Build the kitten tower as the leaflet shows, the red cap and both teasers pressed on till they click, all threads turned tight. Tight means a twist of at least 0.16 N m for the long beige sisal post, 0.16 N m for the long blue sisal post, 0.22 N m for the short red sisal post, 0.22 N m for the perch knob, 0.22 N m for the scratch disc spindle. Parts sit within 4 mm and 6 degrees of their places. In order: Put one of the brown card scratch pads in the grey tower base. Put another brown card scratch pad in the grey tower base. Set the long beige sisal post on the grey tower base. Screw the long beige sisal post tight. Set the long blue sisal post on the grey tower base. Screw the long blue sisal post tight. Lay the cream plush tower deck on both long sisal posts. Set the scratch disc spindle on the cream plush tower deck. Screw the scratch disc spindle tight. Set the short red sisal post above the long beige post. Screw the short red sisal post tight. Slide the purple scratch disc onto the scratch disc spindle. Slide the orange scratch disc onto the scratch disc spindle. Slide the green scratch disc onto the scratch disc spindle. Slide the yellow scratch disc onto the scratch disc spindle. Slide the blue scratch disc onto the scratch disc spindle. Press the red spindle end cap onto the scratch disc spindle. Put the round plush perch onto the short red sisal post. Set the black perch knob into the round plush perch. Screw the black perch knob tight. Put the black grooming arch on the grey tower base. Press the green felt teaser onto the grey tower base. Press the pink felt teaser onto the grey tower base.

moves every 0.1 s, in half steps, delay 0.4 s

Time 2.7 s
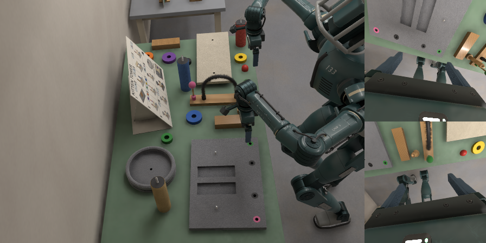C550 R546809599500600500494500600110e577765667 L531823507501600500493500600110e574778447

hold
R500500498498500500500
R506500489494504497500
R516498472485508492500e500498498
R525496451476514484500e502494500
R534488434467520479500e504494501
R540478421458526472500e504496501
R546462410453534463500e506496503
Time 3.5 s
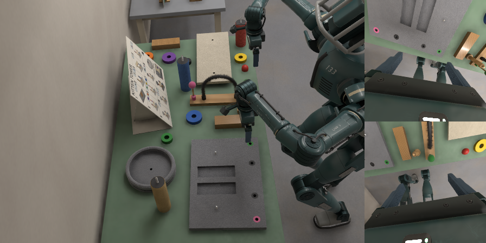C550 R548809596502600494497506600110e578766667 L531823507501600500493500600110e574778447

R545444401448542454500e506496503
R537428398447548448500e506496503
R522412402448552442500e506494503
R509398412449556434500e508494503
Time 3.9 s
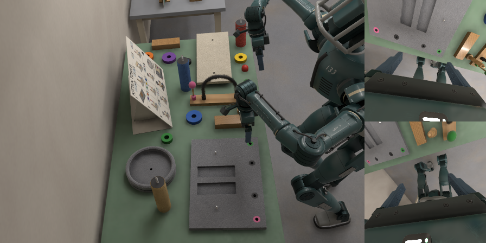C550 R556804579518591464520533592110e578764667 L531823507501600500493500600110e574778447

R491392424452556428500e508494503
R473396439458554429500e506496503
R458404455462552432500e506498503
R452416471467546435500e506498503
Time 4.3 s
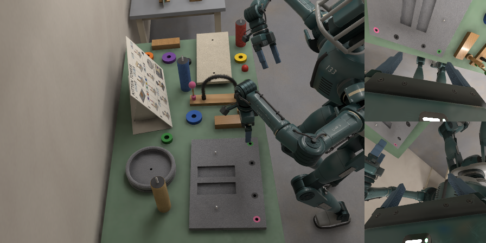C550 R562786559529558424568544560110e579762667 L531823507501600500493500600110e574778447

R448432482472540441500e504500503
R451450489479532452500e502498500
R462466496483524463500e504498501
R474478498490516474500
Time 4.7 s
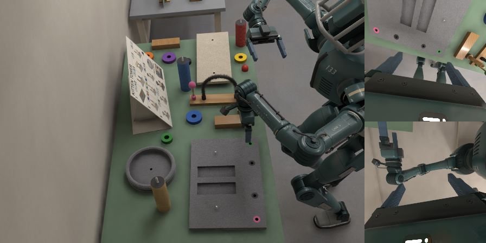C550 R554765548516521403598511518110e581761667 L531823507501600500493500600110e574778447

R486490500494508487500
hold
hold
hold
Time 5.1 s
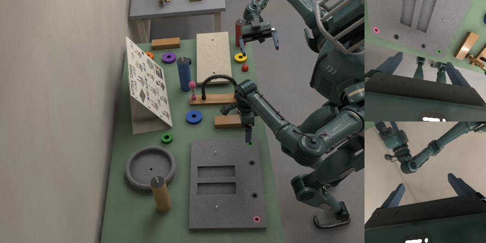C550 R545757547501505400598483500110e581761667 L531823507501600500493500600110e574778447

R500500500500500500500
R496498499499504496500
R486492500496508487500
R476484500491512478500
R465478503487518468500
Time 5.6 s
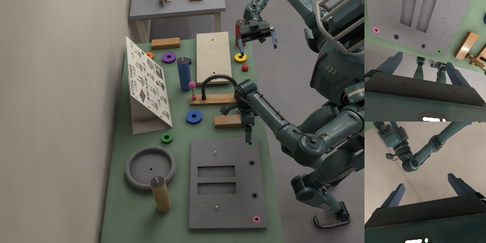C550 R545756547500504400598481499110e581761667 L531823507501600500493500600110e574778447

R452476507484524457500
R442476512479528448500
R431478518475532438500
R424486525472536429500
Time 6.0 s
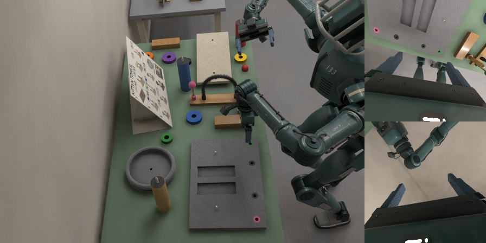C550 R541754547493500400595469494110e581761667 L531823507501600500493500600110e574778447

R418496534467540422500
R415510544464542416500
R415526554461544409500
R420544561457548405500e497510504
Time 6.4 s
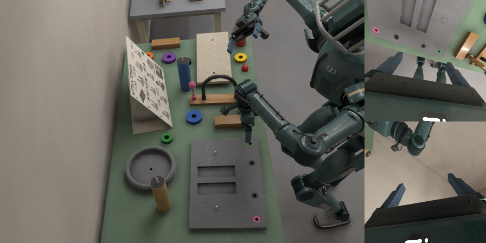C550 R527749550470491405570431484110e581762668 L531823507501600500493500600110e574778447

R432564567457550405500
R447582571456554403500
R465596572458556401500
R488604571462558403500
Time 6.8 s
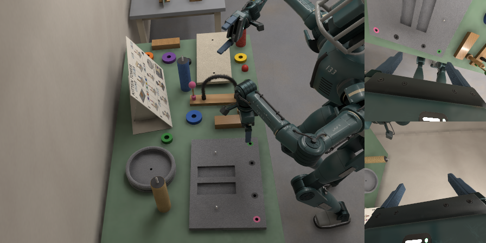C550 R509752561437497422509400496110e580765668 L531823507501600500493500600110e574778447

R512608568465560406500
R535608566471562411500e496514501
R554600562478562416500e496514501
R568590559486560419500e496510501
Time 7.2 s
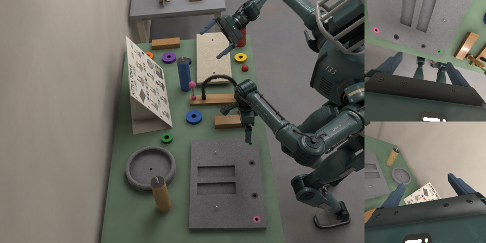C550 R500774578421536451442431543110e579767669 L531823507501600500493500600110e574778447

R577576554491556426500e496508499
R584562551498552433500e498510502
R584548545503546440500e498506500
R581534540506540446500e498506500
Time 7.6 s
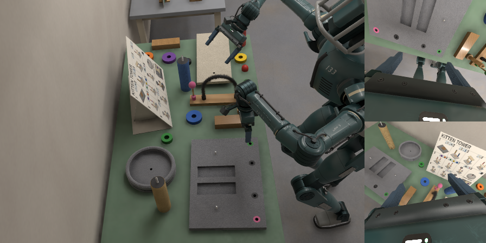C550 R510796591440576473443483580110e579770670 L531823507501600500493500600110e574778447

R573522537509536453500e496506499
R562514531512530461500e496504499
R551508526511522469500e498504500
R540504520509516477500e498504500
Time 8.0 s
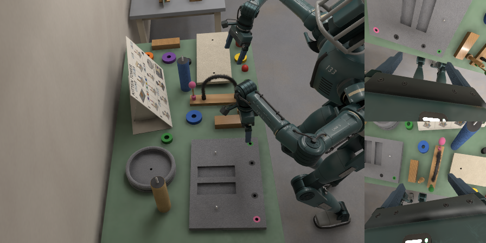C550 R529807601474596489472504596110e579772670 L531823507501600500493500600110e574778447

R528500514506512485500
R515500506503506492500
hold
hold
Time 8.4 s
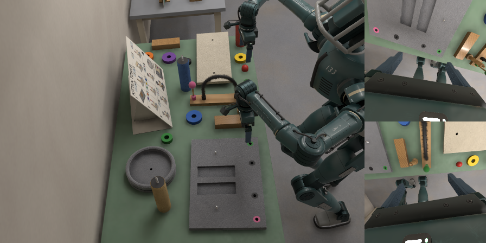C550 R539809606495600497489502599110e579773670 L531823507501600500493500600110e574778447

R500500500
B502498499
B508493498
B515486496
B522478494
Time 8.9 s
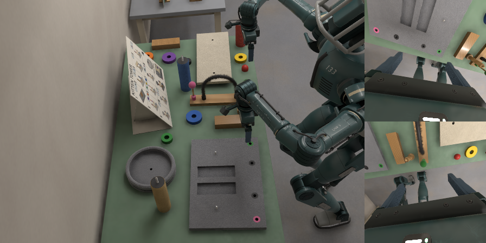C550 R542809608500600500494500600110e579773670 L531823507501600500493500600110e574778447

B528473492
B532469491
B534467490
B535467490
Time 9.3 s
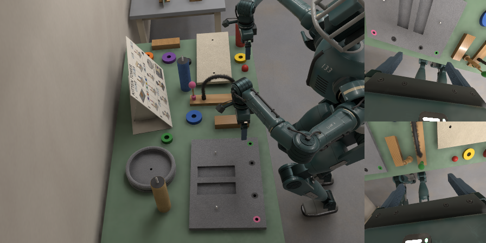C550 R537809614500600500495500600110e574773676 L524823513500600500495500600110e566778453

B534468490
B531471491
B525476493
B520481494
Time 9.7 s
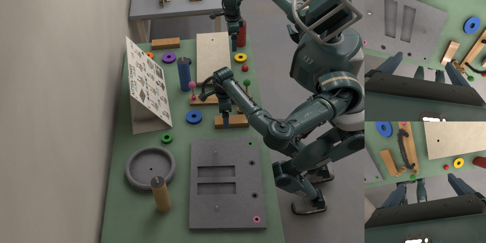C550 R523809630500600500497500600110e562773691 L507823530501600500497501600110e548778468

B513488496
B505495498
hold
hold
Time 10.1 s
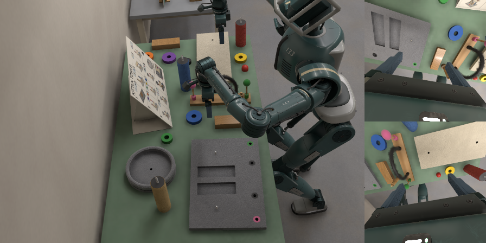C550 R512809643500600499500501600110e553773704 L494823544501600499500501600110e533778481

hold
hold
hold
L511518510500500500497
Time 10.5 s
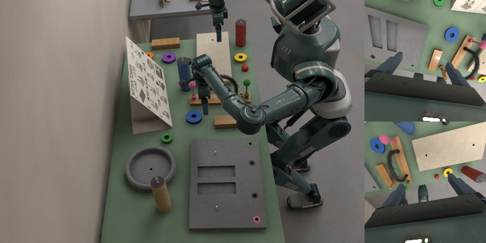C550 R512809645500600500500500600110e552773705 L493823545501600500500500600110e532778482

L523538520500500500491
L536558530
L543570535500500500494
L547576539
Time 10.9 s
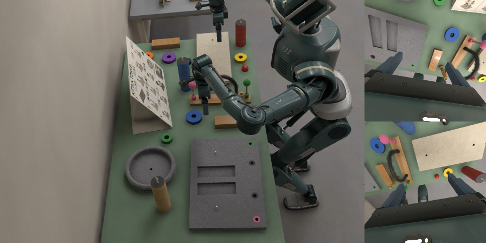C550 R511809645500600500500500600110e552773705 L494824546501600500500500600107e532778482

L548576541500502500494
L549576540e485528522
L547576539500500500495
L545572539
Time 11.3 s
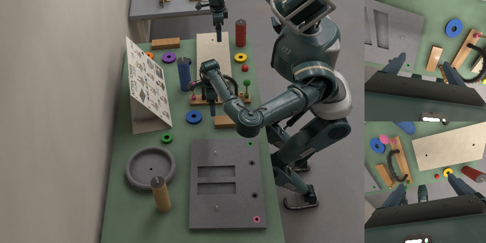C550 R511809645500600500500500600110e552773705 L503838553500600499500501600095e530785484

L545570537502500500496
L540562532
L530550527500502500500
L520534517
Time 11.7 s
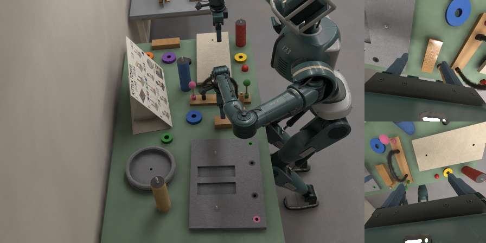C550 R511809645500600500500500600110e552773705 L512853561500600499501501600084e527790487

L513520510
L505508505
L502502502
hold
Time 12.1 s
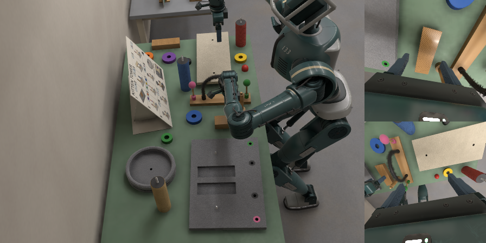C550 R511809645500600500500500600110e552773705 L520866568500600499502501600080e524799494

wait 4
L500516498
L500534498
L502546500
L502550500e501522506
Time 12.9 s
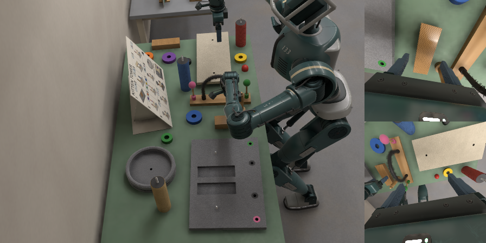C550 R511809645500600500500500600110e552773705 L521867568500600499502501600080e524799495

L500544500e501518504
L500534500e502516502
L500522500e502512502
L500514500e500504502
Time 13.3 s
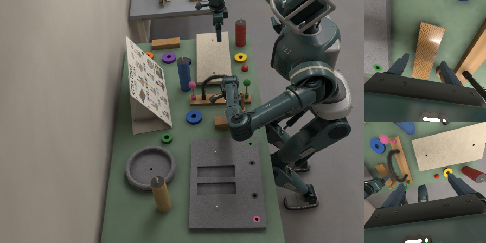C550 R511809645500600500500500600110e552773705 L521875568500600499502501600080e524803495

hold
L500502500
hold
L500500500500500500470
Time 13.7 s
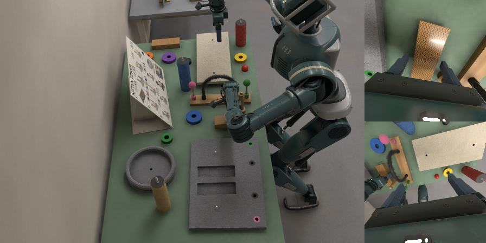C550 R511809645500600500500500600110e552773705 L521881568500600499502501600080e525806496

hold
hold
hold
hold
hold
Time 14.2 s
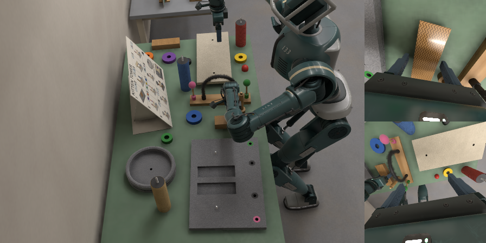C550 R511809645500600500500500600110e552773705 L521882568500600499502501600071e524806496

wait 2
L500482500
L499464494
L491456464
L486458433500500498500
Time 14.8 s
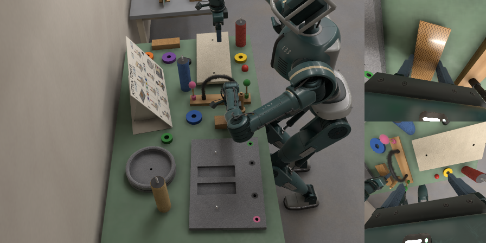C550 R511809645500600500500500600110e552773705 L521882568500600499502501600054e524806496

L480460416
L477464410
L477468406e555468425
L478472404e558470434
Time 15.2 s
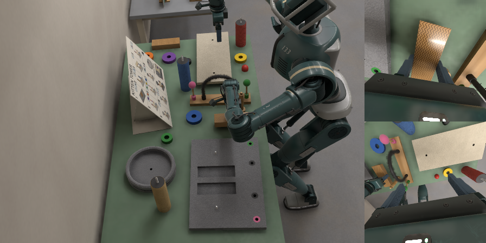C550 R511809645500600500500500600110e552773705 L520874563500600499502501600054e528801488

L476476403498502500500
L476482403
L476490403
L476498403
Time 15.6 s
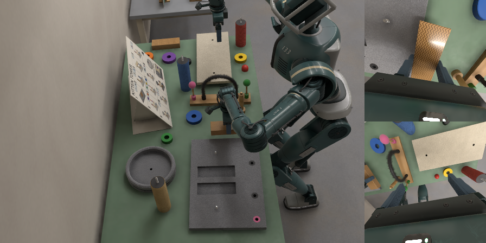C550 R511809645500600500500500600110e552773705 L515867543501600500502500600054e540795472

L476506403
L476514403
L476520403
L476524403
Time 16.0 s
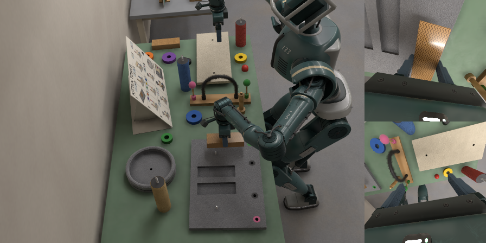C550 R511809645500600500500500600110e552773705 L510864522501600500503500600054e553793461

L475526405500502502500e526498488
L477524412
L479520422
L485518437
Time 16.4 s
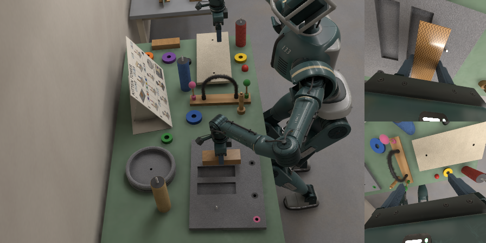C550 R511809645500600500500500600110e552773705 L505867501501600500502500600054e562794456

L490512456500500500500
L492506475
L496502489
hold
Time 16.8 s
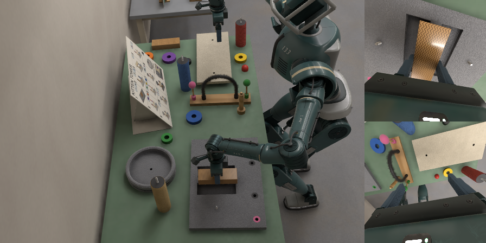C550 R511809645500600500500500600110e552773705 L500872484501600500503500600054e565794455

hold
hold
hold
hold
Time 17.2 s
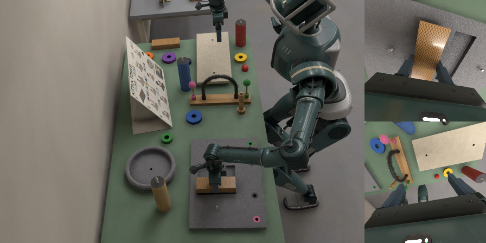C550 R511809645500600500500500600110e552773705 L499873478501600500503500600054e566794455

hold
L500500500502500500500
L498500500508500503500
L496502499511500506500
L498504500511500508500
L498504500507500505500
L500506500
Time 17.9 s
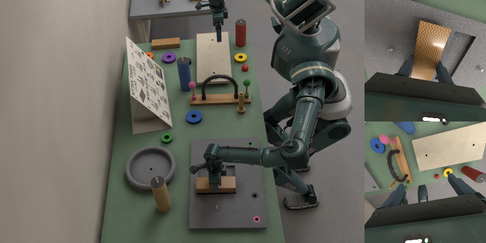C550 R511809645500600500500500600110e552773705 L498873478500600502504498600054e566794455

L502508500
L506506501500500498500
L506504499501500496500
L502504498501500492500
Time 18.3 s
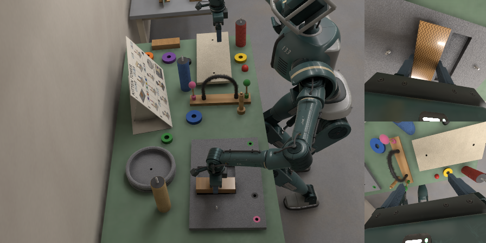C550 R511809645500600500500500600110e552773705 L498874478496600508504492600054e568795454

L498506498499500492500
L498504498497500495500
L500502498492500499500
L500502500488500502500
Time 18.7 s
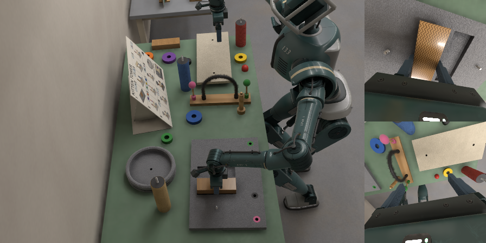C550 R511809645500600500500500600110e552773705 L499875478498600509504492600054e568795454

L500506502488500502500
L498508502
L500510502498500500500
L500510500
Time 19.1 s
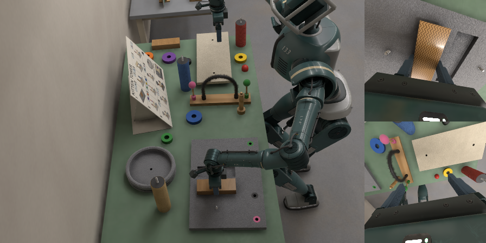C550 R511809645500600500500500600110e552773705 L499876477502600505503495600054e566795455

L500508502
L500506500
L500506500
hold
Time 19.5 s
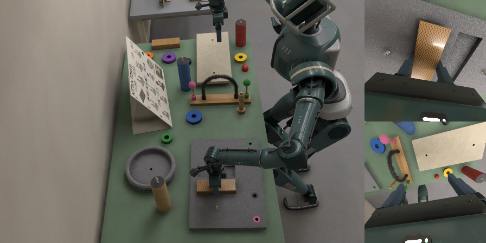C550 R511809645500600500500500600110e552773705 L499879478501600500503500600054e564796456

hold
L500502500500500500513
hold
hold
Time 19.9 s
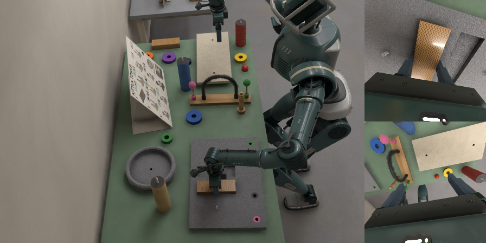C550 R511809645500600500500500600110e552773705 L499879478501600500503500600054e564796456

hold
hold
hold
R485514520499500504500 L500482500
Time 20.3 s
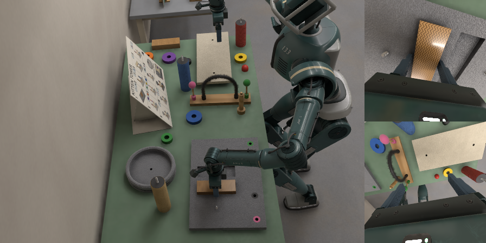C550 R511809645500600500500500600110e552773705 L499880478501600500503500600067e564796456

R468530540501500508495 L501464504
R453542560500500512500 L505458521
R443550569500500516492 L510462540e502486498
R441554574499500518500 L517472565500498498500e494484501
R440554576499500518497 L522480582
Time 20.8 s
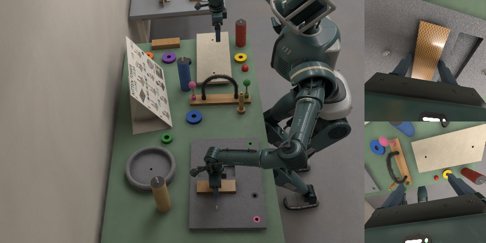C550 R509811648498600500500500600110e553774706 L499877478501600500503500600067e564796456

R438554578499500518500 L523484588500498500500
R438554576499500518496 L522484584500496500500
R438554576499500518500 L520488572
R439554574499500518497 L514492555
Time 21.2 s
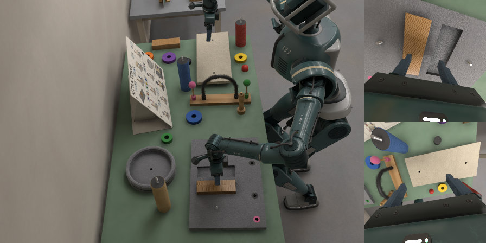C550 R496824665485599500500500600098e561782712 L502869491501600500502500600067e564793456

R438554576499500518500e508512503 L511494538
R440554576499500518497e502512502 L507496523
R439552574501500518500e496512497 L502498512
R439552574501500518497
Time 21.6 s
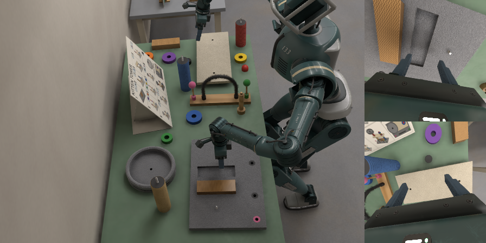C550 R482836682473596499500501600091e565787714 L506867507501600499501501600067e559793458

R439552574499500518500
R439552574499500518496
R438552576499500518500
R439550572499500518500 L500500498500498500500
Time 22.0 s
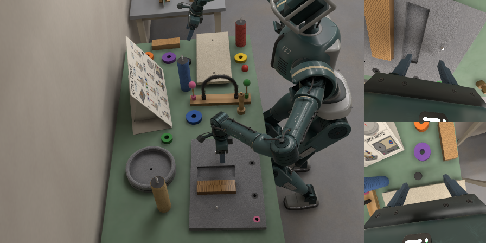C550 R470848699461592500500500600085e564790714 L507866510501600499501501600067e558793459

R446544563500500516500
R456536552500500514497 L500500500
R468524536499500510500
R479514519499502506500
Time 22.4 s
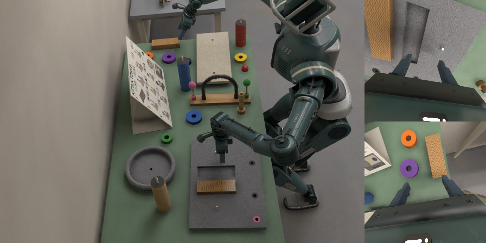C550 R457859715450586500499500600081e558796711 L507866510501600500500500600067e558793458

R489506508
R496502501500500502500
hold
hold
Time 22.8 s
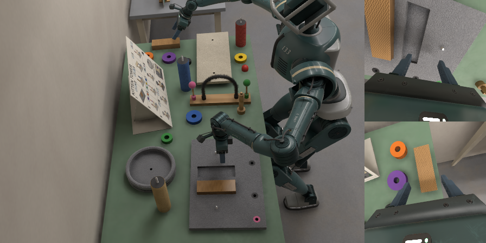C550 R451865724444583499499500600078e553800707 L507866510501600500500500600067e558793458

hold
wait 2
R498516500
R496532499
R496546497500502500500
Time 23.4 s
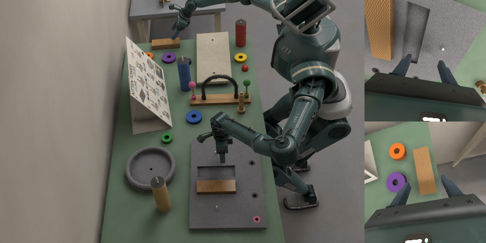C550 R450865724443582499499500600078e552801706 L507866510501600500500500600067e558793458

R498548498
R498542498
R498534500
R498524500
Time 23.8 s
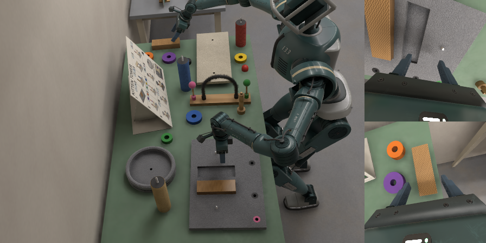C550 R449870724443582500500500600078e550803705 L507866510501600500500500600067e558793458

R500514500
hold
hold
R500500500502500500471
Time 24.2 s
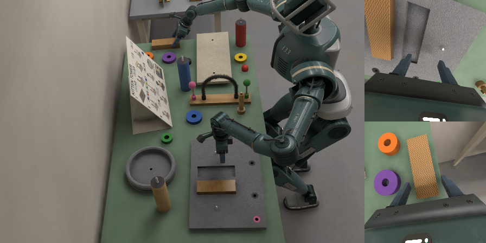C550 R449879724443582500500500600078e548809701 L507866510501600500500500600067e558793458

hold
R500500500500500500500
hold
R500500500
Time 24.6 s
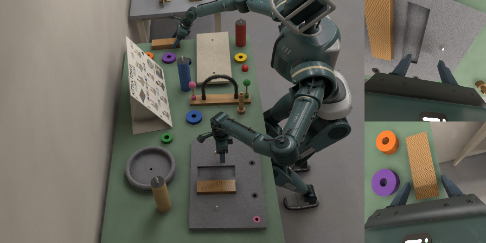C550 R449880724443582500500500600073e548809701 L507866510501600500500500600067e558793458

hold
hold
hold
R501480496e503480508
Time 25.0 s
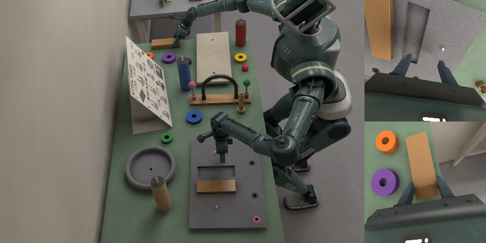C550 R449880724443582500500500600054e548809701 L507866510501600500500500600067e558793458

R499456490
R499438464
R501436436500502500500
R502432419
R502432415500504500500
R503434413
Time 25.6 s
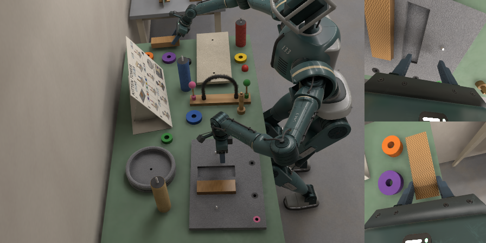C550 R449873722443582501500500600054e549805703 L507866510501600500500500600067e558793458

R501436413500504502500e498468502
R501436413500506502500e492466499
R501436411498506502500
R501436411498506502500
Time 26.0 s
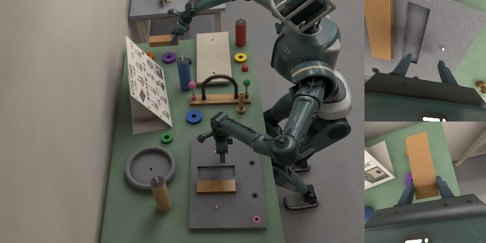C550 R449857702443582502502499600054e553795708 L507866510501600500500500600067e558793458

R501438411499506504500
R501440411499506504500
R501442409499506504500
R504446406499508504500e462476468
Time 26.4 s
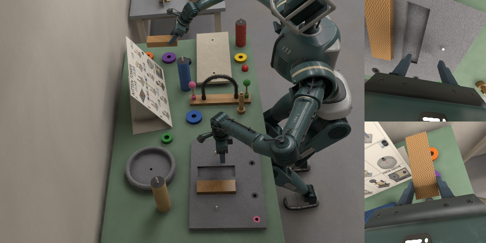C550 R449843683441581504507500600054e551789707 L507866510501600500500501600067e558793458

R506454404500508502500e461474464
R509464400500508502500e458472457
R511474397500508502500
R515484395500508502500
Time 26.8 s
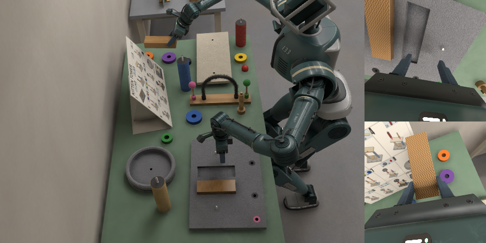C550 R449832665439579507511500599054e547786703 L507866510501600499500501600067e558793458

R517496395498506500500
R521510396498506500500
R525522399500506500500e457498433
R529532401500506498500e460500429
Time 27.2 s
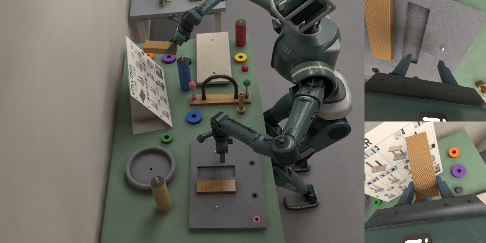C550 R452824640439578511518501598054e535779691 L507866510501600500500501600067e558793458

R532540404498506498500e462508426
R537548410498506498500
R541552415500506498500
R544554420500506498500
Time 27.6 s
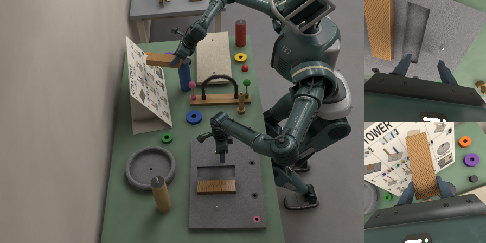C550 R457828618440579513523501597054e525779676 L507866510501600499500501600067e558793458

R548558422498506498500
R550560424498504498500e484530427
R551562427501504496500e488530428
R553564429499504496500e494534430
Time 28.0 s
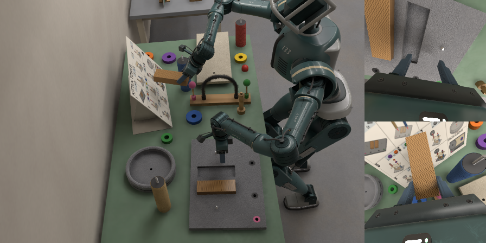C550 R466839598442580516528501596054e519784661 L507866510501600499500501600067e558793458

R552564435499504496500
R547556444500504498500
R539546453500504498500
R529532468
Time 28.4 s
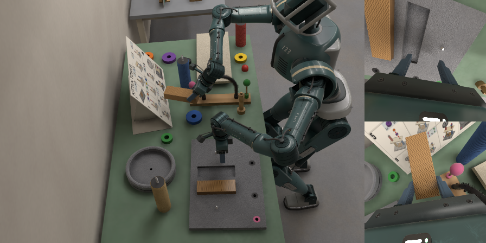C550 R476851584444581517531501595054e517790649 L507866510501600499500501600067e558792459

R517520480
R507510491
hold
hold
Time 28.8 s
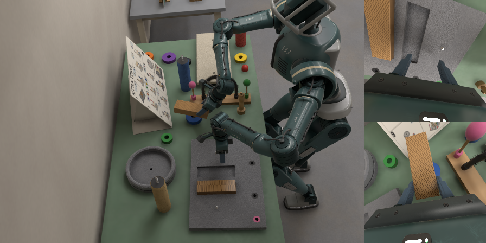C550 R486863572447582519534500594054e517799634 L507866510501600500500500600067e558793458

B499502502
B499506507
B498512514
B496519521
B495524527
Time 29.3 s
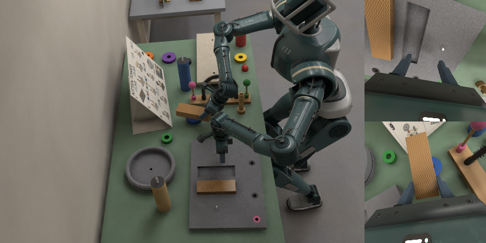C550 R487865571447582519534501594054e517800632 L507866510501600500500500600067e558793458

B494528532
B494531535
B493534538
B493535539
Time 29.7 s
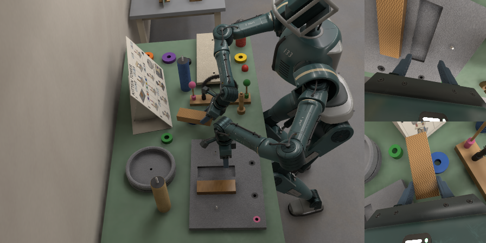C550 R488865561446583517530501595054e517800624 L511866501501600499496501600067e564793452

B493534539
B493532537
B494528533
B495525528
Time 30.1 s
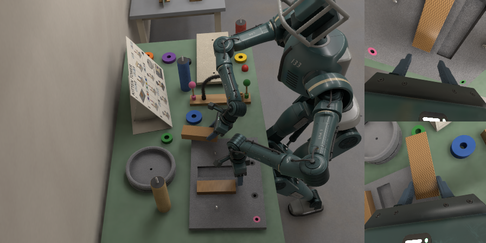C550 R494865536445582511520501598054e516800601 L523866478501600500485500599067e581793435

B496520522
B497514516
B498507509
hold
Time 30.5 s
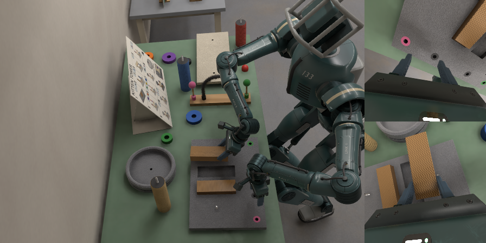C550 R505865507444582504508500600054e519800573 L541866453501600500473500596067e605793416

hold
hold
hold
hold
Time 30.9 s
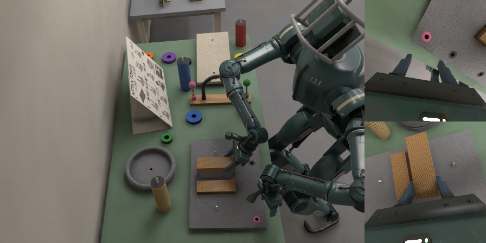C550 R509865497443582502504500600054e520800566 L548866446501600500469500595067e612793412

R498518502
R497534504
R497534506
R497522504
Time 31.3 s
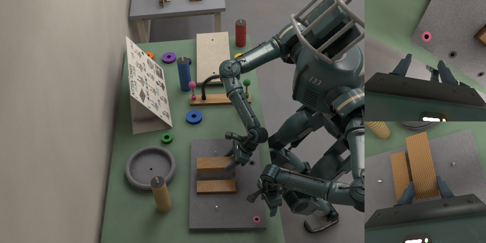C550 R509865498443582502504501600054e520800566 L547866446501600500470500595067e611793413

R498512502
hold
hold
hold
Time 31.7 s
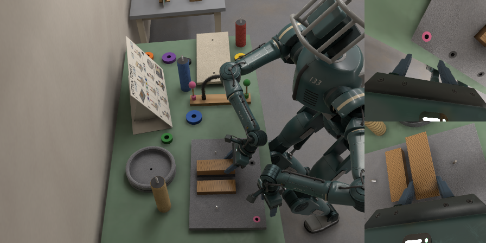C550 R508871499443582502504501600054e520804567 L547866446501600500470500595067e611793412

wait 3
R500500500498500502500
R502502498493502505500
R502506498489502506500
R500506500489500506500
R500506500491500505500
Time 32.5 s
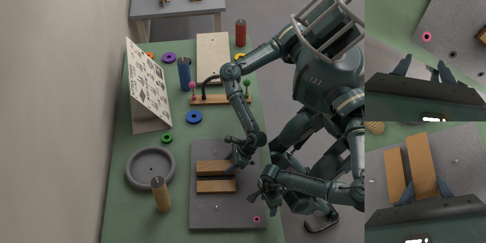C550 R508872499443582502504501600054e520804567 L547866446501600500470500595067e611793412

R500508500
R502508500
R504504501
R506502501501500496500
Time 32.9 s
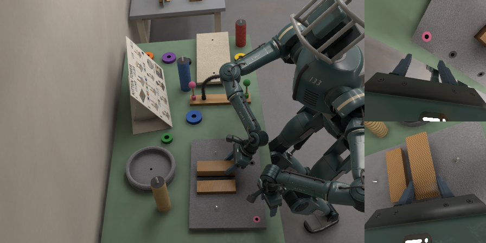C550 R509873498440580496504508600054e520806568 L547866446501600500470500595067e611793412

R502502500499500492500
R502502502501500492500
R502502502503500494500
R502502502507500497500
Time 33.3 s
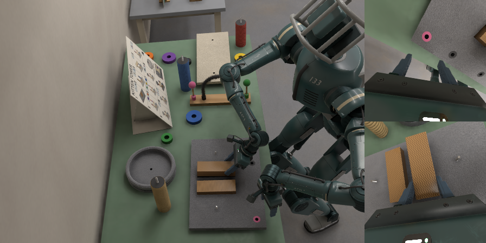C550 R509874499439579496505509599054e520806569 L547866446501600500470500595067e611793412

R502504500514500498500e507490479
R502506498514500500500
R502508498
R502510500
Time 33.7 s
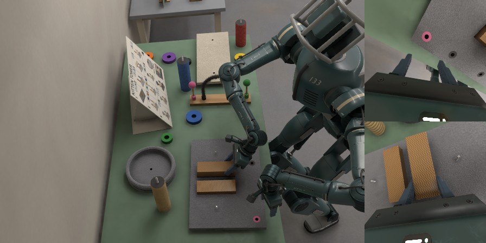C550 R509874499443582496505508600054e520806569 L547866446501600500470500595067e611793412

R502510500
R502510500
R500510500
hold
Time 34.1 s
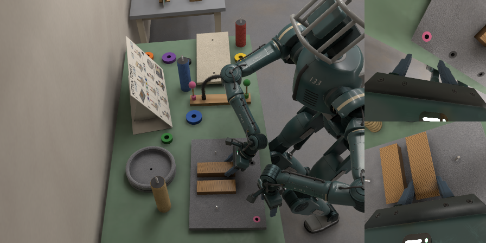C550 R509875498443582502505501600054e521806566 L547866446501600500470500595067e611793412

hold
R502504500500500498513
hold
hold
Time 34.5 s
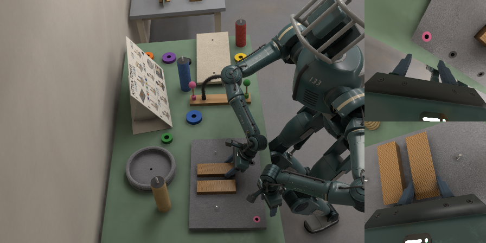C550 R509877498443582502505501600054e521807565 L547866446501600500470500595067e611793412

hold
R498500500
hold
hold
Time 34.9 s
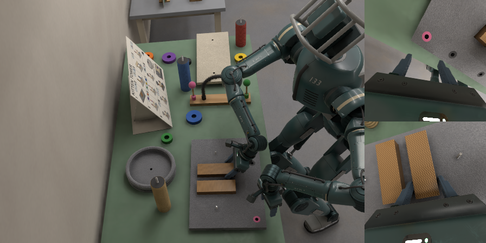C550 R509878498444583502505501600067e522807565 L547866446501600500470500595067e611793412

hold
R500480500 L475492504499500506500
R499460506 L446482508496500512503
R498458530501496494500 L420472510493502517500
R498464556500492486500 L403466514493502523500
R496476580499488480500e466474594 L397462515492500525500
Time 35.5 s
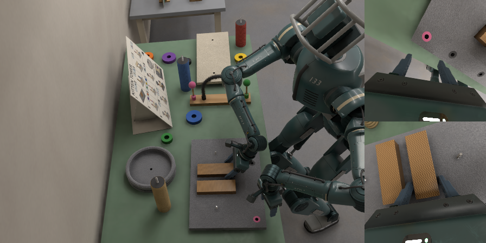C550 R509876498444583502505501600067e521806565 L545865446499600500470500595067e610793413

R497486592499486478500e470472611 L395462515492500525500
R496492598502486476500 L397462515492502525500e442488522
R496494598503486476500 L397462515492502525504e443486528
R497496601503486476500 L395460515492500525500e445488528
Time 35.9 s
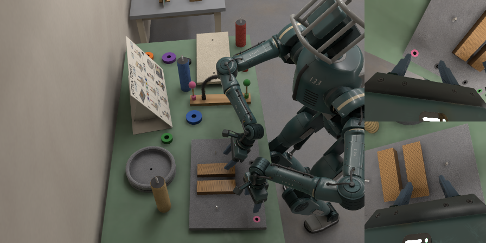C550 R509869507449586500501501600067e517802574 L528860449486599495470500596070e602792415

R497500601504488474500 L395462515494500525500e445492532
R495498600504488474500 L397460515492502525500
R497498601506486475500 L397462515492502525503
R498498599505486477500 L397462515492502525500
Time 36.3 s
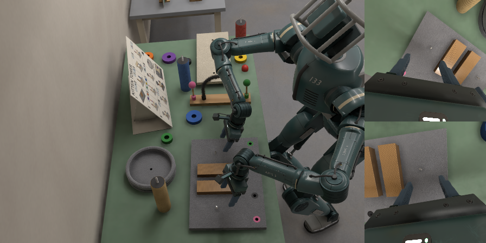C550 R508867531467594495489501599067e513796605 L503850452467594489471501596074e586790422

R496496594505486477500 L397462515492502525500
R496494584507488481500 L399460515492500525500e446494551
R498496568506490485500 L399462513495500523503e447494555
R499498546504494488500 L397460513494502525500e451500558
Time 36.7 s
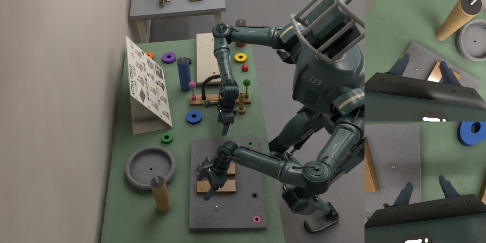C550 R507867553486599496479501598067e518794628 L480842456450585485472500596077e574789430

R498498528503498492500 L403464514492502525500e453502562
R498498514 L413468512493500521500
R499500504 L428472510495500518500
L451482505496500514500
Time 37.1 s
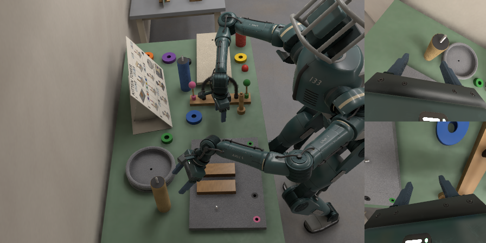C550 R507866568498600498472501596067e524793640 L457833459435574482473500596080e563788442

L471490502
L488496500499502504500
hold
hold
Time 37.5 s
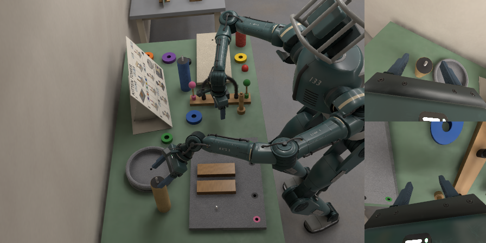C550 R507865570499600499471500596067e525793641 L443827461427565479473500596080e556789452

L500500500
hold
hold
hold
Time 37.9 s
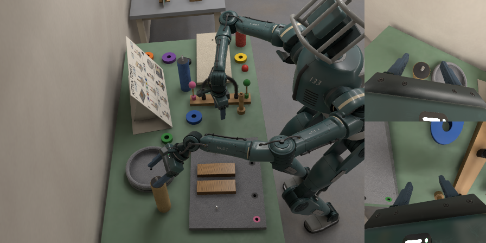C550 R507866570499600500471500596067e525793640 L440826462425563480474500597080e554789455

L500524500
L500548498
R500500500500498500500 L500566498
L502568500500498500500
L502562500
L500552500
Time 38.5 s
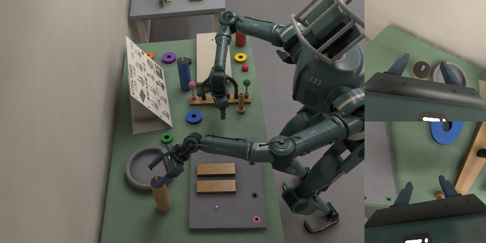C550 R507866570499600500471500596067e525793640 L440831462425563480474500597080e554792456

L498534500e501512508
L500520502e501504504
L500508500e497500504
hold
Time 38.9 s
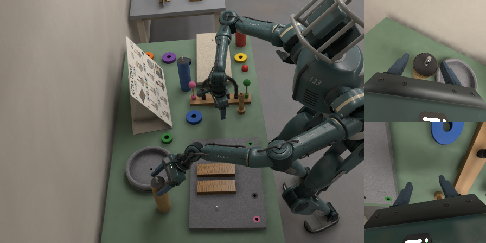C550 R507865570499600500471500596067e525793641 L440845461425563479473500596080e554799457

hold
L500500500498500500470
hold
hold
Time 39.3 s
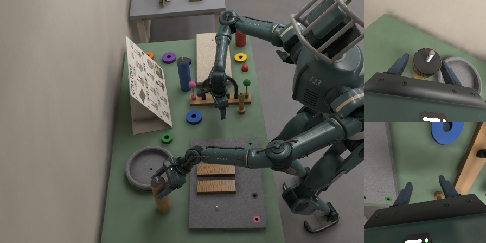C550 R507865570499600500471500596067e525792641 L440848461425563479473500596080e554799458

hold
hold
hold
hold
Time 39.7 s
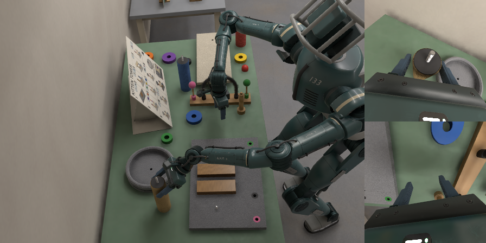C550 R507865570499600500471500596067e525793641 L440848461425563478473501596061e554799458

L500500500502500500492
hold
hold
hold
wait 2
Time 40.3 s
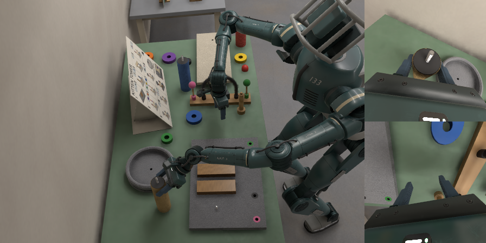C550 R507865570499600500471500596067e525793640 L440848461425563479473500596057e554799458

hold
hold
L500500502
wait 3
L502482502
L508462501500498500500
L538448489500488498500
L571448482503480494500
L592454479503474494500
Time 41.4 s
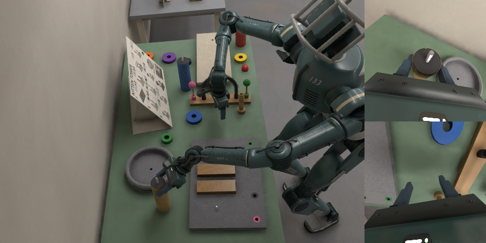C550 R507865570499600500471500596067e525793641 L440847462425563479473501596057e554799458

L602464481501472496500e544464436
L606478481500472500500e545470442
L610488482500472502500
L610500484498472502500
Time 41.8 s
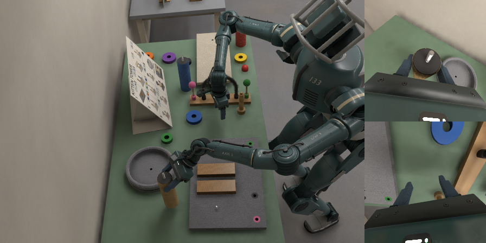C550 R507865570499600500471500596067e525793641 L454836459431566470461500592057e560791446

L605504485497474504500
L595508488497478504500
L576506489497482504500e526500477
L554504492498486502500e516498486
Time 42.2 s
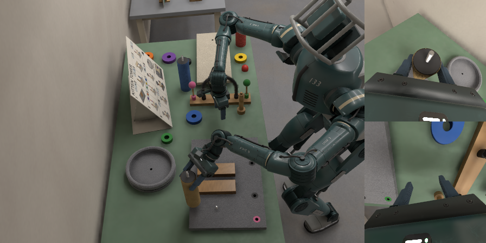C550 R507865570499600500471500596067e525793641 L477833455438565456443501582057e570787434

L533504495e509500493
L516504498500496500500e505502497
Le500498500
hold
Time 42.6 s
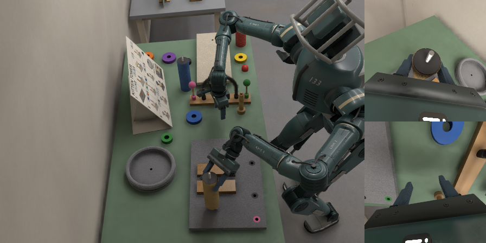C550 R507865570499600500471500596067e525792640 L494834453442562447432500574057e576788428

hold
hold
hold
hold
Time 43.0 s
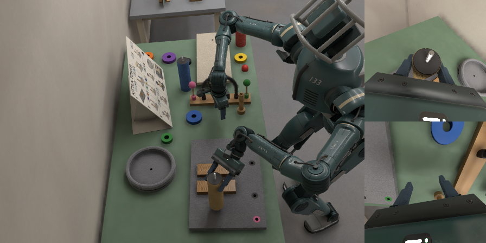C550 R507865570499600500471500596067e525792640 L496835453443562446431500573057e577788428

L500500498
L501506496
L501510496
L502510498
L502510500
L500510500
L500510500
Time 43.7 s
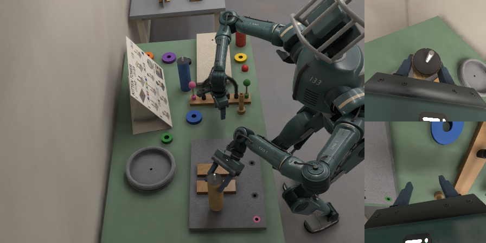C550 R507865570499600500471500596067e525792640 L496836452443562446431500573057e577788428

L500514500
L500500500
hold
hold
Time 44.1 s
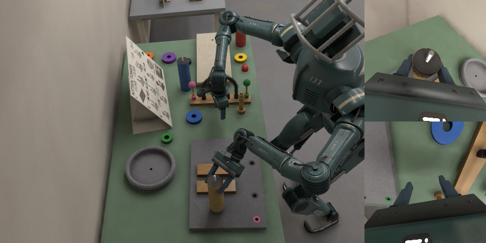C550 R507865570499600500471500596067e525792640 L496837452443562446431500572057e577789428

hold
hold
hold
L500498502
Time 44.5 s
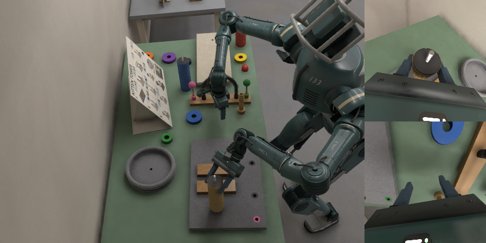C550 R507865570499600500471500596067e525792640 L496837452443562446431500573057e577789428

L500496502
L500492500
L500492498
L503498496500500500500
L500504498
L500508500
L500508500
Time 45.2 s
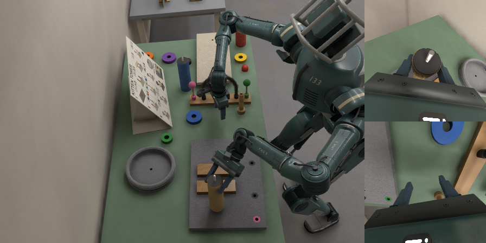C550 R507865570499600500471500596067e525792640 L496837452443562446431500573057e577789428

L500510500
L500514500
L500500500
hold
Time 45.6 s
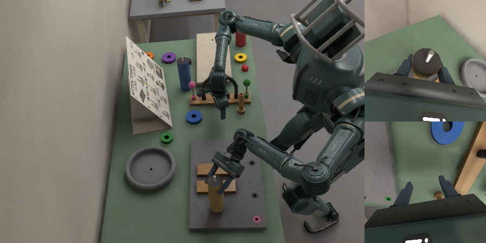C550 R507865570499600500471500596067e525792640 L496837452443562446431500573057e577790427

hold
hold
hold
hold
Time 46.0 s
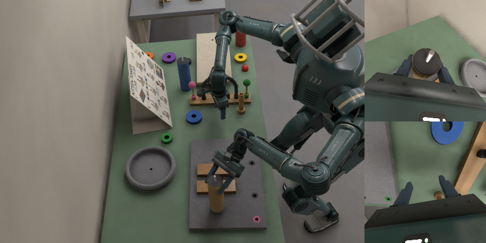C550 R507866570499600500471500596067e525792640 L496837452443562446431501573057e577790427

L500498500
L500494500
L502494502
L502494502
L501498504
L500504502
L500508500
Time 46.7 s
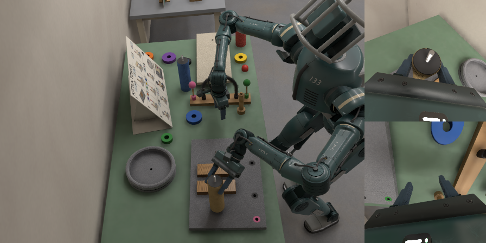C550 R507865570499600500471500596067e525792640 L496837452444563446431500573057e577790427

L500508500
L500512500
L500500500
hold
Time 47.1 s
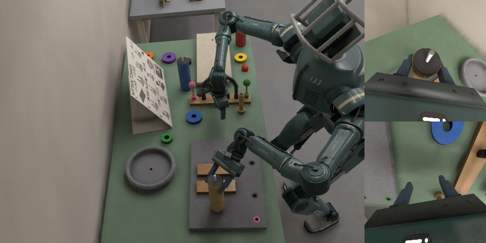C550 R507865570499600500471500596067e525792640 L496837452444562446431500573057e577790427

hold
hold
hold
hold
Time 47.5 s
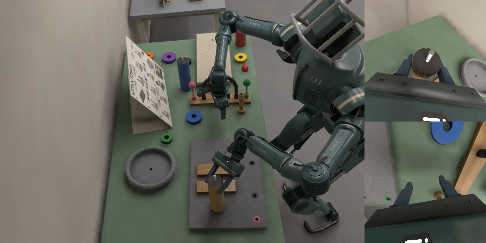C550 R507866570499600500471500596067e525792640 L496837452443562446431500573057e577790427

hold
L500498500
L500494500
L498494500
L496494497
L496500499
L498504500
L500508500
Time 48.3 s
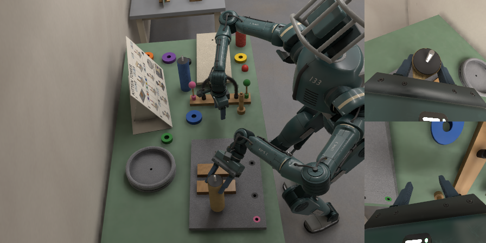C550 R507865570499600500471500596067e525792640 L496837452444563446431500573057e577790427

L500508500
L500512500
L500500500
hold
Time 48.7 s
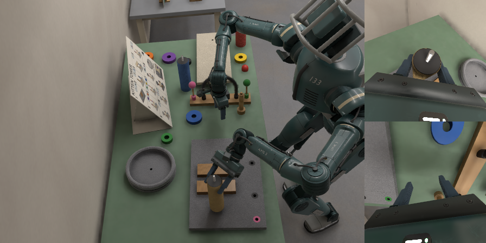C550 R507865570499600500471500596067e525792640 L495837452444563446431500573057e577790428

hold
hold
hold
hold
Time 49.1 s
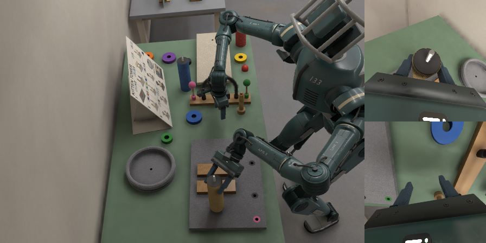C550 R507866570499600500471500596067e525792640 L495837452443562446431500573057e577790428

L500492500
L502488500
L500488500
hold
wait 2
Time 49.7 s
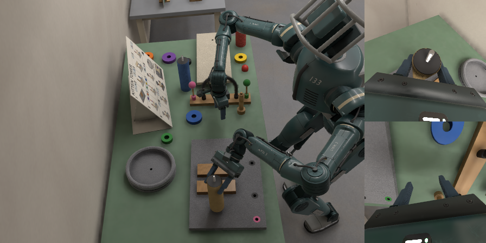C550 R507865570499600500471500596067e525792640 L495837452444563446431500573057e577790427

hold
hold
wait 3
L502498500
hold
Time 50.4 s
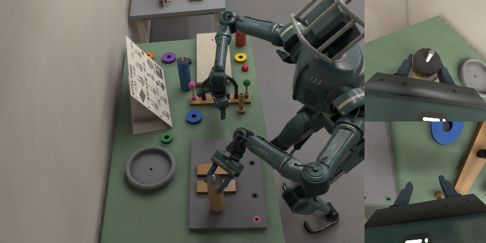C550 R507865570499600500471500596067e525792640 L495836452444563446431500573057e577790427

hold
hold
L500498500500500502500
L500498502498500502500
L502500502498500502500
L502500502498500502500
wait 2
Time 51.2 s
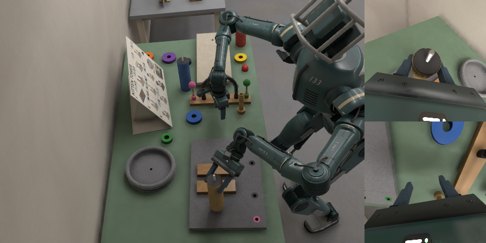C550 R507865570499600500471500596067e525792640 L495836452443562446431500573057e577790427

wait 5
L500500500
L500502500
L500506500
L500508502
L500508502
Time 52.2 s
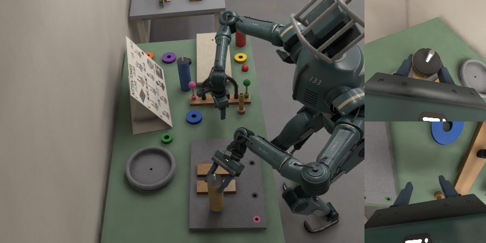C550 R507865570499600500471500596067e525792640 L496836452443561445431501573057e577790428

L500508500
L500508500
L500508500
L500508500
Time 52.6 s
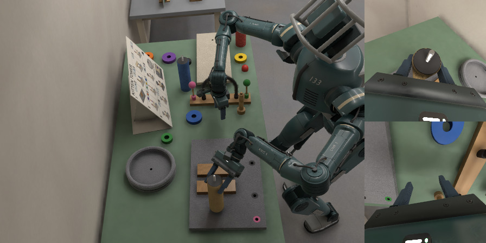C550 R507865570499600500471500596067e525792640 L495838452443561445431501573057e577791428

L500508500
L500506502
L500498500
L502498502
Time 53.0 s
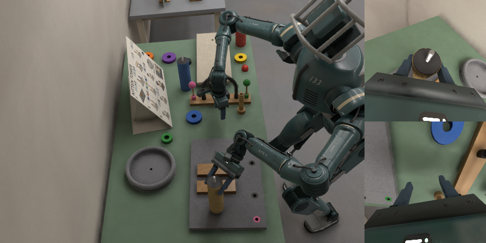C550 R507865570499600500471500596067e525792640 L495839452443561445431500573057e577792428

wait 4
L502500502500500500512
hold
hold
L500500500
hold
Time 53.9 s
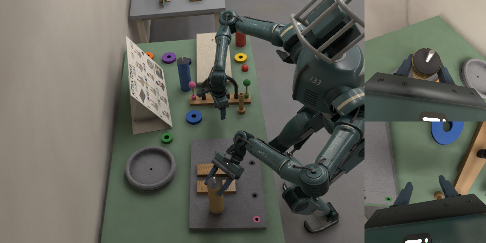C550 R507865570499600500471500596067e525792640 L495840452443561445431501573057e577793428

L500500500505500495500
L500500500510500489500
L500498500512500488500
L502498500514500486500
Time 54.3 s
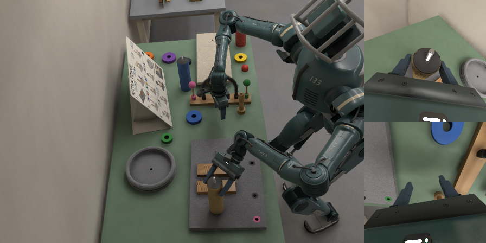C550 R507865570499600500471500596067e525792640 L495840452443561445431501573069e577793428

L502498502516500484500
L502498502516500484500
L502498502514500484500
L502498500514500484500
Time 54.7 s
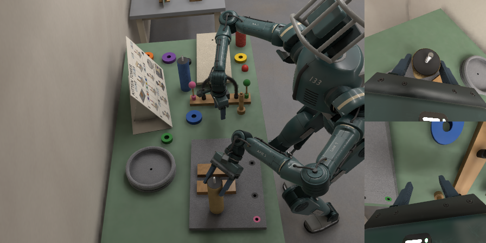C550 R507865570499600500471500596067e525792640 L496840453448570451431500573069e577791427

L502498502514500484500
L502498502514500484500
L502500502514500484500
L502500502516500484500
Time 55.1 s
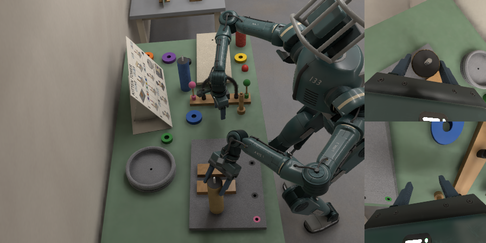C550 R507865570499600500471500596067e525792640 L496839453458581460431500573069e577790428

L502502502516500484500
L502506502514500484500e491496505
L502508502514500484500
L504506501514500484500
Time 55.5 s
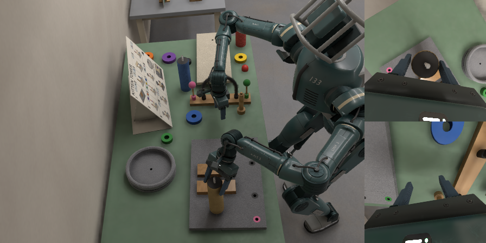C550 R507865570499600500471500596067e525792640 L496839453467589468431501573069e576790428

L504506503514500484500
L502506502514500484500
L502506502516500484500
L504506503516500484500
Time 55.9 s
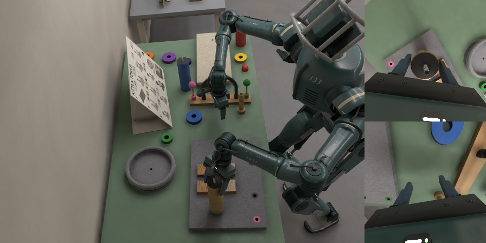C550 R507865570499600500471500596067e525792640 L497841454480596480431501573069e574790430

L504506503514500486500
L502504502512500486500
L502504502510500489500
L502502502507500493500
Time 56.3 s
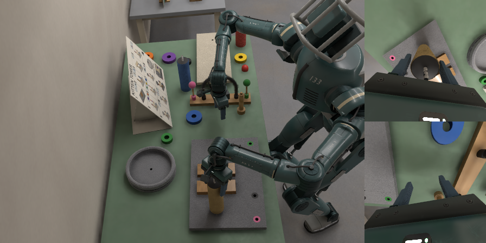C550 R507865570499600500471500596067e525792640 L497842454492599492432500573069e572791432

hold
hold
hold
L498500500500500500481
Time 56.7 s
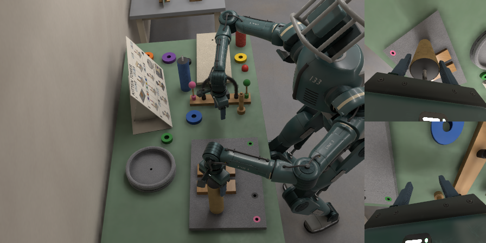C550 R507865570499600500471500596067e525792640 L498843455500600499432500573069e570792434

hold
L500500500
hold
hold
L500500502500500500492
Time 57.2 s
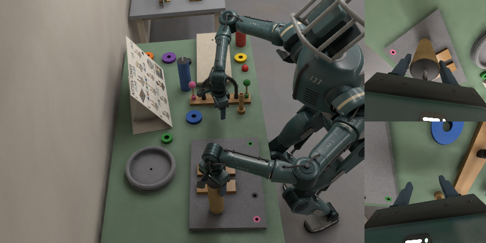C550 R507865570499600500471500596067e525792640 L498843455501600500431500573062e570792434

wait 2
L500500502500544500500
L500500502500590500500e498494500
L500500502500606500500
L500500502500608500500
L500500502500608500500
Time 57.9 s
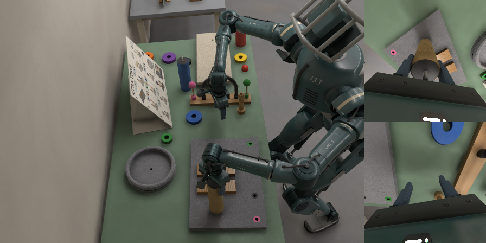C550 R507865570499600500471500596067e525792640 L498843454501600500434501575057e570792434

L500500502500610500500e500496500
L499500504500610500500
L499500504500608500500
L499500504500608500500
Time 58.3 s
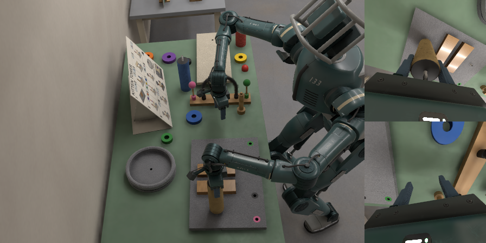C550 R507865570499600500471500596067e525793641 L498843454501600500496500600057e570791434

L499500504500610500500e500496500
L499500504500610500500
L499500504500610500500
L499500504500608500500
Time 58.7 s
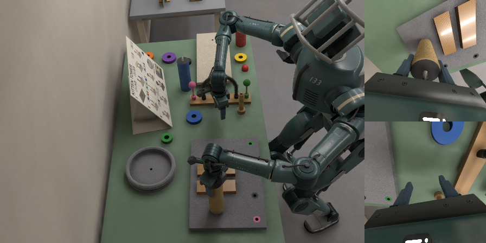C550 R507865570499600500471500596067e525792640 L498843454501600500576500565057e570791434

L499500504500608500500e502494498
L499500504500610500500
L501500504500610500500
L501500504500608500500
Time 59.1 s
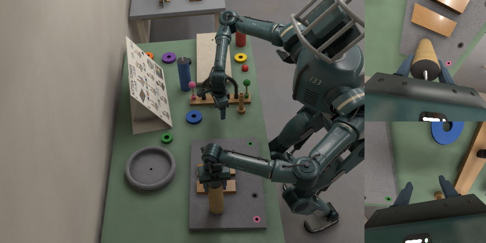C550 R507865570499600500471500596067e525792640 L498843454501600500599499489057e570791434

L501500504500608500500
L501500504500608500500e500494498
L501500504500602500500
L502500502500566500500
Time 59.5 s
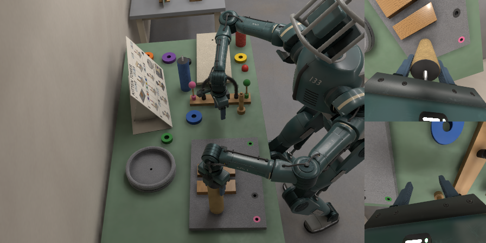C550 R507866570499600500471500596067e525792640 L498843454501600500561499421057e570791434

L502500502500526500511
hold
hold
hold
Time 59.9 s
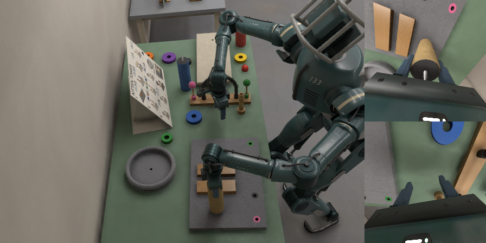C550 R507865570499600500471500596067e525792640 L498843454501600500498500400057e570790434

hold
L500500500
hold
hold
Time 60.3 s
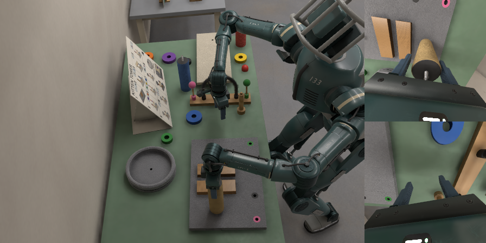C550 R507865570499600500471500596067e525792641 L498843455500600500486500401068e570790434

L500500500500456500500
L500500500500412500500
L500500500500398500500e496498501
L500500500500398500500
L500500500500396500500
L500500500500396500500
L500500500500396500500e498494500
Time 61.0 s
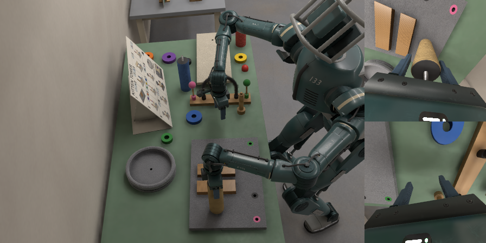C550 R507865570499600500471500596067e525792640 L498843455500600500519500402068e570791434

L500500500500396500500
L500500500500396500500
L500500500500396500500
L500500500500396500500
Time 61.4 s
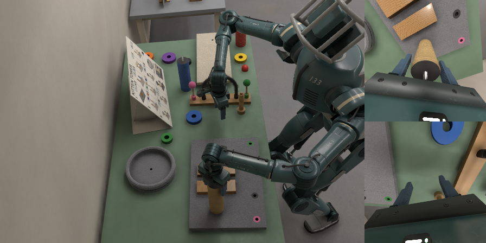C550 R507865570499600500471500596067e525792640 L498843455501600500587499451068e570791434

L500500500500396500500e498496500
L500500500500396500500
L500500500500396500500
L502500500500398500500
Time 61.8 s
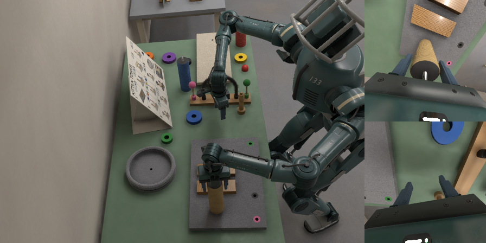C550 R507865570499600500471500596067e525792640 L498843455501600500599499517068e570791434

L500500500500396500500e500498500
L500500500500396500500
L500500500500396500500
L500500500500398500500
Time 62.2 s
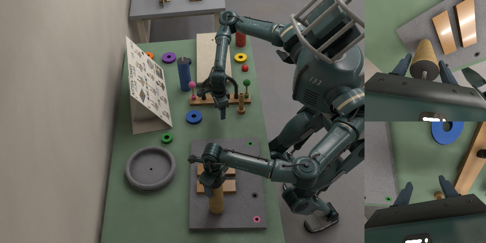C550 R507865570499600500471500596067e525793641 L498843455501600499549500587068e570791434

L500500500500396500500e500500500
L500500500500396500500
L500500500500396500500
L500502500500396500500e502498498
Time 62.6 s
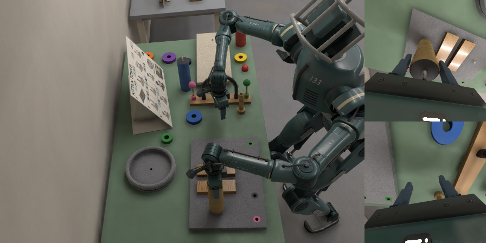C550 R507865570499600500471500596067e525792640 L498843455501600499474501597068e569792434

L500500500500396500500
L500498500500396500500
L500500500500396500500
L500502500500396500500e500502500
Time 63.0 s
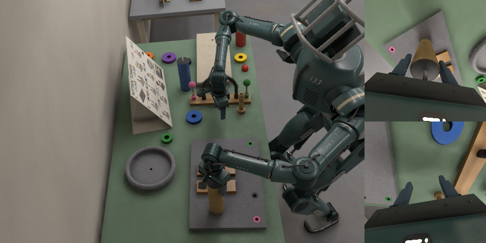C550 R507865570499600500471500596067e525793640 L498843455501600500414501551068e569792434

L500500500500396500500
L500498500498396500500
L500500500498402500500e500498500
L500500500500438500500
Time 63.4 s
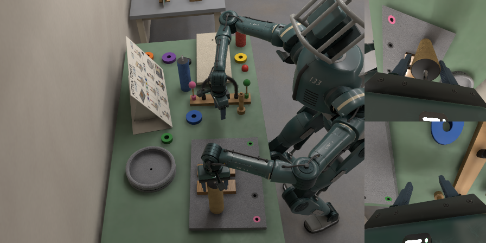C550 R507865570499600500471500596067e525793641 L498843455501600500401501485068e569792434

L500500500
hold
L500500500500500500482
L500500500
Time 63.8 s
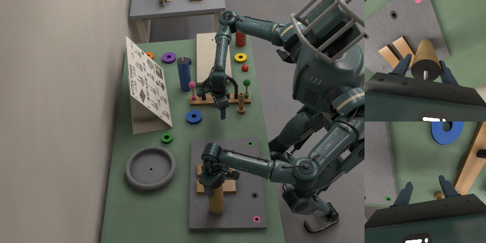C550 R507866570499600500471500596067e525793640 L498843455501600499444500417068e569792434

hold
hold
hold
hold
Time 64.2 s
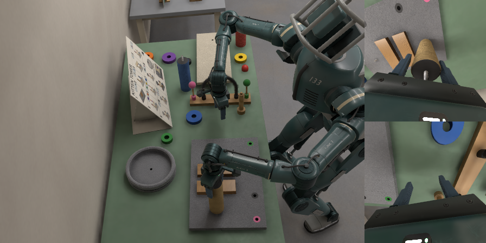C550 R507865570499600500471500596067e525792640 L498843455501600500447501415062e569792434

L502500502500544500491
L502500502500588500500
L502500502500604500500
L502500502500606500500e502496498
L502500502500606500500
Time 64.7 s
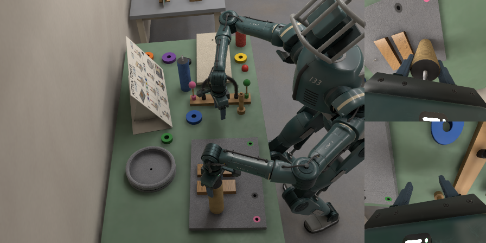C550 R507865570499600500471500596067e525792640 L498843454501600500444500417058e569792434

L500500502500606500500
L500500502500606500500e502496498
L500500502500606500500
L500500502500604500500
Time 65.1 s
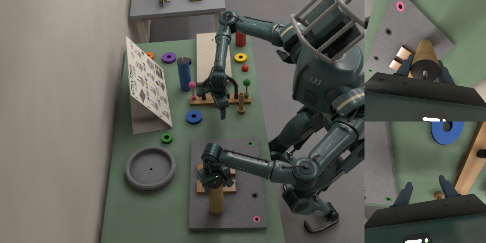C550 R507865570499600500471500596067e525792640 L498843454501600499402501478057e569792434

L500500502500604500500
L500500502500604498500e502494500
L500500502500606498500
L500500502500604498500
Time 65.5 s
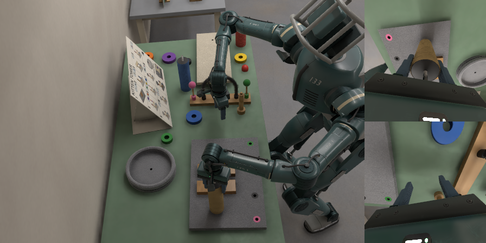C550 R507866570499600500471500596067e525793641 L498843454501600499416501554057e570792434

L500500502500604498500
L500500502500604498500
L500500502500604498500e498492502
L499500504500604498500
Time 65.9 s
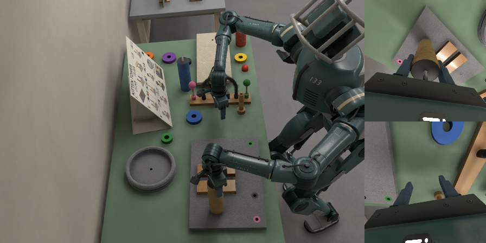C550 R507865570499600500471500596067e525792640 L498843454500600499479501598057e570791434

L499500504500604498500
L499500504500606498500
L499500504500606498500
L499500504500604498500e500496502
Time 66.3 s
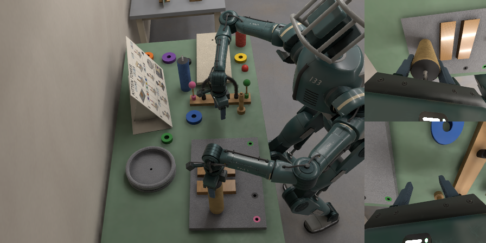C550 R507865570499600500471500596067e525792640 L498843454500600500553500585057e570791434

L499500504500604500500
L501500504500606500500
L501500504500604500500
Re500502500 L501500504500604500500e498496502
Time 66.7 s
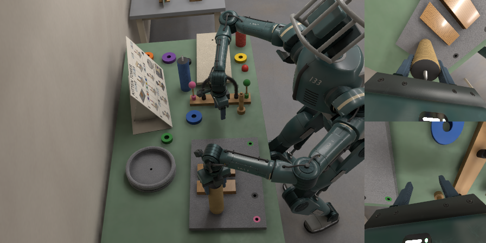C550 R507865570499600500471500596067e525792640 L498843454500600500597500523057e570791434

L501500504500604500500
L501500504500604500500
L501500504500604500500
L501500504500604500500e498494500
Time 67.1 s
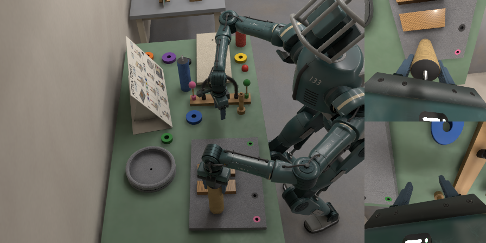C550 R507866570499600500471500596067e525792640 L498843454501600500590499456057e570791434

L501500504500598500500
L502500502500562500500
L502500502500522500511
hold
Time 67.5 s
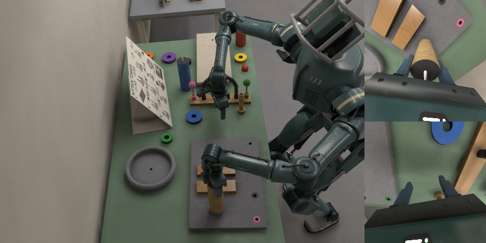C550 R507866570499600500471500596067e525793640 L498843454501600500532500405057e570791434

hold
hold
hold
hold
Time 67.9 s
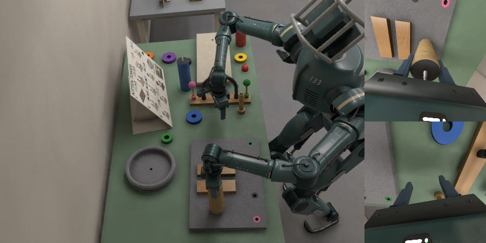C550 R507865570499600500471500596067e525793641 L498843454501600500486500401058e569790434

L500500500500456500500
L500500500500412500500
L500500500500396500500
L500500500500398500500e498496500
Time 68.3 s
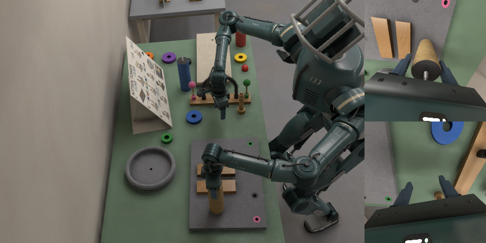C550 R507865570499600500471500596067e525793641 L498843455501600500486500401068e570790434

L500500500498398500500
L500500500500396500500
L500500500500396500500
L500500500500396500500e498496500
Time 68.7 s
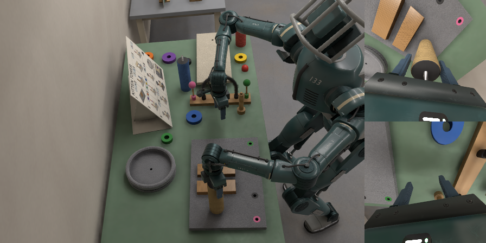C550 R507866570499600500471500596067e525793641 L498843455501600500554500416068e570791434

L500500500500396500500
L500500500500396500500
L500500500500396500500
L500500500500396500500
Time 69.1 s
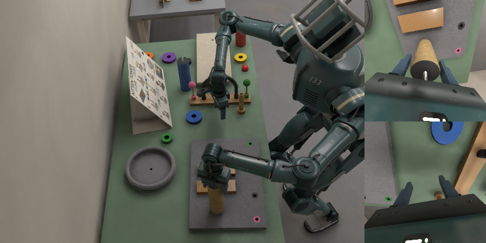C550 R507865570499600500471500596067e525793641 L498843455501600500598499478068e570791434

L500500500500396500500e502496498
L500500500500396500500
L500500500500396500500
L500500500500396500500
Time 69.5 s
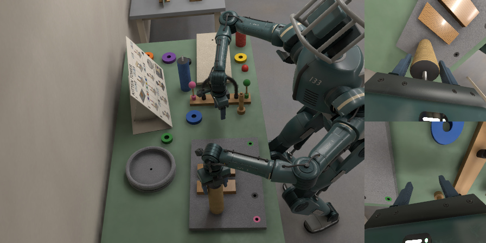C550 R507865570499600500471500596067e525793641 L498843455501600500585500553068e570792434

L500500500500396500500e500500500
L500500500500396500500
L500500500500396500500
L500502500500396500500e500500500
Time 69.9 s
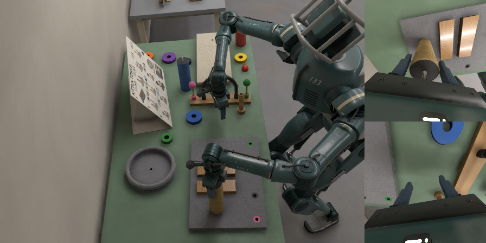C550 R507865570499600500471500596067e525793641 L498843455501600500523500597068e570792434

L500500500500396500500
L500498500500396500500
L500500500500396500500e500498500
L500502500500396500500
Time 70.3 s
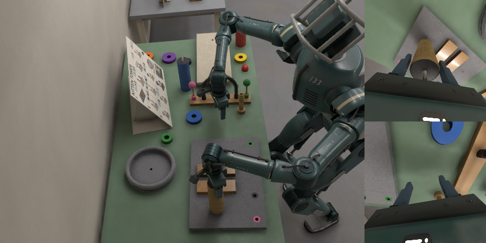C550 R507865570499600500471500596067e525793641 L498843455501600499456501590068e569792434

L500500500500396500500
L500500500500396500500
L500500500500396500500e502498498
L500500500500396500500
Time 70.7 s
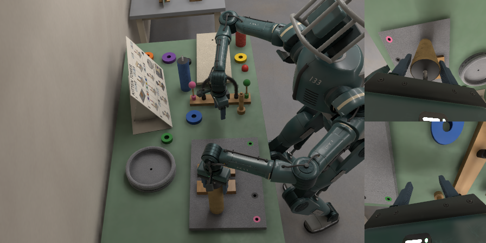C550 R507865570499600500471500596067e525793641 L498843455501600500403501523068e569792434

L500498500500396500500
L500500500500404500500
L500500500500440500500
L500500500498478500500
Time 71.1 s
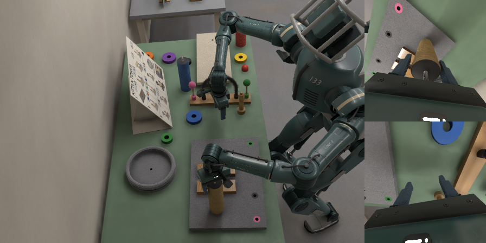C550 R507866570499600500471500596067e525793641 L498843455501600500410501456068e569792434

hold
L500500502500500500482
L500500500
hold
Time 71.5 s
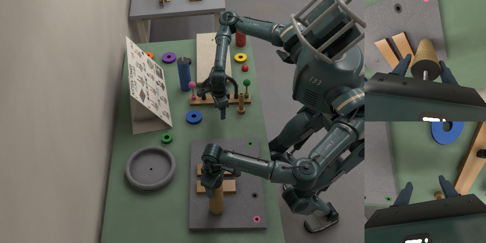C550 R507865570499600500471500596067e525793641 L498843455501600500447500415068e569793434

hold
hold
L502500502500502500491
hold
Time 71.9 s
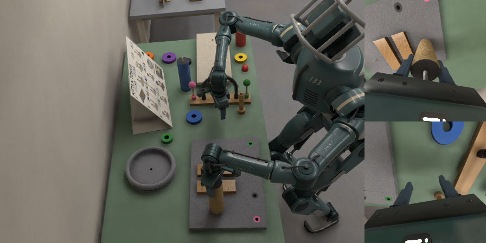C550 R507865570499600500471500596067e525793641 L498843454501600500447500415058e569793434

hold
L502500502500544500500e502494498
L502500502500588500500
L502500502500604500500
L502500502500604500500
L502500502500604500500e498494500
L502500502500606500500
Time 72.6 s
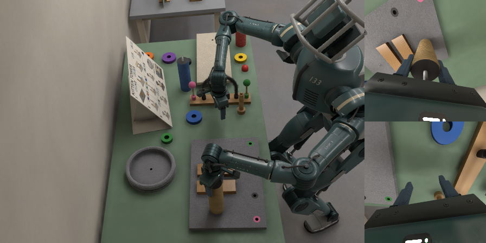C550 R507865570499600500471500596067e525793641 L498843454501600500430500428058e569792434

L500500502500606500500
L500500502500606500500
L500500502500606500500e500498500
L500500502500604500500
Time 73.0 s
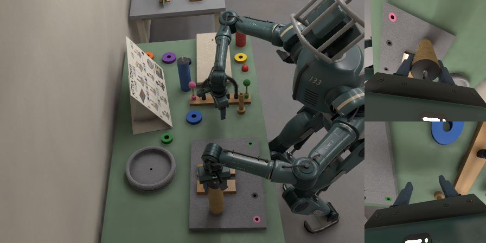C550 R507866570499600500471500596067e525793641 L498843455501600499400501507058e570792434

L500500502500604498500
L500500502500604498500e498494502
L500500502500604498500
L500500502500606498500
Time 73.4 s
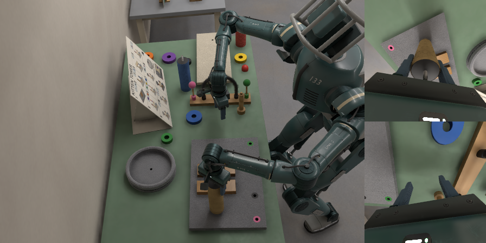C550 R507865570499600500471500596067e525792640 L498843454500600499435501576058e570792434

L500500502500606500500
L500500502500604500500e496494501
L499500504500604500500
L499500504500604500500
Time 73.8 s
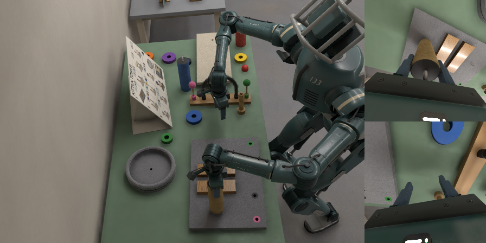C550 R507865570499600500471500596067e525793641 L498843454501600500507500600058e570791434

L499500504500604500500
L499500504500604500500
L499500504500604500500e500496500
L499500504500604500500
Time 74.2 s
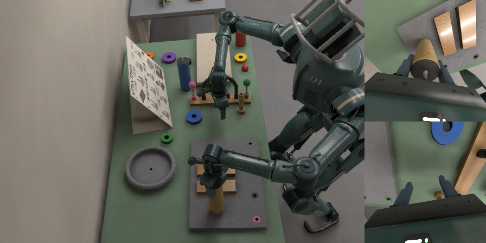C550 R507865570499600500471500596067e525793641 L498843454501600500569500573058e570791434

L499500504500606500500
L501500504500606500500
L501500504500604500500e498494500
L501500504500604500500
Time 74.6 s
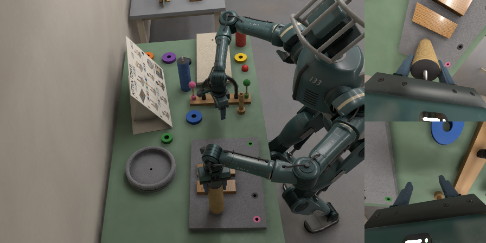C550 R507866570499600500471500596067e525793641 L498843454501600500600499504058e570791434

L501500504500606500500
L501500504500604500500
L501500504500604500500
L501500504500598500500e500492498
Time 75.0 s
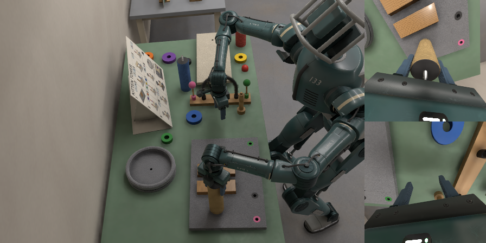C550 R507865570499600500471500596067e525793641 L498843454501600500566499425058e570791434

L502500502500562500500
L502500502500522500511
hold
hold
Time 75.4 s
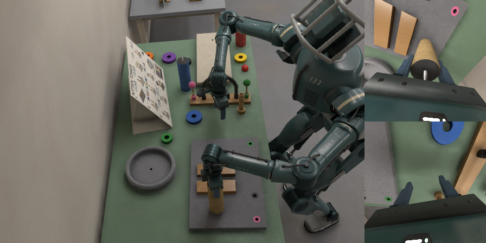C550 R507865570499600500471500596067e525793641 L498843454501600500496500400058e569791434

hold
hold
L500500500
hold
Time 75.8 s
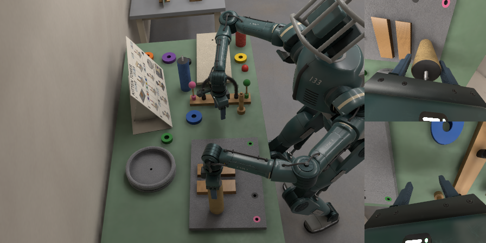C550 R507865570499600500471500596067e525793641 L498843455501600500486500401069e570790434

hold
L500500500500456500500
L500500500500414500500
L500500500500398500500
L500500500500396500500
L500500500500396500500e498496500
L500500500500398500500
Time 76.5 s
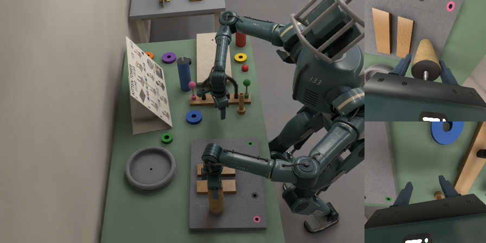C550 R507865570499600500471500596067e525793641 L498843455501600500518500402069e570791434

L500500500500396500500
L500500500500396500500
L500500500500396498500e498496502
L500500500500398500500
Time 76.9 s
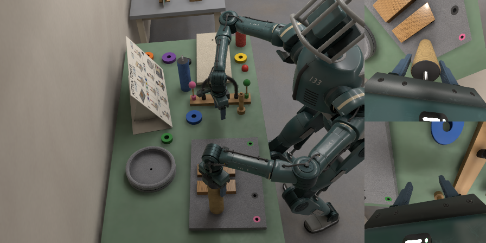C550 R507866570499600500471500596067e525793641 L498843455501600500582499443069e570791434

L500500500500398500500
L502502500500396500500
L500500500500394500500
L500500500500396500500e498496500
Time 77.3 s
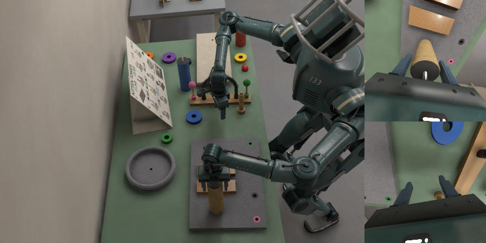C550 R507865570499600500471500596067e525793641 L498843455501600500599499517069e570791434

L500500500500396500500
L500500500500396500500
L500500500500396500500
L500500500500396500500
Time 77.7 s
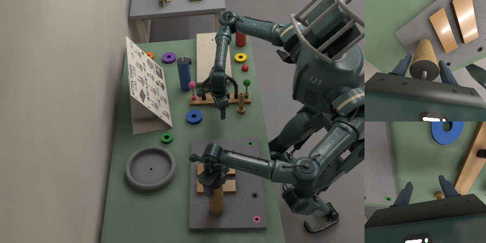C550 R507865570499600500471500596067e525793641 L498843455501600500566500576069e570792434

L500500500500396500500e500498500
L500500500500396500500
L500500500500396500500
L500502500500398500500e500500500
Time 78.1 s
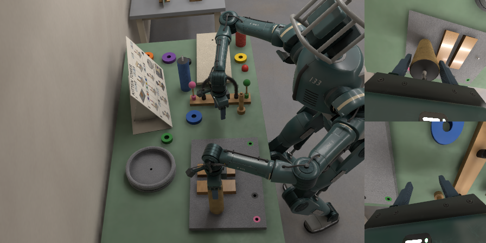C550 R507865570499600500471500596067e525793641 L498843455501600499484501599069e570792434

L500500500500396500500
L500498500500396500500
L500500500500396500500e500500500
L500500500500398500500
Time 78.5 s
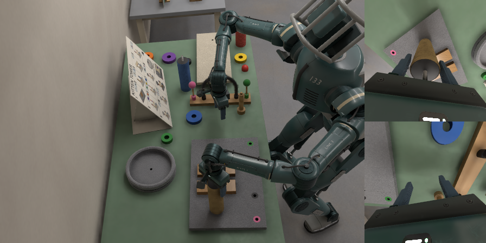C550 R507866570499600500471500596067e525793641 L498844455501600499419501559069e569792434

L500498500500398500500
L500500500500396500500
L500500500500396500500e502498498
L500502500500404500500
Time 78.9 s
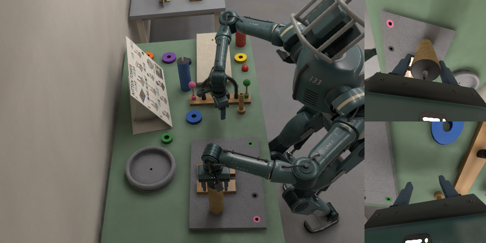C550 R507866570499600500471500596067e525793641 L498843455501600500400501494069e569792434

L500500500500438500500
hold
hold
L500500500500500500481
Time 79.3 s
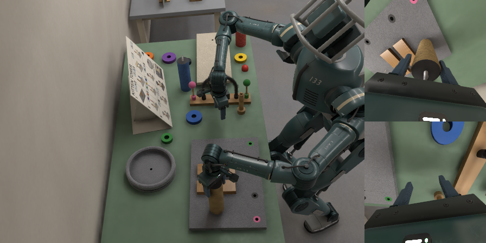C550 R507866570499600500471500596067e525793641 L498843455501600500439501421069e569792434

hold
hold
hold
hold
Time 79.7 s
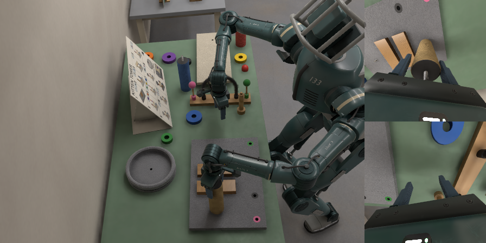C550 R507865570499600500471500596067e525793641 L498843455501600500447501415068e569793434

hold
L502500502500502500491
hold
L502500502500500500500
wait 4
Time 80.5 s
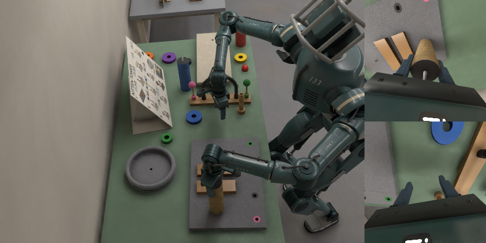C550 R507865570499600500471500596067e525793641 L498843454501600500447500415057e569793434

L502500502500544500500
L502500502500588500500
L500500502500604500500e500492500
L500500502500604500500
L500500502500604500500
L502500502500604500500
L500500502500604500500
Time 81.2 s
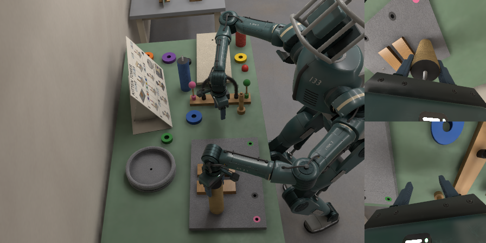C550 R507865570499600500471500596067e525793641 L498843454501600500417501443057e569792434

L500500502500604500500e500496500
L500500502500604500500
L500500502500604500500
L500500502500606500500
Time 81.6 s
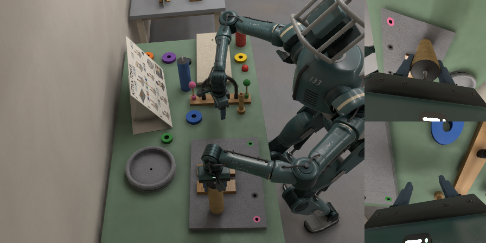C550 R507865570499600500471500596067e525793641 L498843454501600499402501518057e569792434

L500500502500604500500e498494500
L500500502500604500500
L500500502500604498500
L500500502500604498500
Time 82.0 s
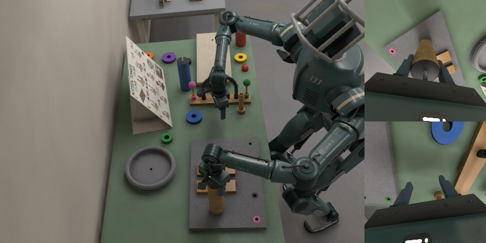C550 R507866570499600500471500596067e525792640 L498844454501600499443501582057e570792434

L500500502500606498500e502496500
L499500504500606498500
L499500504500604498500
L499500504500604498500
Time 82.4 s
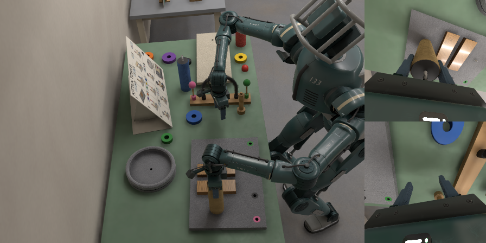C550 R507865570499600500471500596067e525793641 L498844454501600499517501599058e570792434

L499500504500604498500e502492500
L501500504500604498500
L501500504500604498500
L501500504500604498500
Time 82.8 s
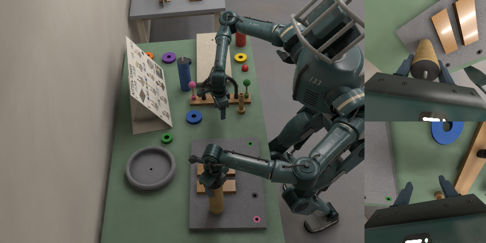C550 R507865570499600500471500596067e525793641 L498844454500600499582500558057e570792434

L501500504500604498500
L501500504500604498500e498496502
L501500504500604498500
L501500504500604498500
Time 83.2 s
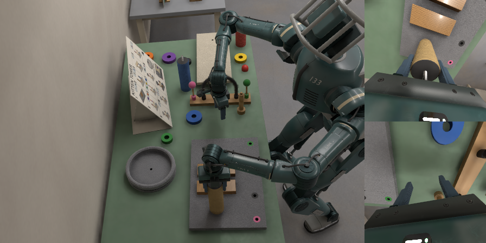C550 R507865570499600500471500596067e525793641 L498844454500600500599500484057e570791434

L502500502500604498500
L502500502500604500500e498494500
L502500502500598500500
L502500502500562500500
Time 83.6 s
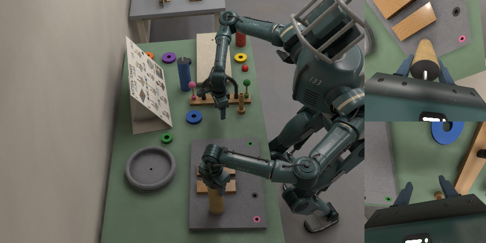C550 R507865570499600500471500596067e525793641 L498844454500600500559500419057e570791434

L502500502500522500511
hold
hold
hold
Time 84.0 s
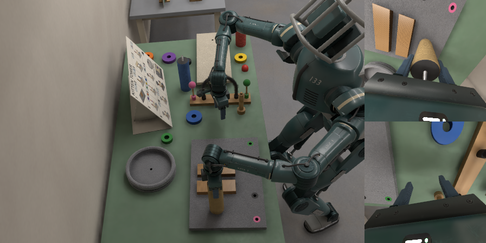C550 R507865570499600500471500596067e525793641 L498844454501600500496500400057e570791434

hold
hold
L500500500500456500500
L500500500500414500500
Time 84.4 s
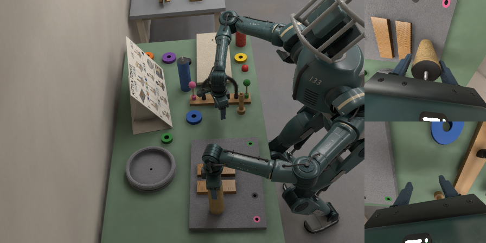C550 R507865570499600500471500596067e525793641 L498844455501600500487500401068e570791434

L500500500500398500500
L500500500498398498500e495494503
L500500500500398498500
L500500500500398500500
L500500500500398500500
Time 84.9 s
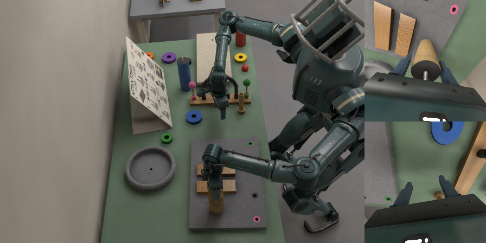C550 R507865570499600500471500596067e525793641 L498844455500600500518500402068e570791434

L500500500500398500500
L500500500498396500500e500496500
L500500500498396500500
L500500502500396500500
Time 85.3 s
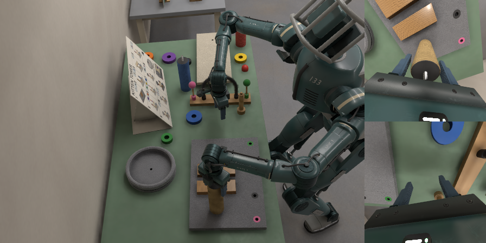C550 R507865570499600500471500596067e525793641 L498844455501600500587499450068e570791434

L500500500500398500500
L500500498500398500500e498494500
L500500500500396500500
L500500500500396500500
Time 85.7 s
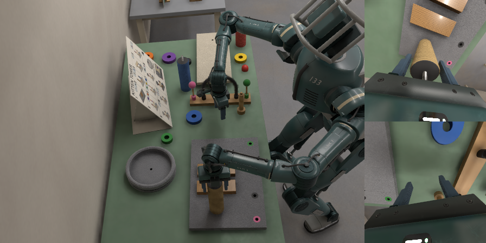C550 R507865570499600500471500596067e525793641 L498844455501600499597499526068e569791434

L500500500500398500500
L500500500500396500500
L500500500500396500500e502498498
L500500500500398500500
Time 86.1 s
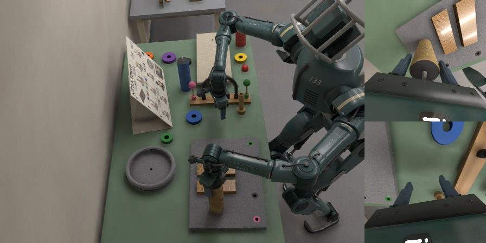C550 R507865570499600500471500596067e525793641 L498844455501600500552500586068e569791434

L500498500500398500500
L500500500500398500500
L500502500500396500500e500500500
L500502500500398500500
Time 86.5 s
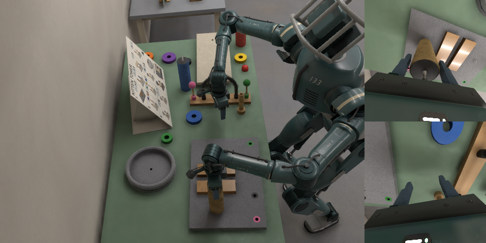C550 R507866570499600500471500596067e525793641 L498844455501600500486500599068e569792434

L500500500500398500500
L500500500500396500500
L500498500500402500500e498494500
L500500500500440500500
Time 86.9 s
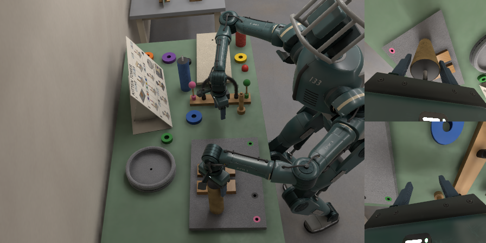C550 R507865570499600500471500596067e525793641 L498844455501600500421501561068e569792434

hold
hold
L500500500500500500483
hold
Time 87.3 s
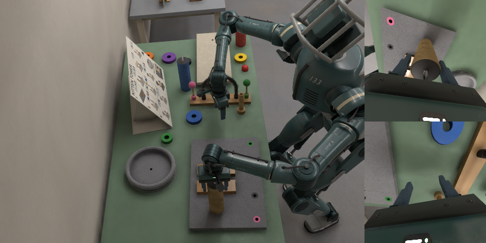C550 R507866570499600500471500596067e525793641 L498844455501600500401501485068e570792434

hold
hold
hold
hold
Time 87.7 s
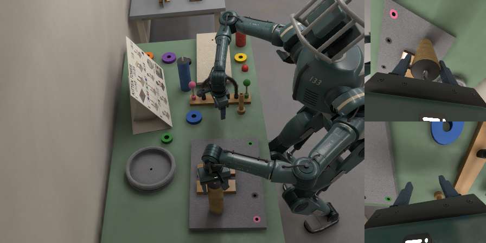C550 R507865570499600500471500596067e525793641 L498844455501600500402501481063e570792434

L500500500500542500500
L500500500500584500500
L500500500500598500500
L500500500500598500500
L500500500500598500500e500496500
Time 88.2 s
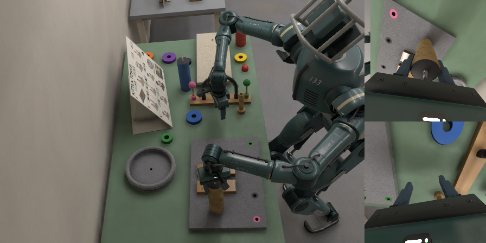C550 R507865570499600500471500596067e525793641 L498844455501600500401501484057e570792434

L500500502500598500500
L500500502500598500500
L500500502500600500500
Re500502500 L500500502500600500500e500494500
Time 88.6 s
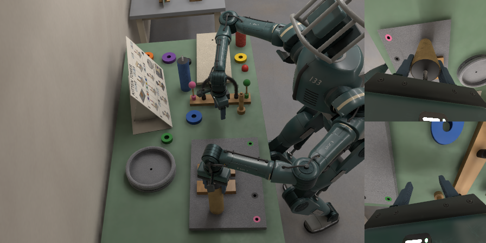C550 R507865570499600500471500596067e525793641 L498844455501600500416501554057e570792434

L498500502500600500500
L498500502500600500500
L498500502500598500500
L499500504500598500500
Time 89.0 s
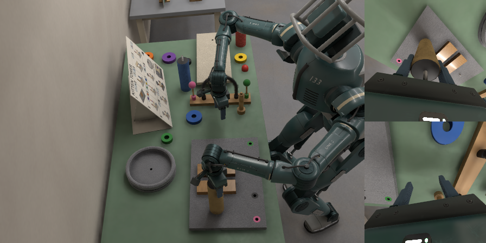C550 R507865570499600500471500596067e525793640 L498844454501600500474501597057e570792434

L499500504500600500500e500496500
L499500504500600500500
L499500504500598500500
L499500504500600500500
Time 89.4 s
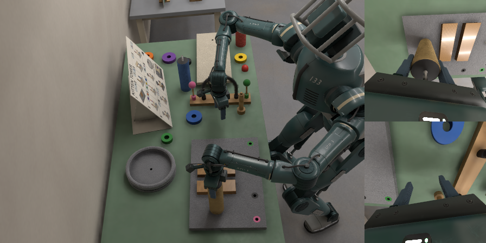C550 R507865570499600500471500596067e525793641 L498844454501600499546500589057e570792434

L499500504500600500500e498494500
L499500506500592500500
L501500504500582498500
L501500504500574500500
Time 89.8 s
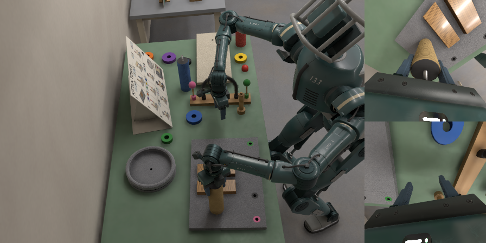C550 R507865570499600500471500596067e525793641 L498844454501600499590500543057e570792434

L500500500500566500500
L500500500500558500500
L498500500500550498500
L500500500500530498500e498492502
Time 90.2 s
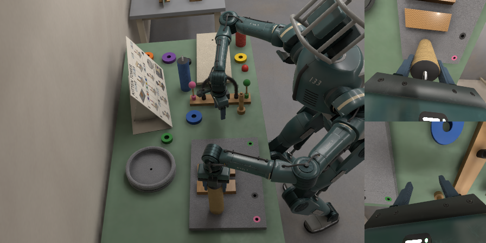C550 R507865570499600500471500596067e525793641 L498844455501600499595499470057e570791434

L500500502500512500505
L500500502500504500504
hold
hold
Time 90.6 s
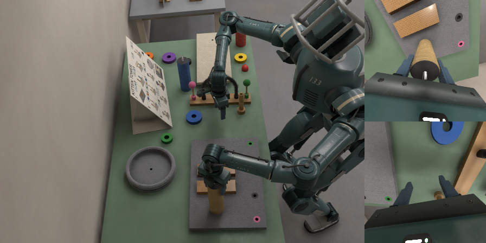C550 R507865570499600500471500596067e525793641 L498844455501600500578499437057e570791434

hold
hold
L500500502500502500517
hold
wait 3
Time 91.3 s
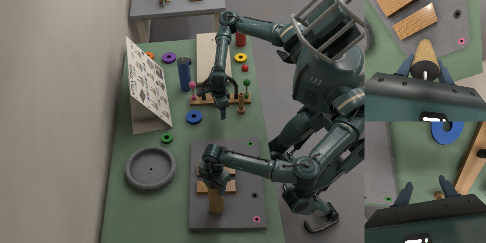C550 R507865570499600500471500596067e525793641 L498844455501600500577499436057e570791434

hold
hold
hold
R488482510 L500478500
R476464525502498500503 L503460505500498500500
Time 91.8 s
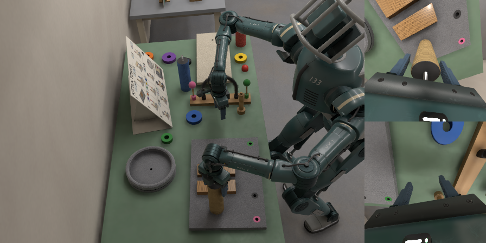C550 R507865570499600500471500596067e525793641 L498844455501600500576499435074e570791434

R464446539 L517460523498486500500
R455436548502498500500 L531478539498474498500
R452432554e522472528 L536490544498466498500
R455432556502502500500e523472526 L536498542498464500500
R457434560502504500500e523480526 L535504537498464500500
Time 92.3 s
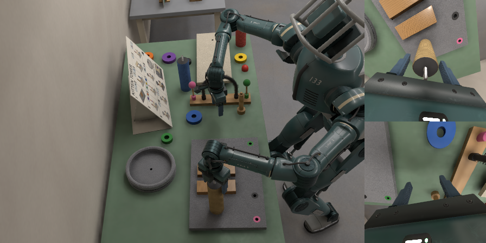C550 R503860573499600500470499595070e526791642 L499838456500600499578499437074e570789434

R458440563500504500504e523486524 L534506529498464498500
R458444567500506500500 L531506523500464498500
R455446570500506500505 L530508518500464498500
R455448574500504500500 L527506512500464500500
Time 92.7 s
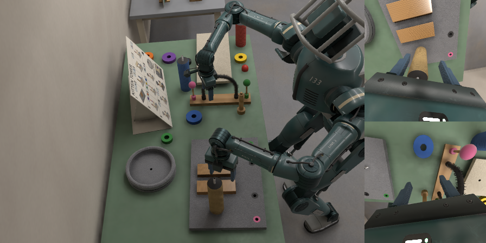C550 R492843587499600501471499596070e532785650 L507837466501600498592498461074e572788432

R456456576500504500500 L525510506500464500500
R456462578 L524512502502464500500
R454468582500502500504 L523514497502464500500e516502484
R454480582 L521514493500464500500
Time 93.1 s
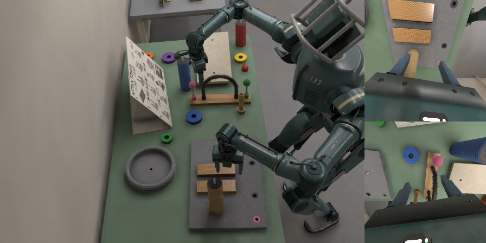C550 R483831603499600500474500597076e537783654 L514838470502600497599497488074e574789430

R458492581 L521514493500464500500
R463504571 L521516493502464500500
R472508556500500502500 L521514493502464500500
R480510538 L519516493500464500500
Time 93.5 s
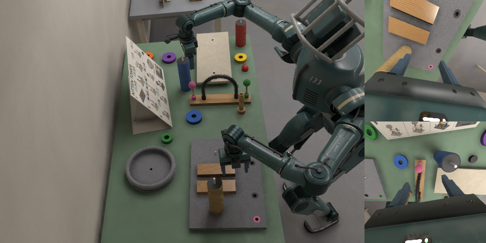C550 R473825620500600500476500597080e538782656 L519841470502600499599498515074e578790427

R488510525 L519516495500464500500
R495506509500498500500 L521518497500464500500
L521518497498464500500
L521520497498464498500
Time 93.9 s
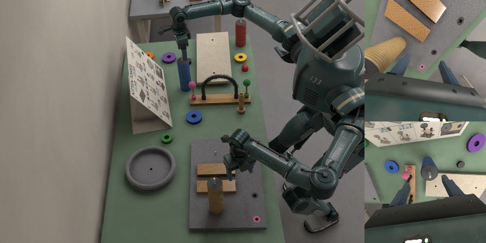C550 R467826633499600499476501597080e538783656 L523844468502600500591498542074e583792424

L519520497500464498500e513500492
Re502496500 L520520499500464500500
R500498500 L520518499500466500500
L520520501500466498500
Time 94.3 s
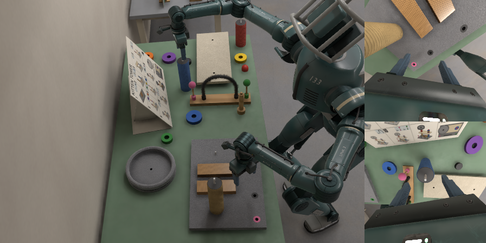C550 R466827635499600499475501597080e538783655 L528848467503600499576498565074e586794422

L518522501498464498500
L518522501498464500500
L518522499500464500500
L516520498500464500500
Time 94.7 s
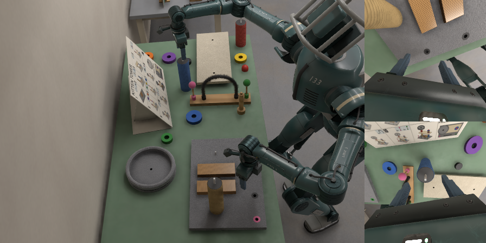C550 R466826634499600499475501597080e538782655 L532852467503600500559498581074e588794420

L514518498500464500500
L512518498500464500500
L512518498500464500500
L512518498500464502500
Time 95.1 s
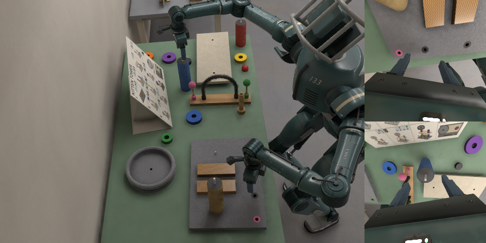C550 R466826634499600499475501597080e538782655 L536857467503600500532499595074e592797419

L511518496500464502500
L509518495500466502500
L509516495498466502500
L507512495498470502500
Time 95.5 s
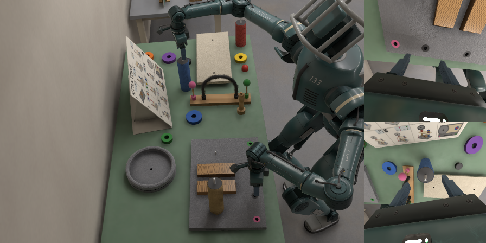C550 R466827634499600499475501597080e538782655 L539861467503600501508499600074e594798418

L505510495500474502500
L503508496500482500500
L502504498500490500500
hold
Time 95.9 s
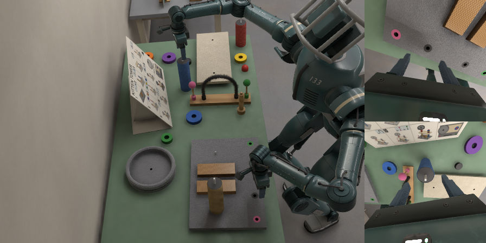C550 R466826634499600499475501597080e538782655 L541864466501600500482500598074e596800417

hold
hold
R500524500
R500550500
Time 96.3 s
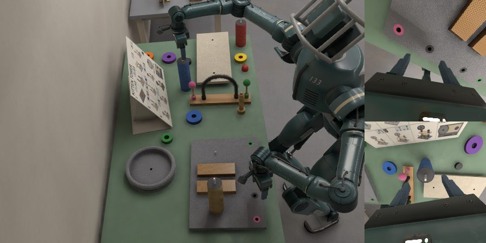C550 R466826634499600499475501597080e538782655 L541866465501600500470500595074e598801417

R502570502
R502574502
R502568502
R500554500
R500536500
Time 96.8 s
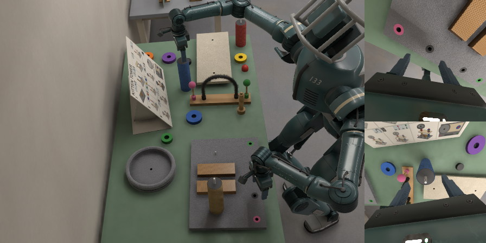C550 R466834634499600499475500597080e539785656 L541866465501600500470500596074e598801417

R500522500
R500510500
hold
hold
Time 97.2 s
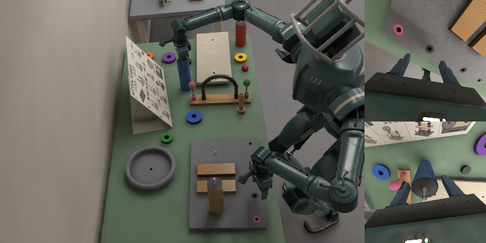C550 R467846635499600499475500597080e539788657 L541865465501600500470500596074e598801417

R500500500500500500470
hold
hold
hold
hold
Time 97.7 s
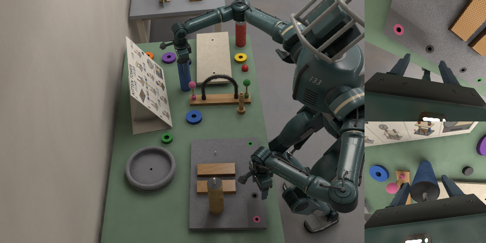C550 R467849635499600499475500597080e539789657 L541866465501600500470500596074e598801417

hold
hold
R500500500500500500493
hold
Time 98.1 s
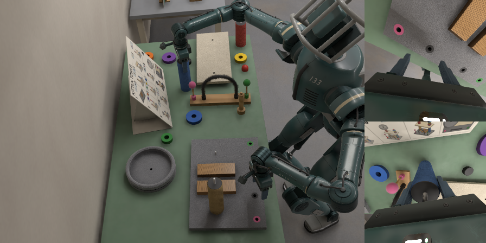C550 R467849635499600499475500597057e539789657 L541866465501600500470500596074e598801417

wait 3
R498478498e497486495
R493458491502498500500 Le498494500
R477442464502490500500 L500500498
R463440438504480501500
R461444420504474501500
R469450411502472502500
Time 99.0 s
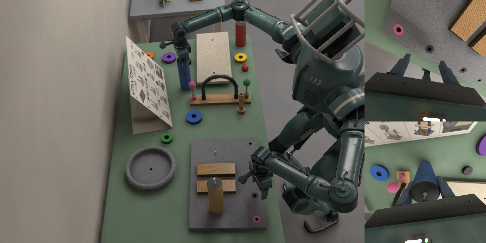C550 R466845634499600500474500597057e538787656 L541866465501600500471500596074e598801417

R482460402502470502500
R497470398502468502500
R513480397500468502500
R527490399498470502500
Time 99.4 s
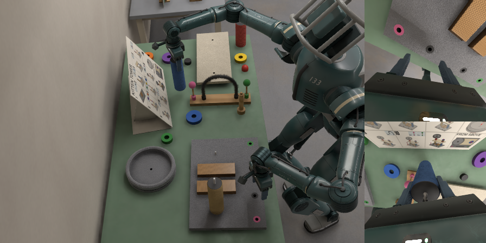C550 R458833618499600502458498591057e529782645 L541866465501600500470500596074e598800417

R537498398498470502500e489492478
R541500399498468502500e487494476
R543502401498466502500e484494469
R544506403500466500500e483498465
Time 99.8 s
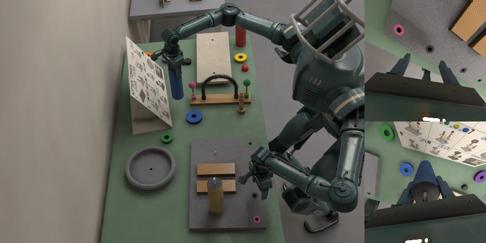C550 R460829596497600502438496578057e523781637 L541866465501600500470500596074e598800417

R546510406500466500500e481500461
R546510406500464500500e482500457
R550512408502464498500e481500449
R550512408502464498500e482500445
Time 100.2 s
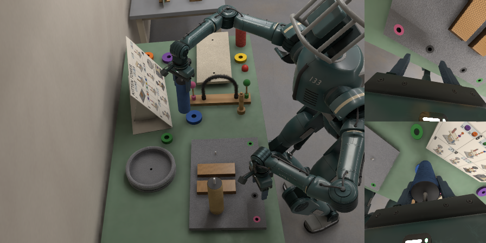C550 R468830576495600500422496563057e521780633 L541866465501600500470500596074e598800417

R552512409500466498500e484500443
R554512409500468498500e485502437
R556512409500472498500e488502433
R555510411500474498500e490502430
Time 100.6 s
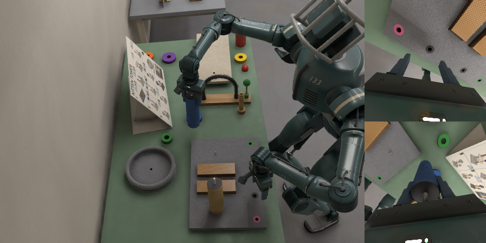C550 R479832556496600500408496540057e517780623 L541866465501600500471500596074e598800417

R550508424501478496500e493504434
R542504437499482496500e497502449
R529502456498488498500
R516500474500494500500
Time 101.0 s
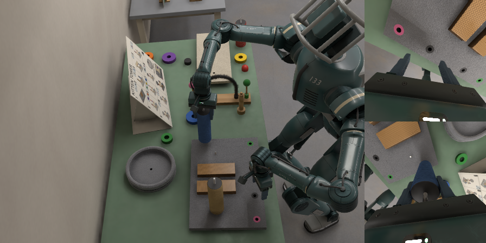C550 R492836533497600500401498515057e513780605 L541866465501600500470500596074e598800417

R508500489500498500500
hold
hold
hold
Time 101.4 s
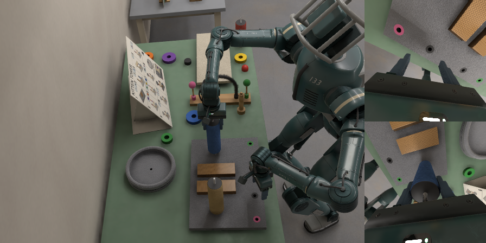C550 R498836523499600500400499505057e513781596 L541866465501600500471500596074e598800417

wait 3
R500500498
R501504496
R501508496
R500510498
R500510500
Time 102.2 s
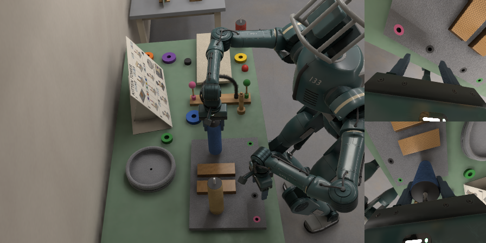C550 R499837522499600499400499505057e513781596 L541866465501600500470500596074e598800417

R500508500
R500508500
R500508500
R500508500
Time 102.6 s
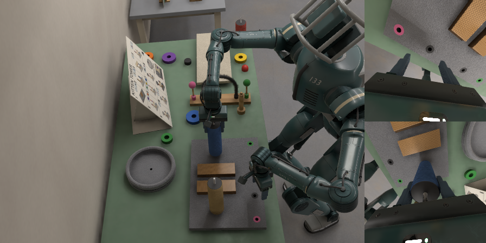C550 R499839522499600500400500505057e513782596 L541866465501600500470500596074e598800417

R500508500
R500508500
hold
hold
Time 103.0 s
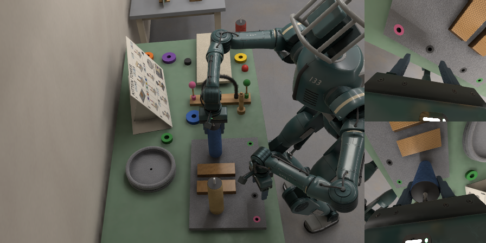C550 R499841522499600500400499505057e513783595 L541866465501600500470500596074e598800417

R500498498
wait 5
R500498498500542500500
R500498498500582500500
R500498498500598500500
R500498498500600500500e501492496
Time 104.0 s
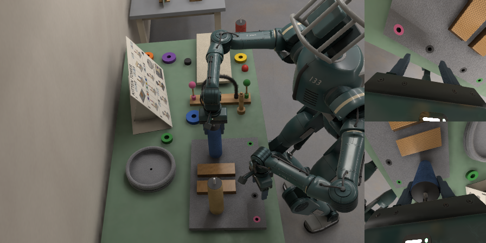C550 R499842522500600500400500505057e513783596 L541866465501600500471500596074e598800417

R500498498500602500500
R500498498500602500500
R500500498500600502500e501492496
R500500498500600502500
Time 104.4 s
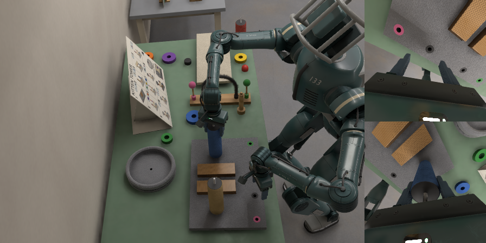C550 R499842522500600500419500558057e513783595 L541866465501600500471500596074e598800417

R500500498500600502500
R500500498500600500500e501492496
R500500498500600500500
R500500498500600500500
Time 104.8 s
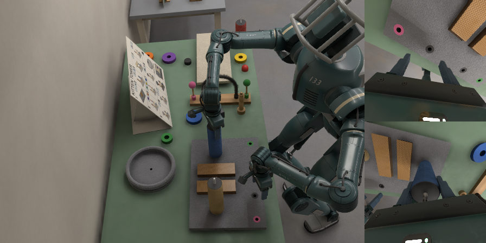C550 R499842522500600499481501598057e513782596 L541866465501600500470500596074e598800417

R500500498502600500500
R500500498502600500500e501490492
R500500498502600500500
R500500498502594500500
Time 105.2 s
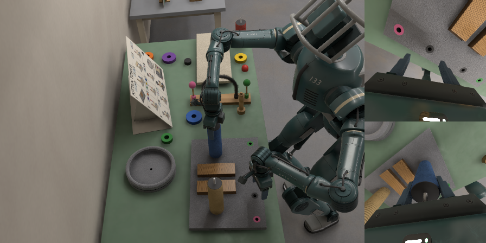C550 R499842522500600499544501590057e513781596 L541866465501600500470500596074e598800417

R500500498502560500500
R500500498502522500512
hold
hold
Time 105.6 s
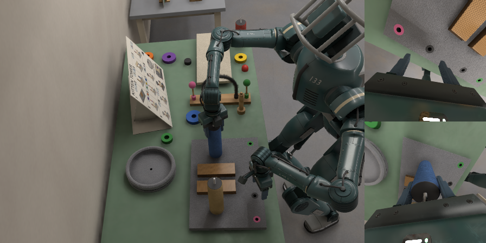C550 R499842522500600499596500527057e513780595 L541866465501600500470500596074e598800417

R500500500500500500500
hold
hold
R500500500500456500500e500500500
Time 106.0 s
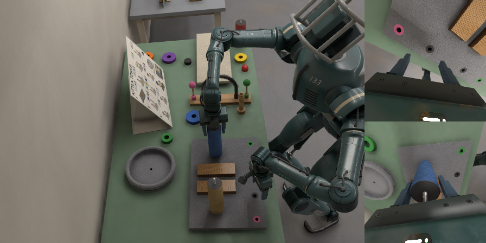C550 R499842521500600500600500510069e513780595 L541866465501600500470500596074e598800417

R500500500498414500500
R500500500498398500500e499504504
R500502502500396500500
R500500500500396500500
R500500500500396500500e500504502
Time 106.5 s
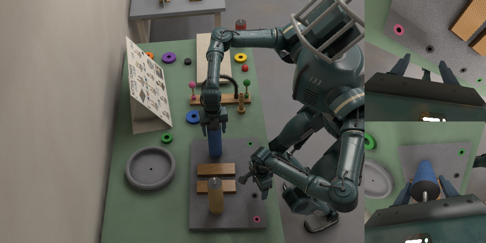C550 R499842521500600500598500522069e513780595 L541866465501600500470500596074e598800417

R500500500500396500500
R500500500500396500500
R500500500500396500500
R500500502500396502500e500500502
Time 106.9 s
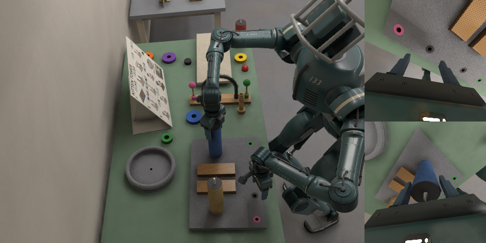C550 R499842521500600499546501589069e513781595 L541866465501600500471500596074e598800417

R500500500500396502500
R500500500500396500500
R500500500500396500500
R500500500500396500500e500502500
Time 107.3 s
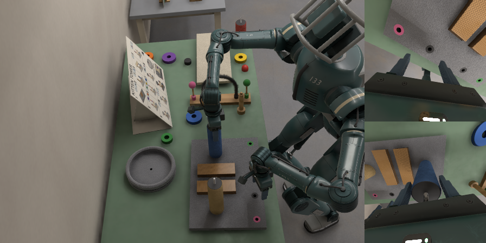C550 R499842521500600499470501595069e513783596 L541866465501600500470500596074e598800417

R500500500500396500500
R500498500500396500500
R500500500500396500500e500500500
R500500500500398502500
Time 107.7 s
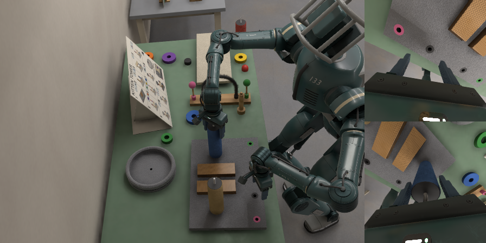C550 R499842522500600499411500547069e513784596 L541866465501600500470500596074e598800417

R500500500500398502500
R500500500500396500500
R500500500502396500500e500502498
R500500500500396500500
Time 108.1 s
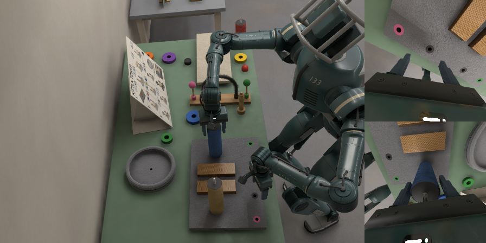C550 R499842522500600499402500480069e513784596 L541866465501600500470500596074e598800417

R500500500500396500500e500502500
R500500502500396500500
R500500500500396500500e500500500
R500500500500396500500
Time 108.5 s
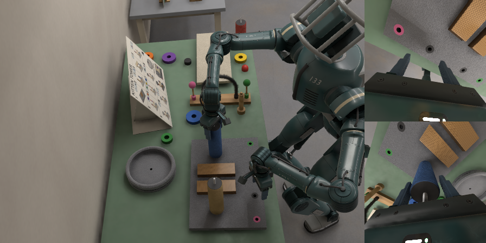C550 R499842522500600499452499412069e512786596 L541866465501600500470500596074e598800417

R500500500500396500500
R500500500500396500500e500502500
R500500500500396500500
R500500500498404500500
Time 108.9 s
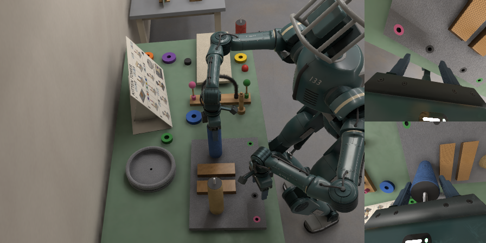C550 R499842522500600499528499404069e512786596 L541866465501600500470500596074e598800417

R500500500498440500500
R500500500500478500500
R500500500
R500500500500500500481
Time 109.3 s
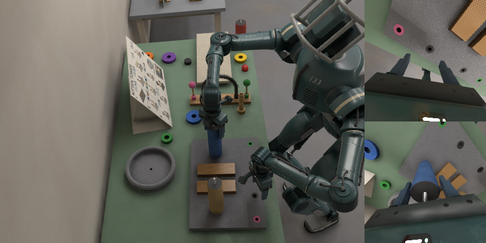C550 R499842522500600500582500443069e512786596 L541866465501600500470500596074e598800417

hold
hold
hold
hold
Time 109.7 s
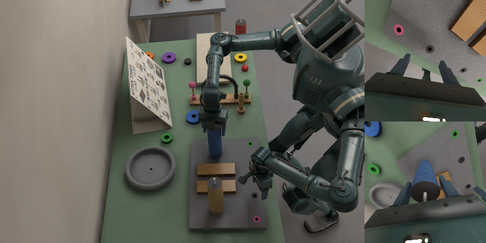C550 R499842522500600499595500468068e512787596 L541866465501600500470500596074e598800417

R500500500500502500492
hold
hold
R500500500500542500500e500490498
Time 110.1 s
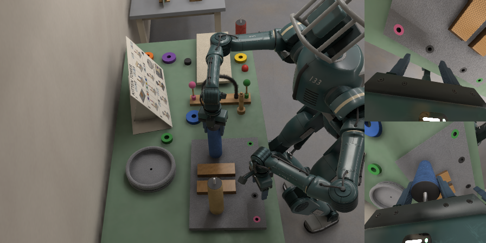C550 R499842522500600499595500468057e512787596 L541866465501600500471500596074e598800417

R500500500500586500500
R500500500500602500500
R500500500500604500500
R500500500500604500500e500492498
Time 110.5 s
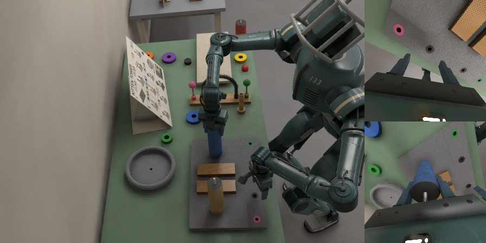C550 R499842522500600499590500456057e512786596 L541866465501600500471500596074e598800417

R500500500500604500500
R500500500500604500500
R500500500500604500500
R500500500500604500500e500494498
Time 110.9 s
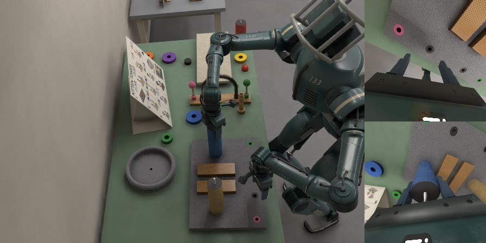C550 R499842522500600499533499406057e512786596 L541866465501600500471500596074e598800417

R500500500500604500500
R500500500500604500500
R500500500500604500500e500494498
R500500500500604500500
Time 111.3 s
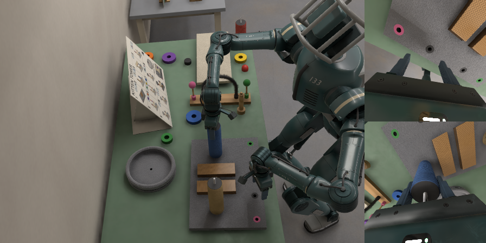C550 R499842522500600499466499406057e512786596 L541866465501600500470500596074e598800417

R500500500500604500500
R500500500500604500500
R500500500500604500500e500494498
R500500500498604500500
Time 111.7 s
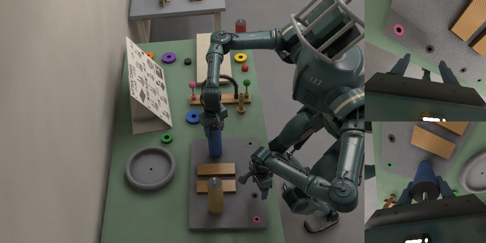C550 R499842522499600499406499466057e513784596 L541866465501600500470500596074e598800417

R500500500498604500500
R500500500500604500500e500494498
R500500500500604500500
R500500500500604500500e502492502
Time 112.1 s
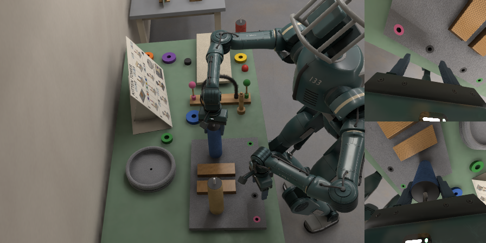C550 R499842522499600499406500533057e513784596 L541866465501600500470500596074e598800417

R500500500498604500500
R500500500498604500500
R500500500498604500500e500492500
R500500500498604500500
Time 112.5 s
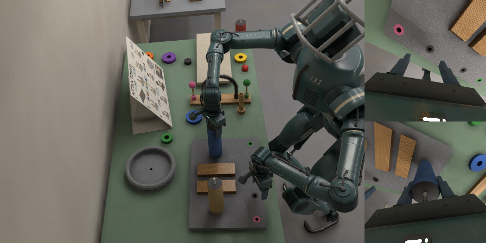C550 R499842522500600499465500594057e513782596 L541866465501600500471500596074e598800417

R500500500500604500500
R500500500500604500500e502492502
R500500500500604500500
R500500500500604500500
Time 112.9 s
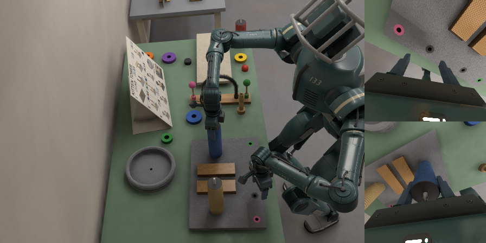C550 R499842522500600499541501591057e513781596 L541866465501600500470500596074e598800417

R500500500500598500500e502490502
R500500500500562500500
R500500500500522500512
hold
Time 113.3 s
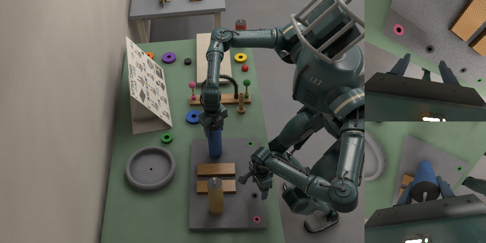C550 R499842522500600499593500536057e513780595 L541866465501600500471500596074e598800417

hold
hold
hold
hold
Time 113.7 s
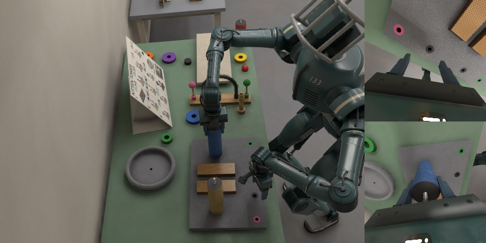C550 R499842522500600499600500509066e513779595 L541866465501600500471500596074e598800417

R500500500500456500500
R500500500500414500500
R500502500500398500500
R500500502500396500500e500504502
R500500500500396500500
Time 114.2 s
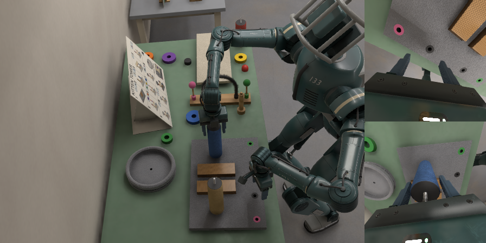C550 R499842522500600499599500514069e513779595 L541866465501600500470500596074e598800417

R500500500500396500500
R500500500500398500500e500504502
R500500500500396500500
R500500500500396500500
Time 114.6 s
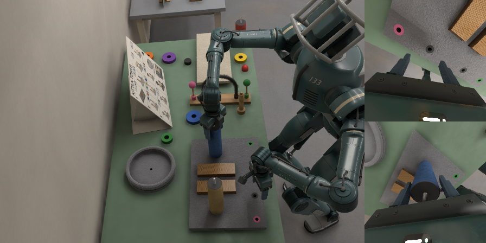C550 R499842522500600499554501584069e513781596 L541866465501600500471500596074e598800417

R500500500500396500500e500502502
R500500500500396500500
R500500500500396500500
R500500500500396500500
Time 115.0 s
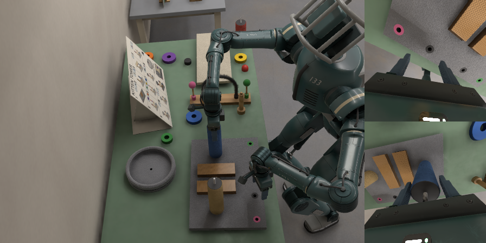C550 R499842522500600499480501598069e513783596 L541866465501600500471500596074e598800417

R500500500500396500500e500502500
R500500498500396500500
R500500498500396500500
R500500500500396500500e500502500
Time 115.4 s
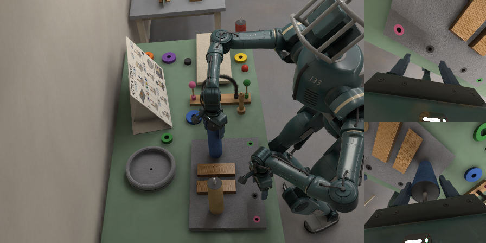C550 R499842522500600499417500555069e513784596 L541866465501600500470500596074e598800417

R500500502500396500500
R500500500500398502500
R500500500500398502500e500500500
R500500500500396500500
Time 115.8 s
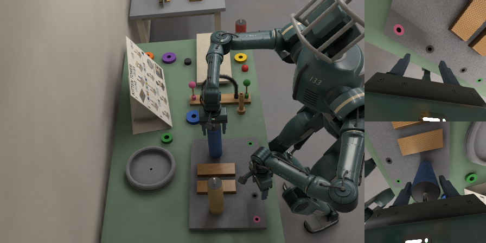C550 R499842522500600499402500480069e513785596 L541866465501600500470500596074e598800417

R500500500500396500500
R500500500500396500500e500502500
R500500500500396500500
R500500498500396500500
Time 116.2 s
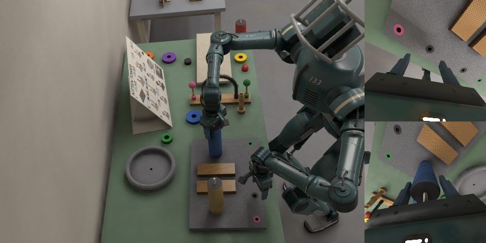C550 R499842522500600499443499418069e512785596 L541866465501600500471500596074e598800417

R500500500500396500500e500500500
R500500500500396500500
R500500500500396500500
R500502500500396500500e500502500
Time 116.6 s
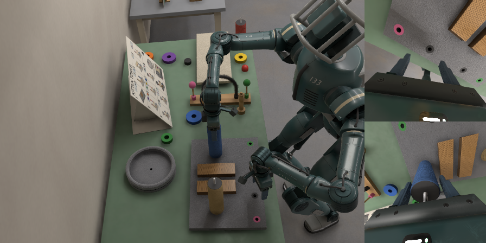C550 R499842522500600499518499402069e512786596 L541866465501600500471500596074e598800417

R500500500500402502500
R500498500500440502500
R500500500500480500500
hold
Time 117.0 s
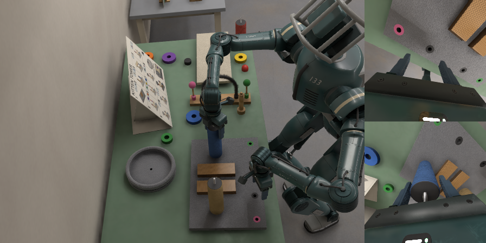C550 R499842522500600499582499443069e512787596 L541866465501600500470500596074e598800417

R500500500500500500481
hold
hold
hold
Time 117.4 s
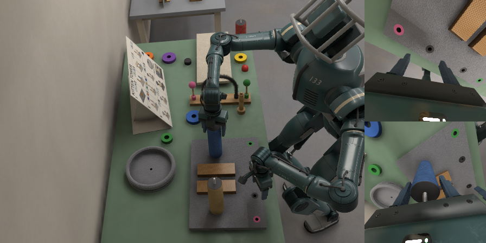C550 R499842522500600499594500467069e512787596 L541866465501600500470500596074e598800417

hold
R500500500500500500492
hold
hold
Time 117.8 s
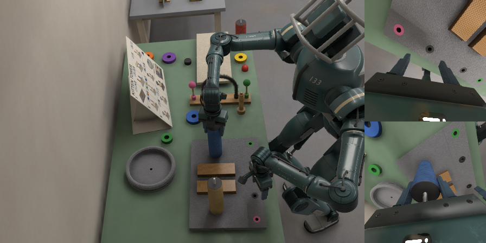C550 R499842522499600499594500467057e512787596 L541866465501600500471500596074e598800417

R500500500500542500500
R500500500500586500500e500494498
R500500500500602500500
R500500500500604500500
R500500500500604500500
R500500500498604500500e500492500
R500500500498604500500
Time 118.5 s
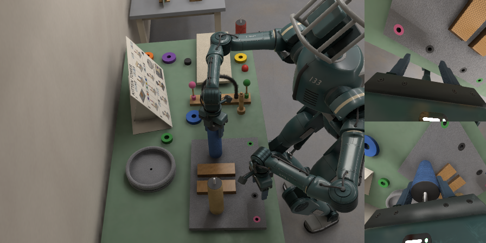C550 R499842522499600499567500425057e512786596 L541866465501600500471500596074e598800417

R500500500498604500500
R500500500498604500500
R500500500498604500500e500498502
R500500500498604500500
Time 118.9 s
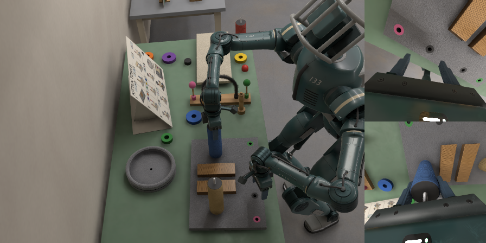C550 R499842522500600499495499400057e512785596 L541866465501600500470500596074e598800417

R500500498498602500500e500496500
R500500498500602500500
R500500500500604500500
R500500500500604500500e501492504
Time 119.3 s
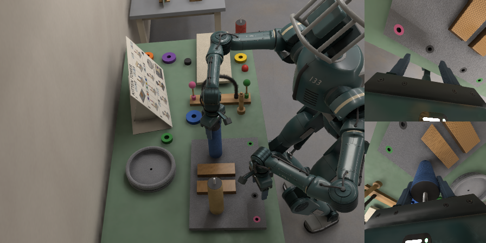C550 R499842522500600499426499433057e512785596 L541866465501600500470500596074e598800417

R500500500500604500500
R500500500500604500500
R500500500500604500500
R500500500500604500500e500490498
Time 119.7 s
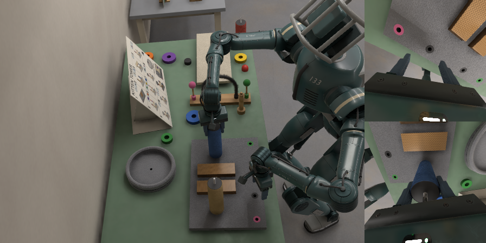C550 R499842522500600499400500494057e512785596 L541866465501600500470500596074e598800417

R500500500500604500500
R500500500500602500500
R500500500500602500500
R500500500500604500500e500494498
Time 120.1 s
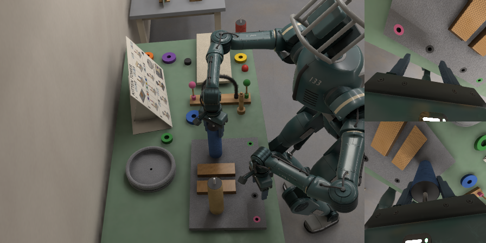C550 R499842522500600499432501573057e513783596 L541866465501600500470500596074e598800417

R500500500500604500500
R500500500500604500500
R500500500500604500500e502488500
R500500500500604500500
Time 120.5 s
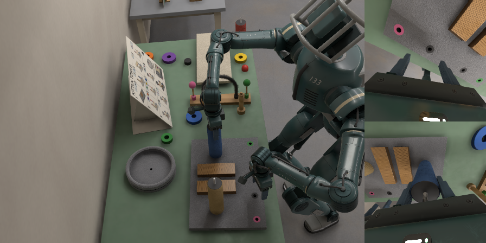C550 R499842522500600499503501600057e513782596 L541866465501600500470500596074e598800417

R500500500500604500500
R500500500500604500500
R500500500500598500500e500494498
R500500502500562500500
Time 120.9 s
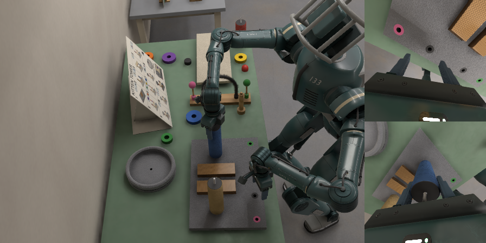C550 R499842522500600499572501569057e513781596 L541866465501600500471500596074e598801417

R500500502500520500512
hold
R500500500500500500500
hold
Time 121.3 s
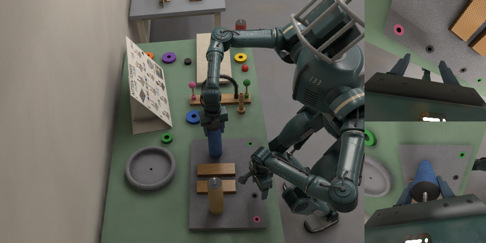C550 R499842522500600499599501511057e513780596 L541866465501600500470500596074e598800417

hold
hold
R500500500500456500500
R500500500500414500500e500504502
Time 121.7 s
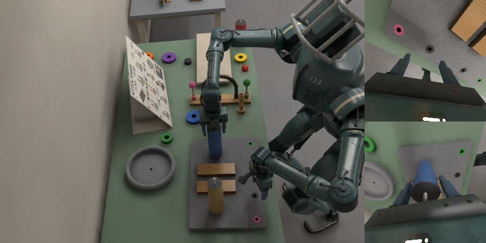C550 R499842522500600499600500510069e513780596 L541866465501600500470500596074e598800417

R500500500500398500500
R500500500500396500500
R500500500500396500500e500504502
R500500500500396500500
R500500500500396500500
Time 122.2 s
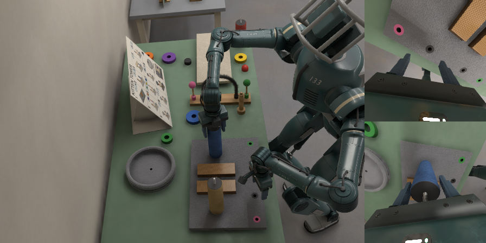C550 R499842522500600499587501549069e513781596 L541866465501600500471500596074e598800417

R500502500500398500500e500504502
R500500500500398500500
R500498500500396500500
R500500500500396500500
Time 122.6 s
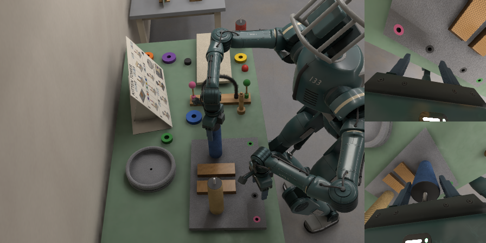C550 R499842522500600499527501596069e513782596 L541866465501600500471500596074e598800417

R500502500500396500500e500502500
R500500500500396500500
R500498500500396500500
R500500500500396500500e500502500
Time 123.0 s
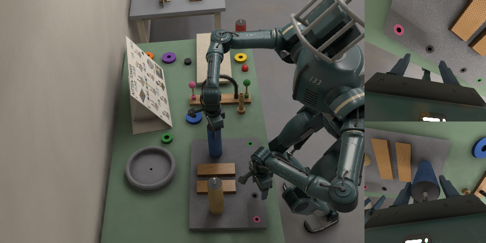C550 R499842522500600499461501592069e513783596 L541866465501600500470500596074e598800417

R500500500500396502500
R500500498500396502500
R500500500500396500500e500500500
R500500500500396500500
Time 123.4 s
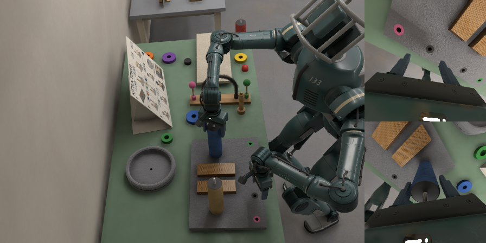C550 R499842522500600499404501529069e513784596 L541866465501600500470500596074e598800417

R500500500500396500500
R500500500500396500500
R500500500500396500500e500500500
R500500500500396502500
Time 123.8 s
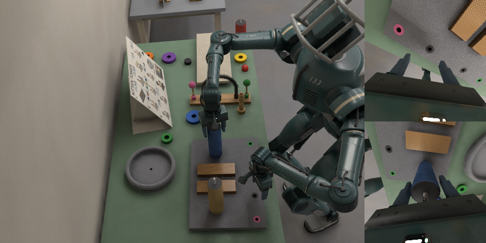C550 R499842522500600499412499453069e513785596 L541866465501600500470500596074e598800417

R500500500500396502500
R500502500500396500500
R500500500500396500500e500500500
R500500500500396500500
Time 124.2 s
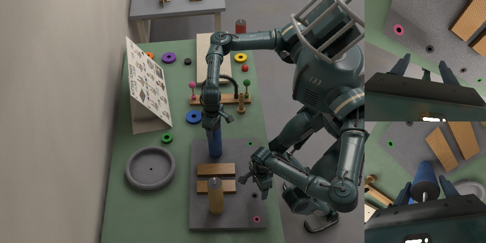C550 R499842522500600499470499404069e512786596 L541866465501600500470500596074e598800417

R500500500500396500500
R500500500500398500500e500502500
R500500500500404500500
R500500500500440500500
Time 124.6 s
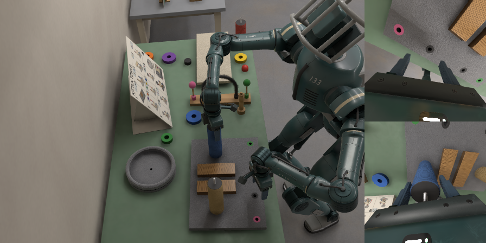C550 R499842522500600499547499412069e512786596 L541866465501600500470500596074e598800417

R500500500500478500500
hold
R500500500500500500481
hold
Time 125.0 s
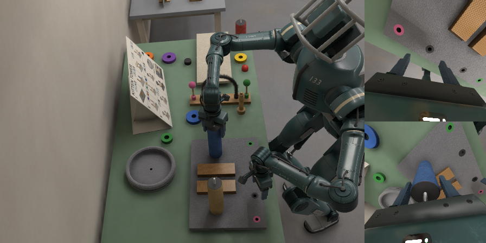C550 R499842522500600499591500459069e512787596 L541866465501600500470500596074e598800417

hold
hold
hold
hold
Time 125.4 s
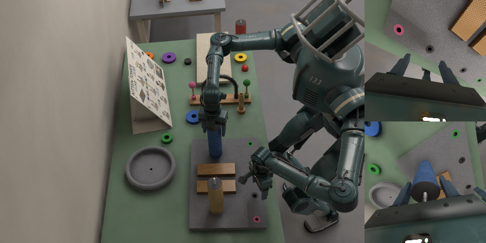C550 R499842522500600499595500468063e512787596 L541866465501600500470500596074e598800417

R500500500500544500492e500492498
R500500500500588500500
R500500500500604500500
R500500500500604500500
R500500500500604500500e500492498
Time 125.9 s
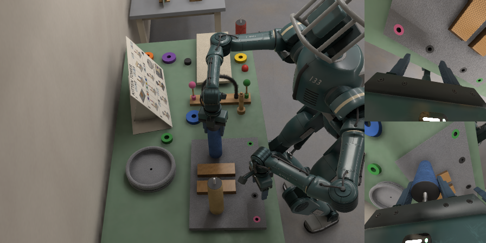C550 R499842522500600499593500464057e512787596 L541866465501600500471500596074e598800417

R500500500500604500500
R500500500500604500500
R500500500500604500500
R500500500500604500500e500496500
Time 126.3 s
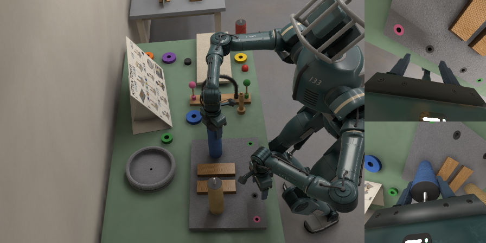C550 R499842522500600499542499409057e512786596 L541866465501600500471500596074e598800417

R500500500500604500500
R500500500500604500500
R500500500500604500500e500496498
R500500500500604500500
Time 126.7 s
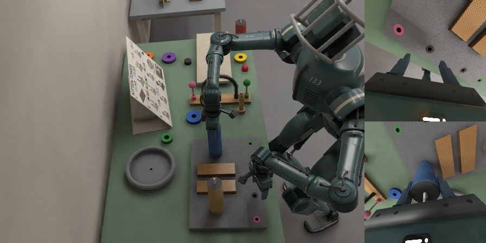C550 R499842522500600499466499406057e512786596 L541866465501600500470500596074e598800417

R500500500500604500500
R500500500500604500500e500494498
R500500500500604500500
R500500500500604500500
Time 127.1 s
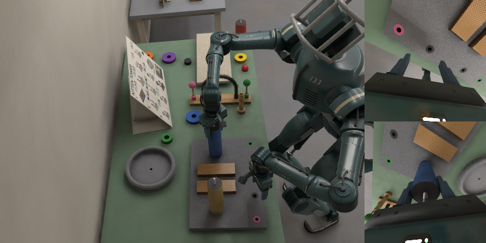C550 R499842522500600499410499457057e513785596 L541866465501600500471500596074e598800417

R500500500500606500500e500494498
R500500500500604500500
R500500500500604500500
R500500500500604500500e500494498
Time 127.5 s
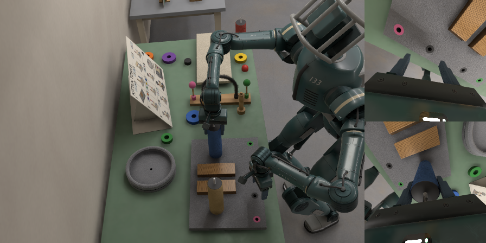C550 R499842522500600499405500533057e513784596 L541866465501600500471500596074e598800417

R500500500500604500500
R500500500500604500500
R500500500500604500500e500494498
R500500500500604500500
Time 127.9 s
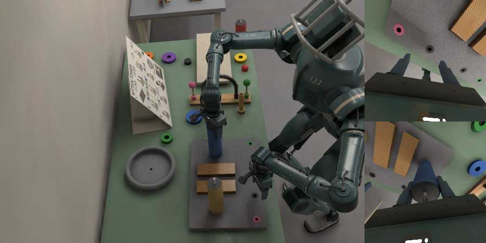C550 R499843522500600499456501590057e513783596 L541866465501600500470500596074e598800417

R500500500500604500500e502490502
R500500500500604500500
R500500500500604500500
R500500500500604500500e500494498
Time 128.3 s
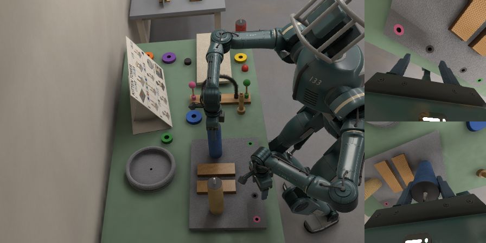C550 R499843522500600499532501595057e513782596 L541866465501600500470500596074e598800417

R500500500500598500500
R500500500500562500500
R500500500500522500512
hold
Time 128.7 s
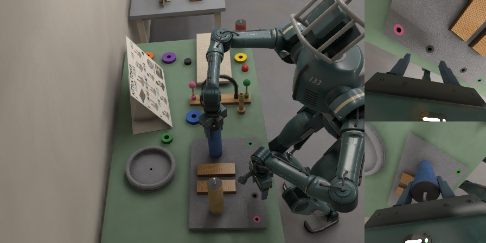C550 R499843522500600499589501545057e513781596 L541866465501600500471500596074e598800417

hold
hold
hold
hold
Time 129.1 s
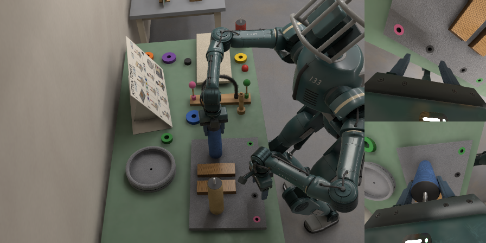C550 R499843522500600499600500509061e513780595 L541866465501600500470500596074e598800417

R500500500500456500500
R500500500500412500500e500502500
R500502502500398500500
R500500500500396500500
R500500500500396500500e500502500
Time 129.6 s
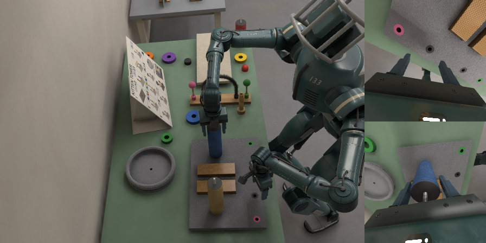C550 R499843522500600499599500513069e513781596 L541866465501600500470500596074e598800417

R500500500500396500500
R500500500500396500500
R500500500500396500500
R500500500500396500500e500502500
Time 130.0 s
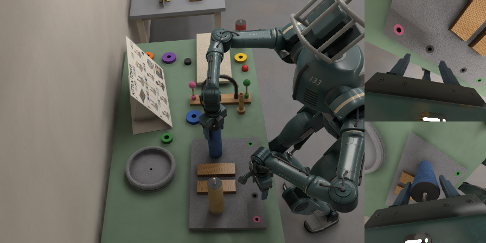C550 R499843522500600499563501578069e513782596 L541866465501600500471500596074e598800417

R500500500500396500500
R500500498500396500500
R500500500500396500500e500502500
R500500500500398500500
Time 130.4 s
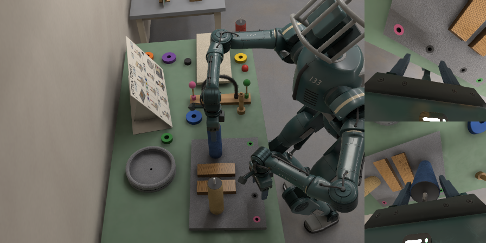C550 R499843522500600499499501600069e513783596 L541866465501600500471500596074e598800417

R500500500500396500500
R500500500500396500500
R500500500500396500500e500500500
R500500500500396500500
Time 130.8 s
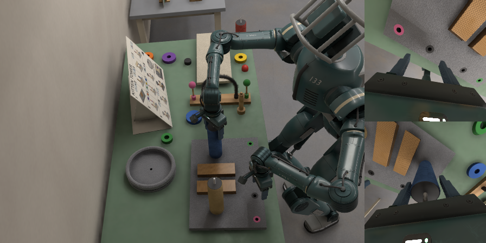C550 R499843522500600499423501563069e513784596 L541866465501600500470500596074e598800417

R500500500500396502500
R500500500500396502500
R500500500500396500500e500502500
R500500500500396500500
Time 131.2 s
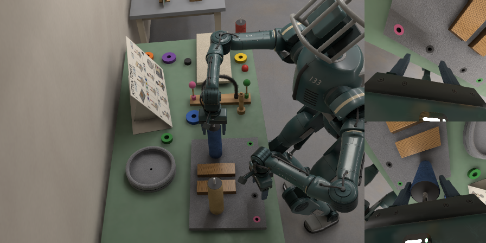C550 R499843522500600499400500490069e512785596 L541866465501600500470500596074e598800417

R500500500500398500500
R500500500500396500500e500496498
R500500498500396500500
R500498498500396500500
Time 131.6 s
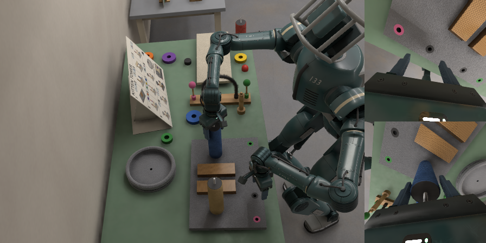C550 R499843522500600499436499423069e512786596 L541866465501600500470500596074e598800417

R500500500500396500500
R500500500500398500500e500500500
R500500502500396502500
R500500500500394502500
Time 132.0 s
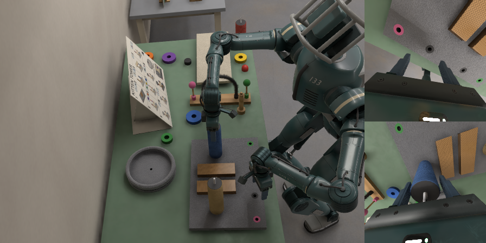C550 R499843522500600499509499400069e512786596 L541866465501600500471500596074e598800417

R500502500500402500500
R500500500500440498500e500496498
hold
hold
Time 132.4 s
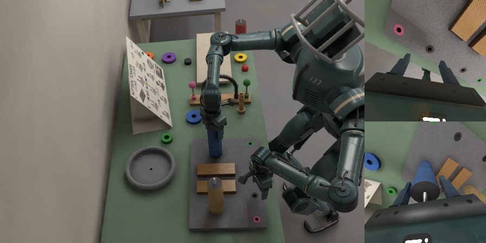C550 R499843522499600499577500436069e512787596 L541866465501600500470500596074e598800417

R500500500500500500483
hold
hold
hold
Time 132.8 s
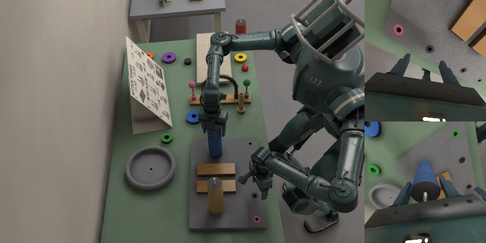C550 R499843522500600499595500468069e512787596 L541866465501600500471500596074e598801417

hold
hold
R500500500500544500494
R500500500500590500500
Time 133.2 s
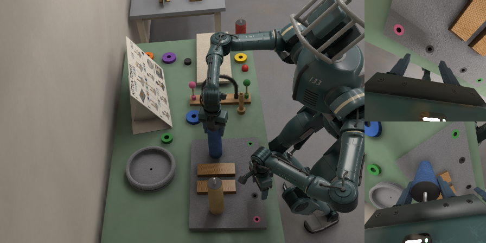C550 R499843522500600499595500468058e512787596 L541866465501600500470500596074e598801417

R500500500500606500500
R500500500500606500500e500494500
R500500500500606500500
R500500500500606500500
R500500500500606500500
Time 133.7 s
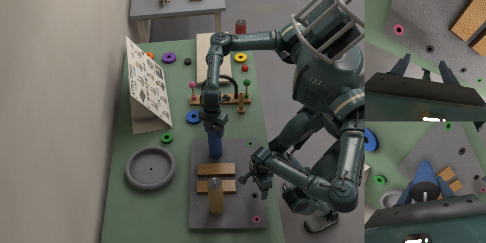C550 R499843522500600499573499431058e512787596 L541866465501600500470500596074e598801417

R500500500500606500500e500492498
R500500500500608500500
R500500500500608500500
R500500500500606500500
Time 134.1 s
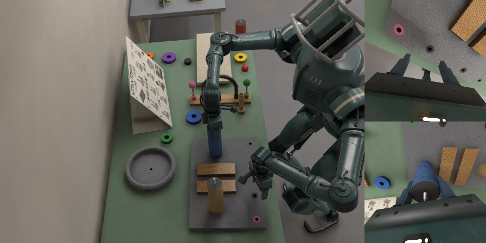C550 R499843522500600499502499400057e512787596 L541866465501600500470500596074e598800417

R500500500500606500500e500492498
R500500500500606500500
R500500500500606500500
R500500500500606500500
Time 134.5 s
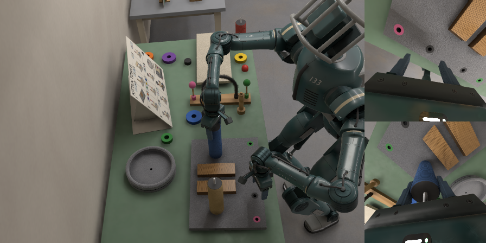C550 R499843522500600499437499423057e512786596 L541866465501600500471500596074e598800417

R500500500500606500500e500494498
R500500500500606500500
R500500500500606500500
R500500500500606500500e500496498
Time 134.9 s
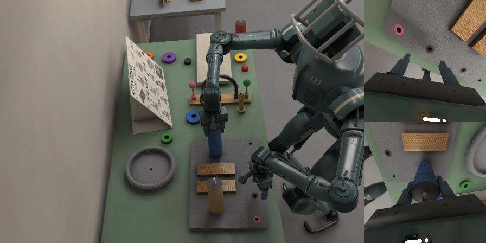C550 R499843522500600499400500501057e512785596 L541866465501600500470500596074e598800417

R500500500500606500500
R500502500500606500500e500494498
R500502500500606500500
R500502500500596500500e500494498
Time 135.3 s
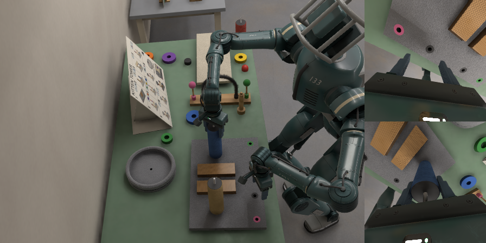C550 R499843522499600499431500572057e513784596 L541866465501600500470500596074e598800417

R500500500498584500500
R500502500498576500500
R500502500500566500500
R500500500500558500500e502492502
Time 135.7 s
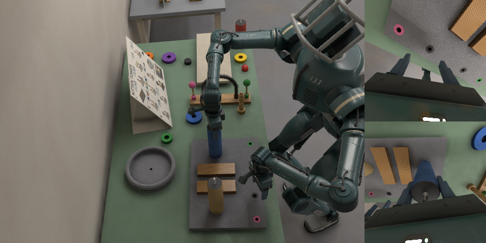C550 R499843522500600499493501600057e513783596 L541866465501600500470500596074e598800417

R498500502500548500500
R498500502500530500500
R500500500500512500504
hold
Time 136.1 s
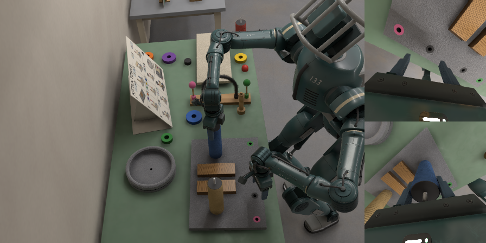C550 R499843522500600499551501586057e513782596 L541866465501600500470500596074e598800417

hold
hold
hold
R500500500500502500516
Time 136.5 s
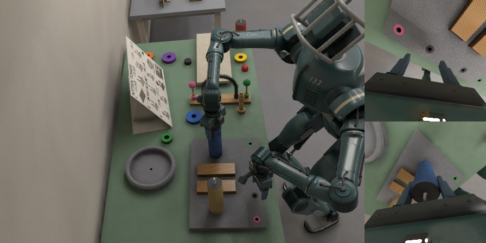C550 R499843522500600499565501576058e513782596 L541866465501600500471500596074e598800417

hold
hold
hold
hold
hold
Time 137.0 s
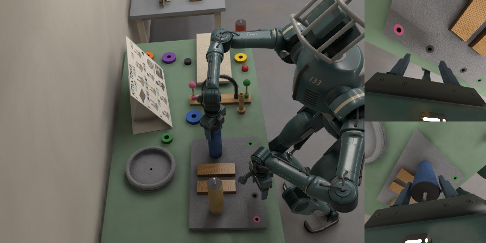C550 R499843522500600499565501576074e513782596 L541866465501600500470500596074e598800417

R500484500 L516482490
R500468500500500500508 L531462480
R502452500 L546444472500498500500
R500446500500500500522 L556434466
R500444500 L558428462
R500452500500500500526 L558430464
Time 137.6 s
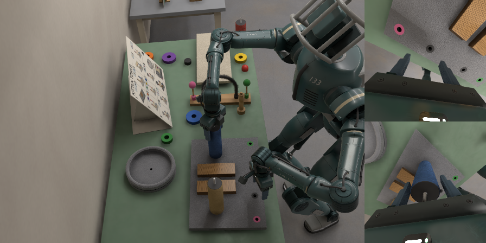C550 R499842522500600499565501576074e513781596 L542864464501600500471500596074e599800416

R500466500 L551440469500498500500
R500480500e503484496 L542450476
R500490500 L527466482
R500498500 L516480490
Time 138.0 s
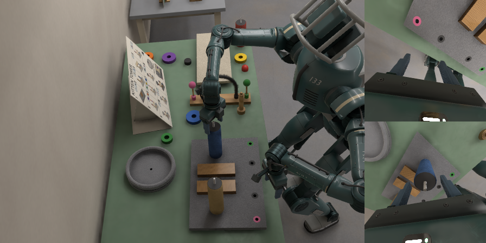C550 R499829522500600499565501576083e514775596 L555848456500600500470500595074e618793412

L507492495
hold
hold
hold
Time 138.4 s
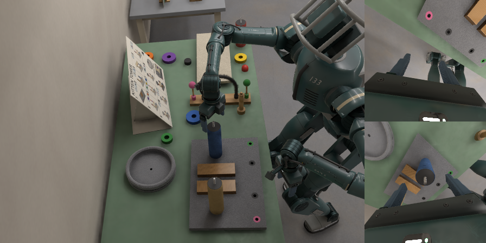C550 R499825522500600499565501576100e514773596 L563839451500600500469500595074e627790411

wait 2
B500498495
B500494485
B500489474
B499485464
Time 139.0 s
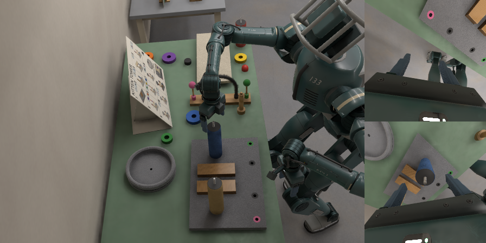C550 R499825522500600499565501576100e514773596 L564838451500600500469500595074e627790411

B499481455
B499478447
B499475439
B498472433
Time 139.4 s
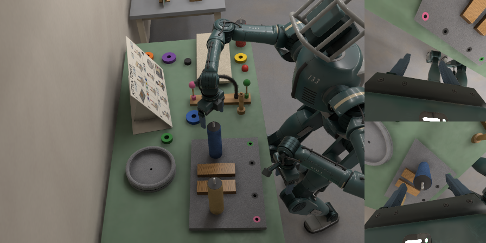C550 R497825532500600499570501572100e517773607 L557838457500600500474500597074e616790415

B498470427
B498469424
B497468422
B497468421
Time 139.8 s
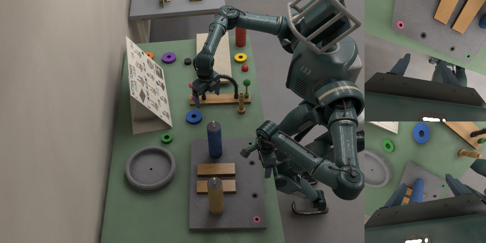C550 R494825562499600499581501559100e527773635 L541838479501600500491500600074e590790429

B497468421
B498468423
B498470427
B498472432
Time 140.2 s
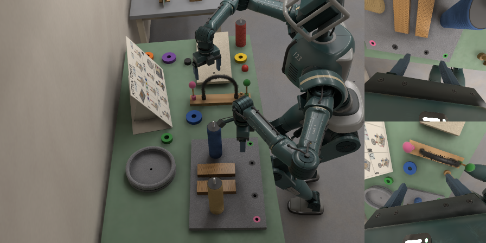C550 R497825599499600499591501541100e542773660 L526838508501600500511500599074e567790446

L500500498500500500500 B498475438
B499477445
B499481454
B500485463
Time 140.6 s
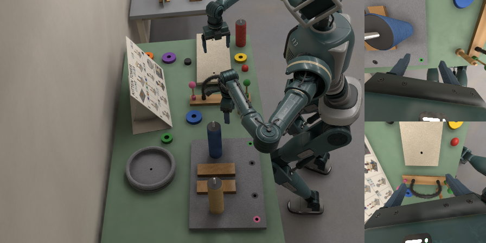C550 R510825640499600499598501519100e567773689 L517838544501600500534500594074e542790474

B500489472
B500493483
B500497493
hold
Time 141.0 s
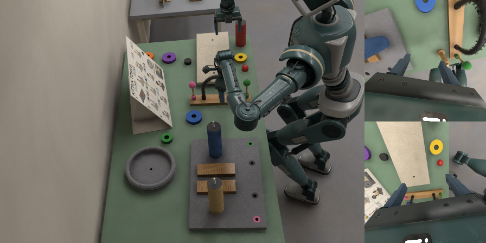C550 R527825669499600499600501501100e594773708 L516838574501600499551500586074e527790502

hold
hold
hold
hold
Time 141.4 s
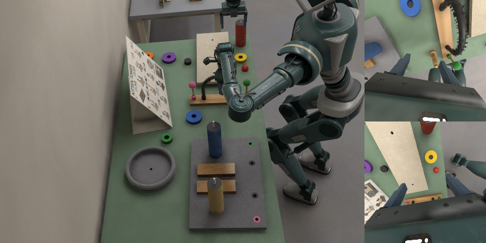C550 R531825676499600499600501496100e598773710 L517838581500600499554500584074e525790507

R500502502502498500500
R497508508504492503500
R492516515507484507500
R488526525511476510500
R485532530516468513500e506522511
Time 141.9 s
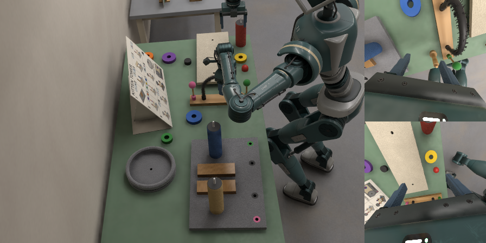C550 R531825676499600500600501497100e598773710 L516838581500600499554500584074e525790507

R485536536522458513500e508528513
R482540540526450514500e514526516
R478540541530442515500e516526516
R476540537536436515500e516534516
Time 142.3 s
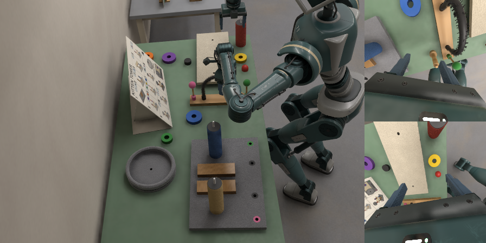C550 R529830680493600506599506511100e599776712 L516838581500600499554500584074e525790507

R477538535540430514500e521536519
R478534529547424513500e520540517
R479528519551420512500e524538518
R480524509555418510500
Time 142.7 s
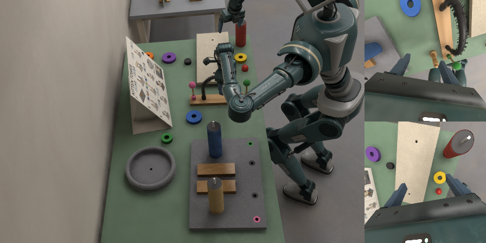C550 R525838688477595521586509550100e602783715 L516838581500600499554500584074e525790507

R482516497557418508500e528538516 Le500500500
R488508486561418509500e532546517
R494506475563420509500e532542515
R497500465563424511500e532536513
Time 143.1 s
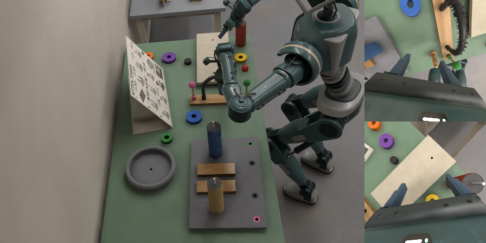C550 R520845694452581533543489590100e607790719 L516838581501600499554500584074e525791507

R504496458561430513500e529534508
R511492453561436513500e529530508
R513490449559442513500e525528506
R515488450553450514500e523522505
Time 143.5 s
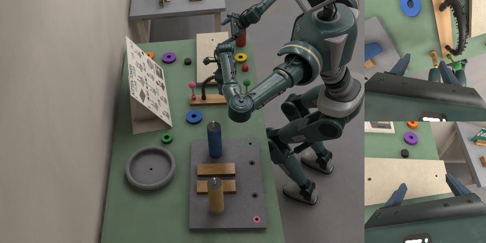C550 R518847691430565531495452588100e612797721 L516838581500600499554500584074e525790507

R519490454546456515500e525520506
R518490458538464514500e521516505
R517492466531472511500e516512502
R514492474523480507500e512510502
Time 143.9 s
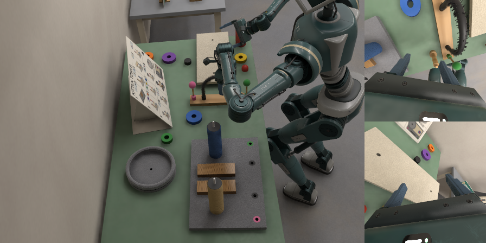C550 R520846681413546518466418546100e619804723 L516838581501600499554500584074e525790507

R509494483515488506500
R503496494508494503500
R500500498
hold
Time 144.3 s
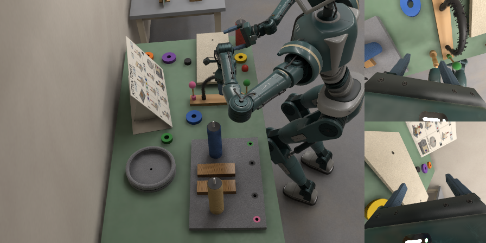C550 R524844671406533504467406507100e624808724 L516838581500600499554500584074e525790507

hold
hold
R499522504500502502500
R497546508
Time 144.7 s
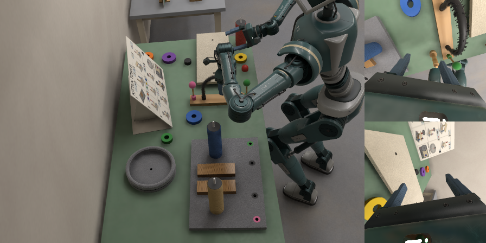C550 R525843669405532502468405500100e624808724 L516838581500600499554500584074e525790507

R497560506500502500500
R500558502
R500546500
R500528500
hold
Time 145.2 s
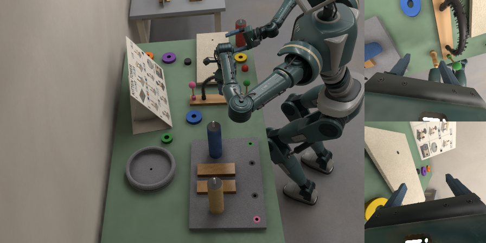C550 R525850670405531503469405501100e624813723 L516838581500600499554500584074e525790507

hold
R500500500
hold
hold
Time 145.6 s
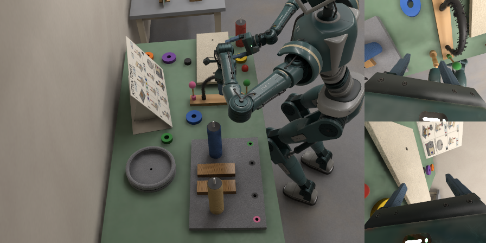C550 R525858670405531503469405501100e625818721 L516838581500600499554500584074e525790507

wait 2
R500520500
R500542500e499518492
R500556502e500526488
R496554501e498528486
R482536499e488520486
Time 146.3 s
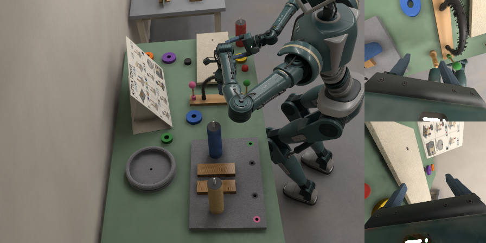C550 R525859670405531503469405501100e625818721 L516838581500600499554500584074e525790507

R468516499e477508489
R462504500e473502490
R465500501e477500491
R474498500e483498493
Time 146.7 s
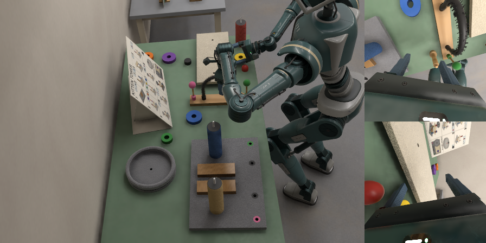C550 R523870671405531503469405501100e624824718 L516838581500600499554500584074e525790507

R484500500e488496496
R492500501
hold
hold
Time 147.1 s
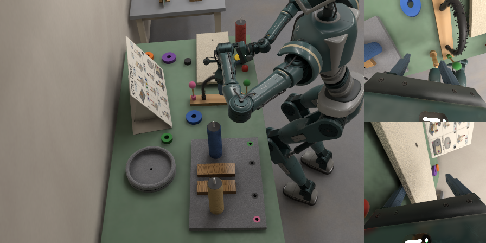C550 R516871671405531503469405501100e619824716 L516838581500600499554500584074e525790507

R506492501500500502500
R512486502499500504460
R510486499499500504460
R502492498500500502460
R500498500500500500460
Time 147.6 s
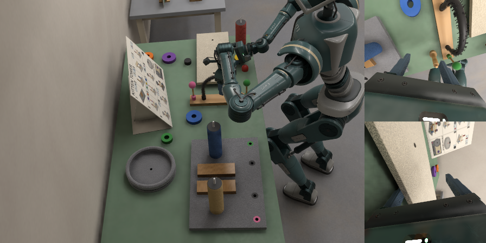C550 R515871671405531503469405501100e618824716 L516838581500600499554500584074e525790507

R500498500500500500460
R500498500500500500460
R498498500500500500460
R498498500500500500460
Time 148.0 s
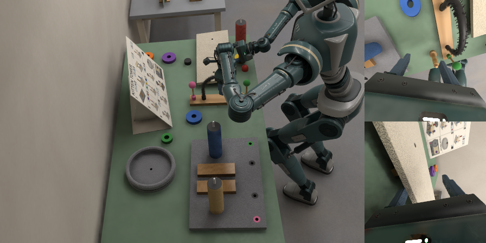C550 R517869671404529503471404501079e620824716 L516838581501600499554500584074e525790507

R500498500500500500460
R500500500500500500466
hold
hold
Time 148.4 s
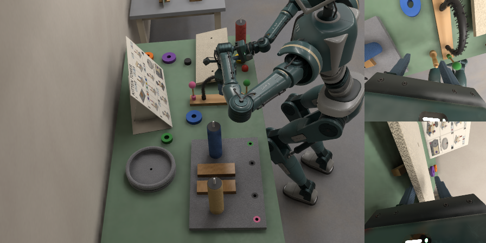C550 R516869671404529503471404501038e619824716 L516838581500600499554500584074e525790507

hold
hold
R500490500499500504500
R500478500499500508500
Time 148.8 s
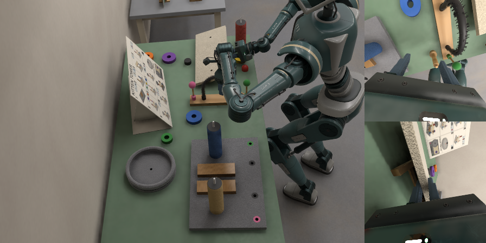C550 R516869671404529503471404500016e619824716 L516838581500600499554500584074e525790507

R498460500500500516500
R498448502503500523500
R500446502504500525500
R500444502504500525500e508500503
R498446498504500525500
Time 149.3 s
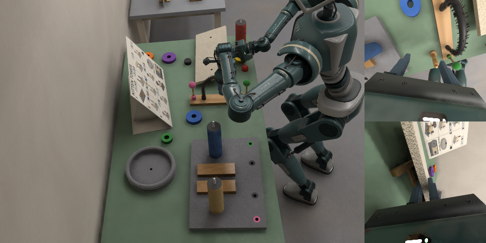C550 R516865671403525502475403502016e621824717 L516838581501600499554500584074e525790507

R498448498504500525500
R497448493503502521500
R492444485502504516500
R483432461502506512500
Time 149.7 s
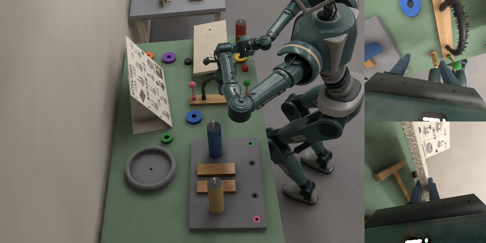C550 R516855671401510503490400501016e623824717 L516838581501600499554500584074e525790507

R476424442503510508500e439494475
R472418431503510507500e422488464
R470416431501510506500
R471418433501510504500
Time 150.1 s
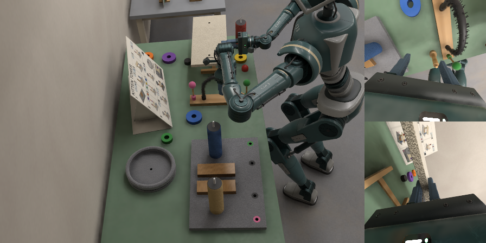C550 R515845669400501505499400501016e622825717 L516838581501600499554500584074e525790507

R471418433501512504500
R472418431503512507500e420476436
R473422433503510507500
R476432444503508505500
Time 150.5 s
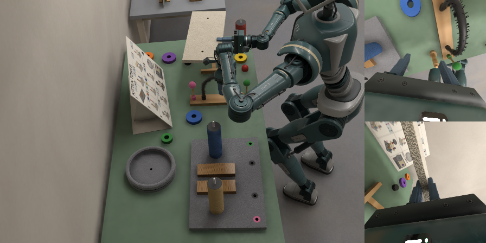C550 R508828654401500515500400502016e607824709 L516838581500600499554500584074e525790507

R482444457501506504500
R488460470503504505500
R493474481503502505500
R497486492
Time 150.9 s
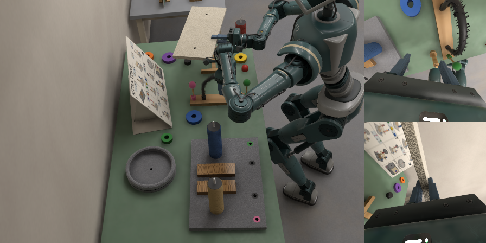C550 R502812640403500525500400502016e590820695 L516838581501600499554500584074e525790507

hold
hold
hold
hold
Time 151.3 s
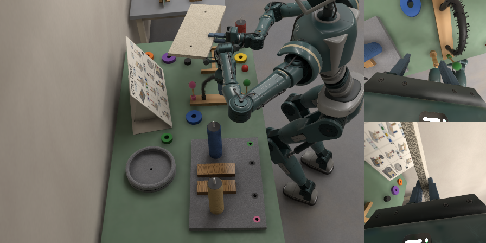C550 R500805634404500528501400503016e583817686 L516838581501600499554500584074e525790507

hold
R500494498
hold
R500494500505502505500
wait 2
B499501501
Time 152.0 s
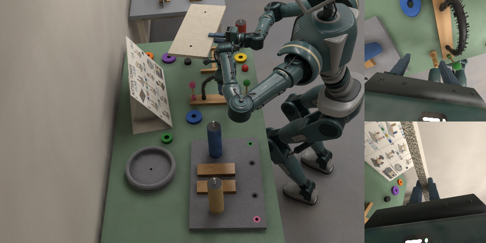C550 R500805634404500528501400503016e583817686 L516838581501600499554500584074e525790507

B498503502
B496507503
B493510504
B491514506
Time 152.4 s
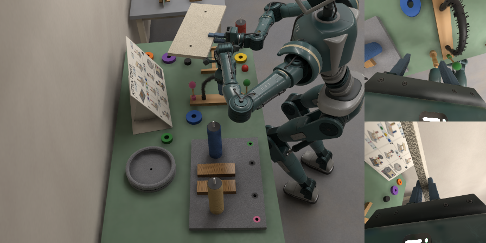C550 R500805634404500529501400502016e583816685 L516838581501600499554500584074e525790506

B489517507
B487520509
B484522510
B482525512
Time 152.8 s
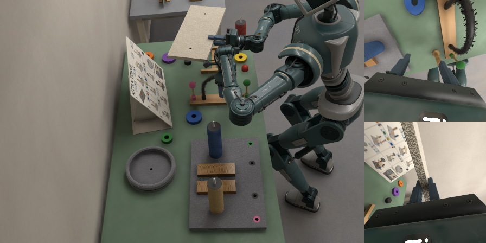C550 R499805627404500527501400502016e581816680 L517838574501600499553500585074e526790500

B481528513
B480530514
B478532514
B477533515
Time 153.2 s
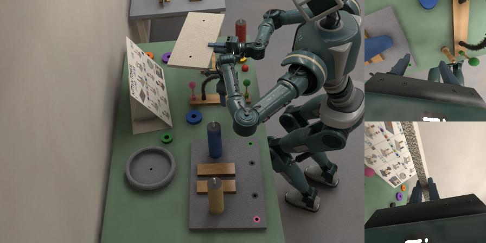C550 R499805614403500525501400502016e580816671 L517838562501600499551500586074e529790490

B475535516
B475537517
B474538517
B474538517
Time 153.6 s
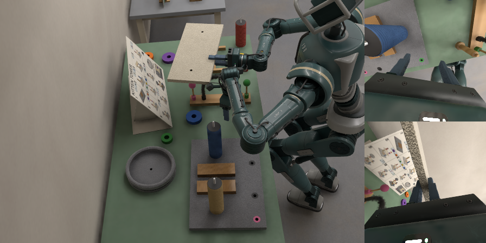C550 R498805589402500520501400502016e577817648 L520838538501600499547500588074e535790465

B473538517
B473538518
B473538518
R502496498 B474538517
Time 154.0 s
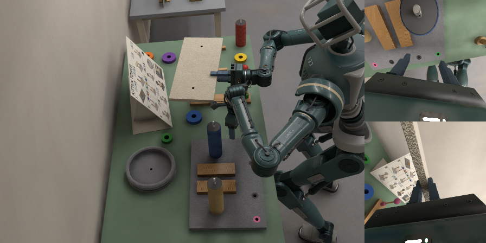C550 R500805563401500515501400502016e575817626 L524838512501600500542500591074e543790440

B475537516
B476536516
B477534516
B478532515
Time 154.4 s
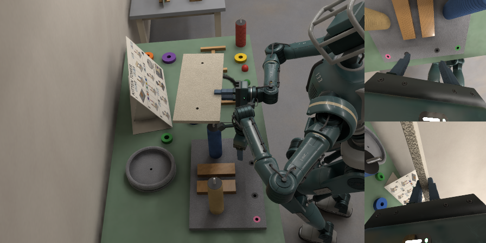C550 R502805539401500510501400502016e574817608 L528838490501600500538500593074e550790422

B479530514
B480528513
B482526512
B484523510
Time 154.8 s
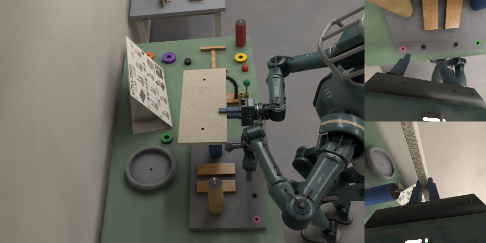C550 R505805514400500506500400502016e574817586 L534838466501600500533500594074e559790399

B487520509
B489517508
B491514506
B493511504
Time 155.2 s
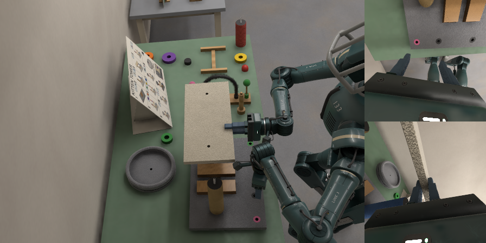C550 R510805493400500501500400502016e575817566 L540838447501600500529500596074e569790378

B495507503
B497503502
hold
hold
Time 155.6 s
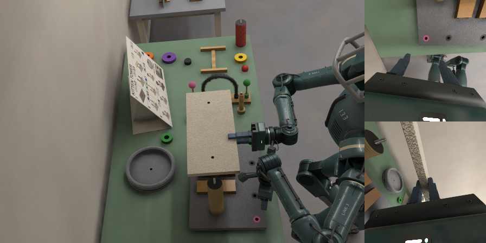C550 R512805483400500500500400502016e576817557 L543838437501600500528500596074e573790369

hold
hold
hold
R500504498 L493478495501502504505
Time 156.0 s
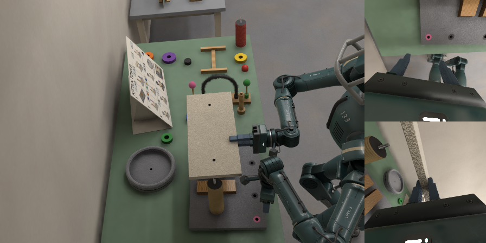C550 R512805482400500499500400502016e576817556 L544838436501600500527500596074e574790368

R501514492501502504500 L483452491503506510514
R500528486501504504500 L473428490506510517500
R499538482501506504500 L467414489507514519510
R499544480 L464408495507518519500
R499538482503504505500 L463406505507520521508
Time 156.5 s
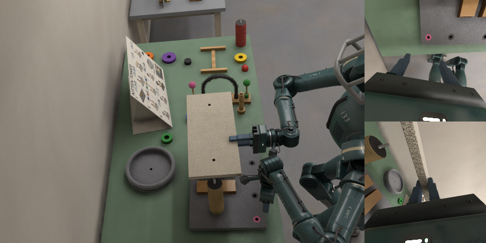C550 R512806482400500499500400502016e576817556 L543837436500600500528500596077e574790368

R500526488 L466406513509522520500
R501514494501502504500 L469410520510522518504
R501504496 L472424524508518515500
L478440525506514511500e479476517
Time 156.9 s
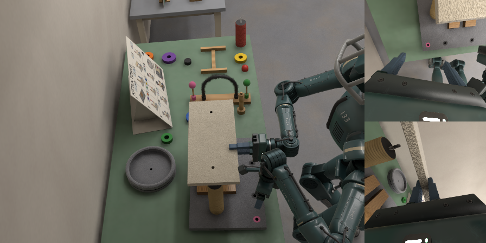C550 R512815478400500503501400503016e578822549 L535817434485599507539500592100e575786367

L485460518505508507500e486482512
L492476511503504505500
L497490506
L500496502500502502500
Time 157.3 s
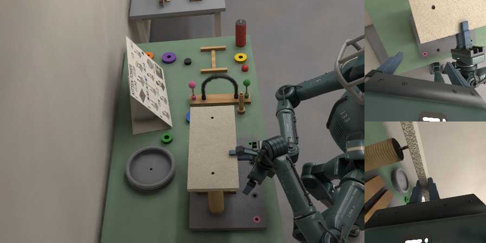C550 R511819476400500505500400503016e578824548 L528799439474595516552500585108e570782371

hold
hold
hold
hold
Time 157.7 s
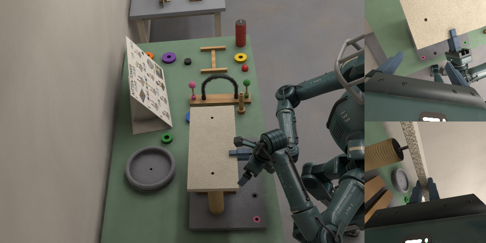C550 R511819476400500504500400503016e578823548 L527794441473594519555499583108e569781372

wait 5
R504496501503500505500
R506498499506500503500
R507498497
R505498497503500505500
hold
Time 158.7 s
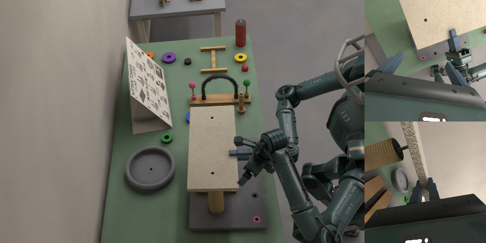C550 R511819476400500505500400503016e578823548 L527794441472594519556500583108e569781372

R502496500
hold
hold
hold
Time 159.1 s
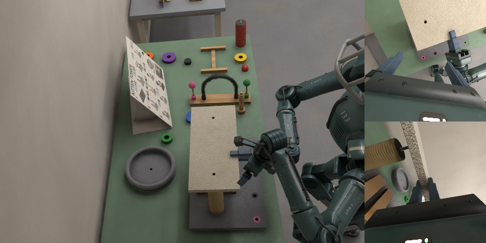C550 R513819476400500505500400502016e578824548 L527794441472594519556500583108e569781372

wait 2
R500498500
R500500500
R500504498
R500506498
R500506500
R502502500e498496502
R502502500e498496502
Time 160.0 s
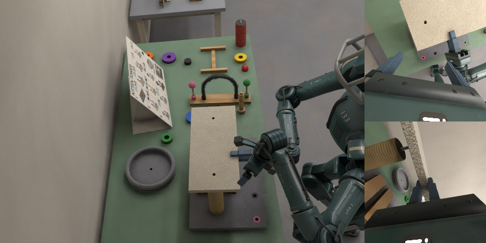C550 R512820476400500505500400502016e578824547 L527794441472594519556500583108e569781372

R502502500e498498500
R500504500
R500504500
R500502500
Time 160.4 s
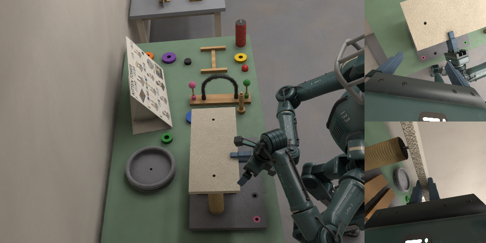C550 R513822476400500505500400502016e578824547 L527794441472594519556500583108e569781372

R502500500
hold
hold
hold
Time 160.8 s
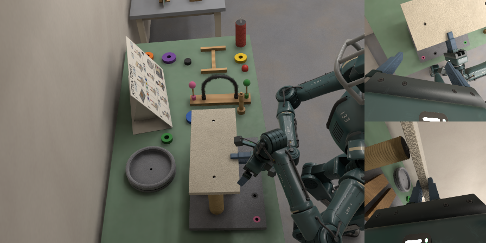C550 R513824476400500505500400502016e579825547 L527794441472594519556500583108e569781372

hold
R500502500503500505500
R500510500
R500516500505500505500
R500516500
R500514500
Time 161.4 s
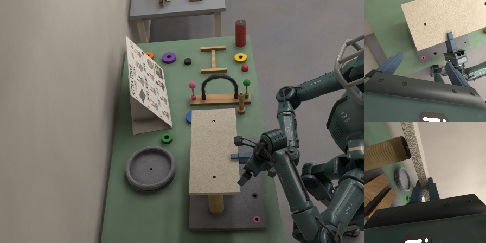C550 R513824476400500505500400502016e579825547 L527794441472594519556500583108e569781372

R502510500503500505500
R502506500
R500502500
hold
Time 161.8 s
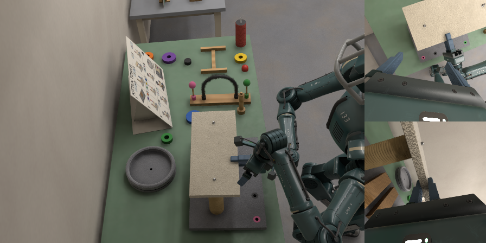C550 R512829476400500505500400500016e580827547 L527794441472594519556500583108e569781372

hold
R500498500500500500530
hold
hold
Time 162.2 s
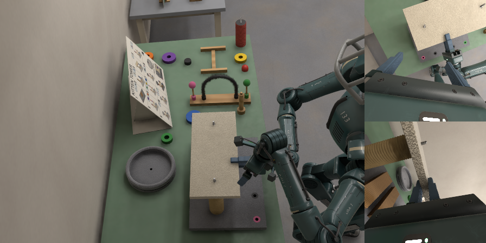C550 R513830476400499505501400499016e580827547 L527794441472594519556500583108e569781372

R500502500
hold
hold
hold
hold
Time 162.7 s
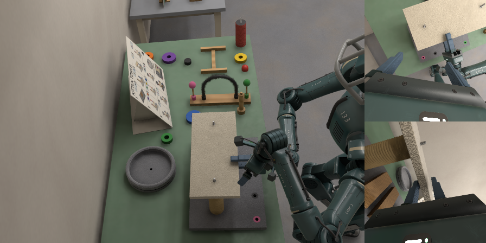C550 R513830476400499505501400500036e580827547 L527794441472594519556500583108e569781372

hold
hold
R500502500
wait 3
R518500501
R536500499
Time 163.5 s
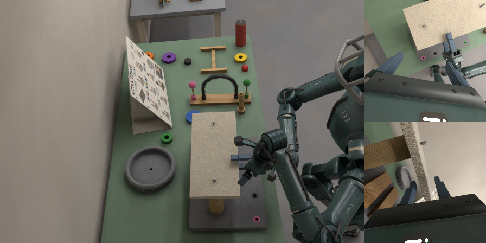C550 R513830476400499505501400499046e580827547 L527794441472594519556500583108e569781372

R551500497
R559500501e505508505
R564500516e506506517
R564500532
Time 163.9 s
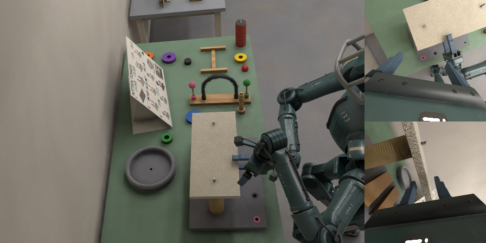C550 R517830476400499504501400499046e581828548 L527794441472594519556500583108e569781372

R558500535
R546500529
R532500519
R518502513
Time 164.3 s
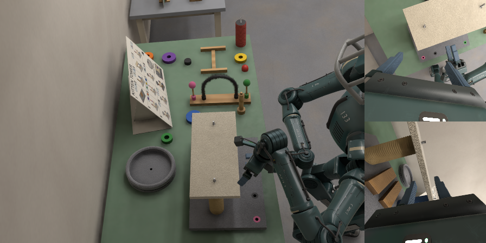C550 R530830479400499504501400499046e582831551 L527794441472594519556500583108e569781372

R509500505
hold
hold
hold
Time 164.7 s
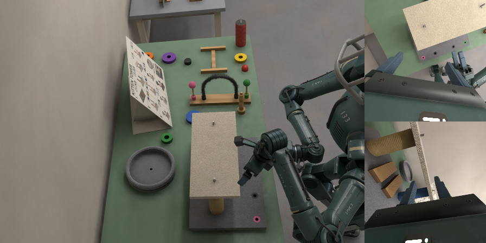C550 R538830483400499504501400499046e584832555 L527794441472594519556500583108e569781372

R498500502
R495506505499500496500e497496504
R492516511497502492500e497492510
R487526520494502487500e499492518
R481538532490504482500e500490526
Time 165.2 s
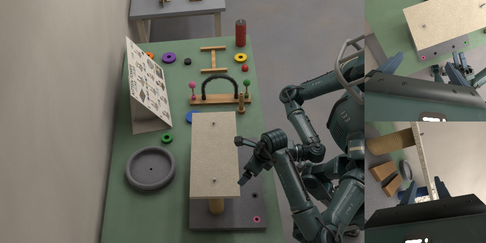C550 R538830484400499505501400499046e584832556 L527794441472594519556500583108e569781372

R478548541487506476500e499486532
R478554551484510471500e500484538
R481560560481514467500e504482543
R486566569477518462500e505480547
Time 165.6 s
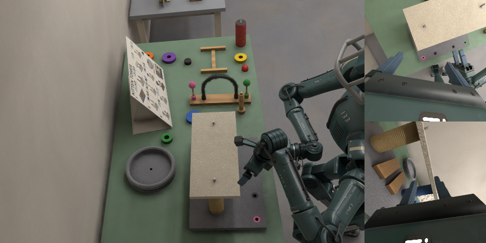C550 R535836488401508506492400504046e584831559 L527794441472594519556500583108e569781372

R493568578473524462500e507476552
R500566583469530461500e510474556
R509562588466534459500e514470559
R521558588464540458500e516466559
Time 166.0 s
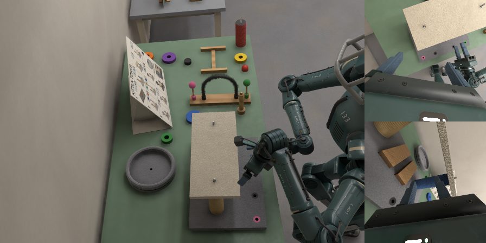C550 R532847499405530512473405518046e584828566 L527794441472594519556500583108e569781372

R532550588464546458500e520466557
R541540581461550460500e522466554
R548532574461554462500e526466554
R553522564463556464500e527466550
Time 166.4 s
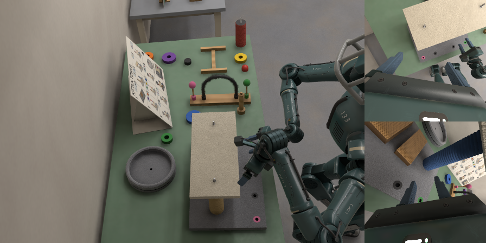C550 R533863520426564522454428553046e587820581 L527794441472594519556500583108e569781372

R555512555466556467500e528466546
R556504545468556469500e530470543
R554496532470554471500e531472539
R551492524474550474500e529474535
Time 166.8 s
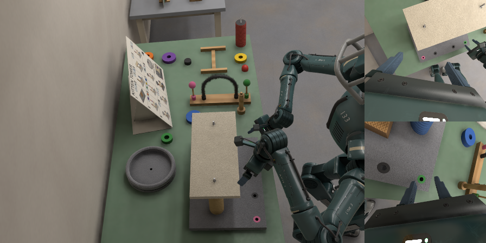C550 R543869536456587523467461586046e593813593 L527794441472594519556500583108e569781372

R544488517477546478500e526478528
R539486512479540481500e525480524
R531486507482532483500e521486519
R522486503488526486500e514488514
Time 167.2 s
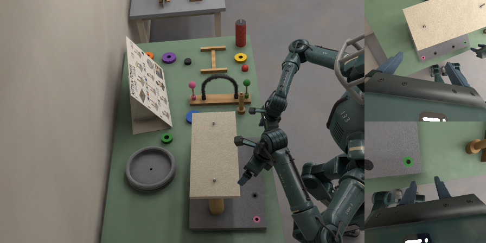C550 R555869544483598513499487599046e599807602 L527794441472594519556500583108e569781372

R516490502491518491500e511490510
R508494501495510495500
R504498501
hold
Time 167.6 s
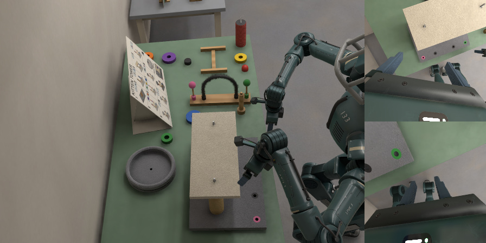C550 R562866545498600502524499597046e604803606 L527794441472594519556500583108e569781372

hold
hold
B500499500
B501496500
B503492500
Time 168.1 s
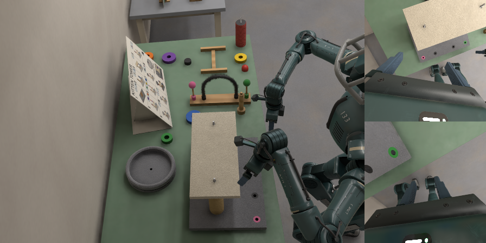C550 R563865546500600500529500596046e605803607 L527794441472594519556500583108e569781372

B504487500
B505483499
B506479499
B508475500
B509472500
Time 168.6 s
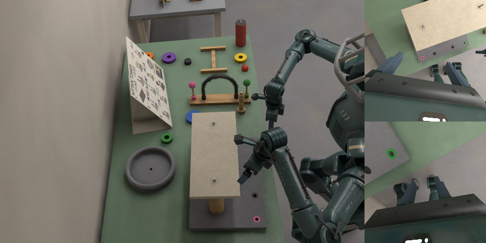C550 R563865548500600500529500596046e605803609 L527794443472594519556500583108e569781374

B509470499
B510467499
B511465500
B511464500
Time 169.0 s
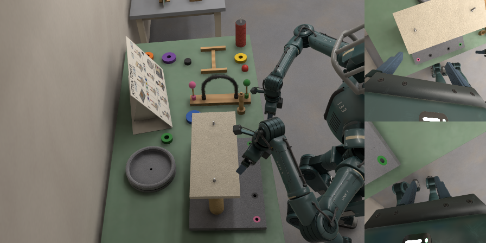C550 R563865560500600500529500596046e605803622 L526794455472594519556500583108e569781387

B511463499
B511462499
B511462499
B511463499
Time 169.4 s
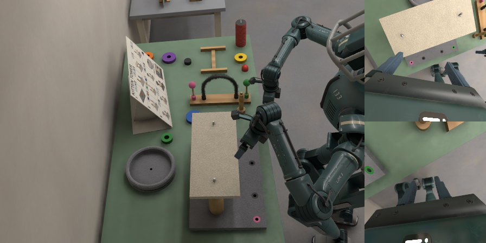C550 R563865574500600500529500596046e605803633 L526794469472594519556500583108e569781398

B511464499
B511466500
B510468500
B509471500
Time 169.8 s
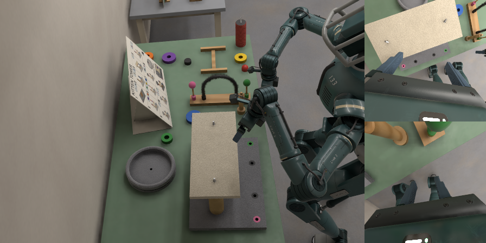C550 R563865593500600500529500596046e606803655 L526794489472594519556500583108e568781420

B508473499
B507476499
B506480500
B505485500
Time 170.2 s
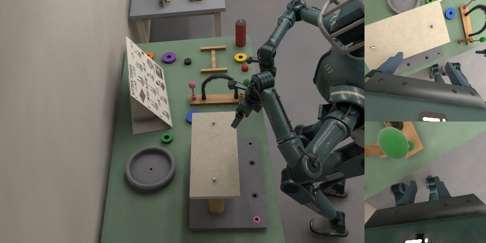C550 R563865608500600500529500596046e606803670 L526794504472594519556500583108e568781435

B504489500
B502493500
B501496500
hold
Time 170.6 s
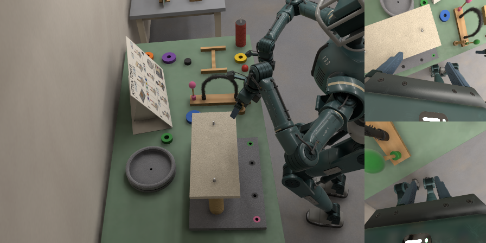C550 R563865618500600500529500596046e606803679 L526794513472594519556500583108e568781444

hold
hold
hold
hold
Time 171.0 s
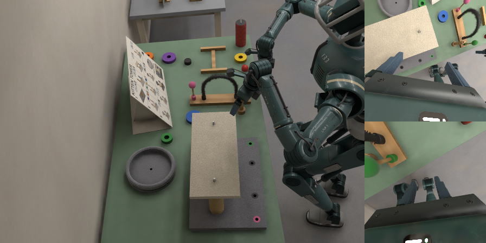C550 R563865620500600500529500596046e606803681 L526794516472594519556500583108e568781447

L501514518498498498500
L504530539497496495490
L505546559495494493500
L508554570495492491482
L509560576495492491500
L509560578495492491475
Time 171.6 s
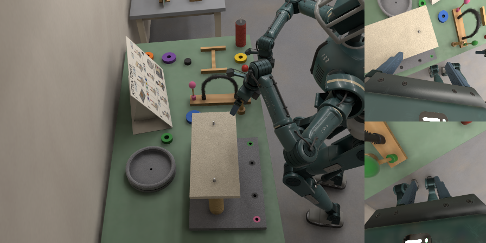C550 R563865620500600500529500596046e606803681 L526795517473594518556500583108e567781447

L509560578495492491500
L509560578496492489486e454502568
L509560578496492489500e458504569
L509558578495492491492e458516577
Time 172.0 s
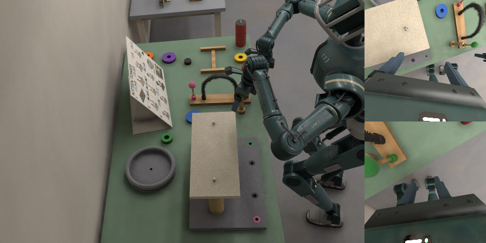C550 R563865620500600500529500596046e606803681 L528808533478597513551500586094e554782460

L509558576495492491500e464518578
L509558576495492491492
L507558576497492492500
L509558578497492490493
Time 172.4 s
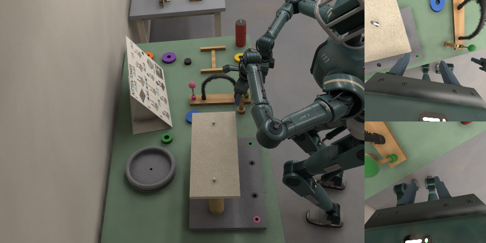C550 R563865620500600500529500596046e606802681 L530821550485599507545500589071e544784476

L509558576497492490500
L509556574497492492495
L507548564497492492500
L505538551499494494500
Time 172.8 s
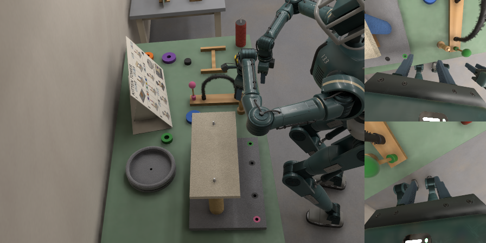C550 R563865620500600500529500596046e606803681 L532834567492600503539501592055e539789494

L505526533499496496500
L503516521
hold
hold
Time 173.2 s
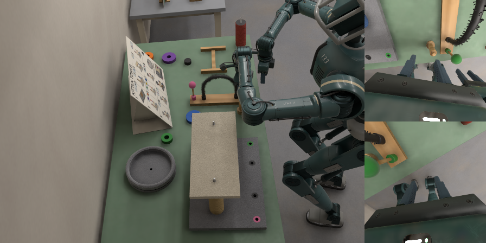C550 R563865620500600500529500596046e606803681 L533845582499600500534501594047e537794509

hold
hold
hold
hold
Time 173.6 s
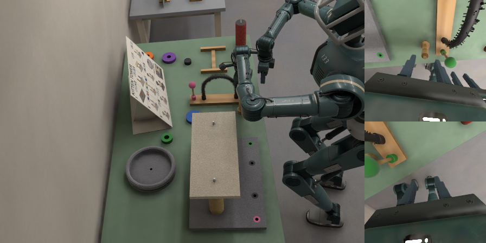C550 R563865620500600500529500596046e606803681 L534848586500600499533501595047e537795512

hold
L500520500
L500542500
L498558502500498500500
L498562502
L500558500
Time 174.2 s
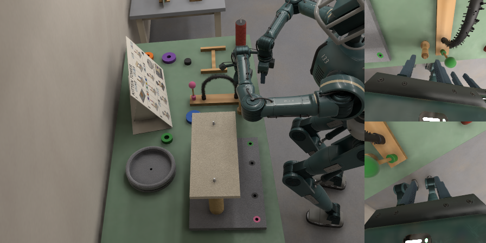C550 R563865620500600500529500596046e606803681 L534849586500600500533500594047e537796511

L500546500
L500530500
L500518500
hold
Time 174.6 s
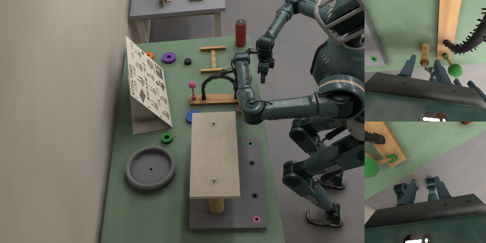C550 R563865620500600500529500596046e606803681 L534861586500600499532501595047e538803512

hold
L500500500500500500466
hold
hold
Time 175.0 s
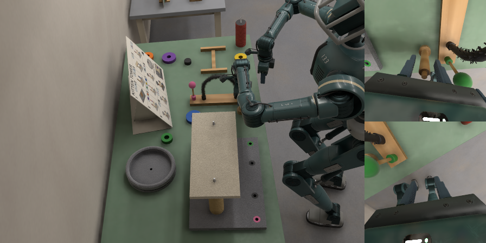C550 R563865620500600500529500596046e606803681 L534867586500600499532501595047e539805512

hold
hold
hold
hold
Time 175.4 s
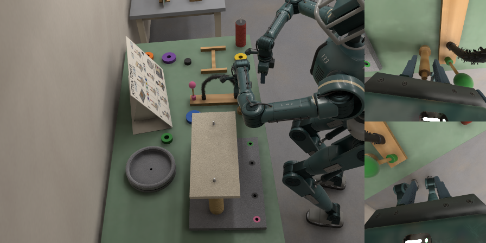C550 R563865620500600500529500596046e606803681 L534867586500600499532501595032e539805512

hold
L500480500500500498490
L497458495500498498500
L486436482500486500500e494464485
L476422468498476500500e494456471
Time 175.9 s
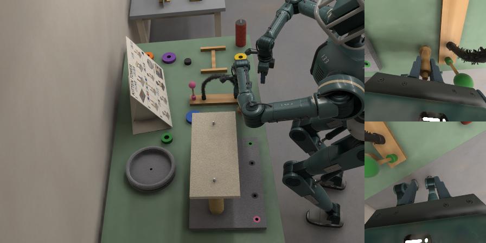C550 R563865620500600500529500596046e606803681 L534867586500600499532501595021e539805512

L470416459500470498500e496454461
L467416453500468498500
L467414451498466498500
L469416449498466498500
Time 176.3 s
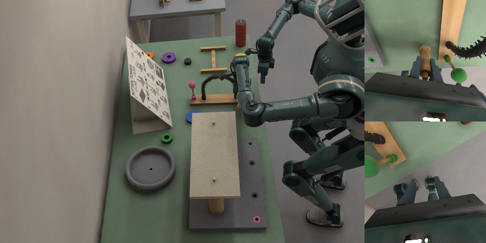C550 R563865620500600500529500596046e606803681 L532857584500600499525500597021e538799508

L467416447498468498500
L468420445500468498500
L466422442500468498500
L465426438500468498500e511454463
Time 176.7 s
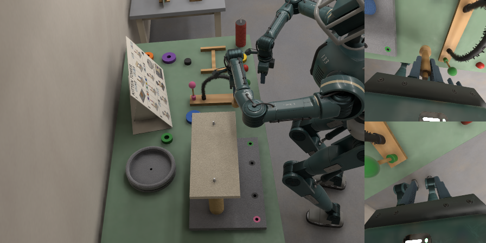C550 R563865620500600500529500596046e606803681 L525838573502600499501501600021e538790499

L463430434500468498500e516446460
L462436430500468500500e520446458
L458444425500468502500e523456457
L457452421498468502500e520470462
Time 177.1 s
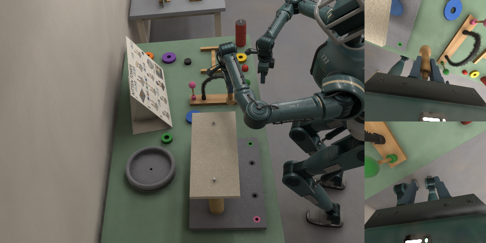C550 R563865620500600500529500596046e606803681 L518821561504600500477501597021e540782491

L460466413498468502500e522476459
L463476410498468502500e524476457
L469486419497474504500
L479496434497480504500
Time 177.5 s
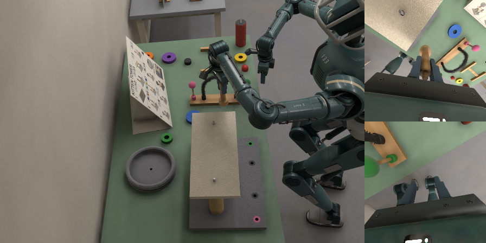C550 R563865620500600500529500596046e606803681 L510809547504600501456500590021e543774483

L487502454498488502500
L492500471498492502500
L498500488
hold
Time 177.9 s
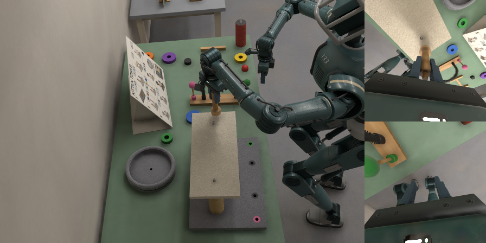C550 R563865620500600500529500596046e606803681 L502803527502600500436501577021e549770473

hold
hold
L500500500
hold
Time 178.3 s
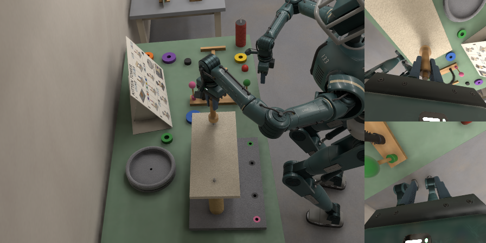C550 R563865620500600500529500596046e606803681 L500803522501600499432501573021e550771471

hold
L498502500
L498508500
L498510500
L500510500
L500510500
L500510500
L500510500
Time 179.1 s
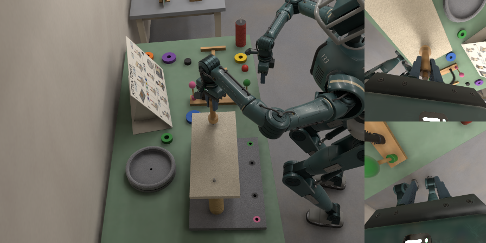C550 R563865620500600500529500596046e606803681 L500805522501600499432501573021e550771471

L500510500
L500510500
L500512500
L500508500
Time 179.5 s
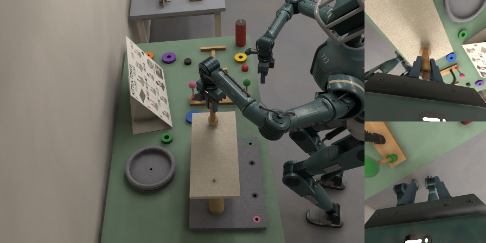C550 R563865620500600500529500596046e606803681 L500807522501600499432501573021e550772470

L500500500
hold
hold
hold
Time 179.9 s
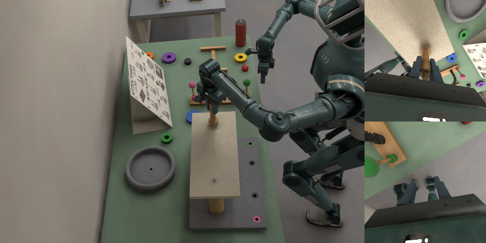C550 R563865620500600500529500596046e606803681 L500809522501600499432501573021e550773470

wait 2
L500500500500542500500
L500500500500584500500
L500500500500600500500
L500500500500600500500e500502500
L500500500500600498500
L500500500500602498500
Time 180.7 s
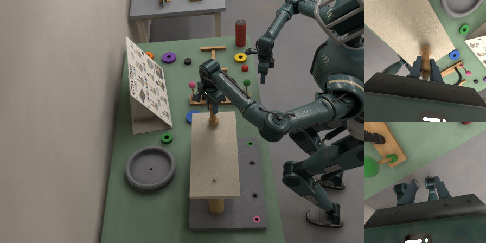C550 R563865620500600500529500596046e606803681 L500809522500600499449501586021e550773470

L500500500500602498500
L500500500500598498500e500500500
L500500498500572498500
L500500498500548498500
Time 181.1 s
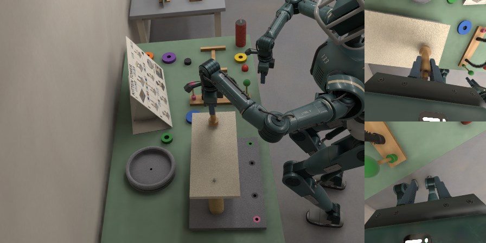C550 R563865620500600500529500596046e606803681 L500809522500600499531500595021e549775470

L500500498500536498500
L500500498500532498500
L500500498500532498500
L500500498500538498500
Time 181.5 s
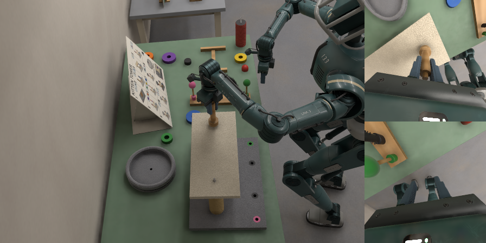C550 R563865620500600500529500596046e606803681 L500809522500600500574500567021e549775470

L500500498500562498500
L498500498500586498500e500498502
L498500498500598498500
L498500498500600500500
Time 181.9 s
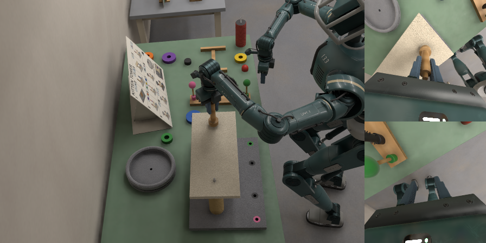C550 R563865620500600500529500596046e606803681 L500809522501600500591500542021e549776470

L498500498500600500500
L498500500500600500500e502500498
L498500500500602500500
L498500500500602500500
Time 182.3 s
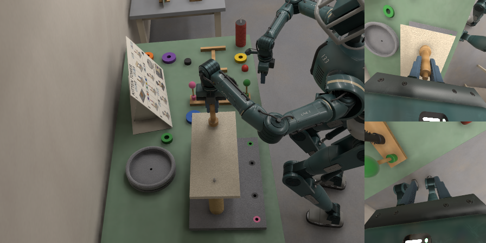C550 R563865620500600500529500596046e606803681 L500809522501600500597499474021e549777470

L498500500500600500500
L498500500500602500500e500500500
L498500500500602500500e504486499
L498500500500602500500
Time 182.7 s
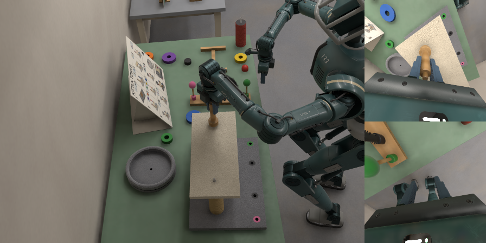C550 R563865620500600500529500596046e606803681 L500809522501600499552499415021e548777470

L498500500500600500500e500494502
L498500500500592498500
L498500500500560500500
L498500502500522500512
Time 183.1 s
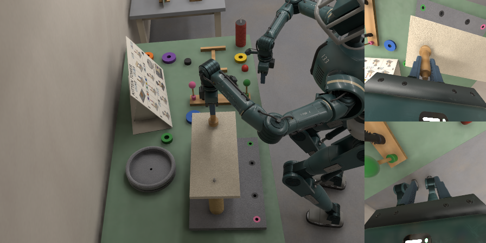C550 R563865620500600500529500596046e606803681 L500809522501600499479499402021e549776470

hold
L500500500500500500500
L500500500
hold
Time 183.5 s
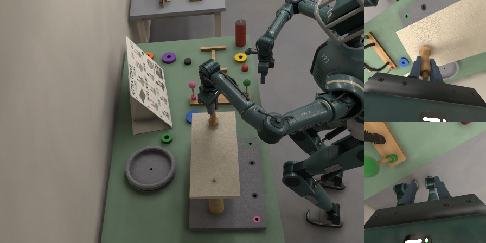C550 R563865620500600500529500596046e606803681 L500809522501600499438500421025e549776470

hold
hold
L500500500500456500500
L500500500500414500500e502494498
L500500500500398500500
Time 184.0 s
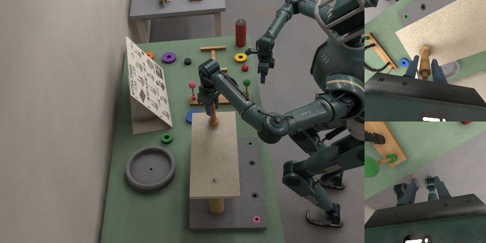C550 R563865620500600500529500596046e606803681 L500809522501600499438500421033e549776470

L500498500500396500500
L500500500500394500500
L500500500500396500500e502490500
L502500500500396500500
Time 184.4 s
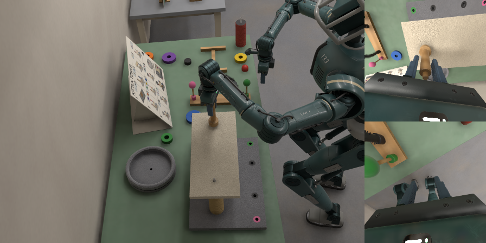C550 R563865620500600500529500596046e606803681 L500809522501600499484500401033e549776470

L502500500500396500500
L500500500500396500500
L500500500500396500500e500492502
L500500500500396500500
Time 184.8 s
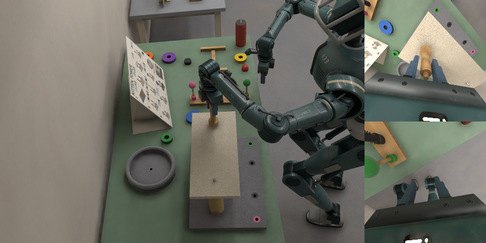C550 R563865620500600500529500596046e606803681 L500809522501600500558499419033e549775470

L500500500500396500500
L500500500500396500500
L500500500500396500500e502490500
L500500500500396498500
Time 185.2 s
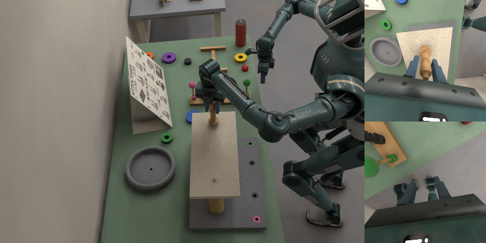C550 R563865620500600500529500596046e606803681 L500809522500600500599500483033e549774470

L500500500500396498500
L500500500500396500500
L500500500500396500500e505494497
L500500500500394500500
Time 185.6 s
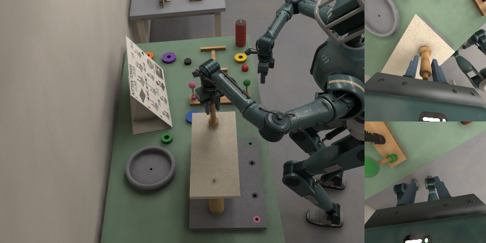C550 R563865620500600500529500596046e606803681 L500809522500600499587500549033e550773470

L500500500500396500500
L500500500500396500500e504490499
L500498500500396500500
L502498500500396500500
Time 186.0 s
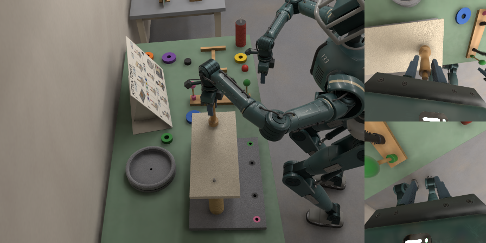C550 R563865620500600500529500596046e606803681 L500809522501600500527500596033e550772470

L500500500500398500500
L500500500500396500500e502492500
L500500500500396500500
L500500500500396500500
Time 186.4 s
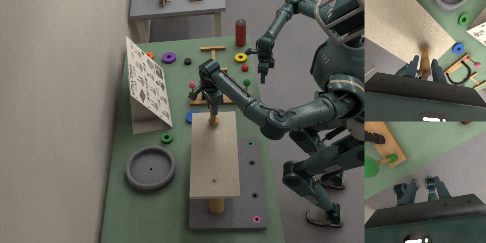C550 R563865620500600500529500596046e606803681 L500809522501600500451501587033e551770469

L500502500500396500500e504492499
L500500500500396500500
L502498502500404500500
L500500500500440500500
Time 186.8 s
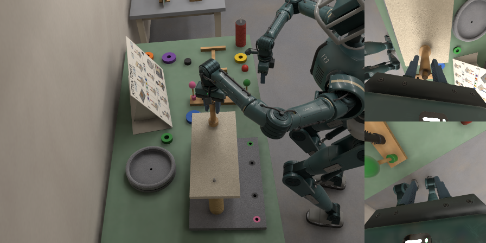C550 R563865620500600500529500596046e606803681 L500809522501600500402501518033e551769469

L500500500500478500500
hold
L500500500500500500480
hold
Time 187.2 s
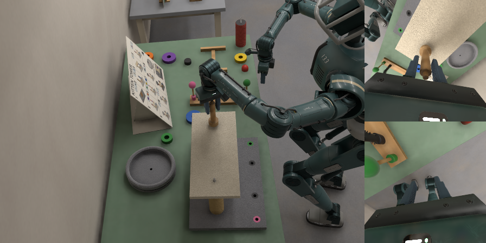C550 R563865620500600500529500596046e606803681 L500809522501600499409500458033e551768470

hold
hold
hold
hold
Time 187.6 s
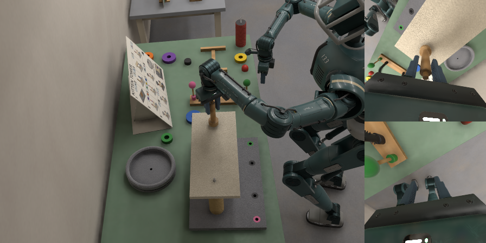C550 R563865620500600500529500596046e606803681 L500809522501600499411500454023e551768469

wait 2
L500500500500544500500
L500500500500588500500e500502500
L500500500500602500500
L500500500500602500500
L500500500500604500500e498504500
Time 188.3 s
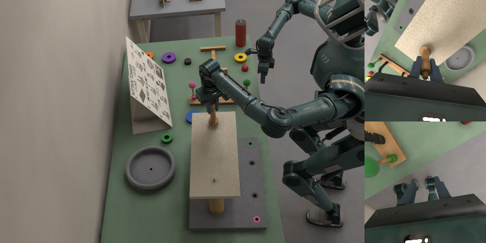C550 R563865620500600500529500596046e606803681 L500809522501600499411500454021e551768469

L500500500500604500500
L500500500500604500500
L500500500500604500500
L498500500500604500500e500502500
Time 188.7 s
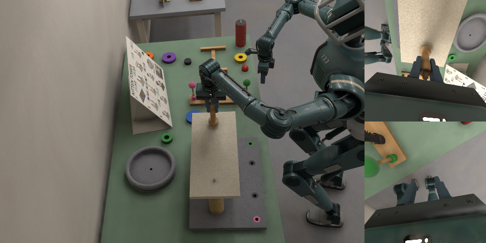C550 R563865620500600500529500596046e606803681 L500809522501600499405501531021e551769470

L498500500500604500500
L500500500500604500500
L498500502500604500500
L498500502500604500500e500502500
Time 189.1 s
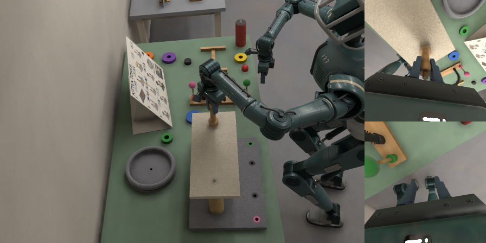C550 R563865620500600500529500596046e606803681 L500809522501600499446501584021e550771469

L500500502500604500500
L500500502500604500500
L500500502500604500500
L500500502500604500500e498504502
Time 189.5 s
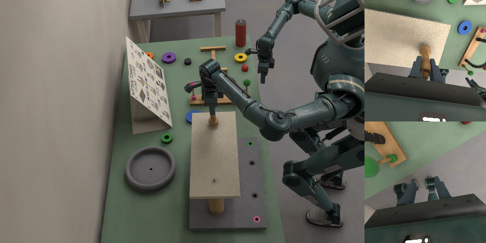C550 R563865620500600500529500596046e606803681 L500809522501600499521501598021e550772469

L500500502500606500500
L500500502500604500500e500500500
L500500502500604500500
L500500502500604500500
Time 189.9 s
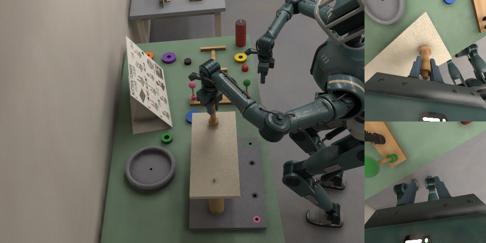C550 R563865620500600500529500596046e606803681 L500809521500600499588500547021e550774469

L500500502500604500500
L500500502500604500500e500502500
L502500502500604500500
L502500502500604500500
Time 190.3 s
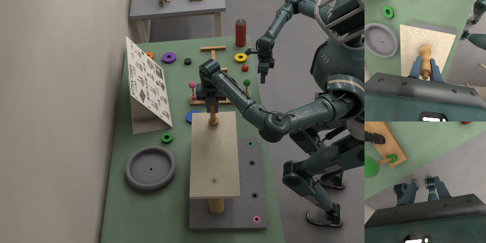C550 R563865620500600500529500596046e606803681 L500809521500600499596499471021e549774470

L502500502500604500500e498504502
L502500502500604500500
L502500502500604500500
L502500500500604500500e500500500
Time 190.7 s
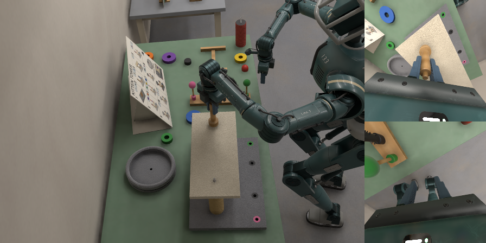C550 R563865620500600500529500596046e606803681 L500809522500600499548499412021e549776470

L502500500500598500500
L500500500500560500500
L500500500500522500512
hold
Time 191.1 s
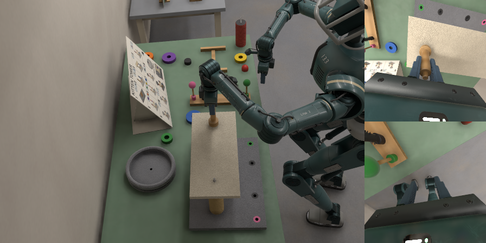C550 R563865620500600500529500596046e606803681 L500809522500600499472500404021e549776470

hold
hold
hold
hold
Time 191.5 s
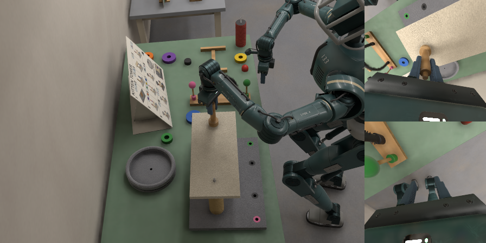C550 R563865620500600500529500596046e606803681 L500809522500600499439500421028e549776470

L500500500500456500500
L500500500500414500500e502494498
L500500500500398500500
L500500500500396500500
L500502500500398498500
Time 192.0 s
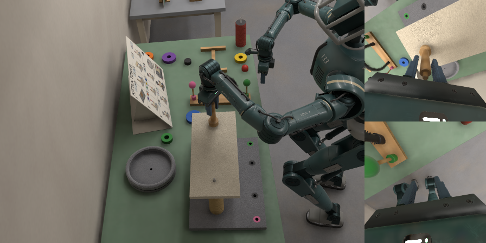C550 R563865620500600500529500596046e606803681 L500809522500600499443500418033e549776470

L500500500500396500500e505492497
L500500500500396500500
L500500500500398500500
L500500500500398500500
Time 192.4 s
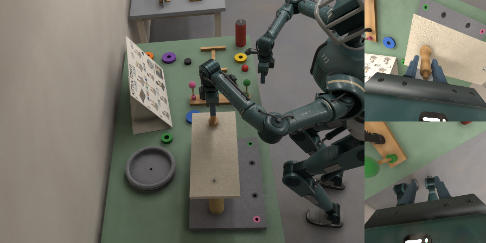C550 R563865620500600500529500596046e606803681 L500809522501600500515499401033e549776470

L500500500500396500500e502492500
L502500500500396500500
L500500500500396500500
L500500500500396498500
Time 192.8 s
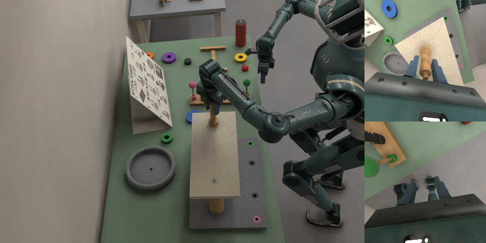C550 R563865620500600500529500596046e606803681 L500809522500600500585499448033e549775470

L500500500500396498500e502492500
L500500500500398500500
L500498500500396500500
L500500500500396500500e502492500
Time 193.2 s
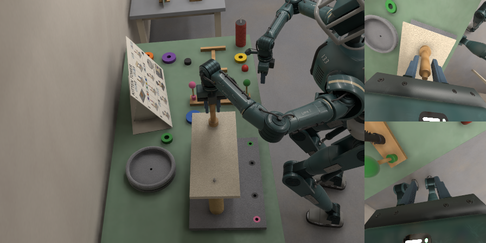C550 R563865620500600500529500596046e606803681 L500809522501600500597499523033e549774470

L500500500500396500500
L500500500500398500500
L500500500500396500500
L500500500500396500500e502490500
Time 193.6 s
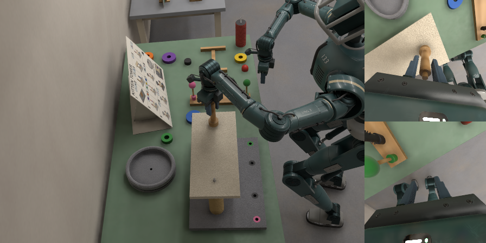C550 R563865620500600500529500596046e606803681 L500809522501600500561500579033e550773469

L500500500500398500500
L500500500500398500500
L500500500500396500500
L500500500500396500500e502490502
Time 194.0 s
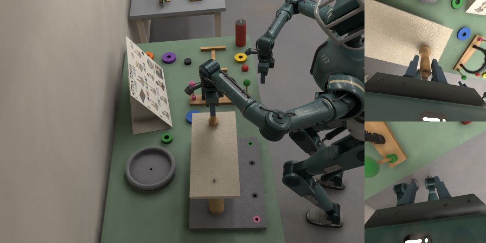C550 R563865620500600500529500596046e606803681 L500809522501600500488501599033e550772469

L500500500500396500500
L500500500500396500500
L500500500500396500500
L500500500500398500500e504490499
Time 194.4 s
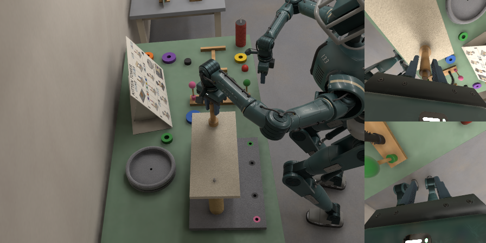C550 R563865620500600500529500596046e606803681 L500809522501600499416501554033e551770469

L500500500500404500500
L500500502500440500500
L500500500500478500500
hold
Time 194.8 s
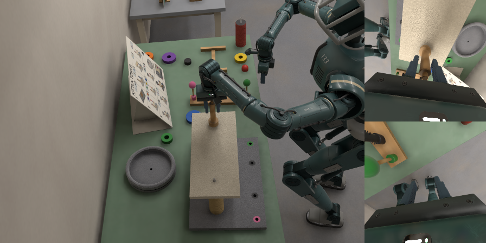C550 R563865620500600500529500596046e606803681 L500809522501600499401501489033e551769469

L500500500500500500480
hold
L500500500
hold
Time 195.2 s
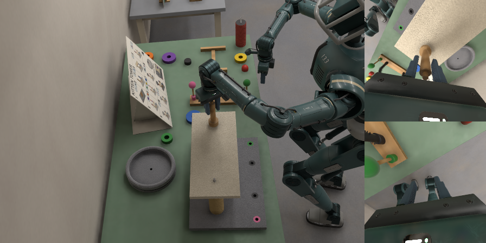C550 R563865620500600500529500596046e606803681 L500809522501600499411500454033e551768470

hold
hold
hold
hold
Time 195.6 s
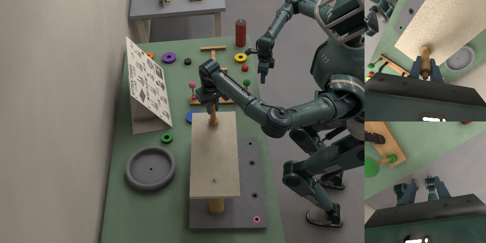C550 R563865620500600500529500596046e606803681 L500809522501600499411500454021e551768470

L500500500500544500500
L500500500500588500500
L500500500500602500500e500502500
L500500500500602500500
L500500500500602500500
L500500500500604500500
L500500500500604500500e500500500
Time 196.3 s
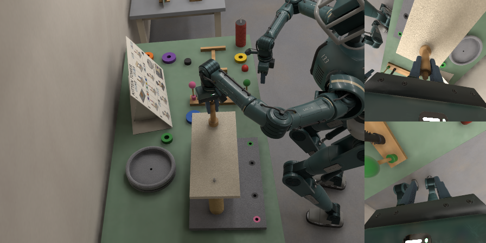C550 R563865620500600500529500596046e606803681 L500809522501600499400501494021e551769470

L498500500500604500500
L498500500500604500500
L498500500500604500500
L498500500500604500500
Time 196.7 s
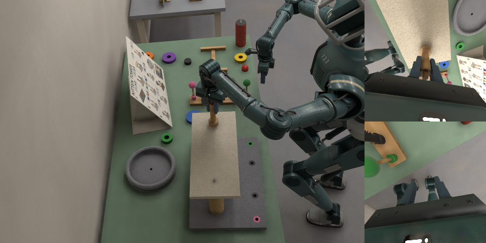C550 R563865620500600500529500596046e606803681 L500809522501600499424501565021e551770469

L498500502500604500500e500502500
L498500502500604500500
L498500502500604500500
L500500502500604500500
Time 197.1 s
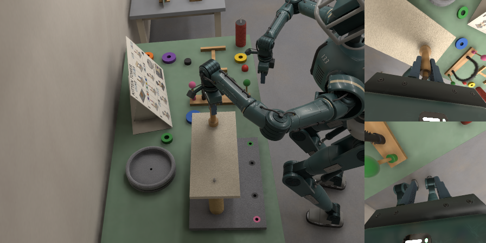C550 R563865620500600500529500596046e606803681 L500809522501600499483501598021e550772469

L500500502500604500500e500500500
L500500502500604500500
L500500502500604500500
L500500502500604500500
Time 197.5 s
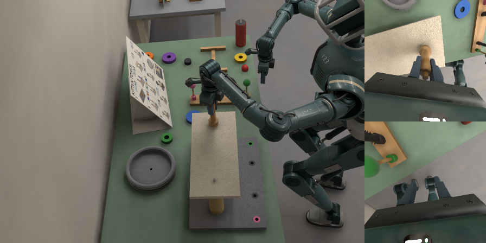C550 R563865620500600500529500596046e606803681 L500809521500600499557500582021e550773469

L500500502500604500500e498502502
L500500502500604500500
L500500502500600500500
L500500502500574500500
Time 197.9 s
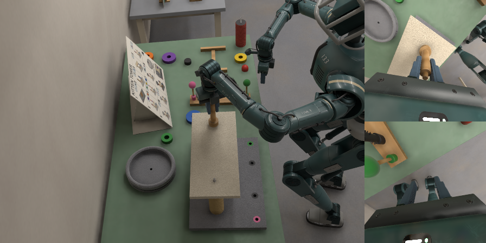C550 R563865620500600500529500596046e606803681 L500809521500600499600500509021e549774469

L502500502500550500500
L502500502500536500500e500496502
L502500502500534500500
L502500502500534500500
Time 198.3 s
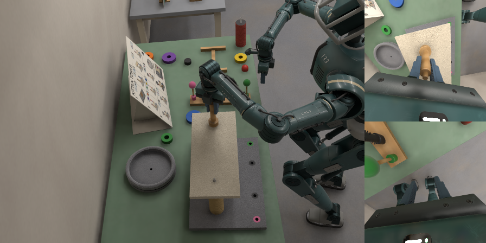C550 R563865620500600500529500596046e606803681 L500809521500600500584499446021e549775469

L502500502500540500500
L502500502500562500500
L502500502500588500500e500500500
L502500502500602500500
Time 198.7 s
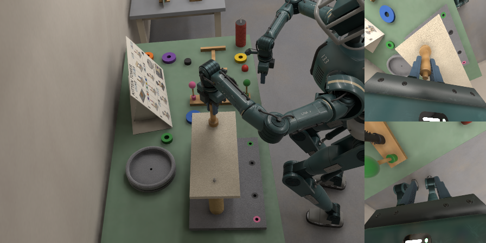C550 R563865620500600500529500596046e606803681 L500809521500600500560499420021e549775470

L502500502500604500500
L502500500500604500500
L502500500500598500500e500500500
L502500500500560500500
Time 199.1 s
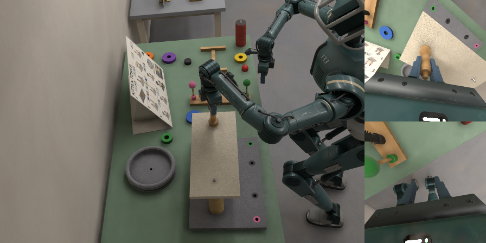C550 R563865620500600500529500596046e606803681 L500809522501600500511499401021e549776470

L502500500500522500512
hold
hold
hold
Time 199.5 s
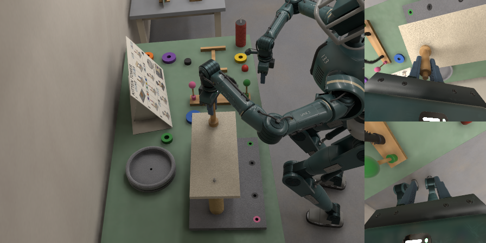C550 R563865620500600500529500596046e606803681 L500809522501600499447500415021e549777470

hold
hold
L498500500500456500500
L498500500500414500500
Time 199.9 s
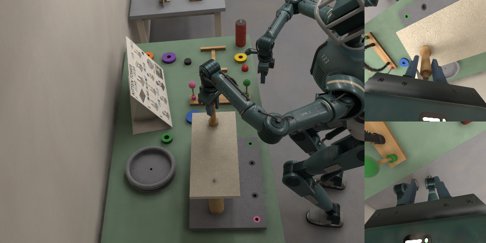C550 R563865620500600500529500596046e606803681 L500809522501600499439500421033e549776470

L500500500500398500500e502494498
L502500500500396500500
L500500500500394500500
L500500500500396500500
L500500500500396500500e500492502
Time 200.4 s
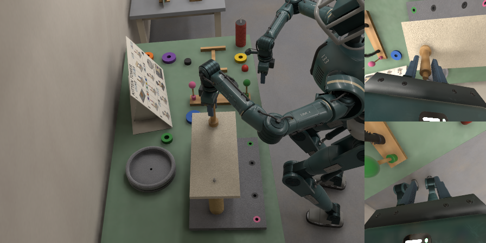C550 R563865620500600500529500596046e606803681 L500809522501600500485500401033e549776470

L500500500500396500500
L500500500500396500500
L500500500500396500500e502496498
L500500500500396500500
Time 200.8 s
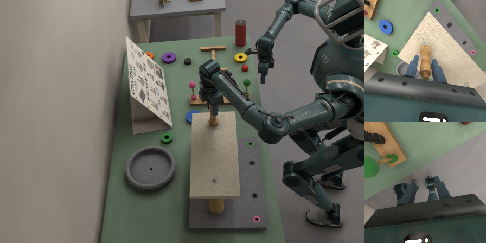C550 R563865620500600500529500596046e606803681 L500809522500600499559499419033e549775470

L500498500500398500500e502492500
L500500500500398498500
L500500500500396500500
L500500500500396500500e502490500
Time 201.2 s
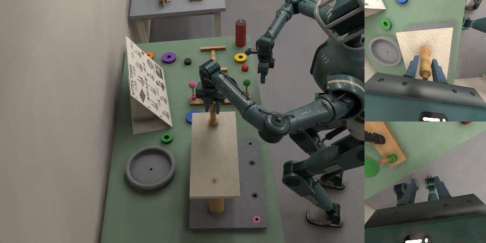C550 R563865620500600500529500596046e606803681 L500809522500600499599500485033e549774469

L500500500500396500500
L500500500500396500500
L500502500500396500500
L500500500500396500500e502494500
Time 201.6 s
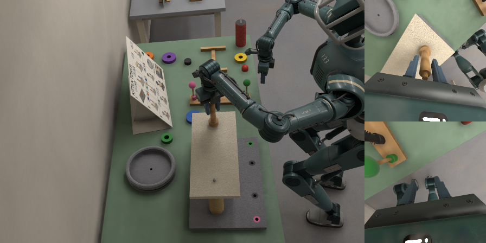C550 R563865620500600500529500596046e606803681 L500809522501600499582500558033e550773469

L500500500500396500500
L500498500500396500500
L500500500500396500500e502492500
L500500500500396500500
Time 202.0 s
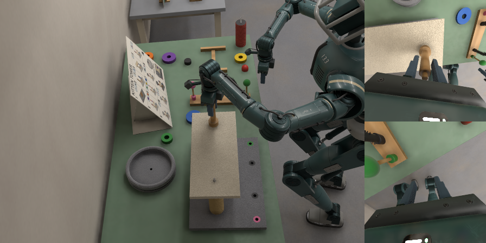C550 R563865620500600500529500596046e606803681 L500809522501600499517501599033e550772469

L500500500500396500500
L500500500500398500500e502492500
L500500500500396500500
L500500500500396500500
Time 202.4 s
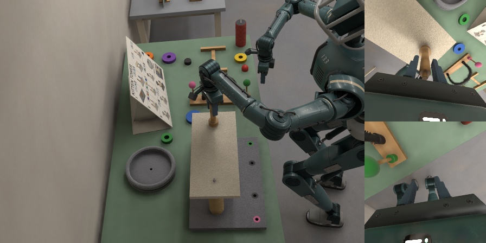C550 R563865620500600500529500596046e606803681 L500809522501600499443501582033e550771469

L500500500500396500500e504492499
L500500500500398500500
L500498502500404500500
L500500500500440500500
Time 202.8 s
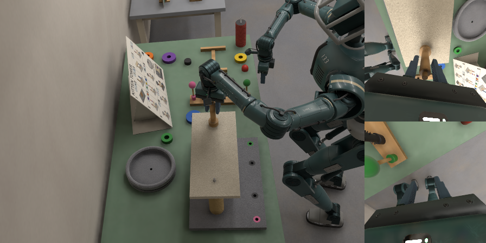C550 R563865620500600500529500596046e606803681 L500809522501600499402501518033e551770469

L500500500500478500500
hold
L500500500500500500480
hold
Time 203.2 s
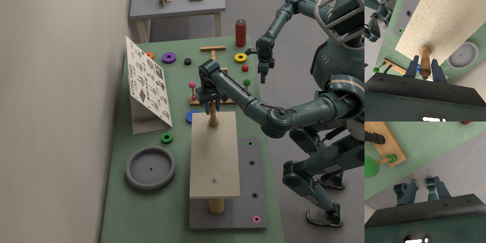C550 R563865620500600500529500596046e606803681 L500809522501600500409501458033e551769470

hold
hold
hold
hold
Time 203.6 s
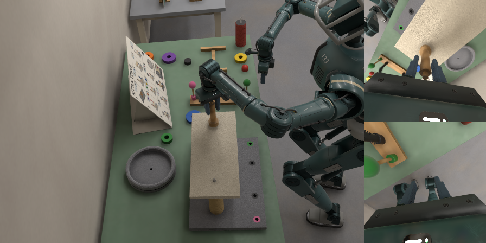C550 R563865620500600500529500596046e606803681 L500809522501600500411501454028e551768470

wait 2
L500502500500544500500
L500502500500586500500e500502500
L500502500500602500500
L500502500500604500500
L500502500500604500500
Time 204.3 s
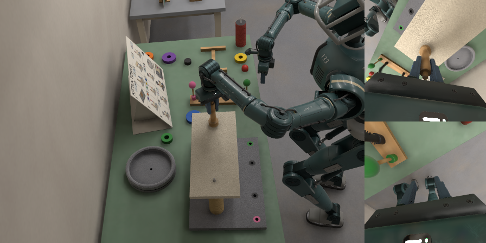C550 R563865620500600500529500596046e606803681 L500809522501600500411501454021e551769469

L500502500500604500500e500502498
L500502500500604500500
L500502500500604500500
L498502500500604500500
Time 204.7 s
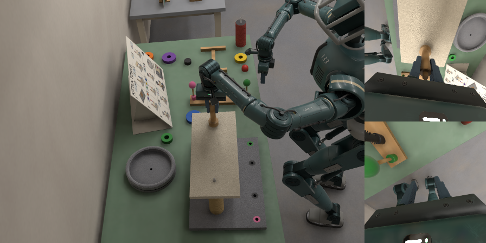C550 R563865620500600500529500596046e606803681 L500809522501600499405501532021e551770469

L498502500500604500500e498502502
L500502500500602500500
L500502502500602500500
L498502502500604500500
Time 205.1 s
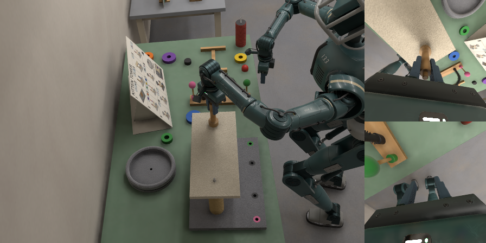C550 R563865620500600500529500596046e606803681 L500809522501600499455501589021e550772469

L498502502500604500500e498504502
L500502502500604500500
L500502502500604500500
L500502502500604500500e498502502
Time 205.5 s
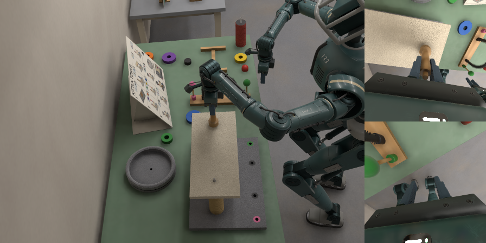C550 R563865620500600500529500596046e606803681 L500809522500600499530501595021e550773469

L500502502500604500500
L500502502500604500500
L500502502500604500500
L500502502500604500500e500502500
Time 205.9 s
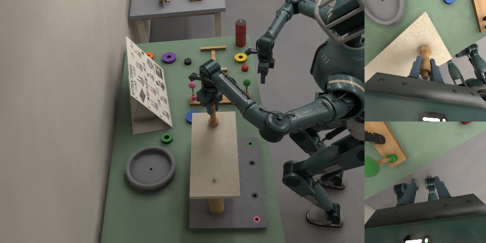C550 R563865620500600500529500596046e606803681 L500809521500600499584500555021e550774469

L500502502500604500500
L500502502500604500500
L500502502500604500500
L502502502500604500500e500500500
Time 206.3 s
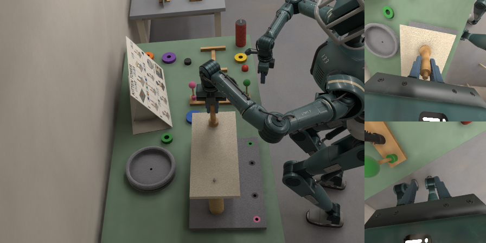C550 R563865620500600500529500596046e606803681 L500809521500600499598500481021e549775469

L502502502500604500500
L502502502500604500500
L502502502500604500500
L500502500500604500500e500500500
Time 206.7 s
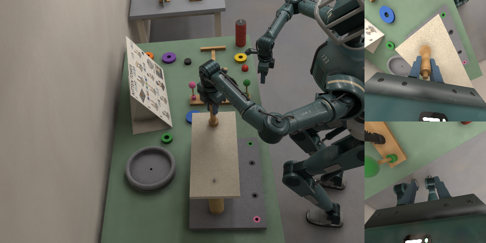C550 R563865620500600500529500596046e606803681 L500809522500600500556499417021e549776470

L500502500500598500500
L502502500500562500500
L500502500500522500512
hold
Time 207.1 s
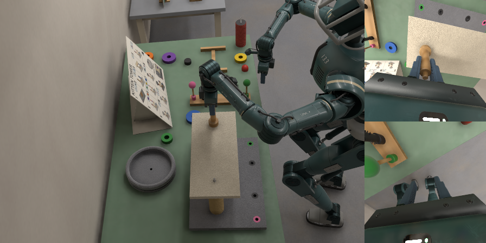C550 R563865620500600500529500596046e606803681 L500809522501600500473500404021e549776470

L500500500
hold
hold
hold
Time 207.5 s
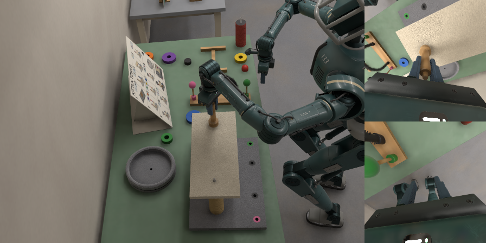C550 R563865620500600500529500596046e606803681 L500810522501600499439500421026e549777470

L500500500500458500500
L500500500500416500500
L500500500500400500500e502492498
L500500500500400500500
L500500500500400500500
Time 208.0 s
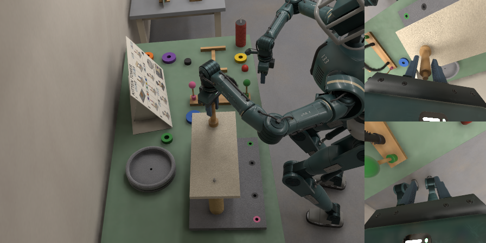C550 R563865620500600500529500596046e606803681 L500810522501600500450500414033e549777470

L500500500500398500500
L500500500500398500500e502492500
L500500500500398500500
L500500500500398500500
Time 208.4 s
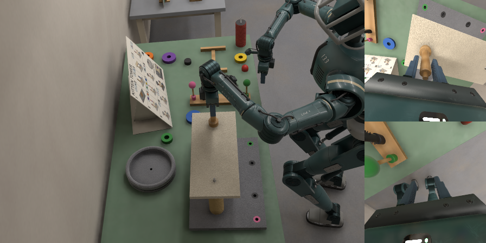C550 R563865620500600500529500596046e606803681 L500810522501600500513500401033e549776470

L500500500500400500500
L500500500500400500500e500492502
L500500500500400498500
L500498500500400500500
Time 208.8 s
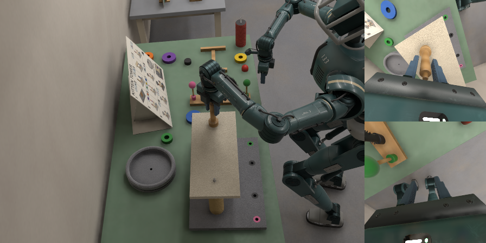C550 R563865620500600500529500596046e606803681 L500810522500600500578500437033e549775469

L500500500500398500500
L500500500500400500500e502492500
L500502500500400500500
L500500500500398500500
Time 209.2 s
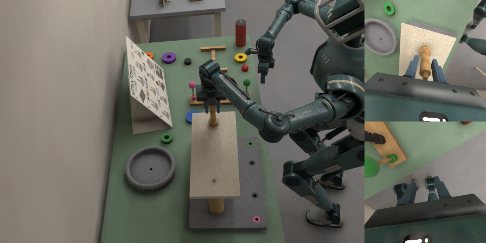C550 R563865620500600500529500596046e606803681 L500810522501600500599500517033e549774469

L500500500500398500500e502492500
L500500500500400500500
L500500500500400500500
L500500500500398500500
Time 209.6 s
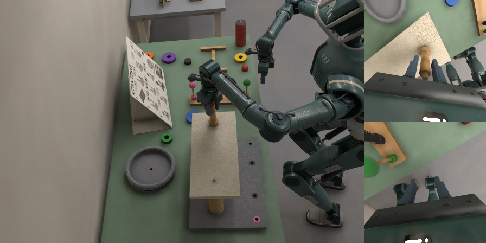C550 R563865620500600500529500596046e606803681 L500810522500600499567500574033e550773469

L500500500500398500500e502490500
L500500500500400500500
L500498500500406500500
L500500500500442500500
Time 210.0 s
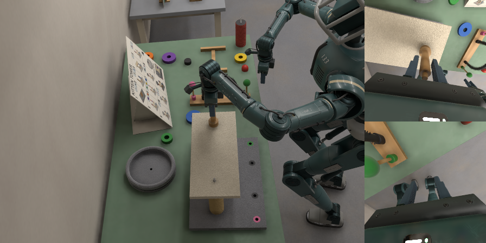C550 R563865620500600500529500596046e606803681 L500810522501600499488501599033e550772469

L500500502502478500500
hold
L500500500500500500476
hold
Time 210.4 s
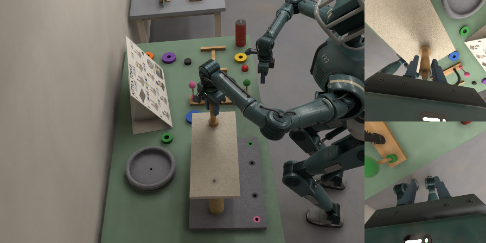C550 R563865620500600500529500596046e606803681 L500810522501600499432501574033e550771469

hold
hold
hold
L500500500
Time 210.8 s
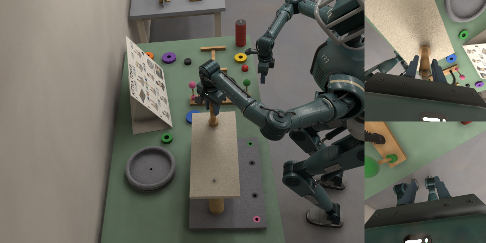C550 R563865620500600500529500596046e606803681 L500810522501600500431501572024e550771469

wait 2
L500500502500546500500
L500500502500592500500e500502500
L500500500500610500500
L500500500500610500500
L500500502500610500500e500502500
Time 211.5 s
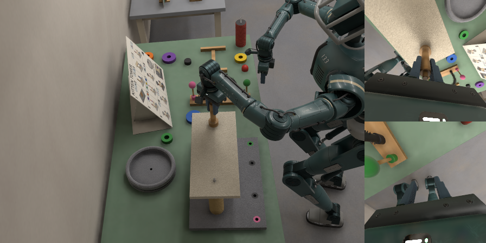C550 R563865620500600500529500596046e606803681 L500810522501600499431501572021e550771469

L500500502500610500500
L500500502500610500500
L500500502500610500500
L500500502500608500500e498504502
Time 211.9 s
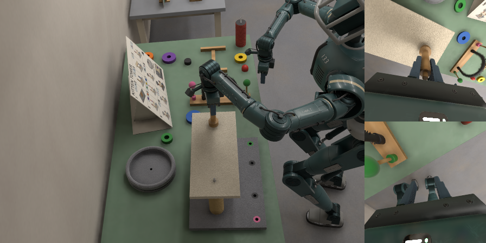C550 R563865620500600500529500596046e606803681 L500810522501600499508501600021e550772469

L500500502500608500500
L500500502500610500500
L500500502500610500500e500502500
L500500502500610500500
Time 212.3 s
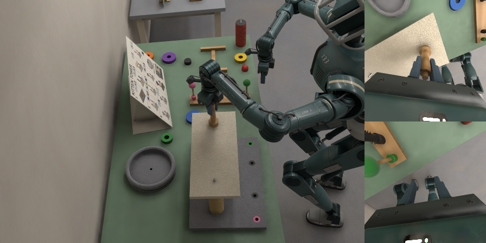C550 R563865620500600500529500596046e606803681 L500810522501600499579500562021e550774469

L500500502500608500500
L500500502500598500500
L500500502500584500500e500500500
L500500502500572500500
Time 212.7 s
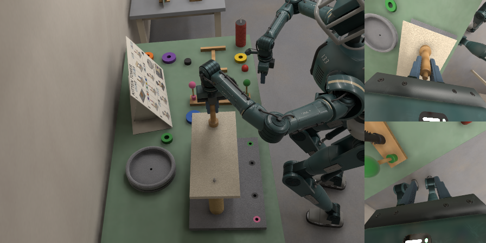C550 R563865620500600500529500596046e606803681 L500810522500600499599499485021e549775469

L500500502500564500500
L500500500500556500500
L500500500500548500500
L500500502500530500500
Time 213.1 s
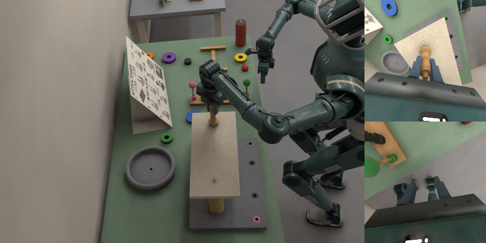C550 R563865620500600500529500596046e606803681 L500810522500600499566499425021e549775470

hold
hold
L498500500500516500500
L498500500500528500500
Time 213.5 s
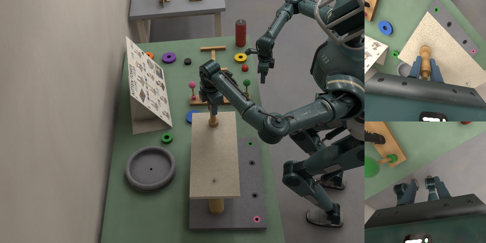C550 R563865620500600500529500596046e606803681 L500810522500600499534499406021e549776470

L500500502500520500500
L500500502
hold
hold
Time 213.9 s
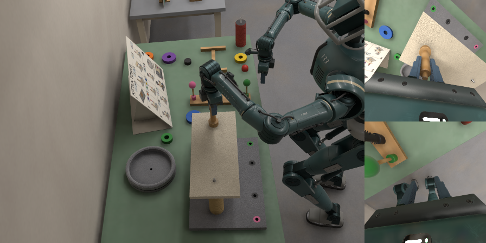C550 R563865620500600500529500596046e606803681 L500810522500600499525499403021e549776470

L500500502500502500517
hold
hold
hold
hold
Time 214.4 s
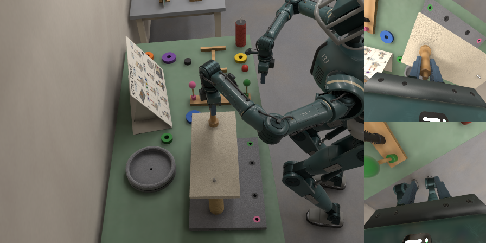C550 R563865620500600500529500596046e606803681 L500810522500600499520499402021e549777470

hold
hold
hold
R494490525500500500503 L502480498e502484502
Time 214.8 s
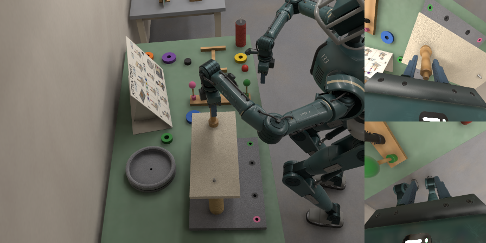C550 R563865620500600500529500596046e606803681 L500810522500600499519499402038e549777470

R488480553500500500507 L508464501500496500500e506476501
R483472576500502500500 L533476507500486500500e514476488
R481468590500502500505 L559502513500474500500e518488476
R480466598 L567520514500466500500e518502470
R479468600500502500504 L567530514500464498500e516508472
R479468600 L561532511500466498500
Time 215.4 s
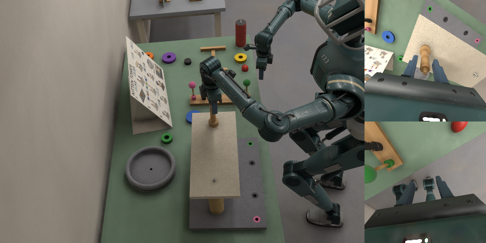C550 R561862628500600500529500596053e609801684 L502805522500600500522499402038e549774470

R481468600500502498505 L555532510500466500500
R483468601 L549530507500464500500
R481466600500502500504 L546530507500464498500
R483466601 L542528506500464498500
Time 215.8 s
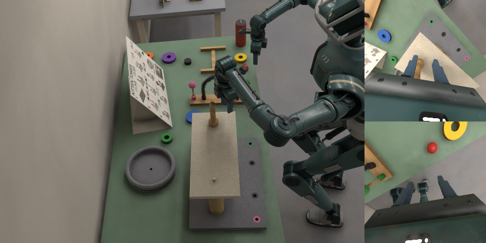C550 R556854652500600499531501595062e621796690 L517811525500600499548499412038e554774463

R484466599500502500504 L538528506500466500500
R483466601 L534528503500466500500
R481468600502502500504e488484498 L532526503500464498500
R477472600e477482493 L530524502500464498500
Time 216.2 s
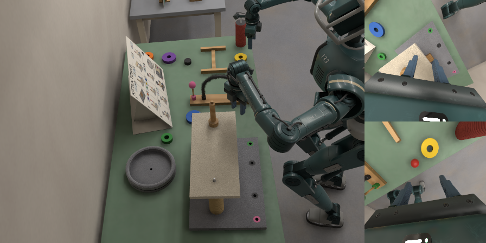C550 R553847674500600499532501595071e626794692 L528817527500600499570499428038e556776459

R474476597 L528526502500464500500
R475482587 L524526500500464500500
R478486569504500503503 L522526499500466500500e507502491
R485492548 L522526501500466500500e507498491
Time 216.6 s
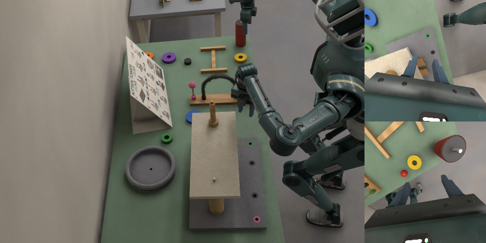C550 R549840696500600499533501594079e623791691 L535823527501600499586499449038e557778457

R490496529 L522524501500464500500
R494500515 L520526501500464500500
R497500504 L520526501500466500500
R500500500 L518526501500466500500
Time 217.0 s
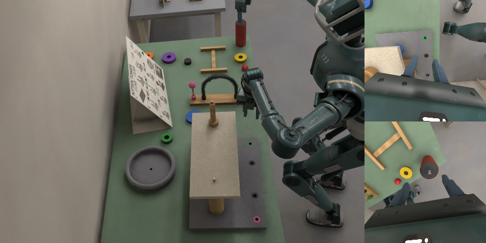C550 R545837712500600499533501594082e616789688 L540829528500600499596499473038e559778455

L518528501500464498500
L516530500500464500500
L514528500500466500500
L512528500500466500500
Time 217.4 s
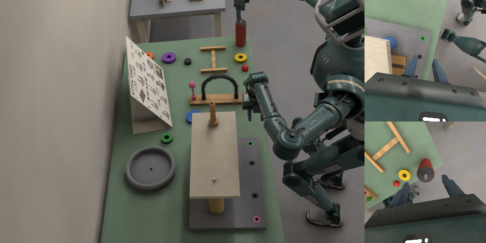C550 R545836714500600500533500594082e615789687 L544834528500600499600500500038e559780455

L510530501500466500500
L506534501500464500500
L504532503502464500500
L502534502502466500500
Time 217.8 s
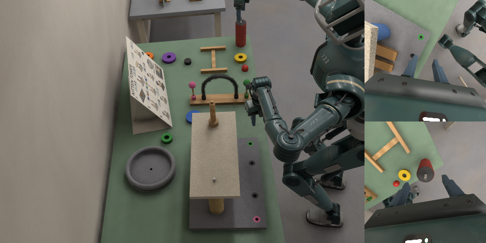C550 R545836714499600500533500594082e615789687 L548841528501600499596500526038e559782454

L500534502500466500500e495504503
L498534502500464500500
L497532504500464500500
L499532504500466500500
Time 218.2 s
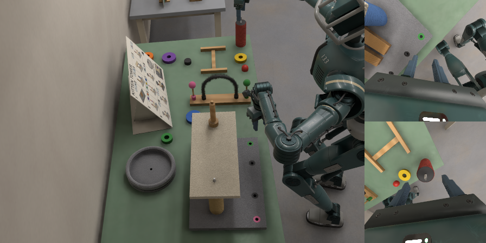C550 R545836714499600500533500594082e615789687 L549848528500600500586500551038e559785454

L499532504500466500500
L502530502500466500500
L502530502500466500500
L501528504500466500500
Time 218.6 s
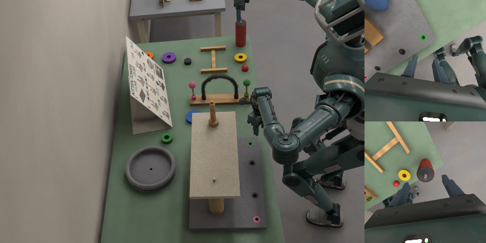C550 R545836714500600500533500594082e615789687 L548854529501600500572500570038e558786455

L501528504500466500500
L501524504500470500500
L502518502500476500500
L502512502500484500500
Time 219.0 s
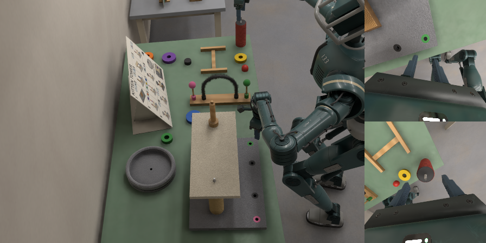C550 R545836714500600500533500594082e615789687 L549862529501600499548500588038e556790457

L502508500500490500500
L500504500
hold
hold
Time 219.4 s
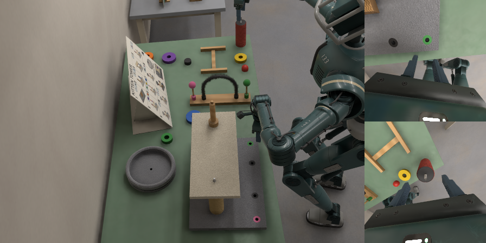C550 R545836714500600500533500594082e615789687 L549866530501600499531500595038e555792458

hold
R500524500
R500550502
R500570502
R500574502
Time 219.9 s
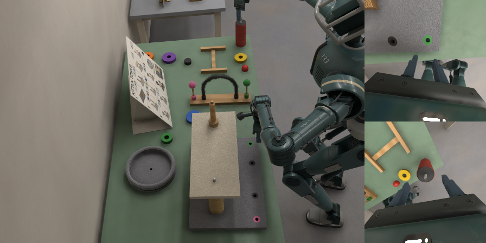C550 R545836714500600500533500594082e615789687 L549867530501600499529500596038e555792458

R500568500500498502500
R500554500
R500538500e498506500
R500522500e496504499
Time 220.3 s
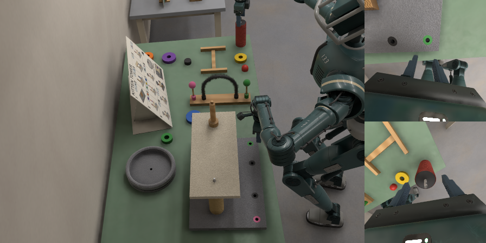C550 R545848714500600500534500594082e615793687 L549867530501600499529500596038e555792458

R500508500e500502500
hold
R500500500
R500500500500500500468
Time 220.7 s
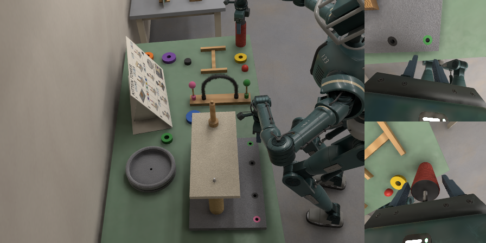C550 R544859714499600500533500595082e615797687 L549867530501600499530500596038e555792458

hold
hold
hold
hold
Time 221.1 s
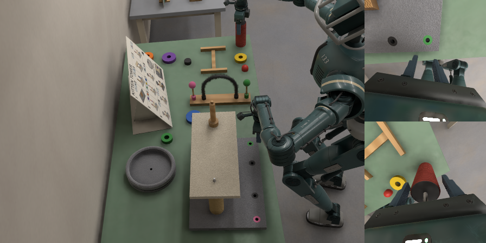C550 R545859714499600500533500595077e615798687 L549867530501600499529500596038e555792458

hold
hold
R500500500500500500492
hold
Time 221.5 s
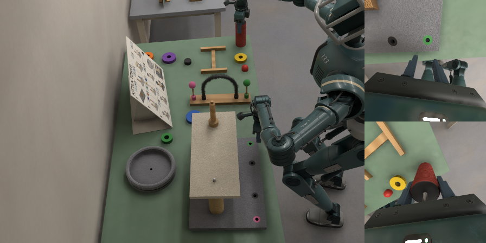C550 R545859714499600500533500595057e615798687 L549867530501600499529500596038e555792458

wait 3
R500482500
R498462498
R493440481500492500500
R487426462500484500500
R483416449500480500500
R480414446500478500500
R480416444500476498500
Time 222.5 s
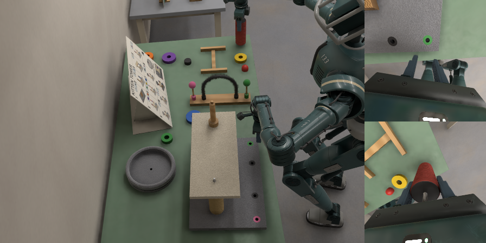C550 R544852712499600500531500595057e615795687 L549867530501600499529500596038e555792458

R480416444500478498500e478464487
R480416444500478500500e478460485
R480418444500478502500e476462484 Le498494502
R483430451500480500500e478470483
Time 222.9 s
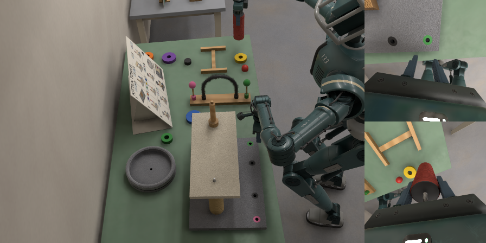C550 R540834701499600500514500599057e613789686 L549867530501600499529500596038e555792458

R485444461500484500500e480474483
R492462475498490500500
R494474485498494500500
R497488493
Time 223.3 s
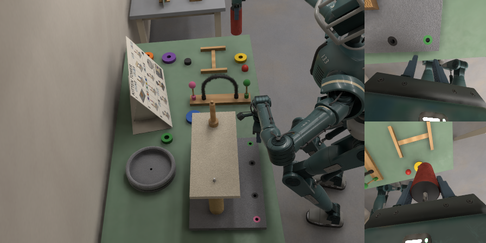C550 R535817689499600500498500600057e608781683 L549866530501600499529500596038e555791458

hold
hold
hold
B500501502
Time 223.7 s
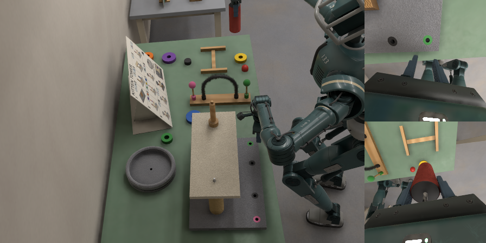C550 R534811685499600499493501600057e606778681 L549867530501600499530500596038e555792458

B502503510
B504505520
B505508531
B506511541
B508514550
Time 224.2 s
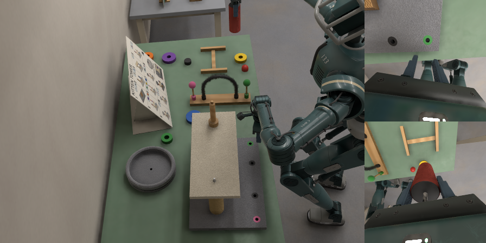C550 R534811685499600499493501600057e606778681 L549867530501600499529500596038e555792458

B510517557
B511518564
B511520570
B511521575
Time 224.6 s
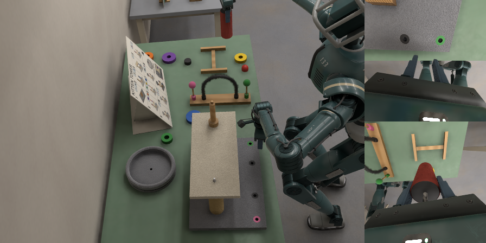C550 R517811670499600499482501598057e586778671 L549867517501600499519500598038e565792444

B512522578
B512522580
B512523580
B512522578
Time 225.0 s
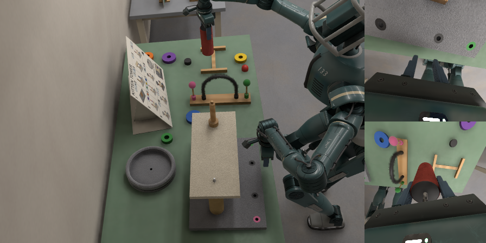C550 R491811635500600499463501593057e557778649 L553867492501600500499500600038e583792423

B512521575
B511520571
B510518565
B509516558
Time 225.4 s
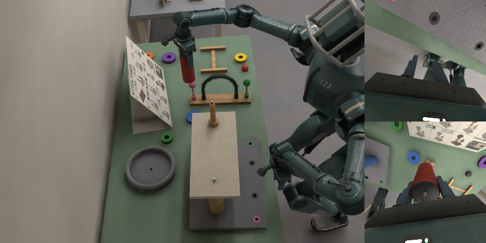C550 R470811588500600499442501581057e530778618 L564867464501600500475500597038e610792404

B508514549
B507511541
B505508532
B504506522
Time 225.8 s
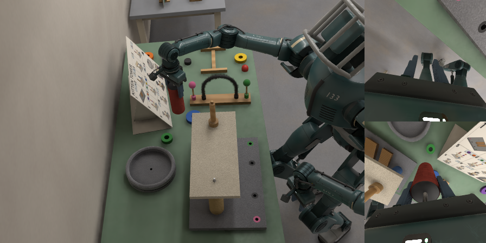C550 R461811549500600499427501569057e517778594 L577867445501600500457500590038e630792396

B502503510
hold
hold
hold
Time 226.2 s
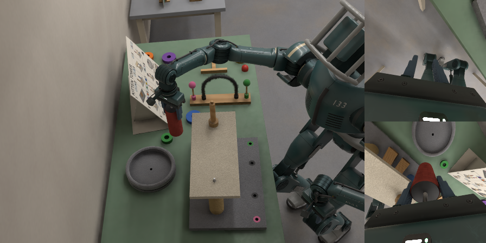C550 R460811519500600499419501558057e509778571 L589867432501600500445500584038e649792391

hold
hold
hold
R502478486500494500500
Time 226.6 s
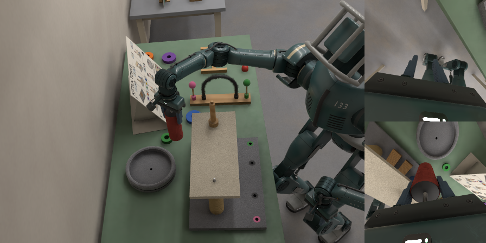C550 R460811518500600499418501557057e509778571 L590867432501600500444500583038e649792391

R504458470500486500500
R511440453502478500500
R519434440502472500500
R531440428500468500500
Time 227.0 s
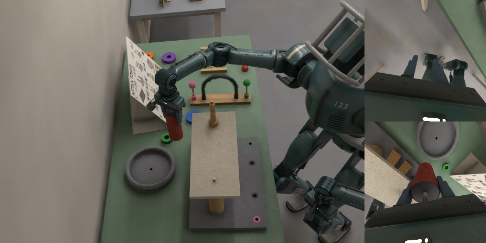C550 R460810517500600499417501556057e509777569 L590867431501600500444500583038e649792391

R542454423500470500500
R550474420500472500500e519470452
R556488419498474500500e516476460
R558494422500474500500e516488458
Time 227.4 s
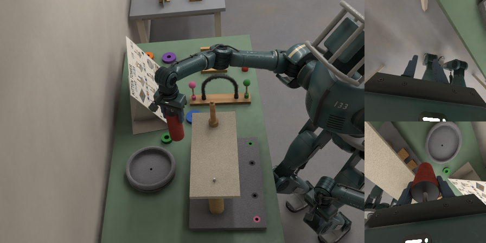C550 R464797504501600500408501538057e510770555 L590867431501600500444500583038e649792391

R558498420500472500500
R558498420500474500500
R558500420500474500500
R556502419500474500500
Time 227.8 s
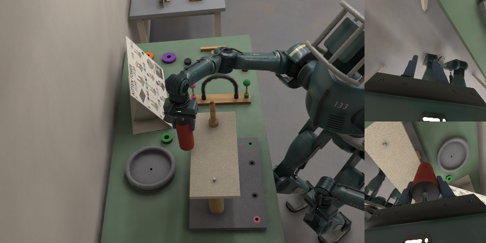C550 R476793486501600500402501518057e514766545 L590867431501600500444500583038e649792391

R552504421500476500500
R544504432498480502500
R536504445498484502500
R524504463498490500500
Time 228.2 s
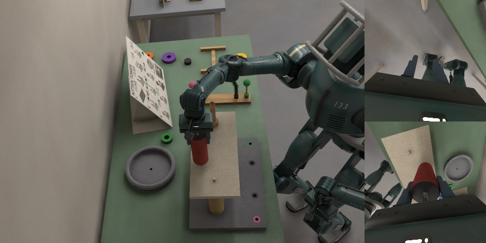C550 R488793468501600500400501498057e519765531 L590867431501600500444500583038e649792391

R513502478498494500500
R505500491
hold
hold
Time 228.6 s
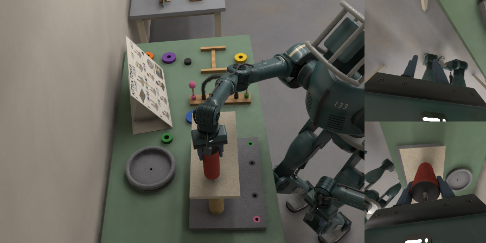C550 R496794456500600499401500486057e525766521 L590867431501600500444500583038e649792391

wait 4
R500502500
R500506500
R498510500
R500510500e497498504
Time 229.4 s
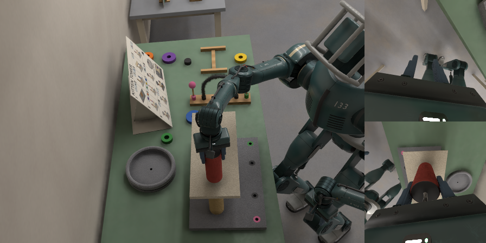C550 R497795455500600499401500485057e526766520 L590867431501600500444500583038e649792391

R500510500
R500508500
R500510500
R500510500
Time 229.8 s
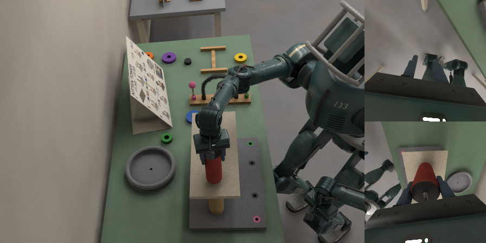C550 R497797455500600499401500485057e525766520 L590867431501600500444500583038e649792391

R500510500
R500510500
R502508500
R500498500
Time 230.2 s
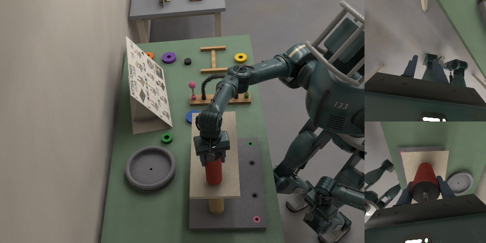C550 R497799455500600499401500485057e524767521 L590867431501600500444500583038e649792391

hold
hold
hold
hold
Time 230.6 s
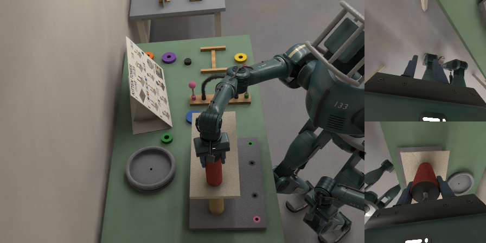C550 R497800455500600499401500485057e524768521 L590867431501600500444500583038e649792391

hold
R502498502500542500500
R502498502500584500500
R500498502500600500500
R500498502500600500500
R500498502500600500500e502492502
R500498502500600498500
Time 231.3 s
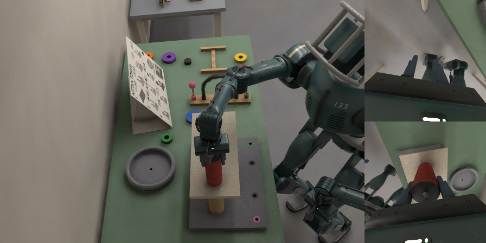C550 R497800455500600499401500515057e523768522 L590867431501600500444500583038e649792391

R502498502500602498500
R502498502500602498500
R502498502500602498500
R502498502500600498500e502496502
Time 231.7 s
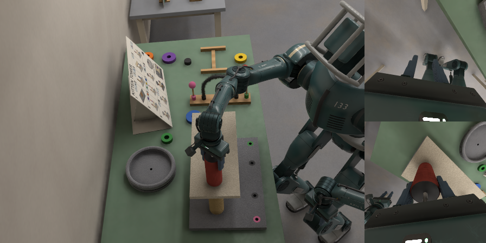C550 R496800455500600499438501578057e524768522 L590867431501600500444500583038e649792391

R502500502500600498500
R502500502500600498500
R502500502498600498500
R502498502498600498500e499494504
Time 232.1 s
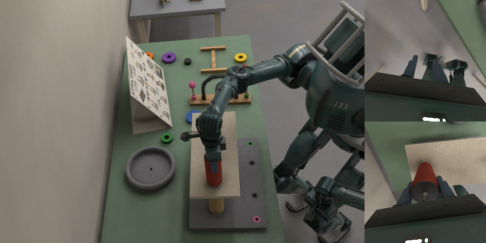C550 R497800455500600499500501600057e524768522 L590867431501600500444500583038e649792391

R502500502500600500500
R502500502500600500500
R500500502500600500500
R502500502500594500500
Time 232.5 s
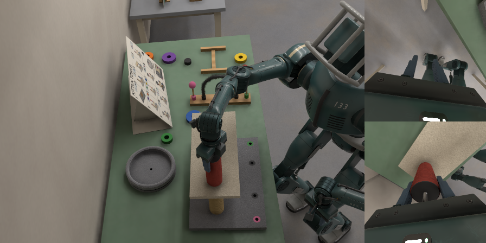C550 R497800455500600499575501567057e524767522 L590867431501600500444500583038e649792391

R502500502500560500500
R502500502500522500512e499494504
hold
hold
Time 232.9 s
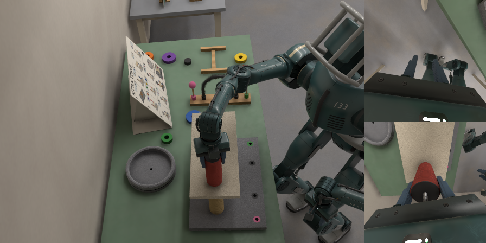C550 R497800455500600499600500499057e524767522 L590867431501600500444500583038e649792391

hold
hold
hold
R500500500500456498500
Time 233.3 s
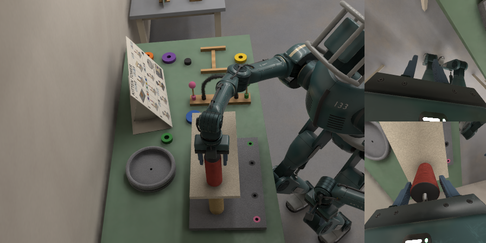C550 R497800455500600499599500489069e524766522 L590867431501600500444500583038e649792391

R500500500500412498500
R500500498498396500500
R500500498498396500500e500500500
R498502500500396500500
R500500500500396502500
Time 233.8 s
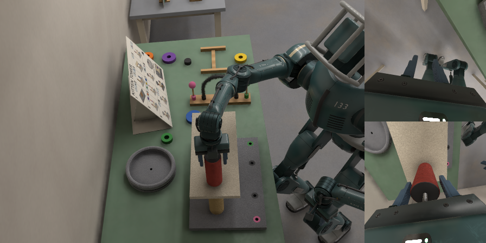C550 R497800455501600499598499521069e524767522 L590867431501600500444500583038e649792391

R500500500500396500500
R500500500500396500500e502498500
R500500498500396500500
R500498500500396500500
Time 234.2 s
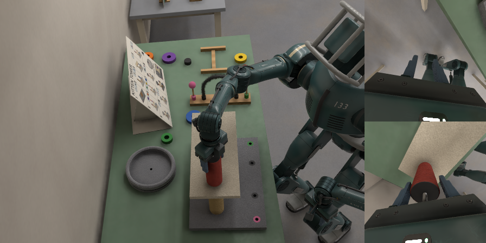C550 R497800455501600499562500578069e524767522 L590867431501600500444500583038e649792391

R500500500500396500500
R498500500498396500500
R500500500498396500500e499498504
R500500500500398502500
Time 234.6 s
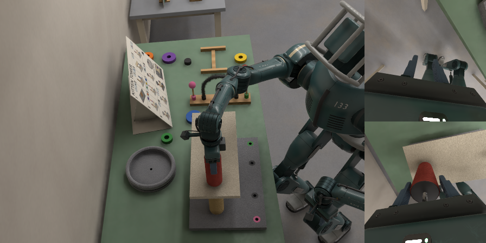C550 R497800455501600499489501599069e524767521 L590867431501600500444500583038e649792391

R500500500500396502500
R500500500500396500500
R500500500500396500500
R500500500500396500500e500498500
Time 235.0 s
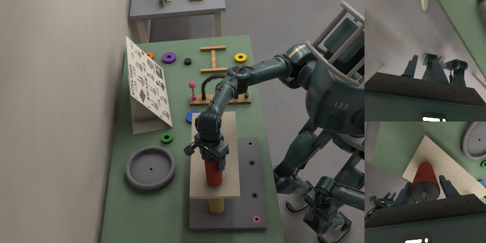C550 R497800455501600499417501555069e524768521 L590867431501600500444500583038e649792391

R500502500500396500500
R498500500500396500500
R500500500500396500500
R500500498498396502500
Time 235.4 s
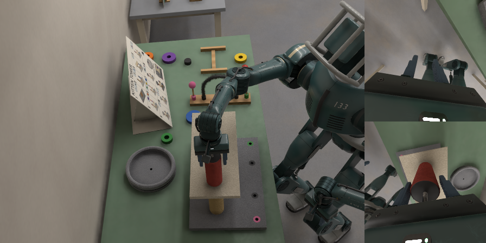C550 R497800455501600499402501480069e524769521 L590867431501600500444500583038e649792391

R500500500498396502500e497496504
R498500500500396500500
R500498500500396500500
R500500498500396500500
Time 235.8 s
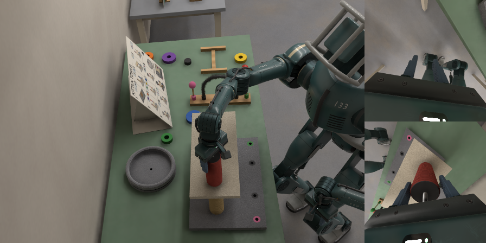C550 R497800454501600499445499417069e523769521 L590867431501600500444500583038e649792391

R498502500500396500500
R500502500500396500500e501498504
R500500500498396502500
R500498500498402502500
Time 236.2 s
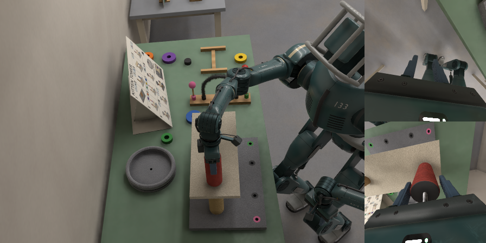C550 R496800454501600499519499402069e524769520 L590867431501600500444500583038e649792391

R500500500500438500500
hold
hold
R500500500500500500481
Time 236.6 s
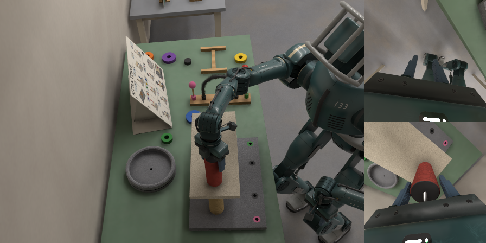C550 R496800454500600499582499442069e524769521 L590867431501600500444500583038e649792391

hold
hold
hold
hold
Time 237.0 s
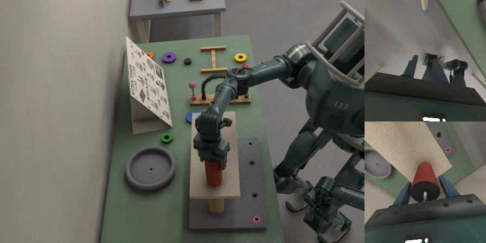C550 R496800454501600499587499450069e524769521 L590867431501600500444500583038e649792391

hold
R500500500500544500492
R500500500500588500500
R500500500500602500500e500494502
R500500500500604500500
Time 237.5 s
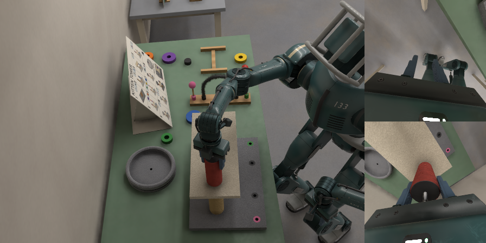C550 R496800454501600499587499451057e524769521 L590867431501600500444500583038e649792391

R500500500500604498500
R500500500500604498500
R500500498500606498500
R500500498500604498500e504492501
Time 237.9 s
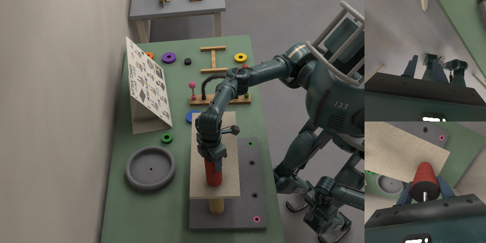C550 R496800454500600499534499406057e524769521 L590867431501600500444500583038e649792391

R500500498500604498500
R500500498500604498500
R500500498500604498500
R500500498500604498500
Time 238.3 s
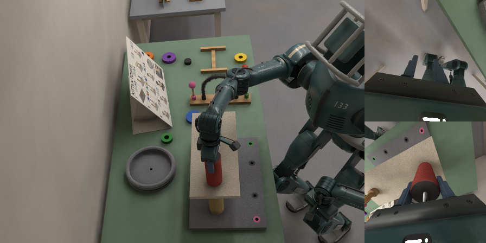C550 R496801455500600499457499410057e524769521 L590867431501600500444500583038e649792391

R500500498500604498500
R500500498500606498500e502496498
R500500498500606498500
R500500498500606498500
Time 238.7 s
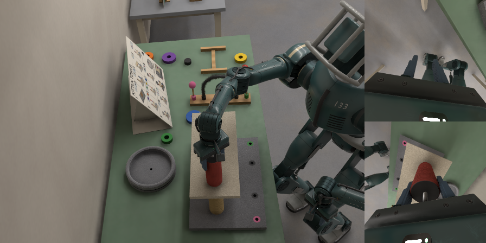C550 R496801455500600499406500465057e524769521 L590867431501600500444500583038e649792391

R498500498500604498500
R498500498500604498500e506494501
R498500498500604498500
R498500498498604498500
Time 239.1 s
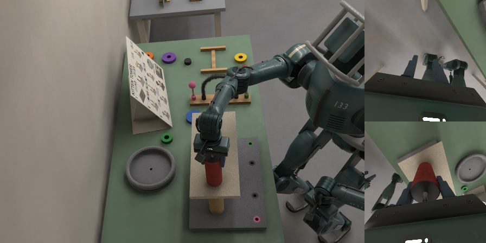C550 R497801455500600499406500533057e524768521 L590866431501600500444500583038e649792391

R498500498498604498500
R498500498500604498500
R498500498500606500500
R498500500500604500500e501494506
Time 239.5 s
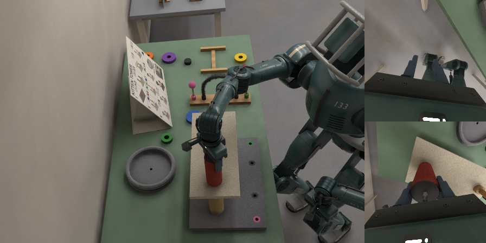C550 R497801455500600499465501594057e524768521 L590867431501600500444500583038e649792391

R498500500500604500500
R498500500500606500500
R498500500500606500500
R498500500500604500500
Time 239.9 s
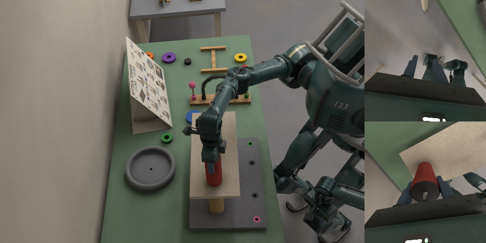C550 R497801454501600499542500591057e524768521 L590867431501600500444500583038e649792391

R498500500500604500500e502494502
R498500500500598500500
R500500500500560500500
R500500500500522500512
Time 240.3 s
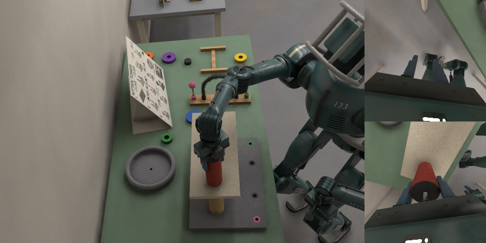C550 R497801454500600499590500544057e524768521 L590867431501600500444500583038e649792391

hold
hold
hold
hold
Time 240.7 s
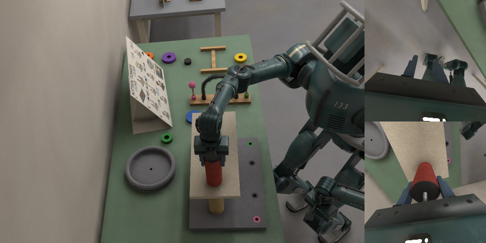C550 R497801454500600499599500489057e524767521 L590867431501600500444500583038e649792391

hold
R500500500500456500500
R500500500500414500500
R500500500500398500500
R500500500500396500500e500500498
R500500500500396500500
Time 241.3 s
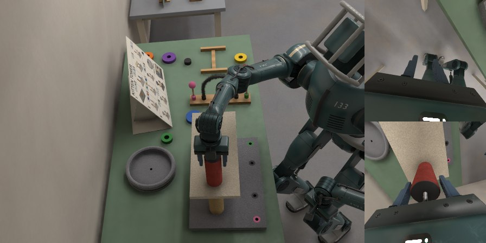C550 R496801454500600499600500493069e524767521 L590867431501600500444500583038e649792391

R500500500498396500500
R500500500498396500500e498498502
R498500500500398500500
R500498500500396500500
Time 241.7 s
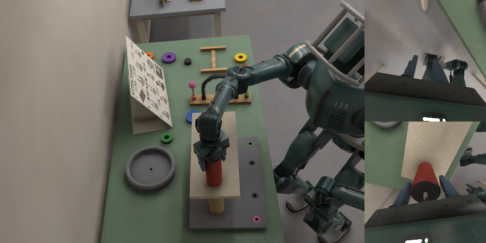C550 R496801454500600499577500564069e524768521 L590867431501600500444500583038e649792391

R500500500500396500500
R500500500500396500500
R500502500500396500500e502498500
R500500500500396500500
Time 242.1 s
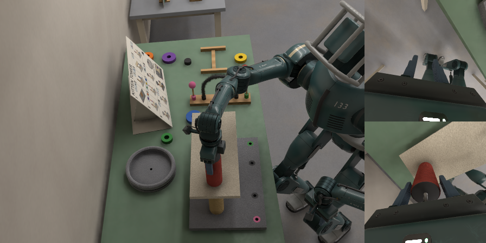C550 R496801454501600499520501598069e524768521 L590867431501600500444500583038e649792391

R500498500498396502500
R500500500498396500500
R500502502500396500500
R500500500500396500500e502496500
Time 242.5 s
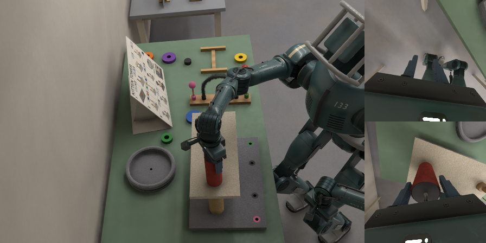C550 R496801454501600499437501577069e524768521 L590867431501600500444500583038e649792391

R500500500500398502500
R500500500500396502500
R500500500500396500500
R500500498500396500500
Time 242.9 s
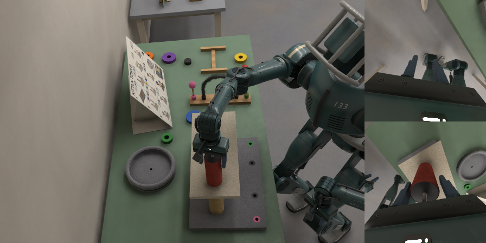C550 R496801454501600499402501520069e524769521 L590867431501600500444500583038e649792391

R500500500500396500500
R500500500500396500500e502496500
R500500500498398500500
R500500500498396500500
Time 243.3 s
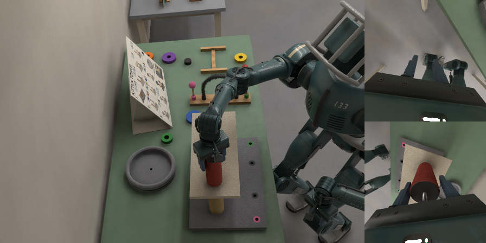C550 R496801454501600499416500445069e524769521 L590867431501600500444500583038e649792391

R500502500500396502500
R500500500500396502500
R500498500500396500500e504496503
R498500500500396500500
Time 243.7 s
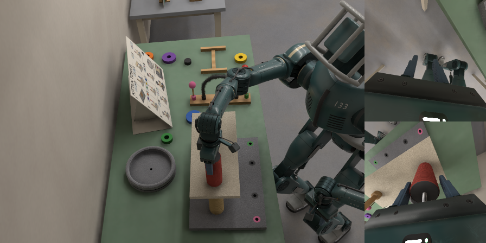C550 R497801454501600499488499401069e524769521 L590867431501600500444500583038e649792391

R500500500498404500500
R500500500500440500500
R500500500500478500500
hold
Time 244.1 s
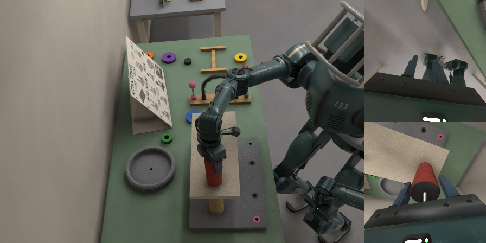C550 R496801454501600499554499416069e524769521 L590867431501600500444500583038e649792391

R500500500500502500481
R500500500500502500500
R500500500
hold
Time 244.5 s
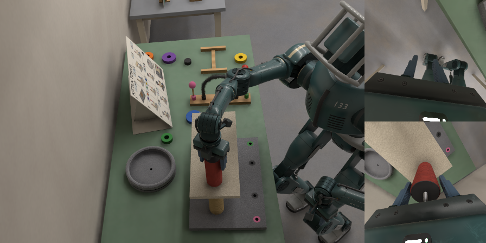C550 R497801454501600499586499450069e524770521 L590867431501600500444500583038e649792391

hold
hold
R500500500500544500492
R500500500500586500500
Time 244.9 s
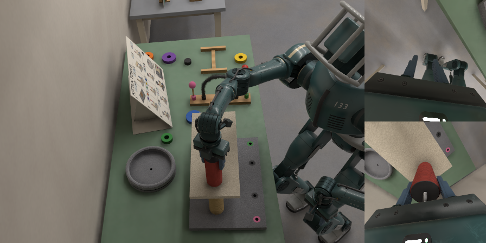C550 R496801454501600499586499449058e524770521 L590867431501600500444500583038e649792391

R500500500500602500500e500494502
R500500500500604500500
R500500500500604500500
R500500500500604498500
R500500500500604498500
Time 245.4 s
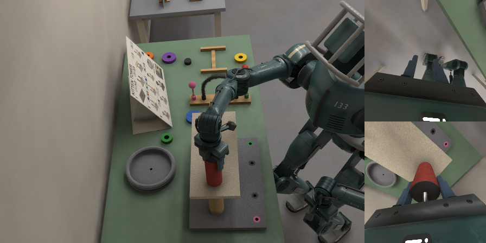C550 R496801454501600499566499425057e524770521 L590867431501600500444500583038e649792391

R500500498500604498500e504494503
R500500498500604498500
R500500498500604498500
R500500498500604498500
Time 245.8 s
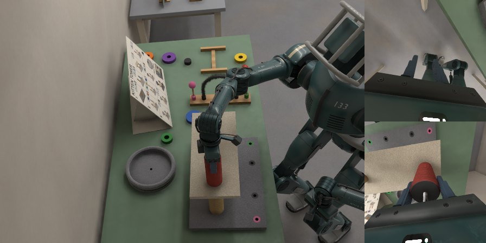C550 R496801455500600499484499401057e523770521 L590867431501600500444500583038e649792391

R500500498500604498500
R500500498500604498500
R500500498500604498500e502496498
R500500498500604498500
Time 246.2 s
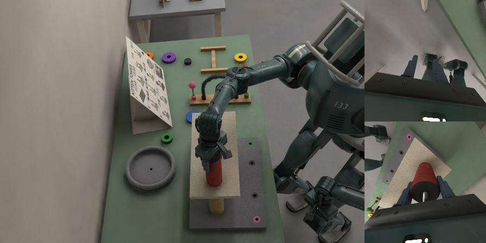C550 R496801455500600499419499441057e523769521 L590867431501600500444500583038e649792391

R500500498500604498500
R500500498500604498500e503496494
R498500498500604498500
R498500498500604498500
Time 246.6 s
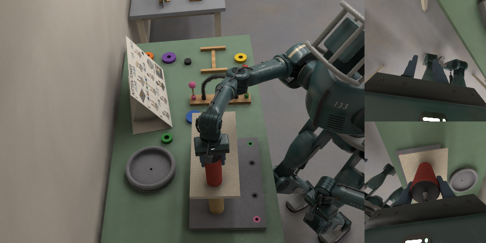C550 R496801455500600499401500515057e523769521 L590866431501600500444500583038e649792391

R498500498498606498500
R498500498498606498500e502492502
R498500498498604498500
R498500498500604500500
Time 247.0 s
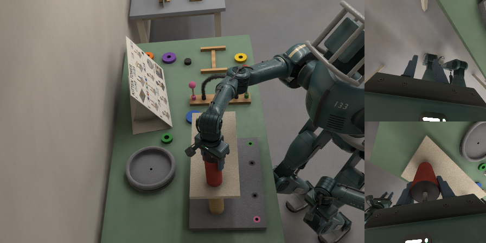C550 R497801455500600499432500574057e524768521 L590867431501600500444500583038e649792391

R498500498500606500500
R498500500500604500500
R498500500500604500500
R498500500500604500500e502494502
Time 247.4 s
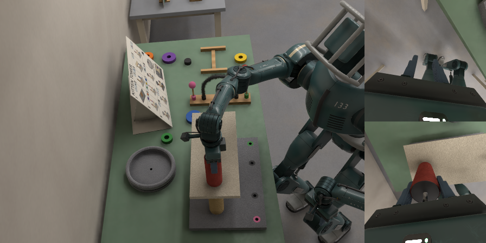C550 R497801455500600499504501600057e524768521 L590867431501600500444500583038e649792391

R498500500500604500500
R498500500500604500500
R498500500500596500500
R500500500500560500500
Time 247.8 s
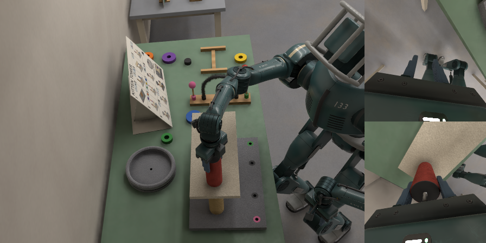C550 R497801454500600499579500561057e524767521 L590867431501600500444500583038e649792391

R500500500500524500511
hold
hold
hold
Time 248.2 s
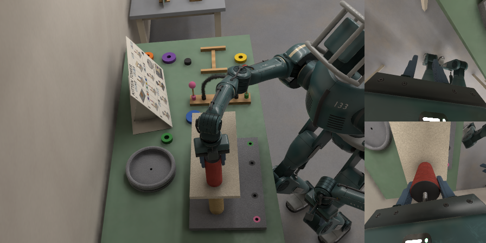C550 R497801454500600499600500493057e524767521 L590867431501600500444500583038e649792391

hold
hold
R500500500500456500500
R500500500500412500500e502496502
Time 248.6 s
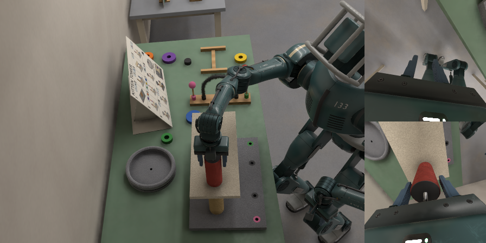C550 R496801454500600499599500488068e524767521 L590867431501600500444500583038e649792391

R500500500500396500500
R500500500498396500500
R500502500500398500500
R498500502500396500500
R500498500500396500500e502498500
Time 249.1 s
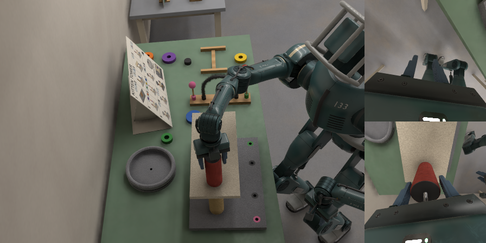C550 R497801454500600499592500539068e524767521 L590867431501600500444500583038e649792391

R500500500500396500500
R500500500500396500500
R500500500500396500500
R500500500498396500500
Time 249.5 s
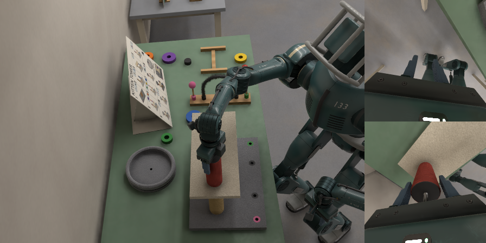C550 R496801454501600499538501593068e524768521 L590867431501600500444500583038e649792391

R500500500498396500500e500498502
R500500500500396500500
R500498498500396502500
R500500500500396502500
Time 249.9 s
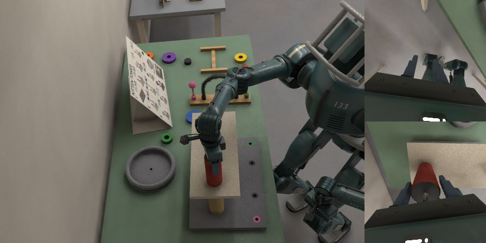C550 R496801454501600499471501596068e524768521 L590867431501600500444500583038e649792391

R500502502500396500500
R500500500500396500500e500496500
R500500498500396500500
R500500500500396500500
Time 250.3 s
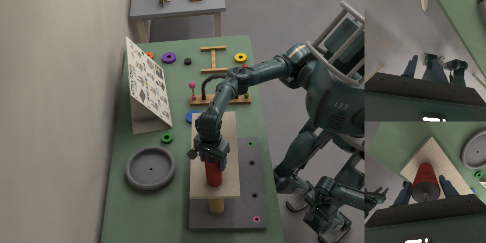C550 R496801454500600499408501539068e524769521 L590867431501600500444500583038e649792391

R500502500500396500500
R500500500500396500500
R500498500498396500500e500498500
R500500500498396502500
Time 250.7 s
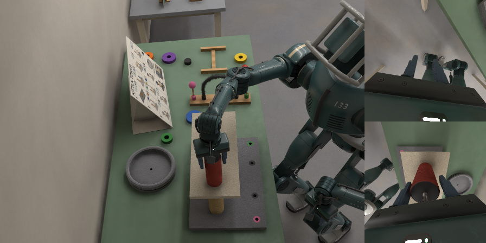C550 R496801454501600499407501462068e524769521 L590867431501600500444500583038e649792391

R500500502498396502500
R500500500500396500500
R500500500500396500500e502496498
R500500498500396502500
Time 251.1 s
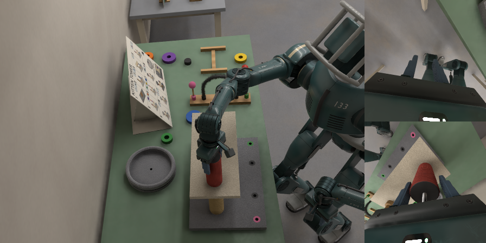C550 R496801454501600499452500412068e524769520 L590867431501600500444500583038e649792391

R500498500500396502500
R500500500500398500500
R500500500500402500500
R500500500500438500500
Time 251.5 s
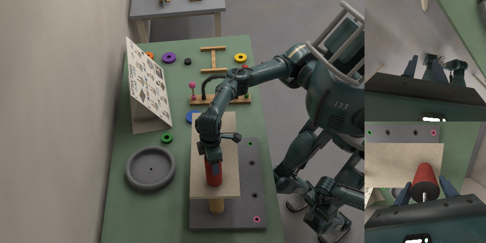C550 R496801454501600499538499407068e523769521 L590867431501600500444500583038e649792391

R500500500
hold
R500500500500500500482
R500500500
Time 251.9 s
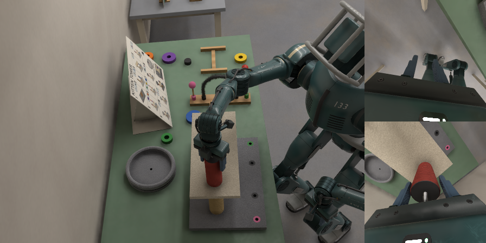C550 R496801454501600499586499449068e524770520 L590867431501600500444500583038e649792391

hold
hold
hold
R500500500500500500491
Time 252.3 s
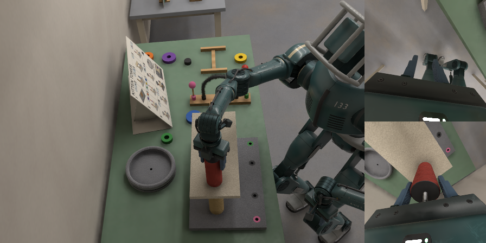C550 R496801454501600499587499450058e524770520 L590867431501600500444500583038e649792391

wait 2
R500500500500544500500e501494506
R500500500500588500500
R500500500500602500500
R500500500500604500500
R500500500500604500500
R500500500500604500500e500496502
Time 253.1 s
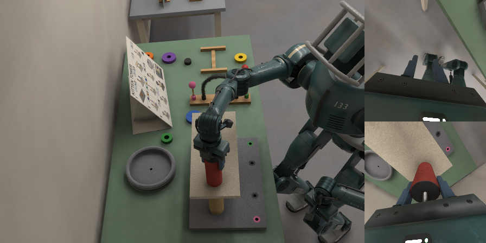C550 R496801454501600499573499432057e524769521 L590867431501600500444500583038e649792391

R500500498500604498500
R500500498500604498500
R500500498500604498500
R500500498500604498500e502494500
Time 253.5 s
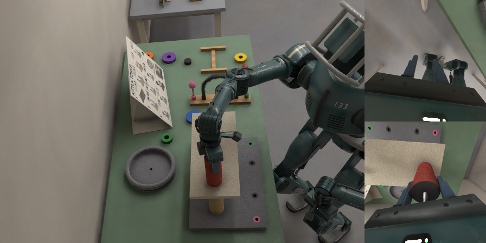C550 R496801455500600499504499400057e523770521 L590867431501600500444500583038e649792391

R500500498500604498500
R500500498500604498500
R500500498500604498500
R500500498500604498500
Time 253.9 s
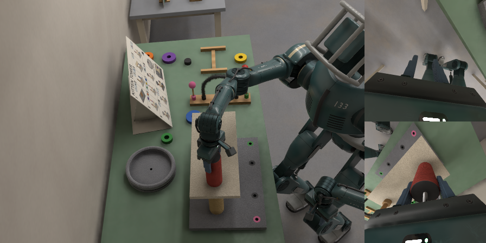C550 R496801455500600499433499426057e523769521 L590867431501600500444500583038e649792391

R500500498500606498500e504494499
R500500498500606498500
R498500498500604498500
R498500498500604498500
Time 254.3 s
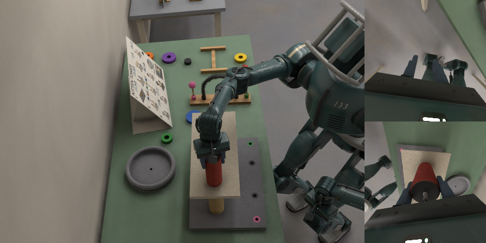C550 R496801455500600499400500495057e523769521 L590867431501600500444500583038e649792391

R498500498500606498500
R498500498500606498500e504496501
R498500498498604498500
R498500498498604498500
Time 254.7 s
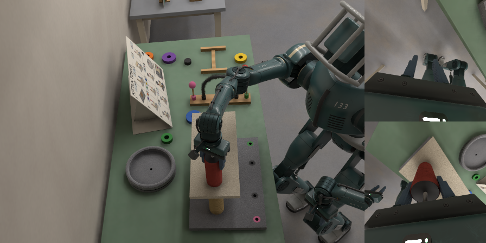C550 R497801455500600499425500566057e523769521 L590867431501600500444500583038e649792391

R498500498498604498500
R498500498500604498500e504494499
R498500500500604500500
R498500500500604500500
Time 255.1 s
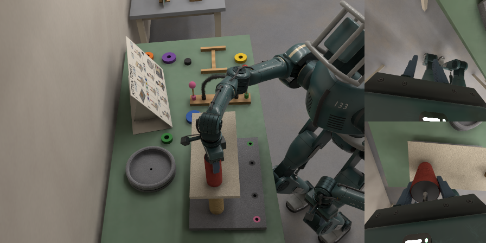C550 R497801455500600499494501600057e524768521 L590867431501600500444500583038e649792391

R498500500500604500500
R498500500500604500500
R498500500500606500500e502494500
R498502500500598500500
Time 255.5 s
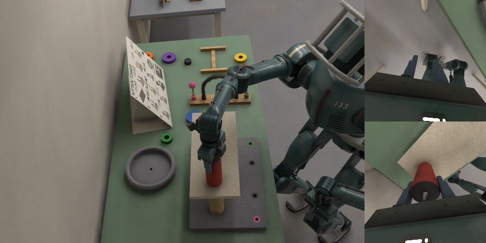C550 R497801454501600499566500575057e524768521 L590867431501600500444500583038e649792391

R500500500500562500500
R500500500500522500511
hold
hold
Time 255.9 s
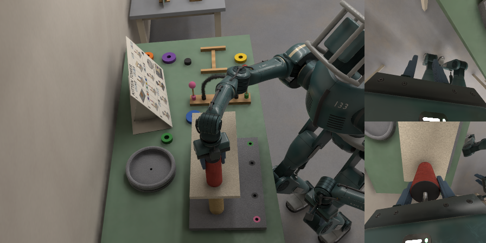C550 R497801454500600499599500516057e524767521 L590867431501600500444500583038e649792391

hold
hold
hold
R500502500500456500500
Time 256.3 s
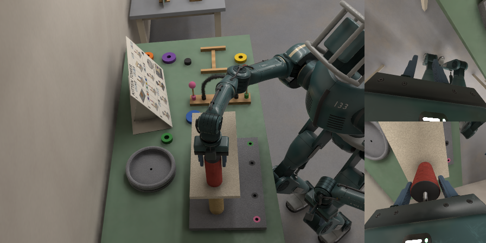C550 R496801454500600499599500489068e524767522 L590867431501600500444500583038e649792391

R500502500500410500500
R500500500500394500500
R500498500500392500500e502496500
R500500500500392500500
R500500500500394500500
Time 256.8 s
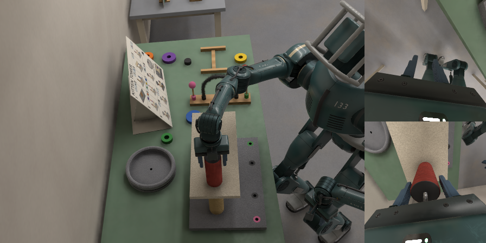C550 R496802454500600499598500521068e524768522 L590867431501600500444500583038e649792391

R500500500500392500500
R500500500498392500500
R500500500498392500500e498498498
R500500500500392500500
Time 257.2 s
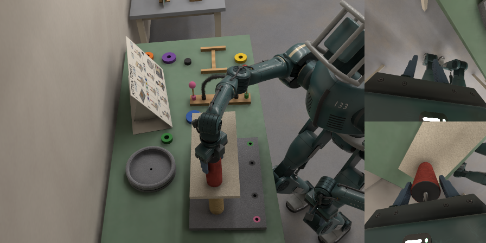C550 R497801454501600499552500585068e524768521 L590867431501600500444500583038e649792391

R500498500500392500500
R500500500500392500500
R500502500500392502500e500498502
R500500500500392502500
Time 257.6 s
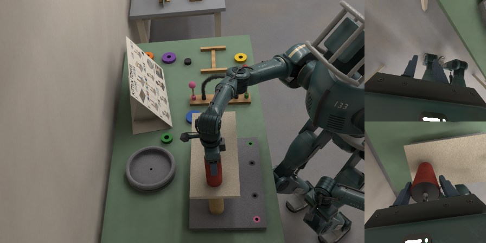C550 R496801454501600499474501597068e524768521 L590867431501600500444500583038e649792391

R500498500500394500500
R500500500500394500500
R500502500500394500500
R500500500500392500500e501498504
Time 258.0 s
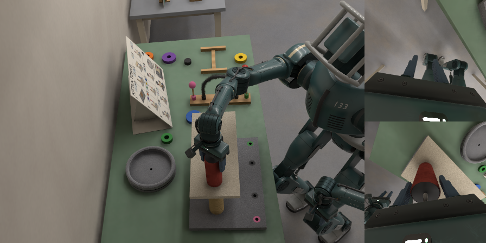C550 R496801454500600499412501548068e523769521 L590867431501600500444500583038e649792391

R500500500500392500500
R500498500500392500500
R500500500498392500500
R500500500498394500500
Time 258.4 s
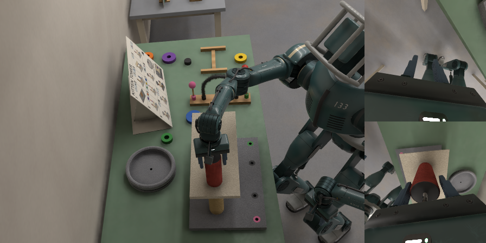C550 R497802454501600499405500470068e524769521 L590867431501600500444500583038e649792391

R498500500500394502500e501496504
R500500500500392502500
R500500500500392500500
R500502500500392500500
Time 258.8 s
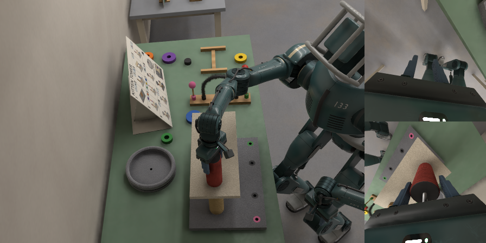C550 R496801455501600499456499410068e523770521 L590867431501600500444500583038e649792391

R500500500500392500500
R500498500498400500500
R500500500498438500500e498494500
hold
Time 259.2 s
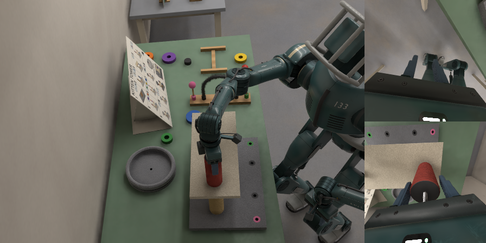C550 R496802454501600499534499406068e523770521 L590867431501600500444500583038e649792391

hold
R500500500500500500482
hold
hold
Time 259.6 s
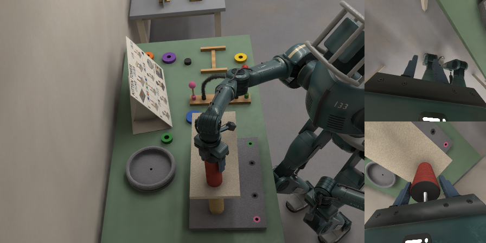C550 R496801454501600499574498433068e523769521 L590867431501600500444500583038e649792391

hold
hold
R500500500500500500493
R500500500500500500504
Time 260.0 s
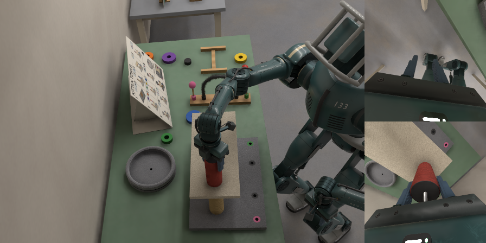C550 R496801454501600499574499433057e523770521 L590867431501600500444500583038e649792391

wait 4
R500500500500544500500
R500500500500588500500
R500500500500604500500
R500500500500604500500
R500500500500604500500e500494500
R500500498500606500500
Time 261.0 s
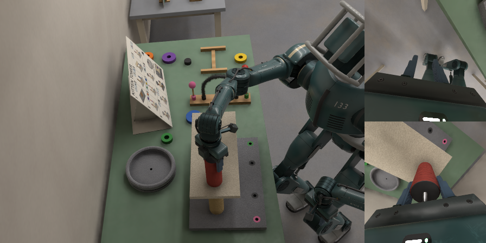C550 R496801454501600499549499413057e523770521 L590867431501600500444500583038e649792391

R500500498500606498500
R500500498500604498500
R500500498500604500500e502494502
R500500498500604500500
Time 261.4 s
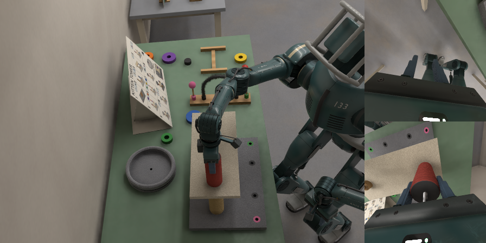C550 R496801455500600499472499404057e523769521 L590867431501600500444500583038e649792391

R500500498500604498500
R500500498500606498500
R500500498500606498500
R500500498500606498500e503494496
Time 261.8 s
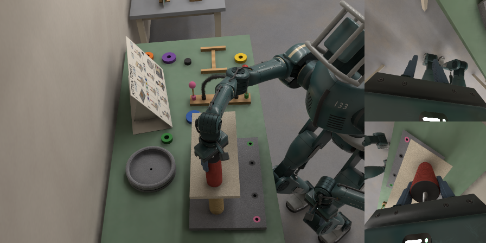C550 R496801455500600499418500443057e523769522 L590867431501600500444500583038e649792391

R500500498500604498500
R498500498500604498500
R498500498500606498500
R498500498500606498500
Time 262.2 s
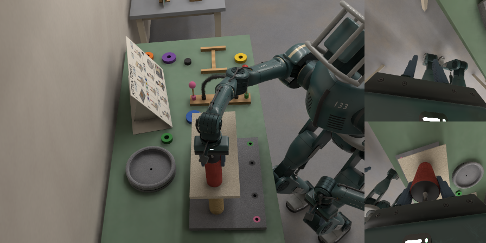C550 R497802455500600499404500528057e523769522 L590866431501600500444500583038e649792391

R498500498500606498500e504494499
R498500498500604498500
R498500498500596500500
R498500498500584500500
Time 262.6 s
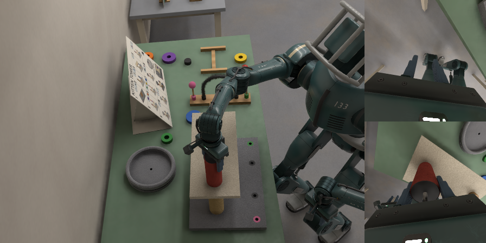C550 R497802455500600499452501588057e523769521 L590867431501600500444500583038e649792391

R498500500500572500500
R498500500500564500500
R498500500500558500500
R498500498500550500500e504494501
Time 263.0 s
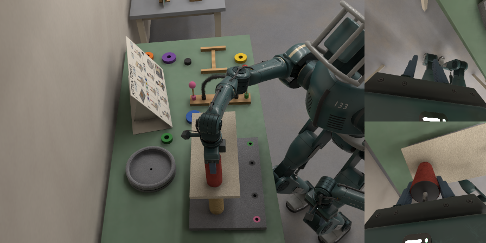C550 R497802455501600499521501598057e523768521 L590867431501600500444500583038e649792391

R500500498500532500500
R500500498
hold
hold
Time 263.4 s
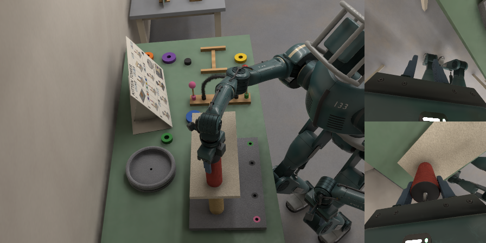C550 R496802455501600499555500584058e523769522 L590867431501600500444500583038e649792391

R500500498500514500490
R500500498500526500500
R500500498500520500500
hold
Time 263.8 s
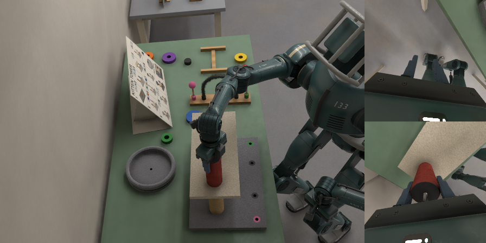C550 R496802455500600499562501578057e524768522 L590867431501600500444500583038e649792391

hold
R498500498500508500517
hold
R500500500
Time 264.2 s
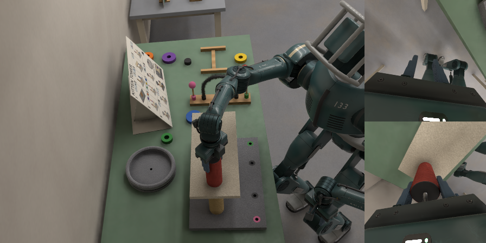C550 R497802455500600499570500572057e524768522 L590867431501600500444500583038e649792391

hold
hold
hold
R500480500
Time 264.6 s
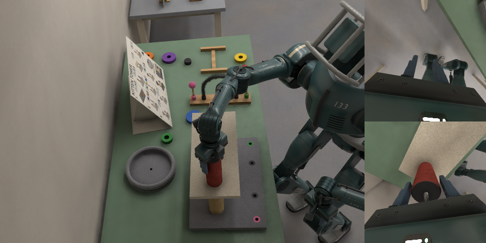C550 R496802454500600499572500570074e524768521 L590867431501600500444500583038e649792391

R495464505
R476476529502498502503
R453500556505496505500
R441520574507494507500
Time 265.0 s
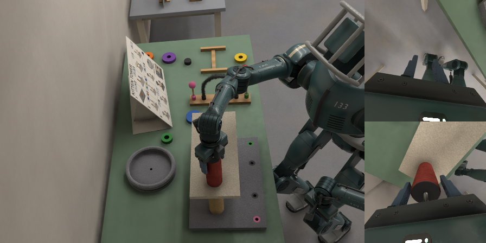C550 R496800455500600499572500569074e524767521 L590867431501600500444500583038e649792391

R442532578507492507503e459510575
R445536583507494509500
R447534585507494509500
R451534586509494507500
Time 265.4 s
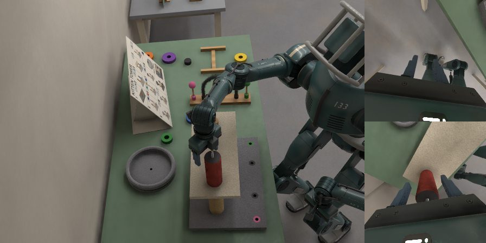C550 R488799465497600502570501571077e520767528 L590867431501600500444500583038e649792391

R455532588509496507504
R458532591509496509500e484510581
R462532593509494509500
R464530592509496509500
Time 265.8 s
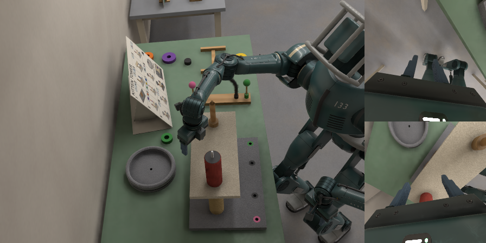C550 R478805481491599506567501574080e514769542 L590867431501600500444500583038e649792391

R466530592509496509504
R470530595509496509500
R472532597507496509500
R472532595507496509500e511514578
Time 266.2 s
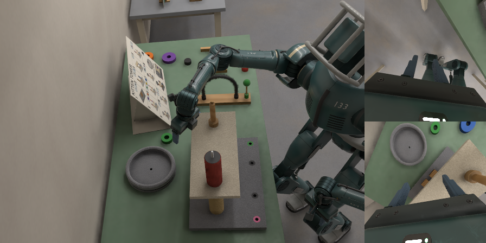C550 R468813504483598513564501577084e509773563 L590867431501600500444500583038e649792391

R474530595509494509504e515512575
R476528596508494511500e519516576
R478530596506496511500e522520572
R480532598507496509500e526520571
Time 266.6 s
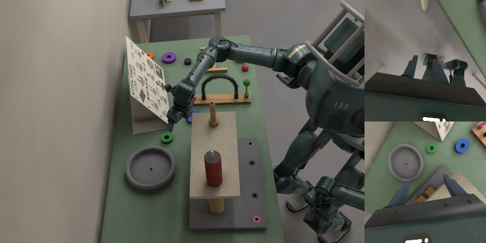C550 R462820524475595518561501579088e510777580 L590867431501600500444500583038e649792391

R480532596509496509504
R480536594508496511500
R480542592508496513503
R484550585510496514500
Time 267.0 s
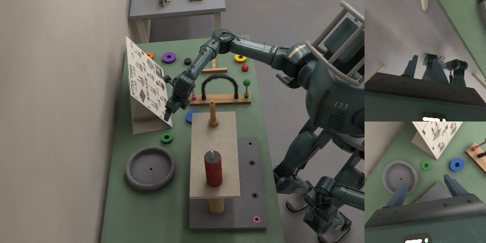C550 R457827546467592522558501582092e515781597 L590867431501600500444500583038e649792391

R485558573510496516500
R488560553510498516500
R491556535508500513503
R494542515507500509500
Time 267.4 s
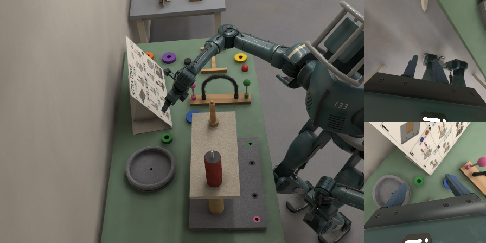C550 R453836566458586527555501583099e523787609 L590867431501600500444500583038e649792391

R499526506503500507500
R500512502
hold
hold
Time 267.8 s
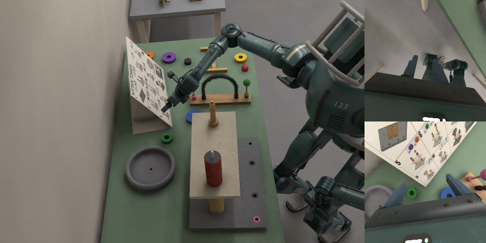C550 R451847574450580532554501584102e525790613 L590867431501600500444500583038e649792391

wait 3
B499498500
B496495500
B493491500
B491487500
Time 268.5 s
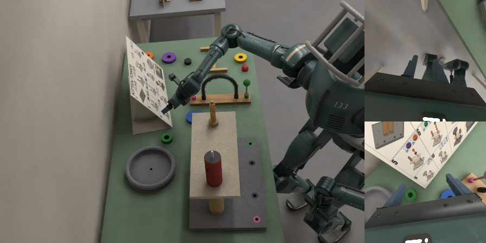C550 R451849575448579532554501584102e526791614 L590867431501600500444500583038e649792391

B489483501
B486479501
B484476500
B482474500
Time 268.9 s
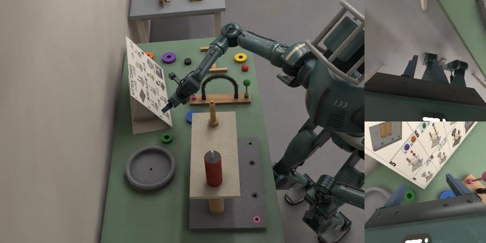C550 R451849578448579532554501584102e526791618 L590867435501600500444500583038e649792395

B480471501
B479468501
B477466501
B476465501
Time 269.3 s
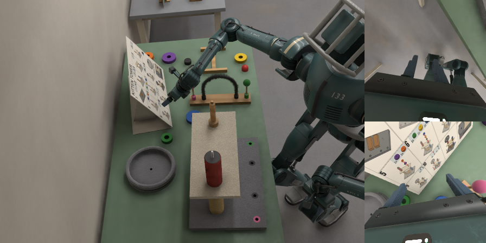C550 R451849589448579532554501584102e526791630 L590867446501600500444500583038e650792407

B475464501
B475462501
B474462501
B474462500
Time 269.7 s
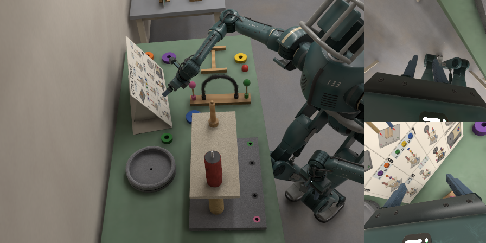C550 R450849603448579532554501584102e525791643 L590867461501600500444500583038e650792420

B474462500
B475462501
B475464501
B476465501
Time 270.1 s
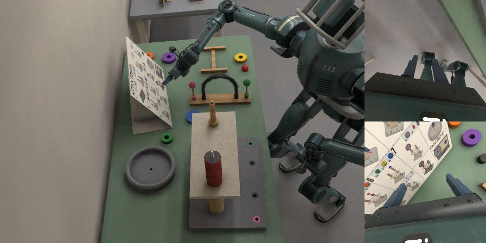C550 R450849625448579532554501584102e525791667 L591867483501600500444500583038e650792445

B477467501
B479469501
B480471500
B482474500
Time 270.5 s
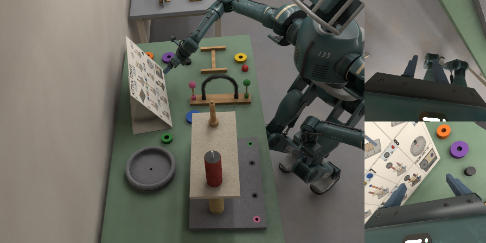C550 R450849645448579532554501584102e525791686 L591867503501600500444500583038e651792465

B484476501
B487480501
B489483500
B491487500
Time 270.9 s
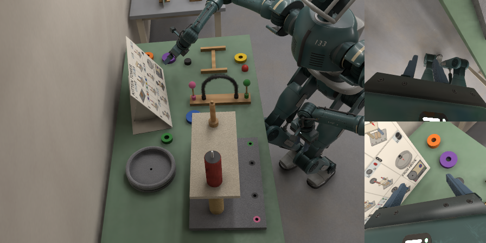C550 R450849661448579532553501585102e525791702 L591867519501600500444500583038e651792480

B494491500
B497495500
hold
hold
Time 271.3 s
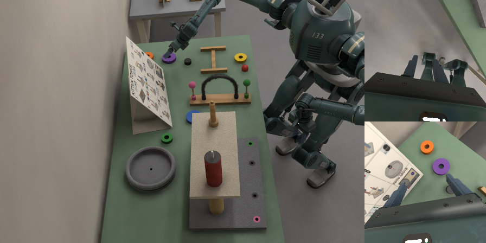C550 R450849670448579532553501585102e524791709 L591867528501600500443500582038e651792488

R493516519502504502500
R486536542503510507500
R478554566507514509500
R473562575509516509500
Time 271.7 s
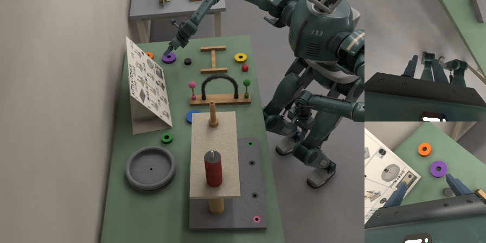C550 R450849673448579532553501585102e524791712 L591867531501600500443500582038e651792491

R476558569507514509500
R482548556505512507500
R488532539505508505500
R493518523503504505500
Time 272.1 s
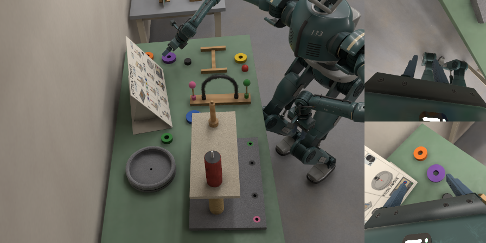C550 R446858683447575539560501580102e524793713 L591867531501600500443500582038e651792491

R496508512502502502500
hold
hold
hold
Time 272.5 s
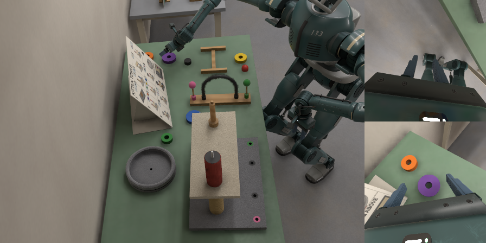C550 R442867694447571546566500575102e524795712 L591867531501600500443500582038e651792491

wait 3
R498516498
R498534498
R500548498
R502552498498500500500e485510480
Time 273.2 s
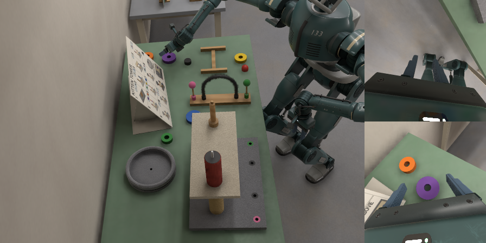C550 R442868695447571547566500575102e524795711 L591867531501600500443500582038e651792491

R500546498
R498534498
R502524500
R500514500
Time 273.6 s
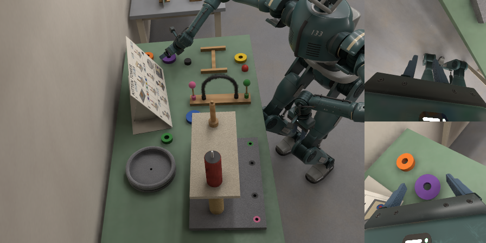C550 R442874694447571547566500575102e522797709 L591867531501600500443500582038e651792491

R500506500
hold
R500498500500500500470
hold
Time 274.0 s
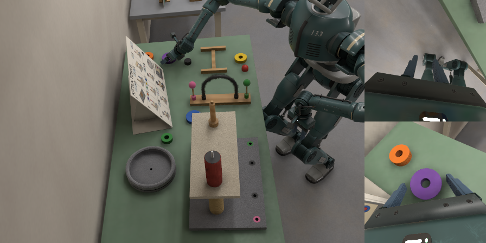C550 R442882694447571546566501575102e520799705 L591867531501600500443500582038e651792491

R500500500
hold
hold
hold
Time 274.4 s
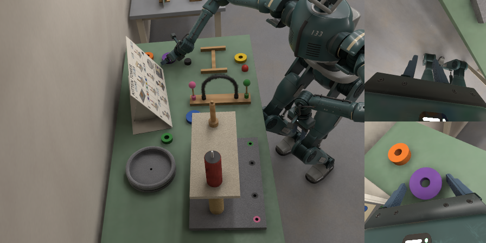C550 R442883694447571546566501575102e520799705 L591867531501600500443500582038e651792491

hold
R500500500500500500495
hold
hold
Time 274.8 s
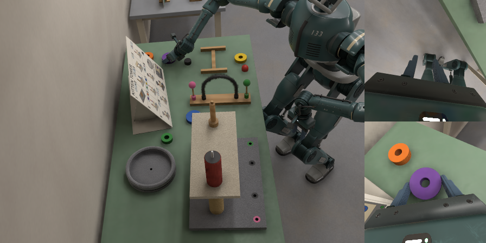C550 R442883694447571546566501575076e520799705 L591867531501600500443500582038e651792491

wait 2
R501480496
R504458488500496500500
R512444461500488500500
R522442432500480502500
R527442415500476502500
R529442413500476500500
R529442409500476500500e496484497
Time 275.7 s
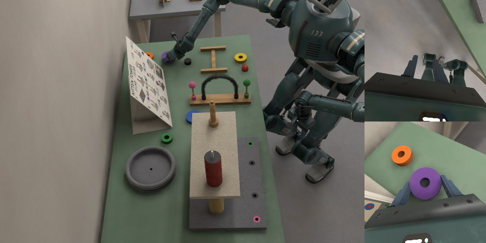C550 R442878693446571546565501576076e521798707 L591867531501600500443500582038e651792491

R529444409500478500500e490482488
R529446409500480500500
R529448411500480500500
R529446411500480500500
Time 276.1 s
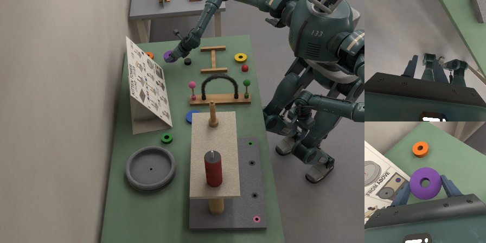C550 R449864674438571534550501587076e523794710 L591867531501600500443500582038e651792491

R531446410500482500500
R531446410500484500500
R529448411500486500500e474478454
R529448411500486500500e474474446
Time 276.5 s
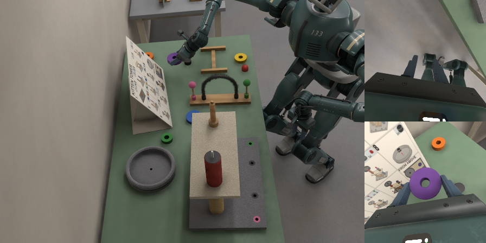C550 R454853657434571526538501593076e520792707 L591867531501600500443500582038e651792491

R531448410500486500500e474474440
R533448410500486500500
R531448410500486500500
R531448412500486498500
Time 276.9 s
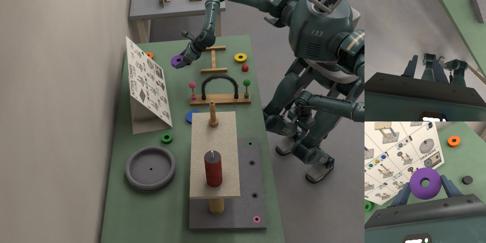C550 R461842637431571517525502597076e515789699 L591867531501600500443500582038e651792491

R531448410500486498500
R531448410500486500500e490470428
R531446410500484500500e496464431
R533446412500482500500
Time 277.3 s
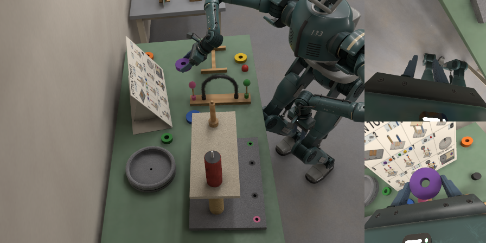C550 R469829614430571509514501599076e509782682 L591867531501600500443500582038e651792491

R533446410500482500500
R533446410500482500500
R533444412500482500500e512468433
R533446412500480500500e516468436
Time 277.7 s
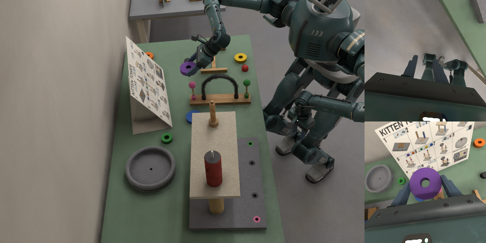C550 R475819597430571502504501600076e508777670 L591867531501600500443500582038e651792491

R533446410498478500500e519470436
R532448408498478500500
R532448408500478500500
R532454404500478500500
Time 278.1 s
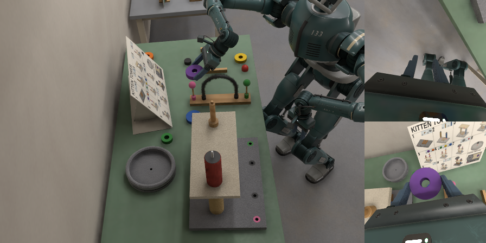C550 R483805575431572492489501599076e510769651 L591867531501600500443500582038e651792491

R533460402500478500500
R529468399498476502500e536488431
R525476397498474502500e540492433
R520490406498476502500
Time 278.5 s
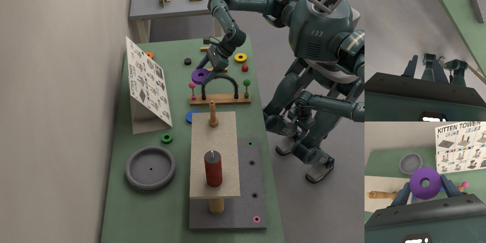C550 R489795557433572482475501597076e514765640 L591867531501600500443500582038e651792491

R515500423498482502500
R508504447500488502500
R503504468500492502500
R500504486
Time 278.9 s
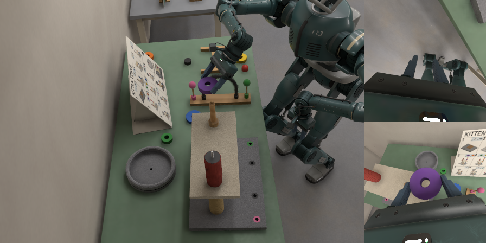C550 R496788535437572470458501591076e523763624 L591867531501600500443500582038e651792491

R499502496
hold
hold
hold
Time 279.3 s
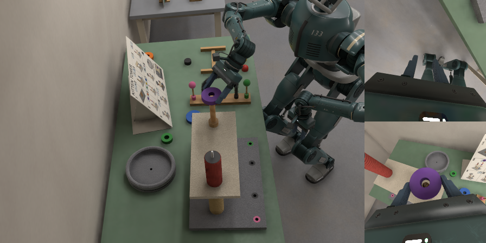C550 R498788522440571463449501586076e528765615 L591867531501600500443500582038e651792491

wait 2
R500502500500500498500
R502508500501500496500
R502512498501498496500
R500510498
R500508500
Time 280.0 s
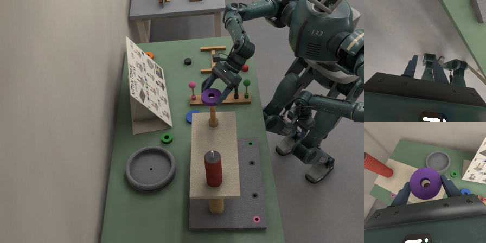C550 R498788522440571463449501586076e528765615 L591867531501600500443500582038e651792491

R500510500
R500512500
R500510500
R500510502
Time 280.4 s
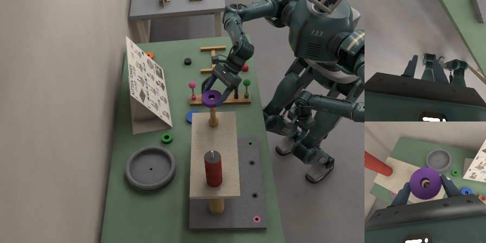C550 R498791522442572463448502585076e528767615 L591867531501600500443500582038e651792491

R500510502
R498510500
R500510500
R500510500
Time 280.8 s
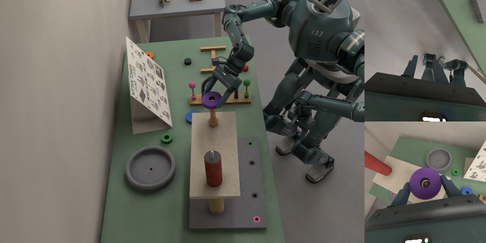C550 R498793522442572463448502585076e527768615 L591867531501600500443500582038e651792491

R500510500
R500508500
hold
hold
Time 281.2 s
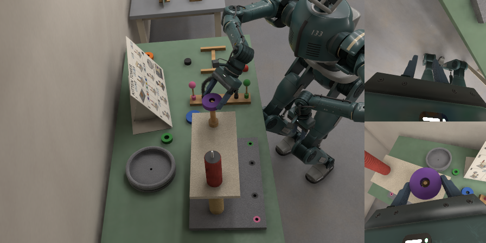C550 R498795522442572463448502585076e526769616 L591867531501600500443500582038e651792491

R500512500
R500526500
R500540500e494510501
R500550500
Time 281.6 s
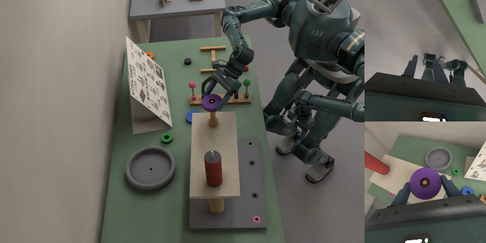C550 R498796522442572463448502585076e526769616 L591867531501600500443500582038e651792491

R500556500
R500556500
R500550500
R500544500
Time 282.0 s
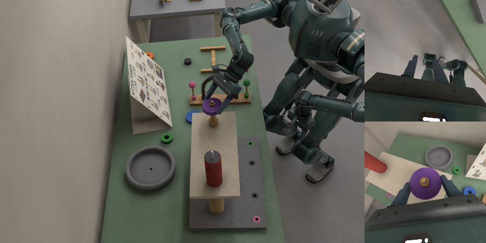C550 R498804522441572463448502585076e525772616 L591867531501600500443500582038e651792491

R500534500
R500528500
R500518500
R500510500
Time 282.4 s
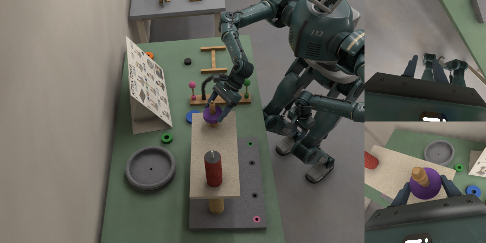C550 R498814521442572463448502585076e523777617 L591867531501600500443500582038e651792491

R502504500
hold
hold
hold
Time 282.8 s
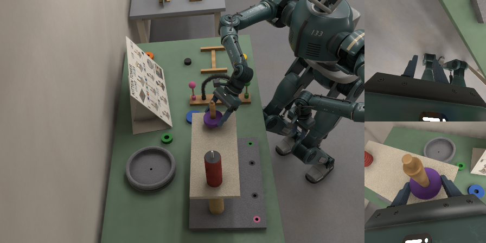C550 R498820521442572463448502585076e523780616 L591867531501600500443500582038e651792491

R500502500502500498515
hold
hold
hold
R500498500
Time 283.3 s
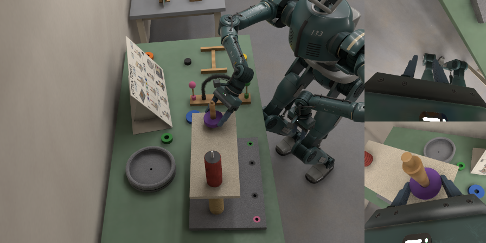C550 R498820522441572463448501585076e523780616 L591867531501600500443500582038e651792491

hold
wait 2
R501478506500502500500
R503460519500504500500e496472512
R510462554500512498500e483466534
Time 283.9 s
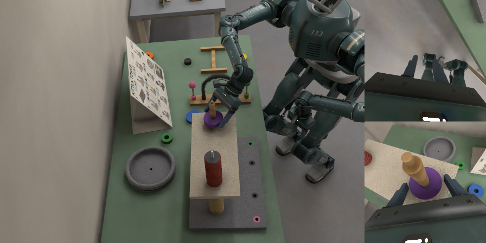C550 R498820522442573463448501585091e523780616 L591867531501600500443500582038e651792491

R517474589503518496500e472468554
R511484607502520498500
R502492611500522500500
R490498612500520500500
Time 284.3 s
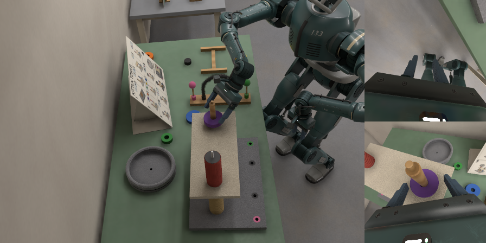C550 R499814527441573466452501587091e521776620 L591867531501600500443500582038e651792491

R482504611500518500500
R474512609500518502500e476498581
R468516607502516502500
R463518602502514500500
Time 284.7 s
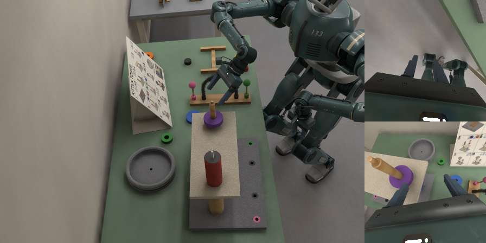C550 R500811550437573475465502594091e514772636 L591867531501600500443500582038e651792491

R457522599500512500500
R453524598500512500500e495514592
R454524596502510500500
R452524594500510500500
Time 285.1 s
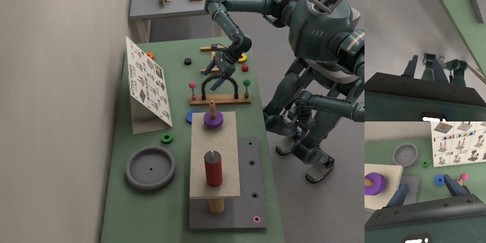C550 R494814573433572482476501597091e509774655 L591867531501600500443500582038e651792491

R450526594500510500500
R448526591500508500500
R448528589500508500500e523520580
R446528589502508500500e527516577
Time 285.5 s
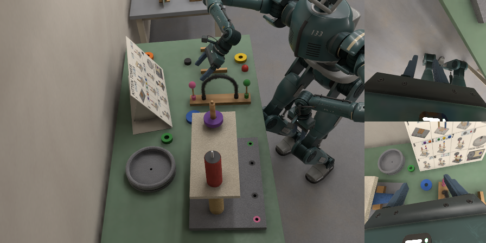C550 R485818592432572487482501598091e508776670 L591867531501600500443500582038e651792491

R445528587502508500500e530518573
R445528587500508500500
R445530587500508500500
R445532587500506500500
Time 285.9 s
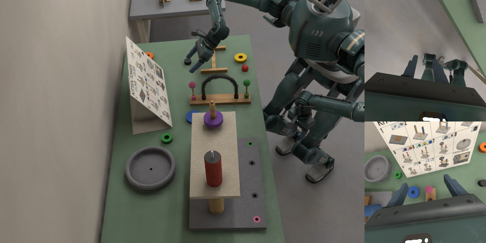C550 R472825615431572492490501599091e513783694 L591867531501600500443500582038e651792491

R443532585500506500500
R443534585500508500500
R441536582500508500500
R441538582500506500500
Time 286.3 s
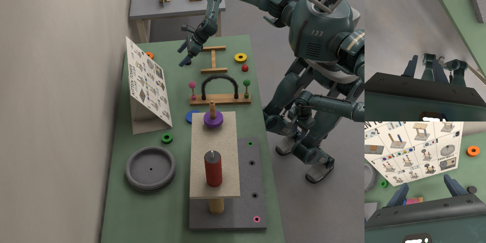C550 R460832634431572496495501600091e521788708 L591867531501600500443500582038e651792491

R442540580500506502500
R442540580500508502500
R442540578500508500500
R442542578500506500500
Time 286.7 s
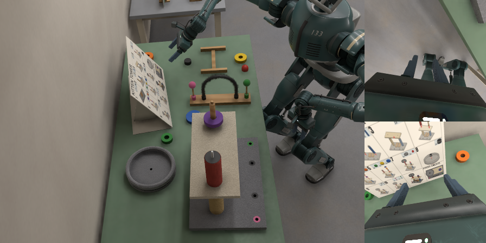C550 R449839650431572499500501600091e525790714 L591867531501600500443500582038e651792491

R440544576500506502500e493500495
R441546574500506502500e486502488
R439546574500506502500e481506479
R439548572500506500500e474510470
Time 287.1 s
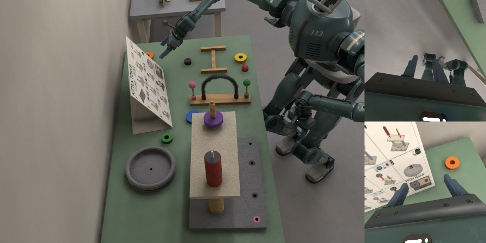C550 R434849670430572503505501600091e528793716 L591867531501600500443500582038e651792491

R441548570500506500500e467510461
R447544561502506502500e472520459
R457536548e472520459
R471524530500502500500e480518469
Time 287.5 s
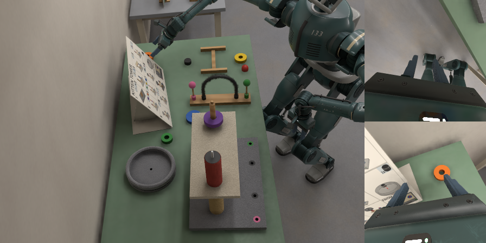C550 R421859687430571506510501600091e524794712 L591867531501600500443500582038e651792491

R481512517e489510478
R493508509500502500500e494506489
hold
hold
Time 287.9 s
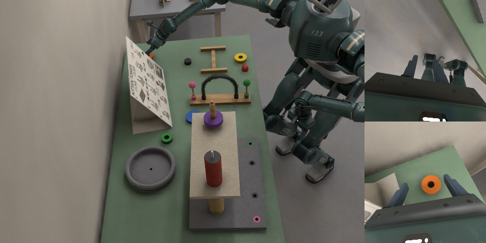C550 R412867698430571509513500599091e518797704 L591866531501600500443500582038e651792491

hold
hold
hold
hold
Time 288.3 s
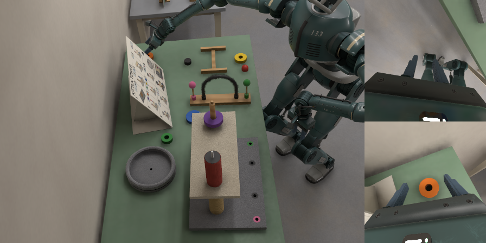C550 R411868699430571509513500599091e518798703 L591867531501600500443500582038e651792491

R500516500
R502534502
R502548502
R502550502
R502546500
R502536500
R500524500
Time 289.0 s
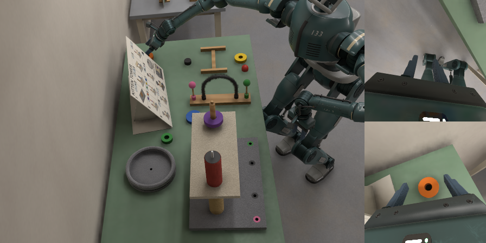C550 R411872699430571509513500599091e517801700 L591867531501600500443500582038e651792491

R500514500
hold
hold
hold
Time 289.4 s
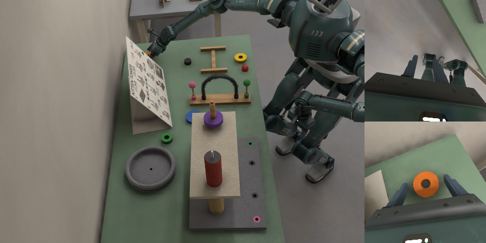C550 R411881700430571509513500599091e516806697 L591867531501600500443500582038e651792491

R500500500500500500469
hold
hold
hold
hold
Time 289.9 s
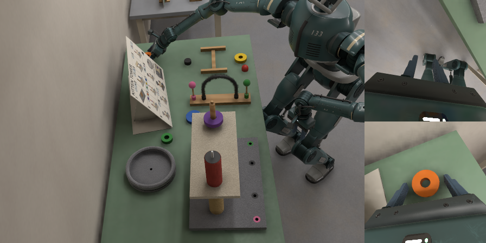C550 R411882700430570509513500599090e515807696 L591867531501600500443500582038e651792491

hold
hold
R500500500500500500495
hold
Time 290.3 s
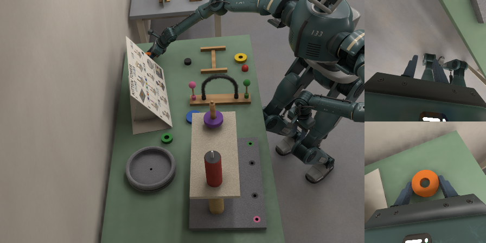C550 R411882700430570509513500599064e515807696 L591867531501600500443500582038e651792491

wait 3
R500482500
R502460498500498500500
R522440487498488498500
R545428472499478496500
R555426456498474498500
R559434440498476498500
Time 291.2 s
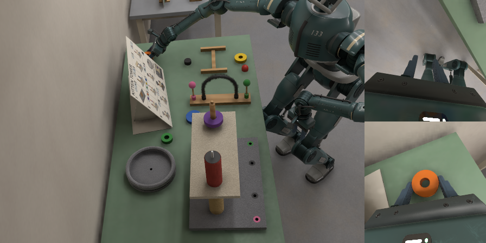C550 R412878699430570509513500599064e516804699 L591867531501600500443500582038e651792491

R559442430500480500500
R558446424500484500500
R556450419500486500500
R555454417500488500500
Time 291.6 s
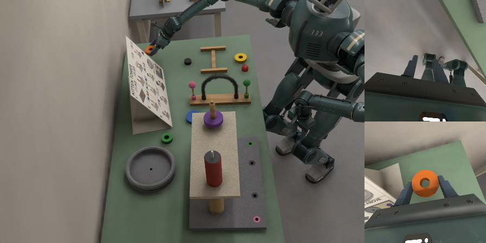C550 R422864691431572497496501600064e526795714 L591867531501600500443500582038e651792491

R553456415500488502500
R553454417500488502500
R553454417500488500500
R553456417500488500500
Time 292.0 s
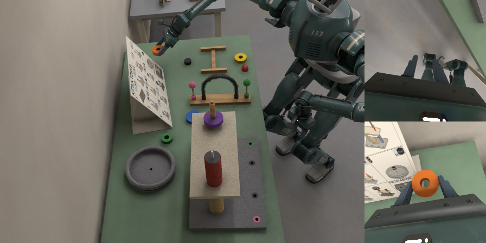C550 R433854676431572490487500599064e531793720 L591867531501600500443500582038e651792491

R553456417500486500500
R553456417500486500500e484490486
R553454415500488500500e479484479 Le498496498
R553456417500488500500
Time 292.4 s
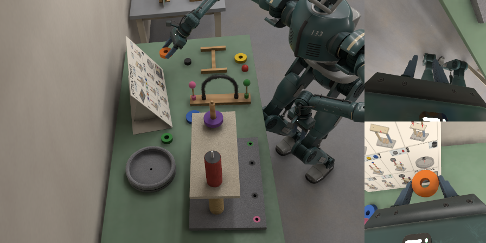C550 R445844658431571484478500598064e532793721 L591867531501600500443500582038e651792491

R550458418500488500500
R551456416500488500500e469484463 Le500500498
R551454416500490500500e466478457
R551454416500492500500e465478452
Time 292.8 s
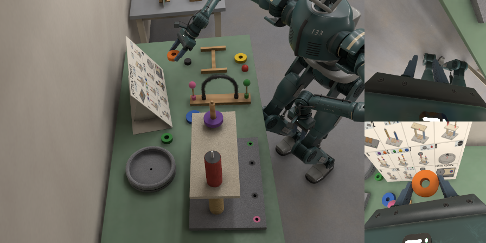C550 R457833637433571477468500595064e528790716 L591867531501600500443500582038e651791491

R551454416500492500500e464476444
R548454418500494500500e465468436
R548454418500496500500
R546454420500496500500
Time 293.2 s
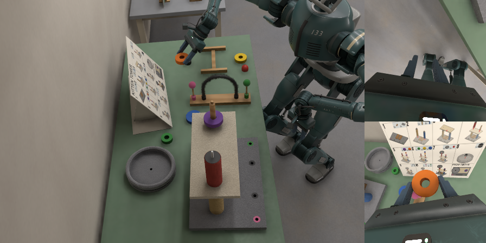C550 R469823618435571472461500592064e520786707 L591867531501600500443500582038e651792491

R540460431
R534468444
R524478461
R514486476
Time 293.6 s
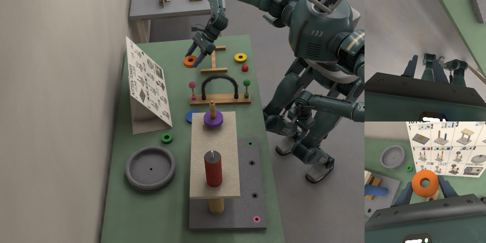C550 R479813600436571470457500590064e513779692 L591867531501600500443500582038e651792491

R506494489
hold
hold
hold
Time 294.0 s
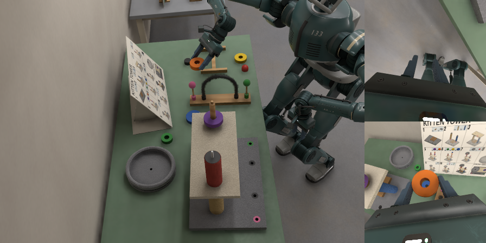C550 R485807591436571469457500590064e510775682 L591867531501600500443500582038e651792491

B501501500
B504505500
B508512500
B512518500
B517524500
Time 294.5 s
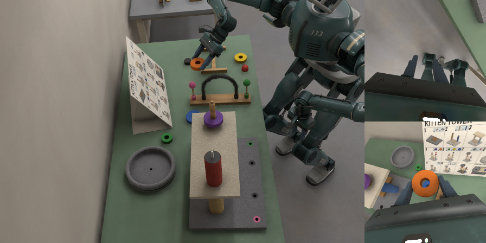C550 R485807590436571469457500590064e510775681 L591867531501600500443500582038e651792491

B520528500
B522532500
B523534500
B524535499
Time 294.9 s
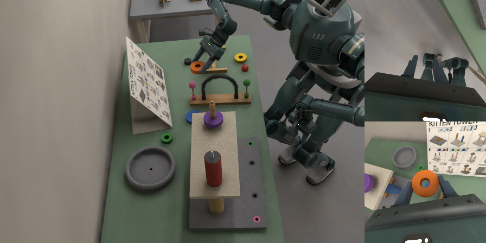C550 R485807584436571469457500590064e510775676 L591867524501600500443500582038e651792485

B524534499
B523533500
B522531500
B520527500
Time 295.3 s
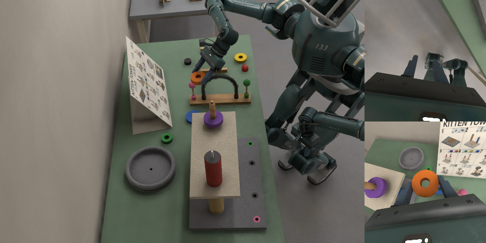C550 R485807566436571469457500590064e510775660 L591867507501600500443500582038e651792469

B516522500
B512518500
B508512500
B504506500
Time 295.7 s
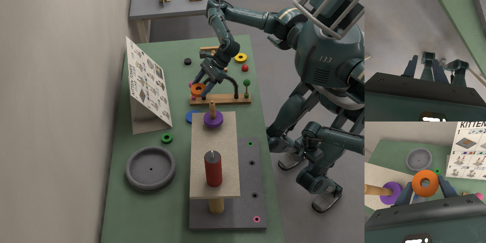C550 R485807547436571469457500590064e510775638 L590867488501600500444500583038e650792448

hold
hold
hold
hold
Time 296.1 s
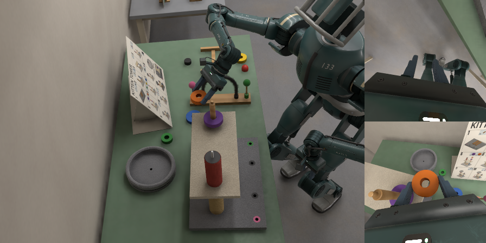C550 R485807540436571469457500590064e510775632 L590867481501600500443500583038e650792441

R501476496500498500500
R503448492500496502500
R509424481500496502500
R517414470500494502500
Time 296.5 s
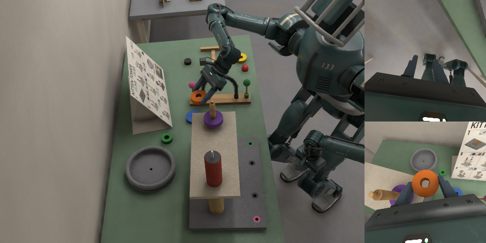C550 R485807541436571469457500590064e510775632 L590867481501600500444500583038e650792441

R533426452500492500500e505454452
R547448438500492498500
R549480439500492498500
R542506450500492500500
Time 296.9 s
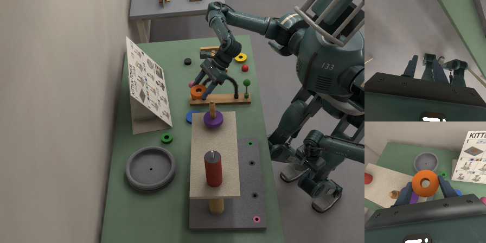C550 R486795538437570467455500589064e511772630 L590867481501600500444500583038e650792441

R527516466
R515514480
R505508491
hold
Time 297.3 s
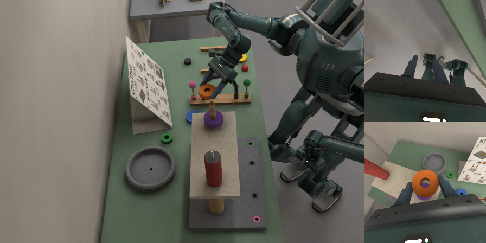C550 R496787524440571463449500586064e511764615 L590867481501600500444500583038e650792441

hold
hold
hold
hold
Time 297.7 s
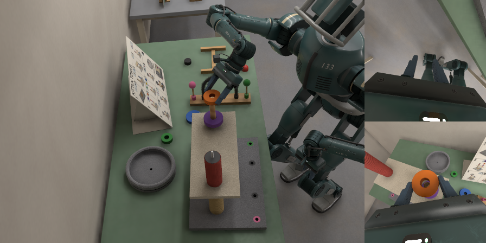C550 R499789521440571463448500586064e511764612 L590867481501600500444500583038e650792441

hold
R500502500500500498500
R498506500501500496500
R496510499501500496500
R498512500
R500512500500500498500
R500510500
R500510500
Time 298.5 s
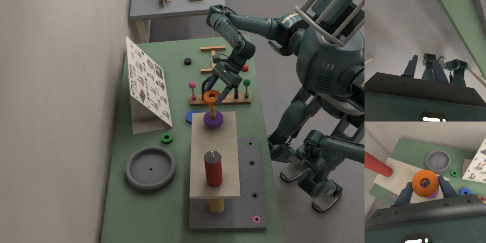C550 R498789521441572463448501586064e511765613 L590867481501600500444500583038e650792441

R500512500
R500512500
R500512500
R500512500
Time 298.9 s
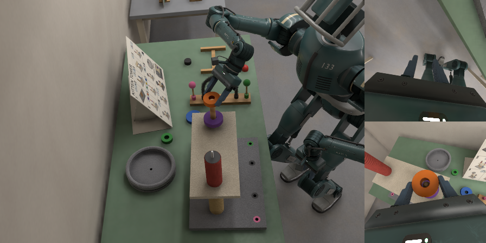C550 R498792521442573463448502586064e510766613 L590867481501600500444500583038e650792441

R500512500e502498502
R500510500
hold
hold
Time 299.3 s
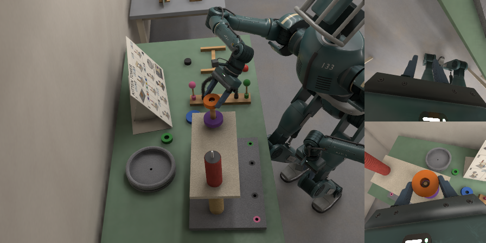C550 R498794521442573463448502586064e510767613 L590867481501600500444500583038e650792441

R500512500
R500528500
R500544500
R500554500
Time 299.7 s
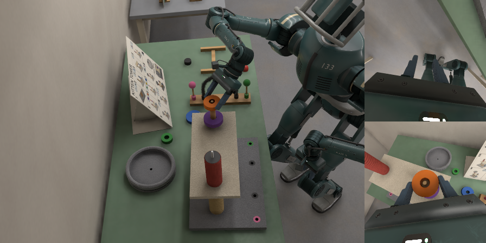C550 R498796521442573463448502586064e510767613 L590867481501600500444500583038e650792441

R500552500
R500546500
R502538500
R502528500
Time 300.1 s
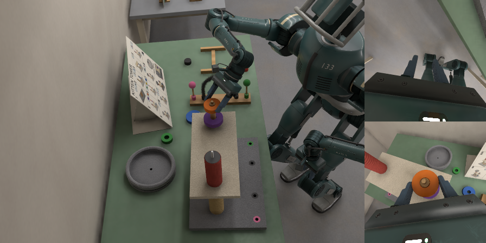C550 R498803521442573463448502586064e509771613 L590867481501600500444500583038e650792441

R500520500
R500512500
R500506500e500498502
Re502492500
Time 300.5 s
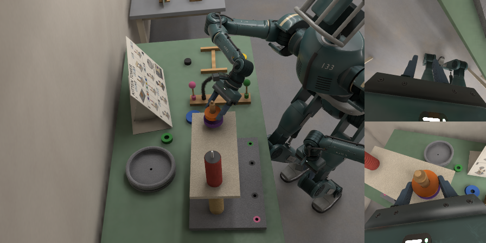C550 R498812521442572463448501586064e508774613 L590867481501600500444500583038e650792441

hold
hold
R500502500500500498515
hold
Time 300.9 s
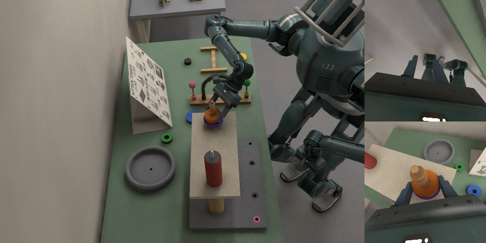C550 R498815521441572463448502586064e508775613 L590867481501600500444500583038e650792441

R500500500
hold
hold
hold
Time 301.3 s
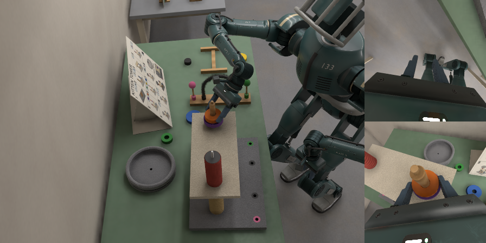C550 R498815521442572463448502586073e508775613 L590867481501600500444500583038e650792441

R498478500
R492452499502498500500
R474432498503498496500
R453424501505498493500
R435434519508502489500
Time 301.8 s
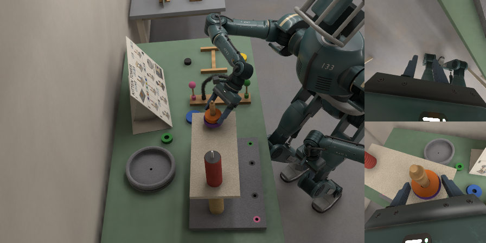C550 R498815521442573463448502586079e508775613 L590867481501600500444500583038e650792441

R428454538510506487500
R424490551510506487500e502500531
R425524556508504489500e499512536
R430552550505502491500
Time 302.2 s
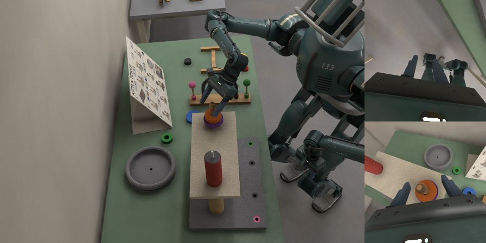C550 R492802521444575464447501585079e509770614 L590867481501600500444500583038e650792441

R437572541505498491500
R443582532505494493500
R448586527505492495500
R452590525503492494500
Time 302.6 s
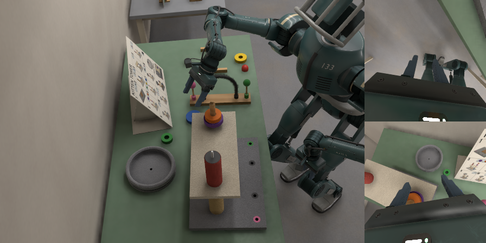C550 R476798531451582471450500587079e509770620 L590867481501600500444500583038e650792441

R454592524503492494500e498534514
R456592522503492496500e497532506
R459592520503492496500e496536499
R461596520503494494500e497540495
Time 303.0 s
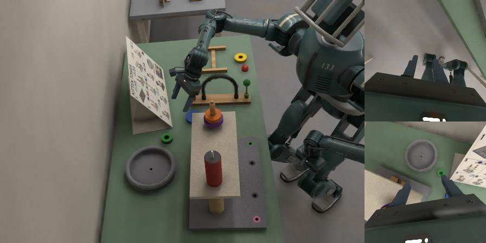C550 R462818540457586473446500584079e508782626 L590867481501600500444500583038e650792441

R463596519503496494500e497538490
R467596517505496495500e497536481
R467592517505498495500
R473582516503498494500
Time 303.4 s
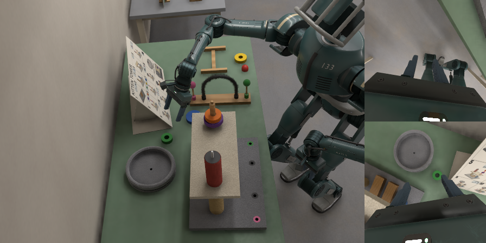C550 R452839545462588473442500581079e507789627 L590866481501600500444500583038e650792441

R480568511503500496500
R487546508502500498500
R491526505
R495510503
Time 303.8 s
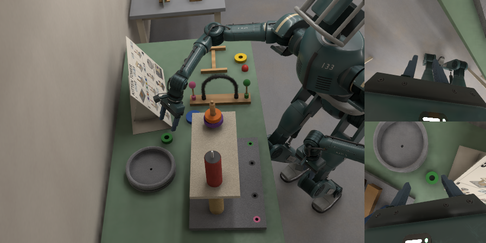C550 R445860549467591475440500580079e507798622 L590867481501600500444500583038e650792441

R500504500
hold
hold
hold
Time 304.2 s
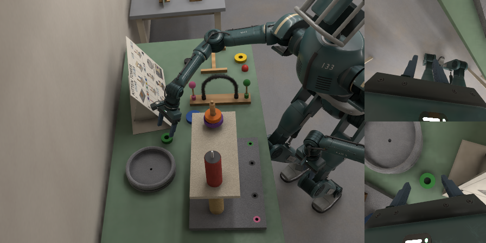C550 R442868551469592476439500580079e507801620 L590867481501600500444500583038e650792441

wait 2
R500516500
R502534502
R502548502502500498500
R500550502
R500544500500502500500
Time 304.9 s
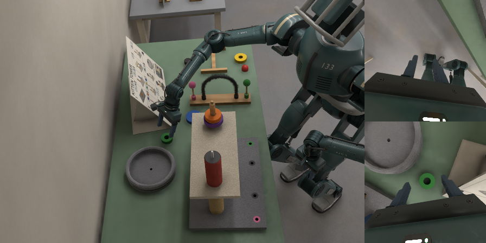C550 R442869551468592476439500580079e507802620 L590867481501600500444500583038e650792441

R500534500e501510490
R500522500
R500514500
R500508500
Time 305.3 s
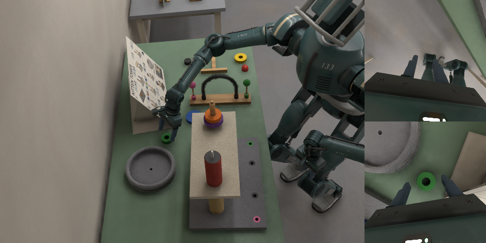C550 R443879551469592477440500580079e508807617 L590867481501600500444500583038e650792441

hold
hold
R500500500500500500469
hold
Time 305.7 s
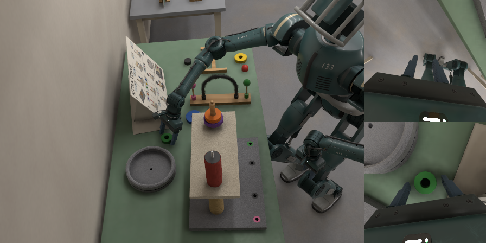C550 R443883551469592477440500580079e508808616 L590867481501600500444500583038e650792441

hold
hold
hold
hold
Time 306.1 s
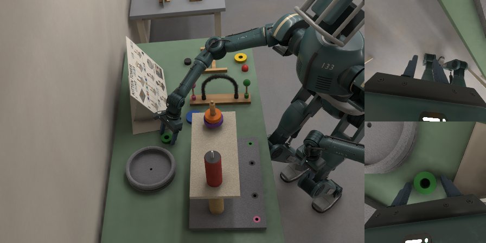C550 R443884551469592477440500580066e508808616 L590867481501600500444500583038e650792441

hold
R500500500500500500495
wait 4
R502478500
R502454498500498500500
R507426493500496500500
R516408488500494500500
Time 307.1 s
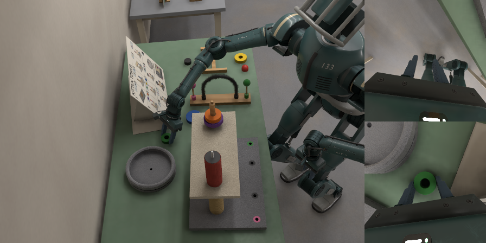C550 R443884551469592477440500580052e508808616 L590867481501600500444500583038e650792441

R522398485500494500500e495450519
R527398484500494498500e496450514
R531398482500494498500e498454512
R533398481e502460512
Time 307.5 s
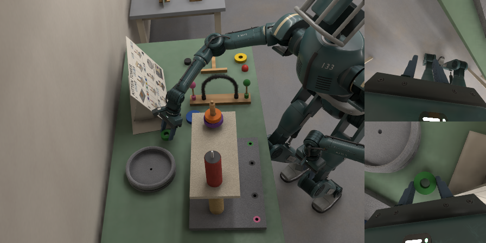C550 R444872550469592476438500579052e507801620 L590867481501600500444500583038e650792441

R535400481498498498500e503456508
R539404481498496498500
R543404480
R548406479
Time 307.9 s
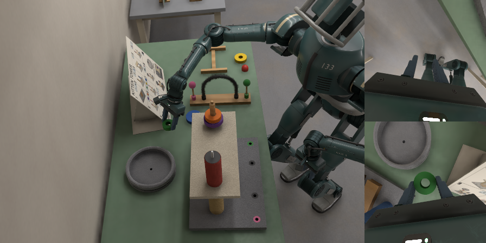C550 R450849546470592474435500576052e507791623 L590867481501600500444500583038e650792441

R552408477500502498500
R554410478498502498500
R558414478498502498500
R560416474e507456481
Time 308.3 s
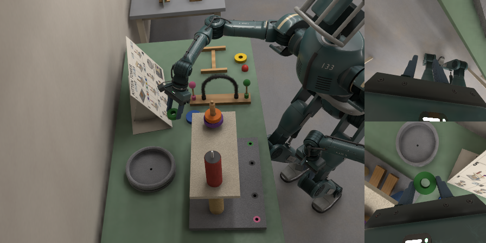C550 R458830543472592473434502575052e507784624 L590867481501600500444500583038e650792441

R563416471500502500500e509450477
R565418469
R568430463
R571444458502498500500
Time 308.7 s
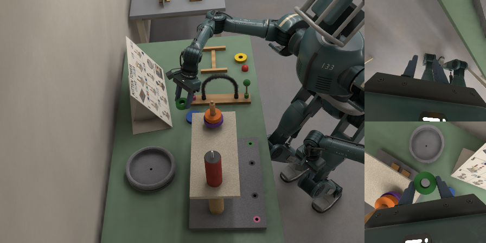C550 R471808537472592472435503576052e509774621 L590867481501600500444500583038e650792441

R569466456504496503500
R560488460502496502500
R543502472502496500500
R524506485500496500500e503492490
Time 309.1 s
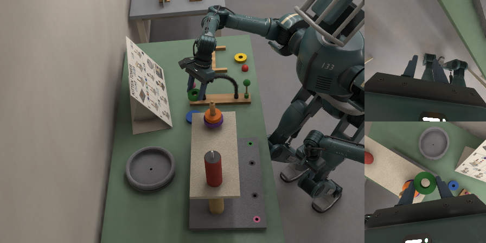C550 R486791529472592472435503576052e511765613 L590867481501600500444500583038e650792441

R513506494
hold
hold
R498500500
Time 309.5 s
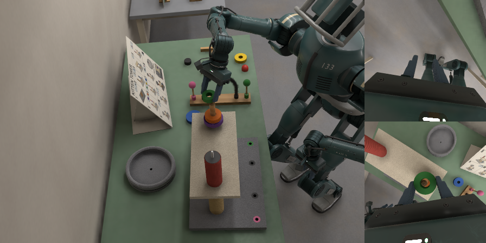C550 R498789522472592474433501574052e512762607 L590867481501600500444500583038e650792441

hold
hold
hold
R500502500
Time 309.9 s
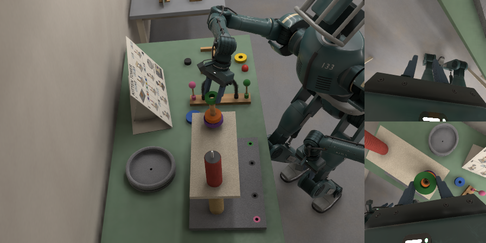C550 R499789521472592473432501574052e512762608 L590867481501600500444500583038e650792441

R500508500
R498510502
R498510502
R500510500
R502510500
R500510500
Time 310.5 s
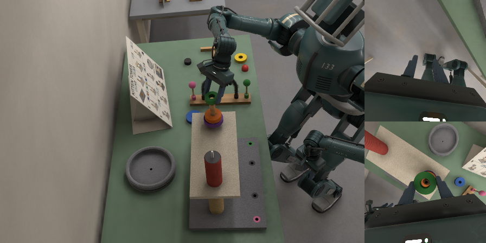C550 R499790521472592473432501574052e512763608 L590867481501600500444500583038e650792441

R500510500
R500510500
R500510500
R500510500
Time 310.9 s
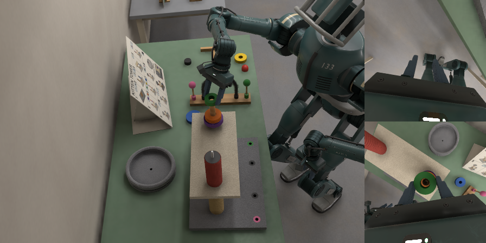C550 R498792521472592473432501574052e511764608 L590867481501600500444500583038e650792441

R500510500
R500508500
R500510500
R500508500
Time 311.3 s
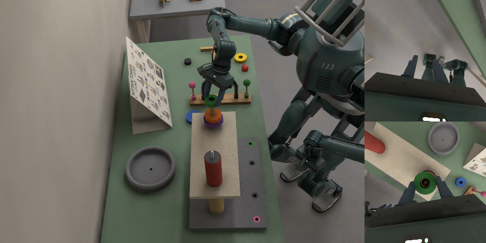C550 R498795521472592473432501574052e511765608 L590867481501600500444500583038e650792441

hold
R500500500
hold
hold
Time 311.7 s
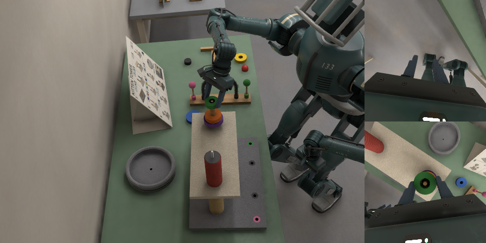C550 R498797521472592473432501574052e511766609 L590867481501600500444500583038e650792441

R500514500
R500530500
R500542500
R500546500
R500544500
R500534500
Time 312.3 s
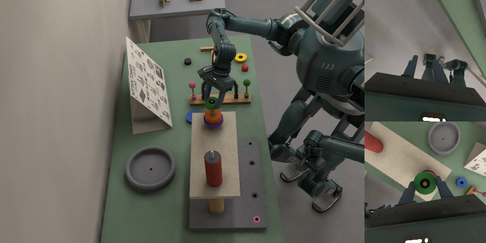C550 R499799521472592473432501574052e510767609 L590867481501600500444500583038e650792441

R500522500e500502502
R500512500
R500504500
hold
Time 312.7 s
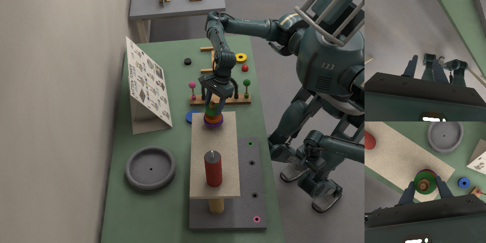C550 R498807521472592473432501574052e509770610 L590867481501600500444500583038e650792441

hold
R500502500500500500515
hold
hold
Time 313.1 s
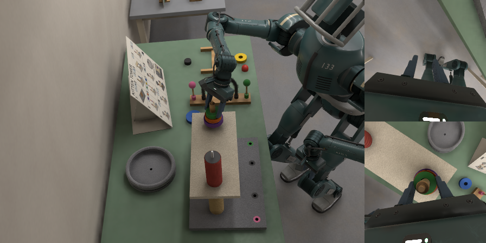C550 R498810521472592473432501574052e509771610 L590867481501600500444500583038e650792441

hold
hold
hold
R499480504
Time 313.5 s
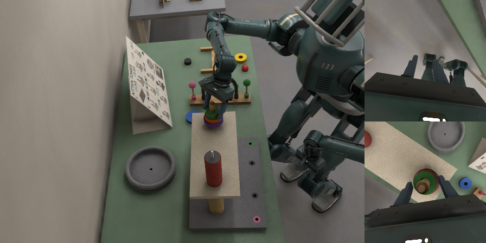C550 R498811521472592473432501574067e509771610 L590867481501600500444500583038e650792441

R502462514502500500504
R507466548502500498500
R510484580503500496503
R500512595505500493500
R489538591509500491503
R480560582510502489500
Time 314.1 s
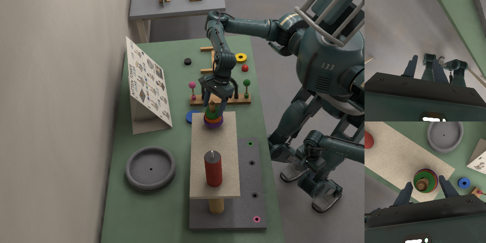C550 R499807523472592473432501574071e509769611 L590867481501600500444500583038e650792441

R475568575510502487500e508532558
R473572571512500488500e510528554
R475572571510500489505
R477574571509502491500
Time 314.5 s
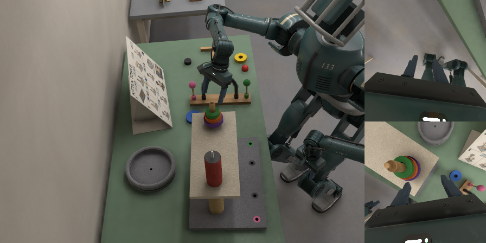C550 R499808541476594477433501574077e510773627 L590867481501600500444500583038e650792441

R480574570509502491503
R482574568510502489500
R480574570510502489500
R482574570512502488500
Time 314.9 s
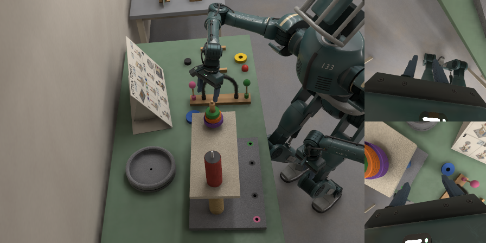C550 R492826560484598485433501575082e513782643 L590867481501600500444500583038e650792441

R484572568514504484504
R486562557516504484500
R487552547514502486500e499506496
R491534531510502489500
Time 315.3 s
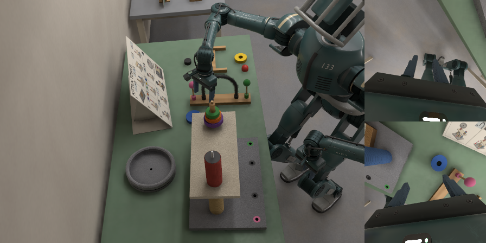C550 R489840573491599491434501575085e516787649 L590867481501600500444500583038e650792441

R495520519507502493500
R499510510
R500502502
hold
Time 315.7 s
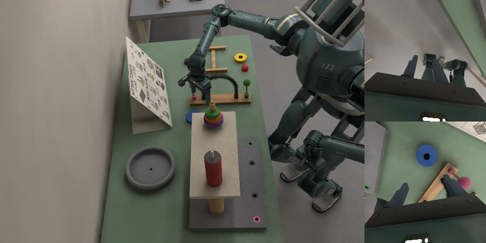C550 R485855587504600503436500577089e517790652 L590867481501600500444500583038e650792441

hold
hold
R500492500e500492500 L500492500e500492500
R500478500e500478500 L500478500e500480500
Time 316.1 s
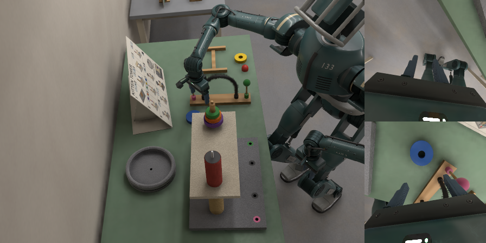C550 R485857589506600505437500577089e516791651 L590867481501600500444500583038e650792441

R500464500e500464500 L500464500e500466500
R500454500e500458500 L500456500e502458500
R500446500e500454500 L500446500e502452500
R500448500e500454500 L500448500e502452500
R500456500e500456500 L500456500e500456500
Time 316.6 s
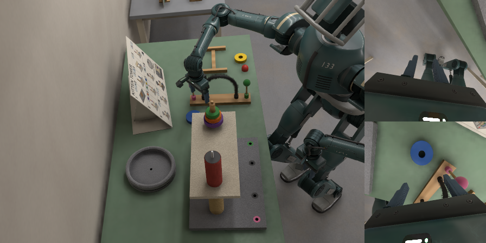C550 R485855588506600505437500577089e516789651 L590864481501600500444500583038e650790441

R500460500e500458500 L500458500e500458500
R500460500e500458500 L500460500e500458500
R500460500e500458500 L500460500e500458500
R500462500e500460500 L500462500e500460500
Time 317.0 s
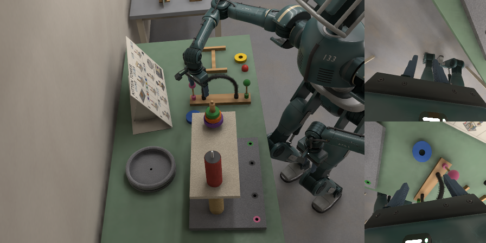C550 R485842588506600505437500577089e516776651 L590852481501600500444500583038e651777441

R500462500e500462500 L500462500e500462500
R500464500e500462500 L500464500e500464500
R500470500e500464500 L500470500e498466500
R500484500e498474498 L500484498e498476500
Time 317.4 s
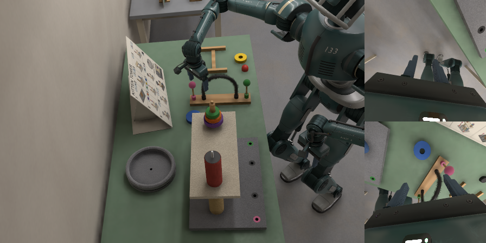C550 R485834588506600505437500577089e516767651 L590843481501600500444500583038e651768441

R500496500 L500496500
hold
hold
hold
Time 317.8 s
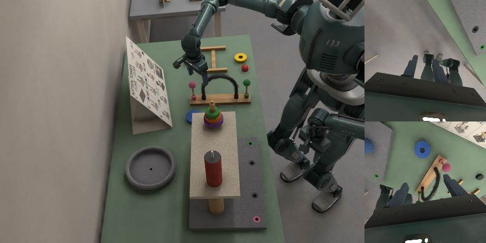C550 R485826588506600505437500577089e516760651 L590836481501600500444500583038e650761441

hold
B500501496
B500504486
B501508473
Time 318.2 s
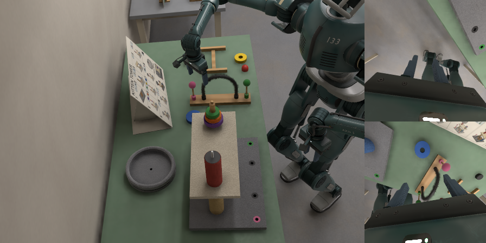C550 R485826588506600505437500577089e516760651 L590836481501600500444500583038e650761441

B502512460
B503515449
B503518440
B504520432
B504522427
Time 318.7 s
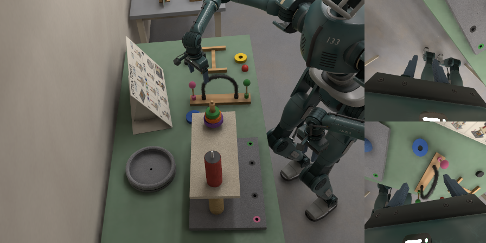C550 R487826594506600505441500581089e524760656 L586836481501600500448500586038e642761437

B504522426
B504522427
B504521429
B504519435
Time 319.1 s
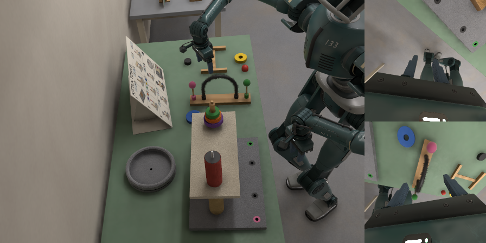C550 R497826613507600503457500590089e546760667 L573836483501600500465500594038e617761428

B503517443
B502514453
B502510465
B501506479
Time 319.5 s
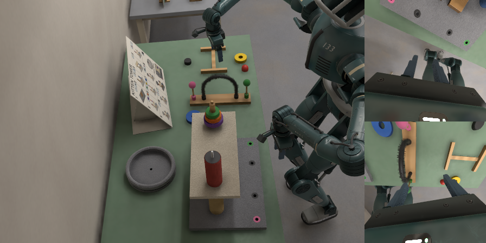C550 R512826631507600502478500598089e571760674 L558836488501600500487500599038e590761425

B500503491
hold
hold
hold
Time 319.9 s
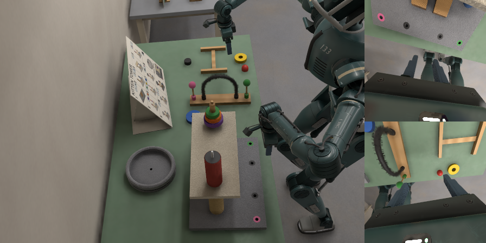C550 R522826640507600501490500600089e583760675 L550836492501600500499500600038e578761425

hold
hold
R508518517501500496500
R515536537501500492500
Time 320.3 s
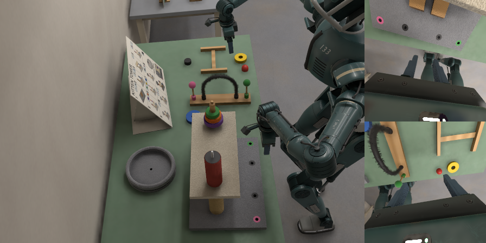C550 R524826641507600501492500600089e585760675 L549836492501600500500500600038e576761425

R522554554502502488500
R527564563502502486500
R528570569500502486500
R530572571500502486500
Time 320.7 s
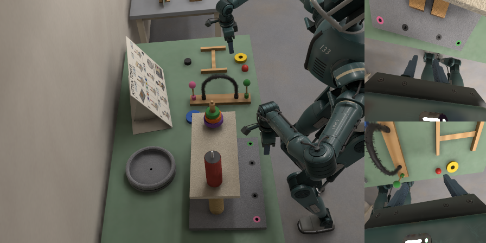C550 R525830645510599501492500600089e586761675 L549836492501600500500500600038e576761425

R530572571502500484500
R528568569502500484500
R527568567502502486500
R527566567502502486500e478518487
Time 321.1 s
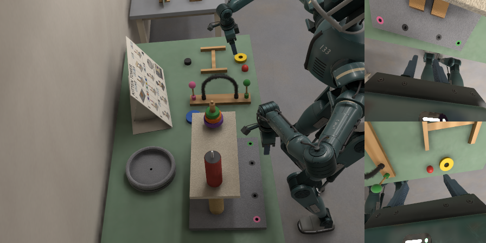C550 R532845659521598501493500600089e588765676 L549836492501600500500500600038e576761425

R524558558502500488500e478522487
R519546547501500490500e482524487
R513532532501500494500
R507518519503500496500
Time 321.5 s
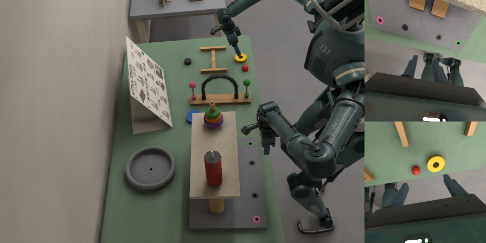C550 R538860674533594502494500600089e585770674 L549836492501600500500500600038e576761425

R505508509
hold
R500500500
hold
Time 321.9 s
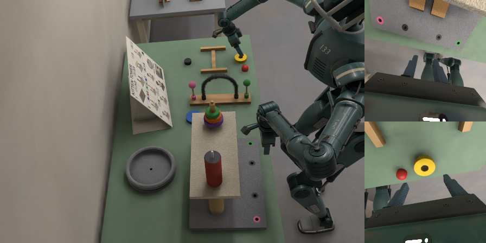C550 R541867682537593503494499600089e582774672 L549836493501600500500500600038e576761425

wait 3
R500516500498500500500
R500536498
R501548496
R498552498
R498546500
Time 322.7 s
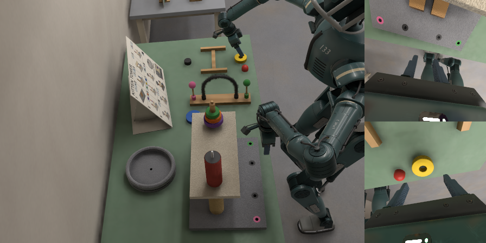C550 R541868682538592504494499600089e581775671 L549836492501600500500500600038e576761425

R500536498
R500524500
R500516500
hold
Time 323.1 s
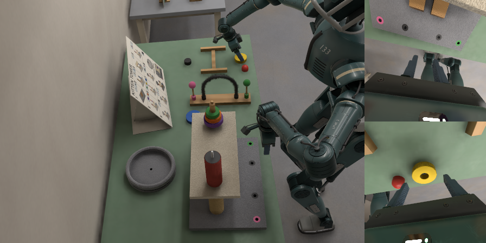C550 R542877682538592503494499600089e578780668 L549836492501600500500500600038e576761425

R500502500498500500500
R500500500498500500470
hold
hold
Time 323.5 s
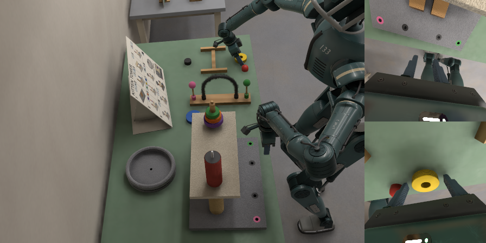C550 R542884682538592503494499600089e576785665 L549836492501600500500500600038e576761425

hold
hold
hold
hold
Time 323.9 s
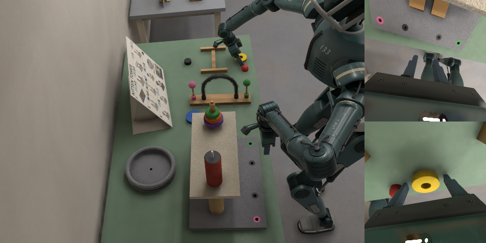C550 R542884682538592502494500600089e576785665 L549836492501600500500500600038e576761425

hold
hold
hold
R498478498
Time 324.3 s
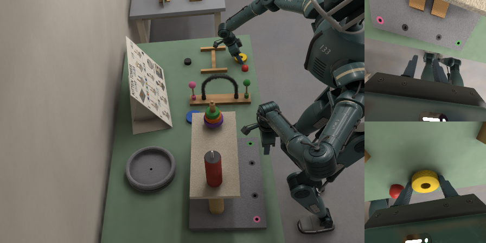C550 R542884682538592502494500600064e576785665 L549836492501600500500500600038e576761425

R497456492500502500500
R487440468502506500500e507456519
R476434442500510500500
R470430427500512498500
R471432423500514498500
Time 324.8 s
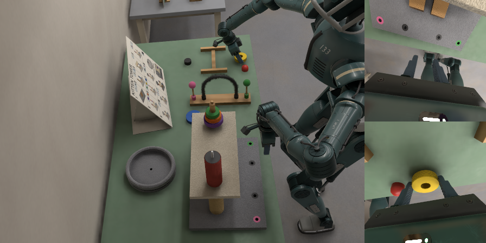C550 R541879681538592502495500600064e578782667 L549836492501600500500500600038e576761425

R471434419500516500500
R471434419500516500500
R472434417500516500500e479472491
R472436417498518500500
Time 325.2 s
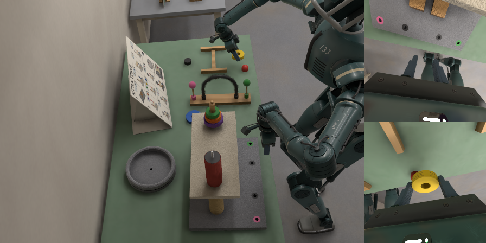C550 R535864666538592499503499600064e577774669 L549836492501600500500500600038e576761425

R472438415498518498500
R474440413500520498500
R475442411500520500500
R477444410498522500500
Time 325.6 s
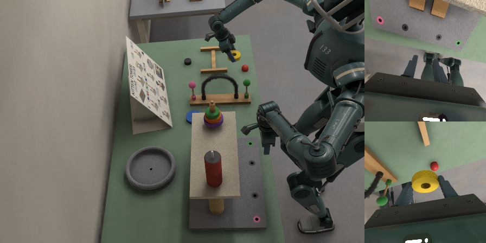C550 R529850648537593494516499599064e574768668 L549836492501600500500500600038e576761425

R477446408498524500500
R479448406500524500500e471478476
R479448406500526500500
R480448404500526500500
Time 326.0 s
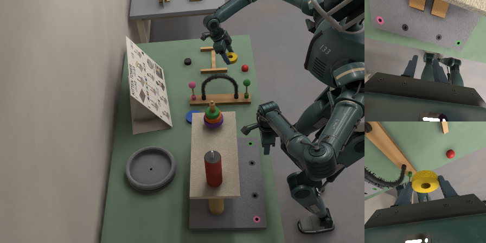C550 R524839631537592489529500596064e570766665 L549836492501600500500500600038e576761425

R480448404498526500500
R481448406498526500500
R481448408500526500500e468476459
R479448406500524500500e468474455
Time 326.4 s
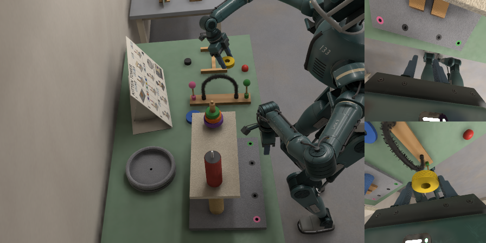C550 R519827611534592482547500588064e564762659 L549836492501600500500500600038e576762425

R479446406500524500500e470476453
R481446406498524500500e473474452
R481446406498524502500
R481446406500524502500
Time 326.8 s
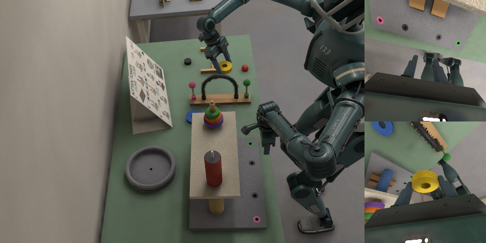C550 R514814587530592475564500576064e555756648 L549836492501600500500500600038e576761425

R481446406500524500500
R481448406500524500500
R479452406500524500500e482472429
R478456402500524502500e485474423
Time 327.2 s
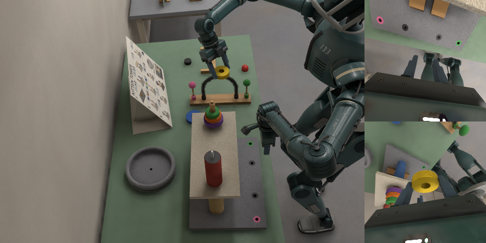C550 R510802566524592469577501563064e549751637 L549836492501600500500500600038e576761425

R476466400500522502500e488480415
R474476401498520502500e489484407
R477490412498518500500
R479498426500516500500
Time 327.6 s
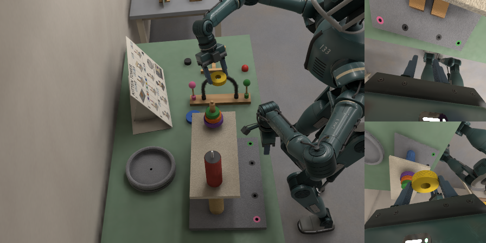C550 R505791545519592465587500548064e544745621 L549836492501600500500500600038e576761425

R485504449500510502500
R490504470500506502500
R496502487
R498502498
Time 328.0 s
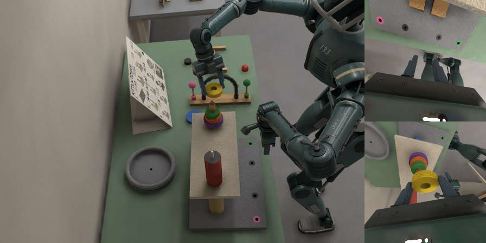C550 R501788528515592463593500537064e543743606 L549836492501600500500500600038e576761425

hold
hold
hold
hold
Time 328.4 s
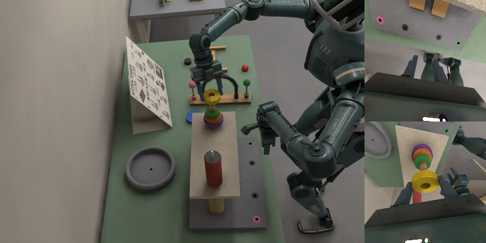C550 R499789522513592462594501533064e543744597 L549836492501600500501500600038e576761425

hold
R500502500
R500506500
R498510500
R498512500
R500512498
R500510500
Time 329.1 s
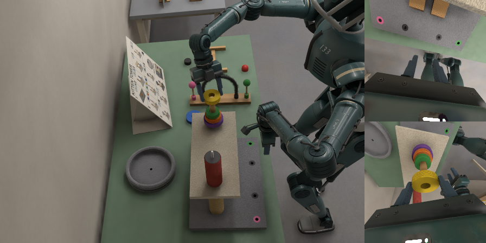C550 R499789522513592462594501534064e543745597 L549836492501600500500500600038e576761425

R500510500
R500512500
R500512500
R500510500
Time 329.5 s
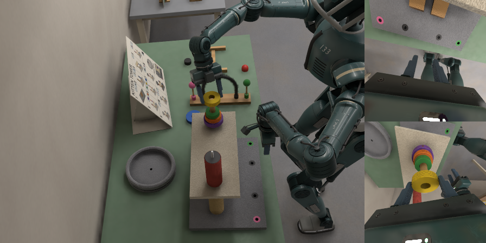C550 R499792522513592462594501533064e543746597 L549836492501600500500500600038e576761425

R502510500
R502512500
R500512500
R498510500
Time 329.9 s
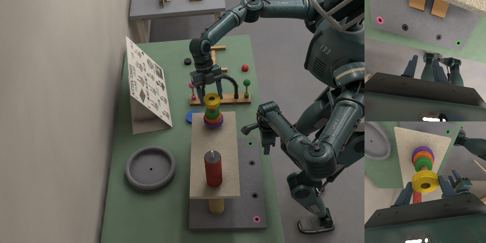C550 R499794522513592462594501533064e543747598 L549836492501600500500500600038e576761425

R500508500
R500504500
hold
hold
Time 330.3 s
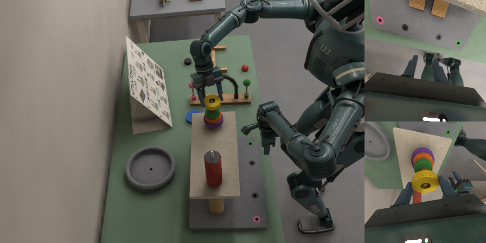C550 R499797522513592462594501533064e542748598 L549836492501600500500500600038e576761425

hold
R500508500
R500518500
R500528500
R500530500
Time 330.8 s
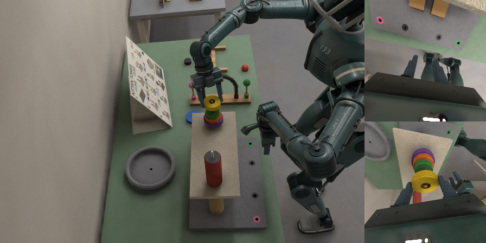C550 R499797522513592462594501533064e542749598 L549836492501600500500500600038e576761425

R500526500e498508500
R500522500e500504500
R500514500
R500508500
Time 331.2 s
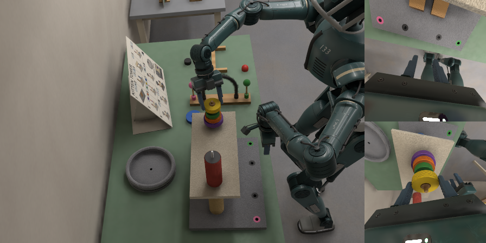C550 R499802522513592462594501533064e542752598 L549836492501600500500500600038e576761425

R500504500
hold
hold
R500504500500500498515
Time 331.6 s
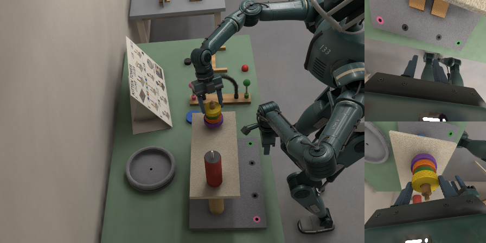C550 R499806522512592462594501533064e542752598 L549836492501600500500500600038e576762425

hold
hold
hold
hold
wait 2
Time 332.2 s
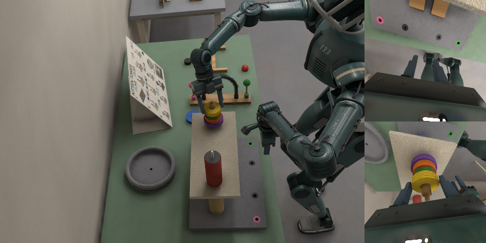C550 R499806522513592462594501533073e542753598 L549836492501600500500500600038e576761425

hold
R497482510502496502500
R491470523504492503503
R474488551508484503500
R462518577511474506500
R459538589513470508500
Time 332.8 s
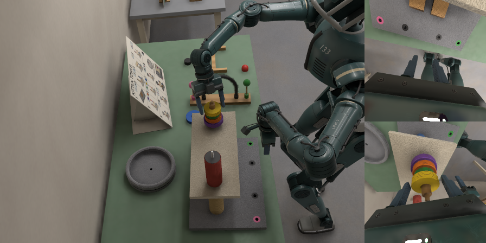C550 R499805523513592463594501535079e542752598 L549836492501600500500500600038e576761425

R461546587515470508504
R466554580517470511500e499512506
R469564574518472513500
R473572571518474517500
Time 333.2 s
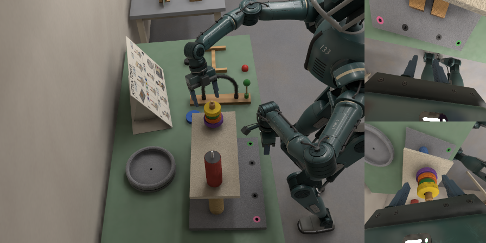C550 R492807537514595472587501550082e542753600 L549836492501600500500500600038e576761425

R476580567517476519505
R479582562517476519500
R481580558517476519503
R482580554517476521500
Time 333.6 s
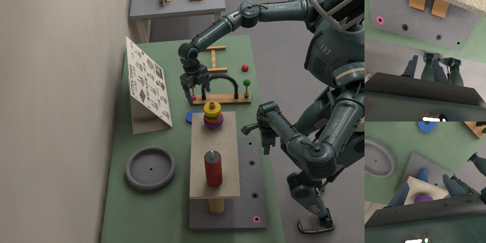C550 R485820554509599488574501567086e541757603 L549836492501600500500500600038e576761425

R483580550517478523500e503518523
R483582546515478522500
R484580540513478522505
R487580536513478522500
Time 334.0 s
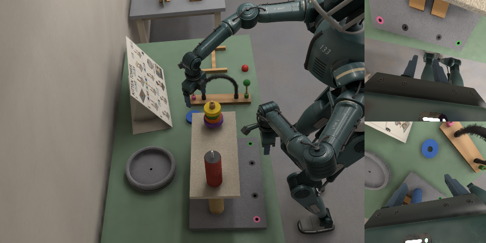C550 R481838567496600502560501580094e541764609 L549836492501600500500500600038e576761425

R487574532513478524500
R488564525509480522500
R489550519506484517503
R492534511504488511500
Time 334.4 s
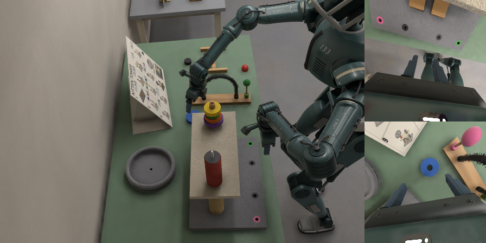C550 R477856577478597510546501589099e542770613 L549836492501600500500500600038e576761425

R495520505503492507500
hold
hold
R500500500
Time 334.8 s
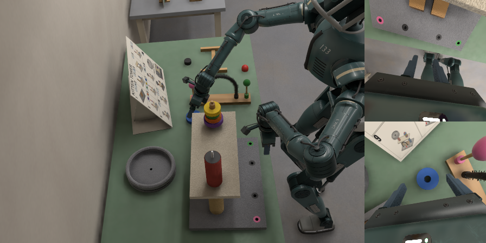C550 R475867581464593512534501594102e543775614 L549836493501600500500500600038e576761425

hold
hold
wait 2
R500516500500500502500
R500534500
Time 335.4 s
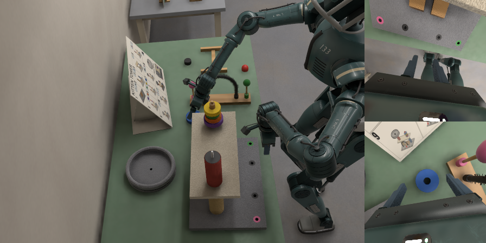C550 R475869581463592512532500595102e543776614 L549836492501600500500500600038e576761425

R502546500
R502550500
R500544500
R498536500
R500524500
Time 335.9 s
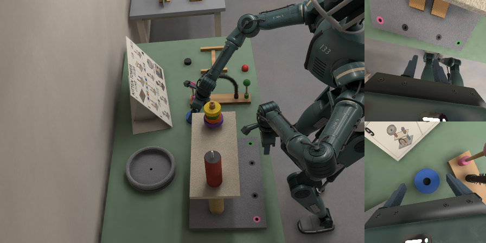C550 R475873581462592512532501595102e544779613 L549836492501600500500500600038e576761425

R500514500
hold
hold
R500500500500500500469
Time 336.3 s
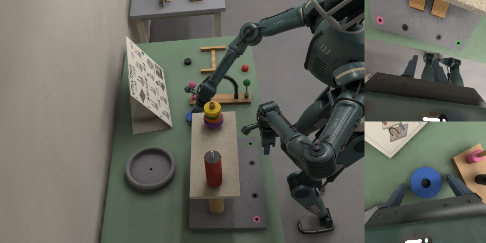C550 R475883581462592512532501595102e546788608 L549836492501600500500500600038e576761425

hold
hold
hold
hold
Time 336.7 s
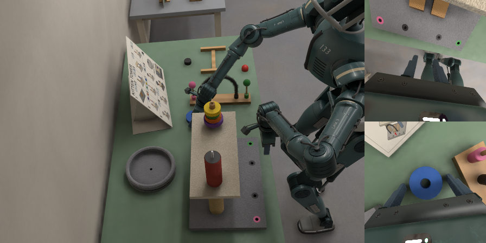C550 R475883581462592512532501595098e546789608 L549836492501600500500500600038e576761425

hold
hold
hold
R502478500
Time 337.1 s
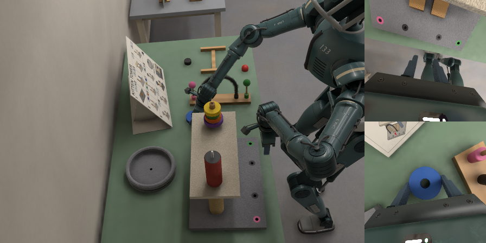C550 R475884581462592512532501595076e546789608 L549836492501600500500500600038e576761425

R503454496
R506428485502496502500
R514412472502492502500
R517402466502490500500e487422522
R518400462502490500500e490420513
R516400460502490502500
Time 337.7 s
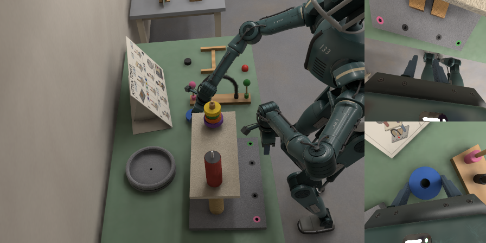C550 R475877581462592512532501595075e544781612 L549836493501600500500500600038e576761425

R516400460502490502500
R514398460500490500500
R514400460500490500500e502438498
R512400459500492500500e505438495
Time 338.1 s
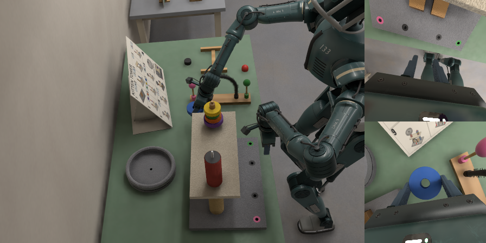C550 R478858574460591510525500597075e542768616 L549836492501600500500500600038e576761425

R512402459502492500500e506444489
R512400457502490500500e508448489
R512402457500490500500e510450489
R513402453500490500500
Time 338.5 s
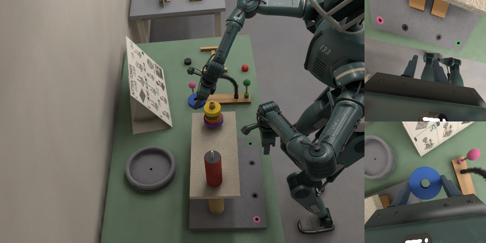C550 R482833564458590507517500599075e543751617 L549836492501600500500500600038e576761425

R515406450500488500500
R519410440500486500500
R524418435498484500500
R530436421498480498500e509470455
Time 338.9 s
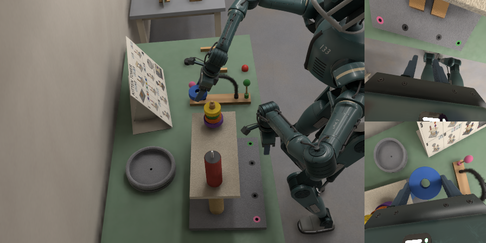C550 R485811554457590504510500599075e544740614 L549836492501600500500500600038e576761425

R537456412498478498500
R538476417500480498500
R534494432501486496500
R525506453499492496500
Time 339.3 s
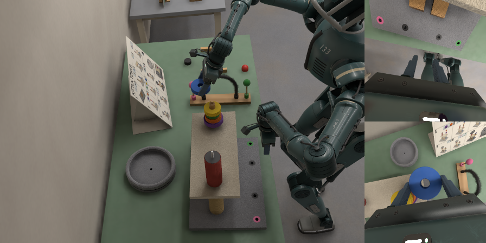C550 R489792541457590499499501600075e546733606 L549836492501600500500500600038e576761425

R516510474498496498500
R510506489
R503502496
hold
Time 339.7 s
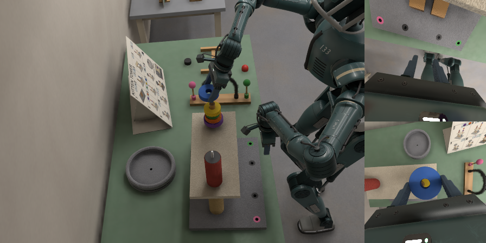C550 R497788524460591494486501599075e547733597 L549836492501600500500500600038e576761425

hold
hold
hold
hold
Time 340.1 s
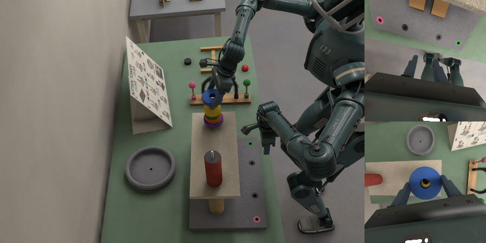C550 R499789522461592493485501599075e547733596 L549836493501600500501500600038e576761425

R500502500
R498506500
R498510500
R498512500
R500512500
R500512500
R500512500
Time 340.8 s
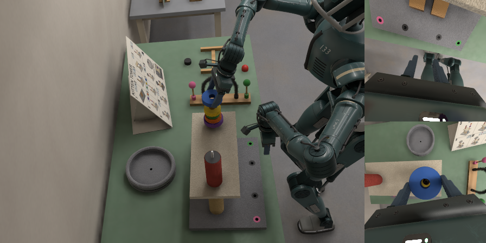C550 R498790522461592493485501599075e546734596 L549836492501600500500500600038e576761425

R500512500e500500498
R500510500e500498498
R500510500e500500498
R500512500
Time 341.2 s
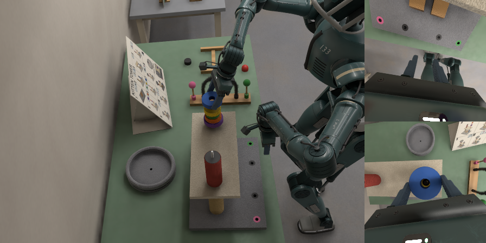C550 R498793522461592493485501599075e546735596 L549836492501600500500500600038e576761425

R500512500
R500508500
R502504500
hold
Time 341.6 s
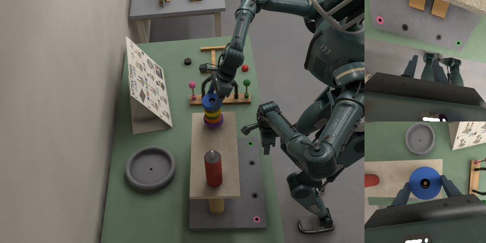C550 R498796522461592493485501599075e546736595 L549836492501600500500500600038e576761425

hold
R500506500
R500512500
R500516500
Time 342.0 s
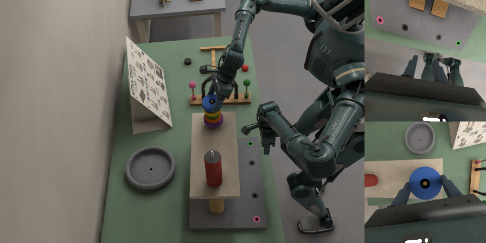C550 R498797522460592493485501599075e546736595 L549836492501600500500500600038e576761425

R500514500
R500510500
R500506500
hold
hold
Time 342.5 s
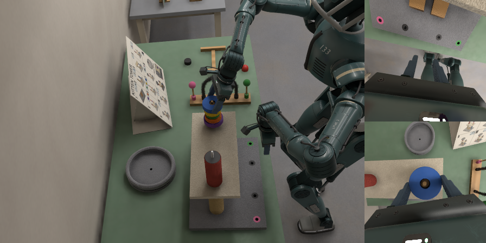C550 R498799522461592493485501599075e546737595 L549836492501600500500500600038e576761425

R500504500500500500516
hold
hold
hold
hold
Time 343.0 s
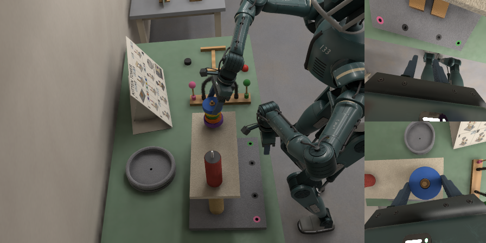C550 R498800522461592493485501599075e545738595 L549836492501600500500500600038e576761425

hold
hold
hold
R501476504
R502456516500502498495
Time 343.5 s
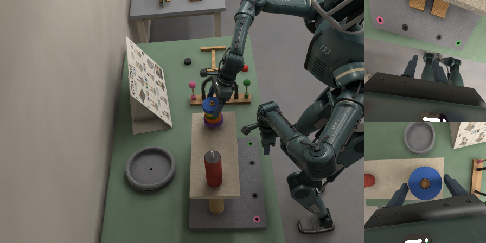C550 R498801522461592493485501599091e545738595 L549836492501600500500500600038e576761425

R503450549500504498500
R506460584501508496493e509466574
R505478604501510496500
R502498609501510496497
R500514609501510496500
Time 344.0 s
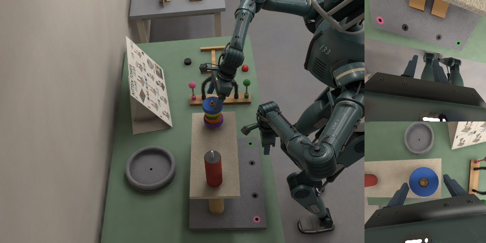C550 R499793527461592494486501599086e546734600 L549836492501600500500500600038e576761425

R498524607501508496500e517508587
R497534605501508496500e520512582
R497540601501506496496e521518576
R498546599500504498500e523524574
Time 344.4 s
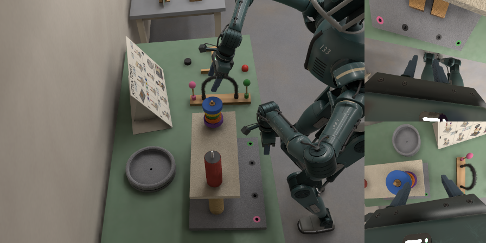C550 R500791547463593496493502600079e548731616 L549836492501600500500500600038e576761425

R495548600502504500500e528528573
R496550598500504500500e530530569
R496552594500504500496e531532563
R499556593e534532560
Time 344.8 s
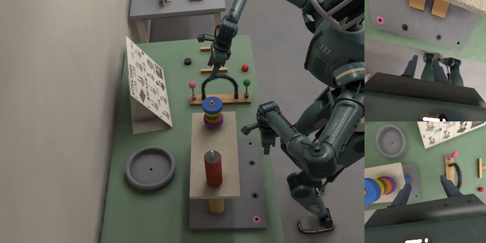C550 R499800572465594498498502600075e554736638 L549836492501600500500500600038e576761425

R499556593e536534556
R497556592500502502500e539532552
R495558590500502502497e538530546
R497560589502502502500e533532537
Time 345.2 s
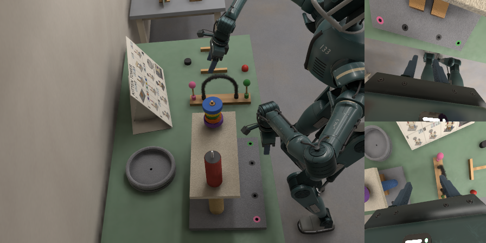C550 R498812593464593499501501600071e561742653 L549836492501600500500500600038e576761425

R495562588e532532533
R495566588e530530529
R493564586500502502497
R491566586
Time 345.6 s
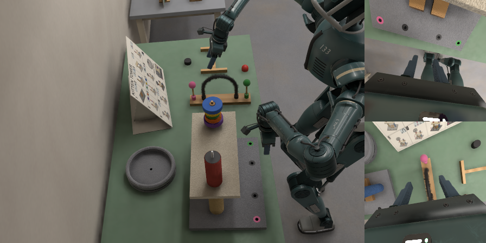C550 R498824613463593500502501600068e569749663 L549836492501600500500500600038e576761425

R492570584
R490572579502500502500
R488572579502502502496e509540505 Le498500500
R489572577500502502500e502542500
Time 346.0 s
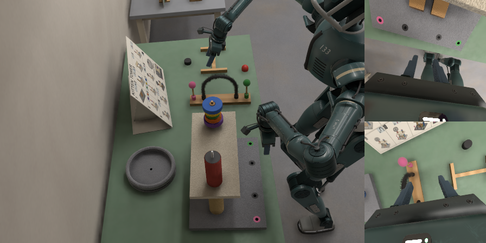C550 R496839633463593500503501600065e575756668 L549836492501600500500500600038e576761425

R489574575e493538493
R488564565502500502500
R490554551
R495538536
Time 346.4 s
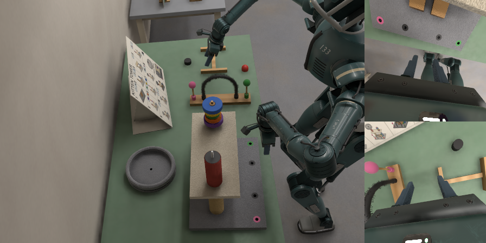C550 R495853648462592501503500600061e576763669 L549836492501600500500500600038e576761425

R497522522
R499510510
R498502502500502502500
hold
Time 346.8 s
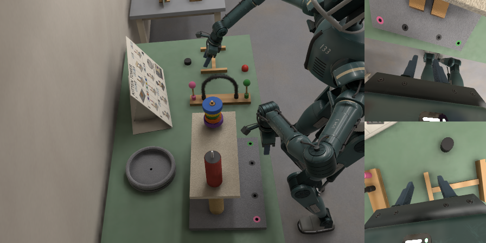C550 R493867662461592502503499600061e574772667 L549836492501600500500500600038e576761425

R500500500500500500500
hold
hold
hold
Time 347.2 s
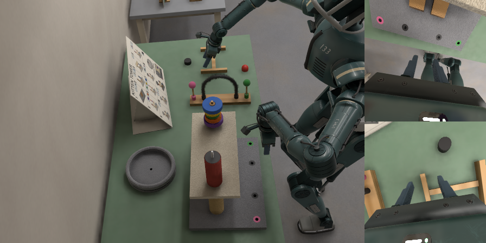C550 R492868664460592502504500600061e574773667 L549836492501600500500500600038e576761425

hold
B499501498
B497506493
B493513484
B490520476
R502498500 B487526469
B486530465
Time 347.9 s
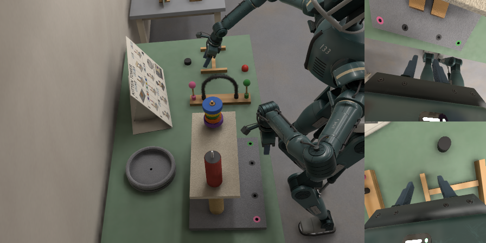C550 R494869664460592502505500600061e575773666 L549836492501600500501500600038e575761425

B484533461
B484534459
B484534459
B485532461
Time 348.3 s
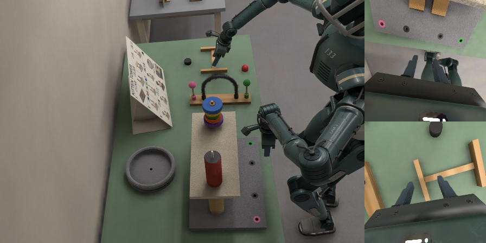C550 R507868665461592505512500599061e586773662 L550836490501600499509500600038e571761421

B486529465
B488525470
B490519477
B494512485
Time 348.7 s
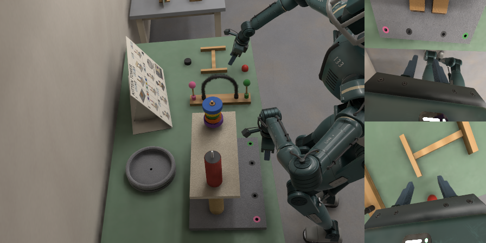C550 R532868664462592511526499597061e612773649 L550836485501600499522500597038e561761413

B497506493
hold
hold
hold
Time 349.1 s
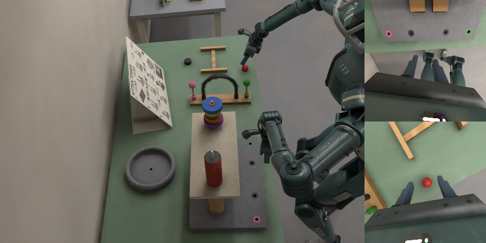C550 R545868662462592513533499595061e624773642 L550836482501600500529500596038e556761410

hold
hold
hold
hold
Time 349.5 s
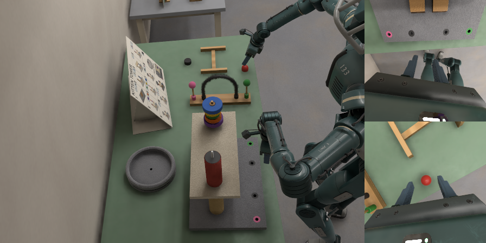C550 R545868662463592513533499594061e624773641 L550836482501600499530500596038e555761410

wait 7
R500516498
R498534498
R498548498
R498552500
R500546500
R500536500
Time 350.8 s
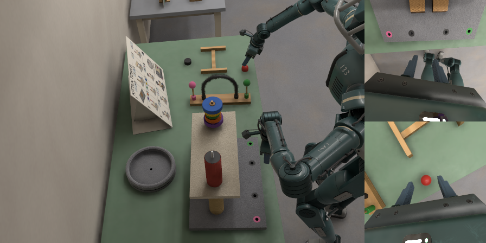C550 R545872662463592513533500594061e623775640 L550836482501600499530500596038e555761410

R500522500
R500512500
R498506500
hold
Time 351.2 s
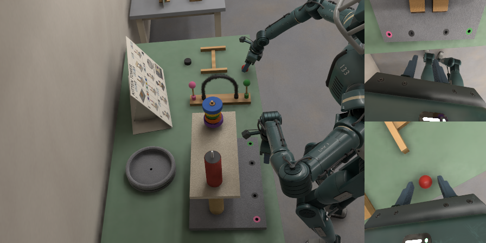C550 R545881662463592513533500594061e620781638 L550836482501600499530500596038e555761410

hold
R502500500500498500463
hold
hold
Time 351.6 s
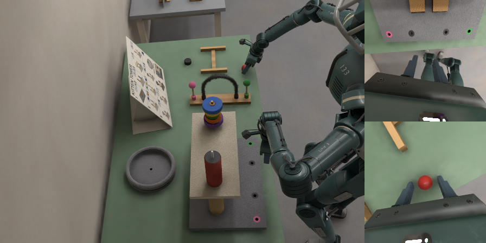C550 R545884662463592513533499594061e619784636 L550836482501600499530500596038e555761410

hold
hold
hold
hold
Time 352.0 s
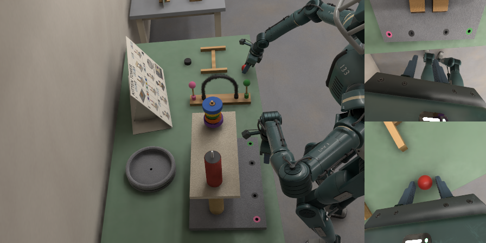C550 R545884662463592513532499595042e619784637 L550836482501600499530500596038e555761410

hold
R500480498
R497458492500498500500
R491440466500492500500e512450518
R486432441500486500500e510446518
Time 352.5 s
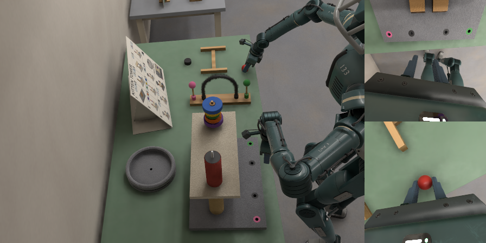C550 R545884662463592513532499595034e619784637 L550836482501600499530500596038e555761410

R482430427500484500500e510450514
R479432422500482500500e509462509
R477432420500482500500e501462504
R478432418498484500500
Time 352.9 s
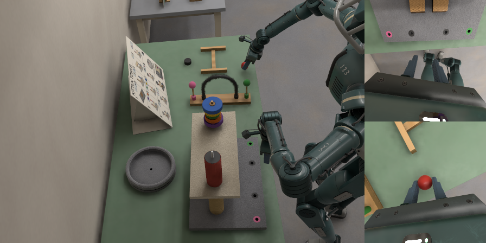C550 R543872655462592511527499596034e622774640 L550836482501600499530500596038e555761410

R477434420498484500500
R477436420500484500500
R475434420500486500500
R475434420500486500500
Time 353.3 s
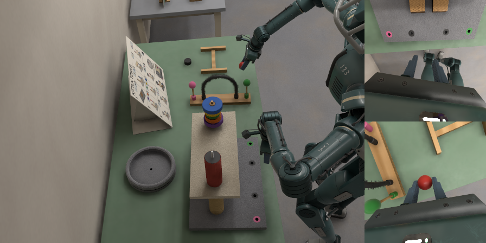C550 R538857637460592506514500599034e623766641 L550836482501600499530500596038e555761410

R474436417500486500500e470470487 Le498500500
R474438417500486500500e462470482
R473438419500488500500e462470480
R473438419498488500500e463472478
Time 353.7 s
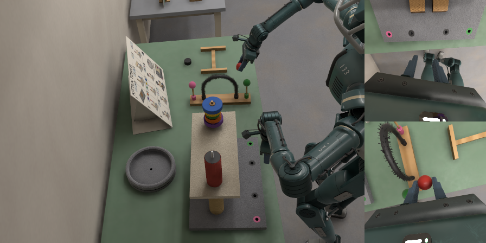C550 R533842620460592502503499600034e620761641 L550836482501600499530500596038e555761410

R473438419498488500500e459472474
R472440417500486500500
R472440417500486500500
R471440419500486500500
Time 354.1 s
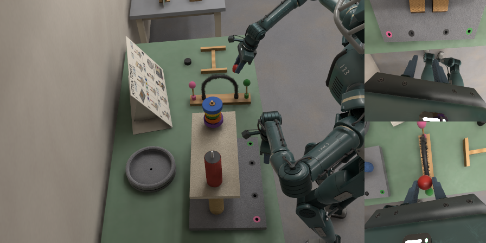C550 R527829602460592498494500600034e612754636 L550836482501600499530500596038e555761410

R469438419500486500500
R470440417500486500500e454468453
R470442415500486500500
R468444414500486500500
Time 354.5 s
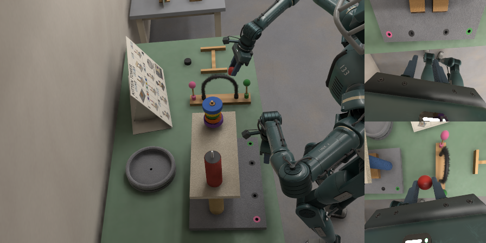C550 R521815584460592493483500599034e602748629 L550836482501600499530500596038e555761410

R468448412500486500500
R469452411498484500500e457480437
R467456408500484502500
R466460404500484502500
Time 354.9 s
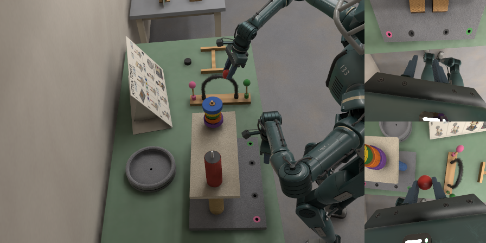C550 R514802565462592489473500596034e592743618 L550836482501600499530500596038e555761410

R468470404500482500500
R468478404500482500500
R472486415500484502500e473502423
R478490430500486502500e479502434
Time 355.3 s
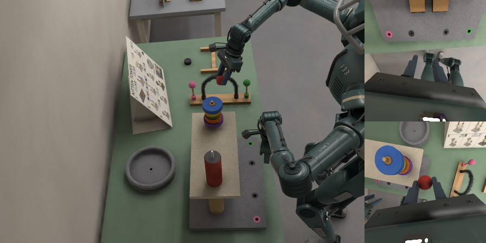C550 R507793545463592485462500592034e583739603 L550836482501600499530500596038e555761410

R485494453500490500500e489504454
R490498470498494500500
R494500487
hold
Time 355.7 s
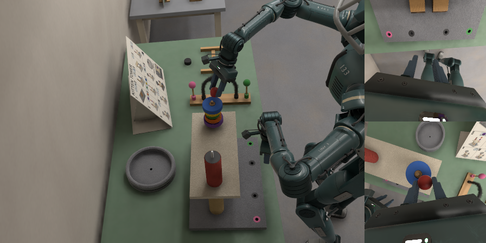C550 R501789528465592481451500587034e577740590 L550836482501600499530500596038e555761410

hold
hold
hold
hold
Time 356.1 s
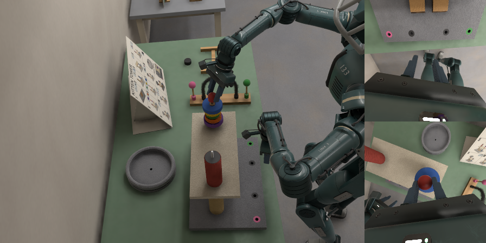C550 R500789522466592479448501585034e575741583 L550836482501600499530500596038e555761410

hold
R500502500
R498506502
R498510502
R498510502
R500510500
R500510500
R500510500
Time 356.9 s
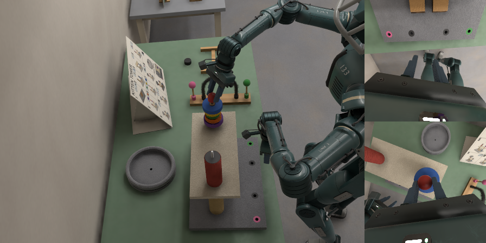C550 R499790522466592479448500585034e575742583 L550836482501600499530500596038e555761410

R500510500
R500510500
R500500500
hold
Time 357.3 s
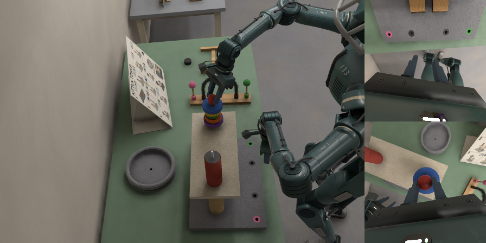C550 R499792523466592479448500586034e575743583 L550836482501600499530500596038e555761410

hold
hold
hold
hold
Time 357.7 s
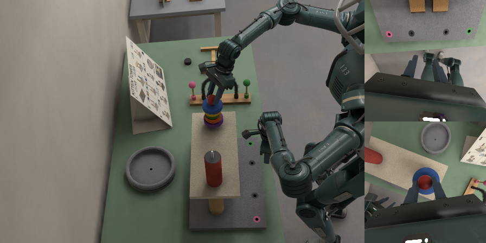C550 R499792523466592479448500586034e575743583 L550836482501600499530500596038e555761410

hold
R502502500
R500504500
R500508500
R500510500
R500510500
R500508500
R500508500
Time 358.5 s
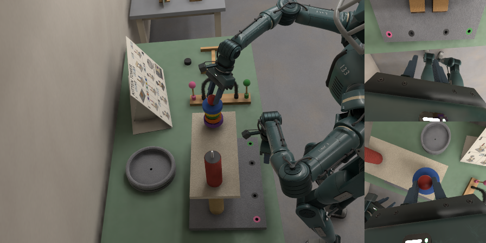C550 R499792523466591479448500586034e575743583 L550836482501600499530500596038e555761410

R502508500
hold
hold
R500508500
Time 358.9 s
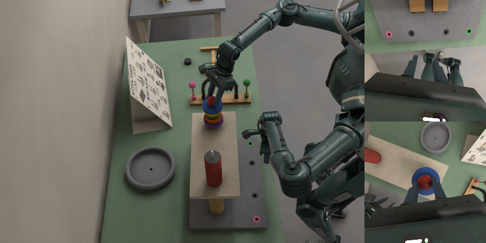C550 R499794523466592479448500586034e574744583 L550836482501600499530500596038e555761410

R500512500
R502516500
R502518500
R502522500
R502526500
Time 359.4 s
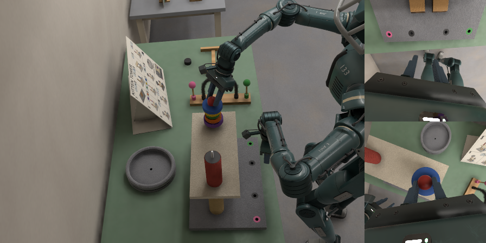C550 R499795523465591479448500586034e574744583 L550836482501600499530500596038e555761410

R502528500
R498502500500500500500
R500502500503500496500
hold
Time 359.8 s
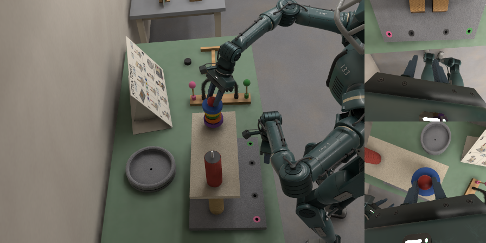C550 R499795523464591478448500586034e574745584 L550836482501600499530500596038e555761410

hold
hold
hold
R500502500500500500516
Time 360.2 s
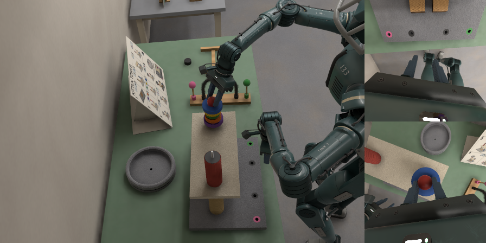C550 R499795522465591479448500586034e574745584 L550836482501600499530500596038e555761410

R502502500500500498500
hold
hold
hold
hold
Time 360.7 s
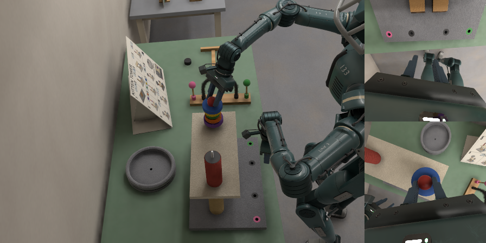C550 R499795523466591479448500586043e574745583 L550836482501600499530500596038e555761410

R500480500 L496482499
R504464503 L494462501
R523470524503508496500 L490442501
R543488551505516493500 L488432500500500500503
R557504569505522491500e525474564 L488436500
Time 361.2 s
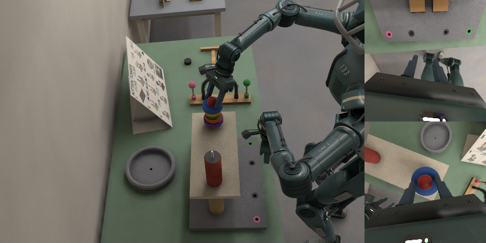C550 R499794523466592479448500586050e574744583 L549835482501600499530500596038e556760410

R564516574506526489500e531474567 L492450501
R568522577506526487500 L494466501
R570522577504526486500 L496480501
R571522579504526486500
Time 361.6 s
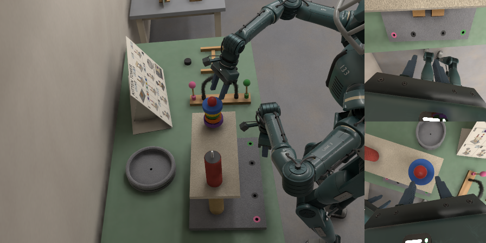C550 R507790532468594485457500590050e578739592 L547821482501600500530500596041e557756408

R570522577504526486500e542492561 L500498500
R570522577504526486500e544492557
R570520575502526486500e546496557
R570520575502528486500
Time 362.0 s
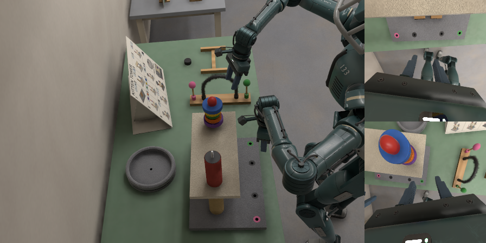C550 R522795548474596493476500597050e586737607 L546816482501600499530500596041e557754408

R570520575502528486500
R570520575500526486500
R570520575500526486500
R568520573498526488500e564512548
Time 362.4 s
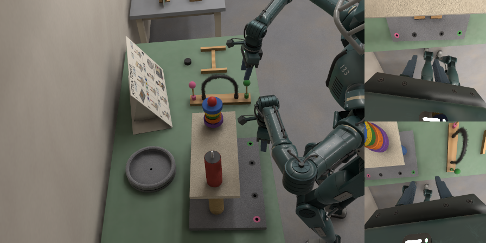C550 R537799565483599499496500600050e596736620 L546816482501600499530500596041e557754408

R565520568498524488500e566510544
R558516559500520488500
R548514547499518490500
R532510533499512494500
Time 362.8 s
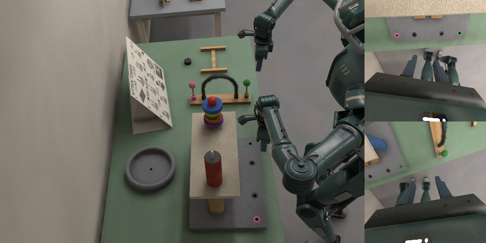C550 R551803579492600501513500599050e606738629 L546816482501600499530500596041e557754408

R519506521499506496500
R509502509500504498500
hold
hold
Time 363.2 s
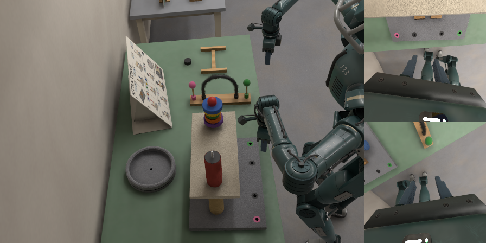C550 R563807591499600500528500596050e619741638 L546816482501600499530500596041e557754408

B501500499
B506496490
B516490474
B526484457
B534479444
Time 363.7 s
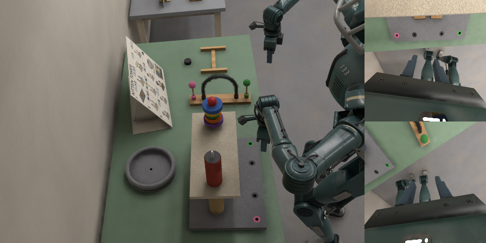C550 R564807593500600500530500595050e622742639 L546816482501600499530500596041e557754408

B537476438
B537476438
B533479445
B526484458
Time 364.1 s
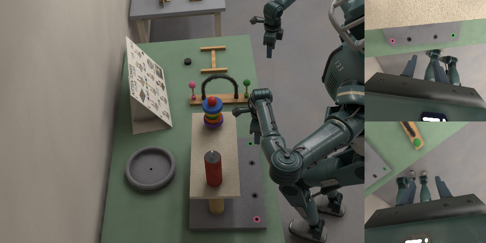C550 R566807607500600500539500592050e630742650 L538816498501600500538500592041e538754428

B515491475
hold
hold
hold
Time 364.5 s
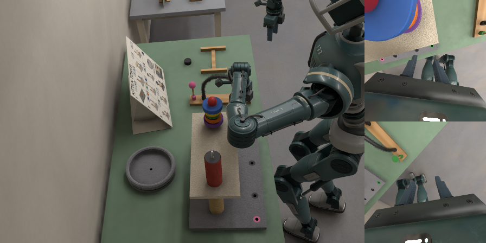C550 R572807631500600500553500585050e640742661 L527816529501600499553500585041e519754455

hold
hold
hold
hold
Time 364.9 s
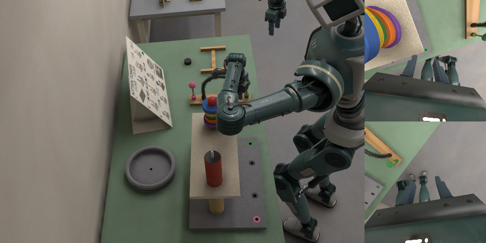C550 R575807637500600500557500582050e643742665 L525816537501600499556500583041e514754463

L480496515500504500500
L455490530498510498500
L430484538497516495500
L413482540497520495500
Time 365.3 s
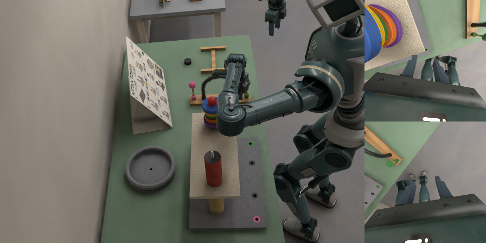C550 R575807637500600500557500582050e643742665 L525816537500600499556500583041e514754463

L405484527498524498500
L402488508498528498500e495490521
L402494482496528497500e499492506
L403498459498528500500
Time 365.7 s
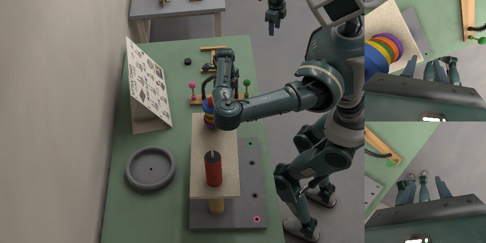C550 R575807637500600500557500582050e643742665 L511813544503600497565500576041e511753471

L409508446498530500500
L414516441500530502500
L416524441502530502500
L416534441504530503500
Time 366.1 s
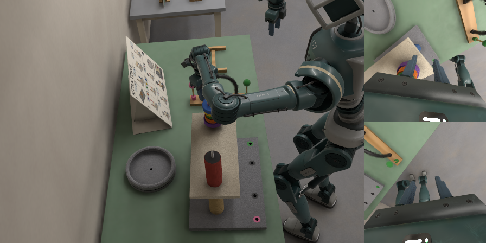C550 R575807637500600500557500582050e643742665 L489812541505600495579500561041e510752473

L425548447504530503500
L435562448504528503500e501516496
L448578454504524503500e498524498
L459586460504522503500e500532500
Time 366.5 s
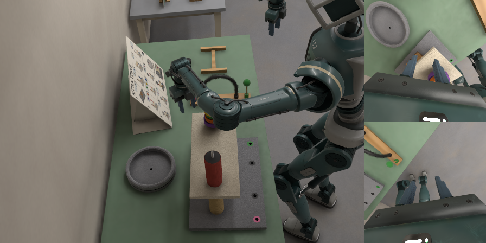C550 R575807637500600500557500582050e643742665 L471817529503600495591499542041e511756469

L471594465502520502500
L476598470502518502500
L482600473502516500500
L485598476502514500500
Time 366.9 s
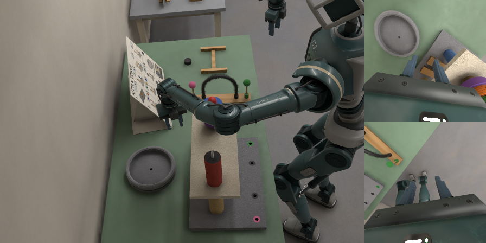C550 R575807637500600500557500582050e643742665 L459833518502600498597499524041e511762469

L489586478502512502500
L492570485502510502500
L496548489
L499530494500502500500e498508514
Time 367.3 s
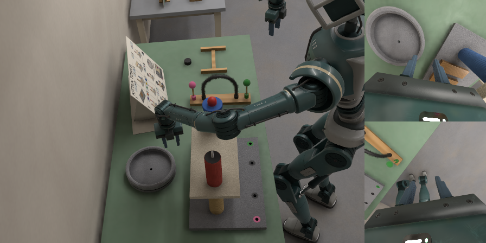C550 R575807637500600500557500582050e643742665 L455854512502600499599498512041e511772472

L499514496500502500500e499500508
hold
hold
hold
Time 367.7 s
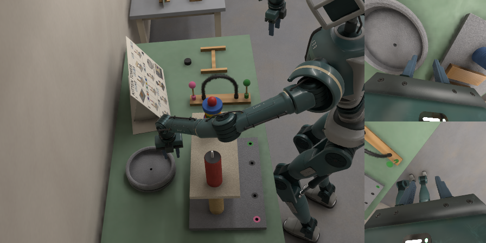C550 R575807637500600500557500582050e643742665 L454866509501600499600499507041e511777476

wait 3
L500516500
L500534500
L500548500
L500550498500498502500
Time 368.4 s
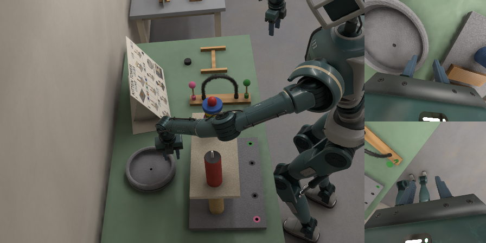C550 R575807637500600500557500582050e643742665 L454867509501600500600499506041e511777476

L500544498
L500534500
L500524500
L500514500
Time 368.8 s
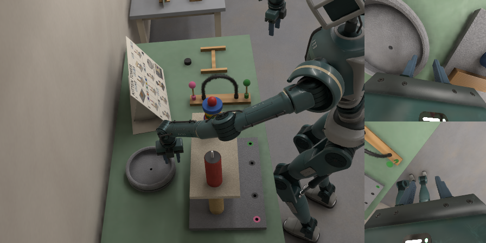C550 R575807637500600500557500582050e643742665 L454874509501600500600499506041e511781479

L500506500
hold
hold
L500500500500500500467
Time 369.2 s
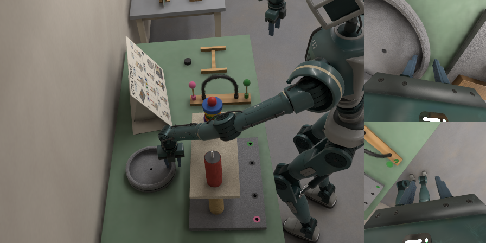C550 R575807637500600500557500582050e643742665 L454881509500600499600500507041e512786483

hold
hold
hold
hold
hold
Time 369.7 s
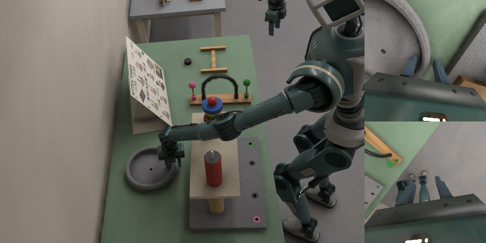C550 R575807637500600500557500582050e643742665 L454881509500600499600500507036e512787484

hold
hold
L500482500
L502458500500500500500
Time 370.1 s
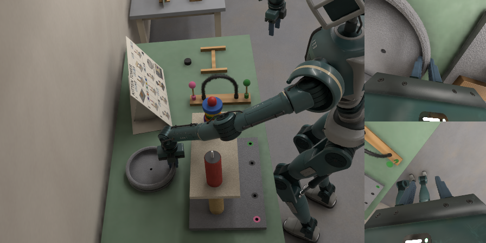C550 R575807637500600500557500582050e643742665 L454881509500600499600500507016e512787484

L503428505500492502500
L511406510499482504500e494434445
L519394511499478504500e499430441
L523394511502478502500e504440446
L521394511502478502500e506446456
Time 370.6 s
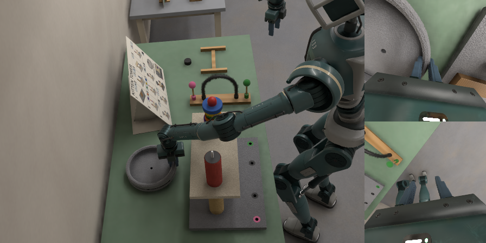C550 R574807637501600500557500582050e643742665 L454876509502600499600498508016e511782479

L520396513500478502500
L520394513500478502500
L520394513500476502500
L520392513500476502500
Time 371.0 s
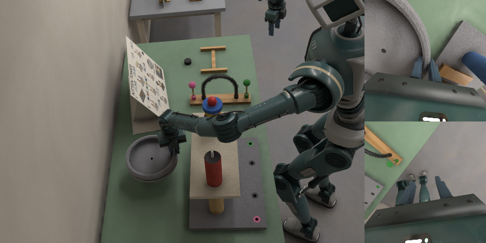C550 R575807637501600500557500582050e643742665 L458857511501600499598499522016e511771470

L520394513500478502500
L520394513500478502500
L520396513500478502500e505468493
L520394513500478502500e505464497
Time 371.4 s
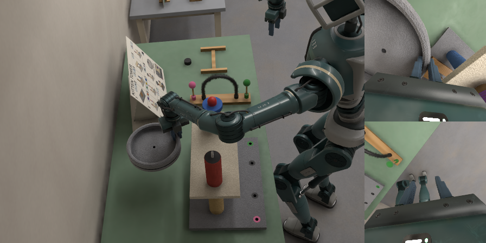C550 R575807637501600500557500582050e643742665 L463832514501600499591499541016e514761462

L522394513500476502500e504468499
L522394513498476502500e501470506
L522396513498478502500e501466510
L520396513498478502500e500464514
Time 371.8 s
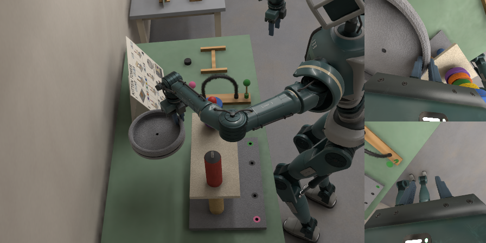C550 R575807637501600500557500582050e643742665 L467813517501600500584499555016e515756460

L520400513498480502500e500464516
L519412511498482502500e499466518
L515428508498486502500e502472514
L509450505500490502500e500478512
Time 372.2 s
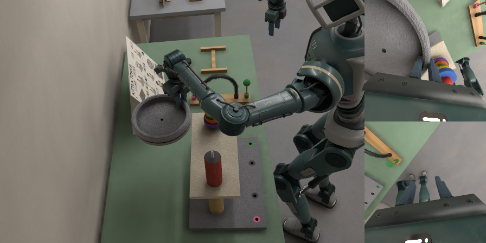C550 R575807637501600500557500582050e643742665 L473787520501600500571499571016e516747461

L505468505497494504500
L502484500
L502494500498500502500
hold
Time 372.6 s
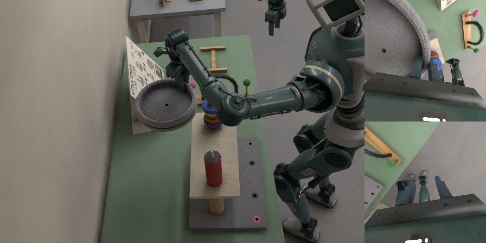C550 R575807637501600500557500582050e643742665 L476770522501600500561499579016e516741464

hold
L500498500495500503500
hold
B501499503
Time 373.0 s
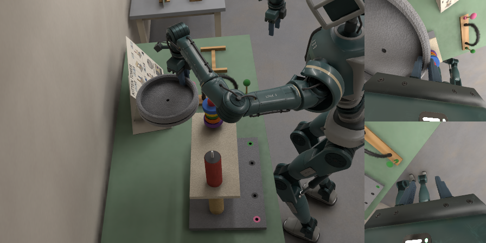C550 R575807637500600500557500582050e643742665 L477767522501600500559499581016e516740465

B504495512
B510488524
B516482537
B521477548
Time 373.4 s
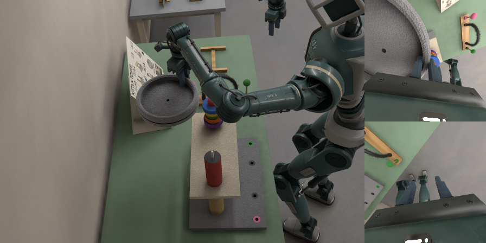C550 R575807637500600500557500582050e643742665 L477767522500600499559500581016e516740465

B525473557
B528470565
B530469569
B532468572
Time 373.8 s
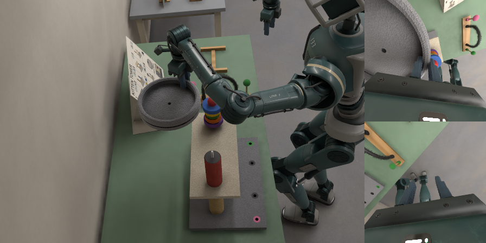C550 R565807640500600500550500587050e628742675 L477767517500600499552500585016e522740463

B532468572
B530468569
B528470565
B525474557
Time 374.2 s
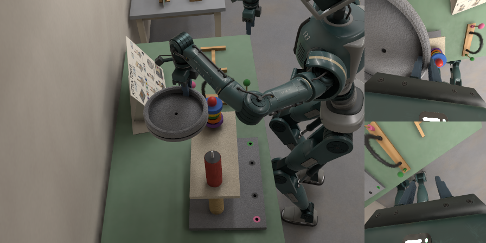C550 R542807643500600500531500595050e595742691 L480767506500600499534500594016e535740461

B521478549
B516483538
L502496498 B510488526
B505494513
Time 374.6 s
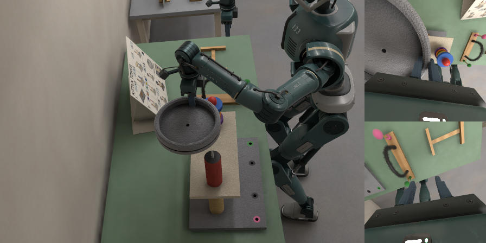C550 R520807643501600500514500599050e569742698 L485767496501600499516500599016e545740462

hold
hold
hold
hold
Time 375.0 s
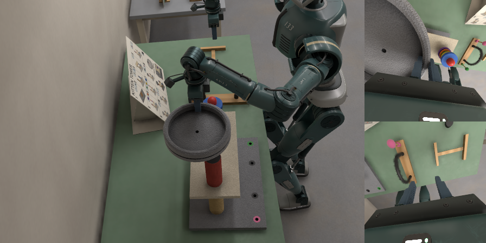C550 R505807639501600500501500600050e546742700 L489768489501600500504500600016e554740463

L502498498
L516510488
L528522474
L537530465
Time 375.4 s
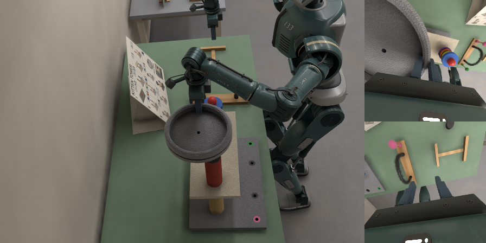C550 R505807639500600500501500600050e547742700 L489767489501600500504500600016e553740463

L537530465
L528522474
L519512483
hold
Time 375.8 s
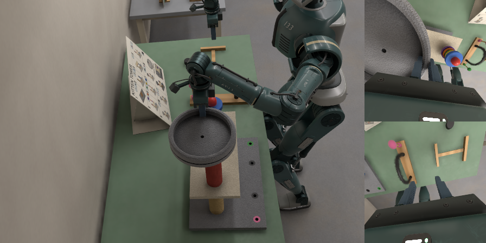C550 R505807639500600500501500600050e547742700 L494772484500600500504500600016e559744459

L502498498
hold
hold
hold
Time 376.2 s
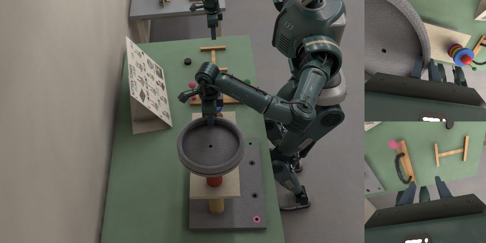C550 R505807639500600500501500600050e547742700 L498776480501600500504500600016e564747456

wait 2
L502500500
L502502498
L503506496
L502508498
L502508498
L500506498
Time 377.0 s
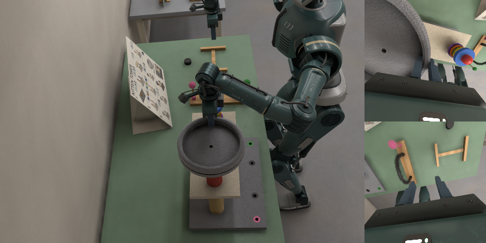C550 R505807639500600500501500600050e547742700 L499776480501600500504500600016e564747456

L500506500
L500508500
L500508500
L500508500
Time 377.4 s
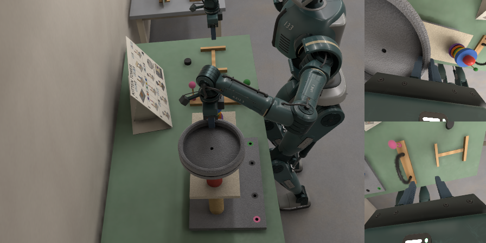C550 R505807639500600500501500600050e547742700 L499779480501600500504500600016e565748455

L500508500
L500506500
L502506500
L502508500
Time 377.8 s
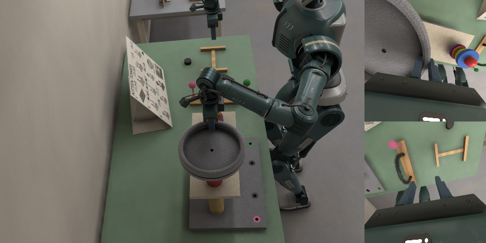C550 R505807639500600500501500600050e547742700 L499781480501600500504500600016e566749455

L500508500
L498508500
L500508500
L500508500
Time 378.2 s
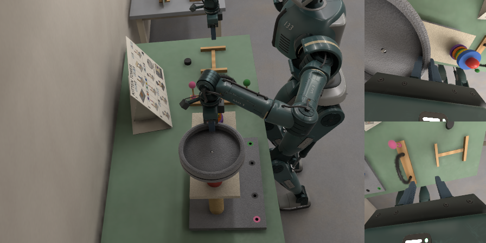C550 R505807639500600500501500600050e547742700 L499784480501600500504500600016e566750455

L500504500
hold
hold
L500500500502500500516
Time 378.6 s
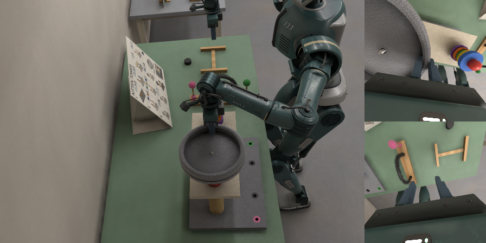C550 R505807639500600500501500600050e547742700 L499786480501600500504500600016e566750455

hold
hold
hold
hold
hold
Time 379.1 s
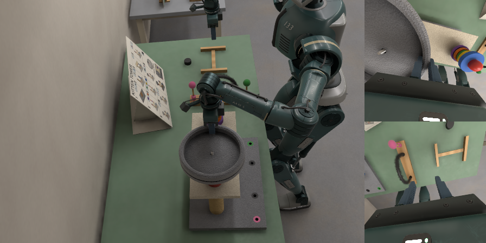C550 R505807639500600500501500600050e547742700 L499786480501600500504500600024e566750455

R490518513 L500480500
R478540527500498500503 L503458505
R466560541 L510450528500498502500
R459570548 L520460554501496504500e502482502
R456576552500498502500 L536492572
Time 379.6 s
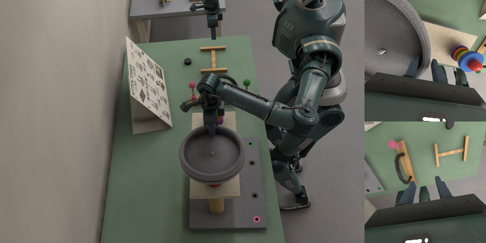C550 R505807639500600500501500600050e547743701 L499786480501600500504500600032e566750455

R456576552500498502503 L549526582500498502500
R456578554500498500500 L553546583500498500500
R454576554e489526494 L553552581500498500500
R454576552500498502500e482526487 L549558580500498498500
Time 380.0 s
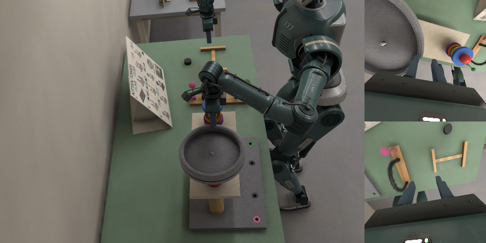C550 R497821649501600500500500600053e546750702 L502777488498600500502500600032e566747455

R454576552500498502503 L545564579
R454576552500498502500 L539568577e474502510
R456574552500498502500 L534568574500498498500e466498513
R456574550500496502500 L527564565501498496500e459500518
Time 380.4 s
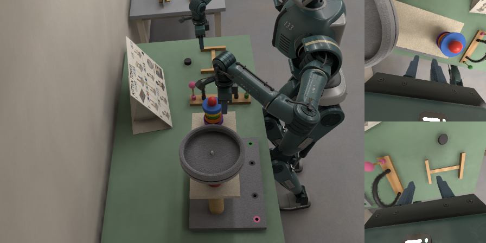C550 R487838661500600500498500600056e543756701 L513787505497600499501501600032e566749455

R457574548500498502503 L519556551
R461564543500498502500 L511538536502500498500
R469550534 L507522521
R478534523 L503510508
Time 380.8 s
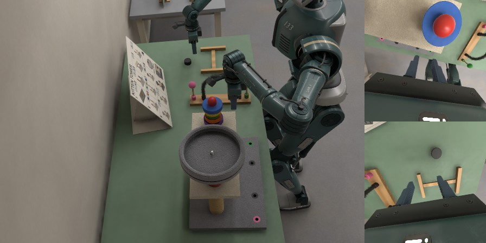C550 R479853671500600500497500600059e540763698 L521799520498600499500501600032e561749457

R488520514 L502504502
R495508507
hold
hold
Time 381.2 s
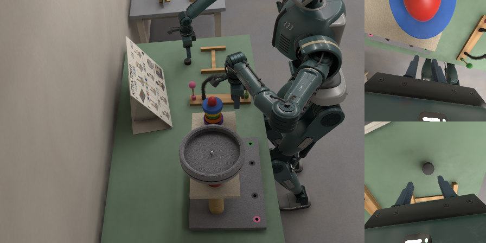C550 R471868681499600500495500600062e534775690 L524809529500600499499501600032e554751460

hold
hold
hold
hold
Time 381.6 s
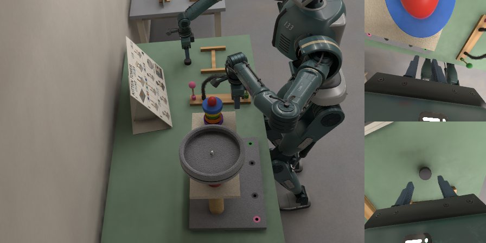C550 R470870683499600500495500600062e534776689 L524809529500600500499500600032e554751460

R498516500
R496534501500498500500
R498548500
R500552502
R498546500
R498534500
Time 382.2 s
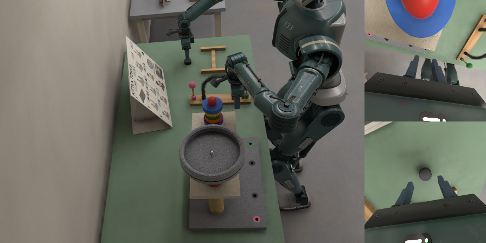C550 R469873683499600500494500600062e533779687 L524809529500600500499500600032e554751460

R500522500
R500514502
hold
hold
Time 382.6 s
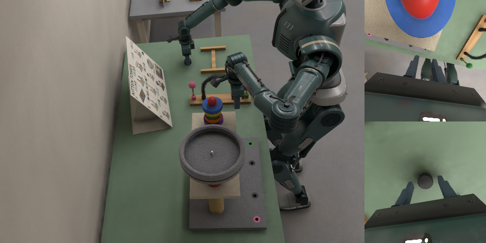C550 R469883683499600500494500600062e532786682 L524809529500600500499500600032e554751460

hold
R500500500500500500468
hold
hold
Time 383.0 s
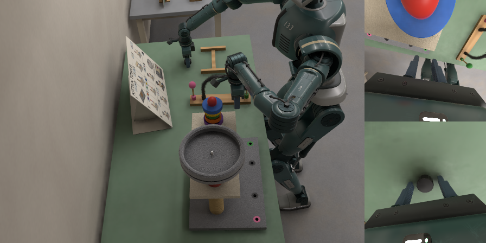C550 R469885683499600500494500600062e532788680 L524809529500600500499500600032e554751460

hold
hold
hold
hold
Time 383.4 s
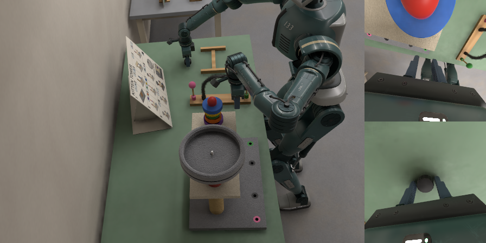C550 R469885683499600500494500600039e532788680 L524809529500600500499500600032e554751460

R500500500500500500493
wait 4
R500480500
R503456496500496500500e500458528
R508432485500484498500
R515418470500474498500 L500500500
R518410462500468500500
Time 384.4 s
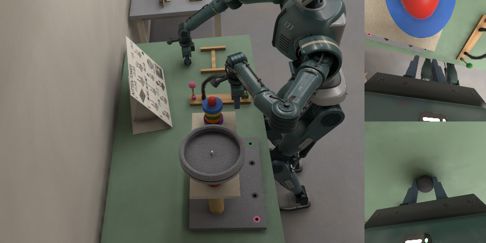C550 R469883683499600500494500600036e532787681 L524809529500600500499500600032e554751460

R518408460500464500500
R518408460500462498500e516440527
R518408460500464498500e513442520
R518408460498464498500e513452520
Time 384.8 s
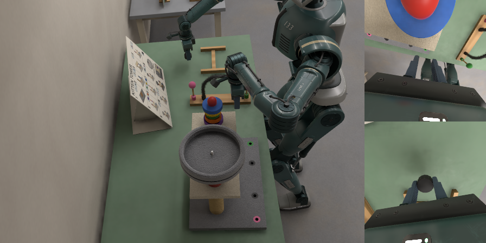C550 R471866677499600501477499597036e535773691 L524809529500600500499500600032e554751460

R518410460498464498500e516456514
R516410460500464500500
R516410458500464500500
R518410460500464498500
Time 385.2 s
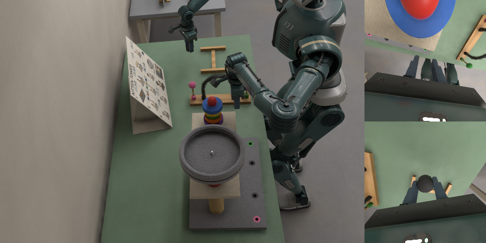C550 R475846669499600500451499587036e538761696 L524809529500600500499500600032e554751460

R518410460500464498500
R516410458500464500500e505460497
R516408458500464500500e501460492
R518408460500464498500e499464490
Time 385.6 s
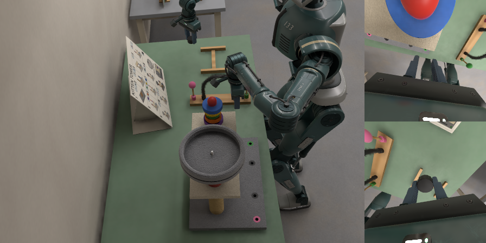C550 R479826660499600500429499570036e541752698 L524809529500600500499500600032e554751460

R518410460498464498500e501464490
R516410460498464500500e498462486
R516414460500464500500e496464483
R515422464500468500500
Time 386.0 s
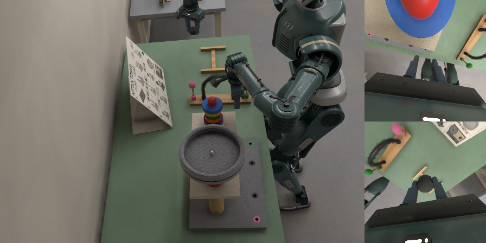C550 R482808652499600500414499551036e542746697 L524809529500600500499500600032e554751460

R512436471500474500500
R509456481500482500500
R504474488500490500500
R501488494
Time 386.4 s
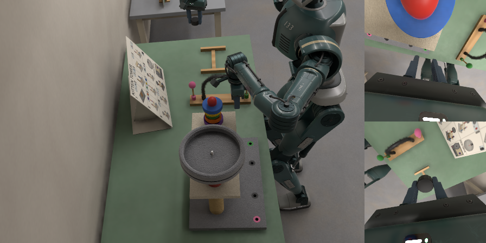C550 R486787642499600500403499524036e541737694 L524809529500600500499500600032e554751460

hold
hold
hold
B500501500
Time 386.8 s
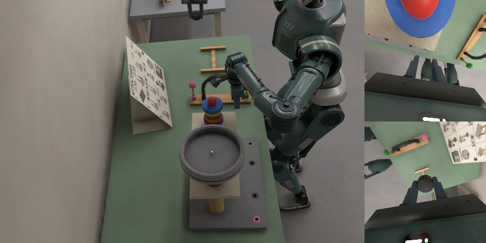C550 R488780639499600500401499515036e541734692 L524809529500600500499500600032e554751460

B499503501
B498506502
B498509504
B498513505
B497516506
B496519508
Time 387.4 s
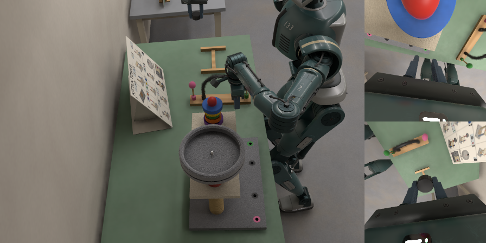C550 R488780638499600499401499515036e541734690 L524809528500600500499500600032e555751459

B495521509
B494523510
B494526510
B494529511
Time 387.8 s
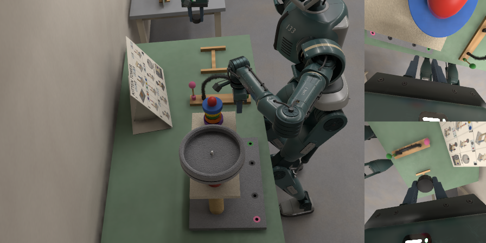C550 R488780630499600499401499513036e540734683 L526809521500600500498500600032e559751451

B493531512
B492532514
B492534514
B492535514
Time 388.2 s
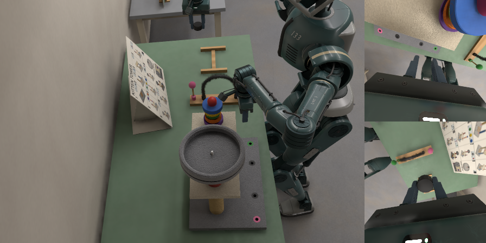C550 R489780616499600499401499510036e540734669 L531809508500600500495500600032e566751439

B492537515
B492538516
B491538516
B491539516
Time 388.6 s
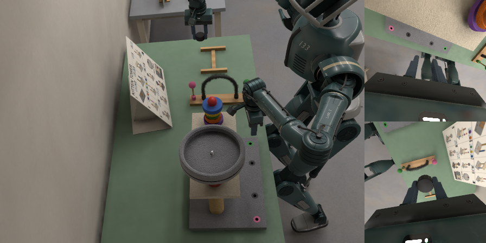C550 R492780597499600499400499506036e540734652 L538809490500600500490500600032e575751422

B491539516
B491539516
B491538515
B491538515
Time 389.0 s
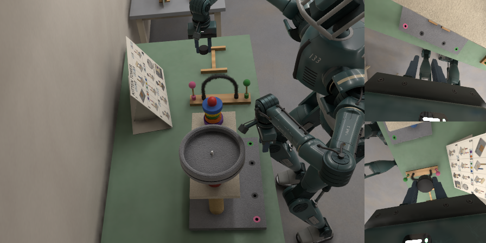C550 R495780574499600499400499501036e540734631 L546809470500600500486500599032e587751404

B492537515
B492536515
B492535515
B492534514
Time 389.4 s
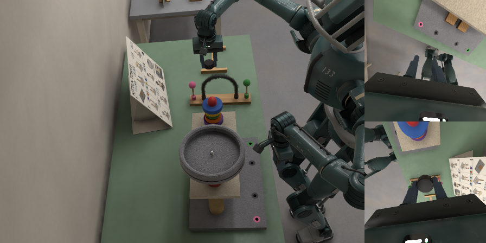C550 R500780552499600499400499496036e542734611 L556809450500600500481500598032e600751387

B493532513
B494529512
B494527511
B494525510
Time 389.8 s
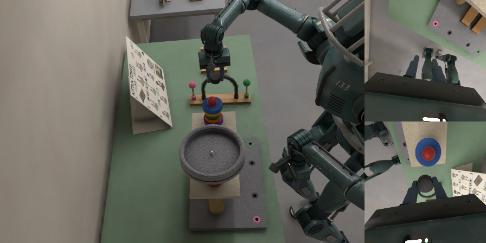C550 R505780532499600499400499492036e545734593 L566809433500600500476500597032e612751371

B495522509
B496519508
B496517507
B497514505
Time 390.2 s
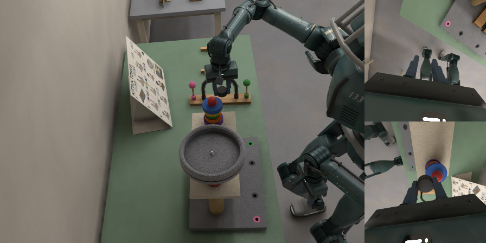C550 R509780517499600499401499489036e547734582 L573809420500600500473500596032e620751362

B498511504
B498508503
hold
hold
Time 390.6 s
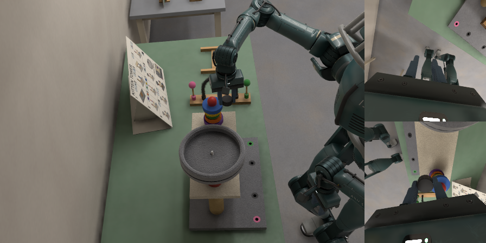C550 R513780505499600499401499486036e549734570 L580809410500600500471500596032e629751352

hold
hold
hold
hold
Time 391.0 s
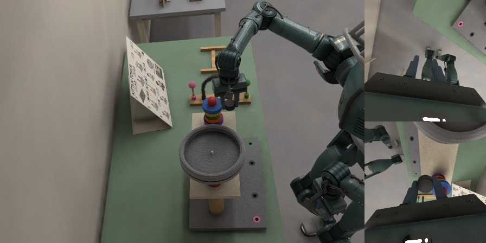C550 R515780501499600499401499485036e550734568 L582809407500600500470500595032e631751350

hold
R494490483500494500500
R487478462500486500500
R478468440500480500500
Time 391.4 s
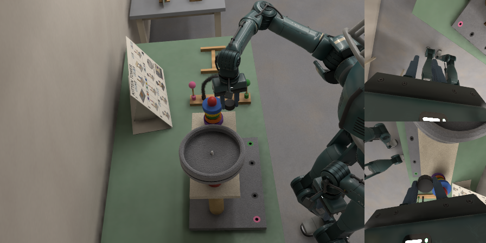C550 R515780502499600499401499485036e550734568 L582809407500600500470500595032e631751351

R470464427500474500500
R467470418502470500500
R468478414500470500500e486488403
R466492414500470502500e490494404
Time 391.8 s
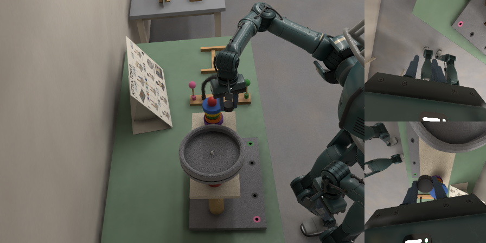C550 R513777496500600499402499479036e548733564 L582809407500600500470500595032e631751351

R466504414500470502500e494506402
R466518416500470502500e496518400
R469526423500472502500e502524405
R475528436498476502500e504522420
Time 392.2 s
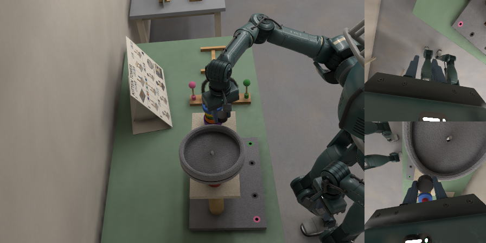C550 R506771479500600500409500458036e544730544 L582809407500600500470500595032e631751351

R481526449498482502500
R487520466500488502500
R493512479500492500500
R497504492
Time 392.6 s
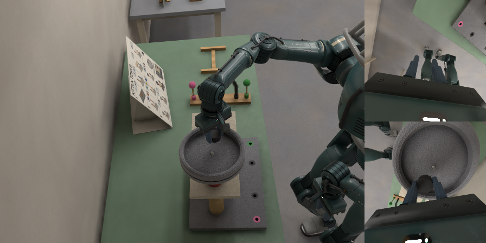C550 R499776460500600500422500438036e544735518 L582809407500600500470500595032e631751351

hold
hold
hold
hold
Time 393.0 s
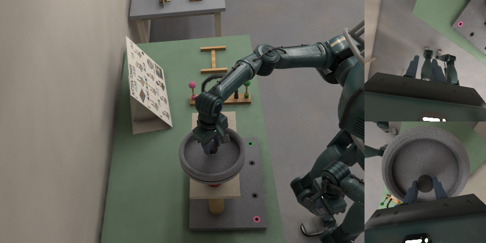C550 R497779454500600499426500433036e545737511 L582809407500600500470500595032e631751351

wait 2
R500504500
R500508500
R500510500
R500510502
R500510502
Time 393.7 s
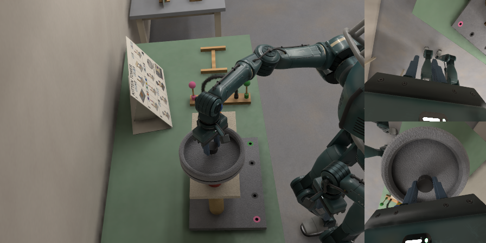C550 R497779454500600499426499433036e545737511 L582809407500600500470500595032e631751351

R500510500
R500510500
R500512500
R500512500
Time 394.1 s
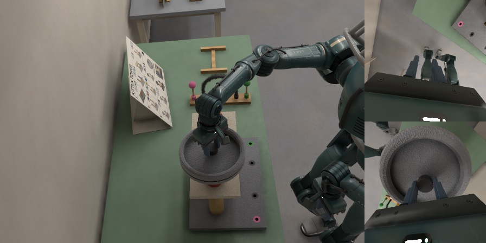C550 R497781455500600499426499433036e544738512 L582809407500600500470500595032e631751351

R500510500
R500508500
hold
R500500500
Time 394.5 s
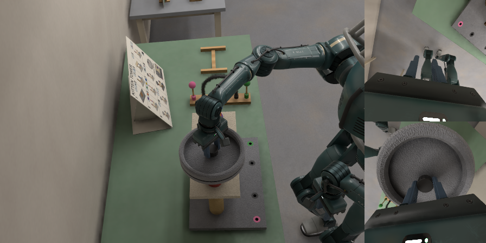C550 R497783455500600499426499433036e544739512 L582809407500600500470500595032e631751351

hold
hold
hold
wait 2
R500500498500506500500
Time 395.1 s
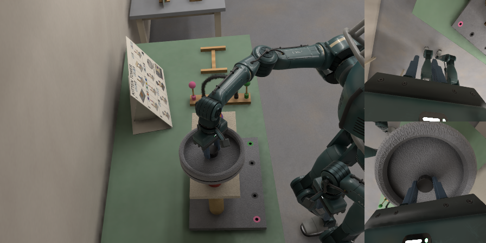C550 R497784455500600499426499433036e544740513 L582809407500600500470500595032e631751351

R500500498500542500500
R500500498500582500500
R500500500500600500500
R498500500500602500500e504492501
R498500500500604500500
R498500500500606500500
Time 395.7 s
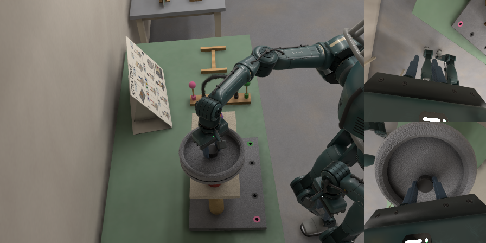C550 R497784455500600499409500459036e544740512 L582809407500600500470500595032e631751351

R498500500500604500500
R498500500500602502500e502492500
R498500500500602500500
R498502502500604500500
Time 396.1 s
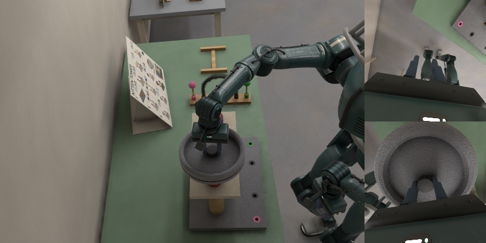C550 R497784455500600499403500525036e544739512 L582809407500600500470500595032e631751351

R498502502500604500500e502492500
R498502502500604500500
R498502502500606500500
R498502502500604500500
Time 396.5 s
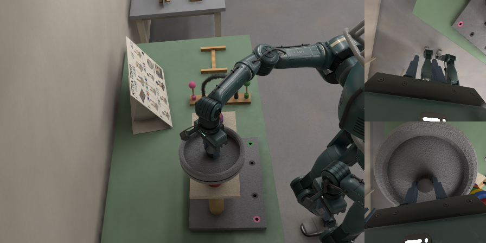C550 R496784455500600499449501586036e544738512 L582809407500600500470500595032e631751351

R500502502502604500500e504492501
R500502502500604500500
R500502502500604500500
R499502504502604500500e504492499
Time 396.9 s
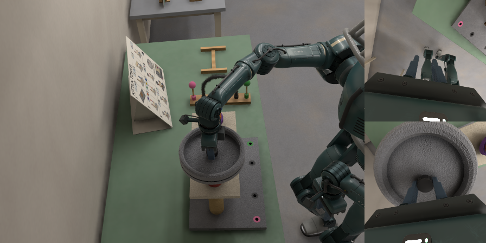C550 R496784455500600499533501594036e545737513 L582809407500600500470500595032e631751351

R499502504500604500500
R500502502500604500500
R500502502502604498500
R502502502500596498500e505490497
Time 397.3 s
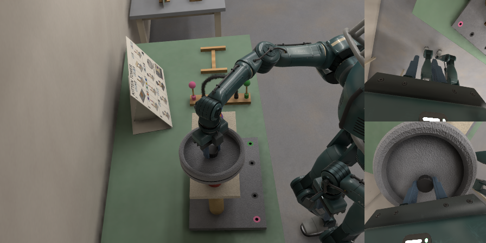C550 R497784455499600499590501544036e545735513 L582809407500600500470500595032e631751351

R502502502500560500500
R502502502500522500512
hold
hold
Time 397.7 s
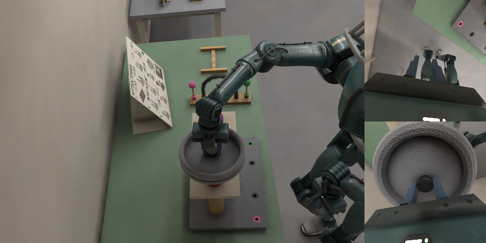C550 R497784455499600499595500470036e546734512 L582809407500600500470500595032e631751351

hold
hold
hold
R500500500502458498500
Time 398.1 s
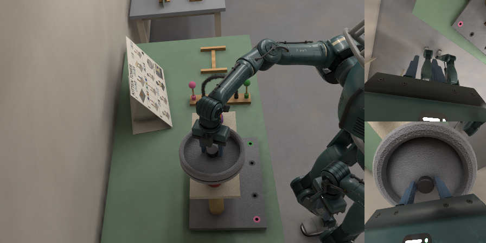C550 R497785455499600499592500461048e546733513 L582809407500600500470500595032e631751351

R500500500502414498500
R500500500500398498500
R498500500498398500500e498504502
R498500500498396500500
R500500500500396500500
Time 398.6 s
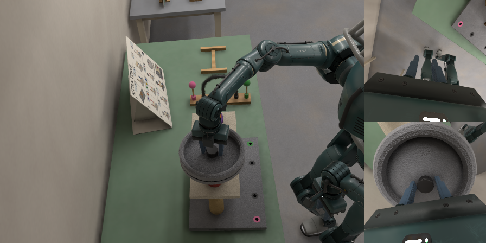C550 R497785455500600500600500491048e546734512 L582809407500600500470500595032e631751351

R500500500500396500500
R500500500500398500500e498502500
R500500500500398500500
R500498498500396500500
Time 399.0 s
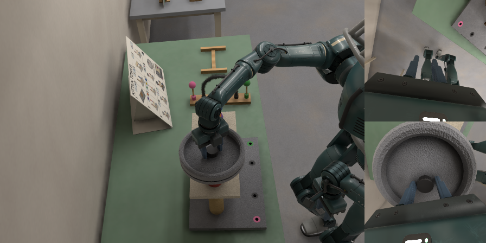C550 R497785455500600499577500564048e545736512 L582809407500600500470500595032e631751351

R500500498500398498500e501504496
R500500500500398498500
R500500500500396500500
R500502500500396500500
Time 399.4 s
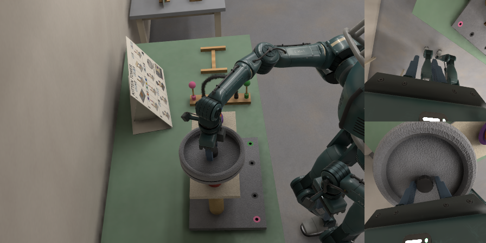C550 R497784455500600500510501599048e544737513 L582809407500600500470500595032e631751351

R500500500500398500500e500502500
R500500500498398500500
R500498498498396500500
R500500498500396500500
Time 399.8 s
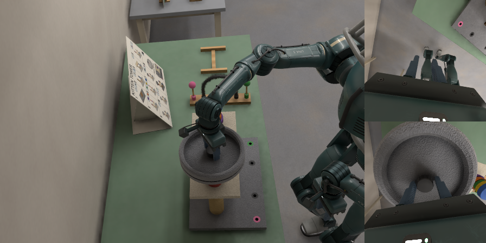C550 R497785455500600500446500584048e544738512 L582809407500600500470500595032e631750351

R500500500500396500500e499500496
R500500500500396500500
R500500500500398500500
R500502500500398500500
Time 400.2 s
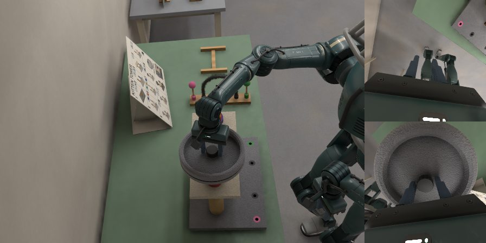C550 R496784455500600499401500512048e544740513 L582809407500600500470500595032e631751351

R498500498500396500500e501500496
R498498500500396500500
R500498500500398500500
R500502500500398500500
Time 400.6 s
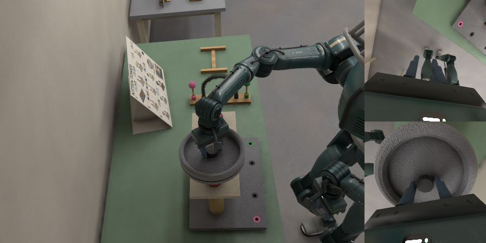C550 R497785455500600499415500448048e543740513 L582809407500600500470500595032e631751351

R500500500500396500500e500500500
R500500500500396500500
R500498498500398500500
R500502500500404500500
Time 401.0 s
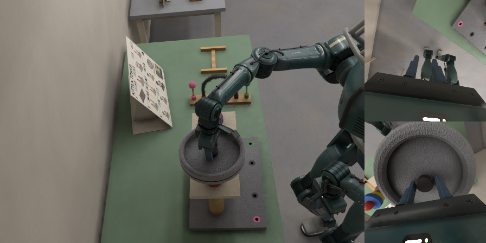C550 R496784455500600500485500401048e543741512 L582809407500600500470500595032e631750351

R500500500500440500500
hold
R500500498500496500500
R500500500500500500482e502494500
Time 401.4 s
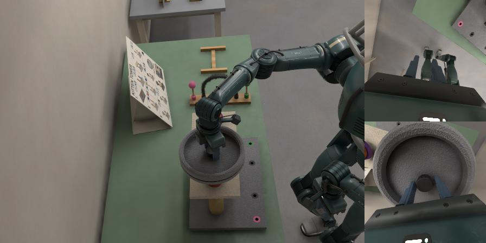C550 R496784454500600500551500414048e543742512 L582809407500600500470500595032e631750351

Re502492500
hold
hold
hold
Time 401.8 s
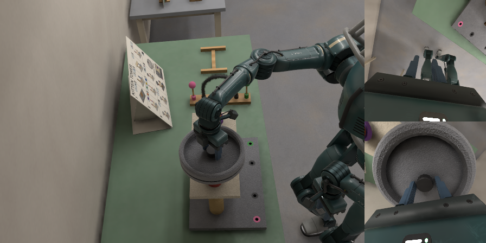C550 R496785454500600500565500424047e543742512 L582809407500600500470500595032e631751351

R500500500500500500492
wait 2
R500500500500542500500
R500500500500586500500
R500500498500602500500
R500500498500602500500e504494501
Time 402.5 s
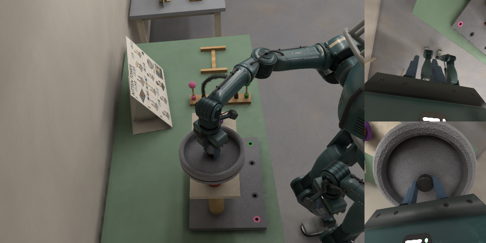C550 R496784455500600500565500424037e543741512 L582809407500600500470500595032e631751351

R500500498500604500500
R500500498500604500500
R500500498500604500500
R500500498500604500500e502492500
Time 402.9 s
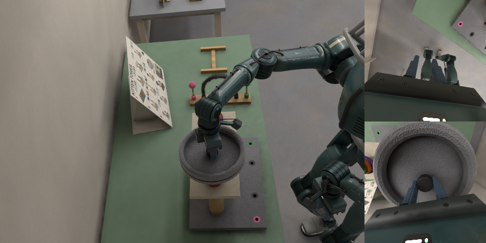C550 R496784455500600500501500400037e543741512 L582809407500600500470500595032e631751351

R501500496500604502500
R501500496500598502500
R499500496500574500500
R499500496500550500500
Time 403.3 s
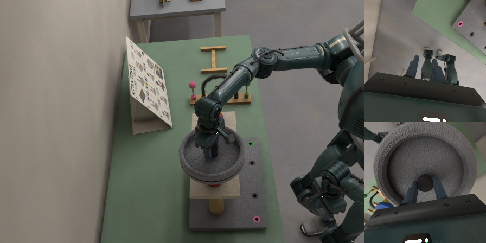C550 R496784455501600499430500428037e543740512 L582809407500600500470500595032e631751351

R499500496500536500500
R499500496500534500500
R499500496500534500500e505492497
R499500496500538500500
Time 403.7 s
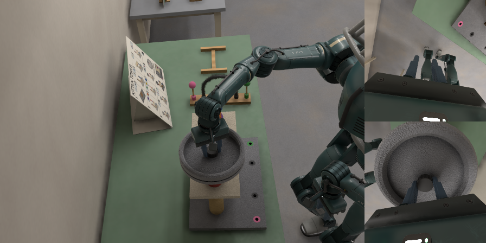C550 R496784455500600500403500477037e544740512 L582809407500600500470500595032e631750351

R499500496500562500500
R499500496500584502500
R499500496500572502500
R497500495500548500500
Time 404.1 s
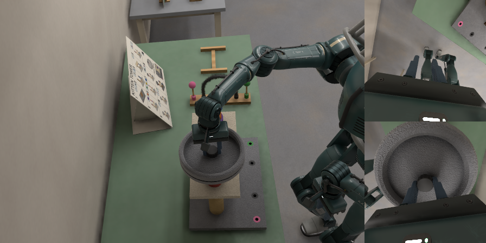C550 R497784455500600500400500504037e544739512 L582809407500600500470500595032e631751351

R497500495500536500500
R497500495500534502500
R497500495500534502500e503492496
R497502495500540502500
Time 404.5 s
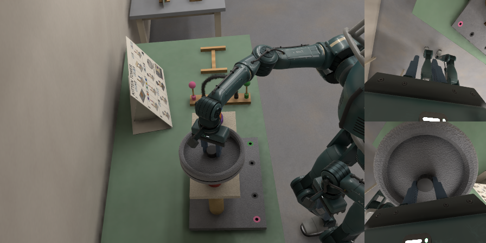C550 R497784455501600499414501552037e544739512 L582809407500600500470500595032e631751351

R497502495500562502500
R496502497502588502500
R496502497502602502500e503492494
R496502497502602502500
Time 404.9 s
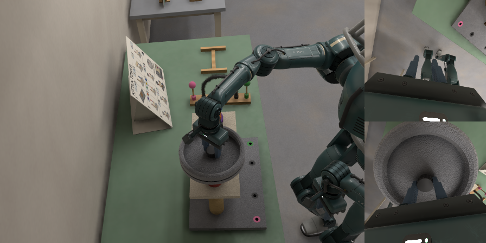C550 R497784455501600499432501573037e544738512 L582809407500600500470500595032e631751351

R496502497502602502500
R496502497502604500500
R496502499502604500500e505492495
R496502499502604500500
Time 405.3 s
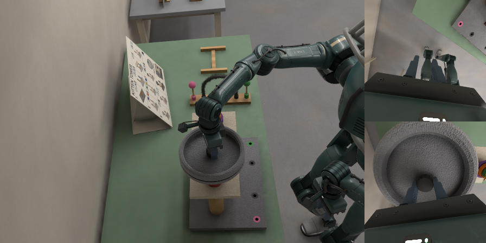C550 R497784455501600499486501599037e544738512 L582809407500600500470500595032e631751351

R496502499502604500500
R496502499502600500500
R498502500502576500500
R498502502502550500500
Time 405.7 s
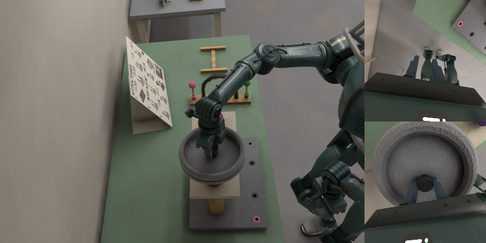C550 R497785454500600499567501575037e545736512 L582809407500600500470500595032e631750351

R498502502502536500500e505492495
R498502502502534500500
R498502502502534500500
R498502502502538500500
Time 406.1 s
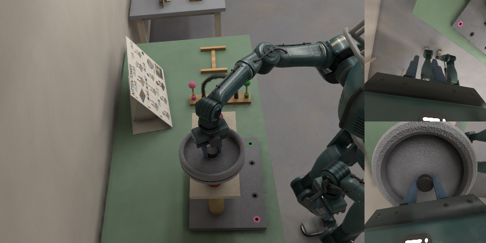C550 R497785454500600499596500527037e545736512 L582809407500600500470500595032e631750351

R498502502502562500500
R498502502502582500500
R498502502500558500500
R500502500500522500512
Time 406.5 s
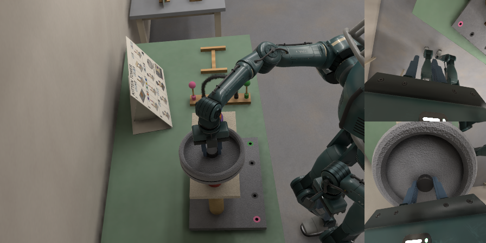C550 R497785454500600499600500500037e546735511 L582809407500600500470500595032e631751351

hold
hold
R500500500
hold
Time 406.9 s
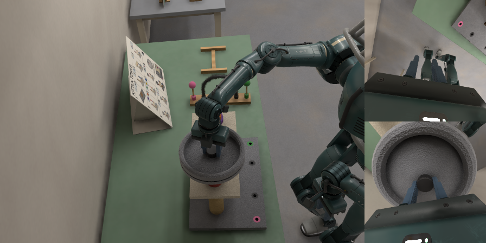C550 R496785454500600499592500461037e546735511 L582809407500600500470500595032e631751351

hold
R500500500500458500500e500498498
R500500500500414500500
R500498500500398500500
R500500500500396500500e498504500
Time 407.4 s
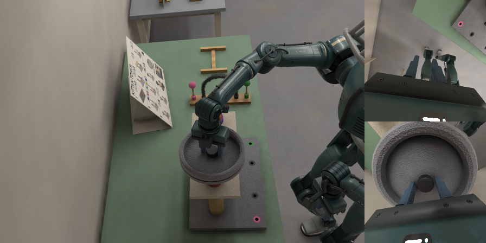C550 R496785455500600499592500461049e546735511 L582809407500600500470500595032e631751351

R500500500500396498500
R500500500500398498500
R500502500498398500500
R500500500498396500500e497500504
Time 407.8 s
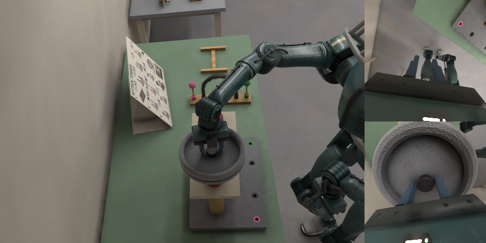C550 R496785454500600500598500520049e545735511 L582809407500600500470500595032e631751351

R500500500500398500500
R500500500500396500500
R500500500500396500500
R500500500500398500500e500502500
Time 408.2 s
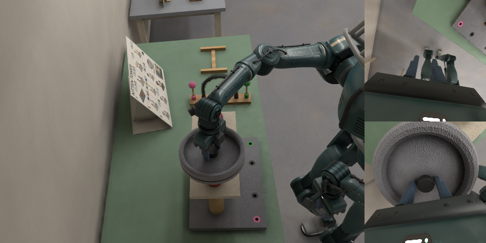C550 R496785455500600499548500588049e545737512 L582809407500600500470500595032e631751351

R500500500500398500500
R500498500500396500500
R500500500500396498500e500506500
R500500500500398498500
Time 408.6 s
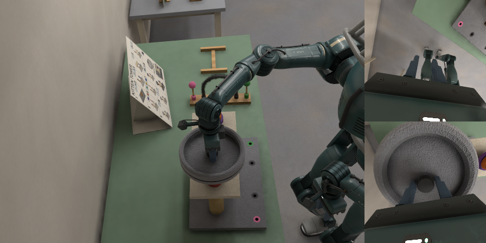C550 R496785455500600500482500598049e544738512 L582809407500600500470500595032e631751351

R500500498500398500500
R500502500500398500500e500500502
R500500502500396500500
R500498500498396500500
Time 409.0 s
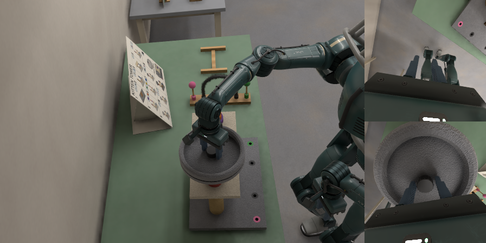C550 R496785455500600500413500549049e544739512 L582809407500600500470500595032e631751351

R500500500500398498500
R500502500500396500500e499500496
R500500498500396500500
R500498500500396500500
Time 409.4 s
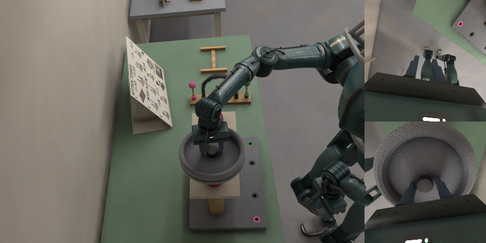C550 R496785455500600499403500475049e544740512 L582809407500600500470500595032e631750351

R500500500498398500500
R498502500498398500500e500500502
R500500500500396500500
R500498500500396500500
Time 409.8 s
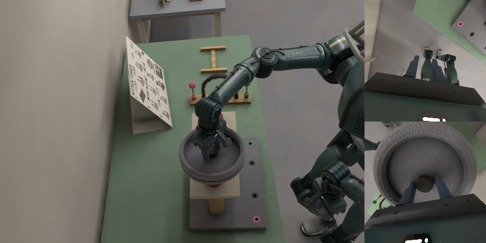C550 R496785454500600500449500414049e544741512 L582809407500600500470500595032e631751351

R500500500500398500500
R500502502500404500500
R500500500500440500500
R500500500500478500500
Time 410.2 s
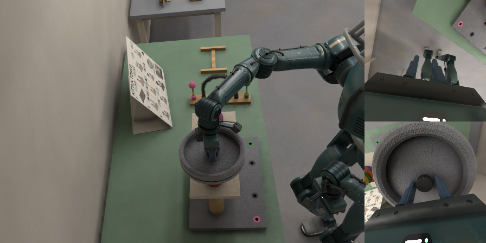C550 R496785454500600500514500401049e543741512 L582809407500600500470500595032e631751351

hold
R500500500500500500481
hold
hold
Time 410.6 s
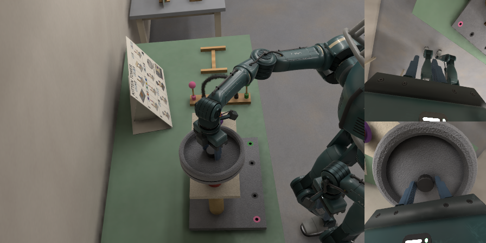C550 R496785455500600500564500423049e543742512 L582809407500600500470500595032e631751351

hold
hold
R500500500500500500493
hold
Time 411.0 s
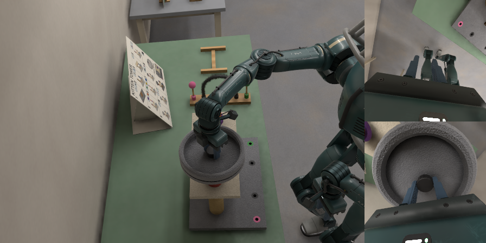C550 R496785455500600500565500424037e543742512 L582809407500600500470500595032e631751351

hold
R500500500500544500500e502492500
R500500500500586500500
R500500500500602500500
R500500498500604500500
R500500498500604500500e502492498
R500500498500604500500
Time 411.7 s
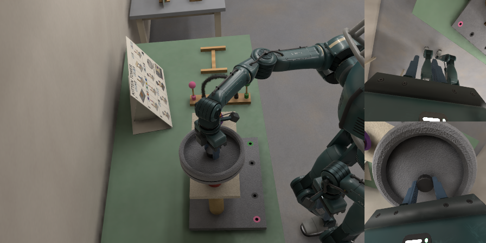C550 R496785455500600500538500407037e543742512 L582809407500600500470500595032e631751351

R500500498502602500500
R500500498502604500500
R500500498500604500500e500494498
R500500498500604500500
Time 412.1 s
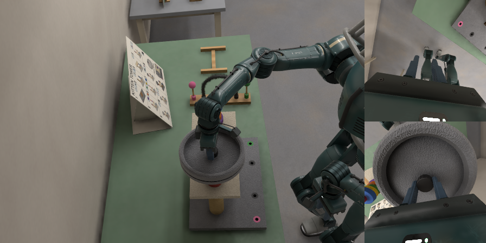C550 R496785455500600499471500404037e543741512 L582809407500600500470500595032e631751351

R500500498502602500500
R499500496502602500500e505494493
R499500496500604500500
R499500496500604500500
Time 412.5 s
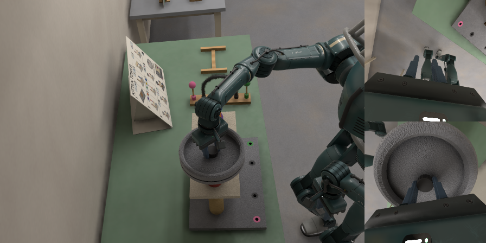C550 R496785455500600499408500461037e543740513 L582809407500600500470500595032e631751351

R499500496500604502500
R499500496500604502500e502492498
R496500497500604502500
R496500497500604502500
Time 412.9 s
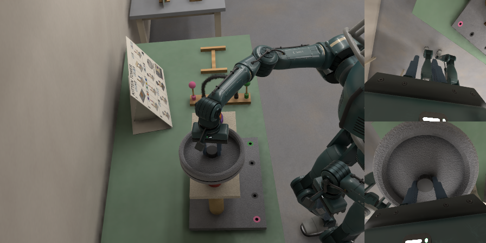C550 R497785455501600500404501526037e544739512 L582809407500600500470500595032e631750351

R496500497502604502500e505494497
R496500497502602502500
R496500497502604502500
R496500499502604500500e505492495
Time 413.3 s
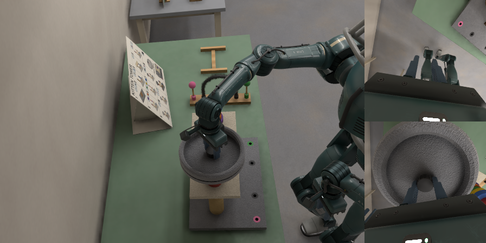C550 R497785455501600499459501591037e544739512 L582809407500600500470500595032e631751351

R496500499502604500500
R496500499502602500500
R496500499502604500500
R498500502502604500500e505490497
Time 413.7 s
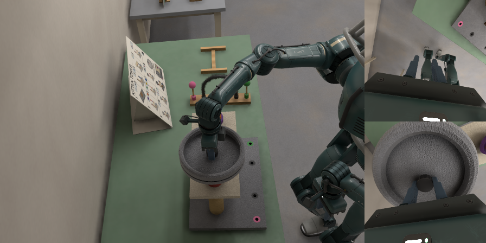C550 R497785455500600499525501597037e544738512 L582809407500600500470500595032e631751351

R498500502502604500500
R498500502502604500500
R498502502502602500500
R498502502502596500500e505494493
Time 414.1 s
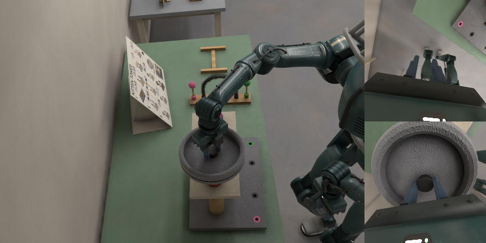C550 R497785454500600499590501543037e545736512 L582809407500600500470500595032e631751351

R498502502500562500500
R500500502500522500512
hold
R500500500
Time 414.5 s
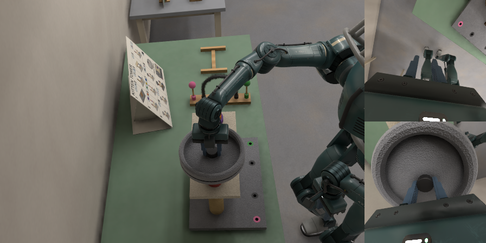C550 R496785454500600499595500470037e546735511 L582809407500600500470500595032e631751351

R500500498
hold
hold
hold
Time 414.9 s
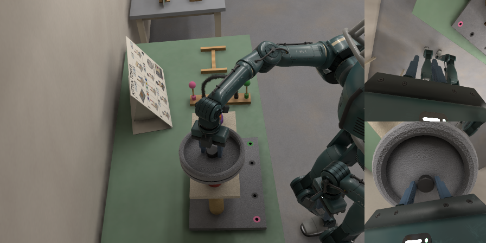C550 R496785455500600499592500460049e546734511 L582809407500600500470500595032e631751351

R500500500500458500500
R500500500500414500500
R500500500500398498500
R500500500500398498500e500504500
R500502500500396500500
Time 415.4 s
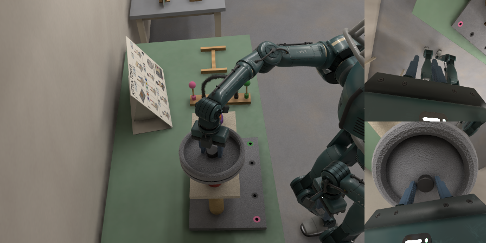C550 R496785454500600499593500464049e546735511 L582809407500600500470500595032e631751351

R500500500498398500500
R500500500498398498500e500506502
R500500500500398500500
R500500500500396500500
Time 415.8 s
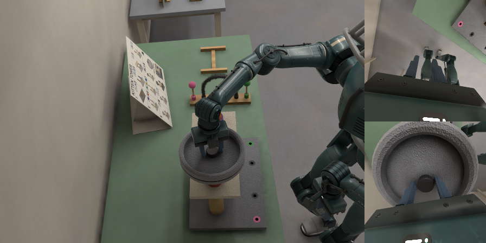C550 R496785454500600500592500538049e545736511 L582809407500600500470500595032e631750351

R500500500500396500500e498502500
R500500500500398500500
R500498500500396500500
R500500500500396498500
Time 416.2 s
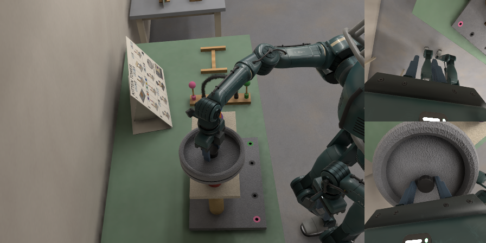C550 R496785454500600500539500592049e544738512 L582809407500600500470500595032e631751351

R500500500500398500500e500502500
R500500500498398500500
R500500500498396500500
R500500500500398500500e498502500
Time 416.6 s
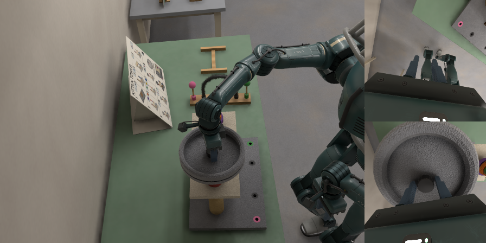C550 R496785454500600500472500596049e544738512 L582809407500600500470500595032e631750351

R500500500500398500500
R500500498500398500500
R500502500500396500500e500502500
R500500500500396500500
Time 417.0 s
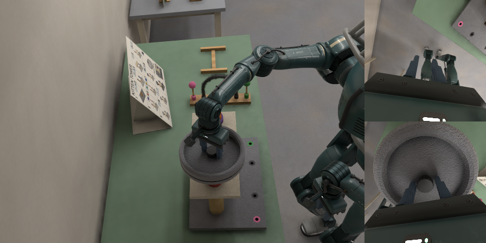C550 R496785455500600499409500541049e544739512 L582809407500600500470500595032e631751351

R500498500500398500500
R500500500500398500500
R500500500500396500500e500500500
R500500500500396500500
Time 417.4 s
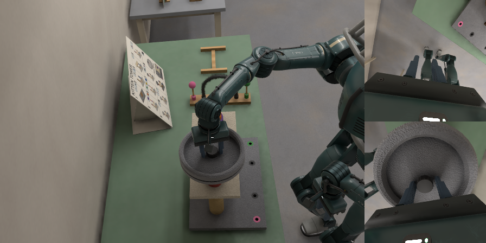C550 R496785455500600499406500465049e544740512 L582809407500600500470500595032e631751351

R500500498500396500500
R500500500500398500500
R500500500500398500500e500500502
R500500500500396500500
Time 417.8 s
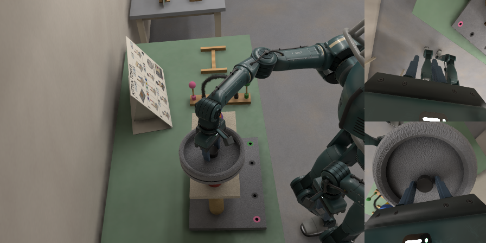C550 R496785455500600500448500414049e543741512 L582809407500600500470500595032e631751351

R500500500500404500500
R500500500500438498500
hold
hold
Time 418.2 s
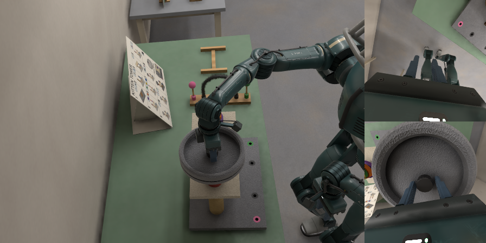C550 R496785455500600500532500405049e543742512 L582809407500600500470500595032e631751351

R500500500500500500481
hold
hold
hold
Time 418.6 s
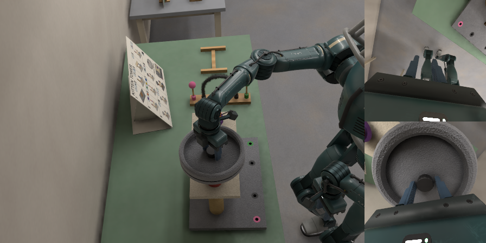C550 R496785455500600500564500424049e543742512 L582809407500600500470500595032e631751351

hold
R500500500498502500492
hold
hold
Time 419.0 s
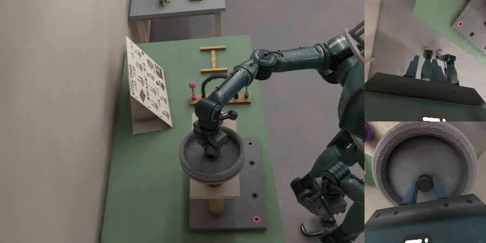C550 R496785455500600500565500424037e543742512 L582809407500600500470500595032e631751351

R500500500500542500500e502494500
R500500500500586500500
R500500500500602500500
R500500500500602502500
R500500498500604502500e502492502
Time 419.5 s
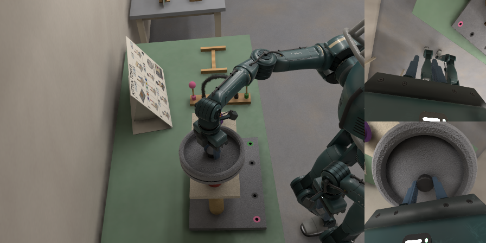C550 R496785455500600500564500423037e543742512 L582809407500600500470500595032e631751351

R500500498500604500500
R500500498500604500500
R500500498502602500500
R500502498502604500500e503492496
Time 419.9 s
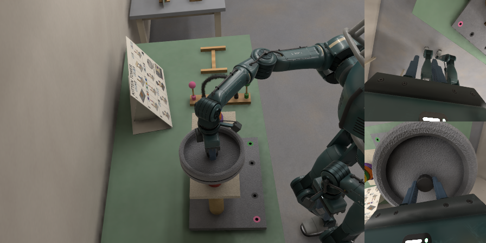C550 R496785455500600499490499400037e543741512 L582809407500600500470500595032e631751351

R501502496502602500500
R501502496502602500500
R501502496500604500500
R499502496500604500500e503494494
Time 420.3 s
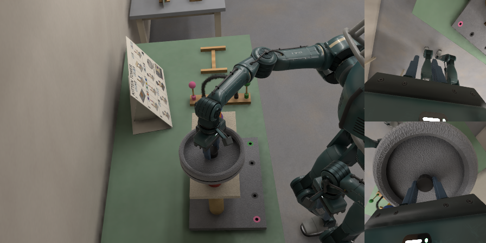C550 R496785455500600499423500436037e543740513 L582809407500600500470500595032e631751351

R499502496500604500500
R499502496500602500500
R499502496500602500500
R497502495500604500500e505494497
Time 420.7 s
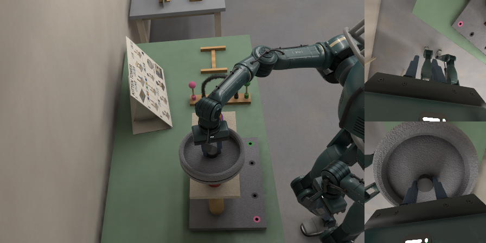C550 R497785455500600500400500508037e544739513 L582809407500600500470500595032e631751351

R496502497500602500500
R496502497502604502500
R496502497502604502500
R496502497502604500500e507492495
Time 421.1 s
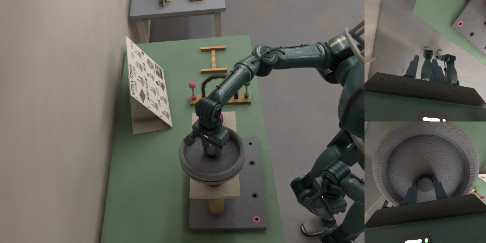C550 R497785455501600499434501575037e544739512 L582809407500600500470500595032e631751351

R496502499502602500500
R496502499502604502500
R496502499502604502500
R496502499502604500500
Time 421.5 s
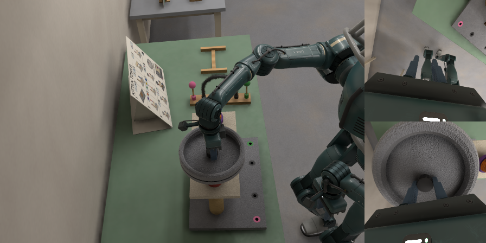C550 R497785455501600499505501600037e544738512 L582809407500600500470500595032e631751351

R496502501502604500500e505492495
R498502502502602500500
R498502502502602500500
R498502502502604500500
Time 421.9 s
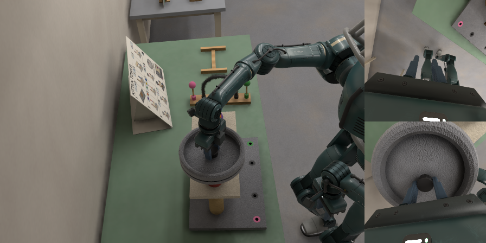C550 R497785454500600499574501567037e545737512 L582809407500600500470500595032e631751351

R498502502502598500500e503494492
R498502502502560500500
R500502502502520500512
hold
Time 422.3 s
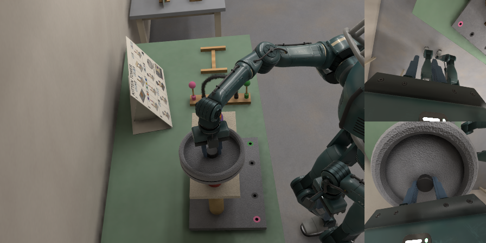C550 R497785454500600499600500497037e545736512 L582809407500600500470500595032e631751351

hold
R500500500500500500500
hold
hold
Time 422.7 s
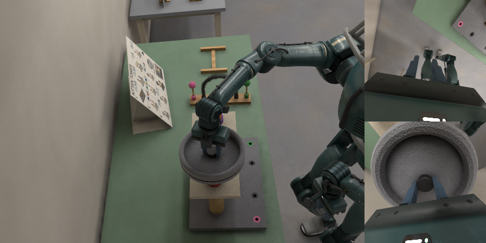C550 R496785455500600499592500461045e546735512 L582809407500600500470500595032e631751351

R500500500500454498500
R500500498500410498500
R500500498500394500500e500502500
R500500500500392500500
R500498500498392500500
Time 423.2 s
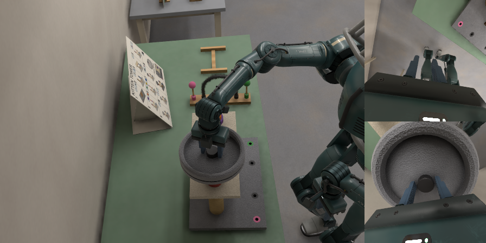C550 R496785455500600499594500465049e545735511 L582809407500600500470500595032e631751351

R500500500498392500500
R500500500500392500500e500502502
R500500500500392500500
R500500500500394500500
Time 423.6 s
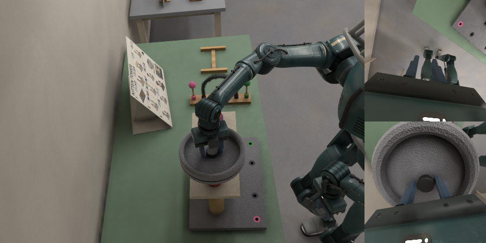C550 R496785454500600500591500542049e545737512 L582809407500600500470500595032e631750351

R500500502500394500500
R500500500500392498500e502502498
R500500500500390498500
R500500498500392500500
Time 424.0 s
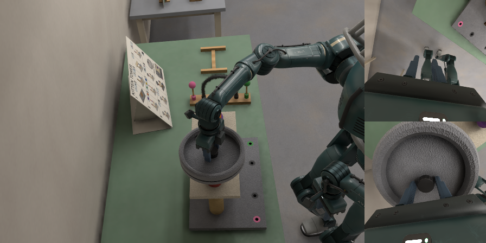C550 R496785454500600499532501595049e544738512 L582809407500600500470500595032e631751351

R500500500500392500500
R500500500500392500500e500500500
R500500500500392500500
R500500500498392500500
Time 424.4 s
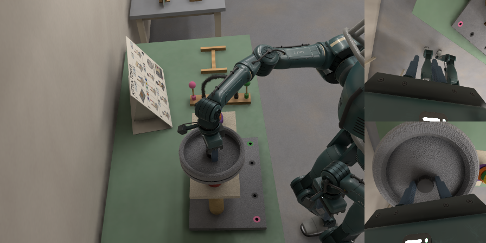C550 R496785454500600500453500588049e544739512 L582809407500600500470500595032e631751351

R500500500498392498500
R500500500500392500500e500502500
R500500498500392500500
R500500500500392500500
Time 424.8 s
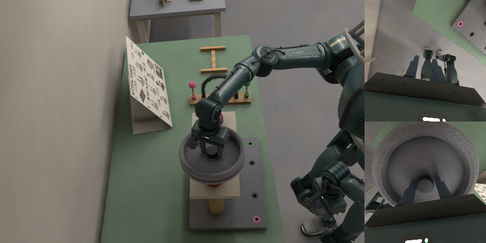C550 R496785454500600500404500527049e543740513 L582809407500600500470500595032e631751351

R500500500500392500500e500500500
R500500500500392500500
R500500498500400500500
R500500500500438500500
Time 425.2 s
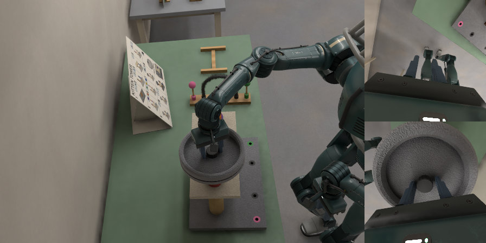C550 R496785454500600499414500449049e543741512 L582809407500600500470500595032e631751351

R500500500500478500500
hold
R500500500500500500481
hold
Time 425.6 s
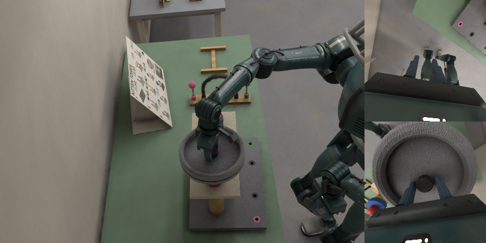C550 R496785454500600500472500404049e543742512 L582809407500600500470500595032e631751351

hold
hold
hold
R498500498498500500492
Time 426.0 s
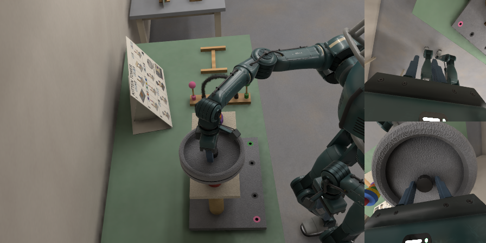C550 R496785454500600500476500403041e543742512 L582809407500600500470500595032e631751351

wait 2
R500500498500546500500
R500500498500590502500e500492500
R498500498500606502500
R498500498500608500500
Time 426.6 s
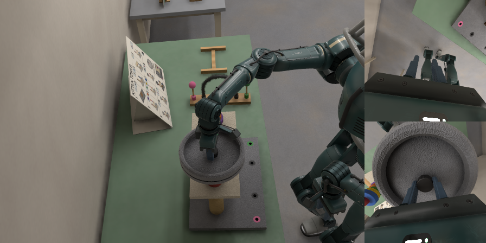C550 R496785455500600500476500403037e543742512 L582809407500600500470500595032e631751351

R498500498500608502500e500494498
R498500498500608502500
R498500498500606500500
R498500498500606502500e500494498
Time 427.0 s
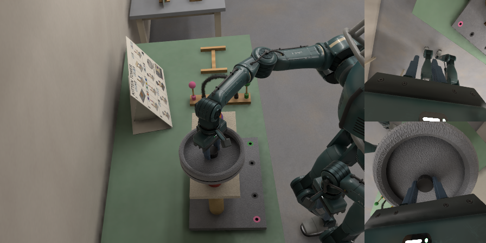C550 R496785455501600500418500443037e543741512 L582809407500600500470500595032e631751351

R498500498502608502500
R498500498502608500500
R498500498500608502500e500492498
R498502498500606502500
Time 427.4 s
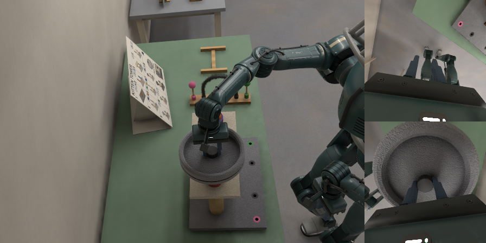C550 R497785455500600499402501520037e544740513 L582809407500600500470500595032e631751351

R498502498502608502500
R498502498502608502500e503492496
R498502498502608500500
R498502500502606500500
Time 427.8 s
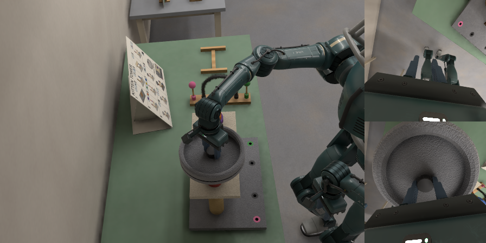C550 R497785455501600499438501578037e544739512 L582809407500600500470500595032e631751351

R498502500502596500500
R498502500502586500500e505492495
R498502500502574500500
R498502500502566500500
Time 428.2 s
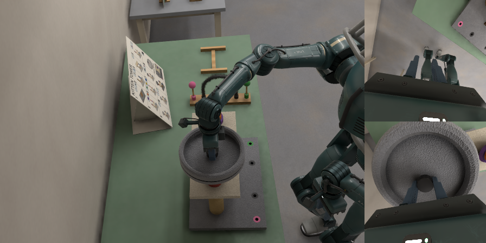C550 R497785455500600499522501598037e544738512 L582809407500600500470500595032e631751351

R498502500502558500500
R498502498500548500500
R501502496500528500500
hold
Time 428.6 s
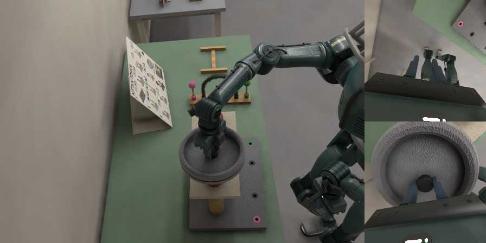C550 R496785455500600499571500571038e545737512 L582809407500600500470500595032e631751351

hold
R500500500500500500500
hold
hold
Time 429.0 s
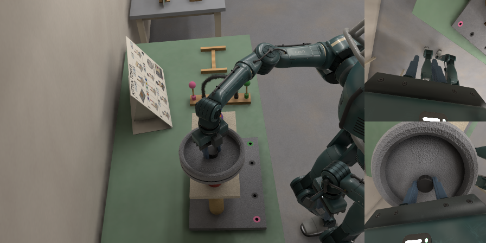C550 R496785455500600499584500554037e545737512 L582809407500600500470500595032e631751351

hold
R498500500500500500517
hold
hold
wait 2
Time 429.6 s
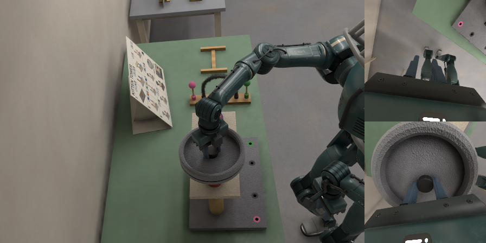C550 R496785455500600499584500554037e545737512 L582809407500600500470500595032e631751351

hold
R500480498500502500500
R501460504
R503450533502498498500
R506454568504492499500
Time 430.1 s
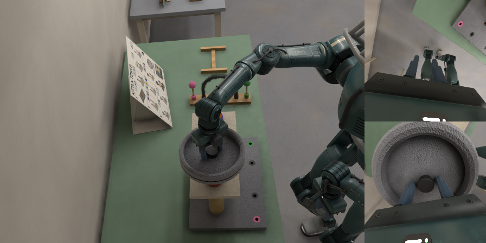C550 R496785455500600499584500554053e545737512 L582809407500600500470500595032e631751351

R507462590505488497500
R510472600503486496497e496472596
R511482605503486494500e502478599
R513490607505484495500e506488596
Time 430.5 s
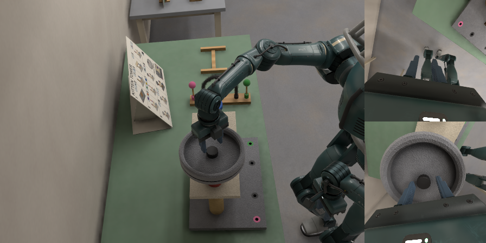C550 R497777459501600500584499554053e545734514 L582809407500600500470500595032e631751351

R512496609505482495500e509494592
R510500609505482493500
R511506607505482493500
R511512605505482493497
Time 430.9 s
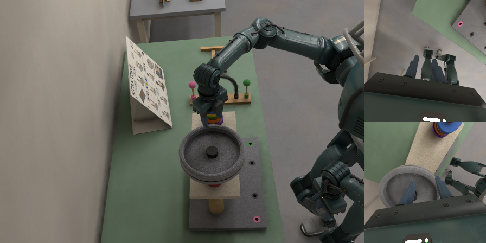C550 R499772484503600503576496564050e545727540 L582809407500600500470500595032e631751351

R511518605507482493500
R511524605507482493500e522514568
R511532603509482493500
R510538598509482493500
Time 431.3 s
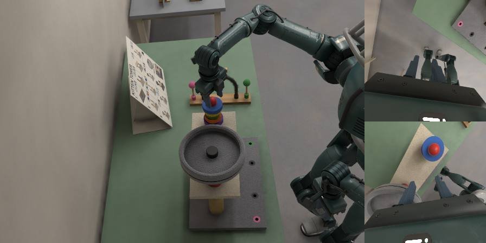C550 R502773508507599507567490574047e548729559 L582809407500600500470500595032e631751351

R508544598511484494500
R508546598511484494497
R508550594513484494500e526524546
R507556592513484494500e526522542
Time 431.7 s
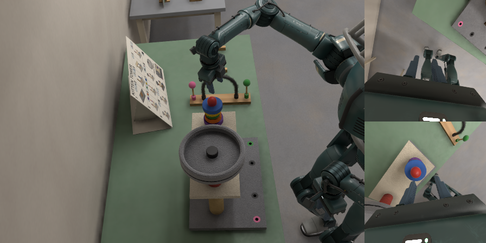C550 R504780530510598514555482582047e553734573 L582809407500600500470500595032e631751351

R505558590513484494500
R505560590513484494500
R505560590513484496500
R505560588513484496500
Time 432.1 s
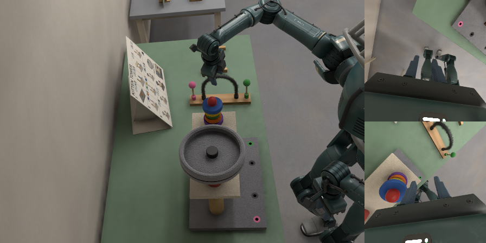C550 R506791551512596525544473586044e559740584 L582809407500600500470500595032e631751351

R505560588513484496500
R503562587515484496497
R504562585514482498500
R503562587512480498500
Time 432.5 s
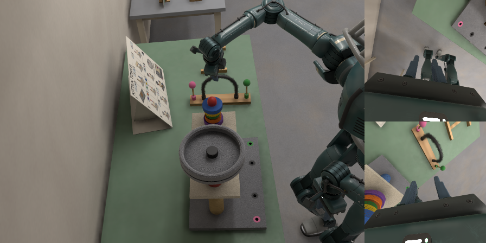C550 R507802569512593534533464587044e563745590 L582809407500600500470500595032e631751351

R504562585512480498500
R502560583514482498500e521534519
R501554573512484498500e520528515
R501544559510486497500e513518510
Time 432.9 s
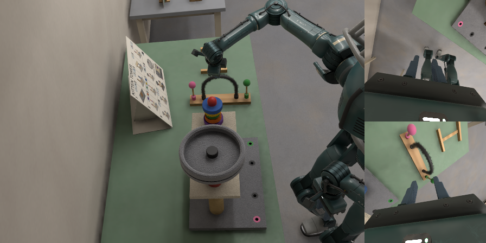C550 R508818590509588546519453586041e569753597 L582809407500600500470500595032e631751351

R500530540506490499500
R501518522504494501500
R501508510
hold
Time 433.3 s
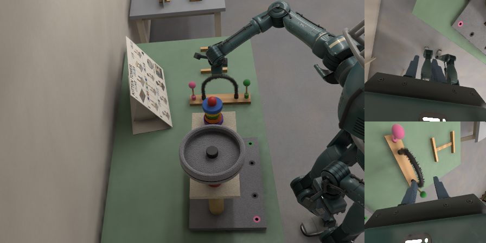C550 R509829607505583555507445583041e573759600 L582809407500600500470500595032e631751351

hold
hold
hold
hold
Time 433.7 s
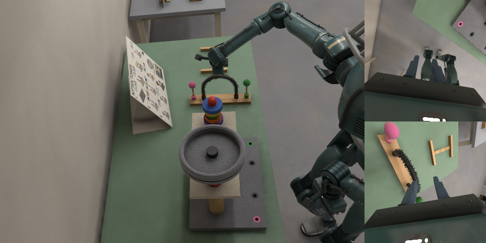C550 R509832610503582557505443582041e574759601 L582809407500600500470500595032e631751351

hold
R500524500500498500500
R500548500
R500558500
R500554498
R500540500
R500524500
R500512500
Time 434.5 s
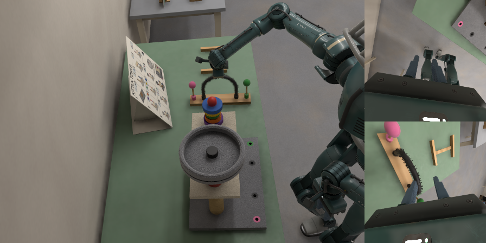C550 R509837610503582557504443582041e572760600 L582809407500600500470500595032e631751351

hold
hold
R500500500500500502468
hold
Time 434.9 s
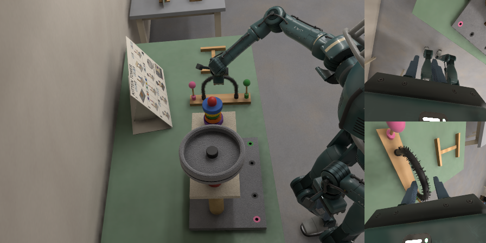C550 R509846610503582557504443582041e569762598 L582809407500600500470500595032e631751351

hold
hold
hold
hold
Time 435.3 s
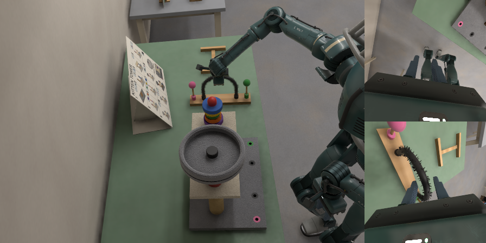C550 R509846610502582557505443582036e569763598 L582809407500600500470500595032e631751351

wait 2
R500488500
R500476500
R498466498
R499464490500496500500
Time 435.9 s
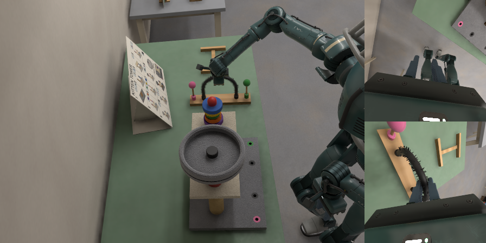C550 R509846610502582557505443582016e569762598 L582809407500600500470500595032e631751351

R508466457499484504500
R519470424499474510500
R528476405499470510500
R535484400499466508500
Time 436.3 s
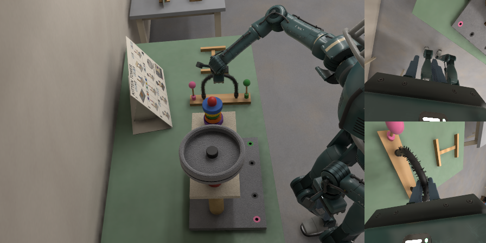C550 R509841609502582557505443582016e572761599 L582809407500600500470500595032e631751351

R541492403499466504500
R546498406500466500500
R550504410501466496500
R553508415501466492500e481498491
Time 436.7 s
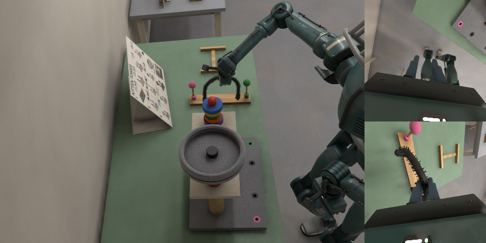C550 R513835593485582555492444582016e578761603 L582809407500600500470500595032e631751351

R551508416503466492500e470496483
R547506414503466494500e457496476
R544506409503466494500e447496464
R538504405503466496500e435498450
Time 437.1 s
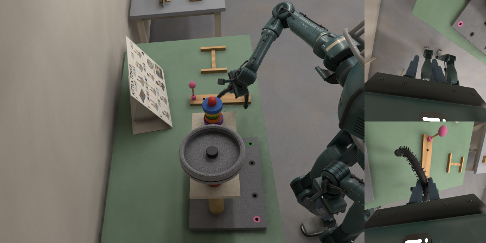C550 R522835574473582550473443578016e578762603 L582809407500600500470500595032e631751351

R533502402502466498500
R529500397502466500500
R524498394502464500500
R517498395500464500500e434504410
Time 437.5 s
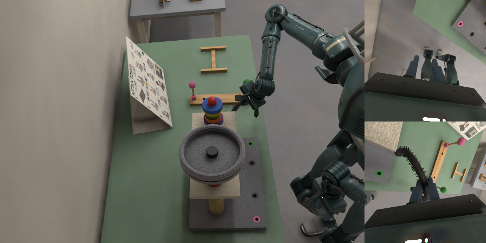C550 R533836553463582543449443565016e565761594 L582809407500600500470500595032e631751351

R509500400500464500500e446504413
R502504403500464500500e456504417
R496506406498464500500e467502422
R491506408498464500500
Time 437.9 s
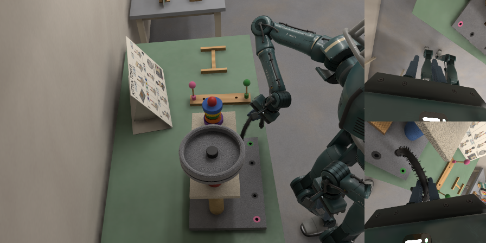C550 R539836530453581534434442548016e550762577 L582809407500600500470500595032e631751351

R489508411500464498500
R486510417500466498500
R486508429500470498500
R486506441498474500500
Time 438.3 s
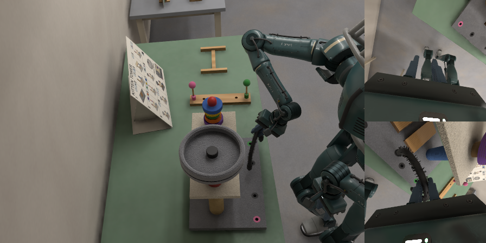C550 R539837508445582519424442529016e541763559 L582809407500600500470500595032e631751351

R490506460498482500500
R495504477500488500500
R497500490
hold
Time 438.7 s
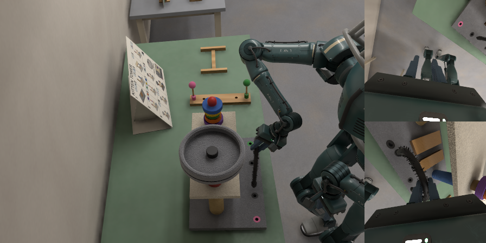C550 R537839493444582508419443511016e539764551 L582809407500600500470500595032e631751351

R500500500
hold
hold
hold
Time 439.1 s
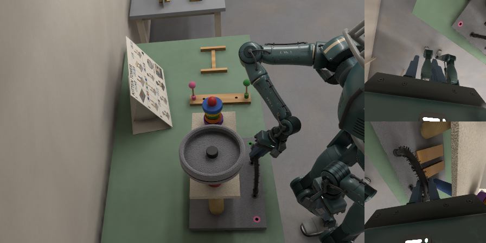C550 R535840487443582502418443503016e539764548 L582809407500600500470500595032e631751351

hold
R500502500
R500506500
R498510498
R498510498e499500494
R500508500
R500508500
R500510500
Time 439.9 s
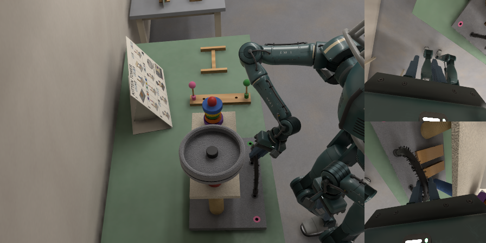C550 R535841487443582502418443503016e539765548 L582809407500600500470500595032e631751351

R500510500
R502510500
R502508500
R500508500
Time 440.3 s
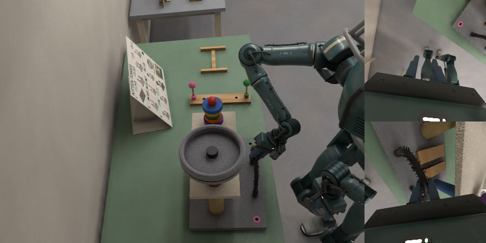C550 R535843486443582502418443504016e538765547 L582809407500600500470500595032e631751351

R500508500
R500508500
hold
R500500500
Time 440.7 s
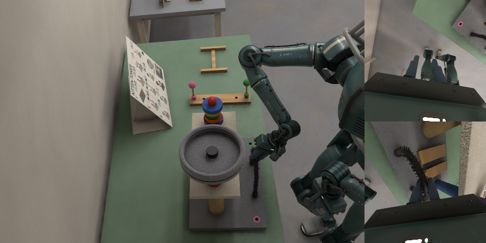C550 R535845487443582502418443503016e538766547 L582809407500600500470500595032e631751351

hold
hold
hold
hold
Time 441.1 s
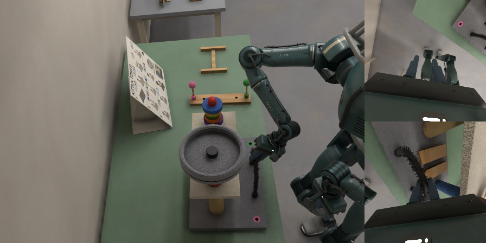C550 R535846486443582502418443503016e539767547 L582809407500600500470500595032e631751351

hold
R500500500500500500517
hold
hold
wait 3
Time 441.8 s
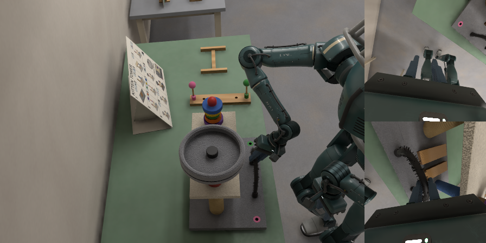C550 R535846486443582502418443504025e539767547 L582809407500600500470500595032e631751351

R500482500 L496480497
R500464502500500500510 L494456497
R498450514 L491432495
R498444526500500498518 L489418492
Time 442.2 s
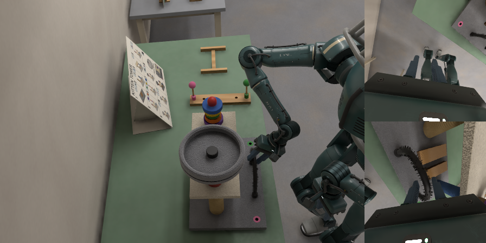C550 R535846486443582502418443504033e539767547 L582809407500600500470500595032e631751351

R497446532 L487410492
R499456534500500500508 L487410492
R498470526 L487412492e492462511
R498482516 L487416492e492462513
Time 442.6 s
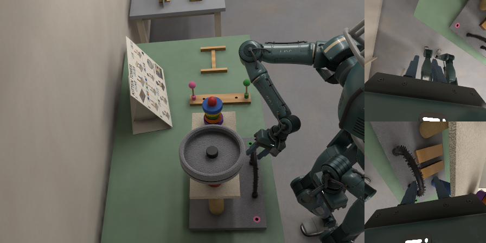C550 R535837488443582502418443504047e539763549 L580798406500600500470500595032e631748351

R499492508 L489430494e490470513
L491444495e490478511
L495462495
L496478497
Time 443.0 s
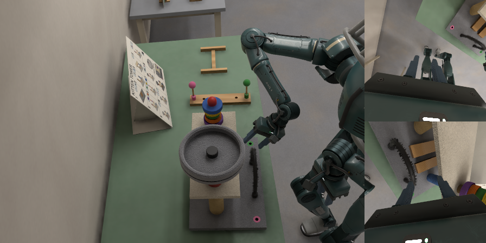C550 R534828495443582501418443504059e542756560 L577776404500600500470500595032e629739353

L498490500
hold
hold
hold
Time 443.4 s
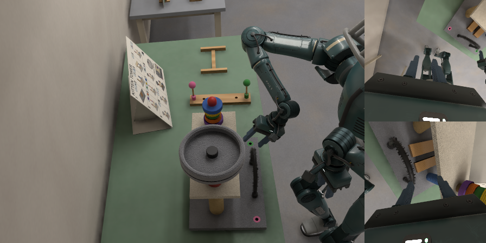C550 R534828495443582502418443504059e542756560 L575767403500600500470500595032e628735355

B501500497
B504502487
B508504474
B512505461
B515506449
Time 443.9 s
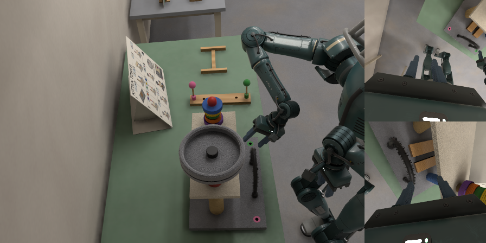C550 R534828496443582502418443504059e542756561 L575766403500600500470500595032e627735355

B518507439
B521508432
B523508428
B523508426
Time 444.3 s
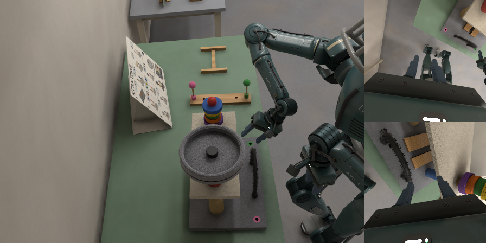C550 R532828504444582508419443513059e547756568 L563766408500600500481500598032e609735355

B522508427
B521508430
B519507437
B516506446
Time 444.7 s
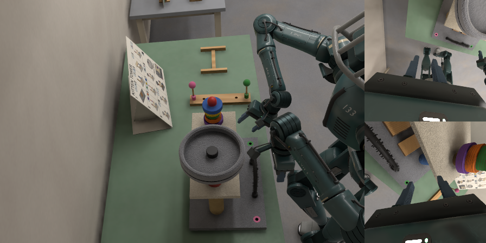C550 R531828519446582518422443528059e556756578 L543766419500600500500500600032e583735357

B513505456
B509504468
B505502482
hold
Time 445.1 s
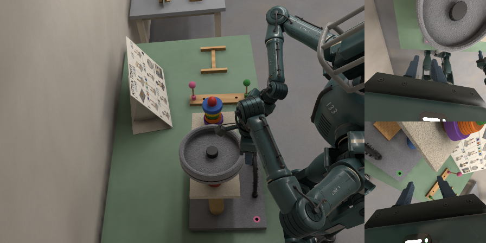C550 R533828538452582530431443544059e572756591 L522766438500600499522501598032e544735370

hold
hold
hold
hold
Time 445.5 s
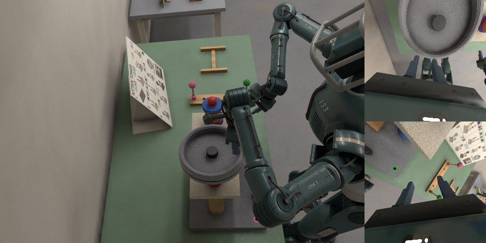C550 R535828543454582533434443549059e577756593 L517766444500600499528501596032e534735375

R503506523497504495500
R505514547491508491500
R508520570488512486500
R510524584486516482500
R509526592485518480500
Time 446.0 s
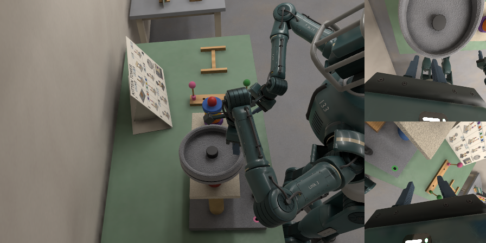C550 R535828543454583532433444549059e579756594 L518766443500600500528500596032e535735375

R509526590483516481500e575498529
R509526590482516483500
R509526592482516483500
R509526590480516483500
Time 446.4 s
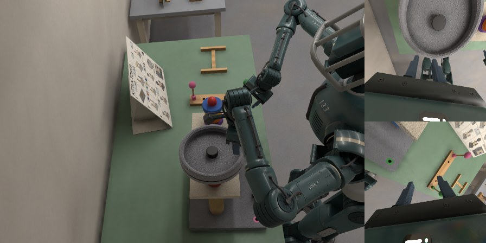C550 R536833560467590529433457560059e595757603 L518766444500600500528500596032e535735375

R509524590480518483500
R507522588482518485500
R506522584482516485500
R507520574484512487500
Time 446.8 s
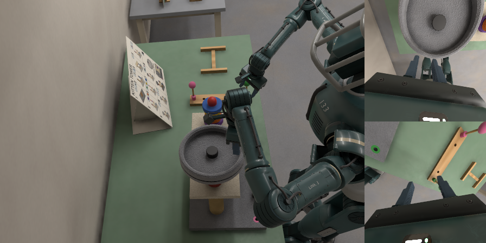C550 R539839580483597518437475573059e608758607 L518766444500600500528500596032e535735375

R506514557487510492500e496500497
R504510539491508495500
R500506524496504497500
R501504510498502498500
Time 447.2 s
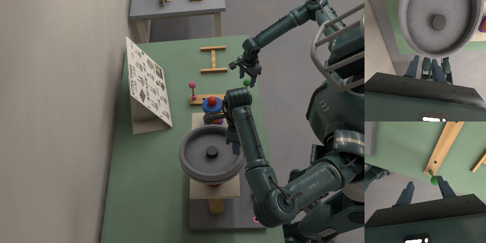C550 R540843597494600507444491582059e611760608 L518766444500600500528500596032e535735375

hold
R500500500
hold
hold
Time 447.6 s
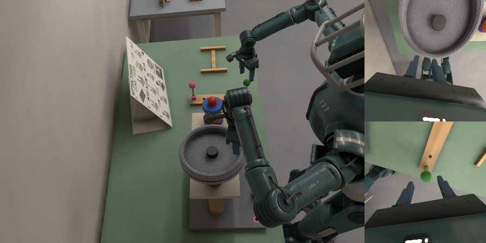C550 R541846607499600499449500586059e610760608 L518766444500600499528500596032e535735375

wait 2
R502520500502500500500
R502542500
R502550500502500500500
R500546500
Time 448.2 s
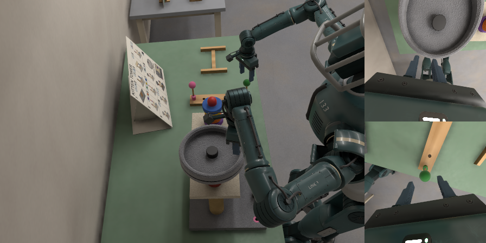C550 R541846607499600499449500586059e610760608 L518766444500600500528500596032e535735375

R500534500
R500520498
R500508500
hold
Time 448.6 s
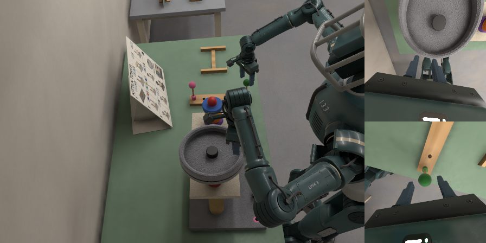C550 R542855607499600501449499586059e607763607 L518766444500600499528500596032e535735375

R500500500
R500500500500500500464
hold
R500500500
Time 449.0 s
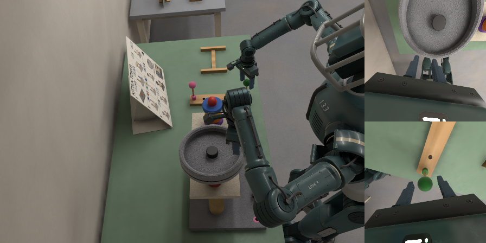C550 R542858607499600501449499586059e606764607 L518766444500600500528500596032e535735375

hold
hold
hold
hold
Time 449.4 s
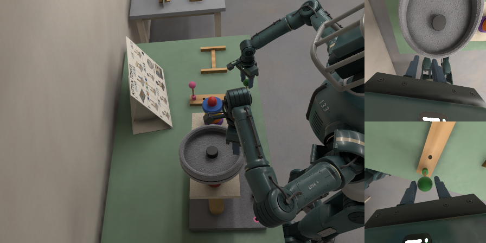C550 R542858607499600501449499586036e606764607 L518766444500600499528500596032e535735375

hold
R500490500
R500478500
R498472500
R499472494
R498474469500506500500
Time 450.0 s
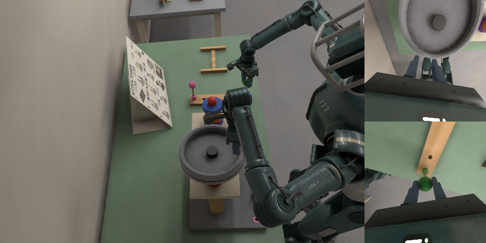C550 R542858607499600501449499586033e606764607 L518766444500600499528500596032e535735375

R497480441500514500500e494486499
R496488419500520500500e484488498
R496494404500522500500e478494497
R499498399500522498500e469500491
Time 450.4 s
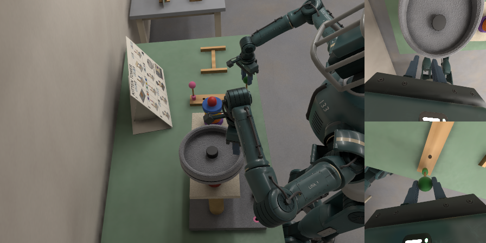C550 R541852605499600501450499586033e608762607 L518766444500600499528500596032e535735375

R497498398500524500500e461498490
R497500396498524500500e456500485
R499502397498524500500e450502483
R497502398500524500500e443502477
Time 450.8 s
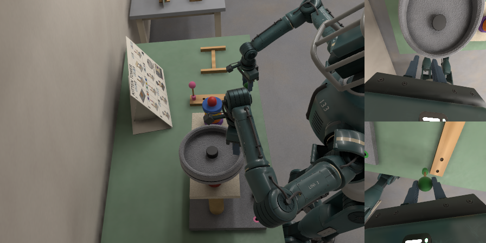C550 R540850587499600501463499593033e604761606 L518766444500600499528500596032e535735375

R496502400500524500500
R496502400498524500500
R498504405498522500500
R498506415500520500500
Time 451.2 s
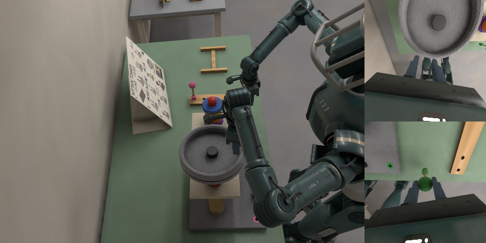C550 R540850564499600501480499598033e592761602 L518766444500600499528501596032e535735375

R498506431500516500500
R499506453500510500500
R498504473500506500500
R500502488498504502500e491494493
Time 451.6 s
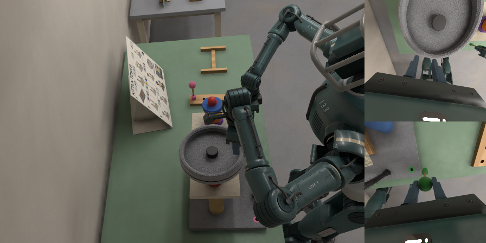C550 R539850543500600500497500600033e579764595 L518766444500600499528501596032e535735375

Re498496498
R500500500500500500500
hold
hold
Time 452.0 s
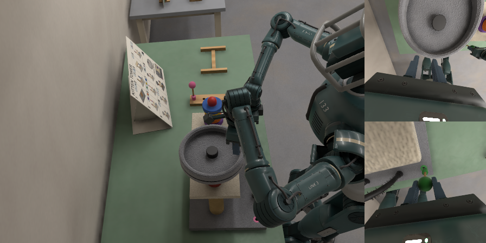C550 R538852534500600500504500600033e575765591 L518766444500600499528501596032e535735375

hold
hold
R500502500
R500506500
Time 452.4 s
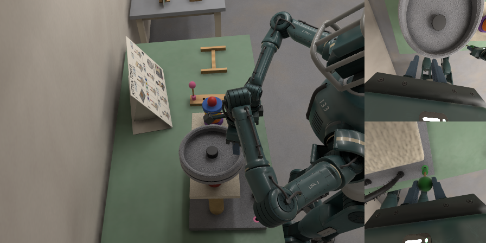C550 R538852534499600500504500600033e575765591 L518766444500600499528501596032e535735375

R500510500
R498512502
R498512502
R500510500
R502510498
R500512500
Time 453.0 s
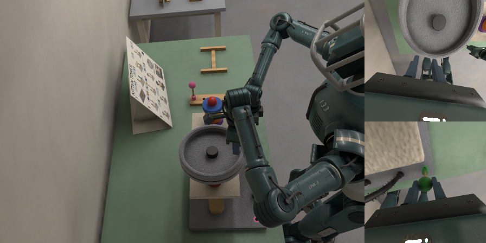C550 R538853534499600500504500600033e574766591 L518766444500600500528500596032e535735375

R500512500
R500510500
R500508500
R500500500
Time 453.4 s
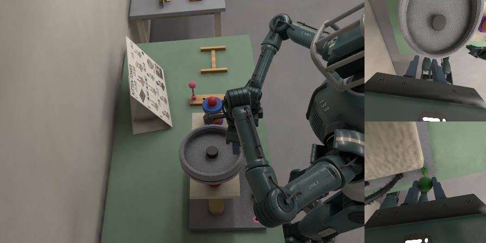C550 R538856534499600500504500600033e574767590 L518766444500600500528500596032e535735375

hold
hold
hold
hold
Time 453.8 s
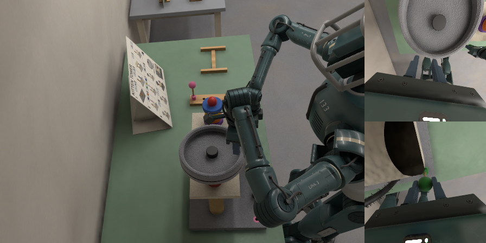C550 R538857534499600500504500600033e574768590 L518766443500600500528500596032e535735375

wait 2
R500504500
R500508500
R500512500
R500516500
R502520502
R504524503
R504526501
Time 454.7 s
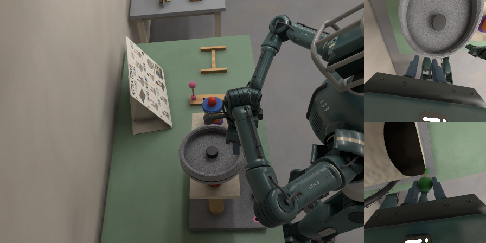C550 R538857534499600500504500600033e574768590 L518766443500600500528500596032e535735375

R504528501
hold
hold
R498502500500500500500
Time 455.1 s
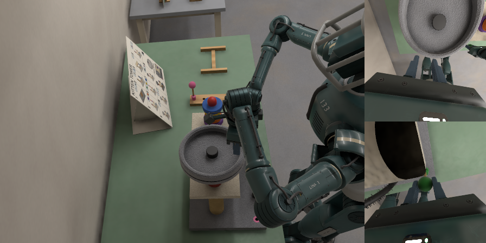C550 R538858534498600500504500600034e574769590 L518766443500600500528500596032e535735375

hold
hold
hold
hold
R500500500
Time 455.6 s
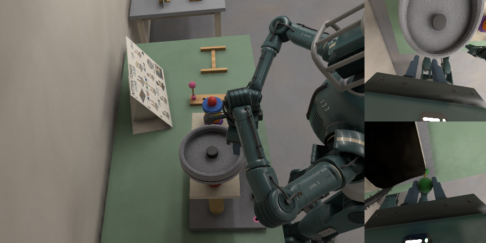C550 R538858534499600500504500600033e574769590 L518766444500600499528500596032e535735375

hold
hold
hold
R498500500500500500517
hold
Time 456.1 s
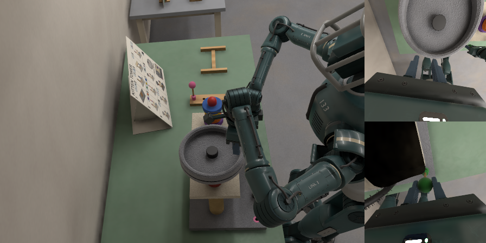C550 R538858534499600500504500600033e574769590 L518766444500600499528500596032e535735375

R500500500
hold
hold
hold
R502490502500500498500
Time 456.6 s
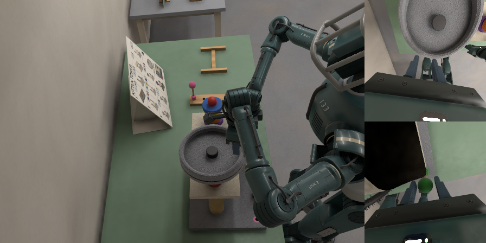C550 R538858534499600500504500600050e574769590 L518766444500600499528500596032e535735375

R499478508500500500500
R478462529499498510500
R456454552499498520503
R445466573501498522500
R440486592503500521500
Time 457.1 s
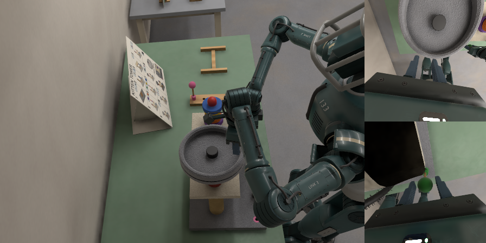C550 R538857534499600500504500600050e574768590 L518766444500600499528500596032e535735375

R441500588501500518500e535496521
R441502586501502518500e528496516
R439502584501504518500e521500511
R437502584501506518503e511504506
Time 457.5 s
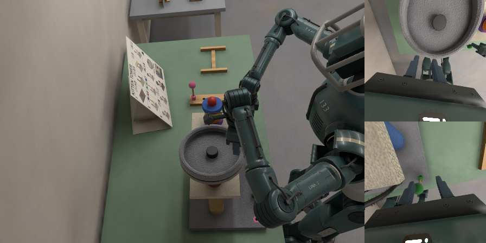C550 R529849546486599500503501600053e584764598 L518766443500600500528500596032e535735375

R435498581501508518500
R434496579501510518503
R430494577501510518500
R428494578503510519500
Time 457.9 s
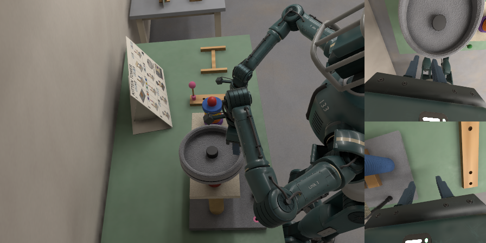C550 R516849565473596501505500600053e588764600 L518766444500600500528500596032e535735375

R428496578503512521500
R428498576503512523500e478514487
R426498574505510523500e472516482
R429500570505510523503e469520477
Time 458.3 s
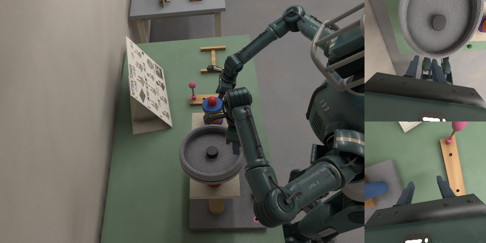C550 R501848583460592505512500599057e587766600 L518766444500600500528500596032e535735375

R436502561503510521500e471524476
R448502549504508517500
R465502533504504513500
R479500519503502508500
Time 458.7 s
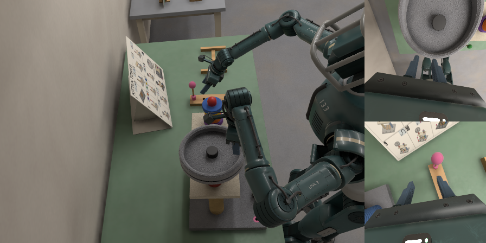C550 R486848600447584511520500598058e582770596 L518766444500600499528501596032e535735375

R491500509
R496500501
hold
hold
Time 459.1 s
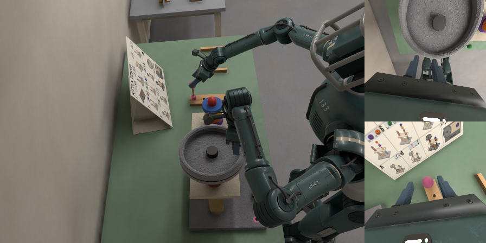C550 R476848610438577516524500597060e578775592 L518766444500600499528500596032e535735375

hold
hold
hold
R500516500
R498530498500500502500
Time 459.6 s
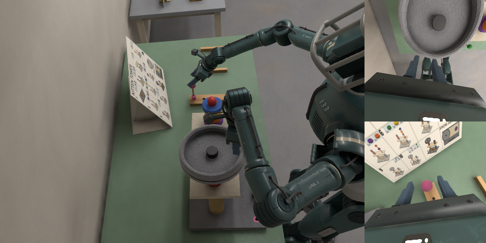C550 R475848610438577516525500597060e577775592 L518766444500600499528500596032e535735375

R498538498
R498534500
R500524500
R500514500
hold
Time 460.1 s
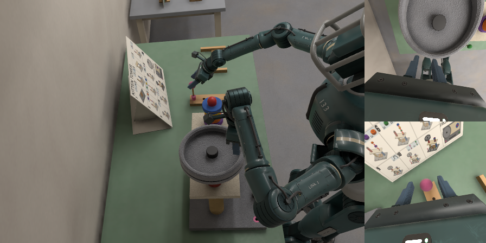C550 R475853610437576516525500597060e576778590 L518766444500600499528501596032e535735375

R500502500
R500500500500500500462
hold
hold
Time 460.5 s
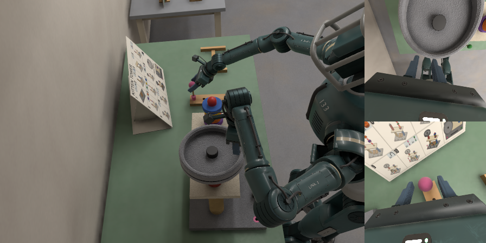C550 R475857610437576516525500597060e575781588 L518766444500600499528500596032e535735375

hold
hold
hold
hold
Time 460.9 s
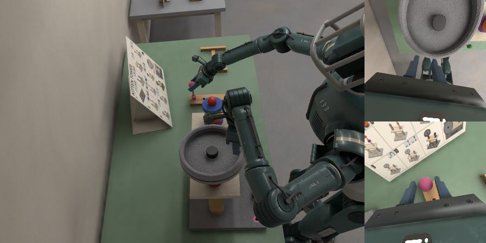C550 R475857610437576516525500597038e575781588 L518766444500600499528500596032e535735375

hold
R500490500
R500478500
R500468500
R503462492
R516450472500496500500
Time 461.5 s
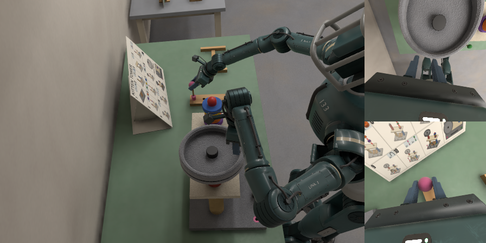C550 R475856610437576516525500597034e576781589 L518766444500600499528500596032e535735375

R532436450500492498500e539442540
R542430437500490498500e543438539
R545430430500486498500e546450533
R545432428500484498500
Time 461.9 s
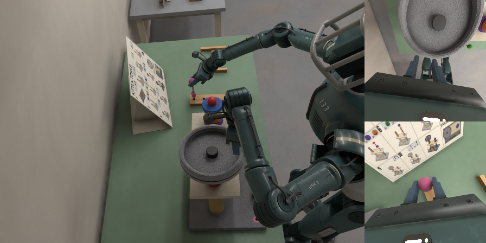C550 R476848607437576515524500597034e579774593 L518766444500600499528500596032e535735375

R545432426500484500500
R545434426500482500500
R543432425498480498500
R543434425498480498500
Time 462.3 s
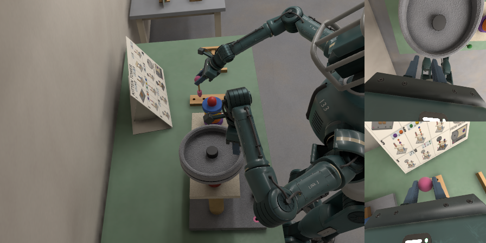C550 R486833593436577510514499599034e589763601 L518766444500600499528501596032e535734374

R544434424500478500500
R544436424500476500500e523470505
R544438422498476500500e518474503
R545442416498474500500e516478502
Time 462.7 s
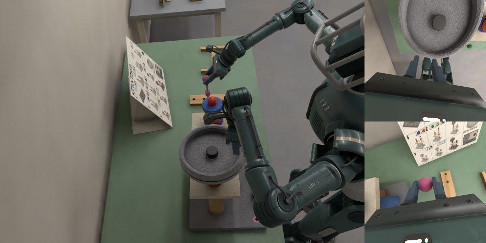C550 R495818577436577501501499600034e598758604 L518766444500600499528500596032e535734374

R543448413500474500500
R542454409500472500500
R540460405500472498500
R539468403500472498500
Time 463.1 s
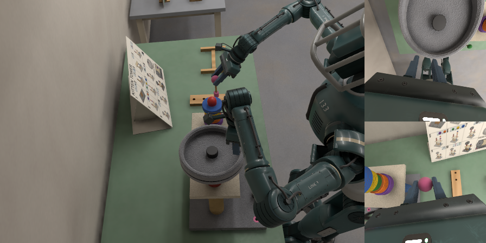C550 R505804560436576489483500599034e602752605 L518766444500600500528500596032e535735375

R537474398500472500500
R535482398498470500500e464476483
R532488395498470500500e453480477
R530494395500472500500e444486472
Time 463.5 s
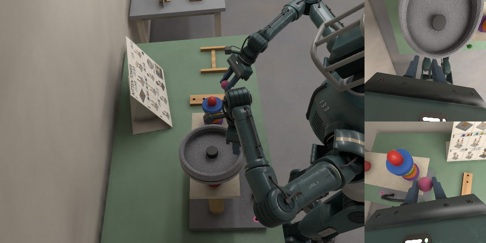C550 R513795539440577477463499593034e600748604 L518766444500600499528501596032e535735375

R530502393500472500500e437484462
R528510395500472500500
R525520397500474500500
R523532398498476500500
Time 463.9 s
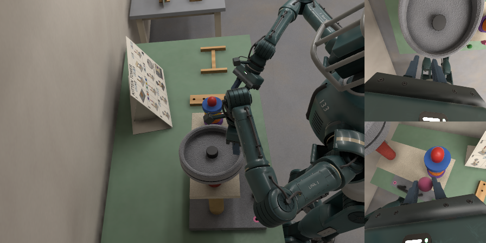C550 R521792516447577464444499583034e589744599 L518766444500600499528501596032e535735375

R520540402498476500500
R518548406500478500500
R515556411500482500500e435530432
R514566415498482502500e443540433
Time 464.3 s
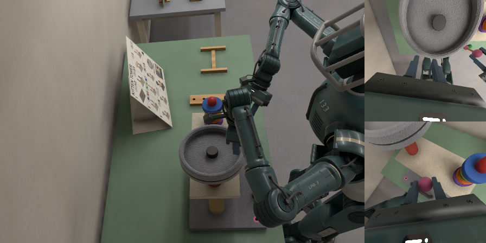C550 R526797493455577455429499570034e574744588 L518766444500600499528501596032e535735375

R514570421498484502500
R513574425500486500500
R513578427500488500500
R510580431500488500500
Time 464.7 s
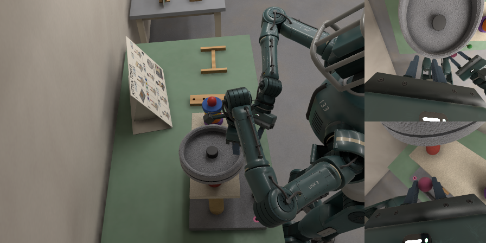C550 R529807475461577449420499560034e563748577 L518766444500600499528501596032e535735375

R508582434498490500500
R507584438498490500500e487564437
R506584442500492500500e493560440
R505574450500494500500e498554447
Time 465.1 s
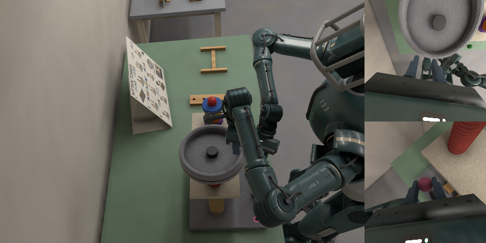C550 R532826456468577445413499550034e551765559 L518766444500600499528501596032e535735375

R504560460498494500500e502546458
R502542474e504532472
R500526484500498502500e503518482
R501512492
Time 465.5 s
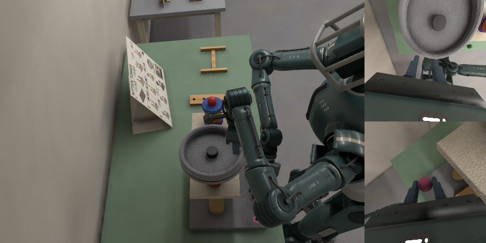C550 R533844443471576442410500544034e550778546 L518766443500600499528501596032e535735375

hold
hold
hold
hold
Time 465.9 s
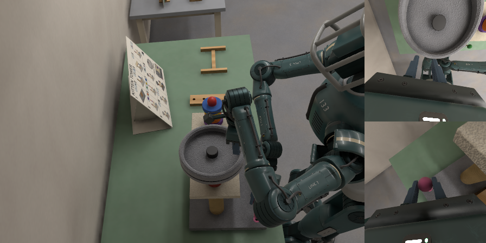C550 R534851439472576441409499542034e550783542 L518766444500600499528501596032e535735375

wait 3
R500502500
R502508500
R502512500
R502512500
R500512500
R500510500
R500510500
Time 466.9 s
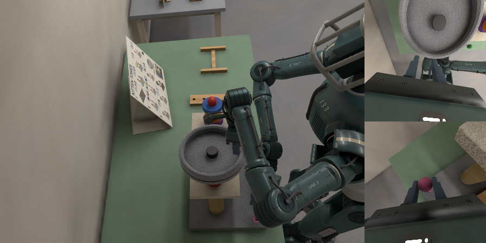C550 R534852439472576441409499542034e550784542 L518766444500600500528500596032e535735375

R500510500
R500512500
R500512500
R500508500
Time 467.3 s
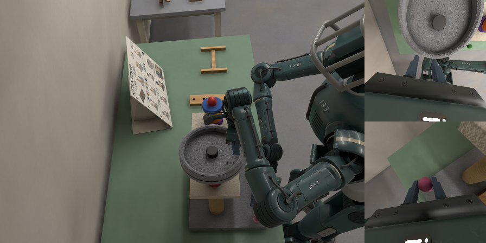C550 R534854439472576441409499542034e551786541 L518766444500600500528500596032e535735375

R500500500
hold
hold
hold
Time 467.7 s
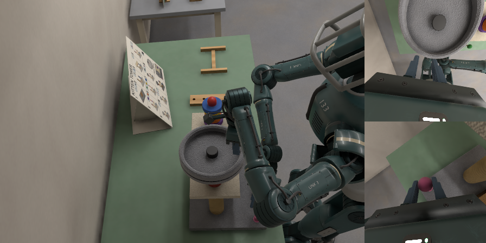C550 R534856439472576441409499542034e551787541 L518766444500600499528501596032e535735375

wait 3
R500504500
R500508500
R500512500
R500516502
R500518500
R502522500502500498500
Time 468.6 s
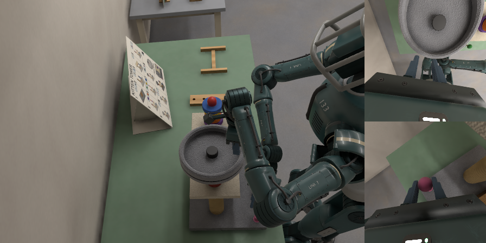C550 R534856439472576441409499542034e551787541 L518766444500600499528501596032e535735375

R502526500
R502528500
R502528500
hold
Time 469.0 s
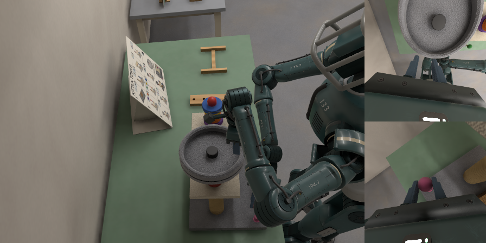C550 R534856439471575440409499542034e552788542 L518766444500600499528501596032e535735375

hold
hold
R498502500500500500500
hold
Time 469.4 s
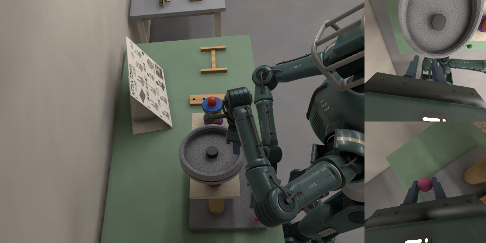C550 R534857439471575440409499542034e552789542 L518766444500600499528501596032e535735375

hold
hold
R500500500500500500500
hold
hold
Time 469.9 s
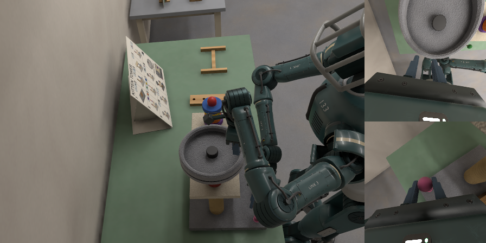C550 R534857439472575440409500542034e552789542 L518766444500600499528500596032e535735375

hold
hold
R500500500500500500516
hold
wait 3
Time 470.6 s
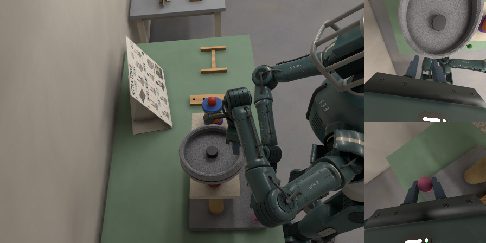C550 R534857439472575440409500542034e552789542 L518766444500600499528500596032e535735375

hold
hold
hold
R506492503506500499500
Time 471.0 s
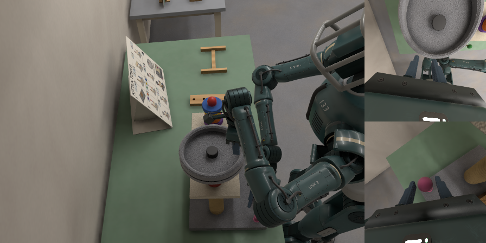C550 R534857439472575440409500542050e552789542 L518766444500600499528500596032e535735375

R513476508508502497500
R525450526
R535430548502500500500
R542422557e499448561
R542420557
R537430550
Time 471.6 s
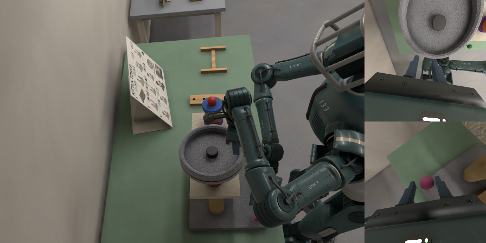C550 R537851442472577443410500543050e551784544 L518766443500600500528500596032e535735375

R530442541
R522460528
R514476516
R505490507
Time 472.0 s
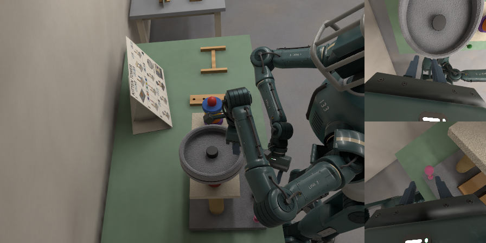C550 R545835453472577443410499543050e552774557 L518766444500600500528500596032e535735375

hold
hold
hold
hold
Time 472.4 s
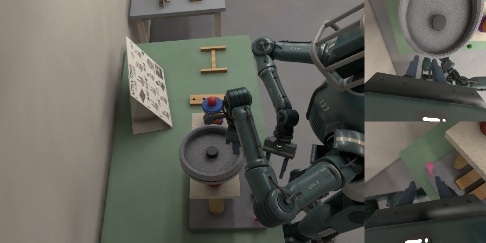C550 R549828458472577443410499543050e553770561 L518766444500600500528500596032e535735375

hold
hold
hold
hold
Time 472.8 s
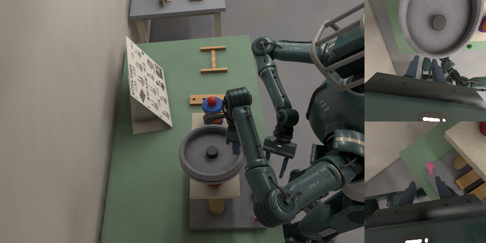C550 R549828458472577443410499543050e553770561 L518766444500600499528500596032e535735375

hold
hold
hold
hold
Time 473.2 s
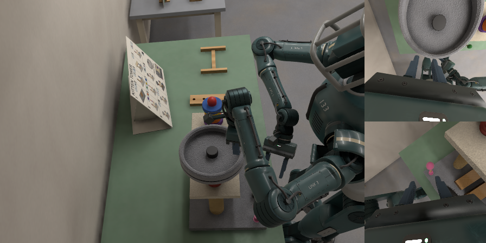C550 R549828458472577443410499543050e553770561 L518766444500600499528500596032e535735375

done
